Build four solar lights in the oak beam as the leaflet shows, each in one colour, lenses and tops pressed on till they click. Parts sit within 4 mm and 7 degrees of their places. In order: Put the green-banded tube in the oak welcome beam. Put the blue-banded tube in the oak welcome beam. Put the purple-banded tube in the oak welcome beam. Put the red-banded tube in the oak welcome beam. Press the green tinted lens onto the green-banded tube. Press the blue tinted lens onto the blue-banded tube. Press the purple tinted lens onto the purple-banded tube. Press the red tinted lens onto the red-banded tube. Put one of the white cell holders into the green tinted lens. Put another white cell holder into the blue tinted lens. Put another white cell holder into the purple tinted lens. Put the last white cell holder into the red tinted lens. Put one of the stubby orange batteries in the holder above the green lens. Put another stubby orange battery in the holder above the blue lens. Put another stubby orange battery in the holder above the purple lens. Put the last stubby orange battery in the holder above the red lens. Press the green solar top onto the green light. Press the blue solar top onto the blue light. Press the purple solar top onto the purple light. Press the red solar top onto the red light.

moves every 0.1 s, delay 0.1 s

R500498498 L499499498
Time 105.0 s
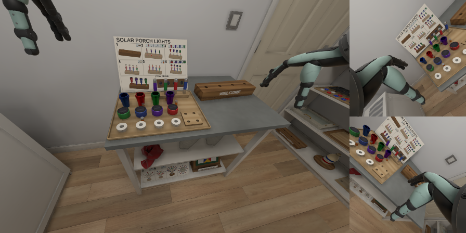C542 R569536315500600500479500598081t513490603i518589604m503590605e627530255 L448515309500600500522500402081t513510603i518411604m503410605e398504247

R500495497 L499495498
R500489497501500500500e500487495 L500488497501500500500e502487494
R500481496e501475490 L501481495e503476488
R500475494e500465487 L500474494e504471488
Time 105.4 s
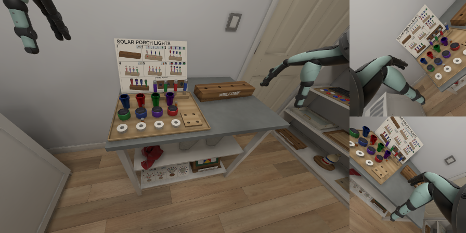C541 R569535316500600500478500598081t513490603i518589604m503590605e626531256 L448514310500600501522500402081t513510603i518411604m503410605e398504247

R500472495e499460485 L499472495e506472491
R500473498e498459484 L499474498e506474493
R499479500e498463485 L499479500e504477495
R499481500e498464485 L499481501e504478495
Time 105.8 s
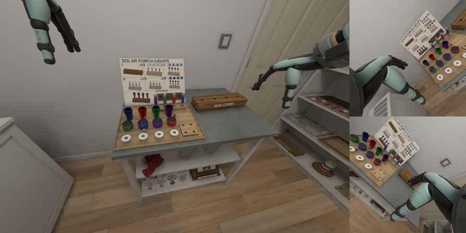C538 R567537323500600500478500598081t513490603i518589604m503590605e624528259 L446516316500600501522501403081t513510603i518411604m503410605e398504249

R499480499e497463485 L499481500501500500500e503479495
R500479498e496462485 L500480499e503480496
R500479498e494459484 L499479499e504479496
R500480499e493460485 L499481499500500500500e504480497
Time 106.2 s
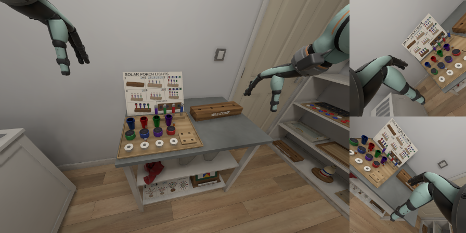C535 R565540330500600500478500597081t513490603i518589604m503590605e621523259 L444519323500600501523501403081t513510603i518411604m503410605e399506252

R499482500e493462487 L499483499e504481498
R499481500e491460487 L499482501e504480498
R499483500e490460488 L499484501500500500500e503480498
R499488500500500500500e491466491 L499489501e502484498
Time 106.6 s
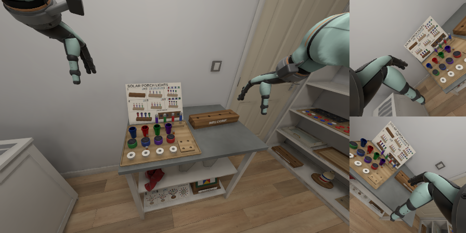C532 R564544337500600500477500597081t513490603i518589604m503590605e616517259 L442523329500600501523501403081t513510603i518411604m503410605e399508256

R500495500e493480496
L499500500
L499500500
L499497499500500500500
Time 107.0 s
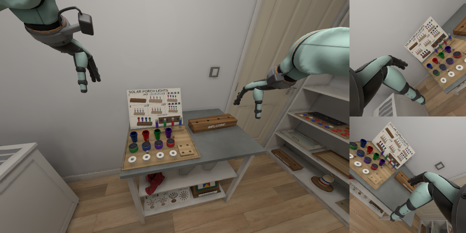C531 R563547340500600500477500597081t513490603i518589604m503590605e613512259 L442526333500600500523500403081t513510603i518411604m503410605e399508259

hold
L500497497
B502496504
B507487511
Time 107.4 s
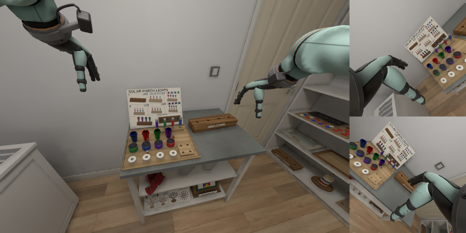C531 R563546340500600500477500597081t513490603i518589604m503590605e614512258 L442526332500600500523500403081t513510603i518411604m503410605e399508258

B513478520
L505499504499500500500 B518469528
B523461535
B527455541
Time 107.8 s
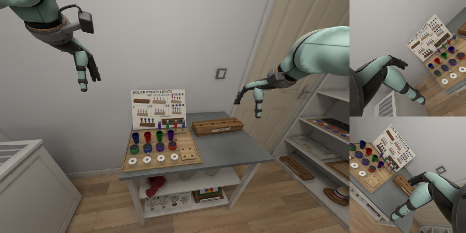C531 R563546340500600500477500597081t513490603i518589604m503590605e613512257 L442526333500600500523500403081t513510603i518411604m503410605e399508259

B530450546
B532446550
B534444552
B534444551
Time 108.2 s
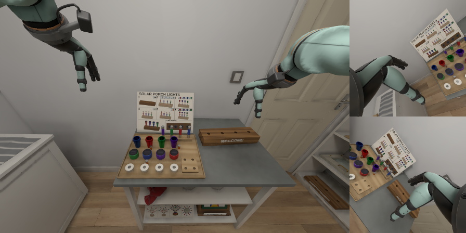C531 R563546340500600500477500597081t513490603i518589604m503590605e611512254 L442526333500600500523500403081t513510603i518411604m503410605e397508258

B533445550
B531449547
B528453543
B524459537
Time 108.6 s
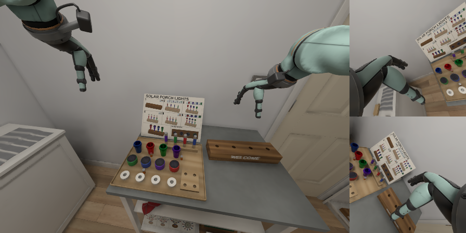C532 R563547340500600500477500597081t513490603i518589604m503590605e611512254 L441526332500600500523500403081t513510603i518411604m503410605e396508257

B519467531
B514475523
B509484514
hold
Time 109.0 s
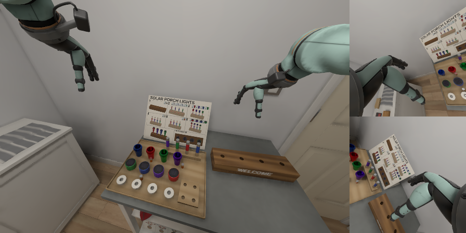C532 R562547339500600500477500597081t513490603i518589604m503590605e612512256 L441526332500600500523500403081t513510603i518411604m503410605e397508256

hold
hold
hold
hold
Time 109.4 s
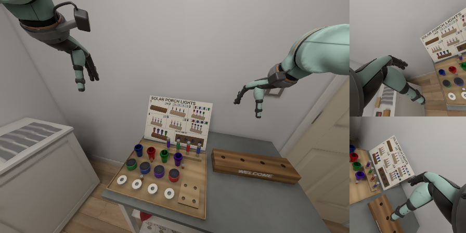C531 R563546339500600500477500597081t513490603i518589604m503590605e614512259 L441526332500600500523500403081t513510603i518411604m503410605e399508258

hold
hold
hold
L498498497
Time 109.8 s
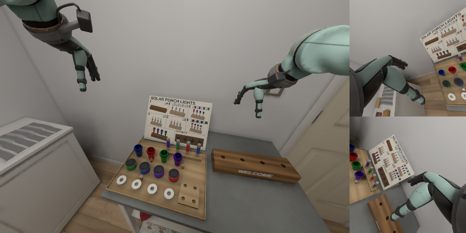C531 R563547340500600500477500597081t513490603i518589604m503590605e613512258 L442526332500600500523500403081t513510603i518411604m503410605e398508258

hold
Rt500502501i500498501m500497500 L497499498
Rt500508501i500492501m500492500 L489499494
Rt500511501i500489501m500488500 L477499489
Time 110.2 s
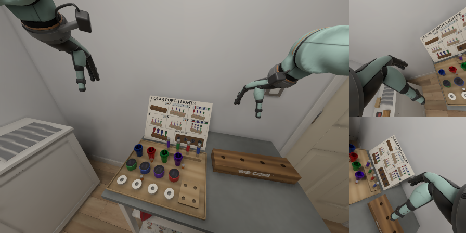C531 R563546340500600500477500597081t513491604i518588605m503588605e613512258 L441526332500600500523500403081t513510603i518411604m503410605e398508258

Rt500512500i500488500m500488500 L464498483
Rt500512500i500489500m500488500 L456498479
Rt500512500i500489500m500488500 L454499479
Rt500514500i500488500m500488500 L456498480
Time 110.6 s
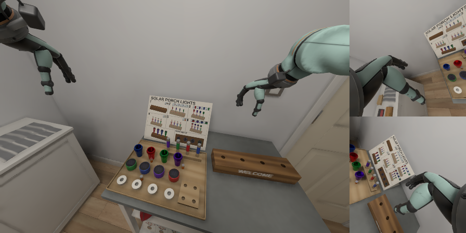C531 R563546340500600500477500597055t513505604i518573605m503573605e614512258 L425526325500600500523500403081t513510603i518411604m503410605e389511249

Rt500508500i500492500 L465499484
Rt500509499i500496499m500498499 L477499489
Rt500499500i500498500m500498500 L489498494
Rt500501500 L497498498
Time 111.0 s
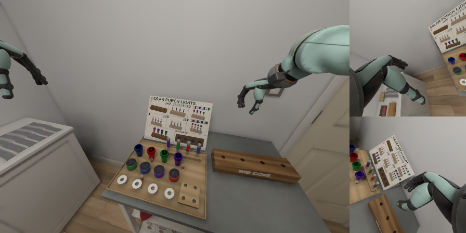C531 R563546340500600500477500597034t513517604i518563605m504564605e614512259 L411526319500600500523500403081t513510603i518411604m503410605e382515240

Rt501510498i500491499m500495499
Rt500501500i500498500m500498500
Rt500507499i500495499m500497499
Rt499497501i500502501m500500501
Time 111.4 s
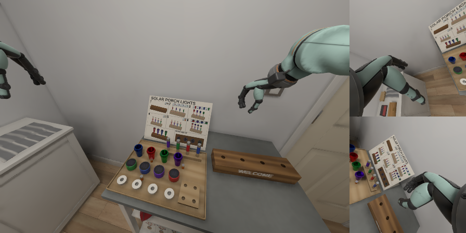C531 R563546340500600500477500597025t513522604i518558605m504560605e614512258 L411526319500600500523500403081t513510603i518411604m503410605e381515240

R500498498 L500498498
R500497497 L500497497
Rt500498500i500501500
hold
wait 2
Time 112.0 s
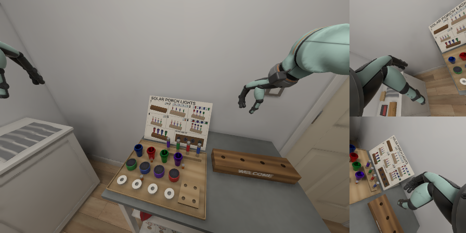C531 R563546339500600500477500597030t512518604i518560606m504561605e614512258 L411525319500600500523500403081t513510603i518411604m503410605e381515239

R501499499
R505500499500502501500
R512502501500505504500
R519507504499509507500
R524513507497512510500
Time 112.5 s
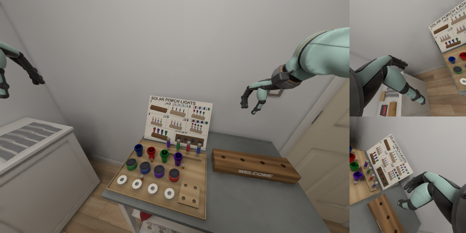C531 R567547340496600500483499599030t512518604i518560606m504561605e616515258 L411525319500600500523500403081t513510603i518411604m503410605e382515240

R524521510496514512500
R518531513494514513500e516538515
R506540516492513513500e512545526
R489547518490511511500e505548536
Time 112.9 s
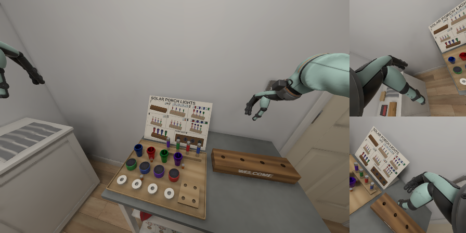C531 R574558346476597495503506600030t512518604i518560606m504561605e623528262 L411525319500600500523500403081t513510603i518411604m503410605e381515240

R469549519489509508500e494547547
R447546519490505505500e481539554
R431540515492501500500e468530559
R421533509495498495500e458519558
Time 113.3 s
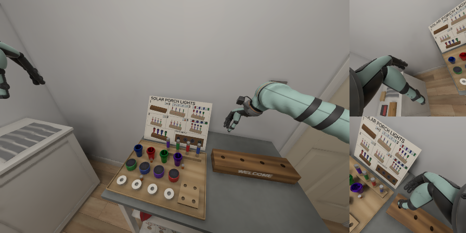C531 R557580354464592482512523596030t512518604i518560606m504561605e621547281 L411525319500600500523500403081t513510603i518411604m503410605e381515239

R417524503499497491500e448505555
R421514498504496488500e444494547
R429507493508495487500e443487538
R440502492511495487500e446481528
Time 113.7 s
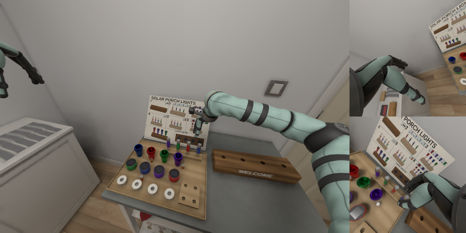C532 R524591355480596480511522597030t512518604i518560606m504561605e600550304 L411525319500600500523500403081t513510603i518411604m503410605e382515239

R452498493512496488500e452478519
R465496494511497490500e460480512
R476496496510498493500e470485507
R486496497507499496500
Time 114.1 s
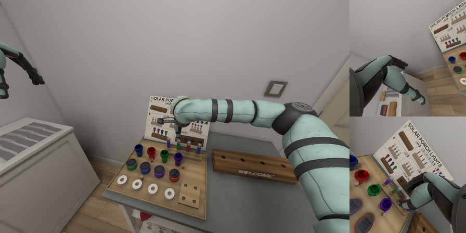C531 R505591354498600496508504600030t512518604i518560606m504561605e579541314 L411525319500600500523500403081t513510603i518411604m503410605e382515239

R495497498
L502498499
hold
hold
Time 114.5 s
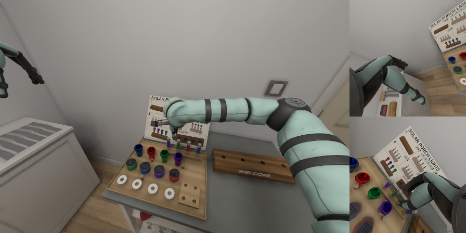C531 R502590354500600500507500600030t512518604i518560606m504561605e574539315 L411525319500600500523500403081t513510603i518411604m503410605e382515239

hold
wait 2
R502499500
hold
hold
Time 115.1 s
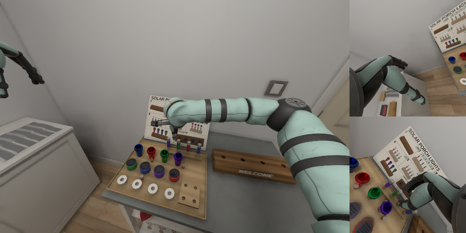C531 R502590354500600500507500600030t512518604i518560606m504561605e574539314 L411525319500600500523500403081t513510603i518411604m503410605e382515239

R503489503
R505483510500501500500
R509500522500504500500
R513522531501506500500
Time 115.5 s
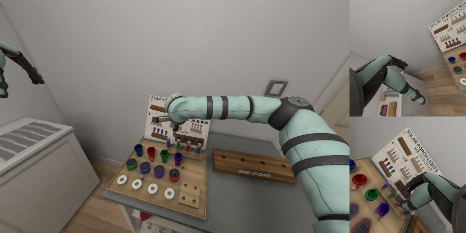C531 R503587356500600500508500600030t512518604i518560606m504561605e575538314 L411525319500600500523500403081t513510603i518411604m503410605e382515239

R513535530501506500500
R510540523500504500500
R506535513501502500500
R503526504
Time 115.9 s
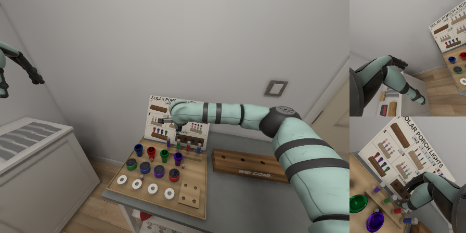C532 R508601369500600499516501599030t512518604i518560606m504561605e573547316 L411525319500600500523500403081t513510603i518411604m503410605e382515239

R501513499
hold
hold
hold
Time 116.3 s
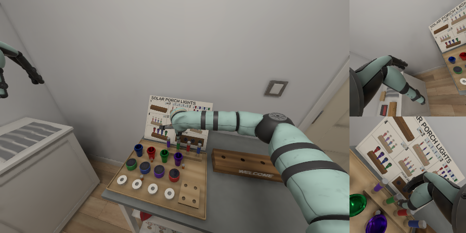C531 R509608370500600500516500599030t512518604i518560606m504561605e573551316 L411525318500600500523500403081t513510603i518411604m503410605e382515239

R500508499
R500518498
R500523498
R501524499t500503500i500496500m500497500
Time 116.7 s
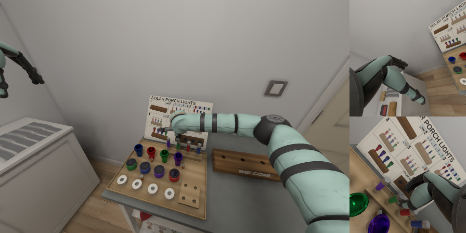C531 R508612370500600500516500599030t512518604i518560606m504561605e572554317 L411525319500600500523500403081t513510603i518411604m503410605e382515239

R501521499t500505500i500494500m500494500
R501516499i500494500
R501509499t500504501i500494500m500494500
Rt500504501i500494500m500494500
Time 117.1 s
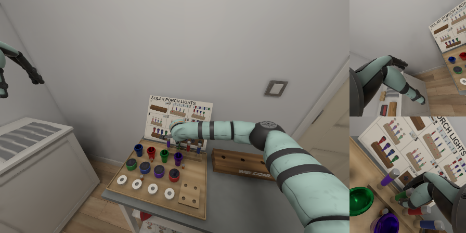C531 R509622370500600500516500599021t513522604i518555606m504556606e571559317 L411525319500600500523500403081t513510603i518411604m503410605e382515239

Rt500504500i500494500m500494500
Rt500502500i500493500m500494500
Rt500506498i500497499m500499499
Rt501511497i500495498m500498498
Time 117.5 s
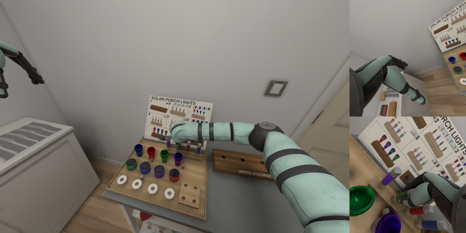C531 R509623370500600501516499599015t513523605i518550606m503551606e571560317 L411525319500600500523500403081t513510603i518411604m503410605e382515239

Rt501515495i499494496m500497497
Rt501513496i499493497
R501496499t501511497m500495498
R501485499t500508498i500494498m500496499
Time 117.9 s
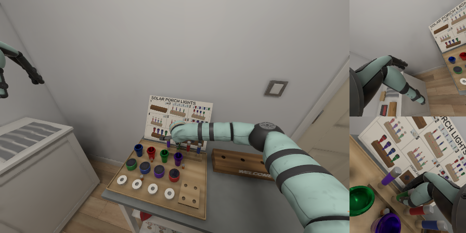C531 R509623370500600500516499599012t513526604i518550605m503552605e571560317 L411525319500600500523500403081t513510603i518411604m503410605e382515239

R501470499
R501457499e503475499
R501448498
R506445497t501510497i499494498m501495498
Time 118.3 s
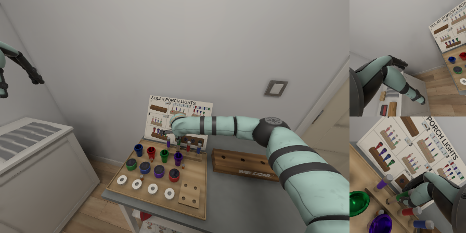C532 R509612370500600501516499599013t513526604i518549605m503552606e573553316 L411525319500600500523500403081t513510603i518411604m503410605e382515239

R513448496t501511497i499493498
R527460494t501512497m501494498
R541473491
R551487490
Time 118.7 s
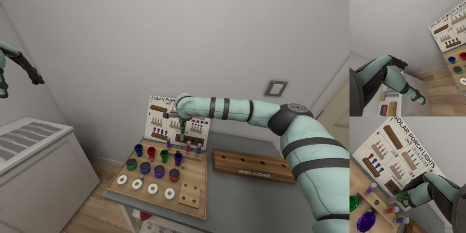C531 R515591369500600501516499599012t513526604i518549605m503552606e580542313 L411525319500600500523500403081t513510603i518411604m503410605e382515239

R554498489
R555503489
R554505489
R554506488
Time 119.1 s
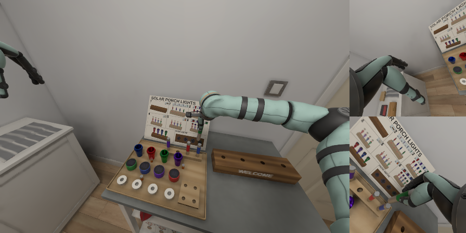C531 R537588364500600501516499599012t513526605i518549605m503552606e599540303 L411525319500600500523500403081t513510603i518411604m503410605e381515239

R554505488
R553505488
R553504489
R553504489499501500500
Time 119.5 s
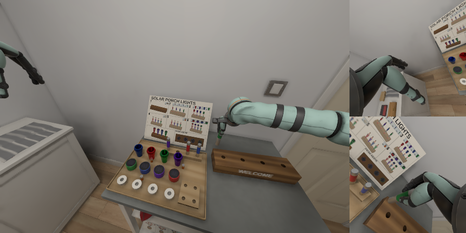C531 R561591359500600501516499599012t513526605i518549605m503552606e615540288 L411525319500600500523500403081t513510603i518411604m503410605e381515239

R553504488
R553504488
R553504489
R552504489
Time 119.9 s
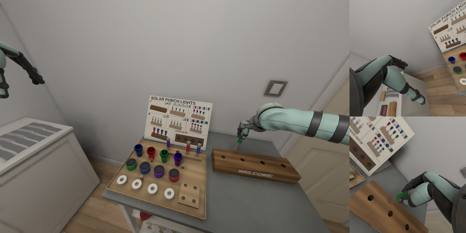C531 R584594354500600500517500599012t513526605i518549605m503552606e623536271 L411525319500600500523500403081t513510603i518411604m503410605e381515239

R552504488
R553504488
R553504489
R552504489
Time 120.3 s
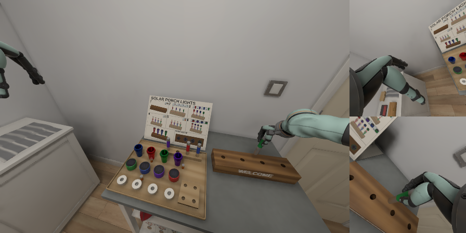C531 R608596350500600500517500599012t513526605i518549605m503552606e626532258 L411525319500600500523500403081t513510603i518411604m503410605e381515239

R552504488e502500488
R552505488
R548507489
R532513493
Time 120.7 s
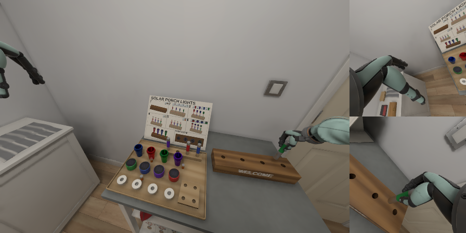C531 R631599345500600500517500599012t513526605i518549605m503552606e627531252 L411525319500600500523500403081t513510603i518411604m503410605e381515240

R515516496
R505511498
Rt501510497i499494498m500494497
Rt501508498i499495499
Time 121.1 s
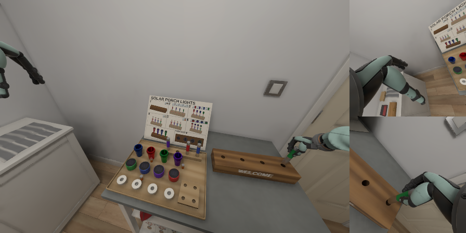C531 R641605343500600500517500599012t513526605i518549605m503552606e627532253 L411525319500600500523500403081t513510603i518411604m503410605e381515239

hold
Ri500495498m501495498
hold
R498498499
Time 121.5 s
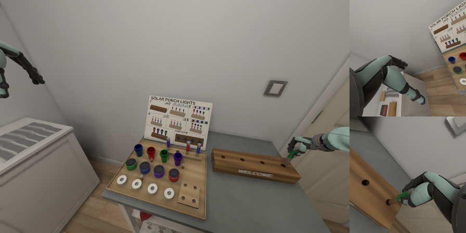C531 R641605343500600500517500599012t513525605i518549606m503551605e627532254 L411525319500600500523500403081t513510603i518411604m503410605e381515240

R497498499
hold
R499497499
hold
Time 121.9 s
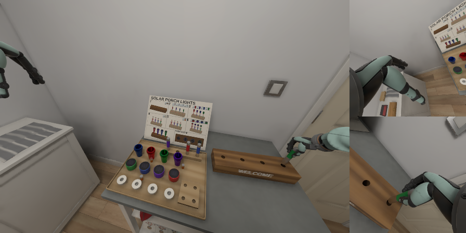C531 R640605343500600500517500599012t513525605i518549605m504551605e627532253 L411525319500600500523500403081t513510603i518411604m503410605e381515239

hold
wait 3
R500499498
R502500497
R502501496
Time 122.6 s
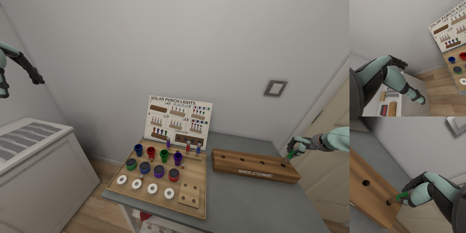C531 R641605343500600500517500599012t513525605i518549605m504551605e627532253 L411525319500600500523500403081t513510603i518411604m503410605e381515239

R501503497
R500504498
R499504499
R499503499
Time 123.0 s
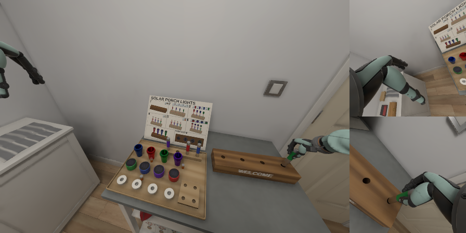C531 R641607342500600500517500599012t513525605i518549605m504551605e627532254 L411525319500600500523500403081t513510603i518411604m503410605e381515240

R499503499
R499502499
R500503499
R500503499
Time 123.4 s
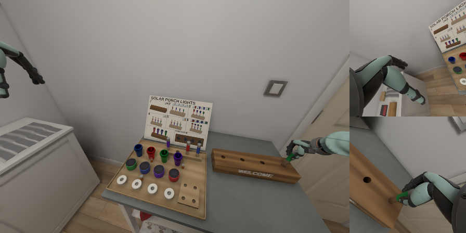C531 R641609342500600500517500599012t513525605i518549605m504551605e627533255 L411525319500600500523500403081t513510603i518411604m503410605e381515239

R499503499
R499504499
R499504500
R499503500
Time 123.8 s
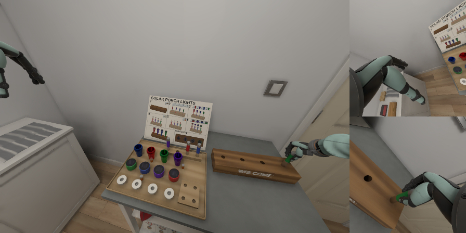C531 R641612343500600500517500599012t513525605i518549605m504551605e627533256 L411525319500600500523500403081t513510603i518411604m503410605e381515240

R499503499
R499504499
R499504500
R500503500
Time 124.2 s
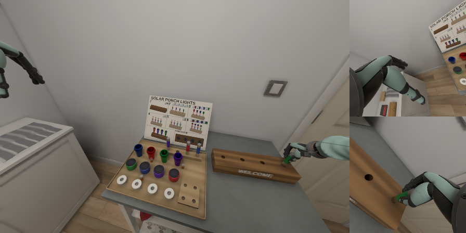C531 R641615343500600500517500599012t513525605i518549605m504551605e627534257 L411525319500600500523500403081t513510603i518411604m503410605e381515240

R500503499
R499504499
R499504499t499509497i499496499
R500503499
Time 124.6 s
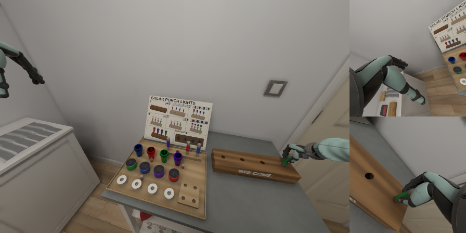C531 R641617343500600500517500599012t513525605i518549605m504551605e627535258 L411525319500600500523500403081t513510603i518411604m503410605e381515239

R500503499
R499504499
R499503499
Rt500506499i500497499m500497499
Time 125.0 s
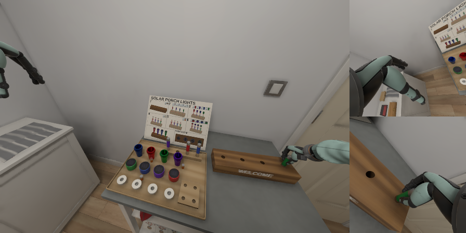C531 R641619343500600500517500599013t512525604i518549605m504551605e627536260 L411525319500600500523500403081t513510603i518411604m503410605e381515239

Rt500501500i500499500m500499500
Rt500499500i500501500m500501500
Rt500499500i500502500m500502500
Rt500498500i500503500m500502500
Rt500498500i500503500m500503500
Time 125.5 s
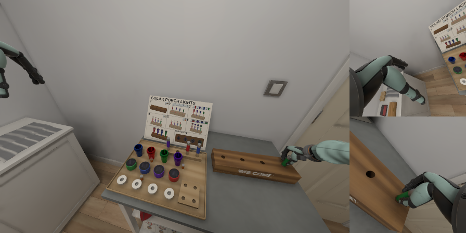C531 R641620343500600500517500599016t512523605i518550606m504553606e627536260 L411525319500600500523500403081t513510603i518411604m503410605e381515240

Rt500494500i500509500m500506500
Rt500496500
Rt501498500
Ri500502500
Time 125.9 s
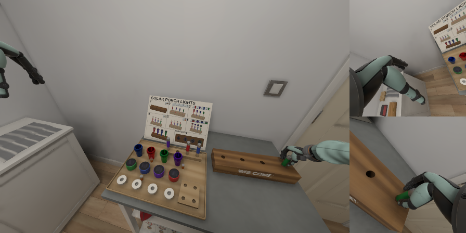C531 R641620343500600500517500599027t512519605i518558606m504559606e627536260 L411525319500600500523500403081t513510603i518411604m503410605e381515239

R497492499i500501500m500501500
R491483500
R479481502t500499500
R462486506
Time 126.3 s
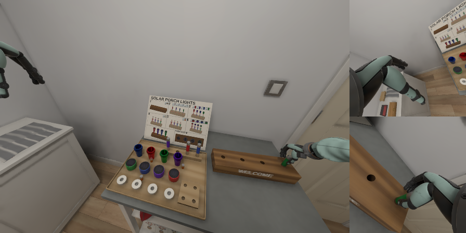C531 R638616344500600500517500599028t513519605i518560606m504560606e627535258 L411525319500600500523500403081t513510603i518411604m503410605e381515239

R452491508
R449493508
R449493508
R450493508
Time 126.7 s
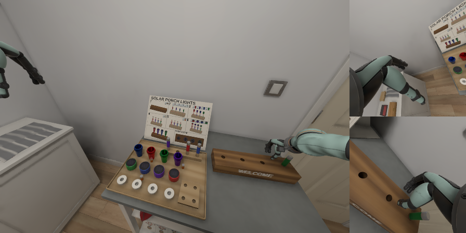C531 R618612348501600500517500599029t513518605i518560606m504560606e626534259 L411525319500600500523500403081t513510603i518411604m503410605e381515240

R450493508
R449494508
R449494508
R450493508e490507529
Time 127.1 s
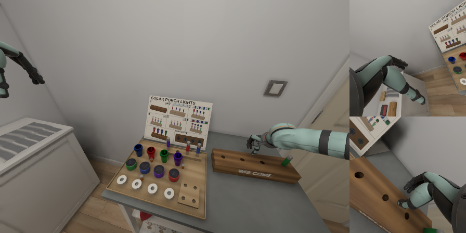C531 R596610352501600500517500599029t513518605i518560606m504560606e625537267 L411525319500600500523500403081t513510603i518411604m503410605e381515239

R450493508
R449493508
R450494508
R450494508
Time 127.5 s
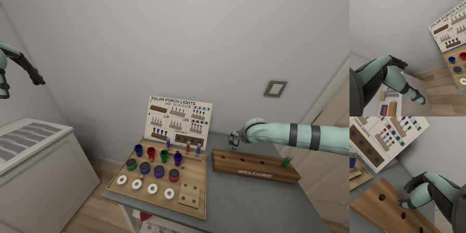C531 R573608356500600500517500599029t513518605i518560606m504560606e620541280 L411526319500600500523500403081t513510603i518411604m503410605e381515239

R450493508
R450493508e472504535
R450494508e468502533
R451494508
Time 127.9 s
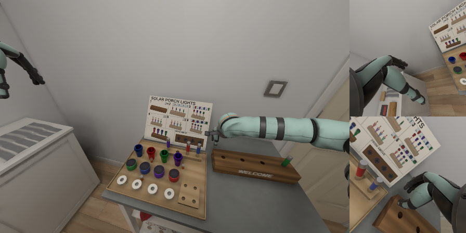C531 R551606360500600500517500599029t513518605i518560606m504560606e610543295 L411525319500600500523500403081t513510603i518411604m503410605e381515239

R460498506
R475507503
R489509500
R497504499
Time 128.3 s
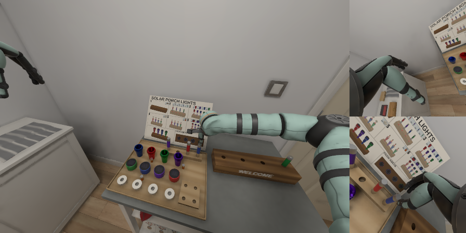C531 R537607363500600500517500599029t513518605i518560606m504560606e598545305 L411525319500600500523500403081t513510603i518411604m503410605e382515239

hold
hold
hold
hold
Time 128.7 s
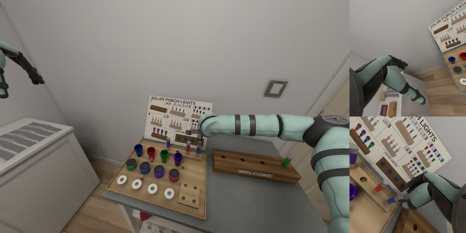C531 R536608363500600500517500599029t513518605i518560606m504560606e597546306 L411525319500600500523500403081t513510603i518411604m503410605e381515239

hold
R502499499
hold
hold
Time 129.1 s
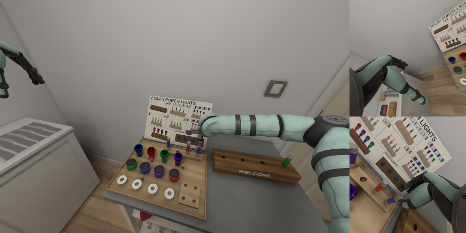C531 R536608363500600500517500599029t513518605i518560606m504560606e597546306 L411525319500600500523500403081t513510603i518411604m503410605e382515239

hold
R502504499
R503510499
R502518500
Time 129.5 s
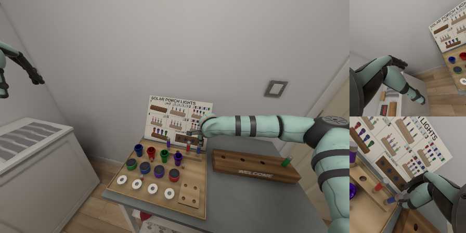C531 R537610363500600500517500599029t513518605i518560606m504560606e597547306 L411525319500600500523500403081t513510603i518411604m503410605e382515239

R501523500t500504500i500496500m500496500
R500525499t500506500i500494500m500494500
R501521498t500506500i500494500m500494500
R501512498t500505500i500494500m500494500
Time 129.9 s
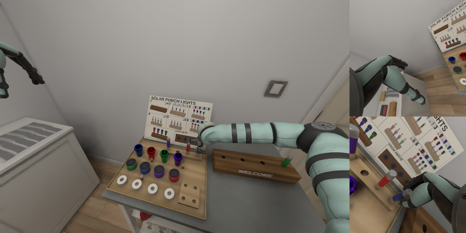C531 R537620363500600500517500599021t513522605i518556606m504556606e597552307 L411525319500600500523500403081t513510603i518411604m503410605e382515239

Rt500505500i500494500m500494500
Rt500501500i500498500m500494500
R500498499m500494499
Rt500505499i499495499m500498499
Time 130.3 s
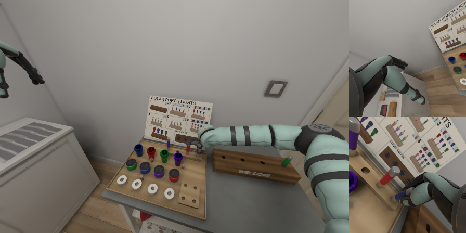C531 R537623363500600500517500599015t513524605i518552606m504550606e596554307 L411525319500600500523500403081t513510603i518411604m503410605e382515239

Rt501510497i499493498
Rt501512497i499492498m500499499
Ri500493498m500498499
R500496499m500497498
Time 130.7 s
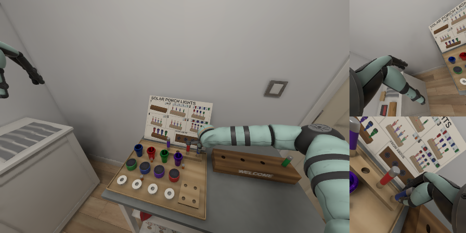C531 R537623363500600500517500599013t513525605i518552606m503549606e596554307 L411525319500600500523500403081t513510603i518411604m503410605e382515239

R500485499t500510497
R501473499i499492497
R505461498
R511454497
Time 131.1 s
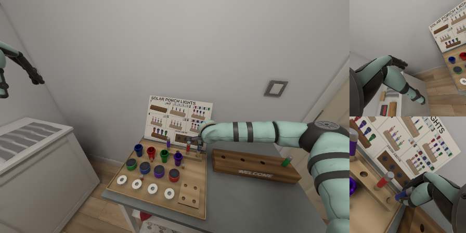C531 R538615363500600500517500599013t512525605i518551606m503549605e597551306 L411525319500600500523500403081t513510603i518411604m503410605e382515239

R525463494t501512497
R540476491t501513496i500491497m500497499
R548487490
R551494490
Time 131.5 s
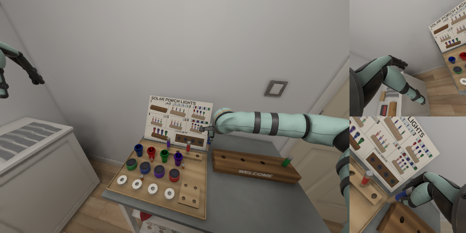C531 R551601360500600500517500599013t512525605i518551606m503549605e607543298 L411525319500600500523500403081t513510603i518411604m503410605e382515239

R551498490
R550498489
R550497489
R550497489
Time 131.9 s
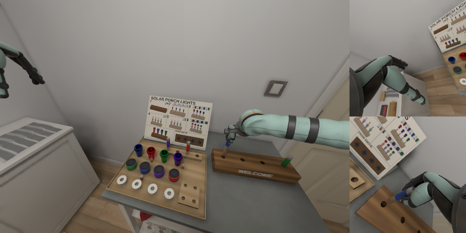C531 R573600356500600500517500599012t512526604i519551606m503549605e619540282 L411525319500600500523500403081t513510603i518411604m503410605e381515239

R550497490
R550497490
R551497489
R550498489t503513497
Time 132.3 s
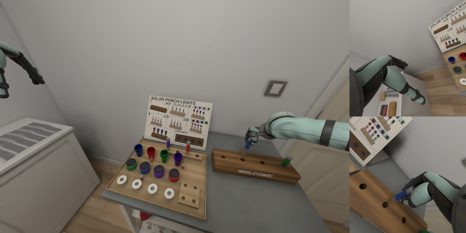C531 R595600352500600500517500599012t512526604i519551606m503549605e625535267 L411525319500600500523500403081t513510603i518411604m503410605e381515239

R549499490
R545501491
R530508493
R513514496
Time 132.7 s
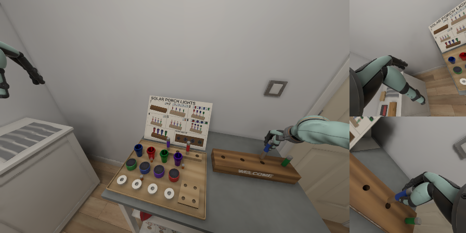C531 R616601348500600500517500599012t513526605i519551606m503549605e626532257 L411525319500600500523500403081t513510603i518411604m503410605e381515240

R504510498
hold
hold
hold
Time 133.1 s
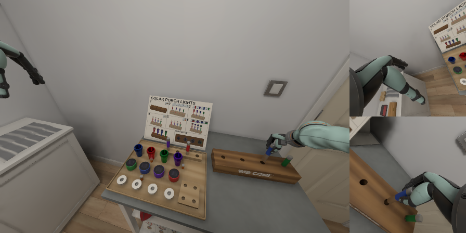C531 R618605347500600500517500599012t513526605i519551606m503549605e626532257 L411525319500600500523500403081t513510603i518411604m503410605e381515239

hold
R499499499
R499500498
R498501497
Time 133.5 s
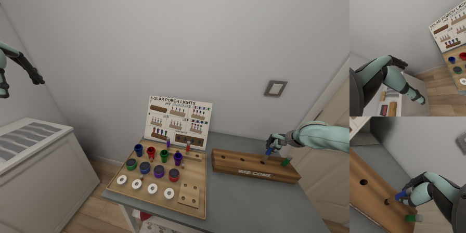C531 R618605347500600500517500599012t513526605i519551606m503549605e626532257 L411525319500600500523500403081t513510603i518411604m503410605e381515240

R498501496
R498502497
R499503498
R500504499
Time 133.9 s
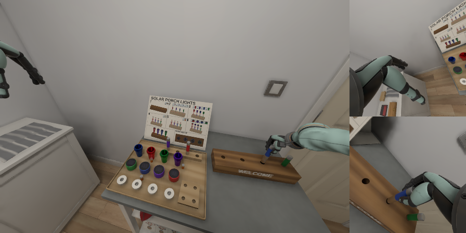C531 R617607347500600500517500599012t513526605i519551606m503549605e626532257 L411525319500600500523500403081t513510603i518411604m503410605e381515240

R500504499
R500503499
R499502499
R499503499
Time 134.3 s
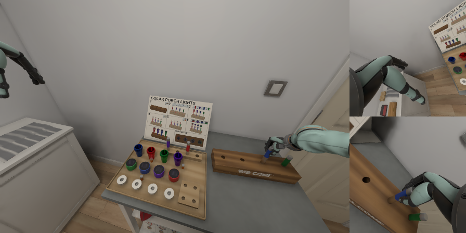C531 R617609347500600500517500599012t513526605i519551606m503549605e626533258 L411525319500600500523500403081t513510603i518411604m503410605e381515239

R500503499
R500503499
R500504499
R500504499
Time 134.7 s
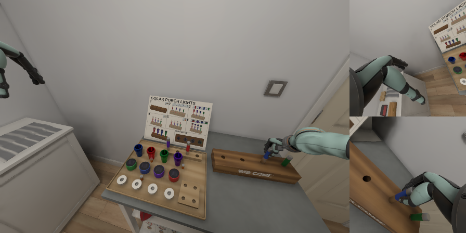C531 R617611347500600500517500599012t513526605i519551606m503549605e626533259 L411525319500600500523500403081t513510603i518411604m503410605e381515239

R499504499
R499504499
R500504499
R500504499t501513496i498490497
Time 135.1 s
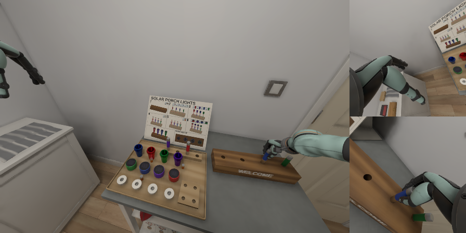C531 R617614347500600500517500599012t513526605i519551606m503549605e626534260 L411525319500600500523500403081t513510603i518411604m503410605e381515239

R500503499
R500503499
R500504499
R500504499
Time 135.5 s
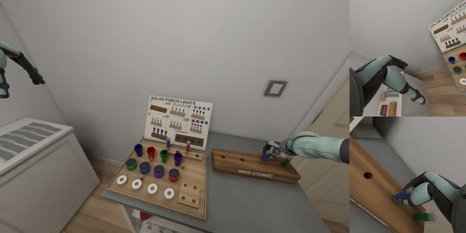C531 R618616347500600500517500599012t513526605i517552606m503549605e626535261 L411525319500600500523500403081t513510603i518411604m503410605e381515239

R499503499
R499503499
R500504499
R500503499
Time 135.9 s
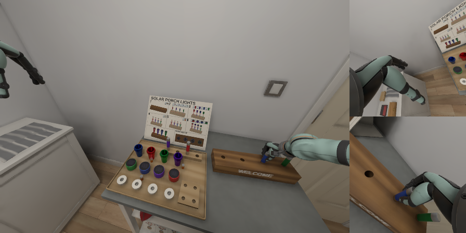C531 R618619347500600500517500599012t513526605i517552606m503549605e626536262 L411525319500600500523500403081t513510603i518411604m503410605e381515239

Rt500508498i500493498m501498499
Rt500501500i500499500m500499500
Rt500499500i500501500m500501500
Rt500499500i500502500m500502500
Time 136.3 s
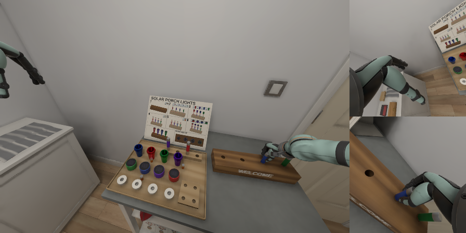C531 R618619347500600500517500599014t513525605i518552606m503549606e626536262 L411525319500600500523500403081t513510603i518411604m503410605e381515240

Rt500498500i500502500m500503500
Rt500498500i500503500m500503500
Rt500494500i500507500m500508500
Rt500496499i500505499
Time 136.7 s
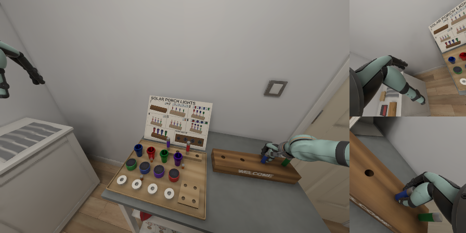C531 R618620347500600500517500599019t512522605i518555606m503553606e626536262 L411525319500600500523500403081t513510603i518411604m503410605e381515239

hold
hold
hold
R499498498
Ri500499500
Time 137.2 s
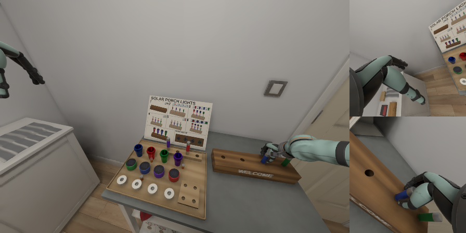C531 R618620347500600500517500599028t512519604i518560605m503559606e626536262 L411525319500600500523500403081t513510603i518411604m503410605e381515239

hold
hold
R492487501i500501500m500501500
R483479503
R468483505500501500500
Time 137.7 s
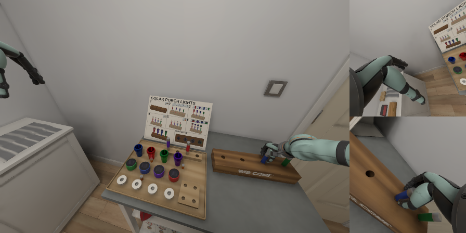C531 R616618347500600500517500599028t512519604i518559605m503559606e626536262 L411525319500600500523500403081t513510603i518411604m503410605e381515239

R454490508500502500500
R448493510500503500500
R447494511500503500500
R447494511500502500500
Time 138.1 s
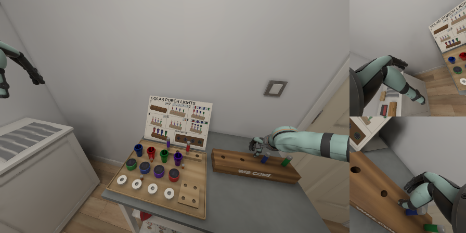C531 R598613351500600500520500598029t512519604i518560605m503560606e625538268 L411525319500600500523500403081t513510603i518411604m503410605e381515240

R447494510500502500500
R447494510501502500500
R447494510501502500500e477510538
R447494510500502500500
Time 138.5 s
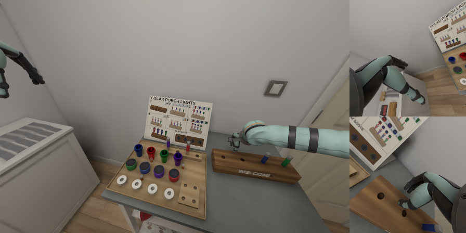C531 R575611356500600500523500597029t512519604i518560605m503560606e620544282 L411525319500600500523500403081t513510603i518411604m503410605e381515239

R447494510500503500500
R447494510
R447494510500502500500
R448494510500503500500
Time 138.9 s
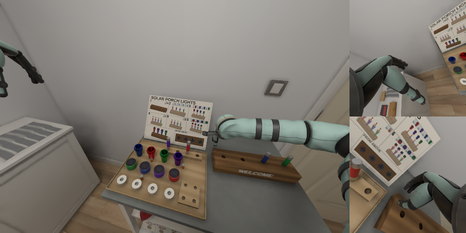C532 R552609361500600500527500596029t512519604i518560605m503560606e607547298 L411525319500600500523500403081t513510603i518411604m503410605e382515239

R448494510501502500500
R447495509501502500500
R448495509501502501500
R448494510501502501500
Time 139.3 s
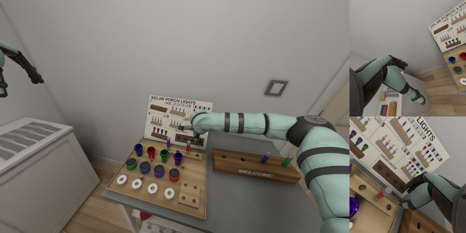C532 R528607366501600500531500595029t512519604i518560605m503560606e588549311 L411525318500600500523500403081t513510603i518411604m503410605e382515239

R448494510501502500500
R449494510501502500500
R452495509501502501500
R466503506501502501500
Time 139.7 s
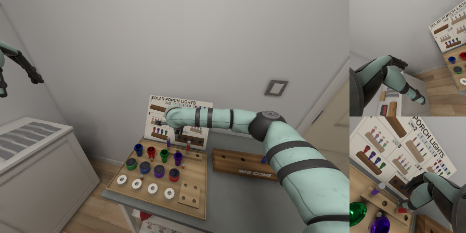C532 R505605371501600500534500594029t512519604i518560605m503560606e565551318 L411525318500600500523500403081t513510603i518411604m503410605e382515239

R481510503
R494507501
R501501500
hold
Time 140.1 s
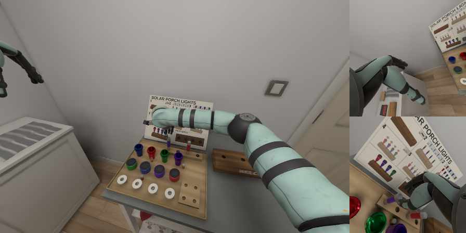C532 R495608373500600500536500593029t512519604i518560605m503560606e554553318 L411525318500600500523500403081t513510603i518411604m503410605e382515239

R501499499500500500500
hold
hold
hold
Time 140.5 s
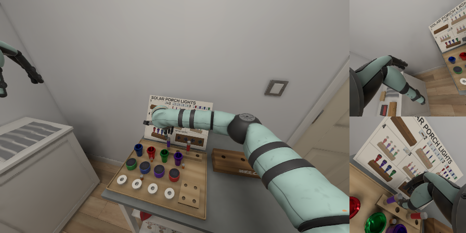C532 R495608373500600500536500593029t512519604i518560605m503560606e553554318 L411525318500600500523500403081t513510603i518411604m503410605e382515239

R502498499
R503498499
R503498499
R503498499
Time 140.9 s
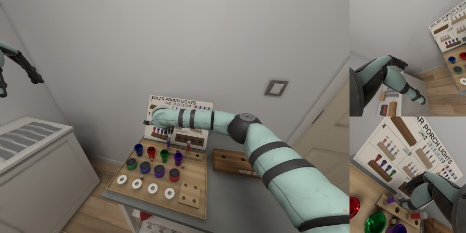C532 R495608373500600500536500593029t512519604i518560605m503560606e554553318 L411525318500600500523500403081t513510603i518411604m503410605e382515239

hold
hold
R500508500
R500517501
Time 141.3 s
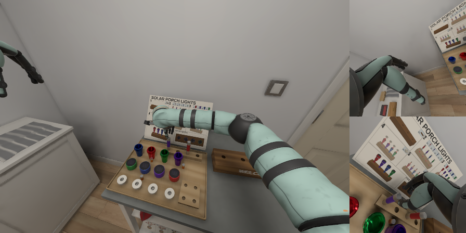C532 R495608373500600500536500593029t512519604i518560605m503560606e554553318 L411525318500600500523500403081t513510603i518411604m503410605e382515239

R500522500
R501523499t500502500i500497500m500496500e495512499
R501521499t500504501i500495500m500494500
R501516499i500495500
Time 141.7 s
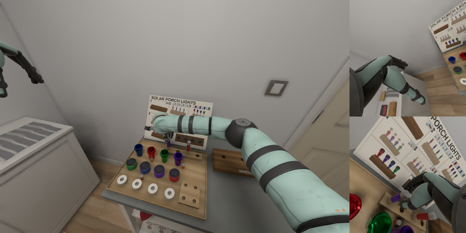C532 R495618374500600500536500593028t512519604i518560605m503559606e553559318 L411525318500600500523500403081t513510603i518411604m503410605e382515239

R502509498t500504500i500495500m500494500
Rt500506500i500495500m500494500
Rt500506500i500495500m500494500
Rt500501500i500498500m500494500
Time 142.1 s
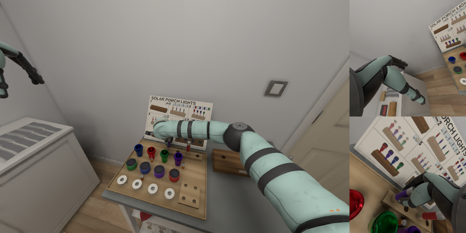C531 R495623374500600500536500593016t513524605i518553606m503552606e552561318 L411525319500600500523500403081t513510603i518411604m503410605e382515239

Rt500504499i500497499m500498499
Rt501509497i500495498m501498498
Rt501512496i500494498
Rt501509497i500495498
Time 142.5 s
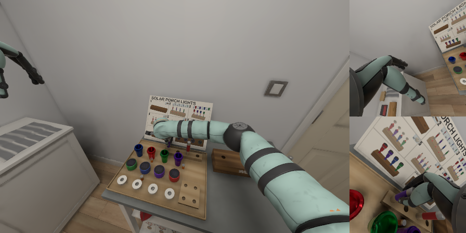C531 R495623374500600500536500593014t513525605i518552605m503550606e552561318 L411525319500600500523500403081t513510603i518411604m503410605e382515239

Rm500497499
hold
R500498499
Rt501509498
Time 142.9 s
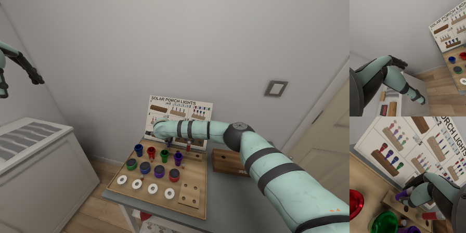C531 R495623374500600500536500593013t513525604i518552605m504550606e552561318 L411525319500600500523500403081t513510603i518411604m503410605e382515239

R500499499
hold
Ri499494498
Rt501510497
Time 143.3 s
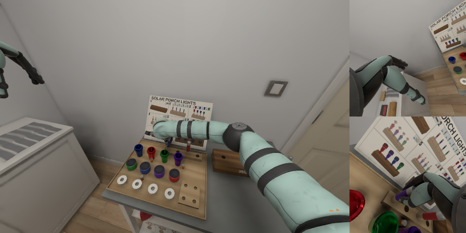C531 R495623374500600500536500593013t513526604i518552605m503550606e552562318 L411525319500600500523500403081t513510603i518411604m503410605e382515239

R501490499m500496498
R501477499
R501463499i500493498
R502451498
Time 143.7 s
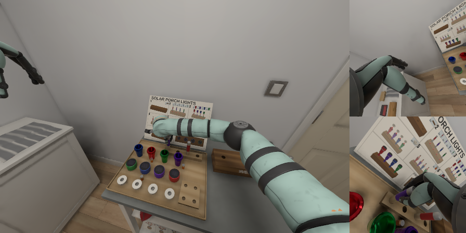C531 R495618374500600500536500593013t513526604i518552605m503550605e552559318 L411525319500600500523500403081t513510603i518411604m503410605e382515239

R506446497t501511497
R513446496i499493498
R526456494500502500500
R541471490500503500500
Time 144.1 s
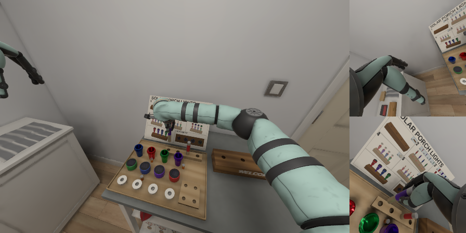C531 R497597373500600501536499593013t513526604i518552605m503550605e557547318 L411525319500600500523500403081t513510603i518411604m503410605e382515239

R551484488499504500500
R556493488499504500500
R556499487499504499500
R555502487499505499500
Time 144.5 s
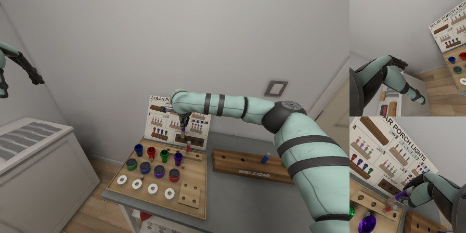C531 R517588369499600501541499591013t513526604i518552605m503550605e576541314 L411525319500600500523500403081t513510603i518411604m503410605e382515239

R555505487499505499500
R555506487499504500500
R555507487499504500500
R555507487499504499500
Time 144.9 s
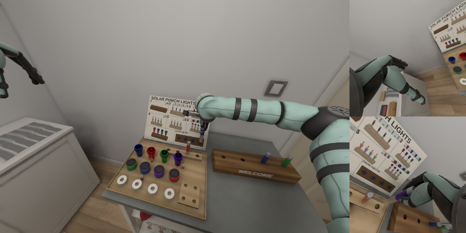C531 R541590363499600501546499589013t513526604i518552605m503550605e596540305 L411525319500600500523500403081t513510603i518411604m503410605e382515239

R555506487499504499500
R554505487499505500500
R554505487500505500500
R553506487500504500500
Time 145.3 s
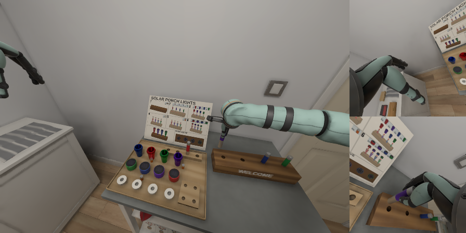C531 R565594358500600500552500586013t513526604i518552605m503550605e612540291 L411525319500600500523500403081t513510603i518411604m503410605e381515239

R552508487499504500500
R551510488500504499500
R539515490500503499500
R520520494
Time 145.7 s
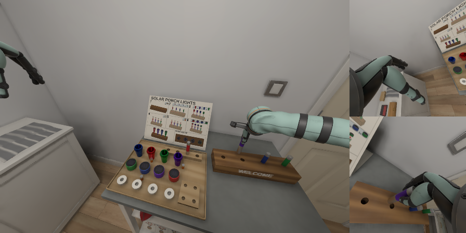C531 R588598353500600501557500582013t513526604i518552605m503550605e622538276 L411525319500600500523500403081t513510603i518411604m503410605e381515239

R507517498
R501508499
hold
hold
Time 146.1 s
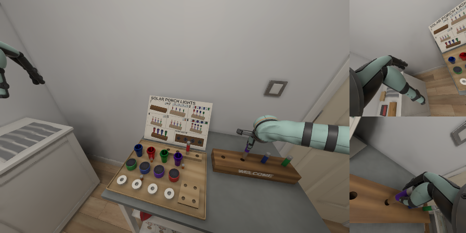C531 R594605351500600500558500582013t513526604i518552605m503550605e623539274 L411525319500600500523500403081t513510603i518411604m503410605e381515239

hold
hold
hold
R499498500
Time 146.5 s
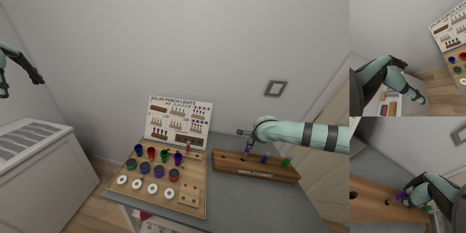C531 R594605351500600500558500582013t513526604i518552605m503550605e623539274 L411525319500600500523500403081t513510603i518411604m503410605e381515239

R498498500
hold
hold
hold
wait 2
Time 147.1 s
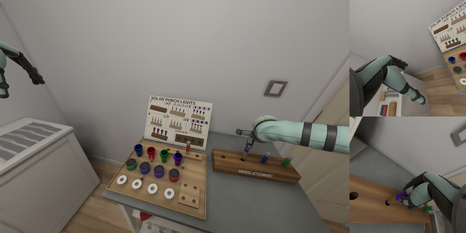C531 R593605351500600500558500582013t513526604i518552605m503550605e623539274 L411525319500600500523500403081t513510603i518411604m503410605e381515239

hold
R500499498
R500501497
R500503497
R500503498
R500504498
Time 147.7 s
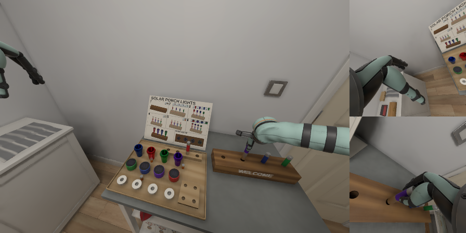C531 R593606351500600500558500582013t513526604i518552605m503550605e623539274 L411525319500600500523500403081t513510603i518411604m503410605e381515239

R500504499
R500503499
R500502499
R500503499
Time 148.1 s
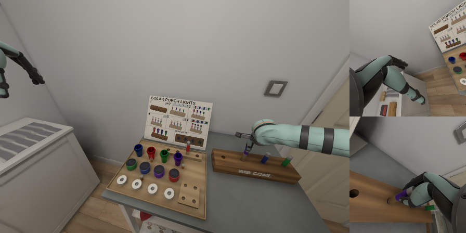C531 R593609351500600500558500582013t513526604i518552605m503550605e623540275 L411525319500600500523500403081t513510603i518411604m503410605e381515239

R500503499
R500503498
R500504498
R500504499
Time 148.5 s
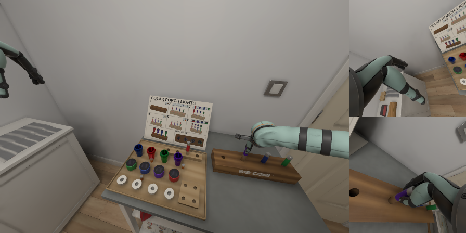C531 R593611351500600500558500582013t513526604i518552605m503550605e623540275 L411525319500600500523500403081t513510603i518411604m503410605e381515239

R500504499
R500504498
R500504498
R500504499
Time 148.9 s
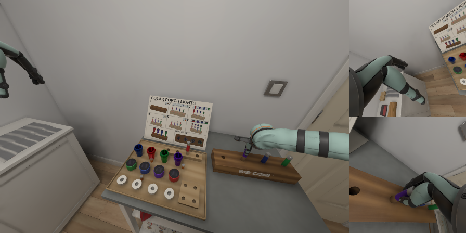C531 R594613351500600500558500582013t513526604i518552605m503550605e623541276 L411525319500600500523500403081t513510603i518411604m503410605e381515239

R500504499
R500504498
R500504498
R500504499e497499505
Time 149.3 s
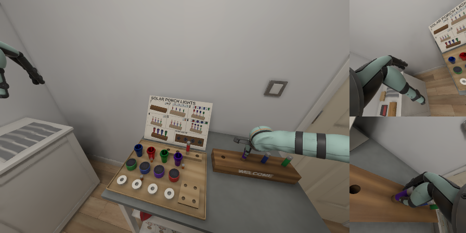C531 R594616350500600500558500582013t513526604i518552605m503550605e622542276 L411525319500600500523500403081t513510603i518411604m503410605e381515239

R500503499e498500504
R499503499e499502503
R500504499
R500503499
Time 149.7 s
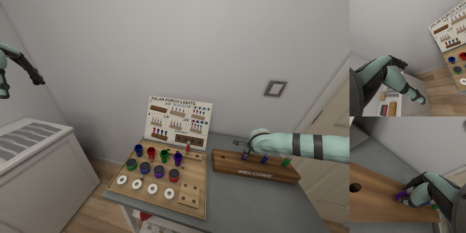C531 R594619351500600500558500582013t513526604i518552605m503550605e622542278 L411526319500600500523500403081t513510603i518411604m503410605e381515239

R500503499
Rt500505499i500496499m500499500
Rt500500501i500500501m500500501
R500498499t500499500i500501500m500501500
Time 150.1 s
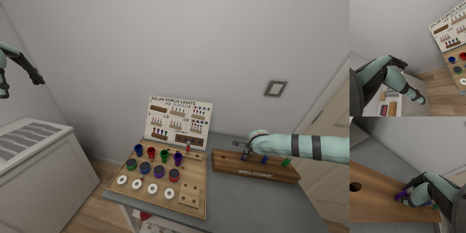C531 R594620351500600500558500582013t513525605i518552605m503550605e622543278 L411525319500600500523500403081t513510603i518411604m503410605e381515239

Rt500499500i500502500m500502500
Rt500498499i500502499m500503499
Rt500497500i500503500m500503500
Rt500495500i500505500m500507500
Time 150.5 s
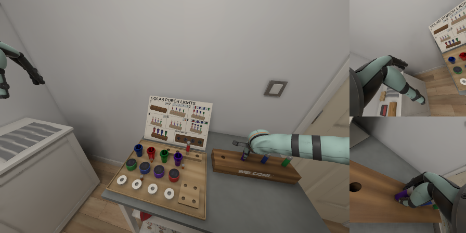C531 R594620351500600500558500582018t513523605i518554605m503552605e622543278 L411525319500600500523500403081t513510603i518411604m503410605e381515239

Rt500497500
hold
hold
R499486499t500499500i500501500m500502500
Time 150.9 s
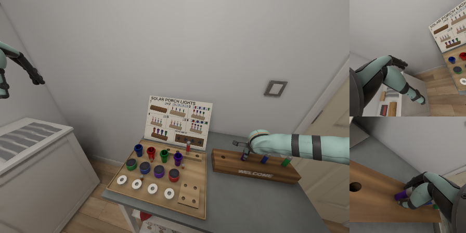C531 R594620351500600500558500582027t512520605i518559605m503559605e622543278 L411525319500600500523500403081t513510603i518411604m503410605e381515239

R498471499
R494460499
R487455501t500499500
R473462505500498500500
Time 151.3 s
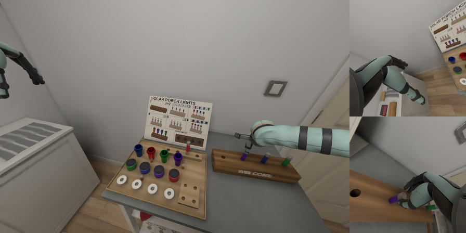C531 R592607351500600500558500582029t512519605i518560605m503560605e622540275 L411525319500600500523500403081t513510603i518411604m503410605e381515239

R459475509500495500500
R452490511500494500500
R450500511500495500500
R449503510500495500500e474508536
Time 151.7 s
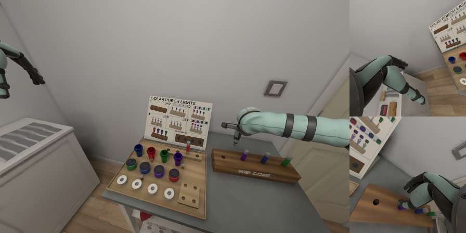C531 R574599355500600500552500585029t512519605i518560605m503560605e618540284 L411525319500600500523500403081t513510603i518411604m503410605e381515239

R450504509500495500500e472506534
R450504509500495500500
R449504510501494501500
R450505510501494501500
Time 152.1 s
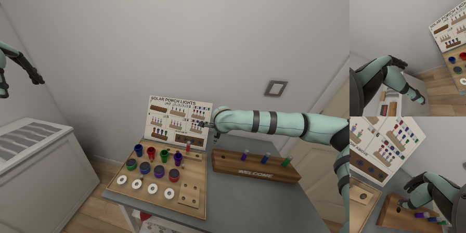C531 R552601360501600500546500589029t512519605i518560605m503560605e606543299 L411525319500600500523500403081t513510603i518411604m503410605e382515239

R450505510500495500500
R451505510500495500500
R454505509501495501500
R468510506501496501500
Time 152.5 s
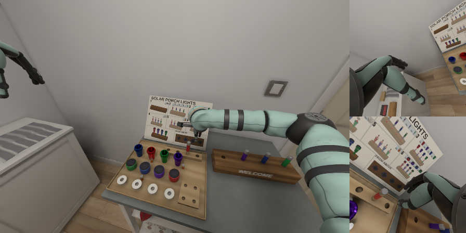C531 R530604365500600499538500592029t512519605i518560605m503560605e589547310 L411525319500600500523500403081t513510603i518411604m503410605e382515239

R484513502
R495509500
hold
hold
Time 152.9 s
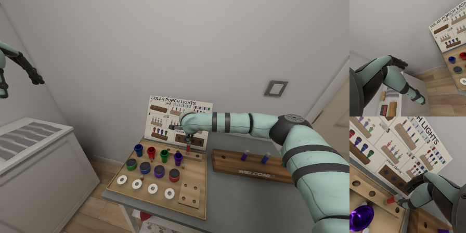C531 R523608367500600500536500593029t512519605i518560605m503560605e582551314 L411525319500600500523500403081t513510603i518411604m503410605e382515239

hold
hold
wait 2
R502499499
hold
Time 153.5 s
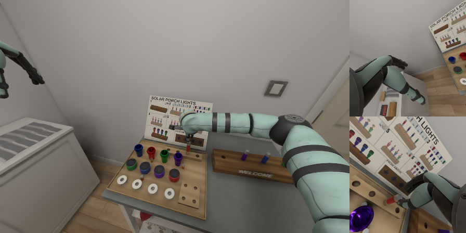C531 R523608367500600500536500593029t512519605i518560605m503560605e582551314 L411525319500600500523500403081t513510603i518411604m503410605e382515239

hold
hold
R501507499
R501517499
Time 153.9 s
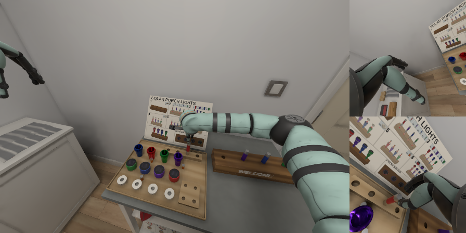C531 R523609367500600500536500593029t512519605i518560605m503560605e582551314 L411525319500600500523500403081t513510603i518411604m503410605e382515239

R501522499
R501523499t500503500i500497500m501497500
R500521499t500505500i500494500m501494500
R500516499t500505500
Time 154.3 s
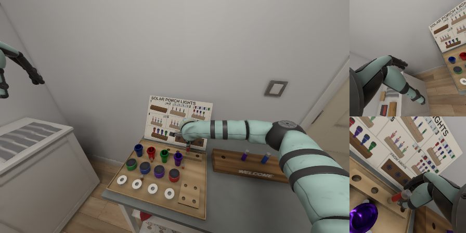C531 R523619367500600500536500593026t512520605i518558605m503559605e581556314 L411525319500600500523500403081t513510603i518411604m503410605e382515239

R501508499t500505500i500494500m500494500
Rt500504500i500494500m500494500
Rt500504500i500494500m500494500
Rt500499500i500499500m500494500
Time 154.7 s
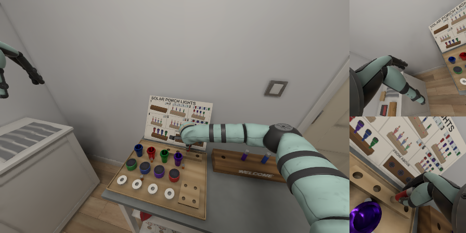C531 R523623367500600500536500593015t512524605i518552606m504552606e581559314 L411525319500600500523500403081t513510603i518411604m503410605e382515239

Rt501504499i499497499m500499499
Rt501509498i499495498m500499499
Rt501511497i499494498
Rm500498499
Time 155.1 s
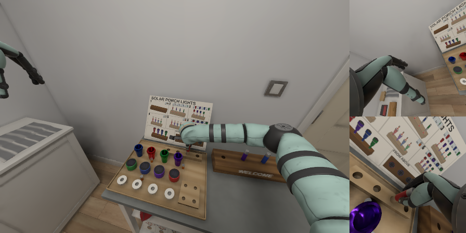C531 R523623367500600500536500593014t513524605i518551606m504550606e581559314 L411525319500600500523500403081t513510603i518411604m503410605e382515239

R500496499
R500486499i500493498
R501473499
R505460498e505476498
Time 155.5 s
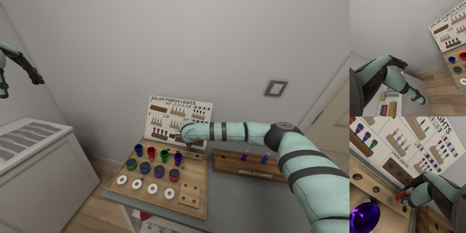C531 R523619367500600500536500593014t513525604i518551606m504550606e581558314 L411525319500600500523500403081t513510603i518411604m503410605e382515239

R511454496
R526462492500497499500t501510497m500497498
R539474489500494499500t501511497i499492497m500496498
R547486488499494500500
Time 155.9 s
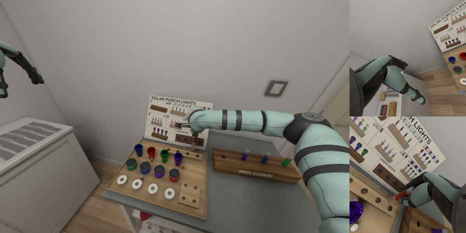C531 R531602365500600501533499594013t512525604i518551606m504550605e589547311 L411525319500600500523500403081t513510603i518411604m503410605e382515239

R551494487499494500500
R552497487500494500500
R550497487500494500500
R549498486499493500500
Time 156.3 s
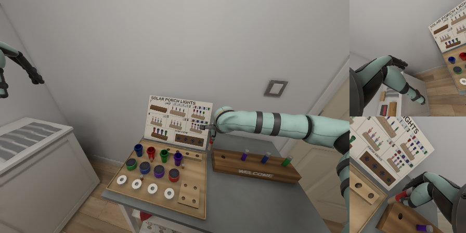C531 R553600359500600501524499597013t512525604i518551605m503550605e607544297 L411525319500600500523500403081t513510603i518411604m503410605e381515239

R545500487499494500500
R530508491
R514514496500499500500
R504510499
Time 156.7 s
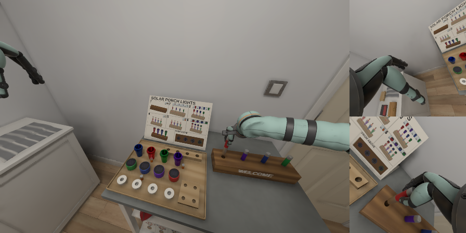C531 R569603355500600500517500599013t512525604i518551605m503550605e618542283 L411525319500600500523500403081t513510603i518411604m503410605e381515240

R500503500
hold
R500498498
hold
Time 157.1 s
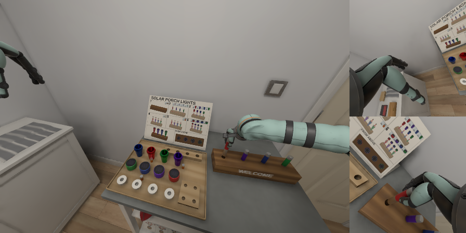C532 R569605355500600500517500599013t512525604i518551605m503550605e619542282 L411525319500600500523500403081t513510603i518411604m503410605e382515239

hold
hold
hold
R499498499
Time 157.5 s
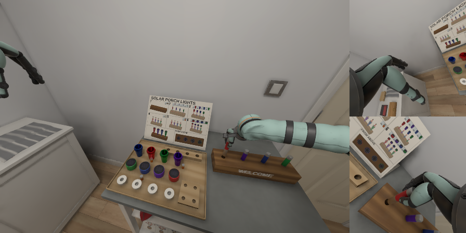C531 R569605355500600500517500599013t512525604i518551605m503550605e619542282 L411525319500600500523500403081t513510603i518411604m503410605e381515239

hold
hold
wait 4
R499499498
R499501498
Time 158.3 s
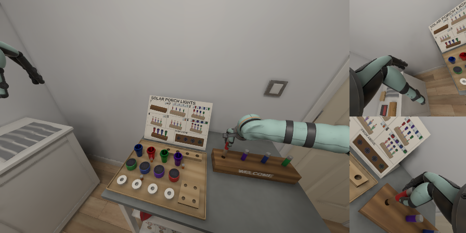C531 R569605355500600500517500599013t512525604i518551605m503550605e619542282 L411525319500600500523500403081t513510603i518411604m503410605e381515239

R499503498
R499504499
R499504499
R500503499t500511497m500497499
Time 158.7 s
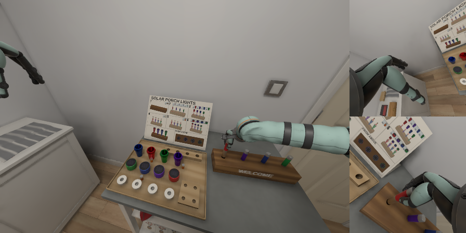C531 R569607355500600500517500599013t512525604i518551605m503550605e619543283 L411525319500600500523500403081t513510603i518411604m503410605e381515239

R500503499
R500503499
R500503498
R500503498
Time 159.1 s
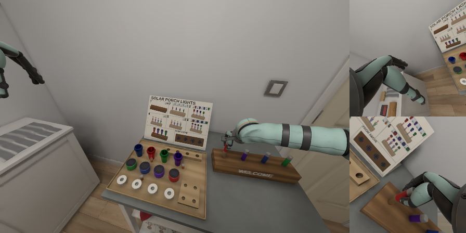C531 R569609355500600500517500599013t511525604i518551605m503550605e619544283 L411525319500600500523500403081t513510603i518411604m503410605e381515239

R500503499
R500504499
R500504499
R500504499
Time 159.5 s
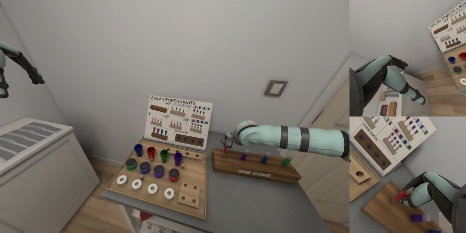C531 R569611355500600500517500599013t511525604i518551605m503550605e619545284 L411525319500600500523500403081t513510603i518411604m503410605e381515239

R500504499
R501504499
R501504498
R500504498
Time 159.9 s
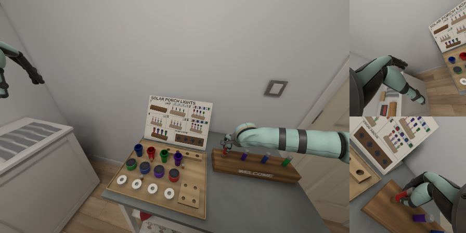C531 R569614355500600500517500599013t511525604i518551605m503550605e619546284 L411525319500600500523500403081t513510603i518411604m503410605e381515239

R500503499
R500503499t502511497
R500504499
R500505499
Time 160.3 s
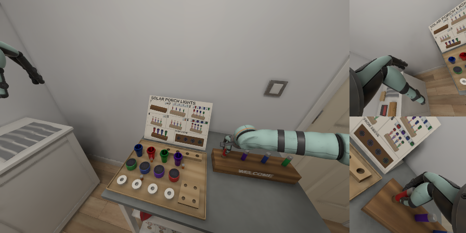C531 R569616355500600500517500599013t511525604i518551605m503550605e619547285 L411525319500600500523500403081t513510603i518411604m503410605e381515239

R500504499
R500504499
R500503499
R500502499
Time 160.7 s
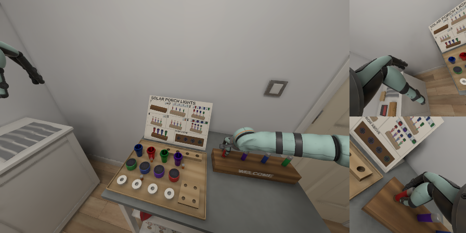C531 R569619355500600500517500599013t511525604i518551605m503550605e618548285 L411525319500600500523500403081t513510603i518411604m503410605e381515239

R500501499t501506499i500496499m500498499
Rt501500500i500499500m500499500
R500498498t500499500i500501500m500501500
Rt500499500i500502500m500502500
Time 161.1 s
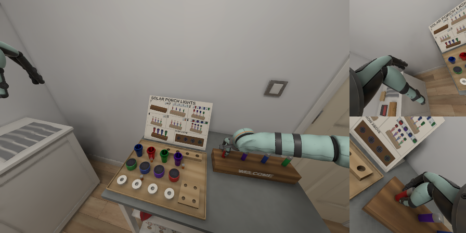C531 R569619355500600500517500599015t511524605i518551606m503551605e618548285 L411525319500600500523500403081t513510603i518411604m503410605e382515239

Rt500498500i500503500m500503500
Rt500498500i500503500m500503500
Rt500495500i500506500m500507500
Rt501497500
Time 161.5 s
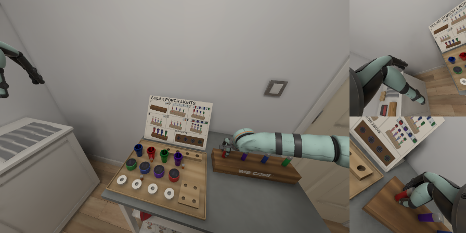C531 R569619355500600500517500599020t511522605i518555606m503554605e618548285 L411525319500600500523500403081t513510603i518411604m503410605e381515239

hold
R499498499t501501500i500501500m500501500
R494491500t501496500i500505500m500505500
R486482500t501490500i500510500m500510500
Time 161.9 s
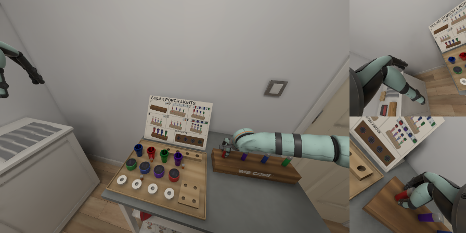C531 R569619355500600500517500599027t512520605i518559606m503559605e618548285 L411525319500600500523500403081t513510603i518411604m503410605e381515239

R470485500t500485500i500515500m500515500e485499519
R454494501t500488500
R447498502
R445500501
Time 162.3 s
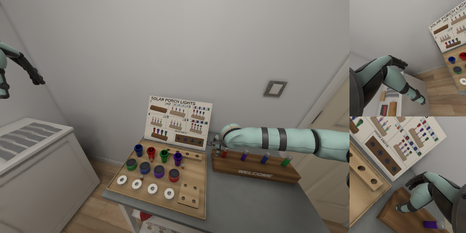C531 R553615356500600500517500599055t512506605i518573606m503573606e612549293 L411525319500600500523500403081t513510603i518411604m503410605e381515240

R445500501
R446500501
R446499501
R446499501
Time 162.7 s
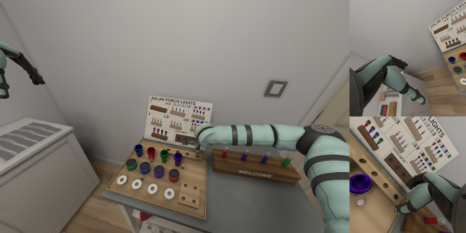C531 R529616357500600500517500599058t513504605i518574606m503575605e597554307 L411525319500600500523500403081t513510603i518411604m503410605e382515239

R446500501e451505521
R446500501
R447499501
R449499501
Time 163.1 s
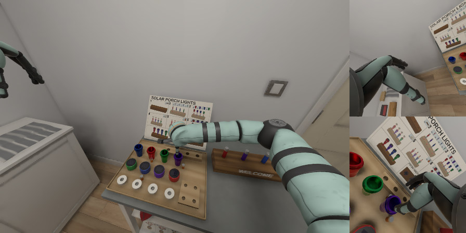C532 R505616358500600500517500599058t513504605i518575606m503575605e576556316 L411525319500600500523500403081t513510603i518411604m503410605e382515239

R462505501
R478511500
R491509499
hold
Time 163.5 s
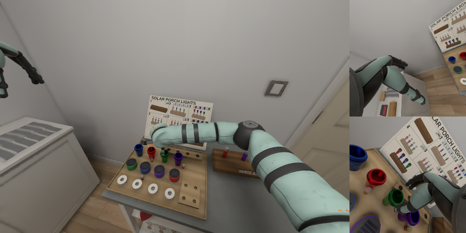C531 R491619358500600500517500599058t513504605i518575606m503575605e559560318 L411525319500600500523500403081t513510603i518411604m503410605e382515239

hold
hold
hold
hold
R501499500
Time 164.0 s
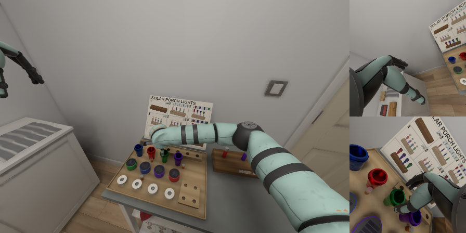C531 R490620358500600500517500599058t513504605i518575606m503575605e558561318 L411525319500600500523500403081t513510603i518411604m503410605e382515239

R502499500
hold
hold
R500510499
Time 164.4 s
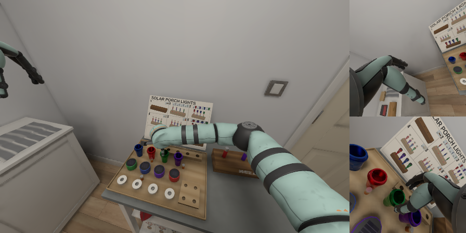C531 R491620359500600500517500599058t513504605i518575606m503575605e559561318 L411525319500600500523500403081t513510603i518411604m503410605e382515239

R499522499t500502500i500499500m500497500
R500525500t500504500i500497500m500495500
R501522500t500504500
R502512499t500504500i500497500m500495500
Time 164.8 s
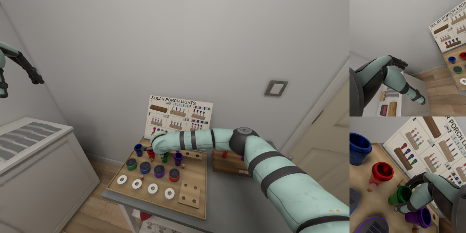C531 R490629359500600500517500599053t513506605i518573606m503571605e557566318 L411525319500600500523500403081t513510603i518411604m503410605e382515239

Rt500504500i500497500m500495500
Rt500504500i500496500m500495500
Rt500504500i500496500m500495500
R500499499t500504500i500496500m500495500
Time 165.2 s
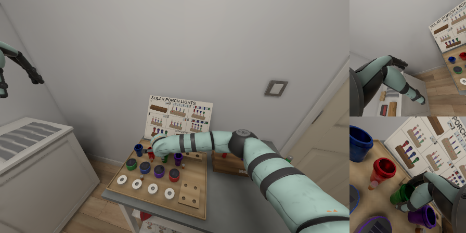C531 R490631359500600500517500599044t513511605i518569606m503566606e557568317 L411525319500600500523500403081t513510603i518411604m503410605e382515239

Rt500504500i500495500m500494500
Rt500504500i500495500m500494500
Rt500499500i500494500m501500500
Ri500494500
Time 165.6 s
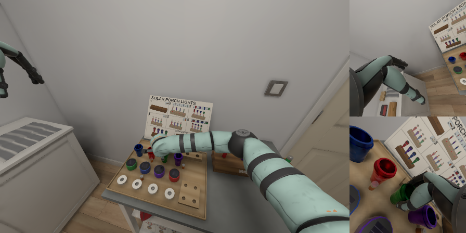C531 R490632359500600500517500599038t513513605i518564606m503561606e557568317 L411525319500600500523500403081t513510603i518411604m503410605e382515239

Rt500504499i500498499m500497499
Rt501510499i500497499m500495499
Rt501509499
R501496499t500509499i500496499
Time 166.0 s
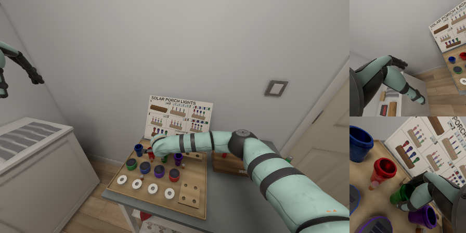C531 R490632359500600500517500599037t513513605i518562605m503561606e557568317 L411525319500600500523500403081t513510603i518411604m503410605e382515239

R501484499
R502470499i499495499
R504458499
R508450498e510469501
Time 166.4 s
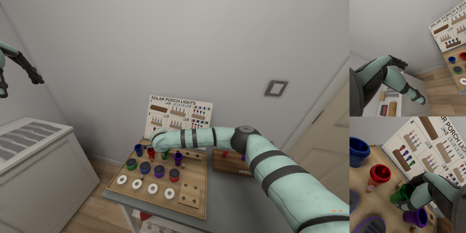C532 R490623358500600500517500599036t513513604i518562605m503561606e558564318 L411525319500600500523500403081t513510603i518411604m503410605e382515239

R520452497t500510499m500495499
R532459496t500511498i500494499
R544471495t500512498i500493499m500495498
R551482495
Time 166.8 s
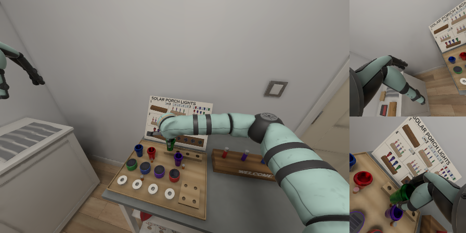C531 R501605358499600501517499599036t513513604i518562605m503561606e568552318 L411526319500600500523500403081t513510603i518411604m503410605e382515239

R554489495499500499500
R555491495
R555493494
R555493494
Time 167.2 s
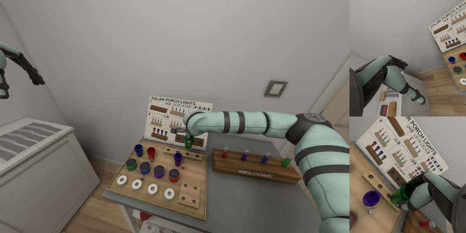C531 R523600355500600501516500599036t513514604i518562605m503561605e589548311 L411526319500600500523500403081t513510603i518411604m503410605e382515239

R555493494
R555493494
R554493494
R554494494
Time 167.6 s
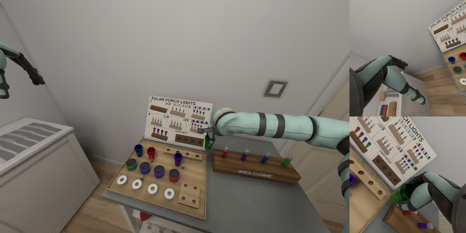C531 R547597353500600501516500599036t513514604i518562605m503561605e608544297 L411526319500600500523500403081t513510603i518411604m503410605e381515239

R554494494
R554494495
R553494495
R553494494
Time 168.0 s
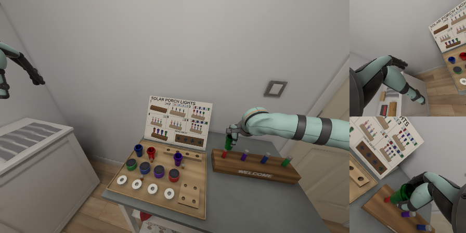C531 R571595351500600500516500599036t513514604i518562605m503561605e620539279 L411526319500600500523500403081t513510603i518411604m503410605e381515239

R553495494
R553495494
R553495494
R554495494
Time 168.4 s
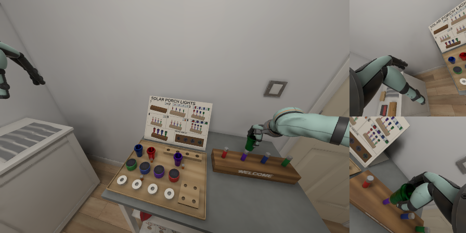C531 R595594349500600500516500599036t513514604i518562605m503561605e625533263 L411526319500600500523500403081t513510603i518411604m503410605e381515239

R554496494e502495480
R553496494e502498484
R553495494
R553495494
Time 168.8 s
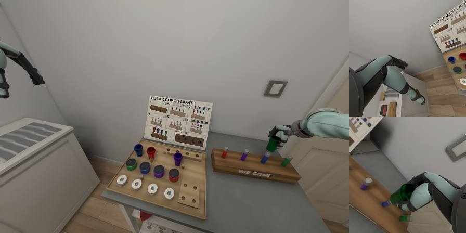C531 R619592346500600500516500599036t513514604i518562605m503561605e626530253 L411525319500600500523500403081t513510603i518411604m503410605e381515240

R552498494
R548502494
R532510495
R514516497
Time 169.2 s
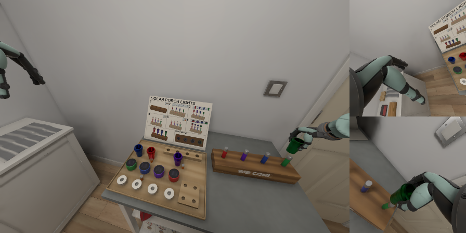C531 R641593344500600500517500599036t513514604i518562605m503561605e626530251 L411525319500600500523500403081t513510603i518411604m503410605e381515240

R504511498
Rt500509499i500494499m501495499
Rt499507499i500496499m501496499
Rt499508499
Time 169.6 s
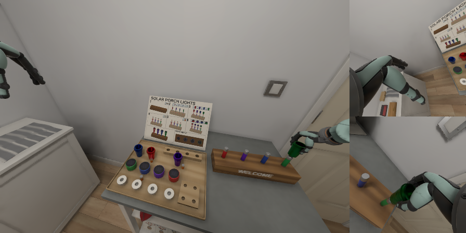C531 R643598344500600500517500599036t513513604i518562605m503561605e627531252 L411525319500600500523500403081t513510603i518411604m503410605e381515239

R499498499
Rt500508499
R498498499
R497498499
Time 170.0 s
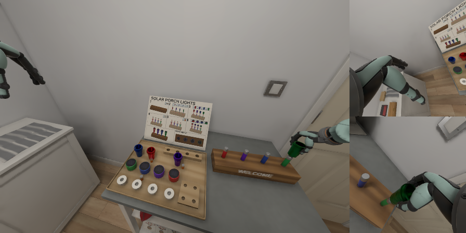C531 R643598344500600500517500599036t512513604i518562605m504561605e627531252 L411525319500600500523500403081t513510603i518411604m503410605e381515240

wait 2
R499498499
hold
R499499498
R499501497t502508499i499496500
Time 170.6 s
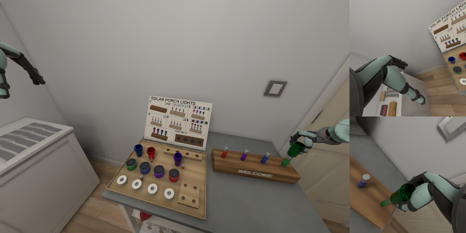C531 R642598344500600500517500599036t512513604i518562605m504561605e627531252 L411525319500600500523500403081t513510603i518411604m503410605e381515240

R500502497
R500503498
R499503499
R499503499
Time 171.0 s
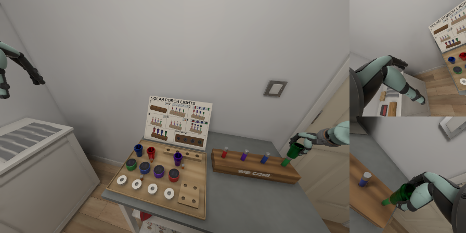C531 R642600344500600500516500599036t514513604i517562605m504561605e627531252 L411525319500600500523500403081t513510603i518411604m503410605e381515240

R499504498
R499504498
R500503499t499508499
R500503499
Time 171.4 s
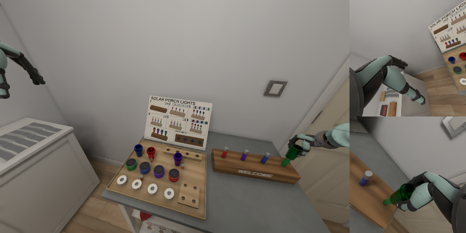C531 R642602344500600500516500599036t514513604i517562606m504561605e627531253 L411525319500600500523500403081t513510603i518411604m503410605e381515240

R500502499
R499500499
R499498499t500510499i500494499m500495499
hold
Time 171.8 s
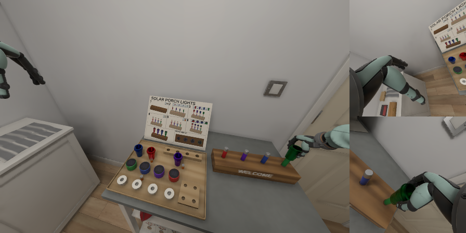C531 R642603344501600500516500599036t513513604i517562605m504561605e627532254 L411525319500600500523500403081t513510603i518411604m503410605e381515240

hold
hold
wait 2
R500501499t500511499
R500503499t500518497i499490498m500493498
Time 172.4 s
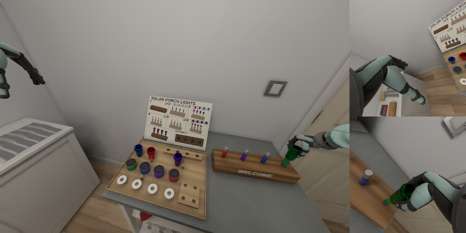C531 R642603344500600500516500599036t513513604i518562605m504561605e627532254 L411525319500600500523500403081t513510603i518411604m503410605e381515240

R499506499t501525494i499485496m500490497
R500510499t502528492i499483495m501489496
R500512499t503531491i500481495m501488496
R500511499t503531490i500481494
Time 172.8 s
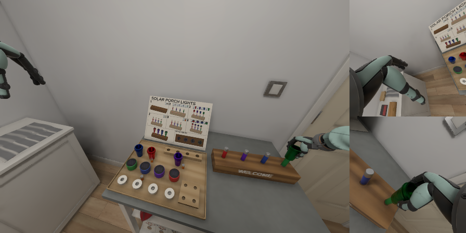C531 R643605344501600501517499599032t512515604i517560605m504559605e627532255 L411526319500600500523500403081t513510603i518411604m503410605e382515240

R501511499
Rt503531490
hold
hold
R502504499t502524494i499485496m500492498
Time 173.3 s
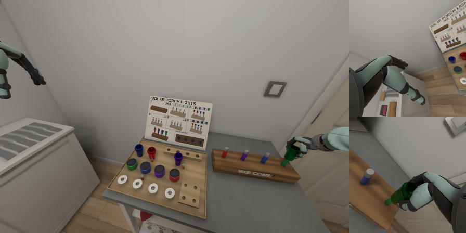C531 R643605345501600501517499599032t512515604i518560605m504559605e628533256 L411526320500600500523500403081t513510603i518411604m503410605e382515241

R502498499t501508499i500495499m500497499
R501498499t500499500i500501500m500501500
Rt500499500i500501500
Rt500499500i500502500m500502500
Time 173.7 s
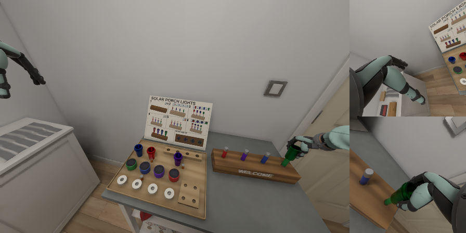C531 R642604344500600500517500599035t512513604i519561605m504560605e627532254 L411525319500600500523500403081t513510603i518411604m503410605e381515240

Rt500499500i500502500m500502500
Rt500496500i500506500m500507500
Rt500491500i500511500m500512500
Rt500492500i499509500
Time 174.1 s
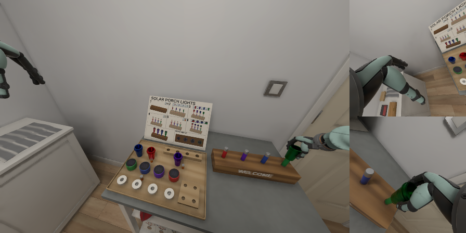C531 R642605344500600500517500599040t512511604i519564605m504563605e627532254 L411525319500600500523500403081t513510603i518411604m503410605e381515240

Rt501495500
hold
hold
hold
Rt500501500
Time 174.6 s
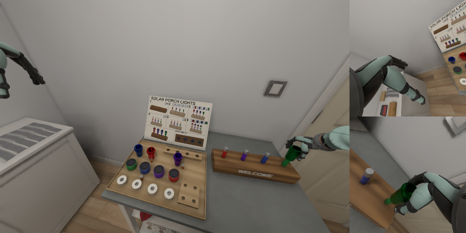C531 R642605344500600500516500599057t513504604i518573605m504573605e627532254 L411525319500600500523500403081t513510603i518411604m503410605e381515240

R497492499t500500501i500501500m500501500
R493480500
R481478501500499500500
R462486503500496500500
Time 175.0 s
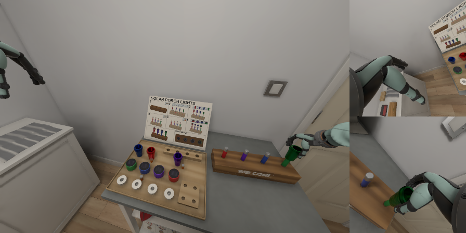C531 R640600344500600500516500599058t513504605i518574605m503574605e626531253 L411525319500600500523500403081t513510603i518411604m503410605e381515239

R450494505500494500500t500500499
R447498506500494500500
R447500506500494501500
R447500505500494501500
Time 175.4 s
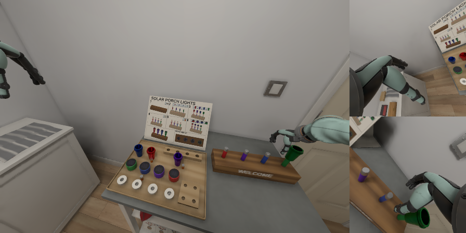C531 R619598347501600500508500600058t513504604i518574605m503574605e626530254 L411525319500600500523500403081t513510603i518411604m503410605e381515240

R447500505500494501500
R447501505500495500500
R447501505500495500500
R447501506500495501500
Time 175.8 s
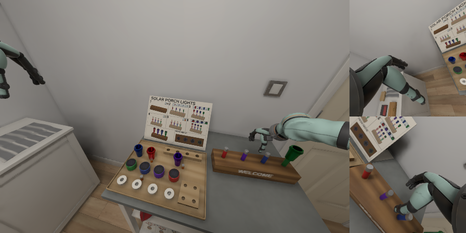C531 R595599350501600500500500600058t513504604i518574605m503574605e626533261 L411525319500600500523500403081t513510603i518411604m503410605e381515240

R447502506501495501500
R447503505501494500500
R447503505500494500500e487513535
R447504505500493500500e484513536
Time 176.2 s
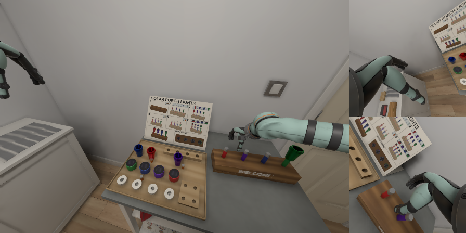C531 R572601353500600500492500600058t513504604i518574605m503574605e623539273 L411525319500600500523500403081t513510603i518411604m503410605e381515239

R447504505500493500500e481513536
R448504505500494500500
R448505505500494500500
R448505505501494501500
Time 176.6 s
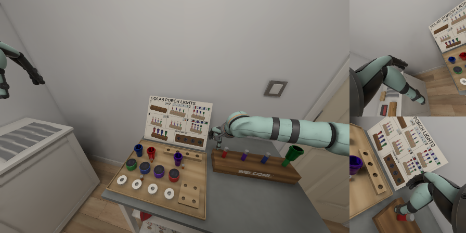C531 R549603356501600500482501598058t513504604i518574605m503574605e615544289 L411525319500600500523500403081t513510603i518411604m503410605e381515239

R448504506501495501500
R448505505500495500500
R448505505500494500500
R447505505501494501500
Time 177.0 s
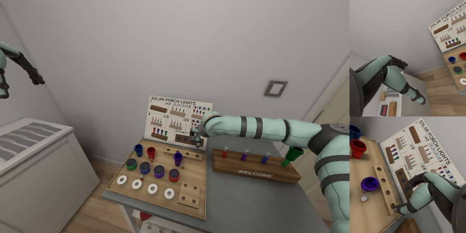C531 R525606359501600499474501597058t513504604i518574605m503574605e601551304 L411525319500600500523500403081t513510603i518411604m503410605e382515239

R448505505501494501500
R448504505501494501500e457508519
R449504505501495500500
R449504506501495500500
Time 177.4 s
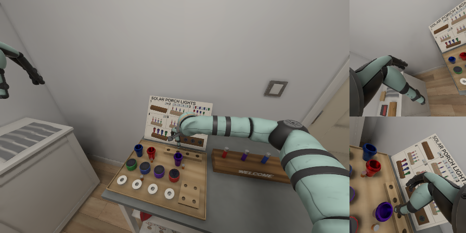C531 R502609362500600500466500594058t513504604i518574605m503574605e583555314 L411525319500600500523500403081t513510603i518411604m503410605e382515239

R449505506501494501500
R448505506501494501500
R449505506501494501500
R449505506501494501500
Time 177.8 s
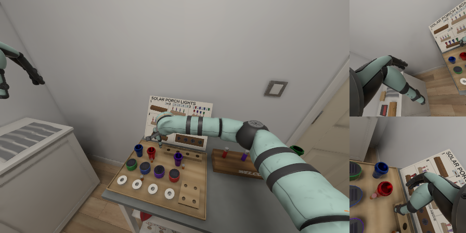C531 R479612365501600500458501591058t513504604i518574605m503574605e561559318 L411526319500600500523500403081t513510603i518411604m503410605e382515239

R450505505501495501500
R450506505501494501500
R461509505501495501500
R479515503
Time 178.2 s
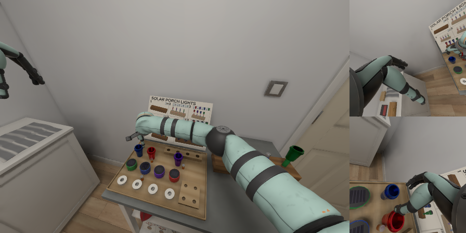C531 R456616367501600499450501586058t513504604i518574605m503574605e538563316 L411526319500600500523500403081t513510603i518411604m503410605e382515239

R494515501
R501507500
hold
R502498500
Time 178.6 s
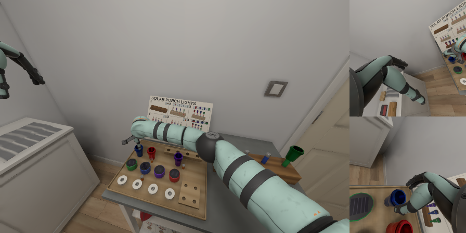C531 R453621368500600500449500586058t513504604i518574605m503574605e530567313 L411526319500600500523500403081t513510603i518411604m503410605e382515239

hold
hold
hold
hold
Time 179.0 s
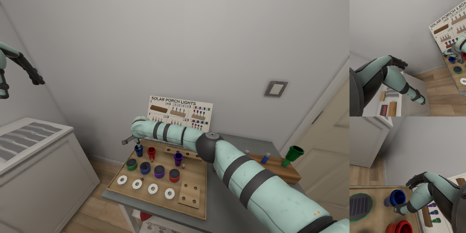C531 R453621368500600500449500586058t513504604i518574605m503574605e530567313 L411526319500600500523500403081t513510603i518411604m503410605e382515239

R504498498
hold
R503498499
hold
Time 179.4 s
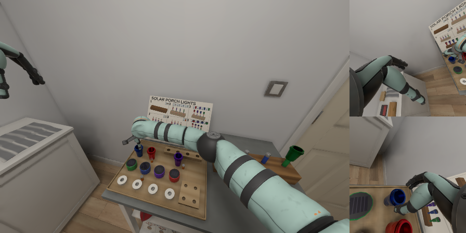C531 R453621368500600500449500586058t513504604i518574605m503574605e531567313 L411526319500600500523500403081t513510603i518411604m503410605e382515239

hold
R500510499
R500522499t500504500i500496500m500497500
R500525499t500506500i500494500m500495500
R501521499t500506500i500494500
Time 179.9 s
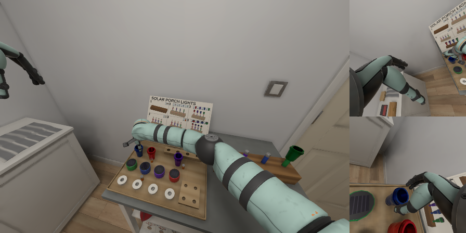C531 R453626368500600500449500586057t513504604i518573605m503574605e529570312 L411526319500600500523500403081t513510603i518411604m503410605e382515239

R502512498t500506500i500494500m500495500
Rt500505500i500495500m500495500
Rt500504500i500495500m500495500
Rt500504500i500495500m500495500
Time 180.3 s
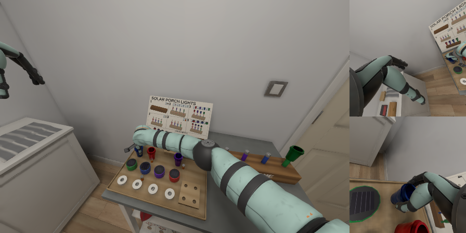C531 R453632368500600500449500586043t513511604i518566605m504568605e528573311 L411526319500600500523500403081t513510603i518411604m503410605e382515239

Rt500504500m500495500
Rt500499500i500501500m500496500
Rm500498500
Rt500504500i500498500m500500499
Rt500510499i500494499m500499499
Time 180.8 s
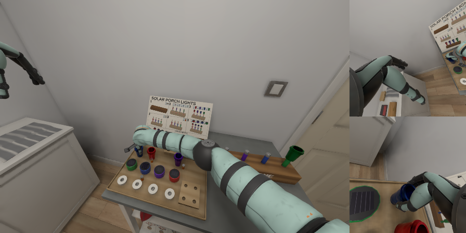C531 R453632368500600500449500586039t513511604i518564605m504562605e528573311 L411526319500600500523500403081t513510603i518411604m503410605e382515239

Rm500499500
Rm500498500
Rm500497500
R501496499
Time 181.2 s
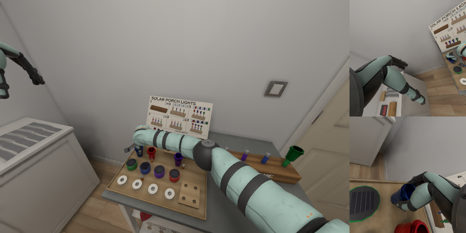C531 R453632368500600500449500586037t512514604i518563605m504563605e528573311 L411526319500600500523500403081t513510603i518411604m503410605e382515239

R501484499t501508499e500490503
R502470498e504482506
R505458498t501509499i500494499m500497499
R510450497
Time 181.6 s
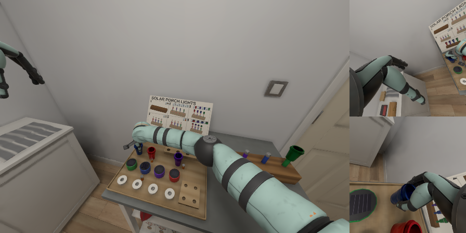C531 R453626368500600500449500586037t513514604i518563605m503563605e530569312 L411525319500600500523500403081t513510603i518411604m503410605e382515239

R522453496500501500500t501511499i500493499m500496499
R535461495500502500500
R546473494499504500500
R552485493499506500500i499493499e549486506
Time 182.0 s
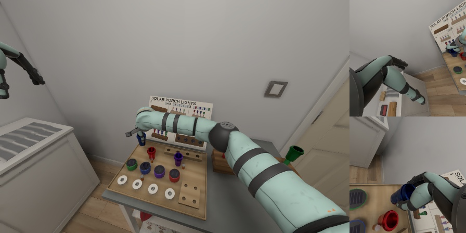C531 R462607367500600501451499587036t513514604i518563605m503563605e543559317 L411526319500600500523500403081t513510603i518411604m503410605e382515239

R555491493499506500500
R556493493499506499500
R555494492499505499500
R555494492499505499500
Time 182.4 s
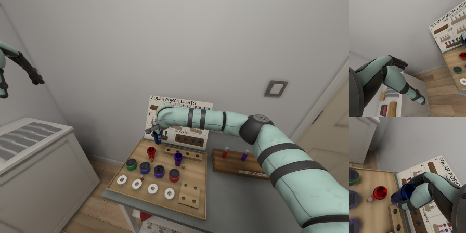C531 R484602364499600502459498591036t513514605i518563605m503563605e565554318 L411525319500600500523500403081t513510603i518411604m503410605e382515239

R555494493498505500500
R555494493498505500500
R555495493499506499500
R554495493499506499500
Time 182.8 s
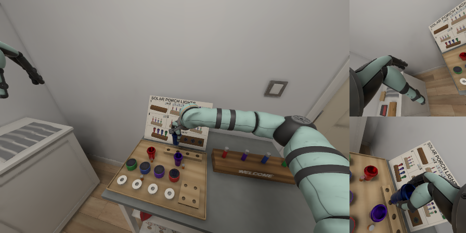C531 R508599361499600501465499594036t513514605i517563605m503563605e587551312 L411525319500600500523500403081t513510603i518411604m503410605e382515239

R554495493499505500500
R554494493499505500500
R554494493500505499500
R555495493500506499500
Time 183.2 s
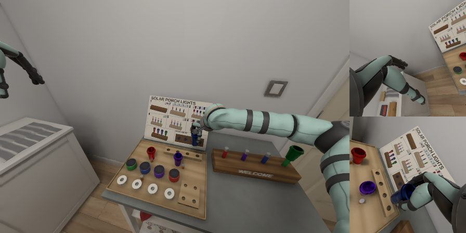C531 R531597358499600501473499596036t513514605i517563605m503563605e604547300 L411525319500600500523500403081t513510603i518411604m503410605e382515239

R555495492499506500500
R554494492499506500500
R554494493500506499500
R553495493500505499500
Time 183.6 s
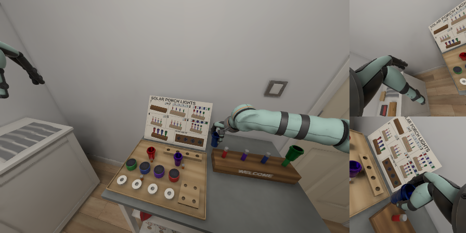C531 R555595355499600501482499598036t513514605i517563605m503563605e617542285 L411525319500600500523500403081t513510603i518411604m503410605e381515239

R553495493499504500500
R553495493499505500500
R553495493500505500500
R553495493500505500500
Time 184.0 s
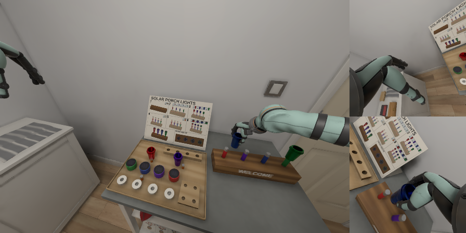C531 R579594352500600500489500599036t513514605i517563605m503563605e624536269 L411525319500600500523500403081t513510603i518411604m503410605e381515239

R553495493500505499500
R553496492500505499500
R552497492500506500500
R548500493500506500500
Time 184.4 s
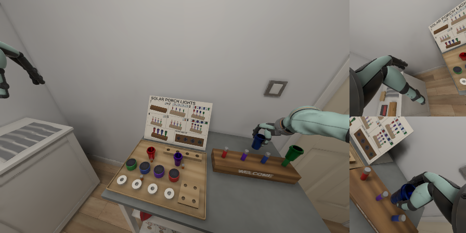C531 R603592349500600501496499600036t513514605i517563605m503563605e626531257 L411525319500600500523500403081t513510603i518411604m503410605e381515239

R532508495
R515516497
R505511499
R501502499500500499500
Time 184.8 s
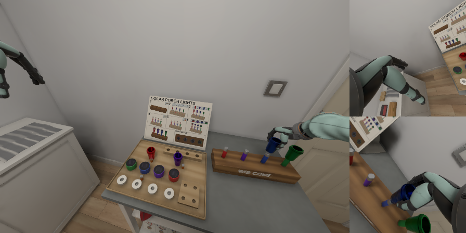C531 R617597348499600500502500600036t513514605i517563605m503563605e626530255 L411525319500600500523500403081t513510603i518411604m503410605e381515240

hold
hold
hold
hold
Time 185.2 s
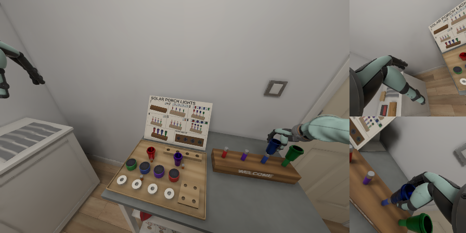C531 R618598347500600500502500600036t513514605i517563605m503563605e626530255 L411525319500600500523500403081t513510603i518411604m503410605e381515239

R498498499
R497498499
hold
R499498499
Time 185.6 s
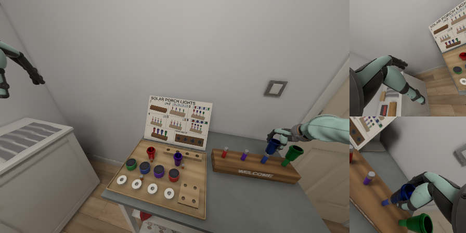C531 R617598347500600500502500600036t513514605i517563605m503563605e626530255 L411525319500600500523500403081t513510603i518411604m503410605e381515239

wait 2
R499499499
R499500498
R500502497
R500503497
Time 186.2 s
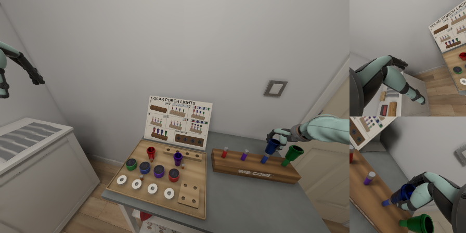C531 R617598347500600500502500600036t513514605i517563605m503563605e626530255 L411525319500600500523500403081t513510603i518411604m503410605e381515239

R500504498
R499504499
R499504499
R499504499
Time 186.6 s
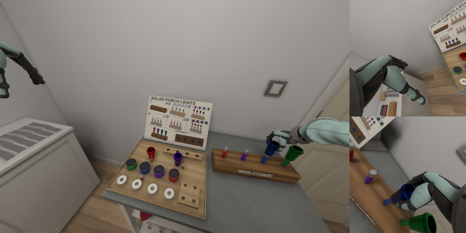C531 R617600347500600500502500600036t513514605i517563605m503563605e626530255 L411525319500600500523500403081t513510603i518411604m503410605e381515240

R500503499
R500503499
R499502498
R499500498
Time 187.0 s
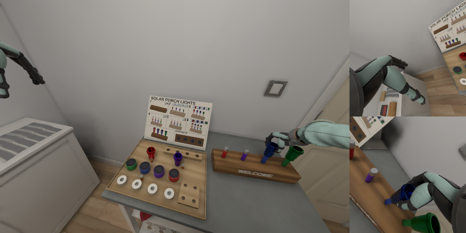C531 R617603347500600500502500600036t513514605i517563605m503563605e626531256 L411525319500600500523500403081t513510603i518411604m503410605e381515239

R500500499
hold
hold
R500502499t500514497i500491498
R500505499t501524494i500484497m501492498
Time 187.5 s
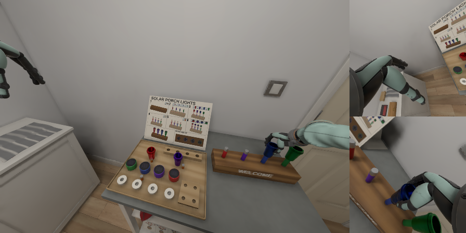C531 R617603347500600500502500600036t513514605i517563605m503562605e626531256 L411525319500600500523500403081t513510603i518411604m503410605e381515240

R500508498t502531490i499480495m501489497
R501511498i499480494
R501513499t503532489i499479494m500488497
R501514500
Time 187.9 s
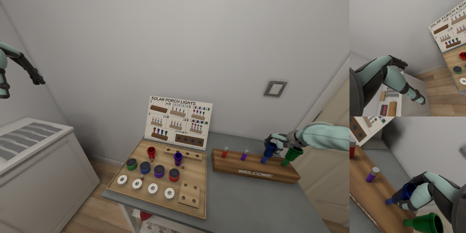C531 R618604348500600501502499600033t512516604i517561605m504562605e627531258 L411525319500600500523500403081t513510603i518411604m503410605e382515240

hold
hold
hold
R504505499t503524493i499484496m500491498
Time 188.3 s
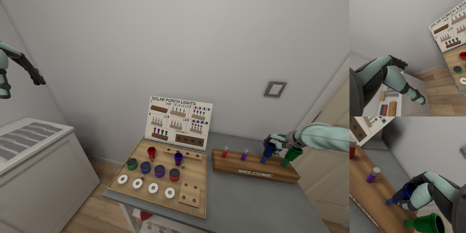C531 R618605348501600502502498600032t512517604i518561605m503562604e627532259 L411526320500600500523500403081t513510603i518411604m503410605e382516241

R503498499t501508499i500495499m500497500
R502498500t500499500i500501500m500501500
Rt500499500i500501500
Rt500499500i500502500m500502500
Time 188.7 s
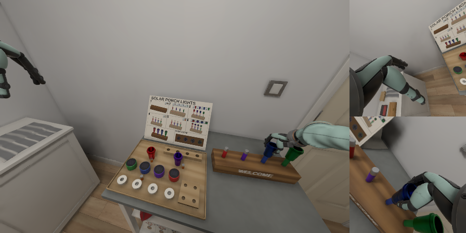C531 R617604347500600500502500600035t512515604i518562605m503563605e626531257 L411525319500600500523500403081t513510603i518411604m503410605e381515240

Rt500499500i500502500m500502500
Rt500495500i500506500m500506500
Rt500490500i500510500m500511500
Rt500492500m500508500
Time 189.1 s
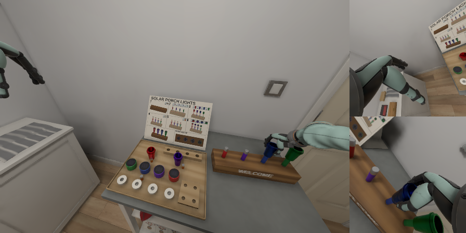C531 R617604347500600500502500600041t512512604i518565605m503566605e626531257 L411525319500600500523500403081t513510603i518411604m503410605e381515240

Rt501495500
hold
hold
R495486499i500501500m501501500
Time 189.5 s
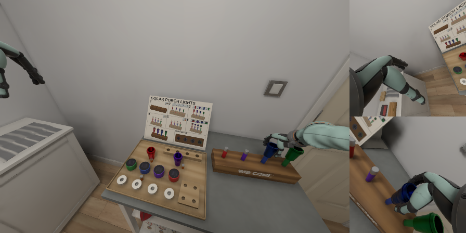C531 R617604347500600500502500600057t513505604i518574605m503574605e626531257 L411525319500600500523500403081t513510603i518411604m503410605e381515239

R487476499e501500495
R470482500500503500500
R454492502500505500500
R447499502500505500500
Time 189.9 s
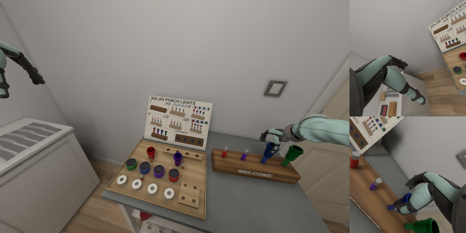C531 R608598348500600500505500600058t513504604i518574605m504574605e626531256 L411525319500600500523500403081t513510603i518411604m503410605e381515240

R446502502500505500500
R446504502500504500500
R447505502500504501500
R447506502500505501500
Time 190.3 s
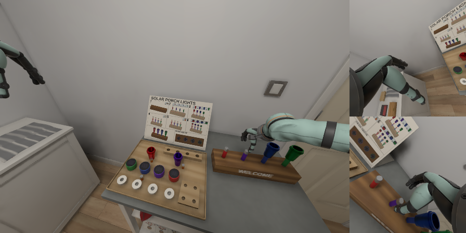C531 R584600349501600500511500599058t513504604i518574605m504574605e625535266 L411525319500600500523500403081t513510603i518411604m503410605e381515239

R447507502500506500500
R447509502500505500500e478518545
R446509502500505500500e473515545
R447509502500505500500e468516544
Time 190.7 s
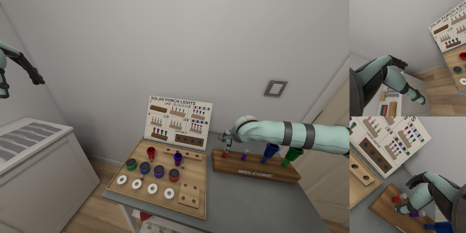C531 R561604351500600500520500598058t513504604i518574605m504574605e618543284 L411525319500600500523500403081t513510603i518411604m503410605e381515239

R448510502501505500500
R448510502501505500500
R448510502500504500500
R447510502500504501500
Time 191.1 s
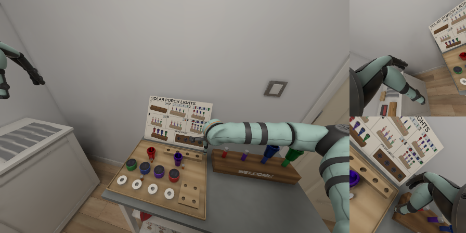C531 R538609352501600500527500596058t513504604i518574605m504574605e603550302 L411526319500600500523500403081t513510603i518411604m503410605e381515239

R448509502501505501500
R449510501501505500500
R452511501500505500500
R469516500
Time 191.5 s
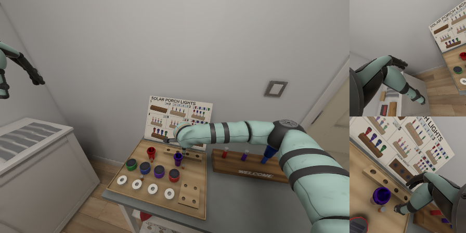C531 R515614354501600500534500594058t513504604i518574605m504574605e581556314 L411526319500600500523500403081t513510603i518411604m503410605e382515239

R486518500
R497512499
hold
hold
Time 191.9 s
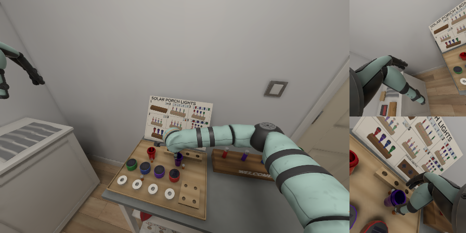C531 R508621354501600500536500593058t513504604i518574605m504574605e571560317 L411526319500600500523500403081t513510603i518411604m503410605e382515239

hold
hold
hold
R502499500
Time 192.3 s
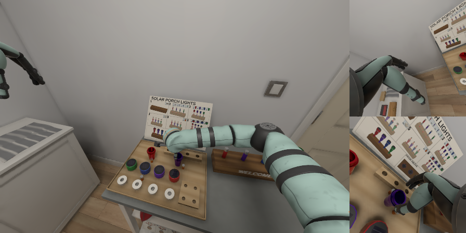C531 R508621354500600500536500593058t513504604i518574605m504574605e572560317 L411526319500600500523500403081t513510603i518411604m503410605e382515239

hold
hold
hold
hold
R501510499
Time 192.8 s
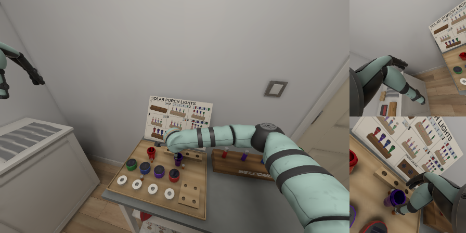C531 R509621354500600500536500593058t513504604i518574605m504574605e572560317 L411526319500600500523500403081t513510603i518411604m503410605e382515239

R501522499t500504500i500496500m500497500
R501524499t500507500i500494500m500495500
R501521499i500494500
R501512499t500506500i500494500m500495500
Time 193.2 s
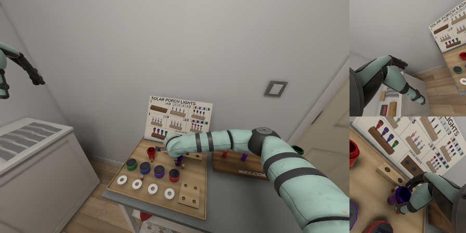C531 R509629354500600500536500593052t513507604i518571605m504572605e571565316 L411526319500600500523500403081t513510603i518411604m503410605e382515239

Rt500504500i500495500m499495500
Rt500504500i500495500m499495500
Rt500504500i500495500m500496500
Rt499500500i500498500m500496500
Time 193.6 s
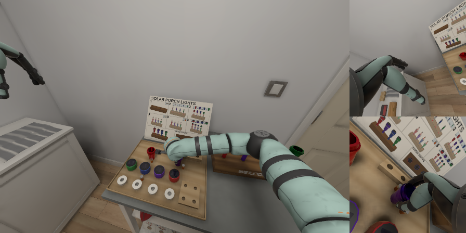C531 R509632354500600500536500593040t513513604i518565605m503566605e571567316 L411526319500600500523500403081t513510603i518411604m503410605e382515239

Rt500499500i500501500m500496500
Rm500496500
Rt500502500i500499500m500501500
Rt500507500i500496500m500501500
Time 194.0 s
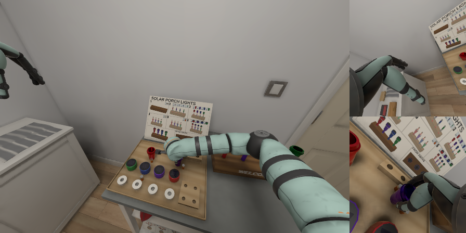C531 R509632354500600500536500593039t513512604i518565605m503562605e571567316 L411526319500600500523500403081t513510603i518411604m503410605e382515239

Rt500510499i500494499m500499499
Rt500507499i500496499
Ri499495499
R501496499t500507500m500497500
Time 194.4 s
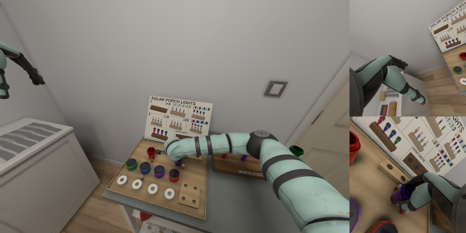C531 R509632354500600500536500593037t513514604i518563605m503563605e571567316 L411526319500600500523500403081t513510603i518411604m503410605e382515239

R501484499t501508499i499494500
R501470499
R505458499i500494499
R512450498t500508499m501497499
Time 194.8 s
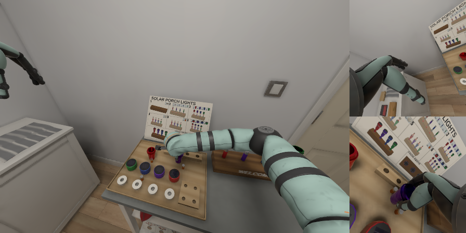C531 R509623354500600500536500593037t513514604i517563606m503563605e572564316 L411526319500600500523500403081t513510603i518411604m503410605e382515239

R525452498500502500500t500510499i500493499m501496499
R537460498500504500500t500511498i500493499
R546471498500505500500
R553480498500505500500
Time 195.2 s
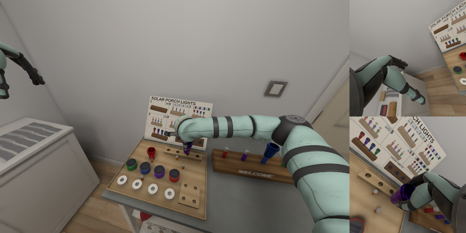C531 R521605354500600501539499592036t512514604i518563605m504563605e582551314 L411526319500600500523500403081t513510603i518411604m503410605e382515239

R555485498499505499500
R555486497499505499500
R555487497499505500500
R555488497499505500500
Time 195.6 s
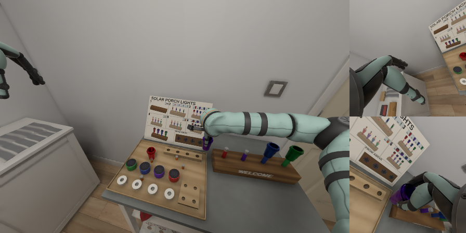C531 R545598353500600501546500589036t512514604i518563605m504563605e600545303 L411526319500600500523500403081t513510603i518411604m503410605e381515239

R555489498500505499500
R555490497500505499500
R555491497500505500500
R555492498500504500500
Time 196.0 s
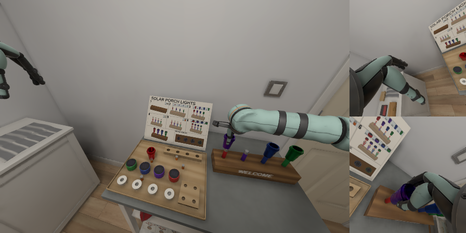C531 R569594352500600500552500585036t512514604i518563605m504563605e615541288 L411526319500600500523500403081t513510603i518411604m503410605e381515239

R554494498500505499500
R550497497500505499500
R534507498
R515516498500501500500
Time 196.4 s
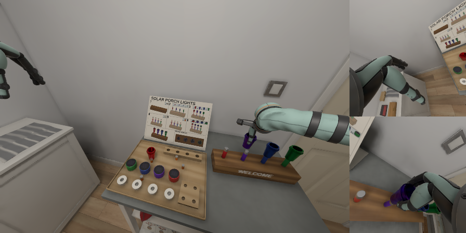C531 R592593351500600500557500582036t512514604i518563605m504563605e622537274 L411526319500600500523500403081t513510603i518411604m503410605e381515239

R504512499
hold
hold
hold
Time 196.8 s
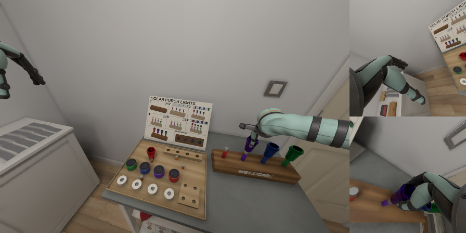C531 R594598351500600500558500582036t512514604i518563605m504563605e623538272 L411526319500600500523500403081t513510603i518411604m503410605e381515239

R500498498
Rt502510499m500496499
R499499499
R498501499
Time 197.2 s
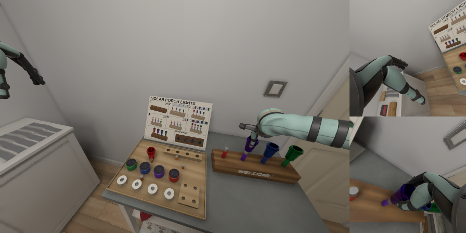C531 R594598351500600500558500582036t513514604i518563605m504563605e623538272 L411526319500600500523500403081t513510603i518411604m503410605e381515239

R498502498
R499503498
R500504499
R500504499
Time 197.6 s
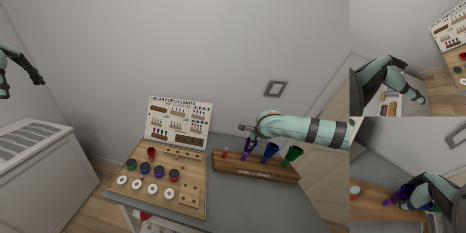C531 R593600351500600500558500582036t514514604i518563605m504562605e623538272 L411526319500600500523500403081t513510603i518411604m503410605e381515239

R500504499
R500504499
R499503499
R499503498
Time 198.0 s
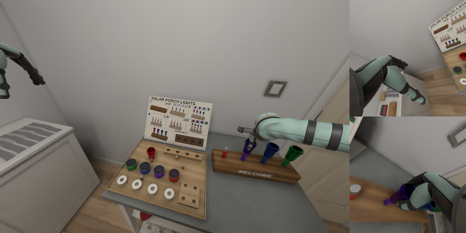C531 R593602351500600500558500582036t514514604i518563605m504562605e623539273 L411526319500600500523500403081t513510603i518411604m503410605e381515239

R500502498t500511498
R500500499
hold
hold
R500502499t500514498i499491498m500495499
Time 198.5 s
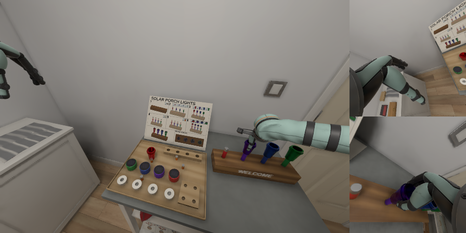C531 R593603351500600500558500582036t513514604i518563605m504562605e623539274 L411526319500600500523500403081t513510603i518411604m503410605e381515240

R500505499t501524494i499484496m500492498
R500507499t502531490i499480494m500489497
R500510499t503532490
R501513499i499479494m500489497
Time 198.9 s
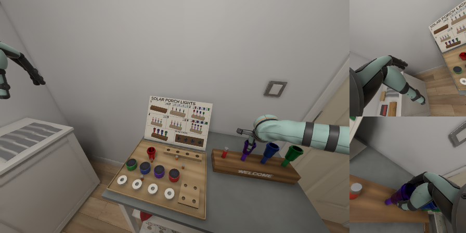C531 R593604352500600501558499582034t513515604i518562605m503562605e623540274 L411526319500600500523500403081t513510603i518411604m503410605e382515240

R501514500
R501511499
hold
hold
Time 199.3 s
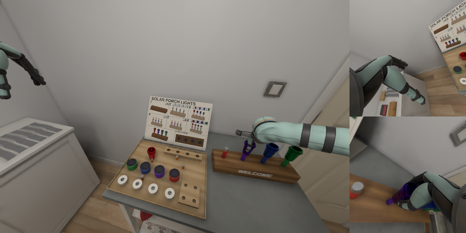C531 R594606352500600501558499582032t513517604i518561605m502561604e624540276 L411526319500600500523500403081t513510603i518411604m503410605e382516241

hold
R502504499t501516496i500490498m501495499
R502499499t500499500i500499500m500499500
R502498500i500501500m500501500
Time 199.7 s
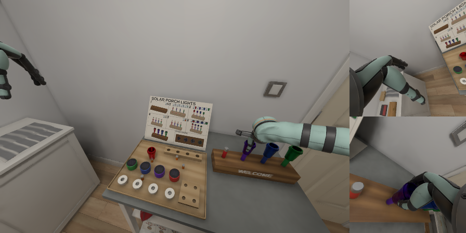C531 R594605352500600501558499582033t513516604i518561605m502561604e624540275 L411526320500600500523500403081t513510603i518411604m503410605e382516241

R501499499t500499500i500502500m500502500
Rt500499500i500502500m500502500
Rt500499500i500503500m500503500
Rt500492500i500508500m500508500
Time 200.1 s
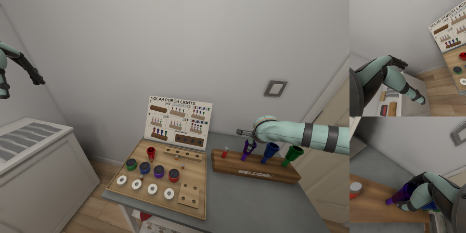C531 R593605351500600500558500582038t512514604i518564605m502563605e623540274 L411525319500600500523500403081t513510603i518411604m503410605e381515239

Rt500491500i500510500m501510500
hold
hold
hold
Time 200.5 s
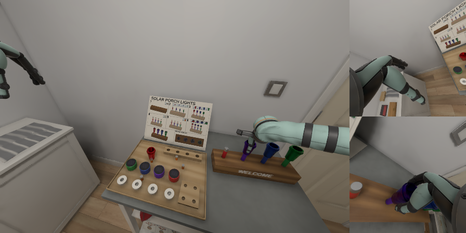C531 R593605351500600500558500582055t512506604i518573605m503572605e623540274 L411525319500600500523500403081t513510603i518411604m503410605e381515239

hold
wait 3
R499498498
hold
hold
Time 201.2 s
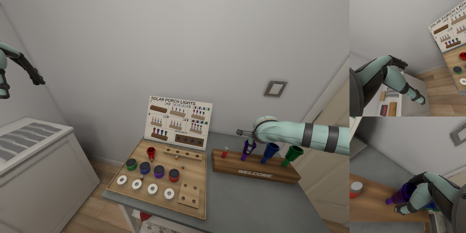C531 R593605351500600500558500582057t512505604i518574605m503574605e623540274 L411526319500600500523500403081t513510603i518411604m503410605e381515239

hold
R499485499m500501501
R498469499
R493457499
R485454500
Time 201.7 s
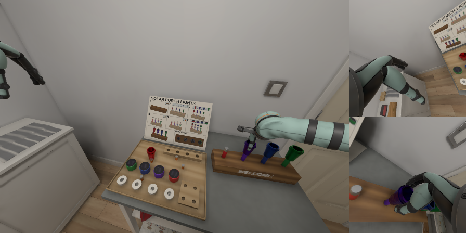C531 R593599351500600500558500582058t512504604i518574605m503575605e623538272 L411526319500600500523500403081t513510603i518411604m503410605e381515239

R469466502500498500500
R455484504500497500500e485503530
R449500505500497500500e481507536
R447510505500497500500e477508538
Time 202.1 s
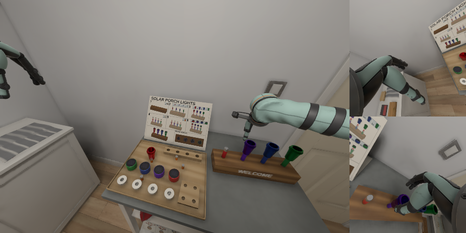C531 R580585352500600500556500583058t512504604i518574605m503575606e620537279 L411525319500600500523500403081t513510603i518411604m503410605e381515240

R447514504500496500500e475510537
R448514503500496500500
R448514503500497500500
R448514504500497500500
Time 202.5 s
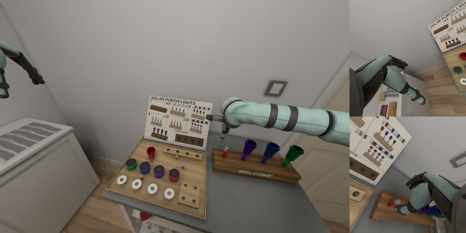C531 R557591354500600500551500586058t512504604i518574605m503575606e609541295 L411525319500600500523500403081t513510603i518411604m503410605e382515239

R448515504501497500500
R448515504501497501500
R448514504500497501500
R448514504500496501500
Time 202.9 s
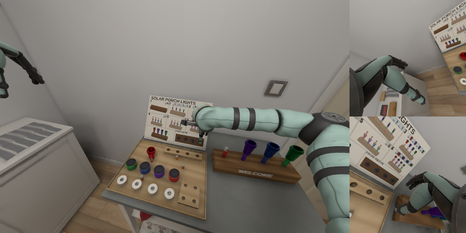C531 R534598357501600500548500588058t512504604i518574605m503575606e592546309 L411525319500600500523500403081t513510603i518411604m503410605e382515239

R449514503501496500500
R449514503501497500500
R448514504501497501500
R448514505501497501500
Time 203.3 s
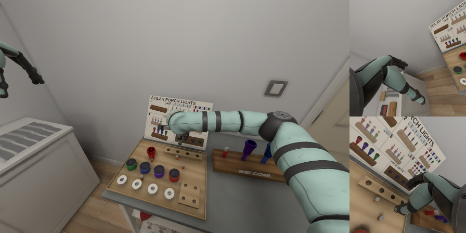C531 R511605359501600500544500590058t512504604i518574605m503575606e571551317 L411525319500600500523500403081t513510603i518411604m503410605e382515239

R449514504501496501500
R450514504501496501500
R450514504500497501500
R453514504501497501500
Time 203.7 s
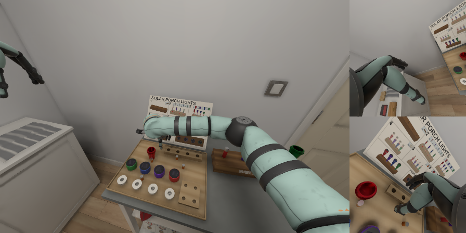C531 R488612361501600500539500592058t512504604i518574605m503575606e549557318 L411525319500600500523500403081t513510603i518411604m503410605e382515239

R467516503
R483517502501498501500
R495510501
hold
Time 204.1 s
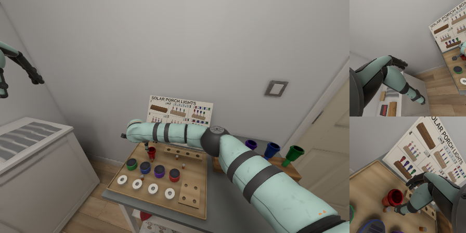C531 R472619363501600500536500593058t512504604i518574605m503575606e533563314 L411525319500600500523500403081t513510603i518411604m503410605e382515239

hold
hold
R501499499
hold
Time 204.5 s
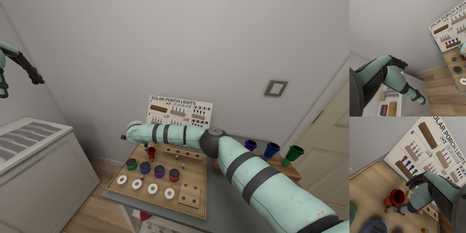C531 R472620363501600500536500593058t512504604i518574605m503575606e532564314 L411525319500600500523500403081t513510603i518411604m503410605e382515239

hold
R503499500
hold
hold
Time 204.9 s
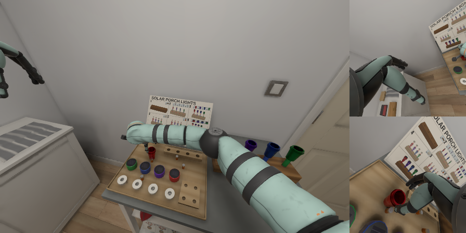C531 R472621363501600500536500593058t512504604i518574605m503575606e533564314 L411525319500600500523500403081t513510603i518411604m503410605e382515239

hold
R500509498
R500521498t500504501i500496501m500497500
R501524499t500507501i500493501m500495500
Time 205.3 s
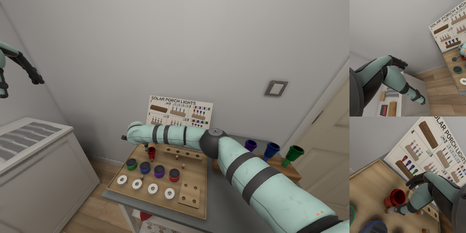C531 R472622363501600500536500593058t512504604i518574605m503575606e532565314 L411525319500600500523500403081t513510603i518411604m503410605e382515239

R502520499t500506500i500494500
R502511498i500496500m500495500
R502503499t500503500i500495500m500495500
R501499499t500504500i500495500m500494500
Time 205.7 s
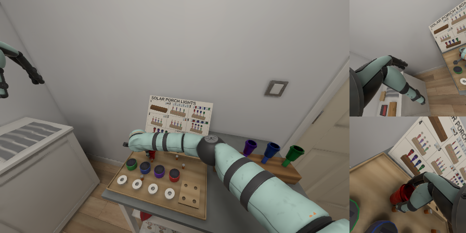C531 R472631363501600500536500593046t512511604i518568605m503570606e531570312 L411525319500600500523500403081t513510603i518411604m503410605e382515239

Rt500504500i500495500m500494500
Rt500504500i500494500m500494500
Rt500499500i500499500m500494500
Rt501500500i500499500m500499500
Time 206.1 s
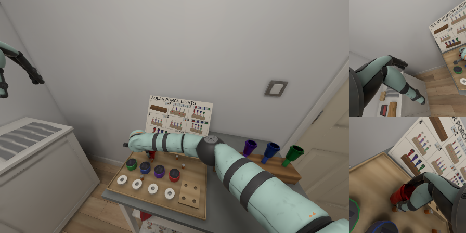C531 R472632363501600500536500593038t512513605i518563606m503563606e531571312 L411525319500600500523500403081t513510603i518411604m503410605e382515239

Rt501506499i500497499m500499499
Rt501511499i500494499m500499499
Rt500513498i499492498m500497498
hold
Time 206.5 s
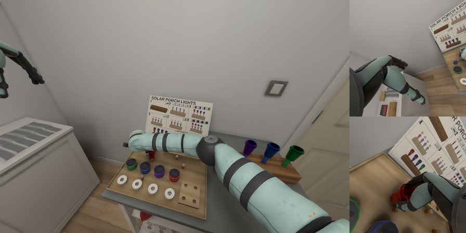C531 R472632363501600500536500593037t513513604i518562605m503562605e531571312 L411525319500600500523500403081t513510603i518411604m503410605e382515239

Ri499491498m501495499
hold
hold
hold
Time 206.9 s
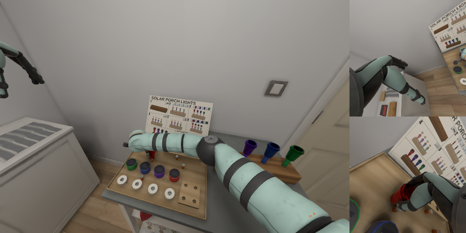C531 R472632363501600500536500593036t512514604i517562605m503561605e531571312 L411525319500600500523500403081t513510603i518411604m503410605e382515239

R502497499
hold
hold
hold
R504486498
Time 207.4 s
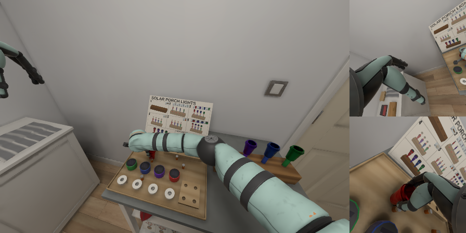C531 R472631363501600500536500593036t512513604i518562605m504561605e531570313 L411525319500600500523500403081t513510603i518411604m503410605e382515239

R510475498
R524473497500499501500
R539476496500498500500
R547479495499497500500e550484509
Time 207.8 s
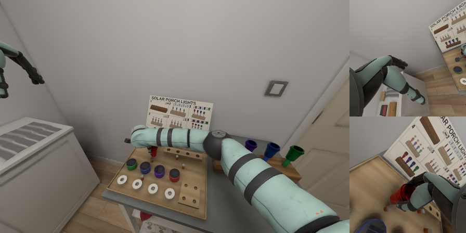C531 R477623363500600501535499594036t512513604i518562605m504561605e539566316 L411525319500600500523500403081t513510603i518411604m503410605e382515239

R549482495499497500500
R550483495499498500500
R550483495499498499500
R549483496499497499500
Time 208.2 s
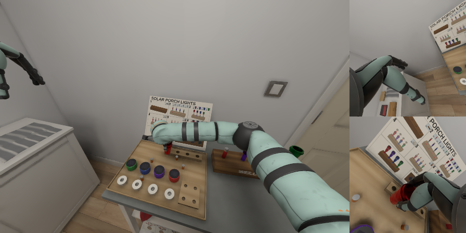C531 R497616361499600501531499595036t512513604i518562605m504561605e562560318 L411526319500600500523500403081t513510603i518411604m503410605e382515239

R549484496499497499500
R550484495499497500500
R550483495499498500500
R550483495499498499500
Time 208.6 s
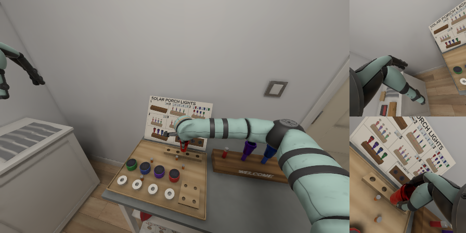C531 R518609359500600501526499596036t512513604i518562605m504561605e584555313 L411526319500600500523500403081t513510603i518411604m503410605e382515239

R549483495499497499500
R549482495499497500500
R549483495500497500500
R549483496500497500500
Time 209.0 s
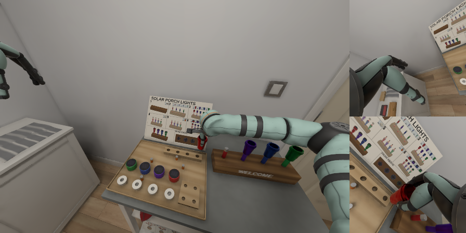C531 R540602357500600500522500597036t512513604i518562605m504561605e602549302 L411526319500600500523500403081t513510603i518411604m503410605e382515239

R548483496499498499500
R547485495499498499500
R544488495500497500500i500492499m500496499
R530499497
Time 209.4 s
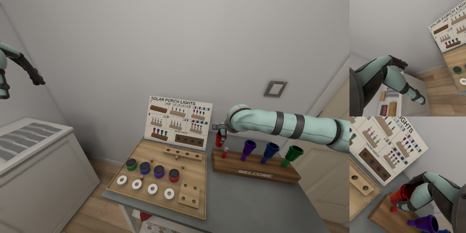C531 R561595356500600500518500598036t512513604i518562605m504561605e616543287 L411526319500600500523500403081t513510603i518411604m503410605e381515239

R515510498
R505509499
hold
R499499499
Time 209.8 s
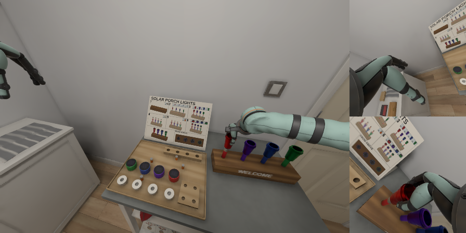C531 R570597355500600500516500599036t512513604i518562605m503561605e620542281 L411526319500600500523500403081t513510603i518411604m503410605e381515240

hold
hold
hold
hold
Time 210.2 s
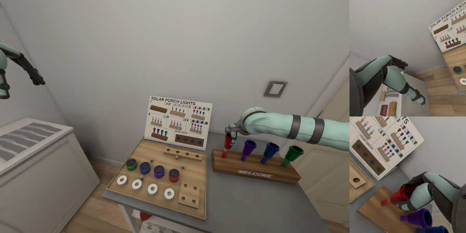C531 R570597355500600500517500599036t512513604i518562605m503561605e620542281 L411526319500600500523500403081t513510603i518411604m503410605e381515239

R499499499
hold
hold
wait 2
R499500499
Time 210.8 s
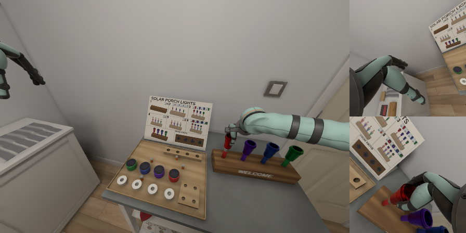C531 R569598355500600500517500599036t512513604i518562605m503561605e620542281 L411526319500600500523500403081t513510603i518411604m503410605e381515239

R499502499
R499504499
R499504499
R500504498
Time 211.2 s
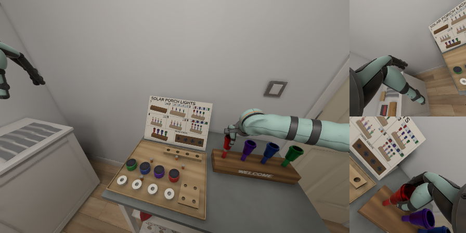C531 R569599355500600500517500599036t512513604i518562605m503561605e620542281 L411526319500600500523500403081t513510603i518411604m503410605e381515239

R500504498
R500504499
R500503499
R500503499
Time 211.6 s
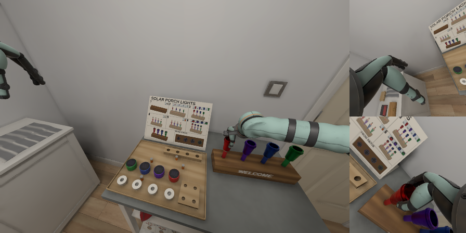C531 R569602355500600500517500599036t512513604i518562605m503561605e620543282 L411526319500600500523500403081t513510603i518411604m503410605e381515239

R499503499
hold
hold
hold
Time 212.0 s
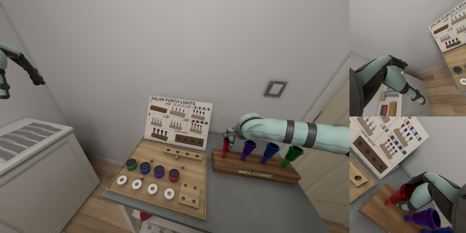C531 R569603355500600500517500599036t512513604i518562605m503561605e620544282 L411526319500600500523500403081t513510603i518411604m503410605e381515239

R501501499t502520496i500487497m500494498
R501503499t503531491i499480494m500490497
R500506498t504533490i499479494m500489497
R500509499t504533489i499478493m500489497
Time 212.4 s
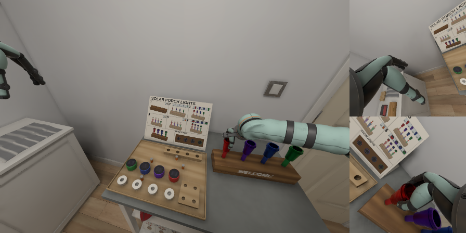C531 R569604355500600501517499599034t512515604i518561605m503561605e620544282 L411526319500600500523500403081t513510603i518411604m503410605e381515240

R500511499
R501513500
R501512500t503531490m501489497
hold
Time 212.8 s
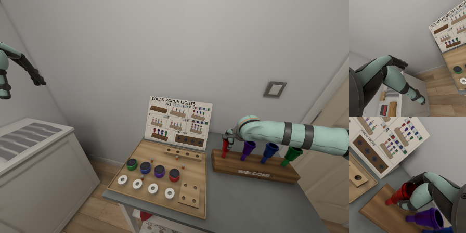C531 R569605356500600501517499599032t513516604i520561605m503560605e620545284 L411526320500600500523500403081t513510603i518411604m503410605e382516241

hold
R502504499t502524494i498484496m501492498
R502498499t501508499i499494499m500497499
R501498499t500499500i500501500m499500500
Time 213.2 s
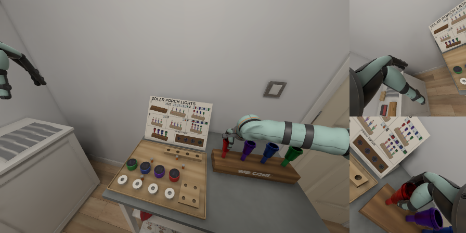C531 R569605356500600501517499599033t512516604i520561605m503561605e620545284 L411526320500600500523500403081t513510603i518411604m503410605e382515241

Ri500501500m500501500
Rt500499500i500502500m500502500
Rt500499500i500502500m500503500
Rt500496500i500505500m500506500
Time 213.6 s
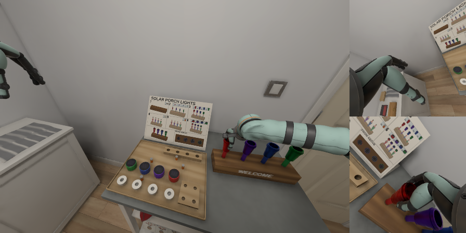C531 R569604355500600500517500599038t512513604i520563605m503563605e620544282 L411526319500600500523500403081t513510603i518411604m503410605e381515239

Rt501490500i499510500m500511500
Rt501492500m501510500
Ri498506500m501506500
hold
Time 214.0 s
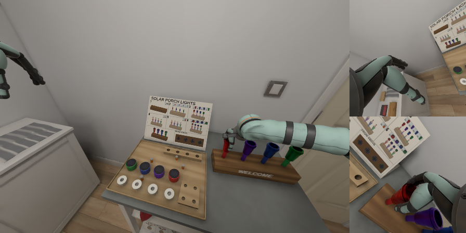C531 R569605355500600500517500599055t513505604i519573605m503573605e620544282 L411526319500600500523500403081t513510603i518411604m503410605e381515239

hold
R500484499
R499469498
R492460494
R484458490500499500500t500503500i500498500m500498500
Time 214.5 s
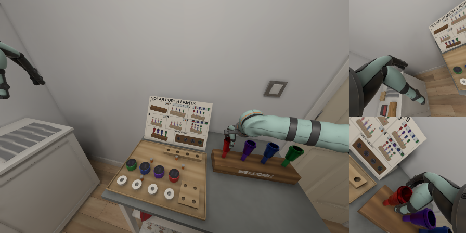C531 R569598355500600500517500599057t513504604i518574605m503574605e620542281 L411526319500600500523500403081t513510603i518411604m503410605e381515239

R481472488500493500500t500506500m500499500
R481491488500487500500t500502500m500498500
R480504487500484500500
R478510486499482500500e499500502
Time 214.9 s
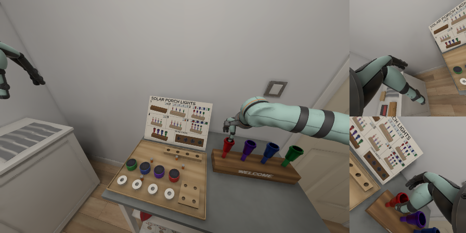C531 R561587351500600501506499600052t513508604i518572605m503573605e620539281 L411526319500600500523500403081t513510603i518411604m503410605e382515239

R474515483499481500500
R470518481500482500500
R468520480500482500500
R467520480500481501500
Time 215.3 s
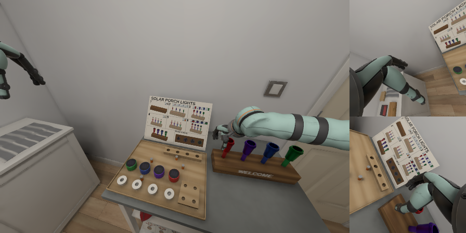C531 R550594344501600500479500598053t513507604i518572605m503572605e618541283 L411526319500600500523500403081t513510603i518411604m503410605e381515239

R468521480500481501500
R469521480500482500500
R468520480500482500500
R468520480500482501500
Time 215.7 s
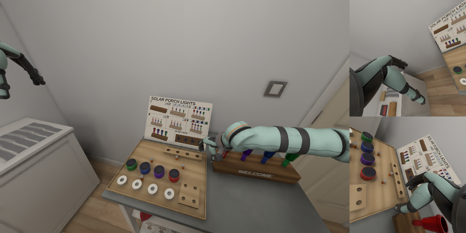C531 R535604335501600501452500588053t513507604i518572605m503572605e615547289 L411526319500600500523500403081t513510603i518411604m503410605e381515239

R468520480500482501500
R468520479499482500500
R468520480500481500500
R468521480500481501500
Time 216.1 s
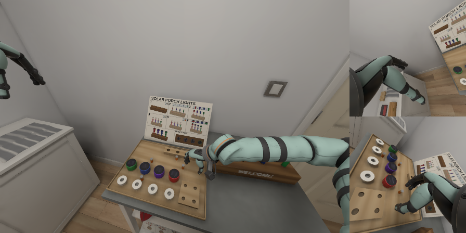C531 R521613327501600500430500571053t513507604i518572605m503572605e609556297 L411526319500600500523500403081t513510603i518411604m503410605e381515239

R469521480500482501500e477519517
R469519481500482500500e476517517
R471518482500482500500
R475517484500483500500
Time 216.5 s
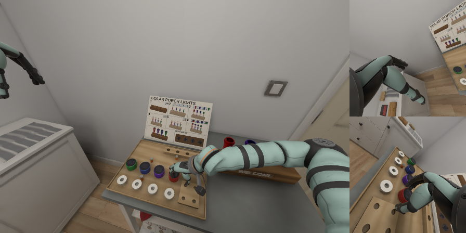C531 R507623319501600500412500548053t513507604i518572605m503572605e600565304 L411525319500600500523500403081t513510603i518411604m503410605e382515239

R483518488500489501500
R491517492500496501500
R496510496
hold
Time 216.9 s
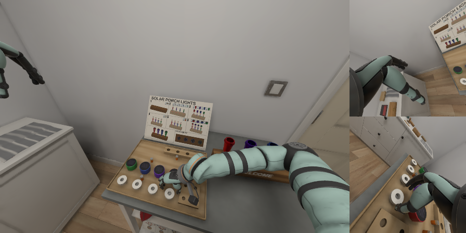C531 R499631314500600500406500533053t513507604i518572605m503572605e593572307 L411525319500600500523500403081t513510603i518411604m503410605e382515239

R501499499
R501499499
R500500499
R500505498
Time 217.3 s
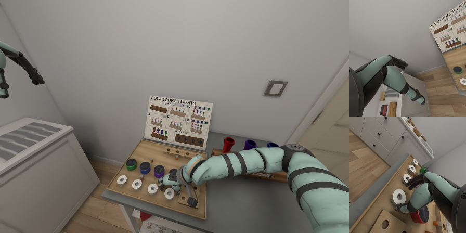C531 R498632313500600500406500533053t513507604i518572605m503572605e593573307 L411525319500600500523500403081t513510603i518411604m503410605e382515239

R500510498t500504500i500498500m500497500
R500512498t500506500i500495500m500495500
R500510499m500495500
R500505499t500505500i500495500m500495500
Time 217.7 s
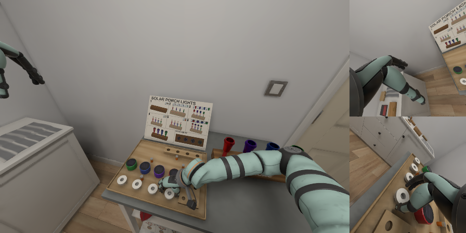C531 R498636313500600500406500533048t513510604i518570605m503569605e592576307 L411525319500600500523500403081t513510603i518411604m503410605e382515239

Rt500504500i500495500m500495500
Rt499504500i500495500m500495500
Rt499499500i500495500m500499500
Ri500499500m500499500
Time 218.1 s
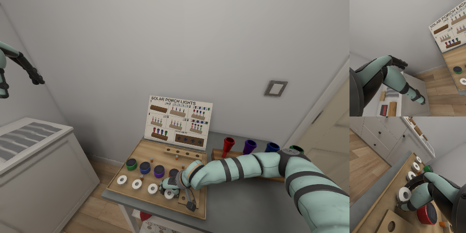C531 R498638313500600500406500533039t513513604i518564605m503564606e592578306 L411525319500600500523500403081t513510603i518411604m503410605e382515239

Rt500505499i500498499m500498499
Rt501511499i500496499m500497499
Rt501509499
Rm500497499
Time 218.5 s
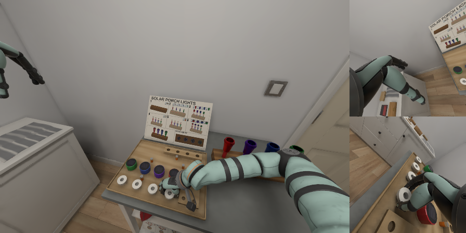C531 R498638313500600500406500533037t513514604i518563605m503564605e592578306 L411525319500600500523500403081t513510603i518411604m503410605e382515239

Rm500496499
R501496499
R502485500
R506472500500501500500
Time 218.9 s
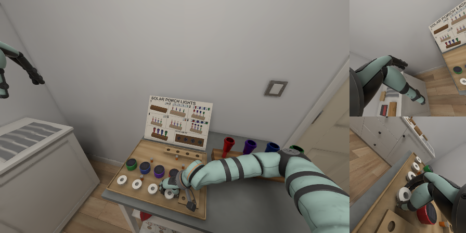C531 R498638313500600500406500533037t513514604i518563605m503564605e592577306 L411525319500600500523500403081t513510603i518411604m503410605e382515239

R517467502500503500500
R529468505500506500500
R540472508500509500500t501509499i499495499
R547477509500511500500t501510499i499494499
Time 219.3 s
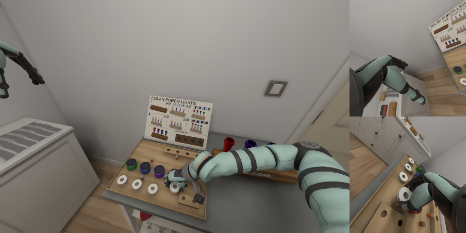C531 R505625314500600501407500538037t513514604i518563605m503564605e600567304 L411525319500600500523500403081t513510603i518411604m503410605e382515239

R550480510499511500500t501511499m500496499
R551481510499511499500
R551480510500511499500t500511498
R551480510500511500500
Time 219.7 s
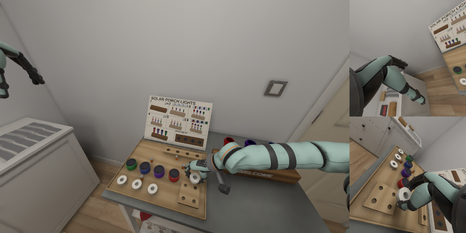C531 R526616319500600500415500553036t514514604i517563605m503564605e615553290 L411525319500600500523500403081t513510603i518411604m503410605e381515239

R551480510500512500500
R550480510500512499500
R550481510499511499500
R550481510500511500500
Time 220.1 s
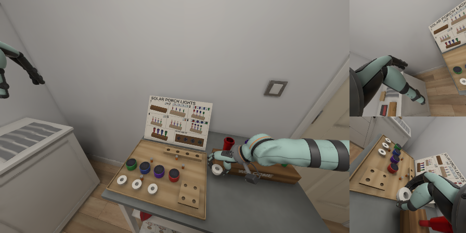C531 R549607324500600501426499567036t513515604i517563605m503564605e624538270 L411525319500600500523500403081t513510603i518411604m503410605e381515239

R550480510500511500500
R550480510500511499500t500508499
R550481510500512499500t500510498i500494499
R550482510500513500500e500493479
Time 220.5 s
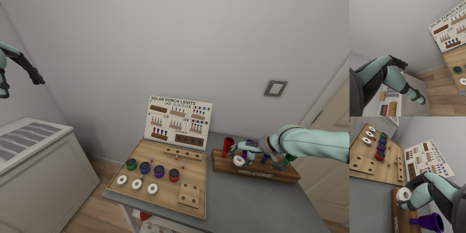C531 R571599328500600501438499578036t513515604i517563605m503564605e625529255 L411525319500600500523500403081t513510603i518411604m503410605e381515240

R551483510500513500500e501497483
R551484510500511499500
R551485510500510499500
R552486510500510500500
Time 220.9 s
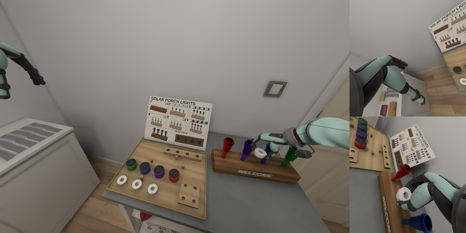C531 R594592333500600501453499588036t513515604i517563605m503564605e625527247 L411526319500600500523500403081t513510603i518411604m503410605e381515240

R552487510500511499500
R552488510500511499500
R552489510500512499500
R551490510500512499500
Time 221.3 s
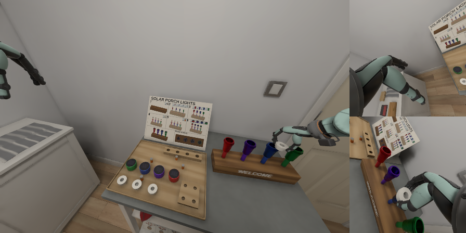C531 R617587338499600500468500595036t513515604i517563605m503564605e626527246 L411526319500600500523500403081t513510603i518411604m503410605e381515240

R548494510500511499500
R543500509500511499500
R527510505500507499500
R511518501
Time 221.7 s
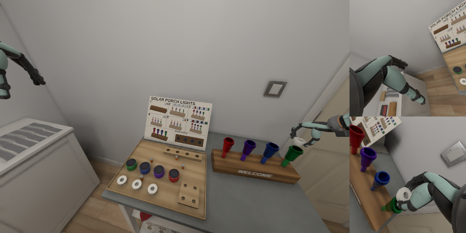C531 R638585343499600500485500599036t513515604i517563605m503564605e626529251 L411526319500600500523500403081t513510603i518411604m503410605e381515240

R502512500
R499503499t499507500i500496500m501497500
hold
Rt499507499
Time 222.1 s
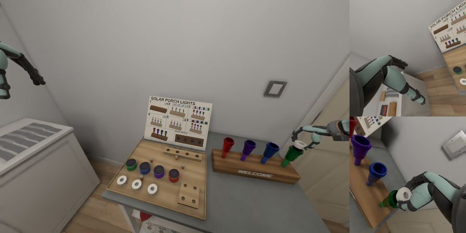C531 R641591343500600500487500599037t513514604i517563605m503564605e626530253 L411526319500600500523500403081t513510603i518411604m503410605e381515239

hold
hold
hold
R498498500
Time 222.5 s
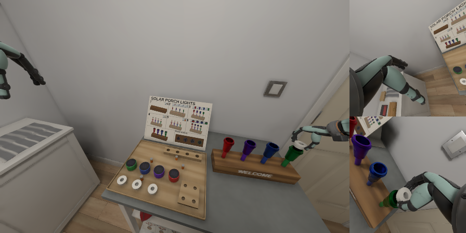C531 R641591343500600500487500599037t512514604i518563606m504564606e626530253 L411526319500600500523500403081t513510603i518411604m503410605e381515240

hold
hold
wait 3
Rt501507499m500496499
hold
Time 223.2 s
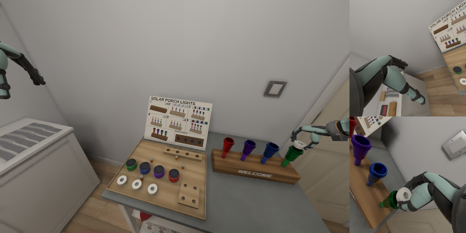C531 R641591344500600500487500599037t512514604i518563606m504564606e626530253 L411526319500600500523500403081t513510603i518411604m503410605e381515240

hold
R499499498
R499500497
R499502497
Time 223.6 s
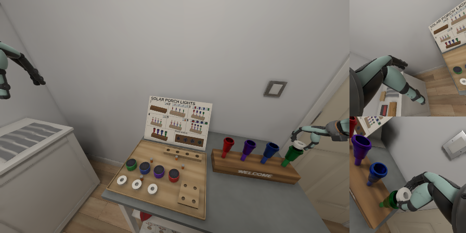C531 R641591343500600500487500599037t513514604i518563606m504564606e626530253 L411526319500600500523500403081t513510603i518411604m503410605e381515240

R499503497
R499504498
R499504499
R499503499
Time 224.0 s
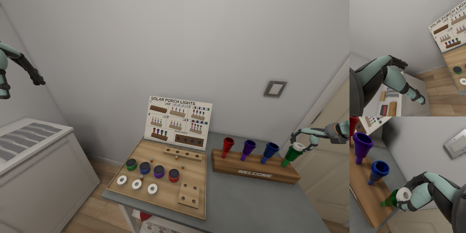C531 R641593343500600500487500599037t513514604i518563606m504564606e626531253 L411526319500600500523500403081t513510603i518411604m503410605e381515240

R499503499t502507499
R500503499
R500503498
hold
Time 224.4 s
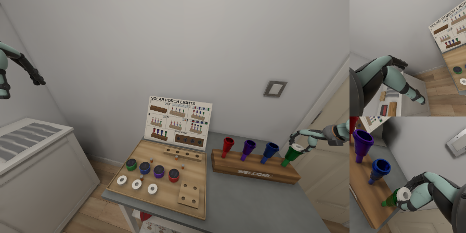C531 R641595343500600500487500599037t514514604i518563606m504564606e626531253 L411526319500600500523500403081t513510603i518411604m503410605e381515240

hold
R499500499t500509499i500495499
Rt499508499i500496499
R500499499
Ri500495499
Rt500504500i500498500m500499500
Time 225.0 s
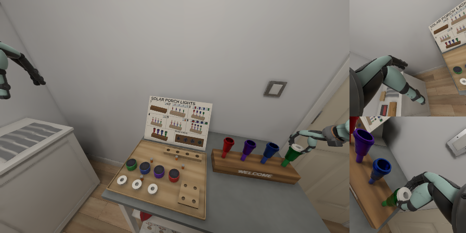C531 R641596343500600500487500599037t514514604i518563605m504563605e627531254 L411526319500600500523500403081t513510603i518411604m503410605e381515240

R500497499t501500500i500500501m500501500
Rt500499500i500501500
Rt500498500i500502500m500502500
Rt500498500i500502500m500502500
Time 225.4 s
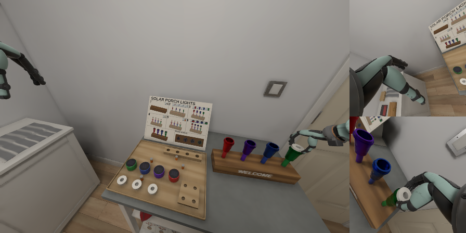C531 R641596343500600500487500599040t514512604i518564605m504565606e626531253 L411526319500600500523500403081t513510603i518411604m503410605e381515240

Rt500496500i500504500m500504500
Ri500505500m500505500
Rt499498500
Rt499500500i500501500m500501500
R499488499t499498500i500503500m500502500
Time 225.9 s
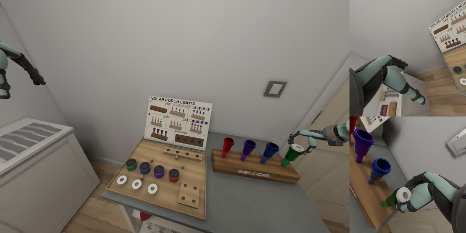C531 R641596343500600500487500599048t514509604i518569606m504570606e626531253 L411526319500600500523500403081t513510603i518411604m503410605e381515240

R498475498i500502500
R489464497
R478458495
R465465493
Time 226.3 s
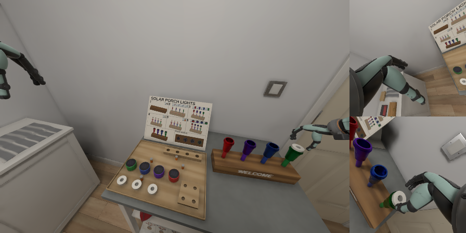C531 R639587343500600500487500599052t513507604i518571606m504571605e626529251 L411526319500600500523500403081t513510603i518411604m503410605e381515239

R454478491500499500500e498494486
R448489491
R447497491
R447505491500499501500
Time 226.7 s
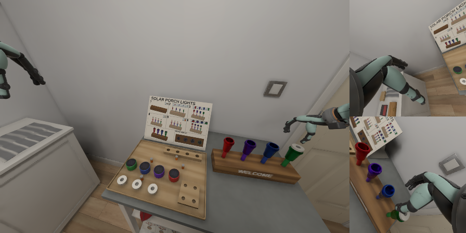C531 R621576340501600500486500599052t513507604i518571606m504572605e625525244 L411526319500600500523500403081t513510603i518411604m503410605e381515240

R448511490500498501500
R448514490
R449516491
R449517491500498501500
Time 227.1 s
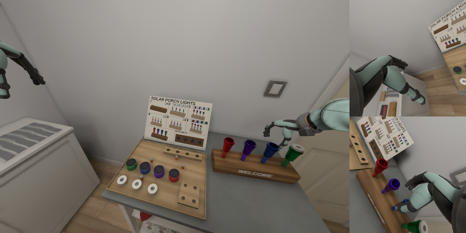C531 R598581336501600500485500599052t513507604i518571606m504572605e623523244 L411525319500600500523500403081t513510603i518411604m503410605e381515240

R449517491
R450517491
R451517491500499500500
R450516491
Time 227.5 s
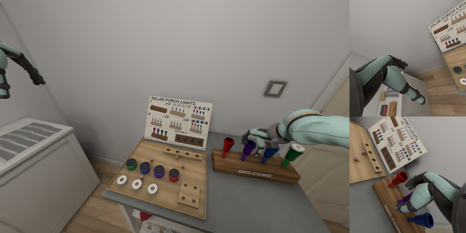C531 R576589333501600500483500599052t513507604i518571606m504572605e624526254 L411526319500600500523500403081t513510603i518411604m503410605e381515240

R450516491500499501500
R450517491
R450517491e485539553
R450516491500499500500
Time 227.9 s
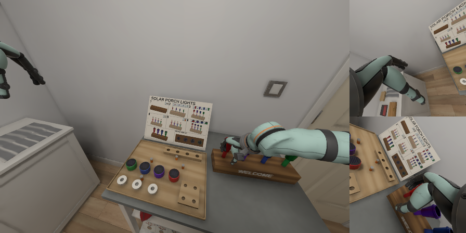C531 R554597330500600500482500598052t513507604i518571606m504572605e624540273 L411526319500600500523500403081t513510603i518411604m503410605e381515240

R450516491500498500500
R450516491
R450517491
R450517491501499500500
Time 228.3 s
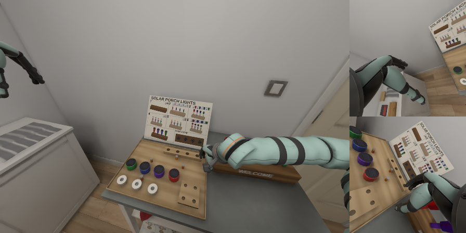C531 R531605326500600500480500598052t513507604i518571606m504572605e611556295 L411525319500600500523500403081t513510603i518411604m503410605e382515239

R450516490
R451516490500499500500
R451517491500499501500
R451517491500499501500
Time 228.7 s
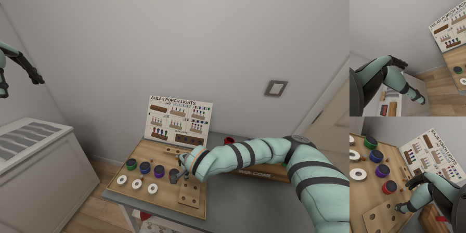C531 R509613322501600500479500598052t513507604i518571606m504572605e588567311 L411525319500600500523500403081t513510603i518411604m503410605e382515239

R451516491500498501500
R453519491
R458524492
R472525494
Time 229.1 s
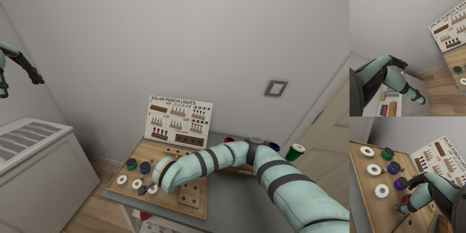C531 R487621319501600500477500597052t513507604i518571606m504572605e565575316 L411525319500600500523500403081t513510603i518411604m503410605e382515239

R488524497
R498517499500499501500
hold
hold
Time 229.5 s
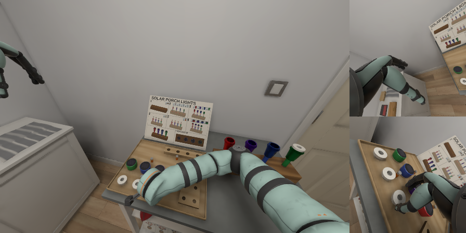C531 R479632318500600500477500597052t513507604i518571606m504572605e557583314 L411525319500600500523500403081t513510603i518411604m503410605e382515239

hold
R501499499
hold
R502499499
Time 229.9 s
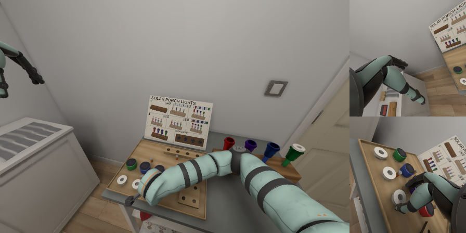C531 R479632318500600500477500597052t513507604i518571606m504572605e557583314 L411525319500600500523500403081t513510603i518411604m503410605e382515239

R503499499
hold
hold
R502499500
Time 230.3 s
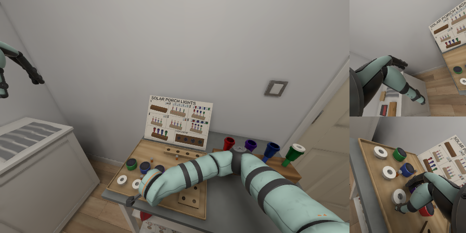C531 R480632318500600500477500597052t513507604i518571606m504572605e558583314 L411525319500600500523500403081t513510603i518411604m503410605e382515239

R502504500
R502510500t500503500i500498500m500497500
R501511500t500506500i500496500m500495500
R501509500m500495500
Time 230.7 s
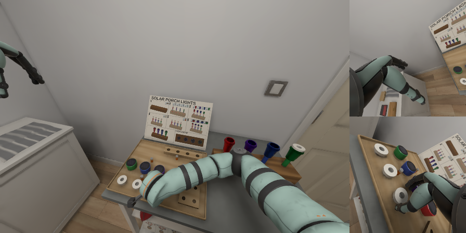C531 R480635318500600500477500597050t513508604i518570606m504570606e558585313 L411525319500600500523500403081t513510603i518411604m503410605e382515239

R501505499t500505500i500496500m500495500
Rt500504500i500495500m500495500
Rt500504500i500495500m500495500
Rt500499500i500497500m500494500
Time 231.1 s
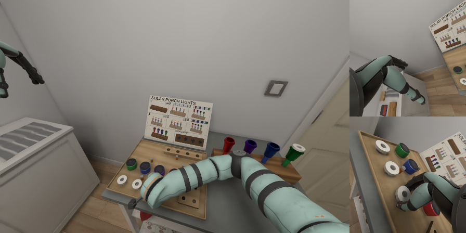C531 R480638318500600500477500597039t513513604i518565606m504564606e559586312 L411525319500600500523500403081t513510603i518411604m503410605e382515239

Rt500501500m500499500
Rt500506499i500497499m500499499
Rt500511499i500495499m500499499
Rt501513498i499493499m500497499
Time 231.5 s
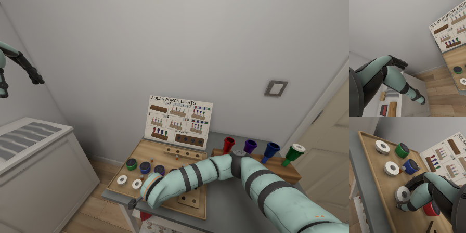C531 R480638318500600500477500597038t513513604i518564605m504563605e559586312 L411525319500600500523500403081t513510603i518411604m503410605e382515239

Rt501511498
Rt501511498i499492499m500495499
R501496499
R502486500
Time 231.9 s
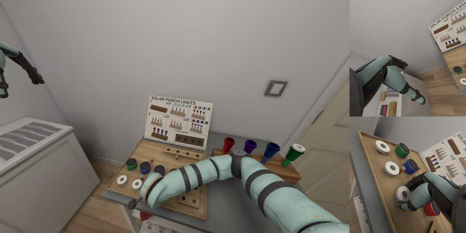C531 R480638318500600500477500597036t513515604i517564605m503562605e559586312 L411525319500600500523500403081t513510603i518411604m503410605e382515239

R506474501
R518467503500501500500
R531465505500502500500
R541471507500503499500
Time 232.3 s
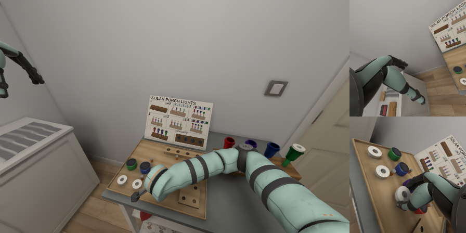C531 R486626319500600500477500597036t513514604i517564605m503562605e562581314 L411525319500600500523500403081t513510603i518411604m503410605e382515239

R547477509500503499500
R549479510500502500500
R549480510500502500500
R549481509500503499500
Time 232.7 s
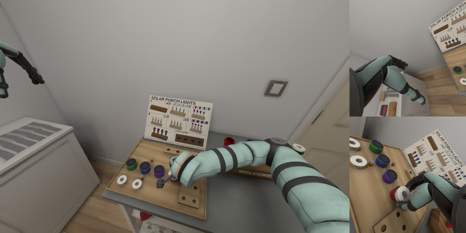C531 R505616324499600501481499598036t513514604i517564605m503562605e581572313 L411525319500600500523500403081t513510603i518411604m503410605e382515239

R549480509500503499500
R549480510499503499500
R549480510499503499500
R549481509500503500500
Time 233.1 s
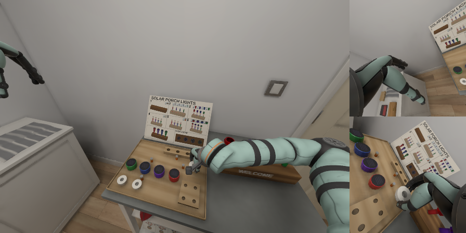C531 R527608328500600500485500599036t513514604i517564605m503562605e603562302 L411525319500600500523500403081t513510603i518411604m503410605e382515239

R548480509500503500500
R548480510500503499500
R548481510500503499500
R548483509500503500500
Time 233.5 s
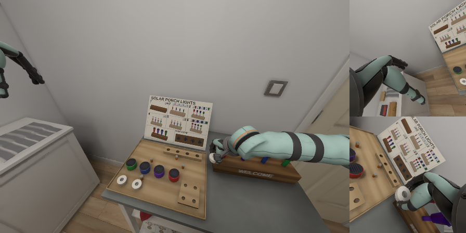C531 R548600333500600500489500599036t513514604i517564605m503562605e619549285 L411525319500600500523500403081t513510603i518411604m503410605e381515239

R548483509500503500500
R549483509500503499500
R550484510t499511498m500496499
R549486510500502500500
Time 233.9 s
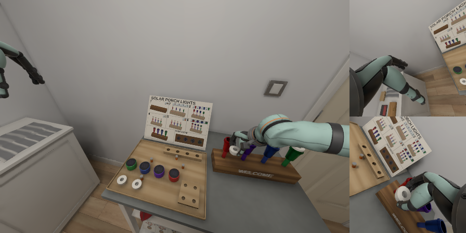C531 R569593337500600500493500600036t513514604i517564605m503562605e625534266 L411525319500600500523500403081t513510603i518411604m503410605e381515239

R549487509500503500500
R550487509500503499500
R550487510500503499500e500494487
R550489510500503500500e501498491
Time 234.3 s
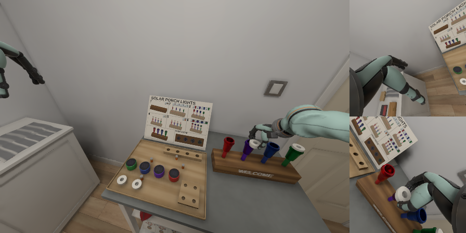C531 R592588342500600500497500600036t512514604i517564605m503562605e624526254 L411525319500600500523500403081t513510603i518411604m503410605e381515240

R549490509500502500500e501500495
R548494509500502499500
R544499508501503499500t502512499i500492499
R527509505
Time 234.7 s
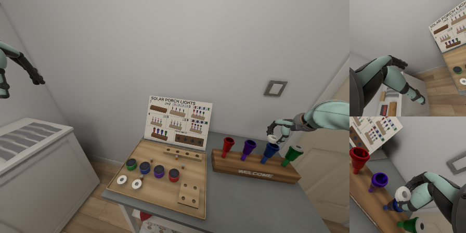C531 R613585346500600500501500600036t512514604i517563605m503562605e624526252 L411525319500600500523500403081t513510603i518411604m503410605e381515240

R510517501
R502512499
hold
hold
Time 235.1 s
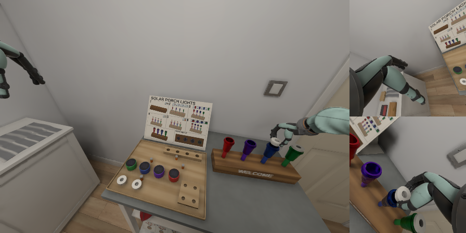C531 R618590347500600500502500600036t512514605i518564606m503562605e625527253 L411525319500600500523500403081t513510603i518411604m503410605e381515239

hold
hold
hold
R498498499
hold
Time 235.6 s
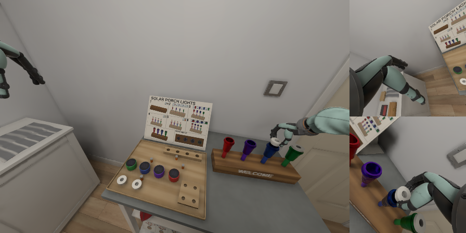C531 R618590347500600501502499600036t512514605i518564606m503562605e625527253 L411525319500600500523500403081t513510603i518411604m503410605e381515240

hold
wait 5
R498500498
R498502498
R499503498
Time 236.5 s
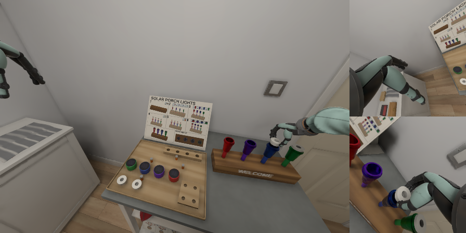C531 R618591347500600501502499600036t512514605i518564606m503562605e625527253 L411525319500600500523500403081t513510603i518411604m503410605e381515240

R500503498
R500504498
R500504499
R500504499
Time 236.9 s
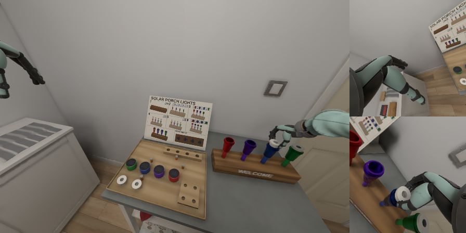C531 R618593347500600501502499600036t513514605i518564606m503562605e625527254 L411525319500600500523500403081t513510603i518411604m503410605e381515240

R499504499
R499503499
hold
R500499498
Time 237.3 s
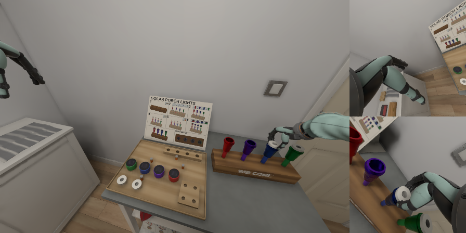C531 R618595347500600500502500600036t513514605i518564606m503562605e625528254 L411525319500600500523500403081t513510603i518411604m503410605e381515240

hold
hold
hold
R499498500t500506499i500496499m500498499
R499497499t500499500i500499500m500499500
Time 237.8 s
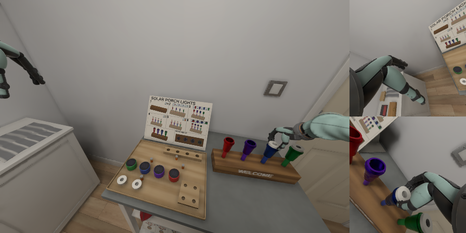C531 R618595347500600500502500600036t512514605i518564606m503562605e625528254 L411525319500600500523500403081t513510603i518411604m503410605e381515240

R500497499i500501500m500501500
Rt500499500i500502500m500502500
Rt500499500i500503500m500503500
Rt500498500i500503500m500503500
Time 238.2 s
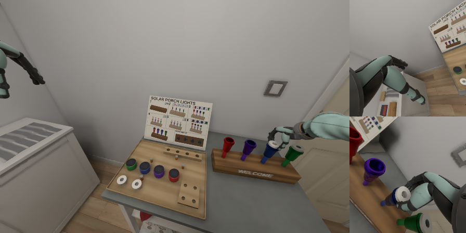C531 R618595347500600500502500600040t512512605i518565606m503564605e625528254 L411525319500600500523500403081t513510603i518411604m503410605e381515240

Rt500495500i500505500m500506500
Rt500496500
Rt500498500i500502500
R499496499t500498500i500502500m500503500
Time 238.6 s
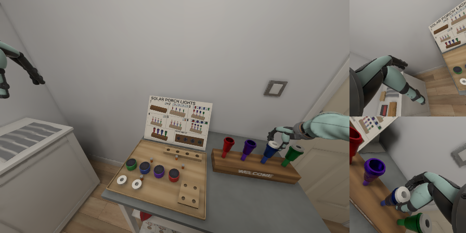C531 R618595347500600501502499600049t512508605i518570606m503569605e625528254 L411525319500600500523500403081t513510603i518411604m503410605e381515240

R499485498
R498472498
R489462497500499500500
R477459495500498500500
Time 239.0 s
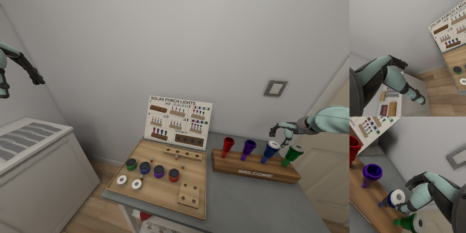C531 R617587347500600501502499600052t512507605i518571606m503572605e624526252 L411525319500600500523500403081t513510603i518411604m503410605e381515239

R464468493500497500500
R454481491500496500500
R449492491499496500500
R448500491499497501500
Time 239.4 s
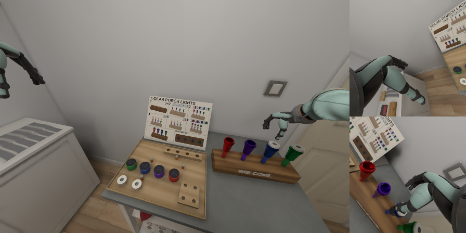C531 R600576344501600501497499600052t512507605i518572606m503572605e624524251 L411525319500600500523500403081t513510603i518411604m503410605e381515240

R449507491500496501500
R450512491500494501500
R451515491500495501500
R451517491500496500500
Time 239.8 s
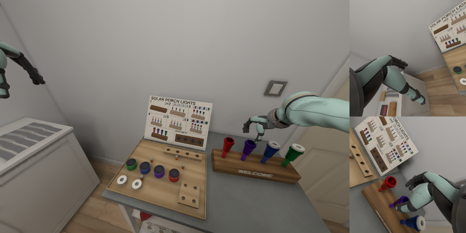C531 R578580341500600500490500600052t512507605i518572606m503572605e624527257 L411525319500600500523500403081t513510603i518411604m503410605e381515240

R451517491500495500500
R451517491500495501500e494528539
R451517491500496501500e489528542
R451516491500496500500
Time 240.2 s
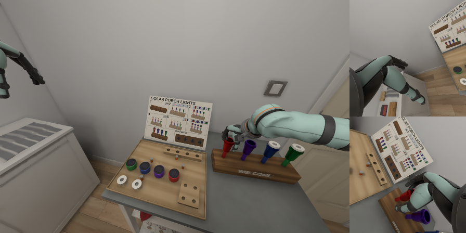C531 R556588338500600500484500599052t512507605i518572606m503572605e623538272 L411525319500600500523500403081t513510603i518411604m503410605e381515239

R452516491500496500500
R451517491501496501500
R451517491501496501500
R451517491500495500500
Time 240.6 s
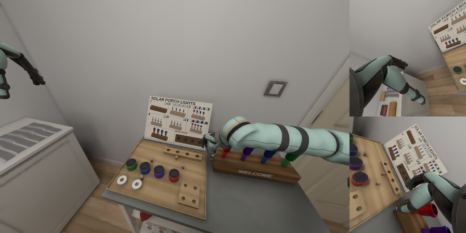C531 R534597334500600500478500598052t512507605i518572606m503572605e614551291 L411526319500600500523500403081t513510603i518411604m503410605e381515239

R452517491500495500500
R452516491500496500500
R452516491500496500500
R452516491500496501500
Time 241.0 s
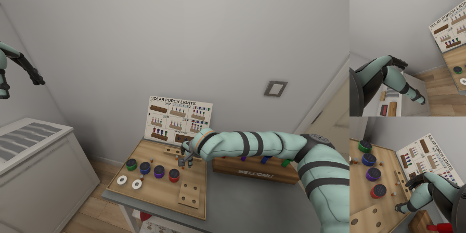C531 R513605331501600500472500596052t512507605i518572606m503572605e596562307 L411526319500600500523500403081t513510603i518411604m503410605e382515239

R452517491500496501500
R452517491501496501500
R452517491501496501500
R453516491500496501500
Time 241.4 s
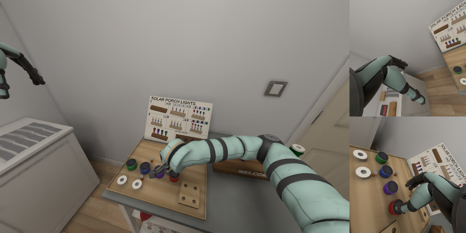C531 R491613327501600500466500594052t512507605i518572606m503572605e576570315 L411526319500600500523500403081t513510603i518411604m503410605e382515239

R453517492500496501500
R453518492500495501500
R457521492500496501500
R464525493501497501500
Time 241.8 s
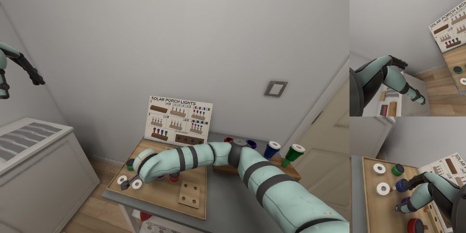C531 R470621324501600500460501592052t512507605i518572606m503572605e555577316 L411526319500600500523500403081t513510603i518411604m503410605e382515239

R478525496501498501500
R493522499500499501500
R501513500
hold
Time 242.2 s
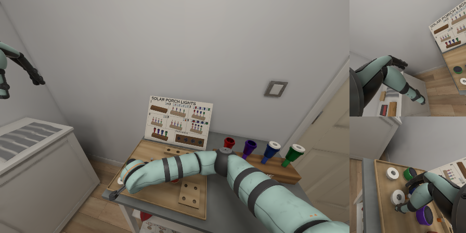C531 R461632323501600500458500591052t512507605i518572606m503572605e545584312 L411526319500600500523500403081t513510603i518411604m503410605e382515239

hold
hold
hold
hold
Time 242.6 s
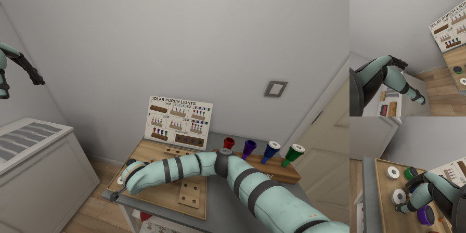C531 R461632323500600500458500591052t512507605i518572606m503572605e545585312 L411526319500600500523500403081t513510603i518411604m503410605e382515239

R502499500
R503499500
hold
hold
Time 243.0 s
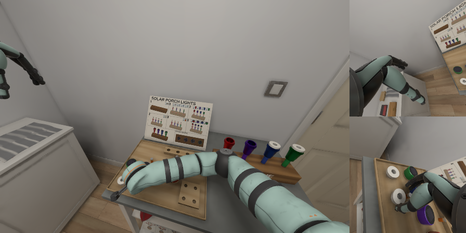C531 R462633323500600500458500591052t512507605i518572606m503572605e546585312 L411526319500600500523500403081t513510603i518411604m503410605e382515239

R501498500
hold
R501501500
R500508500
R499511499t500504500i500496500m501495500
R499510499
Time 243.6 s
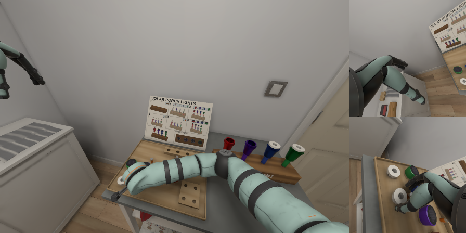C531 R461635323500600500458500591052t512507605i518572606m503572605e546586312 L411526319500600500523500403081t513510603i518411604m503410605e382515239

R501507500i500496500m500495500
Rt500504500i500495500m500495500
Ri500495500m500495500
Rt500504500i500495500m500495500
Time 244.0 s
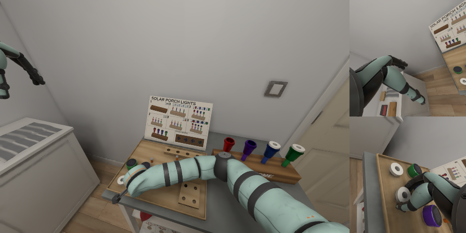C531 R461638323500600500458500591042t512512605i518566606m503565605e545588311 L411526319500600500523500403081t513510603i518411604m503410605e382515239

Rt500501500i500494500m500495500
Ri500498500m500499500
Rt501506499i500497499m500499499
Rt501512498i500495499m500499499
Rt501513498i500494499m500497499
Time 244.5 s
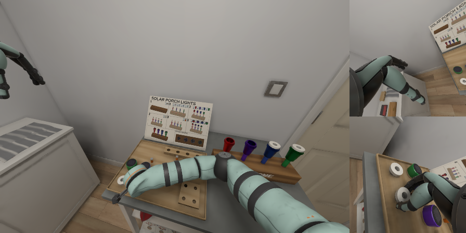C531 R461638323500600500458500591038t513512605i518563606m503562605e545588311 L411526319500600500523500403081t513510603i518411604m503410605e382515239

Ri499492498m500495499
Ri499491498
R501491499
R502478499
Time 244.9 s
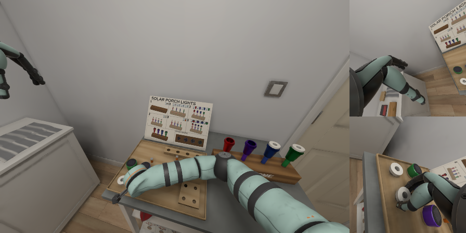C531 R461638323500600500458500591036t513513604i518562605m503562605e545588311 L411526319500600500523500403081t513510603i518411604m503410605e382515239

R510466501e509481509
R523460503e520476512
R535462506500501500500
R545471509500502500500
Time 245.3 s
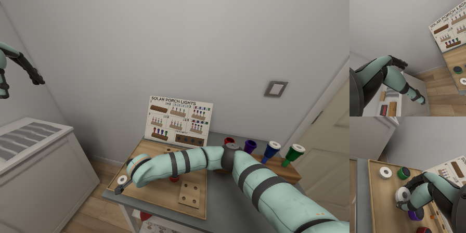C531 R468623324500600501458499591036t513513604i518562605m503562605e550580314 L411526319500600500523500403081t513510603i518411604m503410605e382515239

R550478510
R552480510499502499500
R552480510499502499500
R551481510500502499500
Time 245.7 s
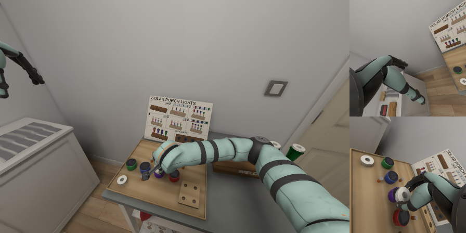C531 R489613329499600500461499592036t513513604i518562605m503562605e570573315 L411525319500600500523500403081t513510603i518411604m503410605e382515239

R552481511500502499500
R552481511
R552481510499502500500
R552481510
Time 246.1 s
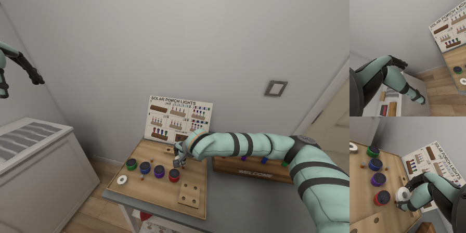C531 R511605334500600501463499593036t513513604i518562605m503562605e592565309 L411525319500600500523500403081t513510603i518411604m503410605e382515239

R551481510500502499500
R551481510500502499500t499512498i500492499
R551480510500502499500
R550480510500502500500
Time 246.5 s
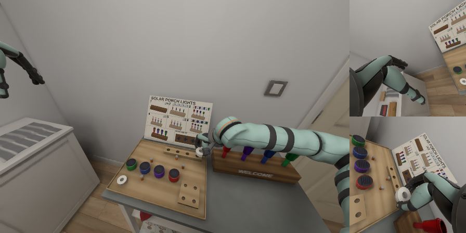C531 R534597338500600501465499594036t512513604i518562605m503562605e611555295 L411525319500600500523500403081t513510603i518411604m503410605e381515239

R551481510499502500500
R551483510499502499500
R551484511500502499500
R551485511500502500500t502512499
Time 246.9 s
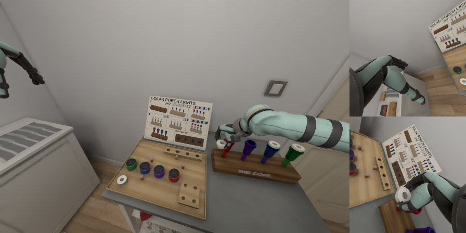C531 R556590343500600500468500595036t511513604i518562605m503562605e622543278 L411525319500600500523500403081t513510603i518411604m503410605e381515239

R552487510500502500500
R552489510500502499500
R552491510500502499500
R551495510500502500500
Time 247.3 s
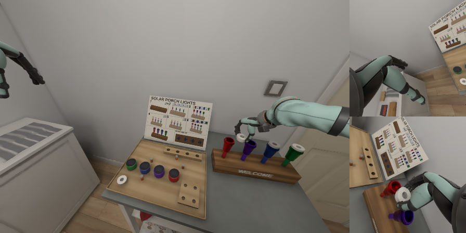C531 R579585349500600500471500596036t512513605i518562605m503562605e625533265 L411525319500600500523500403081t513510603i518411604m503410605e381515240

R540504507
R521515503
R508516500
R501507499
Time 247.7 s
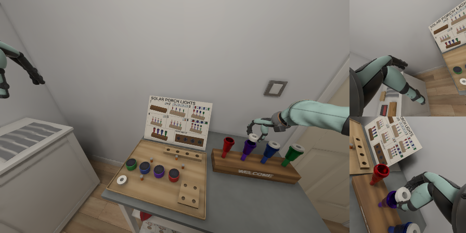C531 R593589351499600500472500596036t512513605i518562605m503562605e625531261 L411525319500600500523500403081t513510603i518411604m503410605e381515239

hold
hold
hold
hold
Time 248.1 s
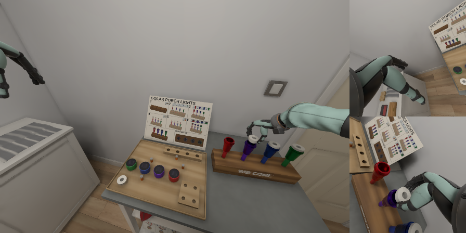C531 R594590351500600500472500596036t512513605i518562605m503562605e625531261 L411525319500600500523500403081t513510603i518411604m503410605e381515239

hold
R499498499
R498498499
hold
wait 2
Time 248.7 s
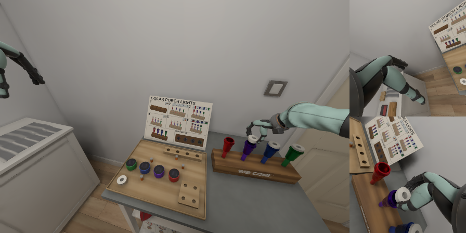C531 R593590351500600500472500596036t512513605i518562605m503562605e625531261 L411525319500600500523500403081t513510603i518411604m503410605e381515239

hold
Rt502512498
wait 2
R500499498
R499500498
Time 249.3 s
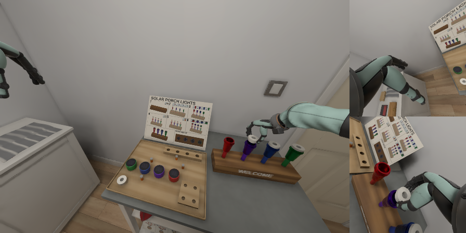C531 R593590351500600500472500596036t513513605i518562606m503562605e625531261 L411525319500600500523500403081t513510603i518411604m503410605e381515239

R499501498
R499502498
R500504498
R500504499
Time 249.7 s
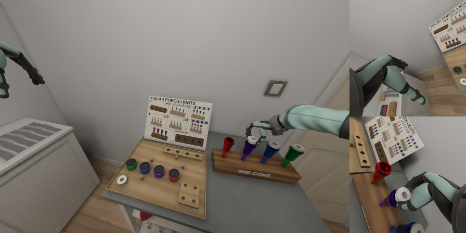C531 R593591351500600500472500596036t513513605i518562606m503562605e625531262 L411525319500600500523500403081t513510603i518411604m503410605e381515239

R499503499
R499504499
R500504499
R500503499
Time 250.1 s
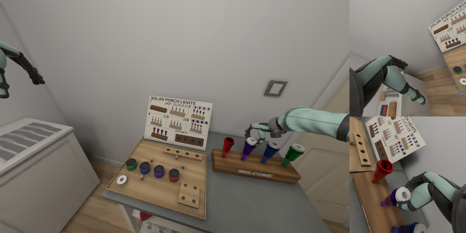C531 R593594351500600500472500596036t513513605i518562606m503562605e625532262 L411525319500600500523500403081t513510603i518411604m503410605e381515239

R499502498
R499501498
hold
hold
hold
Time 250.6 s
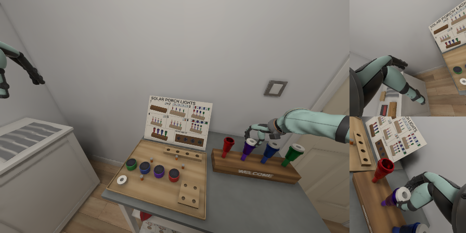C531 R593595351500600500472500596036t513513605i518562606m503562605e625532262 L411525319500600500523500403081t513510603i518411604m503410605e381515240

R500498499t500506499i499496499m500498499
R500497499t500500501i500499500m500499500
Rt500499500i500501500m500501500
Rt500499500i500502500m500502500
Rt500499499i500503500m500503500
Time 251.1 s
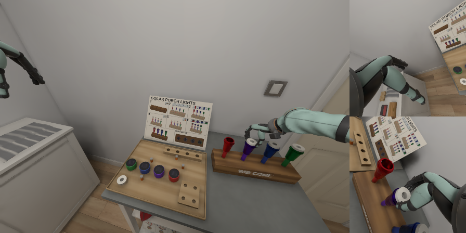C531 R593595351500600500472500596039t513511605i518563606m503562605e625532262 L411525319500600500523500403081t513510603i518411604m503410605e381515239

Rt500498500i500503500m500503500
Rt500496500i500506500m500506500
Rt500498500
Rm500504500
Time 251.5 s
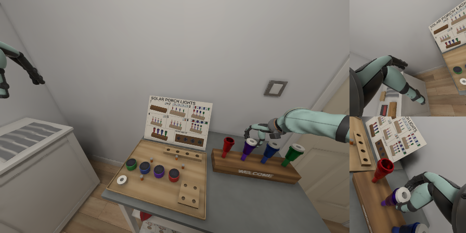C531 R593595351500600500472500596047t512508605i518568606m503567605e625532262 L411525319500600500523500403081t513510603i518411604m503410605e381515239

R500496499t500499500i500502500m500503500
R500484498i500502500
R497471498
R487461497
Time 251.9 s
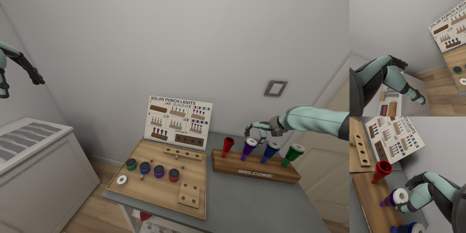C531 R593591351500600500472500596051t512507605i518571606m503571605e625532261 L411525319500600500523500403081t513510603i518411604m503410605e381515239

R476458495
R462468493
R452482491500501500500
R447495491
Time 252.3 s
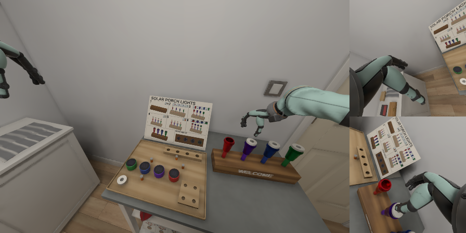C531 R580576349500600500472500596052t512507605i518572606m503571605e624531262 L411525319500600500523500403081t513510603i518411604m503410605e381515240

R447503491
R448509491e491522535
R449514491
R449517490
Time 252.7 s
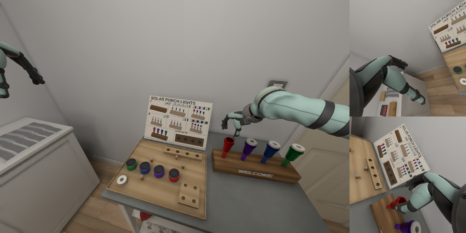C531 R557579346500600500473500596052t512507605i518572606m503571605e622540275 L411525319500600500523500403081t513510603i518411604m503410605e381515239

R449518490500501500500
R449518490
R450518491
R450518491
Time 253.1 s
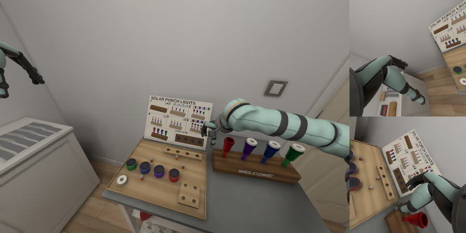C531 R535588342501600500474501597052t512507605i518572606m503571605e613550293 L411525319500600500523500403081t513510603i518411604m503410605e382515239

R450518490501500501500
R450518490
R451518491500501500500
R451518491
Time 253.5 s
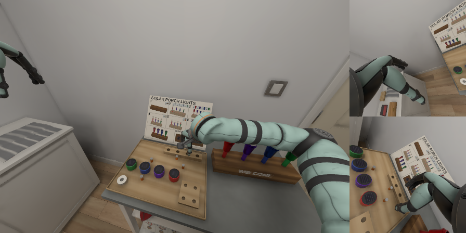C531 R512596338500600500475500597052t512507605i518572606m503571605e595558308 L411525319500600500523500403081t513510603i518411604m503410605e382515239

R450518491
R451518491
R451518490
R451518490
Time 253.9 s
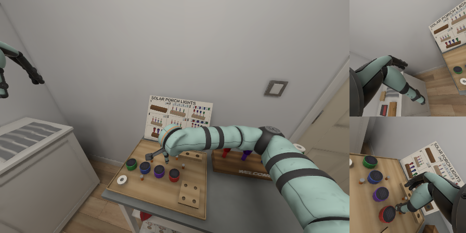C531 R490605335501600500475500597052t512507605i518572606m503571605e573563316 L411525319500600500523500403081t513510603i518411604m503410605e382515239

R451518491501501501500
R452518492
R452518491
R452518491
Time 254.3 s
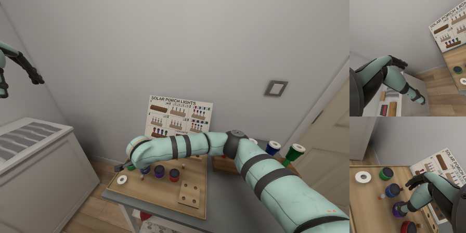C531 R468614331501600500476500597052t512507605i518572606m503571605e550569317 L411525319500600500523500403081t513510603i518411604m503410605e382515239

R452519492500500502500
R455522492
R461525493
R477526496
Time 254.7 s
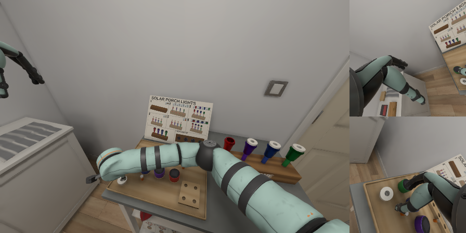C531 R447624328501600500476500597052t512507605i518572606m503571605e529574311 L411525319500600500523500403081t513510603i518411604m503410605e382515239

R492524499
R500513501
R503503500
R502499500500501500500
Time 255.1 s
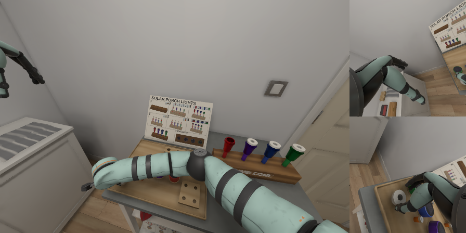C531 R442632328500600500476500597052t512507605i518572606m503571605e523579306 L411525319500600500523500403081t513510603i518411604m503410605e382515239

hold
R501498499
R502500499
R502505500
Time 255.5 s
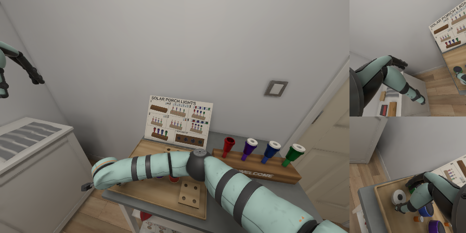C531 R442632328501600500477500597052t512507605i518572606m503571605e523579306 L411525319500600500523500403081t513510603i518411604m503410605e382515239

R502510500t500503500i500498500m500497500
R502511499t500505500i500496500m500495500
R502510499i500496500
Rt500504500i500495500m500495500
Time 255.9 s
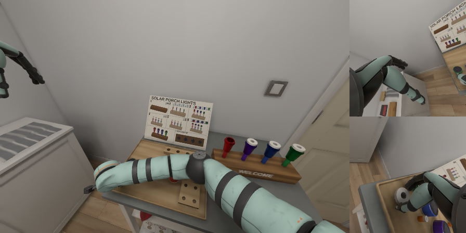C531 R443637328501600500477500597046t513510605i518569606m503568605e522581305 L411525319500600500523500403081t513510603i518411604m503410605e382515239

R501500499t500504500i500495500m500495500
Rt500504500i500495500m500495500
Rt500504500i500494500m500495500
Rt500502500i500498500m500499500
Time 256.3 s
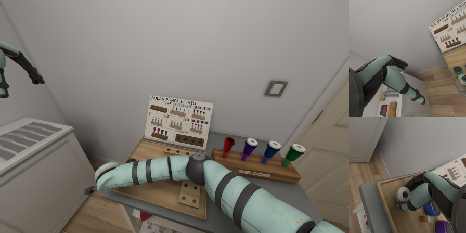C531 R443638328501600500477500597039t513513605i518564606m503563605e522582305 L411525319500600500523500403081t513510603i518411604m503410605e382515239

Rt500506499i500497499
Rt501511498i499495499m501498499
Rt501512498i499494499
Rt501512498i499492499m500495499
hold
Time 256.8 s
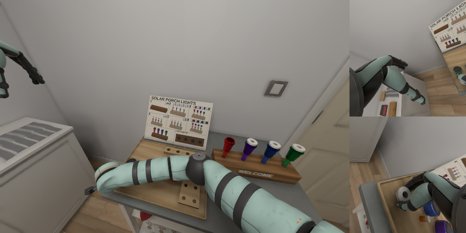C531 R443638328501600500477500597037t513514604i518564605m504563605e522582305 L411525319500600500523500403081t513510603i518411604m503410605e382515239

hold
hold
R502498500
hold
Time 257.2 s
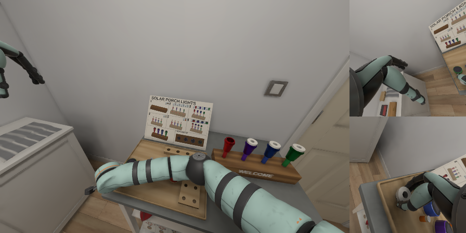C531 R443638328501600500477500597037t513514604i517564606m503563605e522582305 L411525319500600500523500403081t513510603i518411604m503410605e382515239

R502498499
hold
hold
R505485500
R511472501
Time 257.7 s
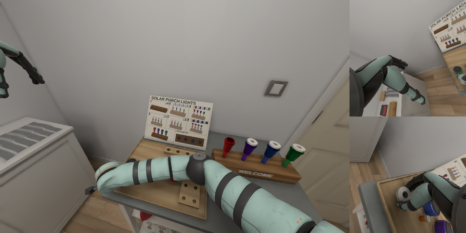C531 R443637328501600500477500597037t513514604i517564606m503563605e523582305 L411525319500600500523500403081t513510603i518411604m503410605e382515239

R527471505500501500500
R542475508500502500500e538488519
R550478510500503500500
R552480510500503500500
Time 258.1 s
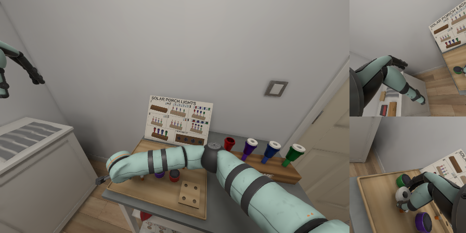C531 R456626331500600501479499598037t513514604i517564606m503563605e534578312 L411525319500600500523500403081t513510603i518411604m503410605e382515239

R552481510499503499500
R552480510499503499500t499511499i500492499
R552480510499503499500
R552481511499504499500
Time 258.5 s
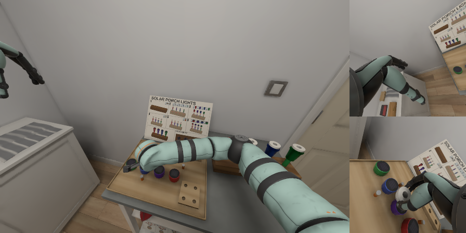C531 R479617335499600501483499599037t512514605i518563606m503563605e555573317 L411525319500600500523500403081t513510603i518411604m503410605e382515239

R552481511500504499500
R552480511500503499500
R552481510499503499500
R552481510499503499500t502512498
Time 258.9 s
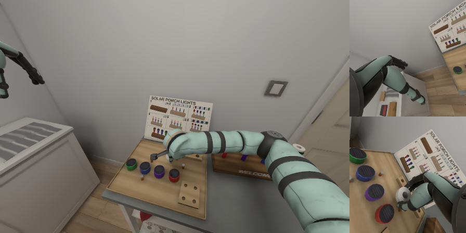C531 R501609340500600501488499599037t511514605i518563606m503563605e576567315 L411525319500600500523500403081t513510603i518411604m503410605e382515239

R552481510500503500500
R552481510500503500500
R552480510500503499500
R551480511500504499500
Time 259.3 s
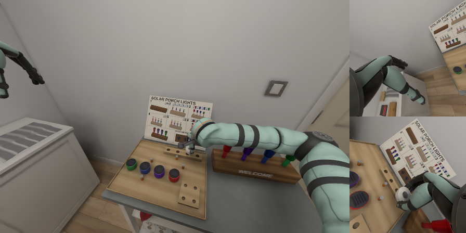C531 R523601345499600501492499600037t512514605i518563606m503563605e597560307 L411525319500600500523500403081t513510603i518411604m503410605e382515239

R550481510499503500500
R550481510499503500500
R551480510500503499500
R551480510500503499500
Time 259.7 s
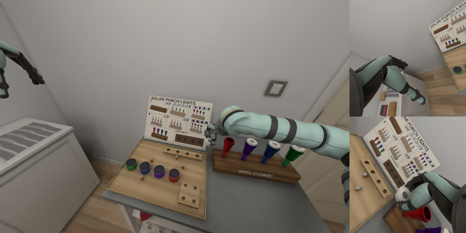C531 R546593350500600500497500600037t512514605i518563606m503563605e612551293 L411525319500600500523500403081t513510603i518411604m503410605e381515239

R550481510500503500500
R547484510500504500500
R533497506
R517510503
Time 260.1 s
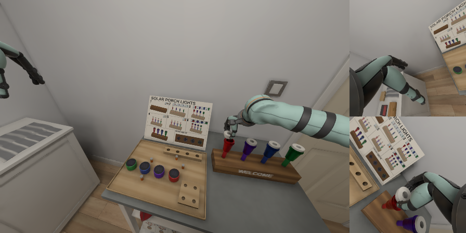C531 R567587354499600500502500600037t512514605i518563606m503563605e621543280 L411525319500600500523500403081t513510603i518411604m503410605e381515239

R506510501
hold
R500499498
R500498498
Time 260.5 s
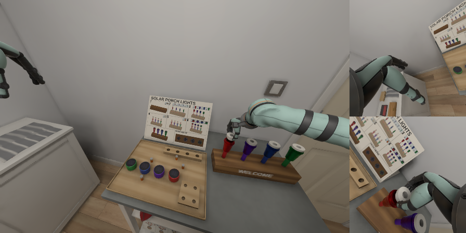C531 R570590355500600500502500600037t512514605i518563606m503563605e622543278 L411525319500600500523500403081t513510603i518411604m503410605e381515239

hold
hold
R499498499
R498498499
hold
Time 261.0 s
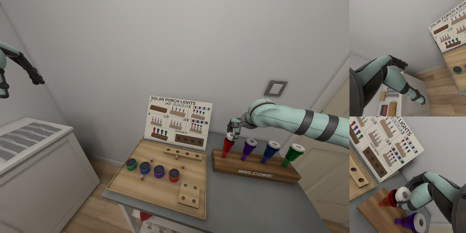C531 R570590355500600500502500600037t512514605i518563606m503563605e622543278 L411525319500600500523500403081t513510603i518411604m503410605e381515239

hold
hold
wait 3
R500500499
R500501499
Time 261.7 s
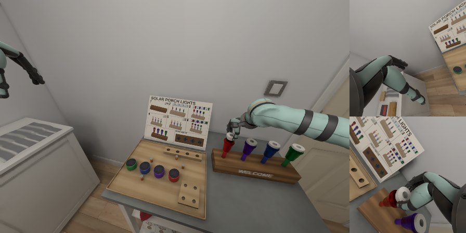C531 R569590355500600500502500600037t512514605i518563606m503563605e622543278 L411525319500600500523500403081t513510603i518411604m503410605e381515239

R500502499
R500503499
R499504499
R499504499
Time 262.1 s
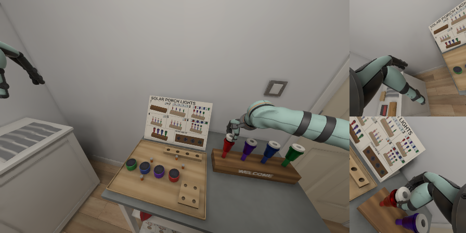C531 R569592355500600500502500600037t512514605i518563606m503563605e622544278 L411525319500600500523500403081t513510603i518411604m503410605e381515239

R500504499
R500504499
R500503499
R500503498
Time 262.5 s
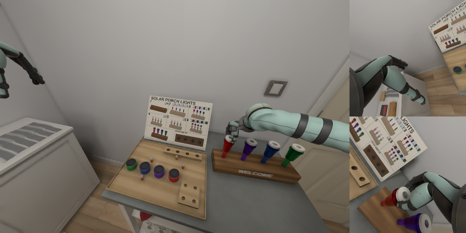C531 R569595355500600500502500600037t512514605i518563606m503563605e622545279 L411525319500600500523500403081t513510603i518411604m503410605e381515239

R500502498
hold
hold
hold
R500498500t500509499i500494499m500497499
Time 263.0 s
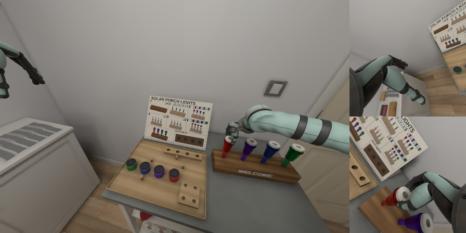C531 R569595355500600500502500600037t512514605i518563606m503563605e622545279 L411525319500600500523500403081t513510603i518411604m503410605e382515239

R500497499t500503500i500498500m500499500
R500497499t500499500i500501500m500501500
Rt500499500
Rt500498500i500502500m500502500
Rt500498500i500503500m500503500
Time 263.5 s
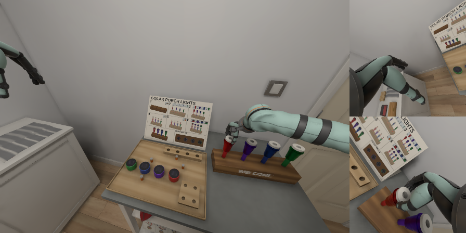C531 R569595355500600500502500600040t512512605i518564606m503564606e622545279 L411525319500600500523500403081t513510603i518411604m503410605e381515239

Rt500495500i500506500m500506500
Rt500497500
hold
R500496499
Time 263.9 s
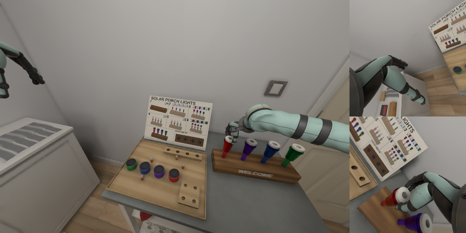C531 R569595355500600500502500600048t512509605i518570606m503569606e622545279 L411525319500600500523500403081t513510603i518411604m503410605e381515239

R500486498m501501500
R498474498t501502500i500499500m501497500
R491465497t501508500i500493500m501491500
R481465496t500511500i500490500m500488500
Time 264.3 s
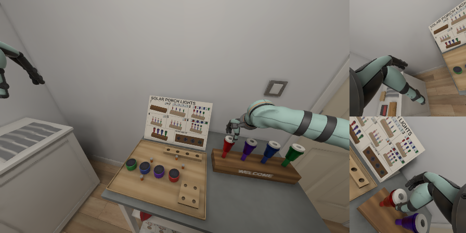C531 R569589355500600500502500600049t512509605i518571606m503570606e622543278 L411525319500600500523500403081t513510603i518411604m503410605e381515239

R469486494500501500500t500511500i500489500m500494500
R460511493t500504500m500494500
R458524492500501500500t500504500i500495500
R459528492t500504499i500496499m500497499
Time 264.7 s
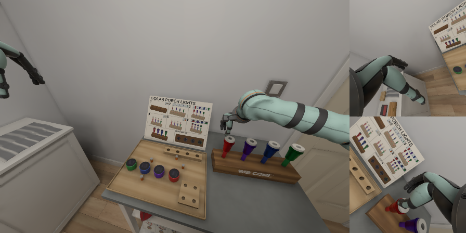C531 R556584353500600500503500600028t513519605i518559606m504559606e617546287 L411525319500600500523500403081t513510603i518411604m503410605e381515240

R460529492501501500500t500503500i500499500
R460529492t500501500
R461529492500501500500
R461530492
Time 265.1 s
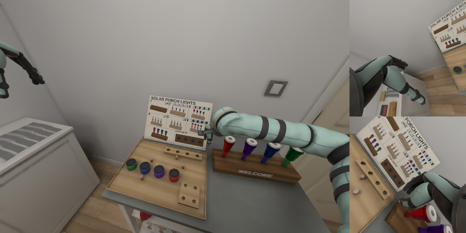C531 R538598350500600500504500600022t513522605i518557606m504556605e607555299 L411525319500600500523500403081t513510603i518411604m503410605e381515239

R461531492500501500500
R463532493
R469535494501501501500
R477537495
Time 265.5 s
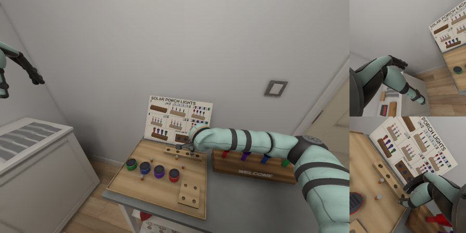C531 R521612347501600500506500600023t513522605i518557606m504556605e593566308 L411525319500600500523500403081t513510603i518411604m503410605e382515239

R488532496
R497524498e494513499
R501512499
R501502499
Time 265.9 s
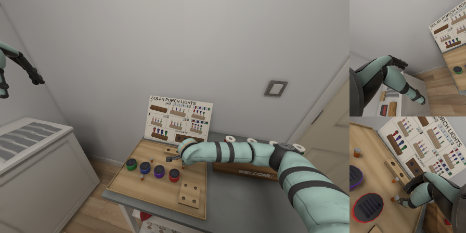C531 R515627346500600500507500600023t513522605i518557606m504556605e587575310 L411525319500600500523500403081t513510603i518411604m503410605e382515239

hold
hold
R501508500
R501517500t500504500i500495500m500498501
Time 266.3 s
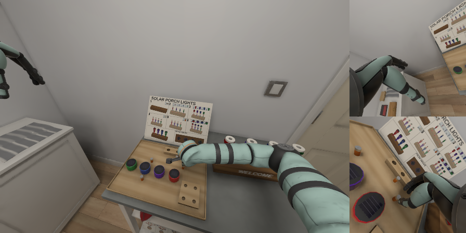C531 R515628346500600501507499600023t513522605i518557606m504556605e587575310 L411526319500600500523500403081t513510603i518411604m503410605e382515239

R501519499t500506500i500493500m500496501
R501516499i500493499m500496500
R501509499500500500500t500506500i500493500m500494500
Rt500506500i500494500m500494500
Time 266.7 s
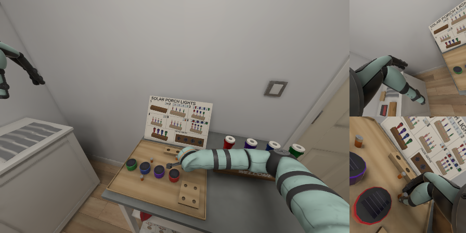C531 R515636346500600500507500600012t513527605i518550605m504553605e586580308 L411526319500600500523500403081t513510603i518411604m503410605e382515239

Rt500506500i500494500m500495500
Rt500503499i500497499m500499499
Rt500508497i499496498m500498498
Rt501512495i499494497m500497498
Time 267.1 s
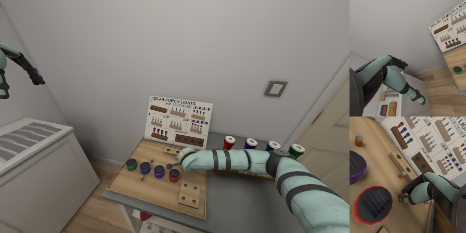C531 R515637346500600500507500600008t513529606i518547606m504551606e586581308 L411526319500600500523500403081t513510603i518411604m503410605e382515239

Rt501511496m500496498
Rt501507497i500496498
R500498499
Rt500507498
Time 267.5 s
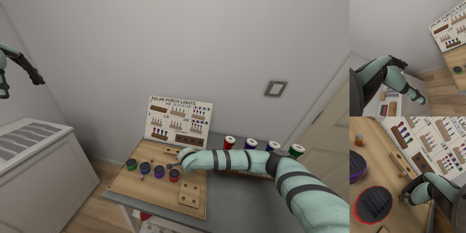C531 R515637346500600500507500600005t513531604i518545605m503551605e586581308 L411526319500600500523500403081t513510603i518411604m503410605e382515239

R500496499i499497499
R501484499
R503470499
R509458499
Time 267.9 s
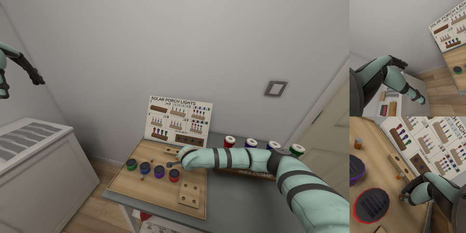C531 R515632346500600500507500600006t513531604i518546605m503551605e587579308 L411526319500600500523500403081t513510603i518411604m503410605e382515239

R517451498
R527452498t501509497i500496498m501495498
R536456499500501500500t501510497i500495498
R541460499
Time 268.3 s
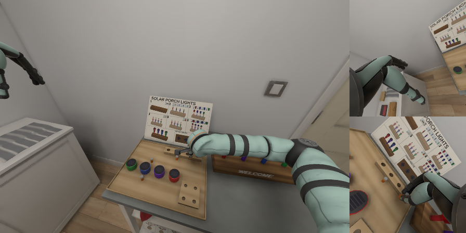C531 R524613346500600501507499600005t513531604i518545605m504551605e595567307 L411526319500600500523500403081t513510603i518411604m503410605e382515239

R544463498499501499500m500494498
R546466498499502499500
R547468498
R549470498500501500500
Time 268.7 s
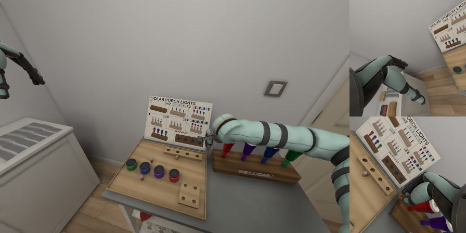C531 R543597345500600500509500600005t513531604i518545605m503551606e610554296 L411526319500600500523500403081t513510603i518411604m503410605e381515239

R550473498
R551477498499501500500
R552480498499502500500
R553483498500502500500
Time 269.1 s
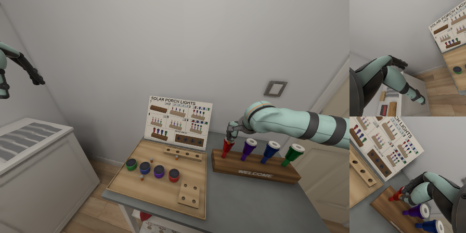C531 R566587345500600500510500599005t513531604i518545605m503551606e622541278 L411525319500600500523500403081t513510603i518411604m503410605e381515239

R554486498500502499500
R554488498
R554490498500501499500
R554490498500502500500e499487474
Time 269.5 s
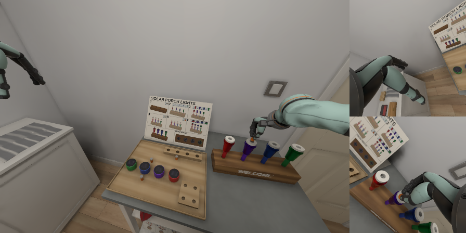C531 R590581345500600500512500599005t513531604i518545605m503551606e625529259 L411526319500600500523500403081t513510603i518411604m503410605e381515240

R555490498e500493480
R555491498500501499500i499496499m501493497
R555491497500501499500
R554491497500502499500
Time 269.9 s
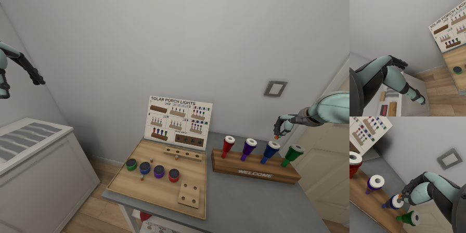C531 R614578344500600500514500599005t513531604i518545605m504551606e624524249 L411526319500600500523500403081t513510603i518411604m503410605e381515240

R553492498
R549503498500501499500
R541516498
R524523498
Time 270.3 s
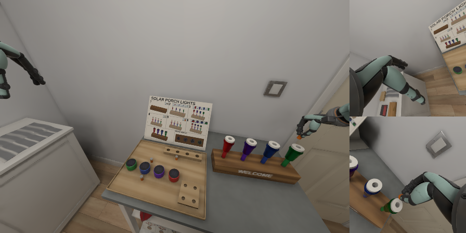C531 R637578343500600500516500599005t513531604i517545605m504551606e624525248 L411526319500600500523500403081t513510603i518411604m503410605e381515240

R509523498
R501513498t500508497i500498499
R498503499t500506498m500494497
hold
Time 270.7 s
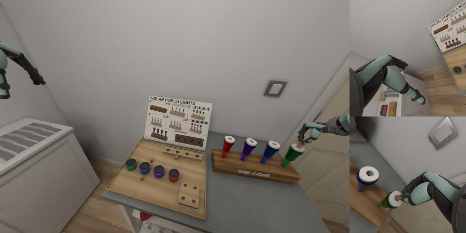C531 R641586343500600500516500599005t513531604i518545605m504551606e625527249 L411526319500600500523500403081t513510603i518411604m503410605e381515239

Ri500499500
Rt500507498
R498500498
R498501497
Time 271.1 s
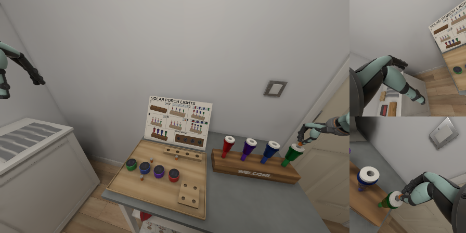C531 R641586343501600500516500599005t513530604i518546605m504551605e625527250 L411526319500600500523500403081t513510603i518411604m503410605e381515240

R498502498
R499503499
R499503499t500508497i500498499
R500502498
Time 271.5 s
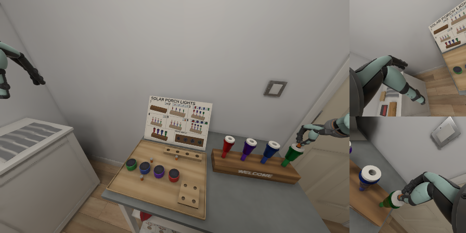C531 R641588343501600500516500599005t513530604i518545605m504551605e625527250 L411526319500600500523500403081t513510603i518411604m503410605e381515240

R500502498m500494497
R499502499
R499503499i499498499
R499503498t500509497
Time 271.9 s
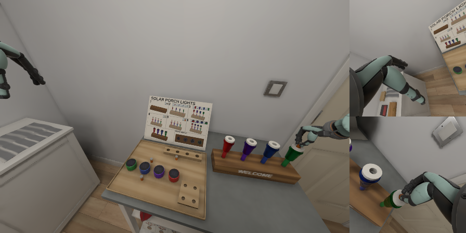C531 R641590343501600500516500599005t513531604i518545605m503551605e625527250 L411526319500600500523500403081t513510603i518411604m503410605e381515240

R499503498i499497499
R500503499m501493497
R500502499
R499500499
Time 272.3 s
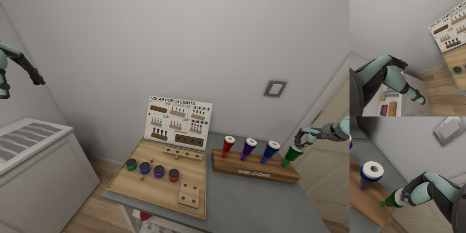C531 R641592343501600500516500599005t513531604i517545605m503551605e625527251 L411526319500600500523500403081t513510603i518411604m503410605e381515240

hold
hold
hold
R500498499500500501500t500505499i500499500m500497499
R500497499t501500500i500500501m500499500
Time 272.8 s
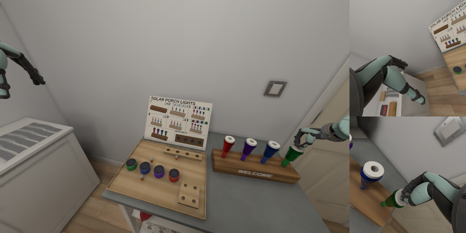C531 R641593343501600500516500599005t513531604i517545605m504551605e625527251 L411526319500600500523500403081t513510603i518411604m503410605e381515240

Rt500499500i500501500m500501500
Rt500498500i500502500m500502500
Ri500503499m500502499
Rt500497500i500504500m500503500
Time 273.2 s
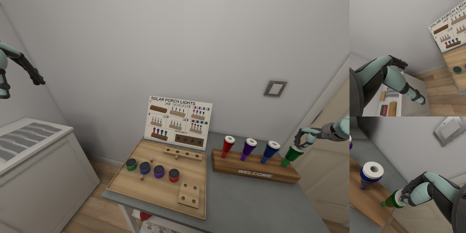C531 R641592343500600500516500599008t513529604i517546605m503552606e625527251 L411526319500600500523500403081t513510603i518411604m503410605e381515240

Rt500494500i500509500m500505500
Rm500503500
hold
hold
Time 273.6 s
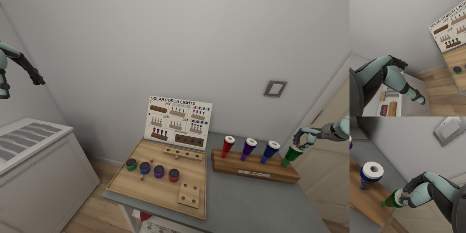C531 R641592343500600500516500599019t513524604i518554605m503556605e625527251 L411526319500600500523500403081t513510603i518411604m503410605e381515240

R499483498i500501500
R498468498
R493456499
R486451501500499500500
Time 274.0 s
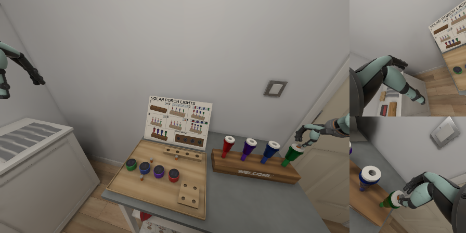C531 R640586343500600500516500599022t513523604i518556605m503556605e625526249 L411525319500600500523500403081t513510603i518411604m503410605e381515239

R475455502500492500500
R463464503500485500500e502504502
R454476504500484500500
R450485505500485500500
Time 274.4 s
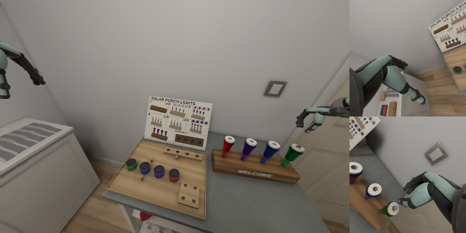C531 R630567344500600500505500600022t513522604i518556605m503556605e625525248 L411526319500600500523500403081t513510603i518411604m503410605e381515240

R454496505500484500500
R458505504500484501500
R457513504500483501500
R454519505500483501500
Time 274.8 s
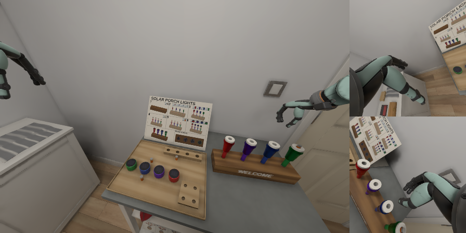C531 R610566347501600500481500598022t513522604i518556605m503556605e625527252 L411526319500600500523500403081t513510603i518411604m503410605e381515240

R451523505500483500500
R450523505501483500500
R450523505501483501500
R451523504500483501500
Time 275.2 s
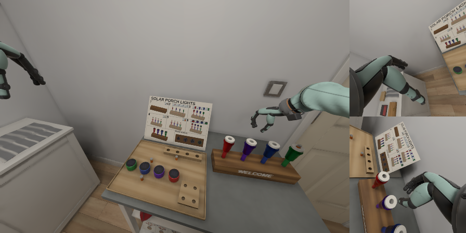C531 R589576350501600500456500590022t513522604i518556605m503556605e625531261 L411526319500600500523500403081t513510603i518411604m503410605e381515240

R451523504500483500500
R451523505500483500500
R451522505500483501500
R451522505500483501500
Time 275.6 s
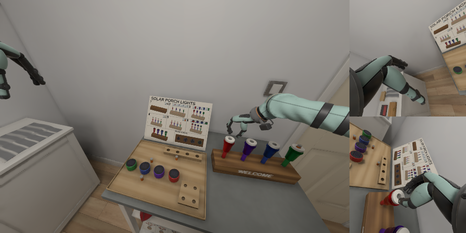C531 R567587352501600500434501576022t513522604i518556605m503556605e622539275 L411526319500600500523500403081t513510603i518411604m503410605e381515239

R451522505501483500500e481522536
R451522504501483500500e478521535
R451523504500483501500e474523535
R451523505500484501500
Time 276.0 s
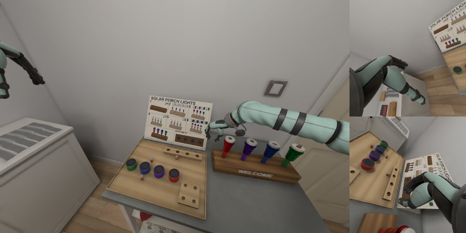C531 R545597355501600500417501556022t513522604i518556605m503556605e615548290 L411525319500600500523500403081t513510603i518411604m503410605e381515239

R451522505501484500500
R452522504501483500500
R455522504501483500500
R460522504501484500500
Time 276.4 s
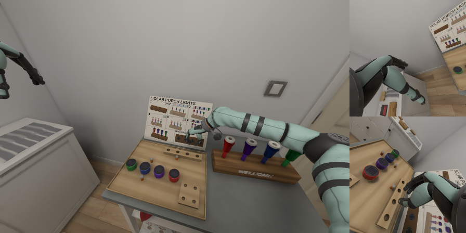C531 R524608358500600500405500533022t513522604i518556605m503556605e600559304 L411526319500600500523500403081t513510603i518411604m503410605e381515239

R467526503501488501500
R475530502501493501500
R487530501500497500500
R497525500
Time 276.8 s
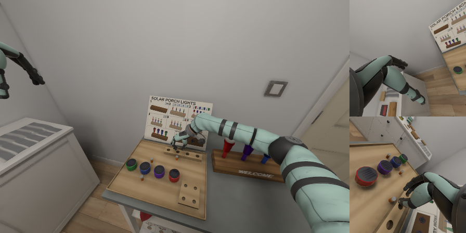C531 R508620359500600500401500514022t513522604i518556605m503556605e587569311 L411526319500600500523500403081t513510603i518411604m503410605e382515239

R501514499
hold
R501499499
hold
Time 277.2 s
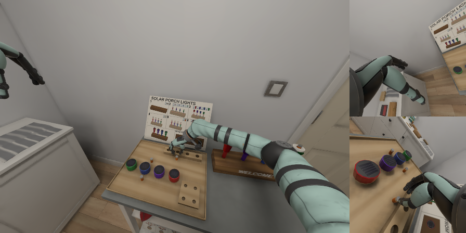C531 R507628360500600500401500513022t513522604i518556605m503556605e584574311 L411525319500600500523500403081t513510603i518411604m503410605e381515239

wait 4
R501499499
hold
hold
R501503500
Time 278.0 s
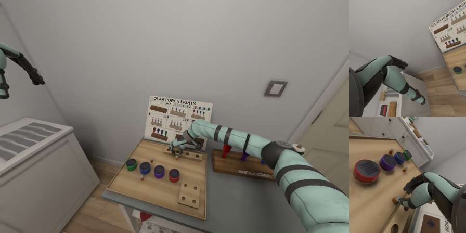C531 R507628360500600500401500514022t513522604i518556605m503556605e584574311 L411526319500600500523500403081t513510603i518411604m503410605e382515239

R501508501
R501510501
R501510501t500503500i500498500m500498500
R501511500501500500500t500505500i500496500m500495500
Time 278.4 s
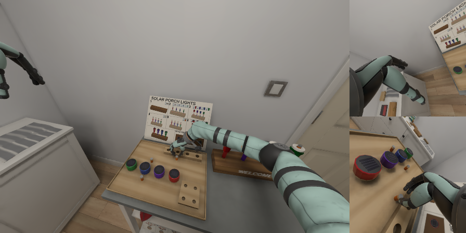C531 R508632361500600500401500514022t513523604i518556605m503556605e583576311 L411526319500600500523500403081t513510603i518411604m503410605e382515239

R501513499i500496500
R500508499t500504500i500495500m500495500
R500501499t500504500i500495500m500495500
Rt500504500i500495500m500495500
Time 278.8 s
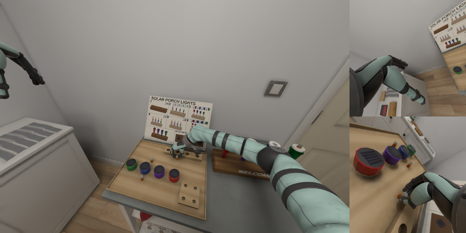C531 R508637361500600500401500514011t513527604i518551605m503551605e582579310 L411526319500600500523500403081t513510603i518411604m503410605e382515239

Rt500499500i500500499m500495500
Rt500503499i500498499m500500499
Rt500508498i500496499m500499499
Rt501510497i500495499
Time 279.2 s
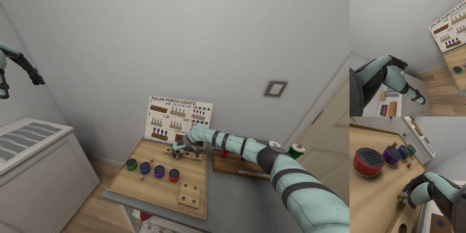C531 R508637361500600500401500514010t513527605i518550605m503548605e583579310 L411526319500600500523500403081t513510603i518411604m503410605e382515239

Rm500498499
Ri499494498m500497499
hold
R501496499t500507498
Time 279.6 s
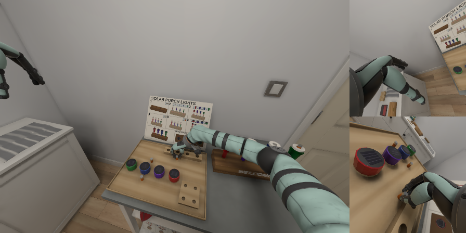C531 R508637361500600500401500514007t513529604i518550605m503549605e583579310 L411526319500600500523500403081t513510603i518411604m503410605e382515239

R501485499
R502472498e505483503
R508460497e511476502
R516454497500501500500t501509497m501497498e516474499
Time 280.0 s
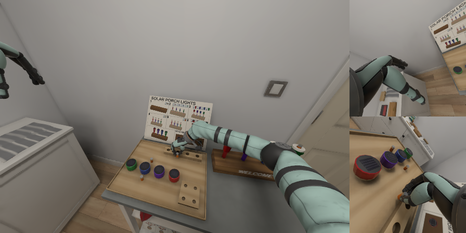C531 R509628360500600501401500514008t513529604i517549605m503549605e584575311 L411525319500600500523500403081t513510603i518411604m503410605e382515239

R522457497500506500500t501510497i500493498m501496498
R527463496499512500500i500492497
R535466495499515500500
R540467494499515500500t501511497
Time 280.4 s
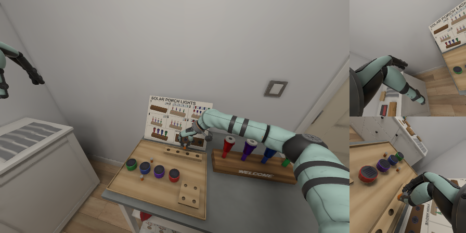C531 R519611359500600501403500526007t513529604i518549605m504549605e594563308 L411525319500600500523500403081t513510603i518411604m503410605e382515239

R543467494499514500500
R543468494500514500500
R544470494500515500500
R545471494499515500500
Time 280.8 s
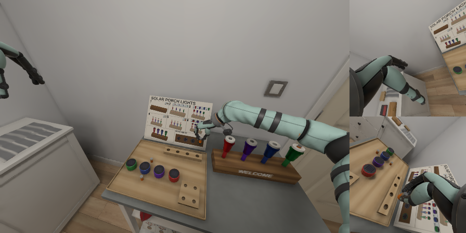C531 R537597357500600501412500547007t513529605i518549605m504548605e609552297 L411525319500600500523500403081t513510603i518411604m503410605e381515239

R546473494499514500500
R548476493499514500500
R548479493500516500500
R547480494500517500500
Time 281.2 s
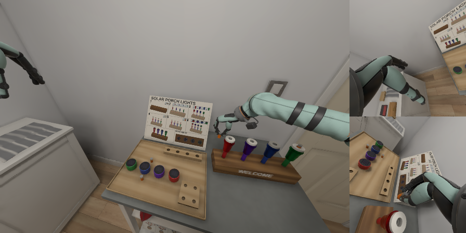C531 R558586354500600500424499566007t513529605i518549605m504548605e619543283 L411525319500600500523500403081t513510603i518411604m503410605e381515239

R548483494499517500500
R549486493499518499500
R550488493500518499500
R551489493500518500500
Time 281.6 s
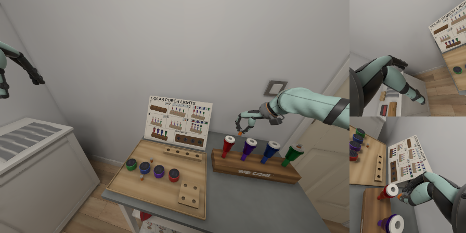C531 R580580352500600500445500583007t513529605i518549605m504548605e624535269 L411525319500600500523500403081t513510603i518411604m503410605e381515239

R551490493500518500500
R551491493500517499500
R548492493500517499500
R544495494500517500500
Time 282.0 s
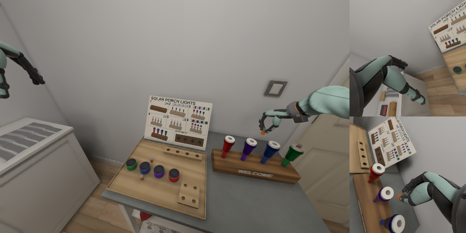C531 R602576349500600500469500595007t513529605i518549605m504548605e625529257 L411525319500600500523500403081t513510603i518411604m503410605e381515240

R537506495500513499500e501499492
R528517495500509499500
R515521497
R505521498
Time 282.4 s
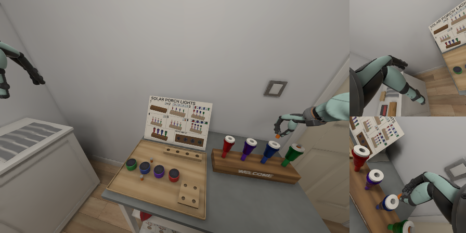C531 R617581347500600500486499599007t513529605i518549605m504548605e625527252 L411525319500600500523500403081t513510603i518411604m503410605e381515240

R500512499
hold
hold
R499498498
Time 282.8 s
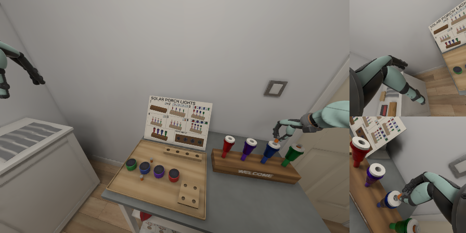C531 R618586347500600500486500599007t513529605i518549605m504548605e625528253 L411525319500600500523500403081t513510603i518411604m503410605e381515239

Rt502511496i499494498
R498500497
R497501496
R498502497
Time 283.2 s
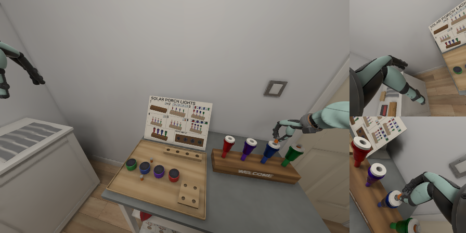C531 R617586347500600500486500599007t513530604i518549605m504548605e625528252 L411525319500600500523500403081t513510603i518411604m503410605e381515240

R499503498
R499503498
R499502499
R500502499
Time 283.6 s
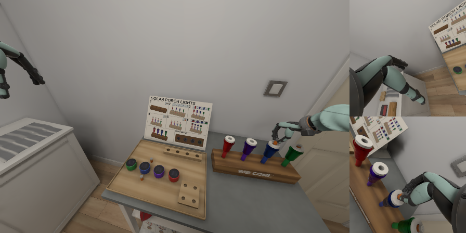C531 R617588346500600500486500599007t514530604i518549605m504548605e625528252 L411525319500600500523500403081t513510603i518411604m503410605e381515240

R500502499
R499503499
R499503498
R499503498
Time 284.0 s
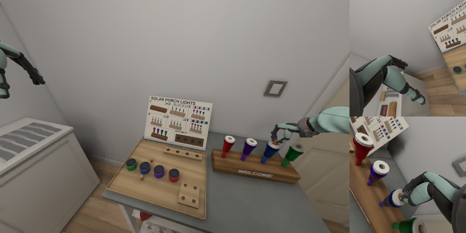C531 R617590347500600500486500599007t514530604i518549605m504548605e625528253 L411525319500600500523500403081t513510603i518411604m503410605e381515240

R500504499
R500503499
hold
hold
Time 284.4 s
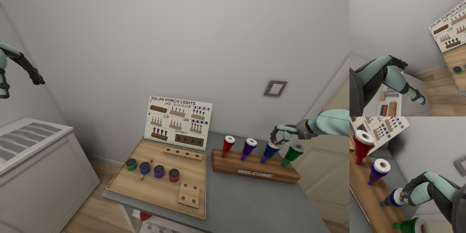C531 R617592347500600501486499599007t514530604i518549605m504548605e625528253 L411525319500600500523500403081t513510603i518411604m503410605e381515240

R499498499t500506498i500496499m500498499
R499497499t500501500i500499500m500499500
Rt500499500i500501500m500501500
Rt500499500i500501500m500502500
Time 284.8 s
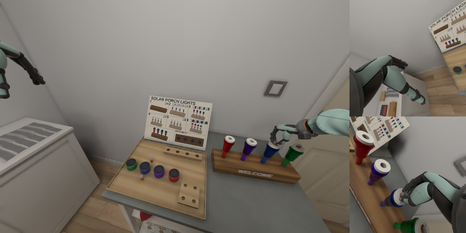C531 R617592347500600500486500599009t513528605i518550606m504549605e625528253 L411525319500600500523500403081t513510603i518411604m503410605e381515240

Rt500498500i500502500m500502500
Rt500498500i500503500m500503500
Rt500495500i500506500m500506500
R500498499i500505500
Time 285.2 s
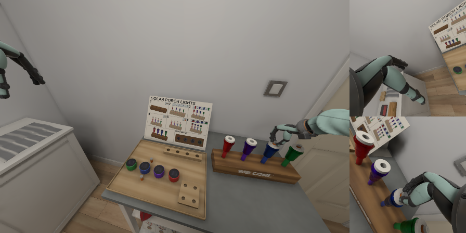C531 R617592347500600500486500599014t513526605i518553606m504552605e625528253 L411525319500600500523500403081t513510603i518411604m503410605e381515240

hold
hold
R499484498
R496469499t499499500
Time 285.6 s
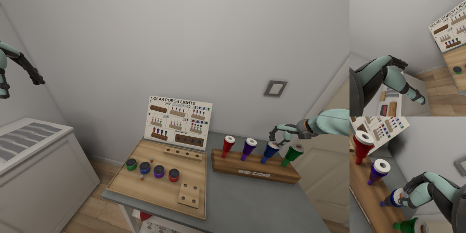C531 R617591347500600500486500599022t513523605i518557606m504556605e625528253 L411525319500600500523500403081t513510603i518411604m503410605e381515239

R484462499
R470462500500499500500
R457472501
R449485502500498500500
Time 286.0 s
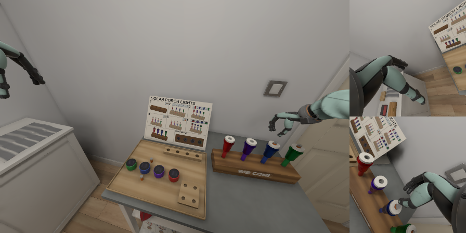C531 R608576347500600501486499599023t512522605i518557606m504556605e625526252 L411525319500600500523500403081t513510603i518411604m503410605e381515240

R446497502500498500500
R446505502500498501500
R447511502500497501500
R448515502500497500500
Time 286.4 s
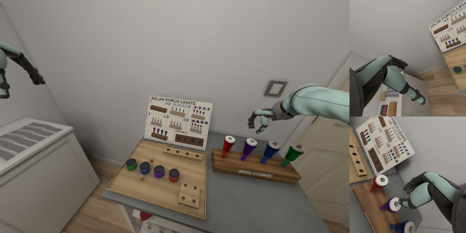C531 R584576349500600500483500599023t512522605i518557606m504556605e625530259 L411525319500600500523500403081t513510603i518411604m503410605e381515240

R449517501500498500500
R449518501500498501500e490521538
R448519502500498501500
R448518502501497500500
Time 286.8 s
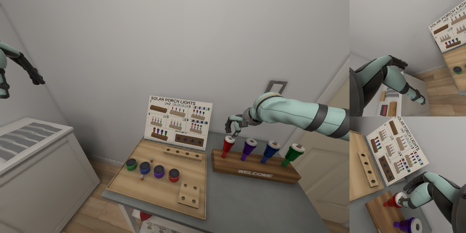C531 R562584350500600500479500598023t512522605i518557606m504556605e622539275 L411525319500600500523500403081t513510603i518411604m503410605e381515239

R449518501
R449518501500498501500
R449519501500498501500
R449519501501498500500
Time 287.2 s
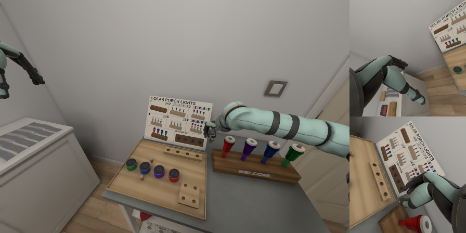C531 R539593351500600499476501597023t512522605i518557606m504556605e613549292 L411525319500600500523500403081t513510603i518411604m503410605e381515239

R450518502501497500500
R450518502
R450519501500498500500
R450518501500498500500
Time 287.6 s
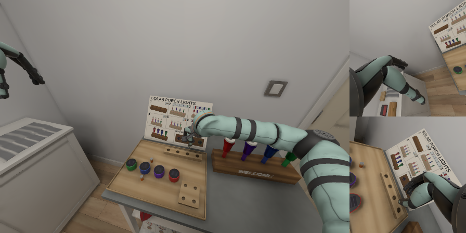C531 R516602353501600500473500596023t512522605i518557606m504556605e597558307 L411525319500600500523500403081t513510603i518411604m503410605e382515239

R450518502501498501500
R450519502501498501500
R450519502501497501500
R451520502
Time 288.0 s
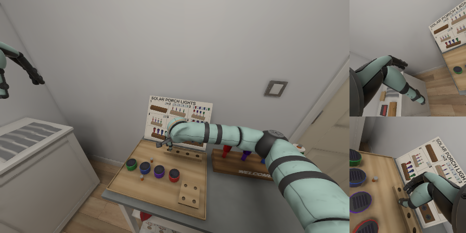C531 R494611354501600500470500595023t512522605i518557606m504556605e577566315 L411525319500600500523500403081t513510603i518411604m503410605e382515239

R454523502501498501500
R460526502e459514499
R475526501500499501500
R491523500
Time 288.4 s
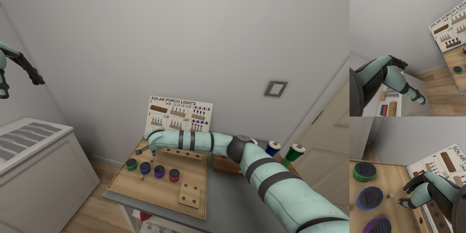C531 R474623355501600500468500595023t512522605i518557606m504556605e557573317 L411526319500600500523500403081t513510603i518411604m503410605e382515239

R501514500
hold
R502499500501500500500
R501498499
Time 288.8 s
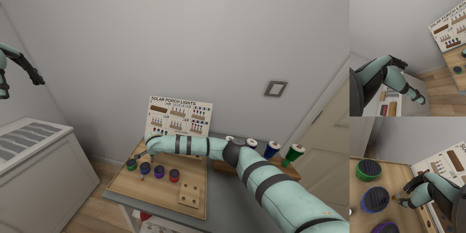C531 R473628355500600500468500595023t512522605i518557606m504556605e554577316 L411526319500600500523500403081t513510603i518411604m503410605e382515239

hold
R501499500
R501503501
R500507501
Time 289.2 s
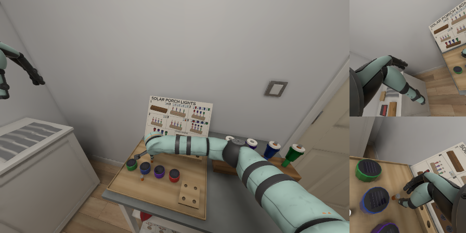C531 R473628356500600500467500595023t512522605i518557606m504556605e554577316 L411526319500600500523500403081t513510603i518411604m503410605e382515239

R500509502
R499511501t500503500i500496500m500497500
R500513500t500505500i500494500m500495500
R501513500t500505500i500494500m500495500
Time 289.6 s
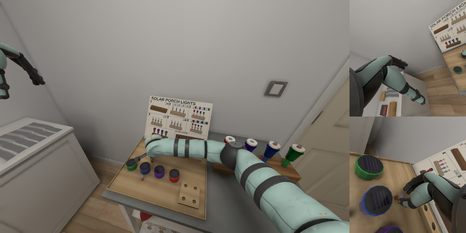C531 R472634356500600500467500595020t512523605i518555606m504555605e552579315 L411526319500600500523500403081t513510603i518411604m503410605e382515239

R501508499t500505500i500493500m500495500
Rt500505500i500493500m500495500
Rt500501500i500496500m500495500
Rt500499500i500499499m500495500
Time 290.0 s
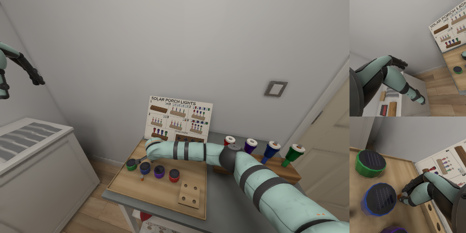C531 R472637356500600500468500595009t512527605i518549607m504549606e552581314 L411526319500600500523500403081t513510603i518411604m503410605e382515239

Rt501504499i499495498m500499499
Rt501509498i499493498
Rt501512497i499492498m500500499
Rm500499499
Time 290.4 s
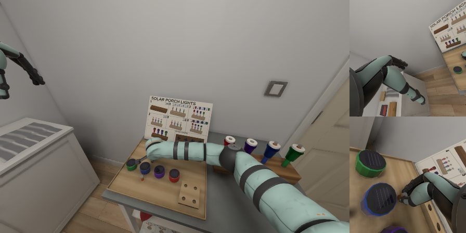C531 R472637356500600500467500595008t512527605i518548606m503548605e552581314 L411526319500600500523500403081t513510603i518411604m503410605e382515239

Rm500497499
Ri500492497
R502496499
R503485499
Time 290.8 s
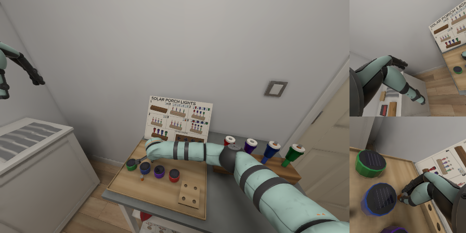C531 R473637356500600500467500595007t512528605i518547606m503548605e552581314 L411526319500600500523500403081t513510603i518411604m503410605e382515239

R506472499t502511497
R519464499
R533463498500501500500t502512496i499492497
R543467498499502500500t502513496i498491497e540480503
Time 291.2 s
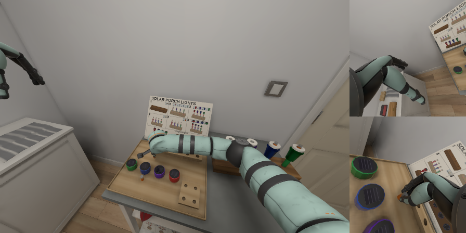C531 R478625356500600501468499595007t512528605i519547606m503548605e557577316 L411526319500600500523500403081t513510603i518411604m503410605e382515239

R549473497499503500500e544480499
R551476497m500497498
R550476498499502499500i499490496
R550476497499503499500
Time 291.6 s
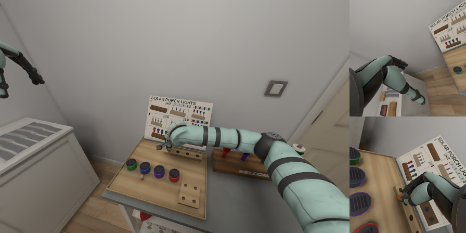C531 R499613355500600501471499596007t512529605i517548606m503548605e576568315 L411525319500600500523500403081t513510603i518411604m503410605e382515239

R550476497499503500500
R551476497499503500500
R551476498
R550476498500502499500
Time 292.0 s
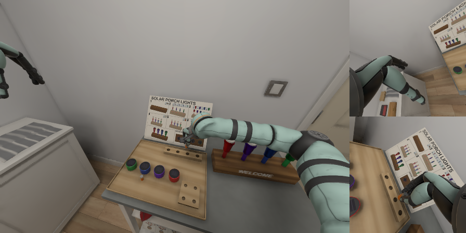C531 R520603354499600501475499597007t512529605i517548606m503548605e595560308 L411525319500600500523500403081t513510603i518411604m503410605e382515239

R550476497500503499500
R550476497499503499500
R551477498499503500500
R551478498499503500500
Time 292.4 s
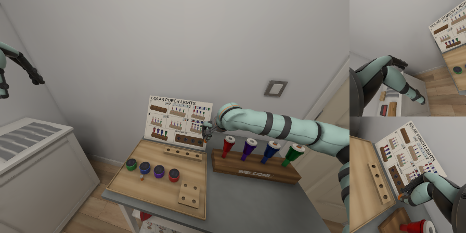C531 R542593353500600501478499598007t512529605i517547606m503548605e611551295 L411525319500600500523500403081t513510603i518411604m503410605e381515239

R551479497500503499500
R551481497
R551482497499502500500
R552484497499503500500
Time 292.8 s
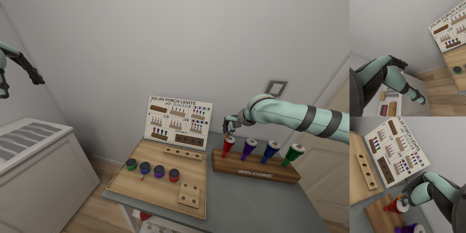C531 R565585352500600501482499598007t512529605i517547606m503548605e621541278 L411525319500600500523500403081t513510603i518411604m503410605e381515239

R552487497500503500500
R551492497500503500500
R548498497
R531509498500501499500
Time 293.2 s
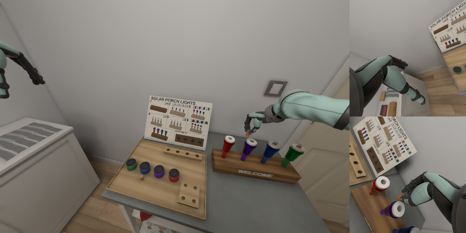C531 R587580352499600500486500599007t512529605i517547606m503548605e625532264 L411525319500600500523500403081t513510603i518411604m503410605e381515239

R512516499500501499500
R503512499
hold
hold
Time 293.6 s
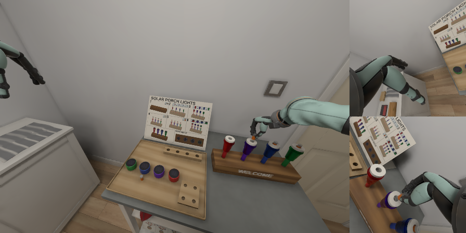C531 R593586351500600500487500599007t512529605i517547606m503548605e625531261 L411525319500600500523500403081t513510603i518411604m503410605e381515239

hold
hold
hold
R499499499
hold
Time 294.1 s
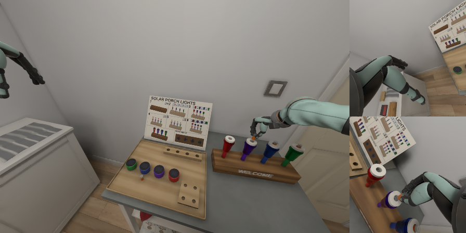C531 R593586351500600500487500599007t512529605i517547606m503548605e625531261 L411525319500600500523500403081t513510603i518411604m503410605e381515240

R499498498
hold
hold
hold
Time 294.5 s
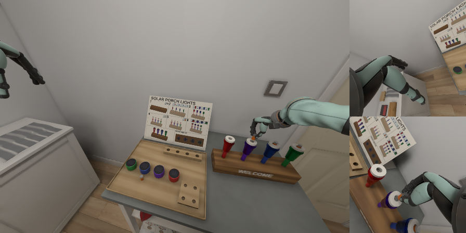C531 R593586351500600500487500599007t512529605i517547606m503548605e625531261 L411525319500600500523500403081t513510603i518411604m503410605e381515239

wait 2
R499499499
R498501498t503512496m501498500
R498503498
R499503498
R500503498
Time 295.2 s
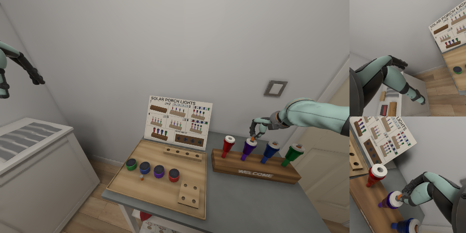C531 R593587351500600500487500599007t512529605i517548606m503548605e625531261 L411525319500600500523500403081t513510603i518411604m503410605e381515239

R500503499
R500502499
R500501499
R500502499
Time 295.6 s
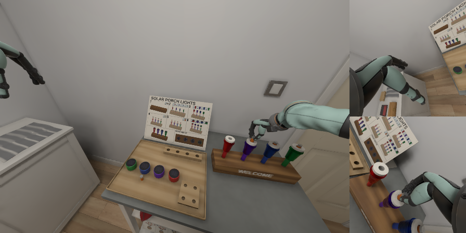C531 R593589351500600500487500599007t512529605i517548606m504548606e625531261 L411525319500600500523500403081t513510603i518411604m503410605e381515239

R499503499
R499504498
R500504498
R500503499
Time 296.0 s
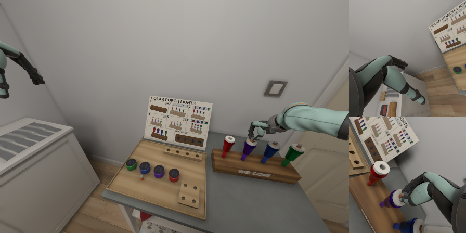C531 R593591351500600500487500599007t512529605i517548606m504548606e625532261 L411525319500600500523500403081t513510603i518411604m503410605e381515239

hold
R500500499
hold
hold
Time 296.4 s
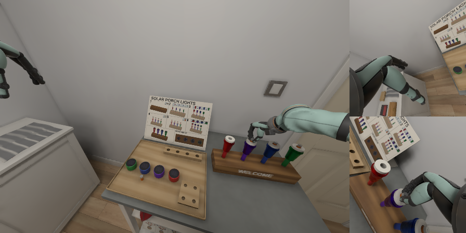C531 R593592351500600500487500599007t512529605i517548606m504548605e625532262 L411525319500600500523500403081t513510603i518411604m503410605e381515240

R500498499t502509497i500493498
R500497499t501503499i500498499m500499499
Rt500499500i500501500m500501500
Rt500499500i499501500m500502500
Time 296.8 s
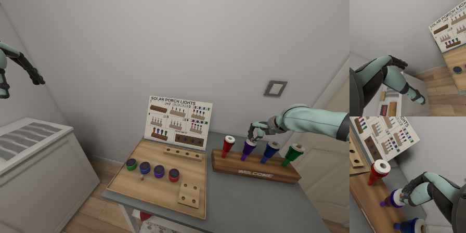C531 R593592351500600500487500599008t512528605i518548606m504548605e625532262 L411525319500600500523500403081t513510603i518411604m503410605e381515240

Rt500498500i499502500m500502500
Rt500498500i500502500m500503500
Rt500495500i500507499m500506500
Rt500495500i500507499m500506500
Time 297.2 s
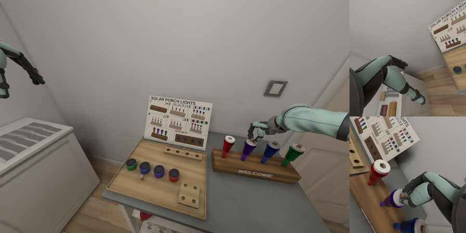C531 R593592351500600500487500599012t512526605i517550606m504551605e625532262 L411525319500600500523500403081t513510603i518411604m503410605e381515239

Rt501497500
hold
R499496498
R499485498
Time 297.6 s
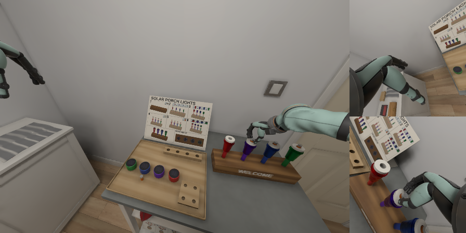C531 R593592351500600500487500599023t512522605i517557605m504556605e625532262 L411525319500600500523500403081t513510603i518411604m503410605e381515239

R497473498
R489465497500498500500i500499500
R478463495500495500500
R465473493500490500500
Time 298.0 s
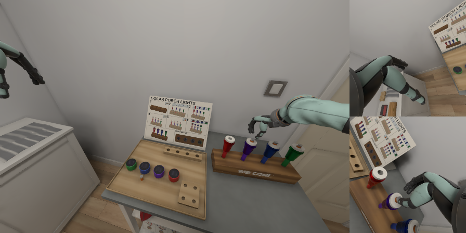C531 R590582350500600500486500599023t513522605i517557605m504556605e625530260 L411525319500600500523500403081t513510603i518411604m503410605e381515239

R455486492500486500500
R450497492500486500500
R450504491500488500500
R454509491500487501500e494511524
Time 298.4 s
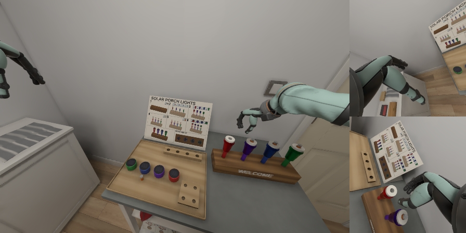C531 R572575348501600500468500595023t513522605i517556605m504556605e624534267 L411525319500600500523500403081t513510603i518411604m503410605e381515240

R458512492500485501500e493510523
R457515491500484500500e491515527
R454518491500485500500
R453519492500486501500
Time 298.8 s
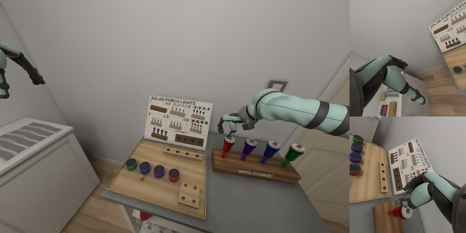C531 R552581345501600500449500586023t513522605i517556605m504556605e621539277 L411525319500600500523500403081t513510603i518411604m503410605e381515239

R453519492500486501500
R453519491500486500500
R453520491501486500500
R453520491501486501500
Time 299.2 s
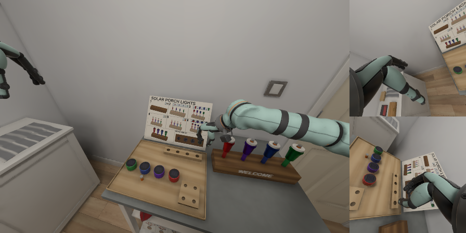C531 R531590341501600500431501573023t513522605i517556605m504556605e613549292 L411526319500600500523500403081t513510603i518411604m503410605e381515239

R453519491500486501500
R453519491500487501500
R453519491500487501500
R454519491500486500500
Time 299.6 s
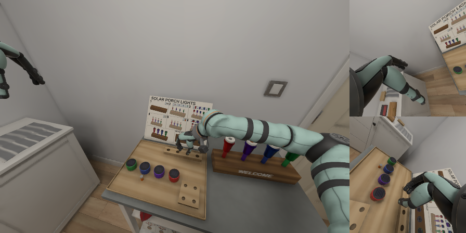C531 R510600338500600500418500557023t513522605i517556605m504556605e600559304 L411525319500600500523500403081t513510603i518411604m503410605e382515239

R454519492501486500500
R453519492501486501500
R454519491500486501500
R454519492500487501500
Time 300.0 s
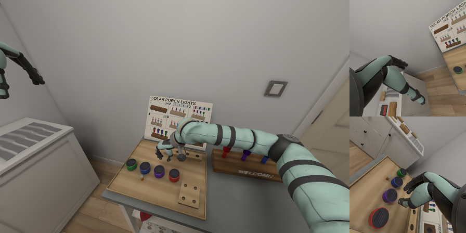C531 R489609335501600500407501538023t513522605i517556605m504556605e583568313 L411526319500600500523500403081t513510603i518411604m503410605e382515239

R455520492501487501500
R462522493501488501500
R471523494500491501500
R483523497500495500500
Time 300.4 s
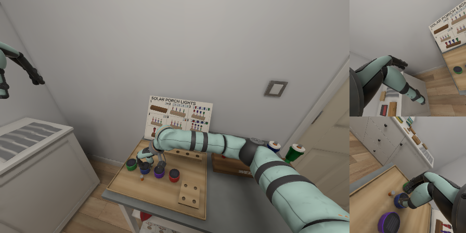C531 R470619331500600500402500518023t513522605i517556605m504556605e565576315 L411526319500600500523500403081t513510603i518411604m503410605e382515239

R494521499
R501512500501500501500
hold
hold
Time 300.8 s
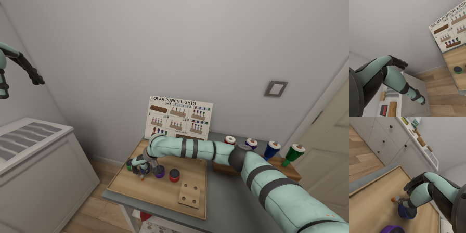C531 R465628331501600500401501513023t513522605i517556605m504556605e560581314 L411526319500600500523500403081t513510603i518411604m503410605e382515239

R501499499
R500500499
R501508499
R502516500t500504500i501498500m500497500
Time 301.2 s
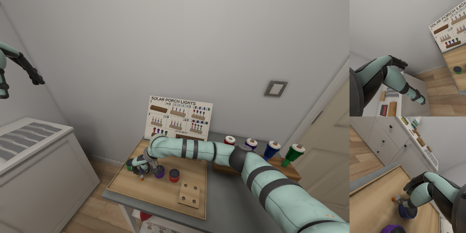C531 R465628331500600500401500514023t513522605i517556605m504556605e560582314 L411526319500600500523500403081t513510603i518411604m503410605e382515239

R502518500t500506500i501495500m500495500
R502516499m500495500
R501509499t500505500i500495500m500494500
Rt500505500i500495500m500494500
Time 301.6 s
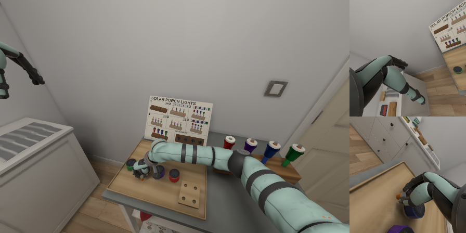C531 R465636331500600500401500514014t513526605i518552605m504552606e559586312 L411526319500600500523500403081t513510603i518411604m503410605e382515239

Rt500505500i500495500m500494500
Rt500502499i500499499m500499499
Rt500506497i499497498m500498498
Rt501511496i499495498m500497498
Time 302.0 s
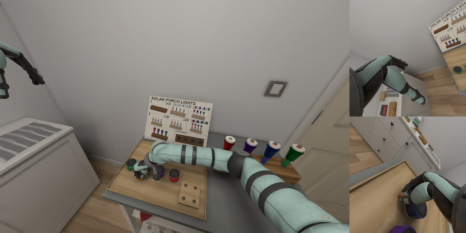C531 R465637331500600500401500514009t513528605i518549606m503548606e559587312 L411526319500600500523500403081t513510603i518411604m503410605e382515239

Rt501512496i499494498m500496498
hold
Ri500493498
hold
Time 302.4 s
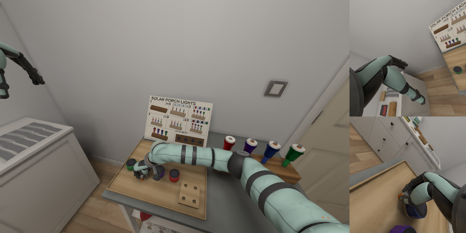C531 R465637331500600500401500514007t513530604i518549605m503549605e559587312 L411526319500600500523500403081t513510603i518411604m503410605e382515239

Rt500510497
hold
R502499499t500508498i499495498
hold
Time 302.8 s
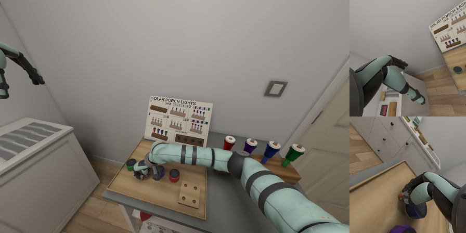C531 R465637331500600500401500514007t513530604i518549605m503549605e559587312 L411526319500600500523500403081t513510603i518411604m503410605e382515239

R502498500
Rt501509497
hold
hold
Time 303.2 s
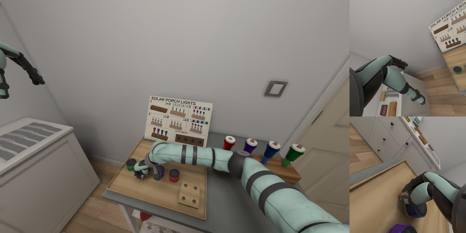C531 R466637331500600500401500514007t513529604i518549605m503549605e559587312 L411526319500600500523500403081t513510603i518411604m503410605e382515239

R503485499
R506471500500501500500
R515469502500504500500
R524472504500508500500t500510497i499494498
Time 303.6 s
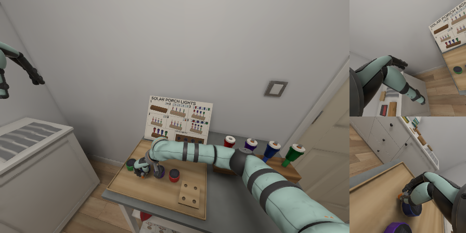C531 R467631331500600500401500514007t513530604i518549605m503549605e561583313 L411526319500600500523500403081t513510603i518411604m503410605e382515239

R536475507500513500500
R545476510499517500500
R549477511499518500500
R550478511500518500500
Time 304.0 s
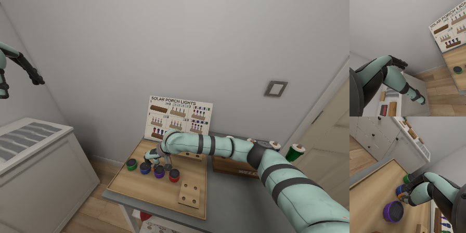C531 R481620334500600501405500532007t513530604i517549605m503549605e575576313 L411526319500600500523500403081t513510603i518411604m503410605e382515239

R550478510500518500500
R550477510499518499500
R550477511499518499500
R550478511500517500500
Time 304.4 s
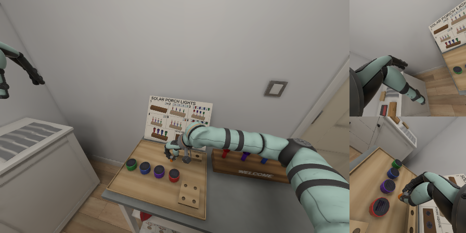C531 R503610339500600501418499557007t513530604i517549605m503549605e594567308 L411525319500600500523500403081t513510603i518411604m503410605e382515239

R550478511500517500500
R550477511499518499500
R550477511499518499500
R550477511500518500500
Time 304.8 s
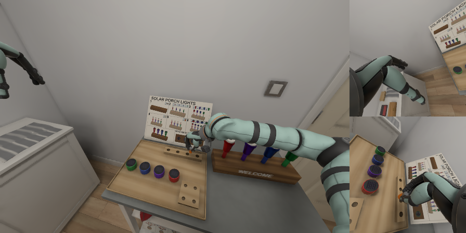C531 R524601344500600500435499576007t513530604i517549605m503549605e608557298 L411525319500600500523500403081t513510603i518411604m503410605e381515239

R550477511500518500500
R549477510500518499500
R549477510500518499500
R548477510500518499500
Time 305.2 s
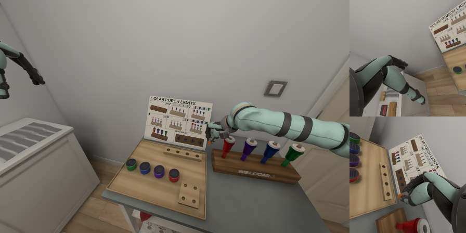C531 R546591349499600501459499591007t513530604i517549605m503549605e618547286 L411525319500600500523500403081t513510603i518411604m503410605e381515239

R544479510500518500500
R537484508500516500500
R526498505500510499500
R514510502
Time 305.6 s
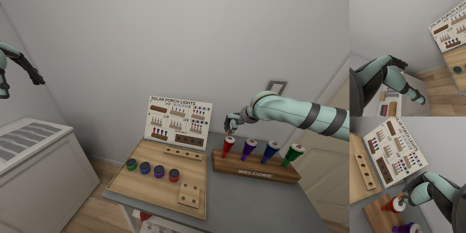C531 R565583354499600500484499599007t513530604i517549605m503549605e622540277 L411525319500600500523500403081t513510603i518411604m503410605e381515239

R506509501
hold
hold
hold
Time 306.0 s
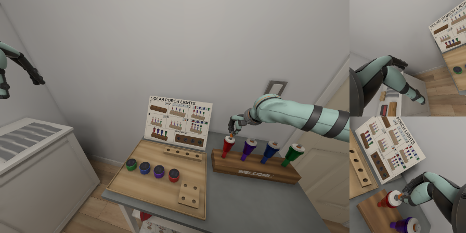C531 R569586355500600500487500599007t513530604i517549605m503549605e622540276 L411526319500600500523500403081t513510603i518411604m503410605e381515239

hold
hold
R499499498
hold
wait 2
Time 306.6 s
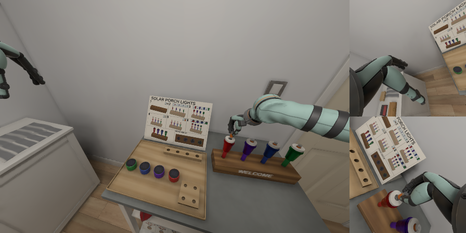C531 R569586355500600500487500599007t513530604i517549605m503549605e622540276 L411525319500600500523500403081t513510603i518411604m503410605e381515239

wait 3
R499499499
R499501499
R499502499
R499503498
R499503498
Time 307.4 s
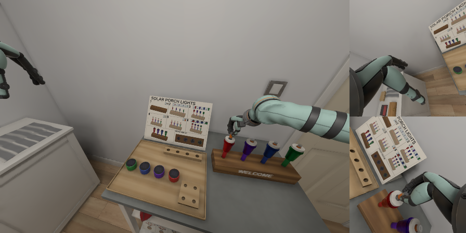C531 R569587355500600500487500599007t513530604i517549605m503549605e622540276 L411525319500600500523500403081t513510603i518411604m503410605e381515239

R500503499
R500502499
R500502499
R500503499
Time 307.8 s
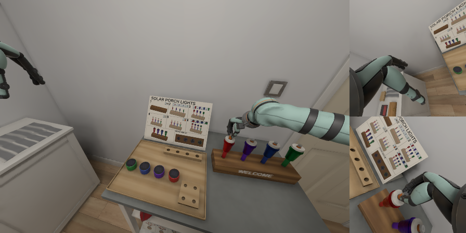C531 R569589355500600500487500599007t513530604i517549605m503549605e622541276 L411525319500600500523500403081t513510603i518411604m503410605e381515239

R500503499
R500503499
R500504498
R499503498
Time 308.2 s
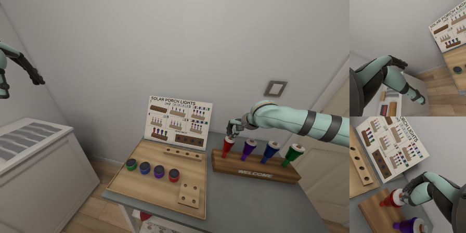C531 R569592355500600500487500599007t513530604i517549605m503549605e622542276 L411525319500600500523500403081t513510603i518411604m503410605e381515239

R499501499
hold
Rt499510497i500493498
hold
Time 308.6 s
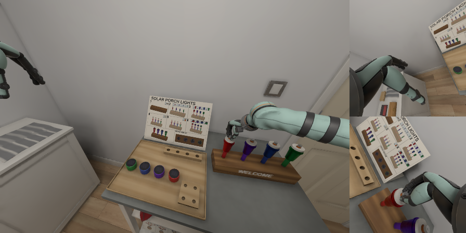C531 R569592355500600500487500599007t513530604i517549605m503549605e622542277 L411525319500600500523500403081t513510603i518411604m503410605e381515239

Rt499506498i500496498m500498499
R500498499t500502500i500499500m500499500
R500497499t501499500i499501500m500501500
Rt501499500i499502500m500501500
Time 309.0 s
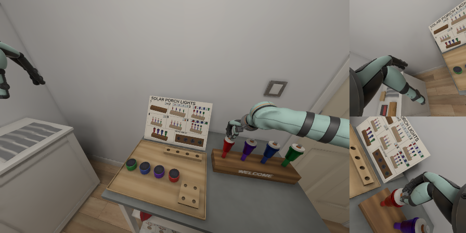C531 R569592355500600500487500599009t512529605i518550605m503549606e622542277 L411526319500600500523500403081t513510603i518411604m503410605e381515239

Rt501498500i500503500m500502500
Rt500498500i500503500m500503500
Rt500495500i500506500m500506500
Ri500504500
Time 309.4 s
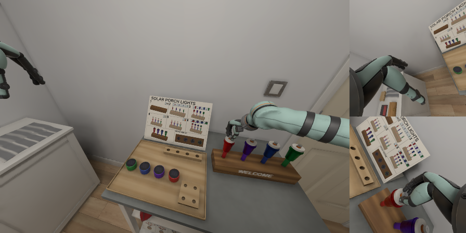C531 R569592355500600500487500599014t512526605i517553605m503552606e622542276 L411525319500600500523500403081t513510603i518411604m503410605e381515239

hold
hold
R499484499t500496500i500504500m501504500
R494470498500499500500t500490500i500509500m501509500
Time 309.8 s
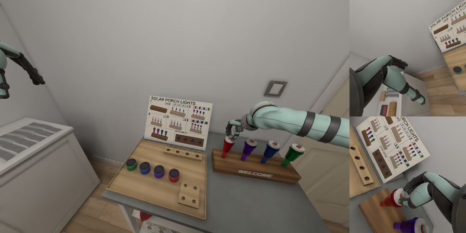C531 R569591355500600500487500599021t512523605i517556605m503557606e622542276 L411525319500600500523500403081t513510603i518411604m503410605e381515239

R480466497500496500500t500485500i500514500m500514500
R464469496500493500500t500483500i500517500m500516500
R453482496500492500500t500487500m500513500
R447495496500491500500
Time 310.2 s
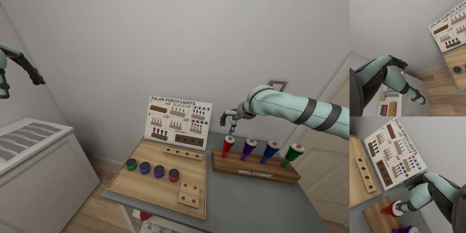C531 R557578354500600501480500598053t512507605i517573606m503572606e620541281 L411525319500600500523500403081t513510603i518411604m503410605e381515240

R446504496500490500500
R447510496500489500500
R449515495500489500500
R450519495500490501500
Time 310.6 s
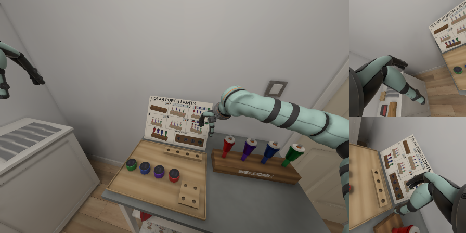C531 R534582353501600500465500594063t512502605i517577605m503577606e610547296 L411526319500600500523500403081t513510603i518411604m503410605e382515239

R450520495501490501500
R450520495501490501500
R450521496500491501500
R450521496500491500500
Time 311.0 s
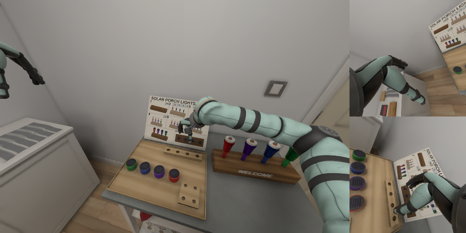C531 R512591351500600500451500587063t512502605i517577605m503577606e596555307 L411525319500600500523500403081t513510603i518411604m503410605e382515239

R451521496501490500500
R451521496501490501500
R451521496500491501500
R451521496500491501500
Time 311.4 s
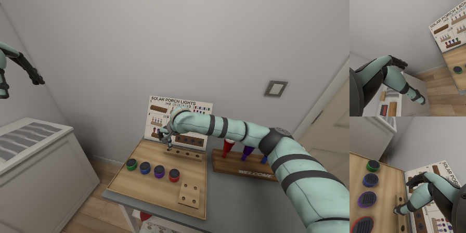C531 R489601350501600500439501579063t512502605i517577605m503577606e578563315 L411526319500600500523500403081t513510603i518411604m503410605e382515239

R451521496501490501500
R451521496501490501500
R451521496501491501500
R452521497501491501500
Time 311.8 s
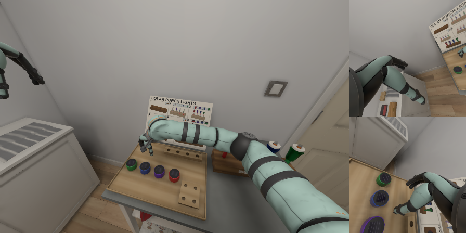C531 R467611348501600499428501569063t512502605i517577605m504577606e559570317 L411526319500600500523500403081t513510603i518411604m503410605e382515239

R456524497501491501500
R463526497501492501500
R478525499
R492523500
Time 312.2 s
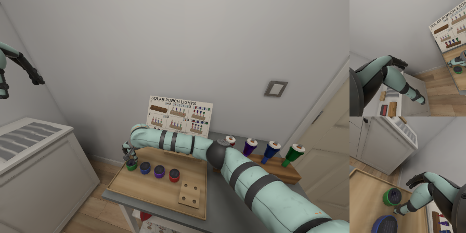C531 R449622347501600500420501560063t512502605i517577605m504577606e540576314 L411526319500600500523500403081t513510603i518411604m503410605e382515239

R500514500
hold
hold
hold
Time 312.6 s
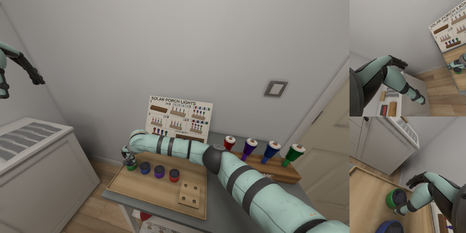C531 R447628347500600500420500560063t512502605i517577605m504577606e537580312 L411525319500600500523500403081t513510603i518411604m503410605e382515239

hold
hold
hold
R503498500
hold
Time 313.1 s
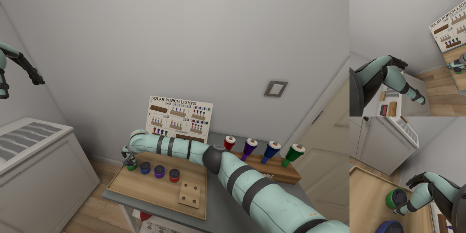C531 R448628348500600500420500560063t512502605i517577605m504577606e537580312 L411526319500600500523500403081t513510603i518411604m503410605e382515239

hold
hold
R501508499500499500500
R502516499t500501500i500497500m500498500e498506497
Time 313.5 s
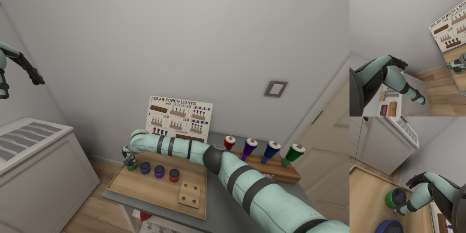C531 R448628348500600500420500560063t512502605i517577605m504577606e537580312 L411526319500600500523500403081t513510603i518411604m503410605e382515239

R502518499t500503500i500495500m500496500e498507497
R501515499m500495500
R501508499t500503500i500495500m500495500
Rt500503500i500495500m500495500
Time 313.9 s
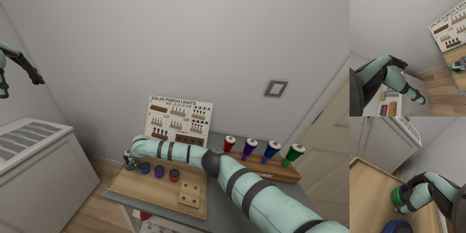C531 R448636348501600500419500559057t512504605i517572605m504573606e537583311 L411525319500600500523500403081t513510603i518411604m503410605e382515239

Rt500503500i500495500m500495500
Rt500498500i501500500m500495500
Ri500501500m500494500
Rt500503500i500498500m500499499
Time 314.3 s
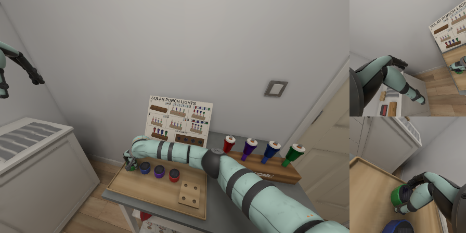C531 R448636348501600500419500559053t512504605i518570605m504568606e537583311 L411525319500600500523500403081t513510603i518411604m503410605e382515239

Rt501510500i500494500m500499499
Rt501516499i500491499m500498499
R501496499t501515499i500492499m500496499
R502485499t500515499i499490499m500494499
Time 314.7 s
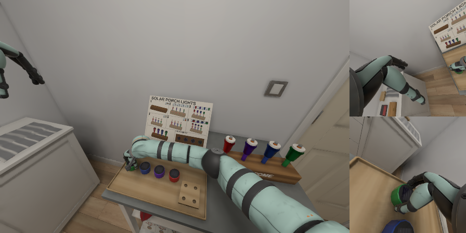C531 R448636348501600500419500559050t513506605i518568605m503568605e537583311 L411525319500600500523500403081t513510603i518411604m503410605e382515239

R503471499
R508458499
R516452499500501500500i500490499
R525457498500504500500
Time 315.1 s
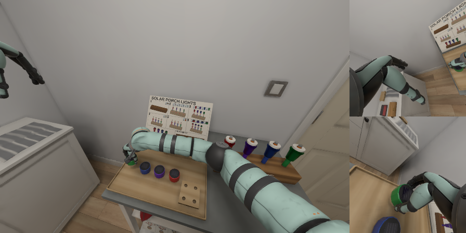C531 R450622348500600501420500559049t512506605i517568605m503568605e540578313 L411525319500600500523500403081t513510603i518411604m503410605e382515239

R534465498499507500500
R542473499499510500500
R549479499500513500500e542485504
R552482498500513500500
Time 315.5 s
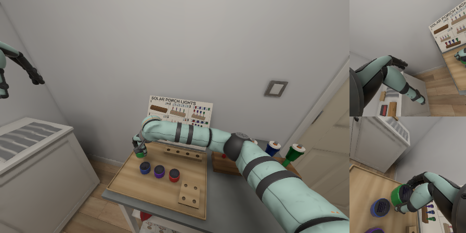C531 R466609347500600501428499569049t512506605i518568605m503568605e553571317 L411525319500600500523500403081t513510603i518411604m503410605e382515239

R553483498499512499500
R553484498499511499500
R553484499499511500500
R553484499499512500500
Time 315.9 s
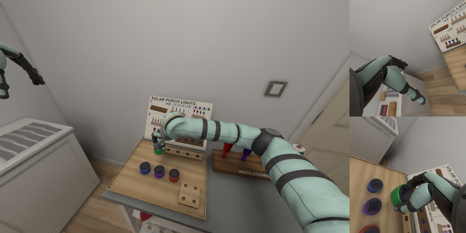C531 R488602347499600501441499581049t512506605i518568605m503568605e573565316 L411526319500600500523500403081t513510603i518411604m503410605e382515239

R553483498499512499500
R553483498499511499500
R553484499499511499500
R553484499499512499500
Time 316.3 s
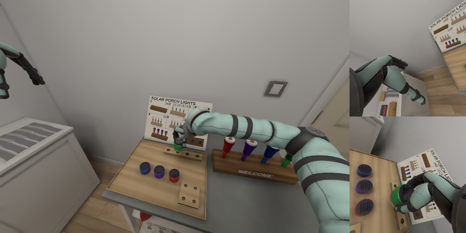C531 R511595346499600501456499590049t512506605i518568605m503568605e592558309 L411526319500600500523500403081t513510603i518411604m503410605e382515239

R553483498499512499500
R553484498499512499500
R553485499500512500500
R553485499500512500500
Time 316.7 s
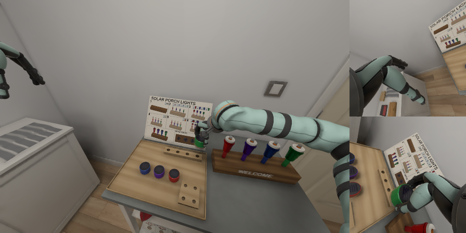C531 R534588346500600501473499596049t512506605i518568605m503568605e608549297 L411526319500600500523500403081t513510603i518411604m503410605e381515239

R553486498499513499500
R553487498499513499500
R553488498500512500500
R553489498500511500500
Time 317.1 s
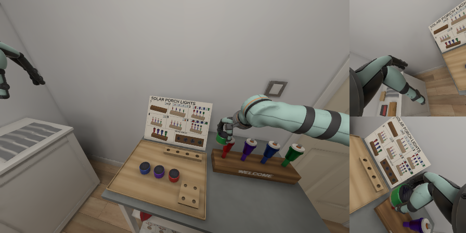C531 R557583345500600500491500600049t512506605i518568605m503568605e620541281 L411526319500600500523500403081t513510603i518411604m503410605e381515239

R554490498500511499500
R553491499500511499500
R553491499500511499500
R553492498500512500500
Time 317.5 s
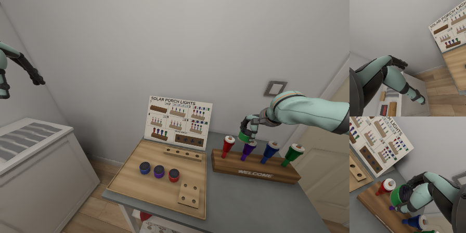C531 R581579345500600501508499600049t512506605i518568605m503568605e624532264 L411526319500600500523500403081t513510603i518411604m503410605e381515240

R553493498500512500500
R553494498500512499500
R553494498500512499500e500496486
R553494498500512500500
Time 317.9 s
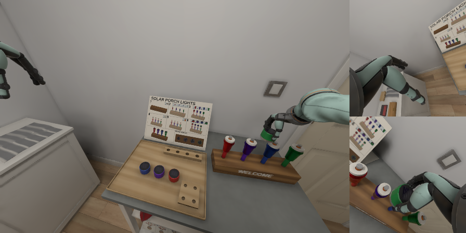C531 R605577345500600500526500597049t512506605i518568605m503568605e624526253 L411526319500600500523500403081t513510603i518411604m503410605e381515240

R553494498500512500500
R553493498500512499500
R552495498500511499500
R547501498500511499500
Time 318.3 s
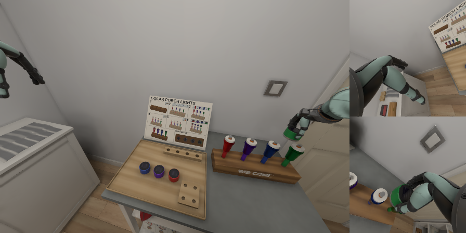C531 R629575344499600500543500590049t512506605i518568605m503568605e624525249 L411525319500600500523500403081t513510603i518411604m503410605e381515240

R538509498500510499500
R523517498
R508520499
R501513499
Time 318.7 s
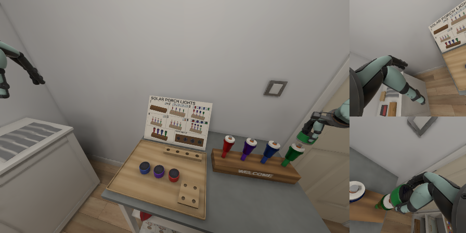C531 R643580344499600500552500585049t512506605i518568605m503568605e624525250 L411525319500600500523500403081t513510603i518411604m503410605e381515240

hold
hold
hold
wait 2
R498498499
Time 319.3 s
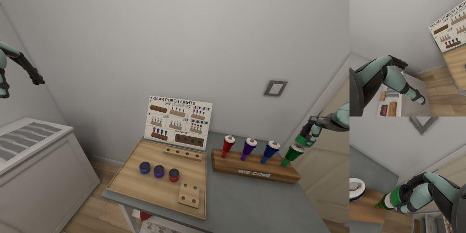C531 R643583344500600500552500585049t512506605i518568605m503568605e624526251 L411525319500600500523500403081t513510603i518411604m503410605e381515240

R497498499
hold
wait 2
R499499498
R498501497
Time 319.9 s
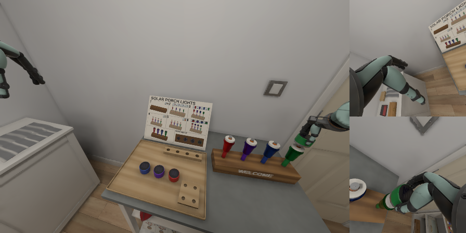C531 R642583344500600500552500585049t512506605i518568605m503568605e625526251 L411525319500600500523500403081t513510603i518411604m503410605e381515240

R498502497
R499503498
R499503499
R499503499
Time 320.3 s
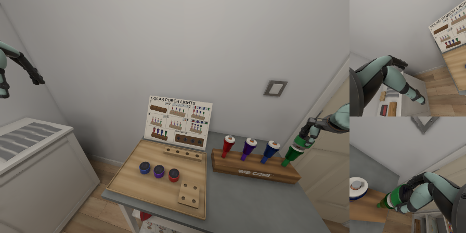C531 R642584343500600500552500585049t512506605i518568605m503568605e624526250 L411525319500600500523500403081t513510603i518411604m503410605e381515240

R499504499
R499504498
R500504498
R500504499
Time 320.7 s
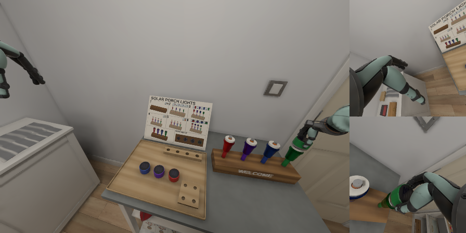C531 R642587343500600500552500585049t512506605i518568605m503568605e625526251 L411525319500600500523500403081t513510603i518411604m503410605e381515240

R499503499
R499503499
R499504499
R499504498
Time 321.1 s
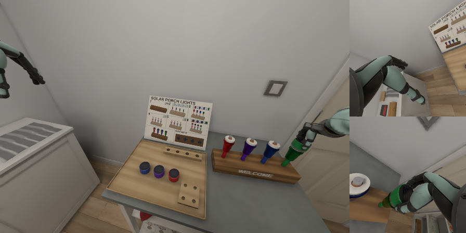C531 R642589343500600500552500585049t512506605i518568605m503568605e625526251 L411525319500600500523500403081t513510603i518411604m503410605e381515240

R500503498
R500503499
R499503499
hold
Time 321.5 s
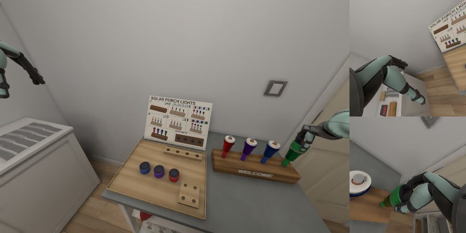C531 R642592343500600500552500585049t512506605i518568605m503568605e625527252 L411525319500600500523500403081t513510603i518411604m503410605e381515240

hold
hold
R500502499
R500504499t501523497i499485497m501492499
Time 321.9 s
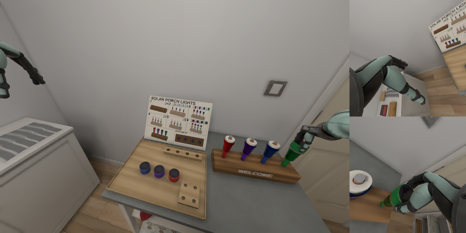C531 R642592343500600500552500585049t512506605i518568605m503568605e625527252 L411525319500600500523500403081t513510603i518411604m503410605e381515240

R500507499t502533493i499478495m501489498
R500509499t502534493m501489498
R501511499t503534492i499478495m501488498
R501512499
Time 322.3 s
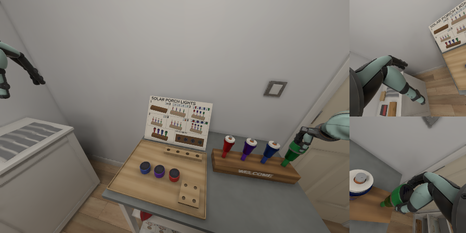C531 R642593344500600501552499585048t512507605i518567605m504567605e626527253 L411526319500600500523500403081t513510603i518411604m503410605e382515240

R502512500m500487497
hold
hold
hold
R503504499t501518499i500489499m500494500
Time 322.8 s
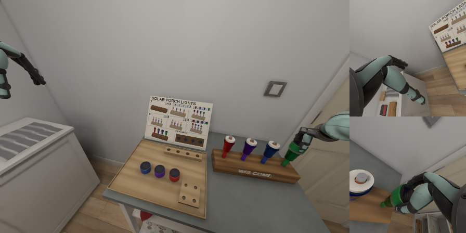C531 R642593344501600501552499585048t512506604i518566605m504566605e626527254 L411526320500600500523500403081t513510603i518411604m503410605e382515241

R502498499t500501500i500500501m500500501
R502498499t500499500i500501500m500501500
Rt500499500i500501500m500501500
Rt500499500i500502500m500502500
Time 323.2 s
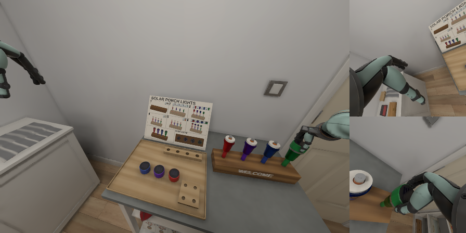C531 R642593343500600500552500585051t512504604i518568605m503568605e625527252 L411525319500600500523500403081t513510603i518411604m503410605e381515240

R499498498t500498500i500503500m500503500
Rt501495500i500508500m500508500
Rt501497500
Rt501500500
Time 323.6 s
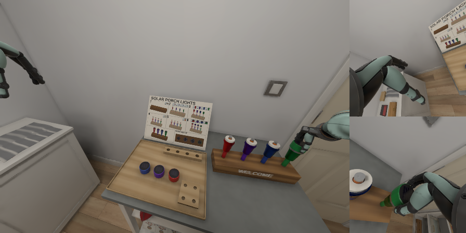C531 R642593343500600500552500585058t512501604i518572605m503572605e625527252 L411525319500600500523500403081t513510603i518411604m503410605e381515240

hold
R499496499m500501500
R499484499
R497470498
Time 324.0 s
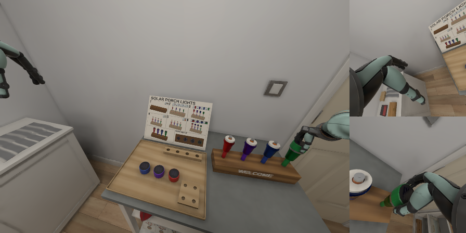C531 R642593343500600500552500585063t513501604i518577605m503576605e625527252 L411525319500600500523500403081t513510603i518411604m503410605e381515239

R489459498e500498492
R478455498500498500500
R464465498500492500500
R452477499500487500500
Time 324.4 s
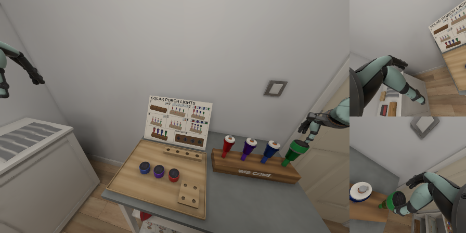C531 R637577343500600500551500586063t513501604i518577605m503577605e624525249 L411525319500600500523500403081t513510603i518411604m503410605e381515240

R447488499500487500500
R445497499500489500500
R447503499500489501500
R449508498499487501500
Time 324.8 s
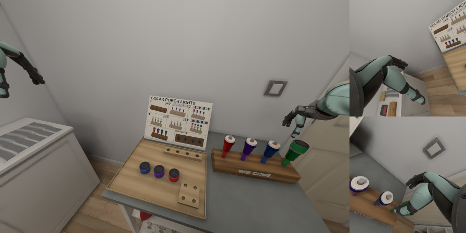C531 R615571343501600501535499594063t513501604i518577605m503577605e624524249 L411525319500600500523500403081t513510603i518411604m503410605e381515240

R449512498499487501500
R448515499500487501500
R447517499500487501500
R447517498500488500500
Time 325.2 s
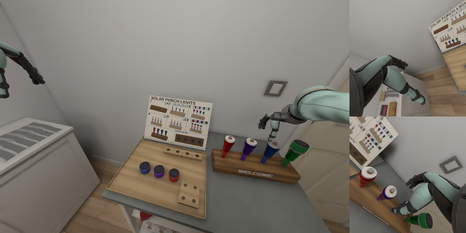C531 R593577343501600500517500599063t513501604i518577605m503577605e625527255 L411525319500600500523500403081t513510603i518411604m503410605e381515240

R448516498500488500500
R448516499500488501500
R447516499500488501500e492523539
R447516498500488501500e489523539
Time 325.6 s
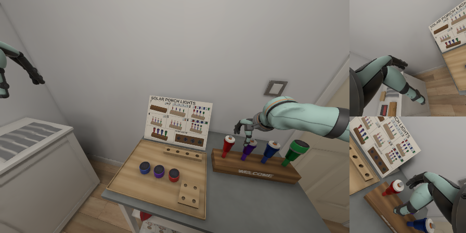C531 R569584343501600500498500600063t513501604i518577605m503577605e624535269 L411525319500600500523500403081t513510603i518411604m503410605e381515239

R448515498501488501500e485525539
R448516498501488500500e481524539
R448516498500488500500e477526539
R448516499500488501500e473527537
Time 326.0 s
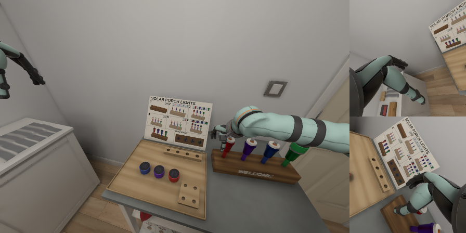C531 R546593343501600500480500598063t513501604i518577605m503577605e617546286 L411525319500600500523500403081t513510603i518411604m503410605e381515239

R448516499500488501500e468524535
R448515499501488500500
R448515498501488501500
R449516498500488501500
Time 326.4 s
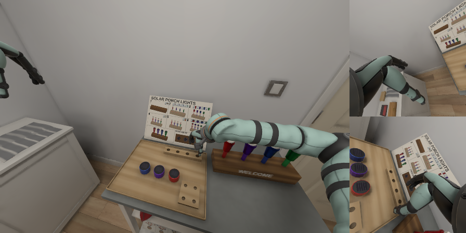C531 R523600343501600500463500593063t513501604i518577605m503577605e604556302 L411525319500600500523500403081t513510603i518411604m503410605e382515239

R449516499500488501500
R448516499501488501500
R449516499501488500500
R449516499501488500500
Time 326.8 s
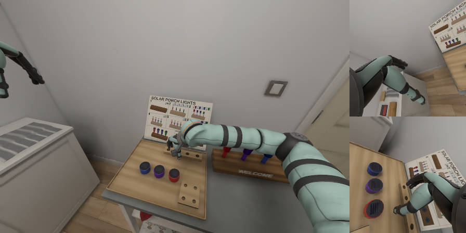C531 R500608343500600500446500584063t513501604i518577605m503577605e586566312 L411525319500600500523500403081t513510603i518411604m503410605e382515239

R449516499500488501500
R451517499500489501500
R456519500501490501500
R464522500501491501500
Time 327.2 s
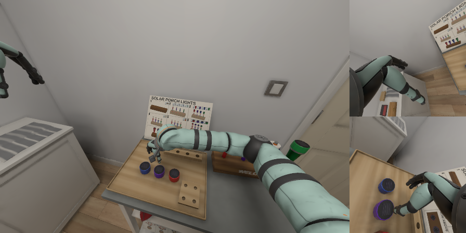C531 R477616343501600499432501573063t513501604i518577605m503577605e566573316 L411525319500600500523500403081t513510603i518411604m503410605e382515239

R480524500501495501500
R493523500
R500513500
R502504500500500501500
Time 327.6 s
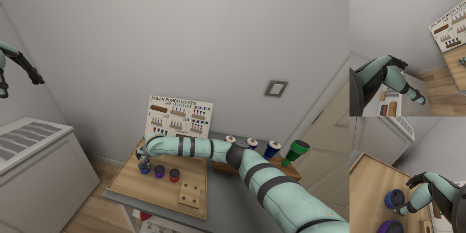C531 R466626343501600500426501567063t513501604i518577605m503577605e557579315 L411525319500600500523500403081t513510603i518411604m503410605e382515239

R502500499
hold
R501499499
R502507499
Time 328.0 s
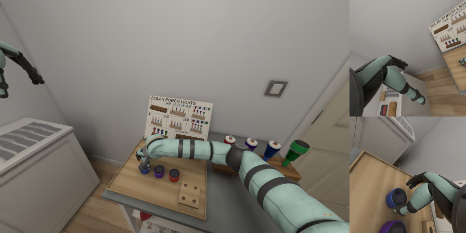C531 R466628343500600500426500567063t513501604i518577605m503577605e557581315 L411525319500600500523500403081t513510603i518411604m503410605e382515239

R503515498t500505500i500497500m500497500
R503517498t500507500i500495500m500495500
R502515499t500507500i500495500m500495500
R501508500t500506500i500495500m500495500
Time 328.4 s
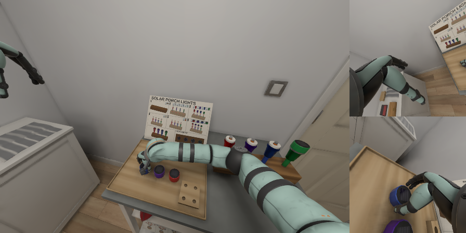C531 R467633342500600500426500567057t513505604i518574605m503574605e557584313 L411525319500600500523500403081t513510603i518411604m503410605e382515239

Rt500506500i500495500m500495500
Rt500501500i499500500m500495500
Rt500506500i500497500m500499500
Rt500511500i500494500m500498500
Rt501516499i500491500m500496499
hold
R501499499i499490499m500494499
R501497499
R501486499
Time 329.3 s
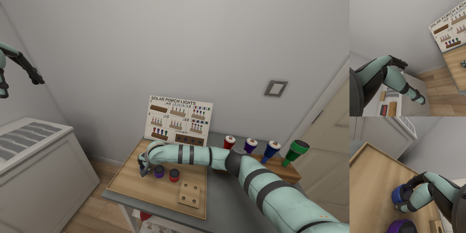C531 R467636343500600500426500567049t513509604i518571605m503571605e557585313 L411525319500600500523500403081t513510603i518411604m503410605e382515239

R502472499
R507459499
R513452499
R521456500500503500500
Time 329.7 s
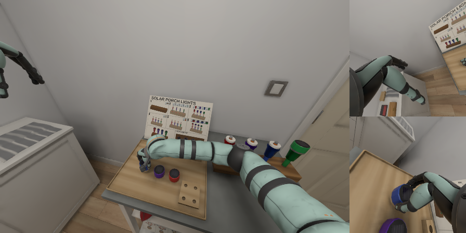C531 R468625342500600500426500567049t513509604i518570605m503570605e559580315 L411525319500600500523500403081t513510603i518411604m503410605e382515239

R529464500500506500500
R536471501500511500500
R541477501500515499500
R545480501499515499500
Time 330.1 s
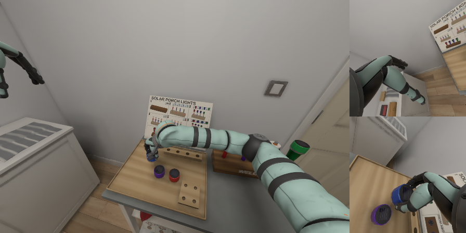C531 R479609343499600501433499574049t513509604i518570605m503570605e569570316 L411525319500600500523500403081t513510603i518411604m503410605e382515239

R549480501499515500500
R551481501500515500500
R551481501500514499500
R551481501499514499500t500515498m501495499
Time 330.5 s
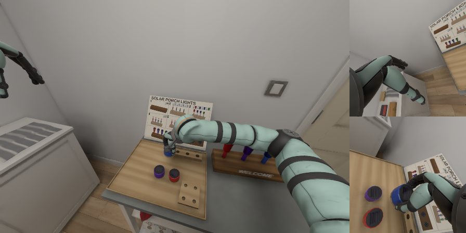C531 R500601343499600501451499587049t513509604i518570605m503570605e586562312 L411525319500600500523500403081t513510603i518411604m503410605e382515239

R551481501499514499500
R550481501499514499500
R550481502500515500500
R551481502500515500500
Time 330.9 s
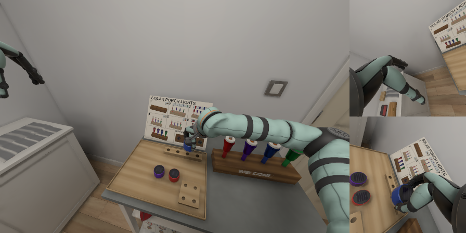C531 R522593344500600500471500596049t512509604i518570605m503570605e601553303 L411525319500600500523500403081t513510603i518411604m503410605e382515239

R551481501499515499500
R552483501499516499500
R552484501500516499500
R551485501500516500500
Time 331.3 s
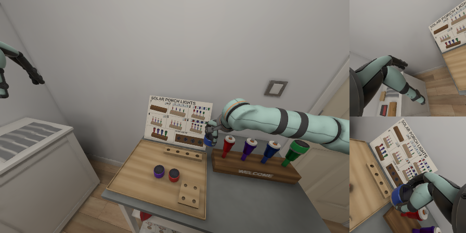C531 R544586345500600500493500600049t512509604i518570605m503570605e614545290 L411525319500600500523500403081t513510603i518411604m503410605e381515239

R551486501500515500500
R552487501500514499500
R552488501500513499500
R552489501500513499500
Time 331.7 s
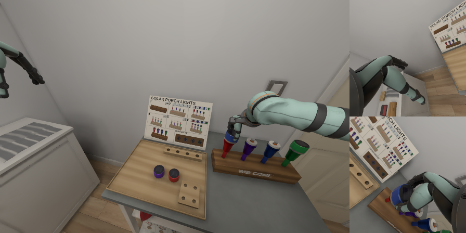C531 R567580346499600500516500599049t512509604i518570605m503570605e622537275 L411525319500600500523500403081t513510603i518411604m503410605e381515239

R552490501500514499500
R552492501500515500500
R551492501500515500500
R552493500500515499500
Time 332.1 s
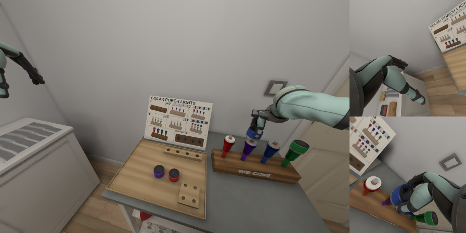C531 R590576347499600500536500593049t512509604i518570605m503570605e625531263 L411525319500600500523500403081t513510603i518411604m503410605e381515239

R551494500500514499500
R544500500500513499500
R535508500500511499500
R521515500500506499500
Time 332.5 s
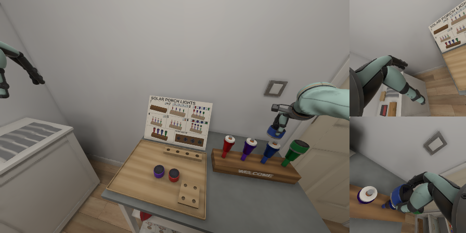C531 R612575347500600500555500583049t512509604i518570605m503570605e625529257 L411525319500600500523500403081t513510603i518411604m503410605e381515240

R508518500
R501512499
R499503498
hold
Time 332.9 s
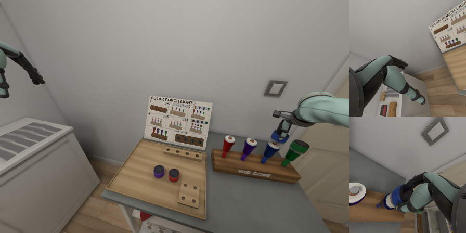C531 R617582347500600500560500580049t512509604i518570605m503570605e625529257 L411525319500600500523500403081t513510603i518411604m503410605e381515239

Rt502515498
hold
R499500498
R498502498
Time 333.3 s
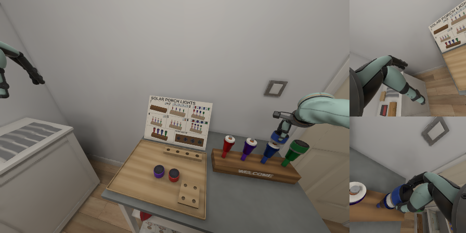C531 R617582347500600500560500580049t513509604i518570605m503570605e625529257 L411525319500600500523500403081t513510603i518411604m503410605e381515240

R498503498
R499503498
R499503499
R499503499
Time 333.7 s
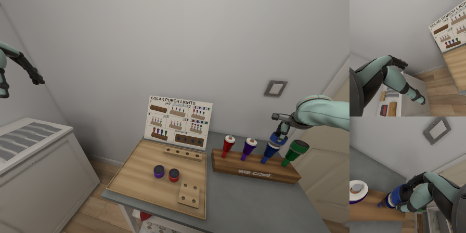C531 R617584347501600500560500580049t513509604i518570605m503570605e625529257 L411525319500600500523500403081t513510603i518411604m503410605e381515239

R500504499
R500504499
R500504499
R499504498
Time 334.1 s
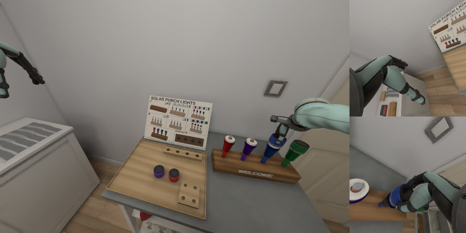C531 R617587347500600500560500580049t513509604i518570605m503570605e625529257 L411525319500600500523500403081t513510603i518411604m503410605e381515239

R499504498
R500504499
R500504499
R499503499
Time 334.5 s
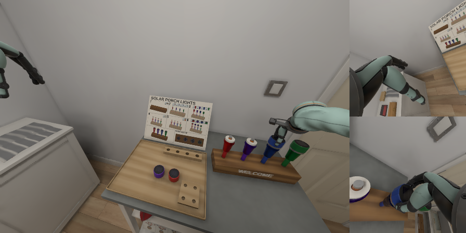C531 R617589347500600500560500580049t513509604i518570605m503570605e625530258 L411525319500600500523500403081t513510603i518411604m503410605e381515239

R499503499
R499504499
hold
Rt500515499i500491500m500496500
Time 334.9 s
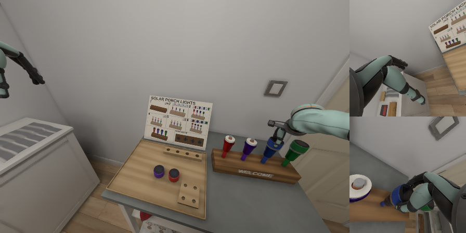C531 R617592347500600500560500580049t513509604i518570605m503570605e625530258 L411525319500600500523500403081t513510603i518411604m503410605e381515239

R500498499
hold
R500499499
hold
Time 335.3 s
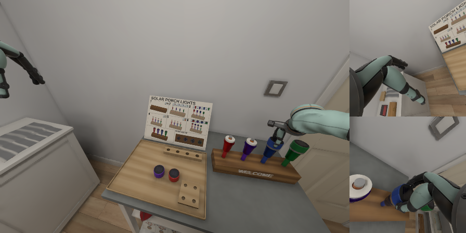C531 R617592347500600500560500580049t513509604i518571606m503571606e625530259 L411525319500600500523500403081t513510603i518411604m503410605e381515240

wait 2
R500501498t501518498i500488499m500493499
R500504499t502528494i499481497m500489498
R500506499t503533492i499478496m500488498
R500508499500501501500t503534491i499477496m500488498
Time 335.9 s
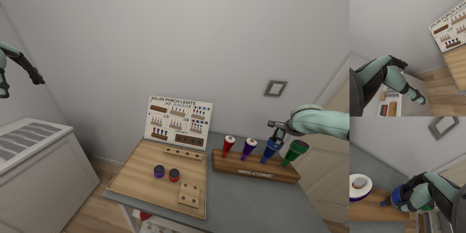C531 R617592347501600500560500580049t513510604i518570605m503570605e625530259 L411525319500600500523500403081t513510603i518411604m503410605e382515240

R501510499m501488498
R501511499
R501511499
R502511500
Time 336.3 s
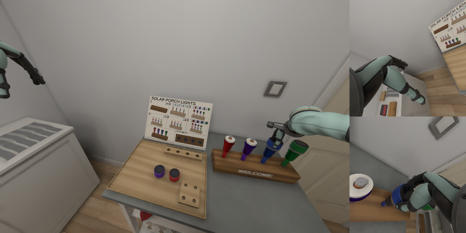C531 R617593348500600501560499580048t512510604i519570605m503570605e626531260 L411526319500600500523500403081t513510603i518411604m503410605e382515241

hold
hold
R502505499t502526495i499483498m500491499
R502499499t501509500i499494500m500497500
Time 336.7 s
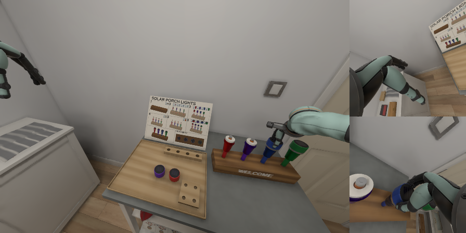C531 R617593348500600501560499580048t512510604i519570605m503570605e626531260 L411526320500600500523500403081t513510603i518411604m503410605e382515241

R502499500t500499500i500501500m500501500
Rt500499500i500501500m500501500
Rt500499500i500502500m500502500
Rt500499500i500502500m500502500
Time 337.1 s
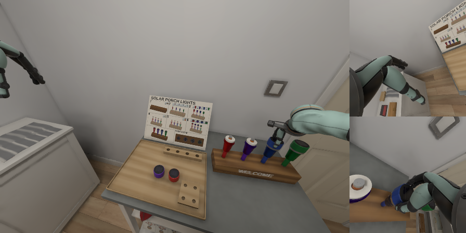C531 R617592347500600500560500580052t512507604i519572605m503572605e625530258 L411525319500600500523500403081t513510603i518411604m503410605e381515239

Rt500494500i500506500m500506500
Rt500493500i500507500m500506500
Rt500495500i499504500m501504500
Rt500499500i499500500m501500500
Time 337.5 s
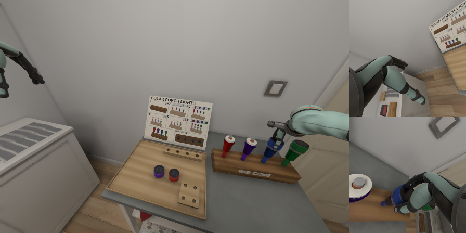C531 R617592347500600500560500580062t512503605i519577606m503577605e625530259 L411525319500600500523500403081t513510603i518411604m503410605e381515240

R499496499
R499484498m500499500
R498470498
R491461498500498500500
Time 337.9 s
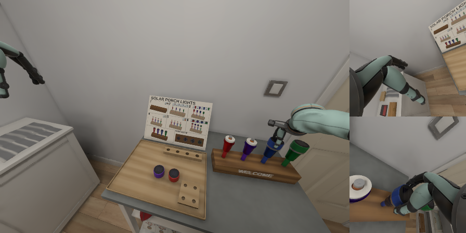C531 R617590347500600500560500580063t512502605i518577606m504577605e625530258 L411525319500600500523500403081t513510603i518411604m503410605e381515239

R481458498500495500500
R468468496500490499500
R456483495500485499500
R450495496500485500500
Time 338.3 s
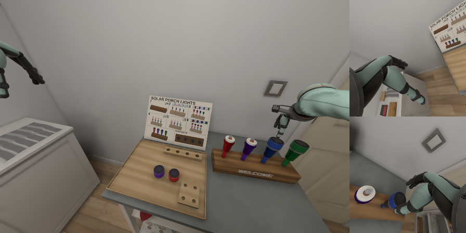C531 R609574346500600500554500584063t512502605i518577606m504577605e625528257 L411525319500600500523500403081t513510603i518411604m503410605e381515240

R448503496500487501500
R452509495500485501500
R457513495500483501500
R456516496500483501500
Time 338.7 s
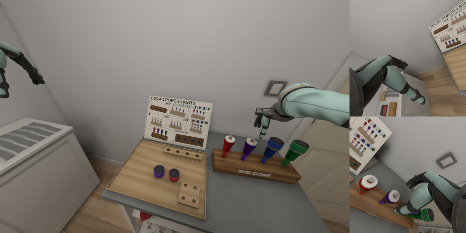C531 R587575345501600501533499594063t512502605i518577606m504577605e625531262 L411525319500600500523500403081t513510603i518411604m503410605e382515239

R452519495500483500500
R450521495500484500500
R450521496500484501500e491521532
R450521496500484501500e488521533
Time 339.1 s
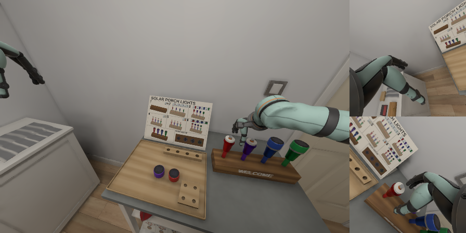C531 R566584343501600501508499600063t512502605i518577606m504577605e623538273 L411525319500600500523500403081t513510603i518411604m503410605e381515240

R449520495500484500500
R450520494500484500500
R450520494500483501500
R450521495500483501500
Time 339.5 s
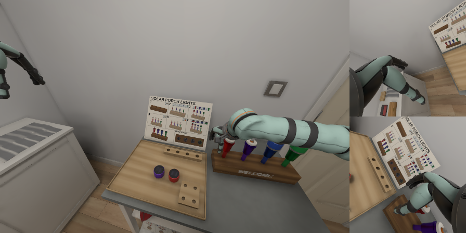C531 R544594342501600500484500599063t512502605i518577606m504577605e616549288 L411526319500600500523500403081t513510603i518411604m503410605e381515239

R450521495500484501500
R451520495500484501500
R450520495500484500500
R450520495500484500500
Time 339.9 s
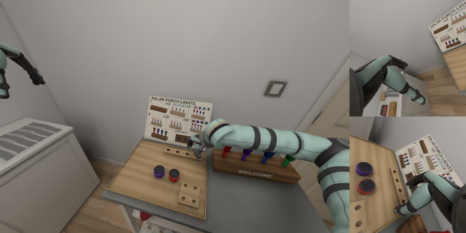C531 R522604340500600500459500591063t512502605i518577606m504577605e604561301 L411526319500600500523500403081t513510603i518411604m503410605e382515239

R450520496501484501500
R451521496501484501500
R452521496500484501500
R459522496500486501500
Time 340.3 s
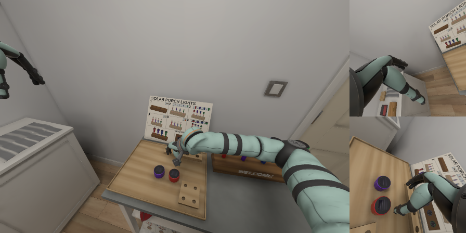C531 R499614339501600500438501579063t512502605i518577606m504577605e587572310 L411526319500600500523500403081t513510603i518411604m503410605e382515239

R468522497501489501500
R482524498501494501500
R494523499
R500513500
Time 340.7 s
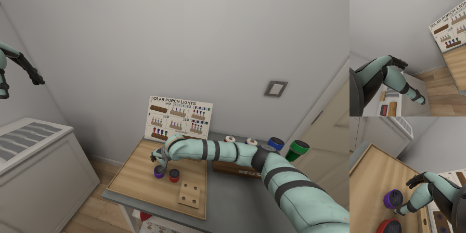C531 R485624337501600500426500567063t512502605i518577606m504577605e576580312 L411526319500600500523500403081t513510603i518411604m503410605e382515239

hold
R501499499
R501499499
hold
hold
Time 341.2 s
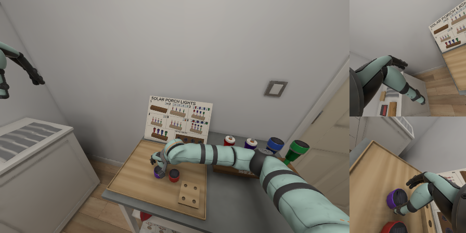C531 R484628338500600500426500568063t512502605i518577606m504577605e575583311 L411526319500600500523500403081t513510603i518411604m503410605e382515239

R502499500
hold
R502498499
hold
hold
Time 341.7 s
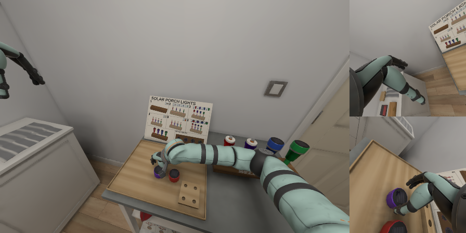C531 R485628338500600500426500568063t512502605i518577606m504577605e576583311 L411526319500600500523500403081t513510603i518411604m503410605e382515239

hold
R501508500
R501516501t501502500i500498500m500497500
R500517500t501505500i500496500m500495500
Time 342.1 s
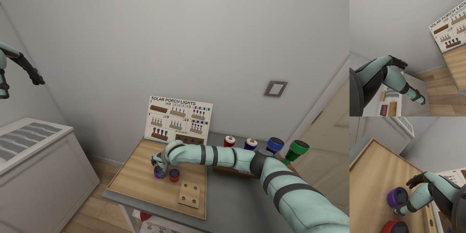C531 R485631338500600500426500568063t512502605i518577606m504577605e576584311 L411526319500600500523500403081t513510603i518411604m503410605e382515239

R500515500m500495500
R501508499t500505500i500496500m500495500
R501501499t500504500i500496500m500495500
Rt500504500i500496500m500495500
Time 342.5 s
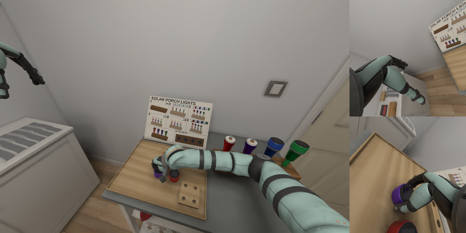C531 R485636338500600500426500568053t513507605i518573606m504571605e575588309 L411526319500600500523500403081t513510603i518411604m503410605e382515239

Rt500499500i500496500m500500499
Rt500502500i500499500m500499500
Rt500508500i500497500m500498500
Rt500515499i500494500m500496500
Rt500515499i500493499m500495499
R501496499t501515499i500491499m500493499
R501486499
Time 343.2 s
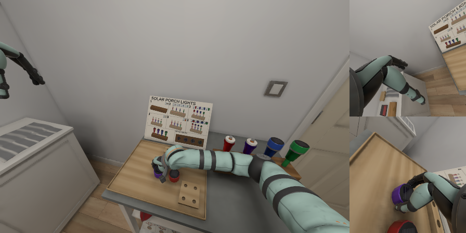C531 R485636338500600500426500568050t513508605i518570606m503570606e575588309 L411526319500600500523500403081t513510603i518411604m503410605e382515239

R502473500
R508460500
R514454500
R520459501500503500500
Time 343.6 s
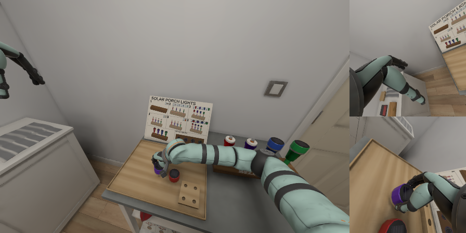C531 R486626338500600501426499568049t513508605i518570605m503570605e577582311 L411526319500600500523500403081t513510603i518411604m503410605e382515239

R524467502499508500500
R526474503499513500500
R529479503500516499500
R536479503500517499500
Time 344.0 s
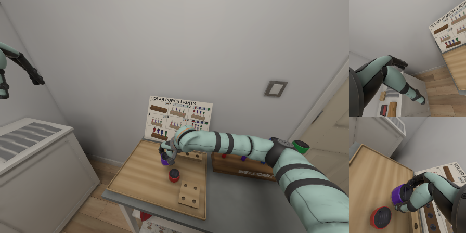C531 R496611340499600500434499576049t513508605i518570605m503570605e585572311 L411526319500600500523500403081t513510603i518411604m503410605e382515239

R542478504500518500500
R545477505500518500500
R545478505499518499500
R545478504499518499500
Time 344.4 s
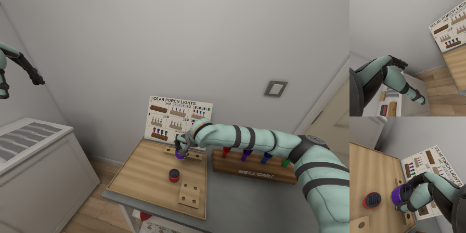C531 R513602342499600501457499590049t513508605i518570605m503570605e597562306 L411526319500600500523500403081t513510603i518411604m503410605e382515239

R545477505500518500500
R545477505500518500500
R544478504500518499500
R543480504500517499500
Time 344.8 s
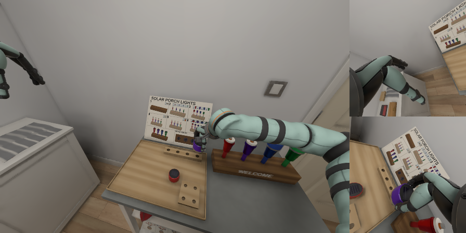C531 R532593344499600501483499598049t513508605i518570605m503570605e608552298 L411526319500600500523500403081t513510603i518411604m503410605e382515239

R541481505500517499500
R539482504499518500500
R539484504500518500500
R543485505500517499500
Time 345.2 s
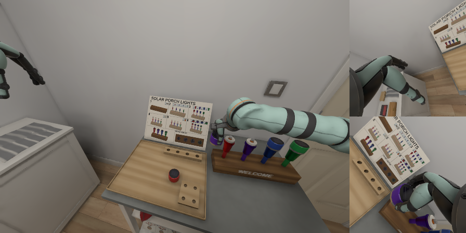C531 R550585346499600500509500600049t513508605i518570605m503570605e615544288 L411526319500600500523500403081t513510603i518411604m503410605e381515239

R548485505500517499500
R548487504500517500500
R546489504500517500500
R545490505500517499500
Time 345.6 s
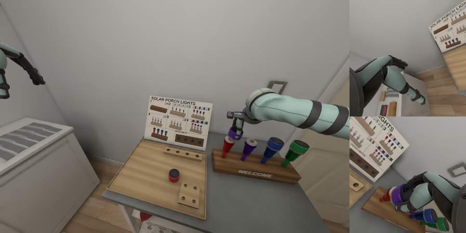C531 R571579348499600500535500594049t513508605i518570605m503570605e621538278 L411526319500600500523500403081t513510603i518411604m503410605e381515239

R543492505500517499500
R537498504500516499500
R529505502500513499500
R517513501500507499500
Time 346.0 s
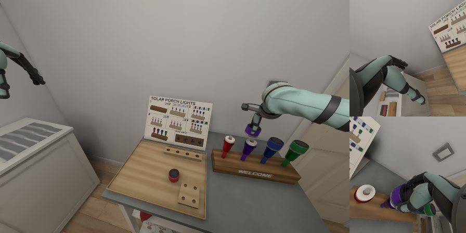C531 R589577351499600500557500582049t513508605i518570605m503570605e623536272 L411526319500600500523500403081t513510603i518411604m503410605e381515239

R506518500
R501512499
hold
hold
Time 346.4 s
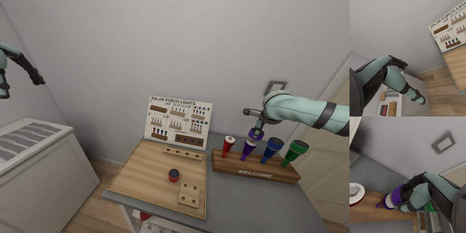C531 R594583351500600500562500578049t513508605i518570605m503570605e623537272 L411526319500600500523500403081t513510603i518411604m503410605e381515239

hold
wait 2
R499498498
R498498498
hold
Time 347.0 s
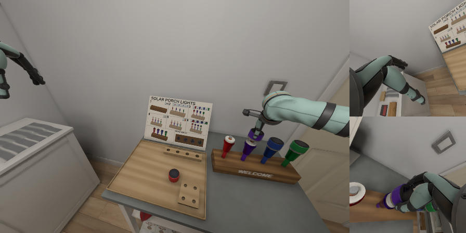C531 R594583351500600500562500578049t513508605i518570605m503570605e623537271 L411526319500600500523500403081t513510603i518411604m503410605e381515239

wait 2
R500499499
R499501498
R499503498
R500503499
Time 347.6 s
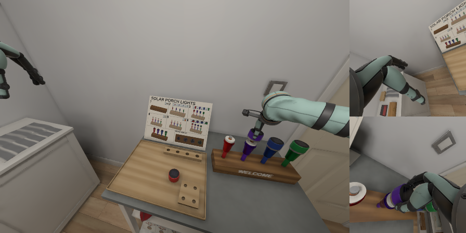C531 R593584351500600500562500578049t513508605i518570605m503570605e623537272 L411526319500600500523500403081t513510603i518411604m503410605e381515239

R500503499
R500504498
R500504498
R499504499
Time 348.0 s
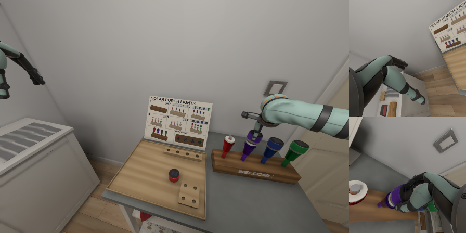C531 R593586351500600500562500578049t513508605i518570605m503570605e623537272 L411526319500600500523500403081t513510603i518411604m503410605e381515239

R499504499
R500504499
R500503499
R500503499
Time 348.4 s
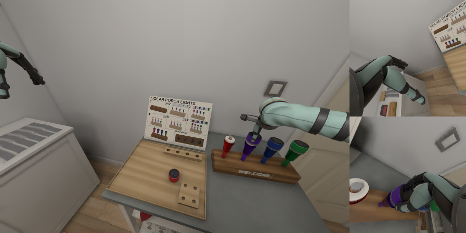C531 R593589351500600500562500578049t513508605i518570605m503570605e623538272 L411526319500600500523500403081t513510603i518411604m503410605e381515239

R500504498
R500504498
R499504499
R499504499
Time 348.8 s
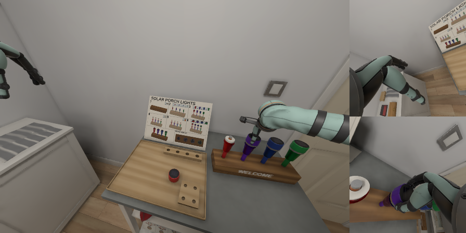C531 R593591351500600500562500578049t513508605i518570605m503570605e623538272 L411526319500600500523500403081t513510603i518411604m503410605e381515239

R500502499
hold
hold
R500502499t501523496i499486498m501491498
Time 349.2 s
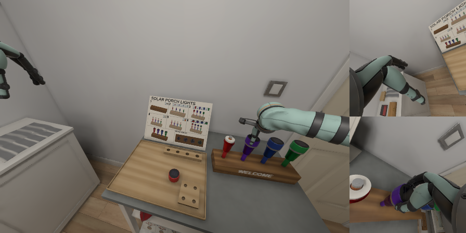C531 R593592351500600500562500578049t513508605i518570605m503570605e624539273 L411526319500600500523500403081t513510603i518411604m503410605e381515240

R500504499t502533492i499479497m501488497
R500506499t502534491m501488497
R500509499t502534491i499478496m501487497
R501511499m501486497
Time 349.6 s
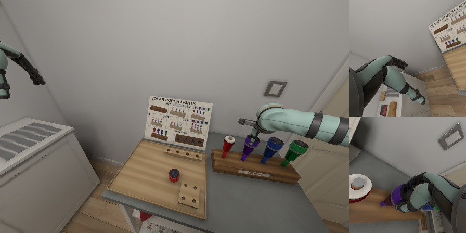C531 R593593351501600500562499578048t513509604i518570605m504570605e624539273 L411526319500600500523500403081t513510603i518411604m503410605e382515240

R501511499m500487498
R501511500
hold
R502511500
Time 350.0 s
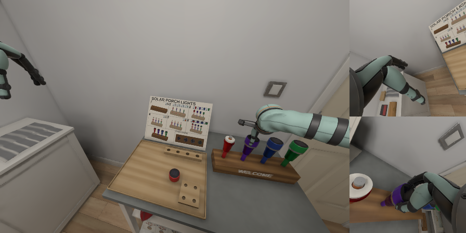C531 R594594352501600501562499578048t513509604i518569605m503569605e624540274 L411526320500600500523500403081t513510603i518411604m503410605e382516241

hold
R502510499t502526495i500483498m500490499
R502505499t501509500i500494500m500497500
R501499499t500499500i500501500m500501500
R501499500t500499500m500501500
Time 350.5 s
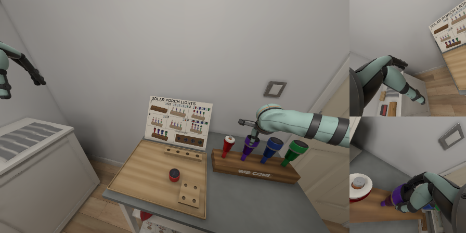C531 R594593352501600501562499578049t513509604i518569605m503569605e624539274 L411526320500600500523500403081t513510603i518411604m503410605e382516241

R501500499t500499500i500502500m500502500
Rt500499500i500502500m500502500
Rt500494500i500506500m500506500
Rt500494500i500507500m500507500
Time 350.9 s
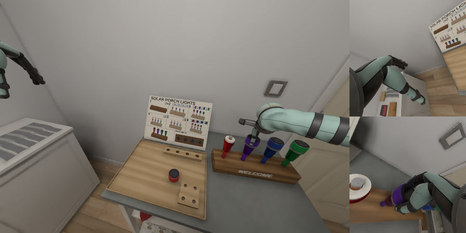C531 R593593351500600500562500578054t512506604i518572605m503572605e623539272 L411525319500600500523500403081t513510603i518411604m503410605e381515239

Rt500496500i500504500m500504500
Rt500499500
Rt500501500i500499500
hold
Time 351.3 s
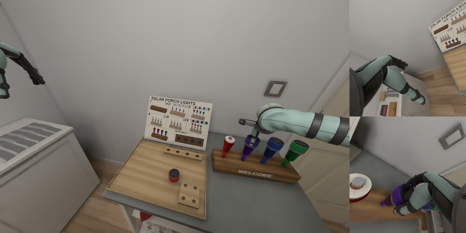C531 R593593351500600500562500578064t512501604i518577605m503577605e623539273 L411525319500600500523500403081t513510603i518411604m503410605e381515239

hold
R500489498
R500475499
R496462498
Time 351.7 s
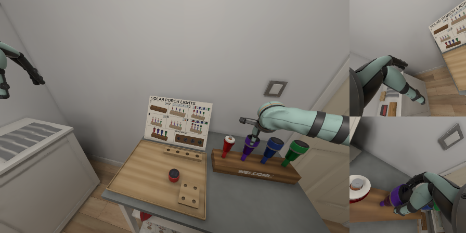C531 R593590351500600500562500578063t512502604i518577605m503577605e623539272 L411525319500600500523500403081t513510603i518411604m503410605e381515239

R490452497
R485460496500495500500
R480480495500488500500
R475496494500483500500
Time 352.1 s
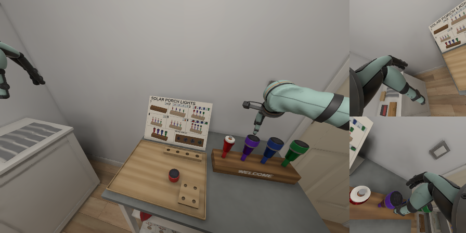C531 R588574350500600500557500582063t512502604i518577605m503577605e623536272 L411526319500600500523500403081t513510603i518411604m503410605e381515239

R470505493500481500500
R464512492500481500500
R459517491500482501500
R461517491500482501500e496507512
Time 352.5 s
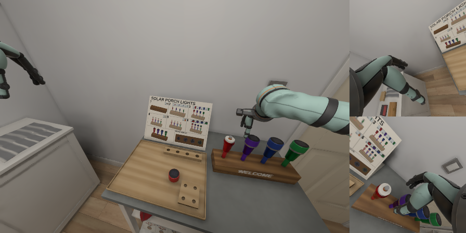C531 R574578347501600500532499595063t512502604i518577605m503577605e622537274 L411525319500600500523500403081t513510603i518411604m503410605e381515240

R470514493500481500500e497502507
R473514493500481501500e497505507
R470517492500481501500
R468520492500481500500
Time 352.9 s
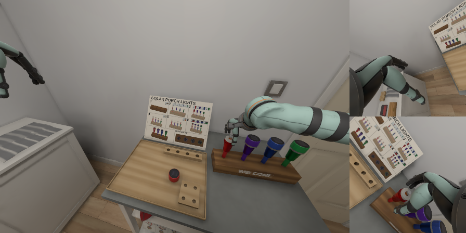C531 R560585344500600500504500600063t512502604i518577605m503577605e621539278 L411525319500600500523500403081t513510603i518411604m503410605e382515239

R467521493500482500500
R466521493500482501500
R466521492500481501500
R466520492500481501500
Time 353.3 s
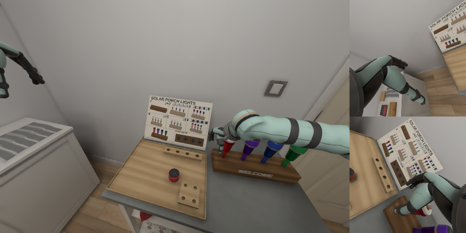C531 R545595341501600500476500597063t512502604i518577605m503577605e618546285 L411525319500600500523500403081t513510603i518411604m503410605e382515239

R466520492500482501500
R466521492500482500500
R466521492500481500500
R466521492500481501500
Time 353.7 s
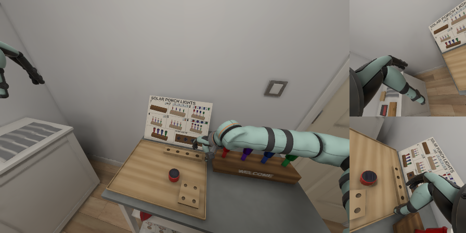C531 R530605339501600500449500586063t512502604i518577605m503577605e613555293 L411525319500600500523500403081t513510603i518411604m503410605e382515239

R466520492500481501500
R466520492500482500500
R466521492500482500500
R469520493500482501500
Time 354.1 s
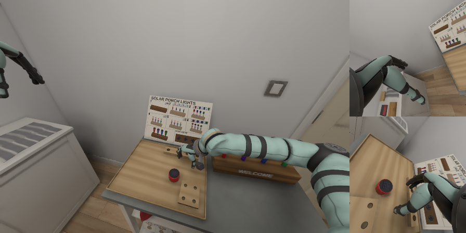C531 R514615335501600500427501568063t512502604i518577605m503577605e604565301 L411525319500600500523500403081t513510603i518411604m503410605e382515239

R474518493501483501500
R482519495501488500500
R490522497500495500500
R495517498
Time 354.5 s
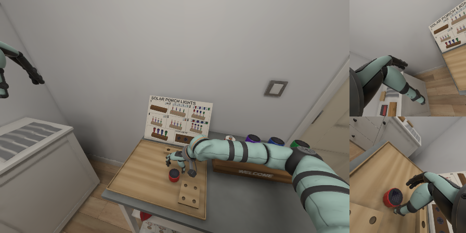C531 R504624334501600500414501551063t512502604i518577605m503577605e596574305 L411525319500600500523500403081t513510603i518411604m503410605e382515239

R499506498
hold
hold
hold
hold
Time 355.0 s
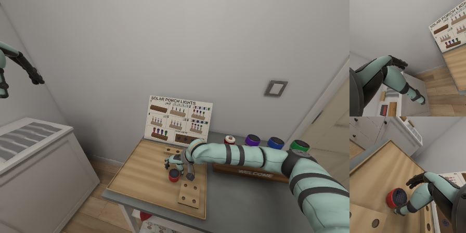C531 R503628333500600500414500551063t512502604i518577605m503577605e595577305 L411525319500600500523500403081t513510603i518411604m503410605e382515239

hold
R501499500
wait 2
R500500499
R500507499
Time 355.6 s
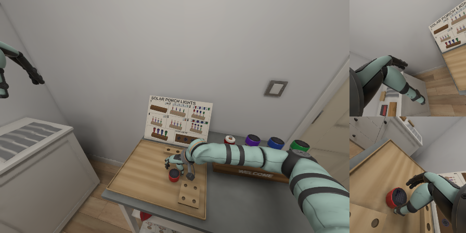C531 R504628333500600500414500551063t512502604i518577605m503577605e595577305 L411525319500600500523500403081t513510603i518411604m503410605e382515239

R500515499t500504500i500497500m500497500
R500517499t500506500i500495500m500495500
R500515499t500506500i500495500m500495500
R500508499t500505500i500495500m500495500
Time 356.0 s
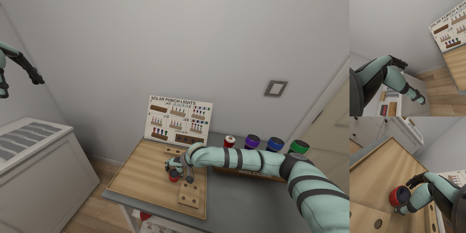C531 R503634334500600500414500551058t512505604i518574605m503575605e594580304 L411525319500600500523500403081t513510603i518411604m503410605e382515239

Rt500505500i500495500m500495500
Rt500500501i500499500m500495500
Rt500503500i500498500m501500500
Rt501509500i500495500m501499500
Rt501516499i499492500m500498500
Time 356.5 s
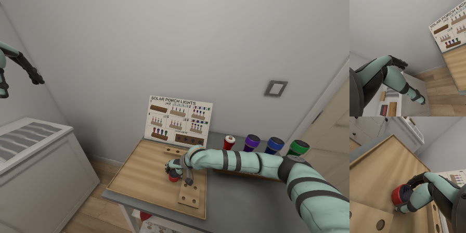C531 R503636334500600500414500551052t512507605i518571605m503570605e594582304 L411525319500600500523500403081t513510603i518411604m503410605e382515239

Ri499491500m500496500
Rt501515498i499490499m500495499
R501496499
R503485499i500490499
R505473500
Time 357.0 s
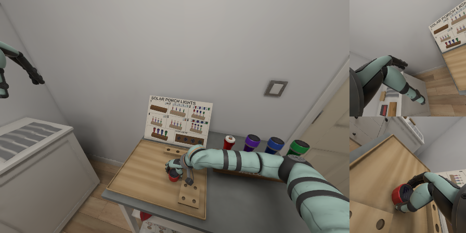C531 R504635333500600500414500551049t513509604i518570605m503570605e594582304 L411525319500600500523500403081t513510603i518411604m503410605e382515239

R509469502500504500500
R515470504500509500500
R520475505500514500500
R523478507500517500500
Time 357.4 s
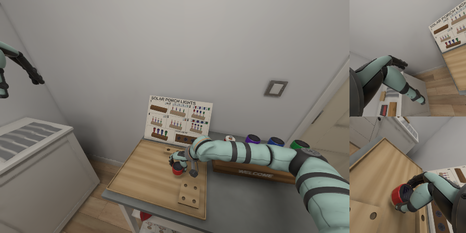C531 R509622335500600500419500559049t513509604i518570605m503570605e598574304 L411525319500600500523500403081t513510603i518411604m503410605e382515239

R526478508500518500500
R528478508500518500500
R528477508500518500500
R529476508500519500500
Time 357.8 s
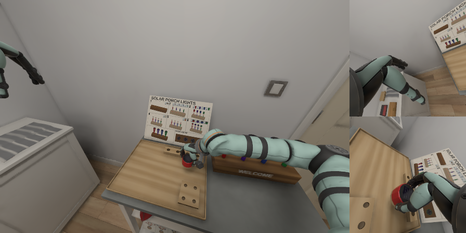C531 R520613339500600500439500579049t513509604i518570605m503570605e605566300 L411525319500600500523500403081t513510603i518411604m503410605e382515239

R529476508500519500500
R529477509500518500500
R528477509500518499500
R528476508500518499500
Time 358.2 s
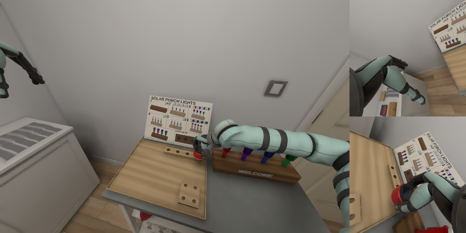C531 R533603343499600500464500593049t513509604i518570605m503570605e611557295 L411525319500600500523500403081t513510603i518411604m503410605e382515239

R528476508500518500500
R529476508500519500500
R529477508500519499500
R528477508500518499500
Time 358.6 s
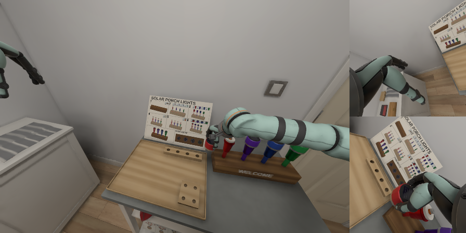C531 R546593347499600500491500600049t513509604i518570605m503570605e615549290 L411525319500600500523500403081t513510603i518411604m503410605e382515239

R528476509500518500500
R528476509500518500500
R529477508500518499500
R528478508500519499500
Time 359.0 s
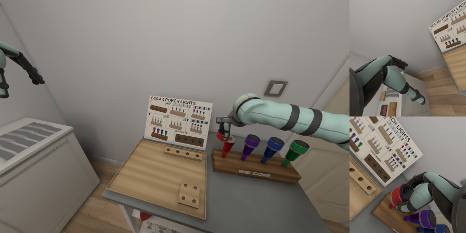C531 R558583351499600500519500598049t513509604i518570605m503570605e617543286 L411525319500600500523500403081t513510603i518411604m503410605e382515239

R524483507500518499500
R519490505500515499500
R513504503501508500500
R507516501501503500500
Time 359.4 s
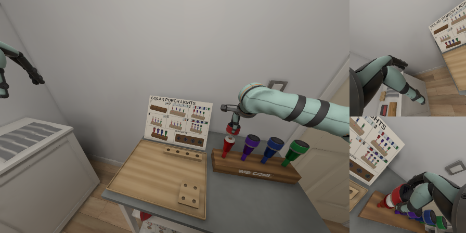C531 R568578354500600500542500591049t513509604i518570605m503570605e617540285 L411525319500600500523500403081t513510603i518411604m503410605e382515239

R503512500
R501503499
hold
hold
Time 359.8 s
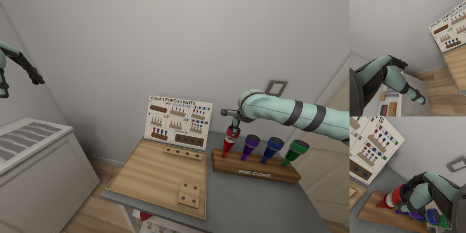C531 R570583355500600500544500590049t513509604i518570605m503570605e617542285 L411525319500600500523500403081t513510603i518411604m503410605e381515239

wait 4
R499498499
hold
hold
hold
R500500498
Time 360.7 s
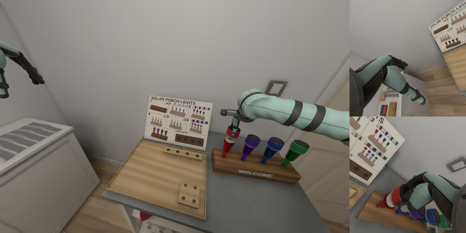C531 R569583355500600501543500590049t513509604i518570605m503570605e617542285 L411525319500600500523500403081t513510603i518411604m503410605e382515239

R499501498
R499502498
R499503498
R500504498
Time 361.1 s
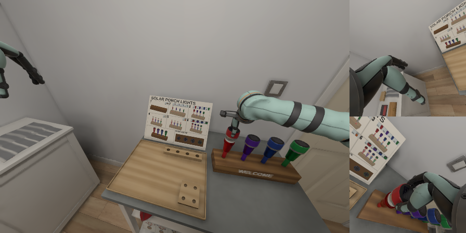C531 R569584354500600501543500590049t513509604i518570605m503570605e617542285 L411525319500600500523500403081t513510603i518411604m503410605e381515239

R500504499
R500504499
R500504499
R500504499
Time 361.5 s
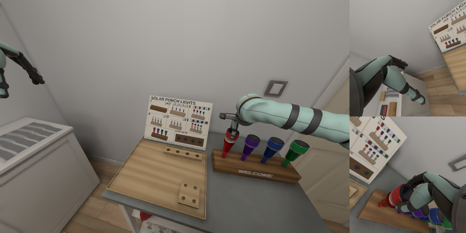C531 R569587354500600500544500590049t513509604i518570605m503570605e617543285 L411525319500600500523500403081t513510603i518411604m503410605e381515239

R500504498
R499504498
R500504499
R500504499
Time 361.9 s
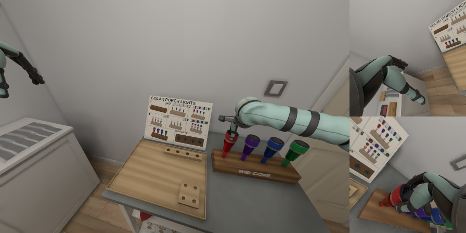C531 R569589354500600501544500590049t513509604i518570605m503570605e617543285 L411525319500600500523500403081t513510603i518411604m503410605e381515239

R500504499
R500504499
R500504499
R500502499
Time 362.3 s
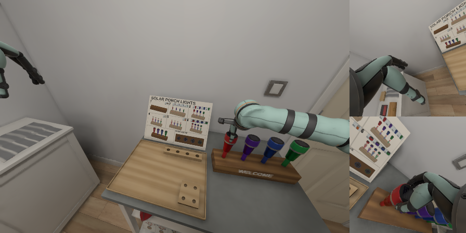C531 R569592354500600500544500590049t513509604i518570605m503570605e618544285 L411525319500600500523500403081t513510603i518411604m503410605e381515239

hold
hold
hold
R500502499t501518498i499488499m500494500
R500504499t502528494i499482497m500491498
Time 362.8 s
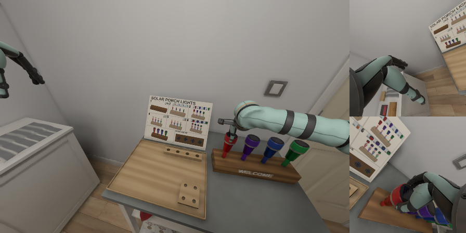C531 R569592354500600501543499590049t513509604i518570605m503570605e618545286 L411525319500600500523500403081t513510603i518411604m503410605e382515239

R500506499t503533492i499478496m500489498
R500509499t503534491i499477496m500488498
R500511499
R501512499t503534491m501488498
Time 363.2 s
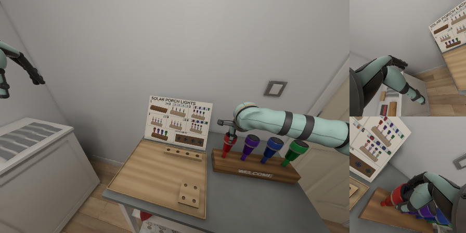C531 R569593355500600501543499590048t513510604i518570605m503570605e618545287 L411525319500600500523500403081t513510603i518411604m503410605e382515240

hold
hold
hold
R502505500t501518498i500488499m500494500
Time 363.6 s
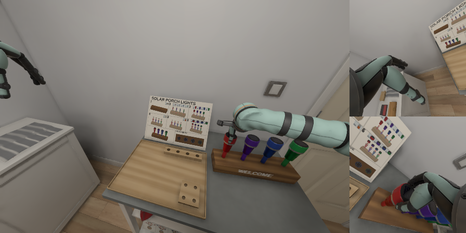C531 R569593355500600502543498590048t513510604i518570605m503570605e618546287 L411526320500600500523500403081t513510603i518411604m503410605e382515241

R502499500t500501500i500500501m500499500
R502499500t500499500i500501500m500501500
Rt500499500i500501500m500502500
Rt500499500i500502500m500502500
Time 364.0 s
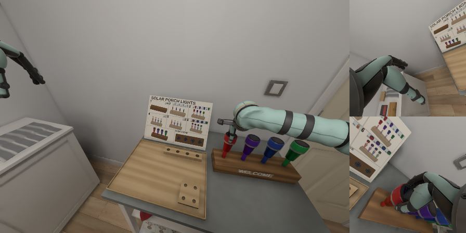C531 R569593355500600501543500590052t513507604i518571605m503571605e617545286 L411525319500600500523500403081t513510603i518411604m503410605e382515239

Rt500498500i500503500m500503500
Rt500492500i500507500m500507500
Rt500494500i500505500m501505500
Rt500497500i500502500m501502500
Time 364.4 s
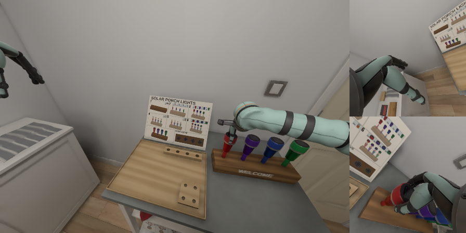C531 R569593354500600501543499590061t512503604i518577606m503576605e618545286 L411525319500600500523500403081t513510603i518411604m503410605e382515239

hold
R500497498
R500487498
R499475498t500498500i500502500m500503500
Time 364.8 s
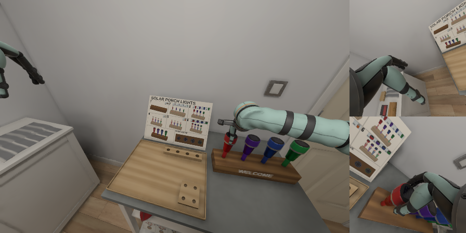C531 R569592354500600500543500590064t512501604i518577606m504577605e618545285 L411525319500600500523500403081t513510603i518411604m503410605e381515239

R496464495t500492500i500508500m500509500
R490460489t500488499i500512499m500512500
R479470480
R470482471m500505500
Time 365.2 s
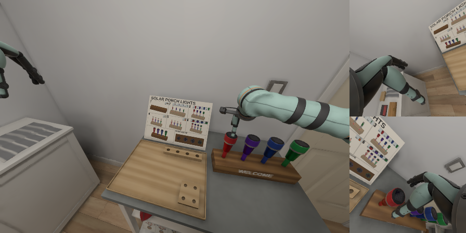C531 R566578351500600501544499590081t512492604i518588605m504587605e617541285 L411525319500600500523500403081t513510603i518411604m503410605e381515239

R466489467
R467493468
R474495475
R482496482
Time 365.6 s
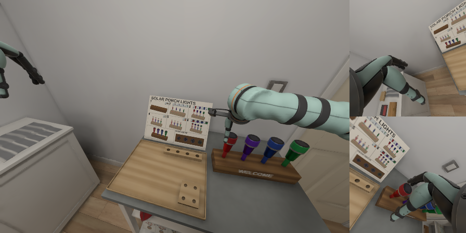C531 R552574338500600501543499590081t512489603i518588605m504590605e613537290 L411525319500600500523500403081t513510603i518411604m503410605e382515239

R491497490
hold
hold
hold
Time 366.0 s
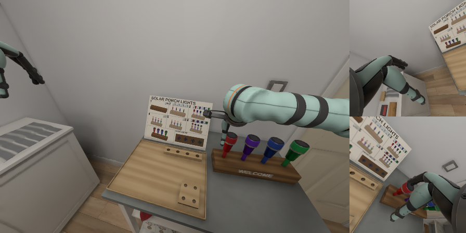C531 R548573335500600501544499590081t512489603i518588605m504590605e610535292 L411525319500600500523500403081t513510603i518411604m503410605e382515239

hold
hold
hold
hold
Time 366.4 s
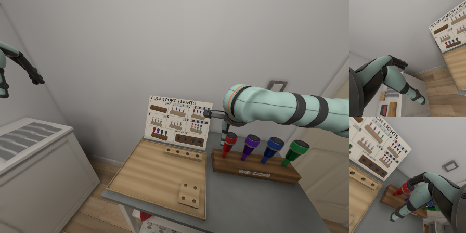C531 R548573335500600500544500590081t512489603i518588605m504590605e610535292 L411525319500600500523500403081t513510603i518411604m503410605e382515239

hold
hold
hold
hold
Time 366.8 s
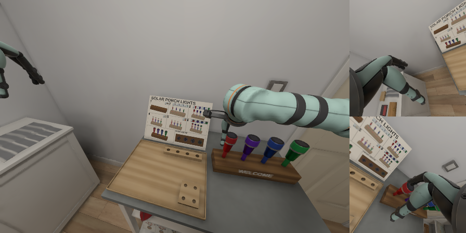C531 R548573335500600500544500590081t512489603i518588605m504590605e610535292 L411525319500600500523500403081t513510603i518411604m503410605e382515239

done
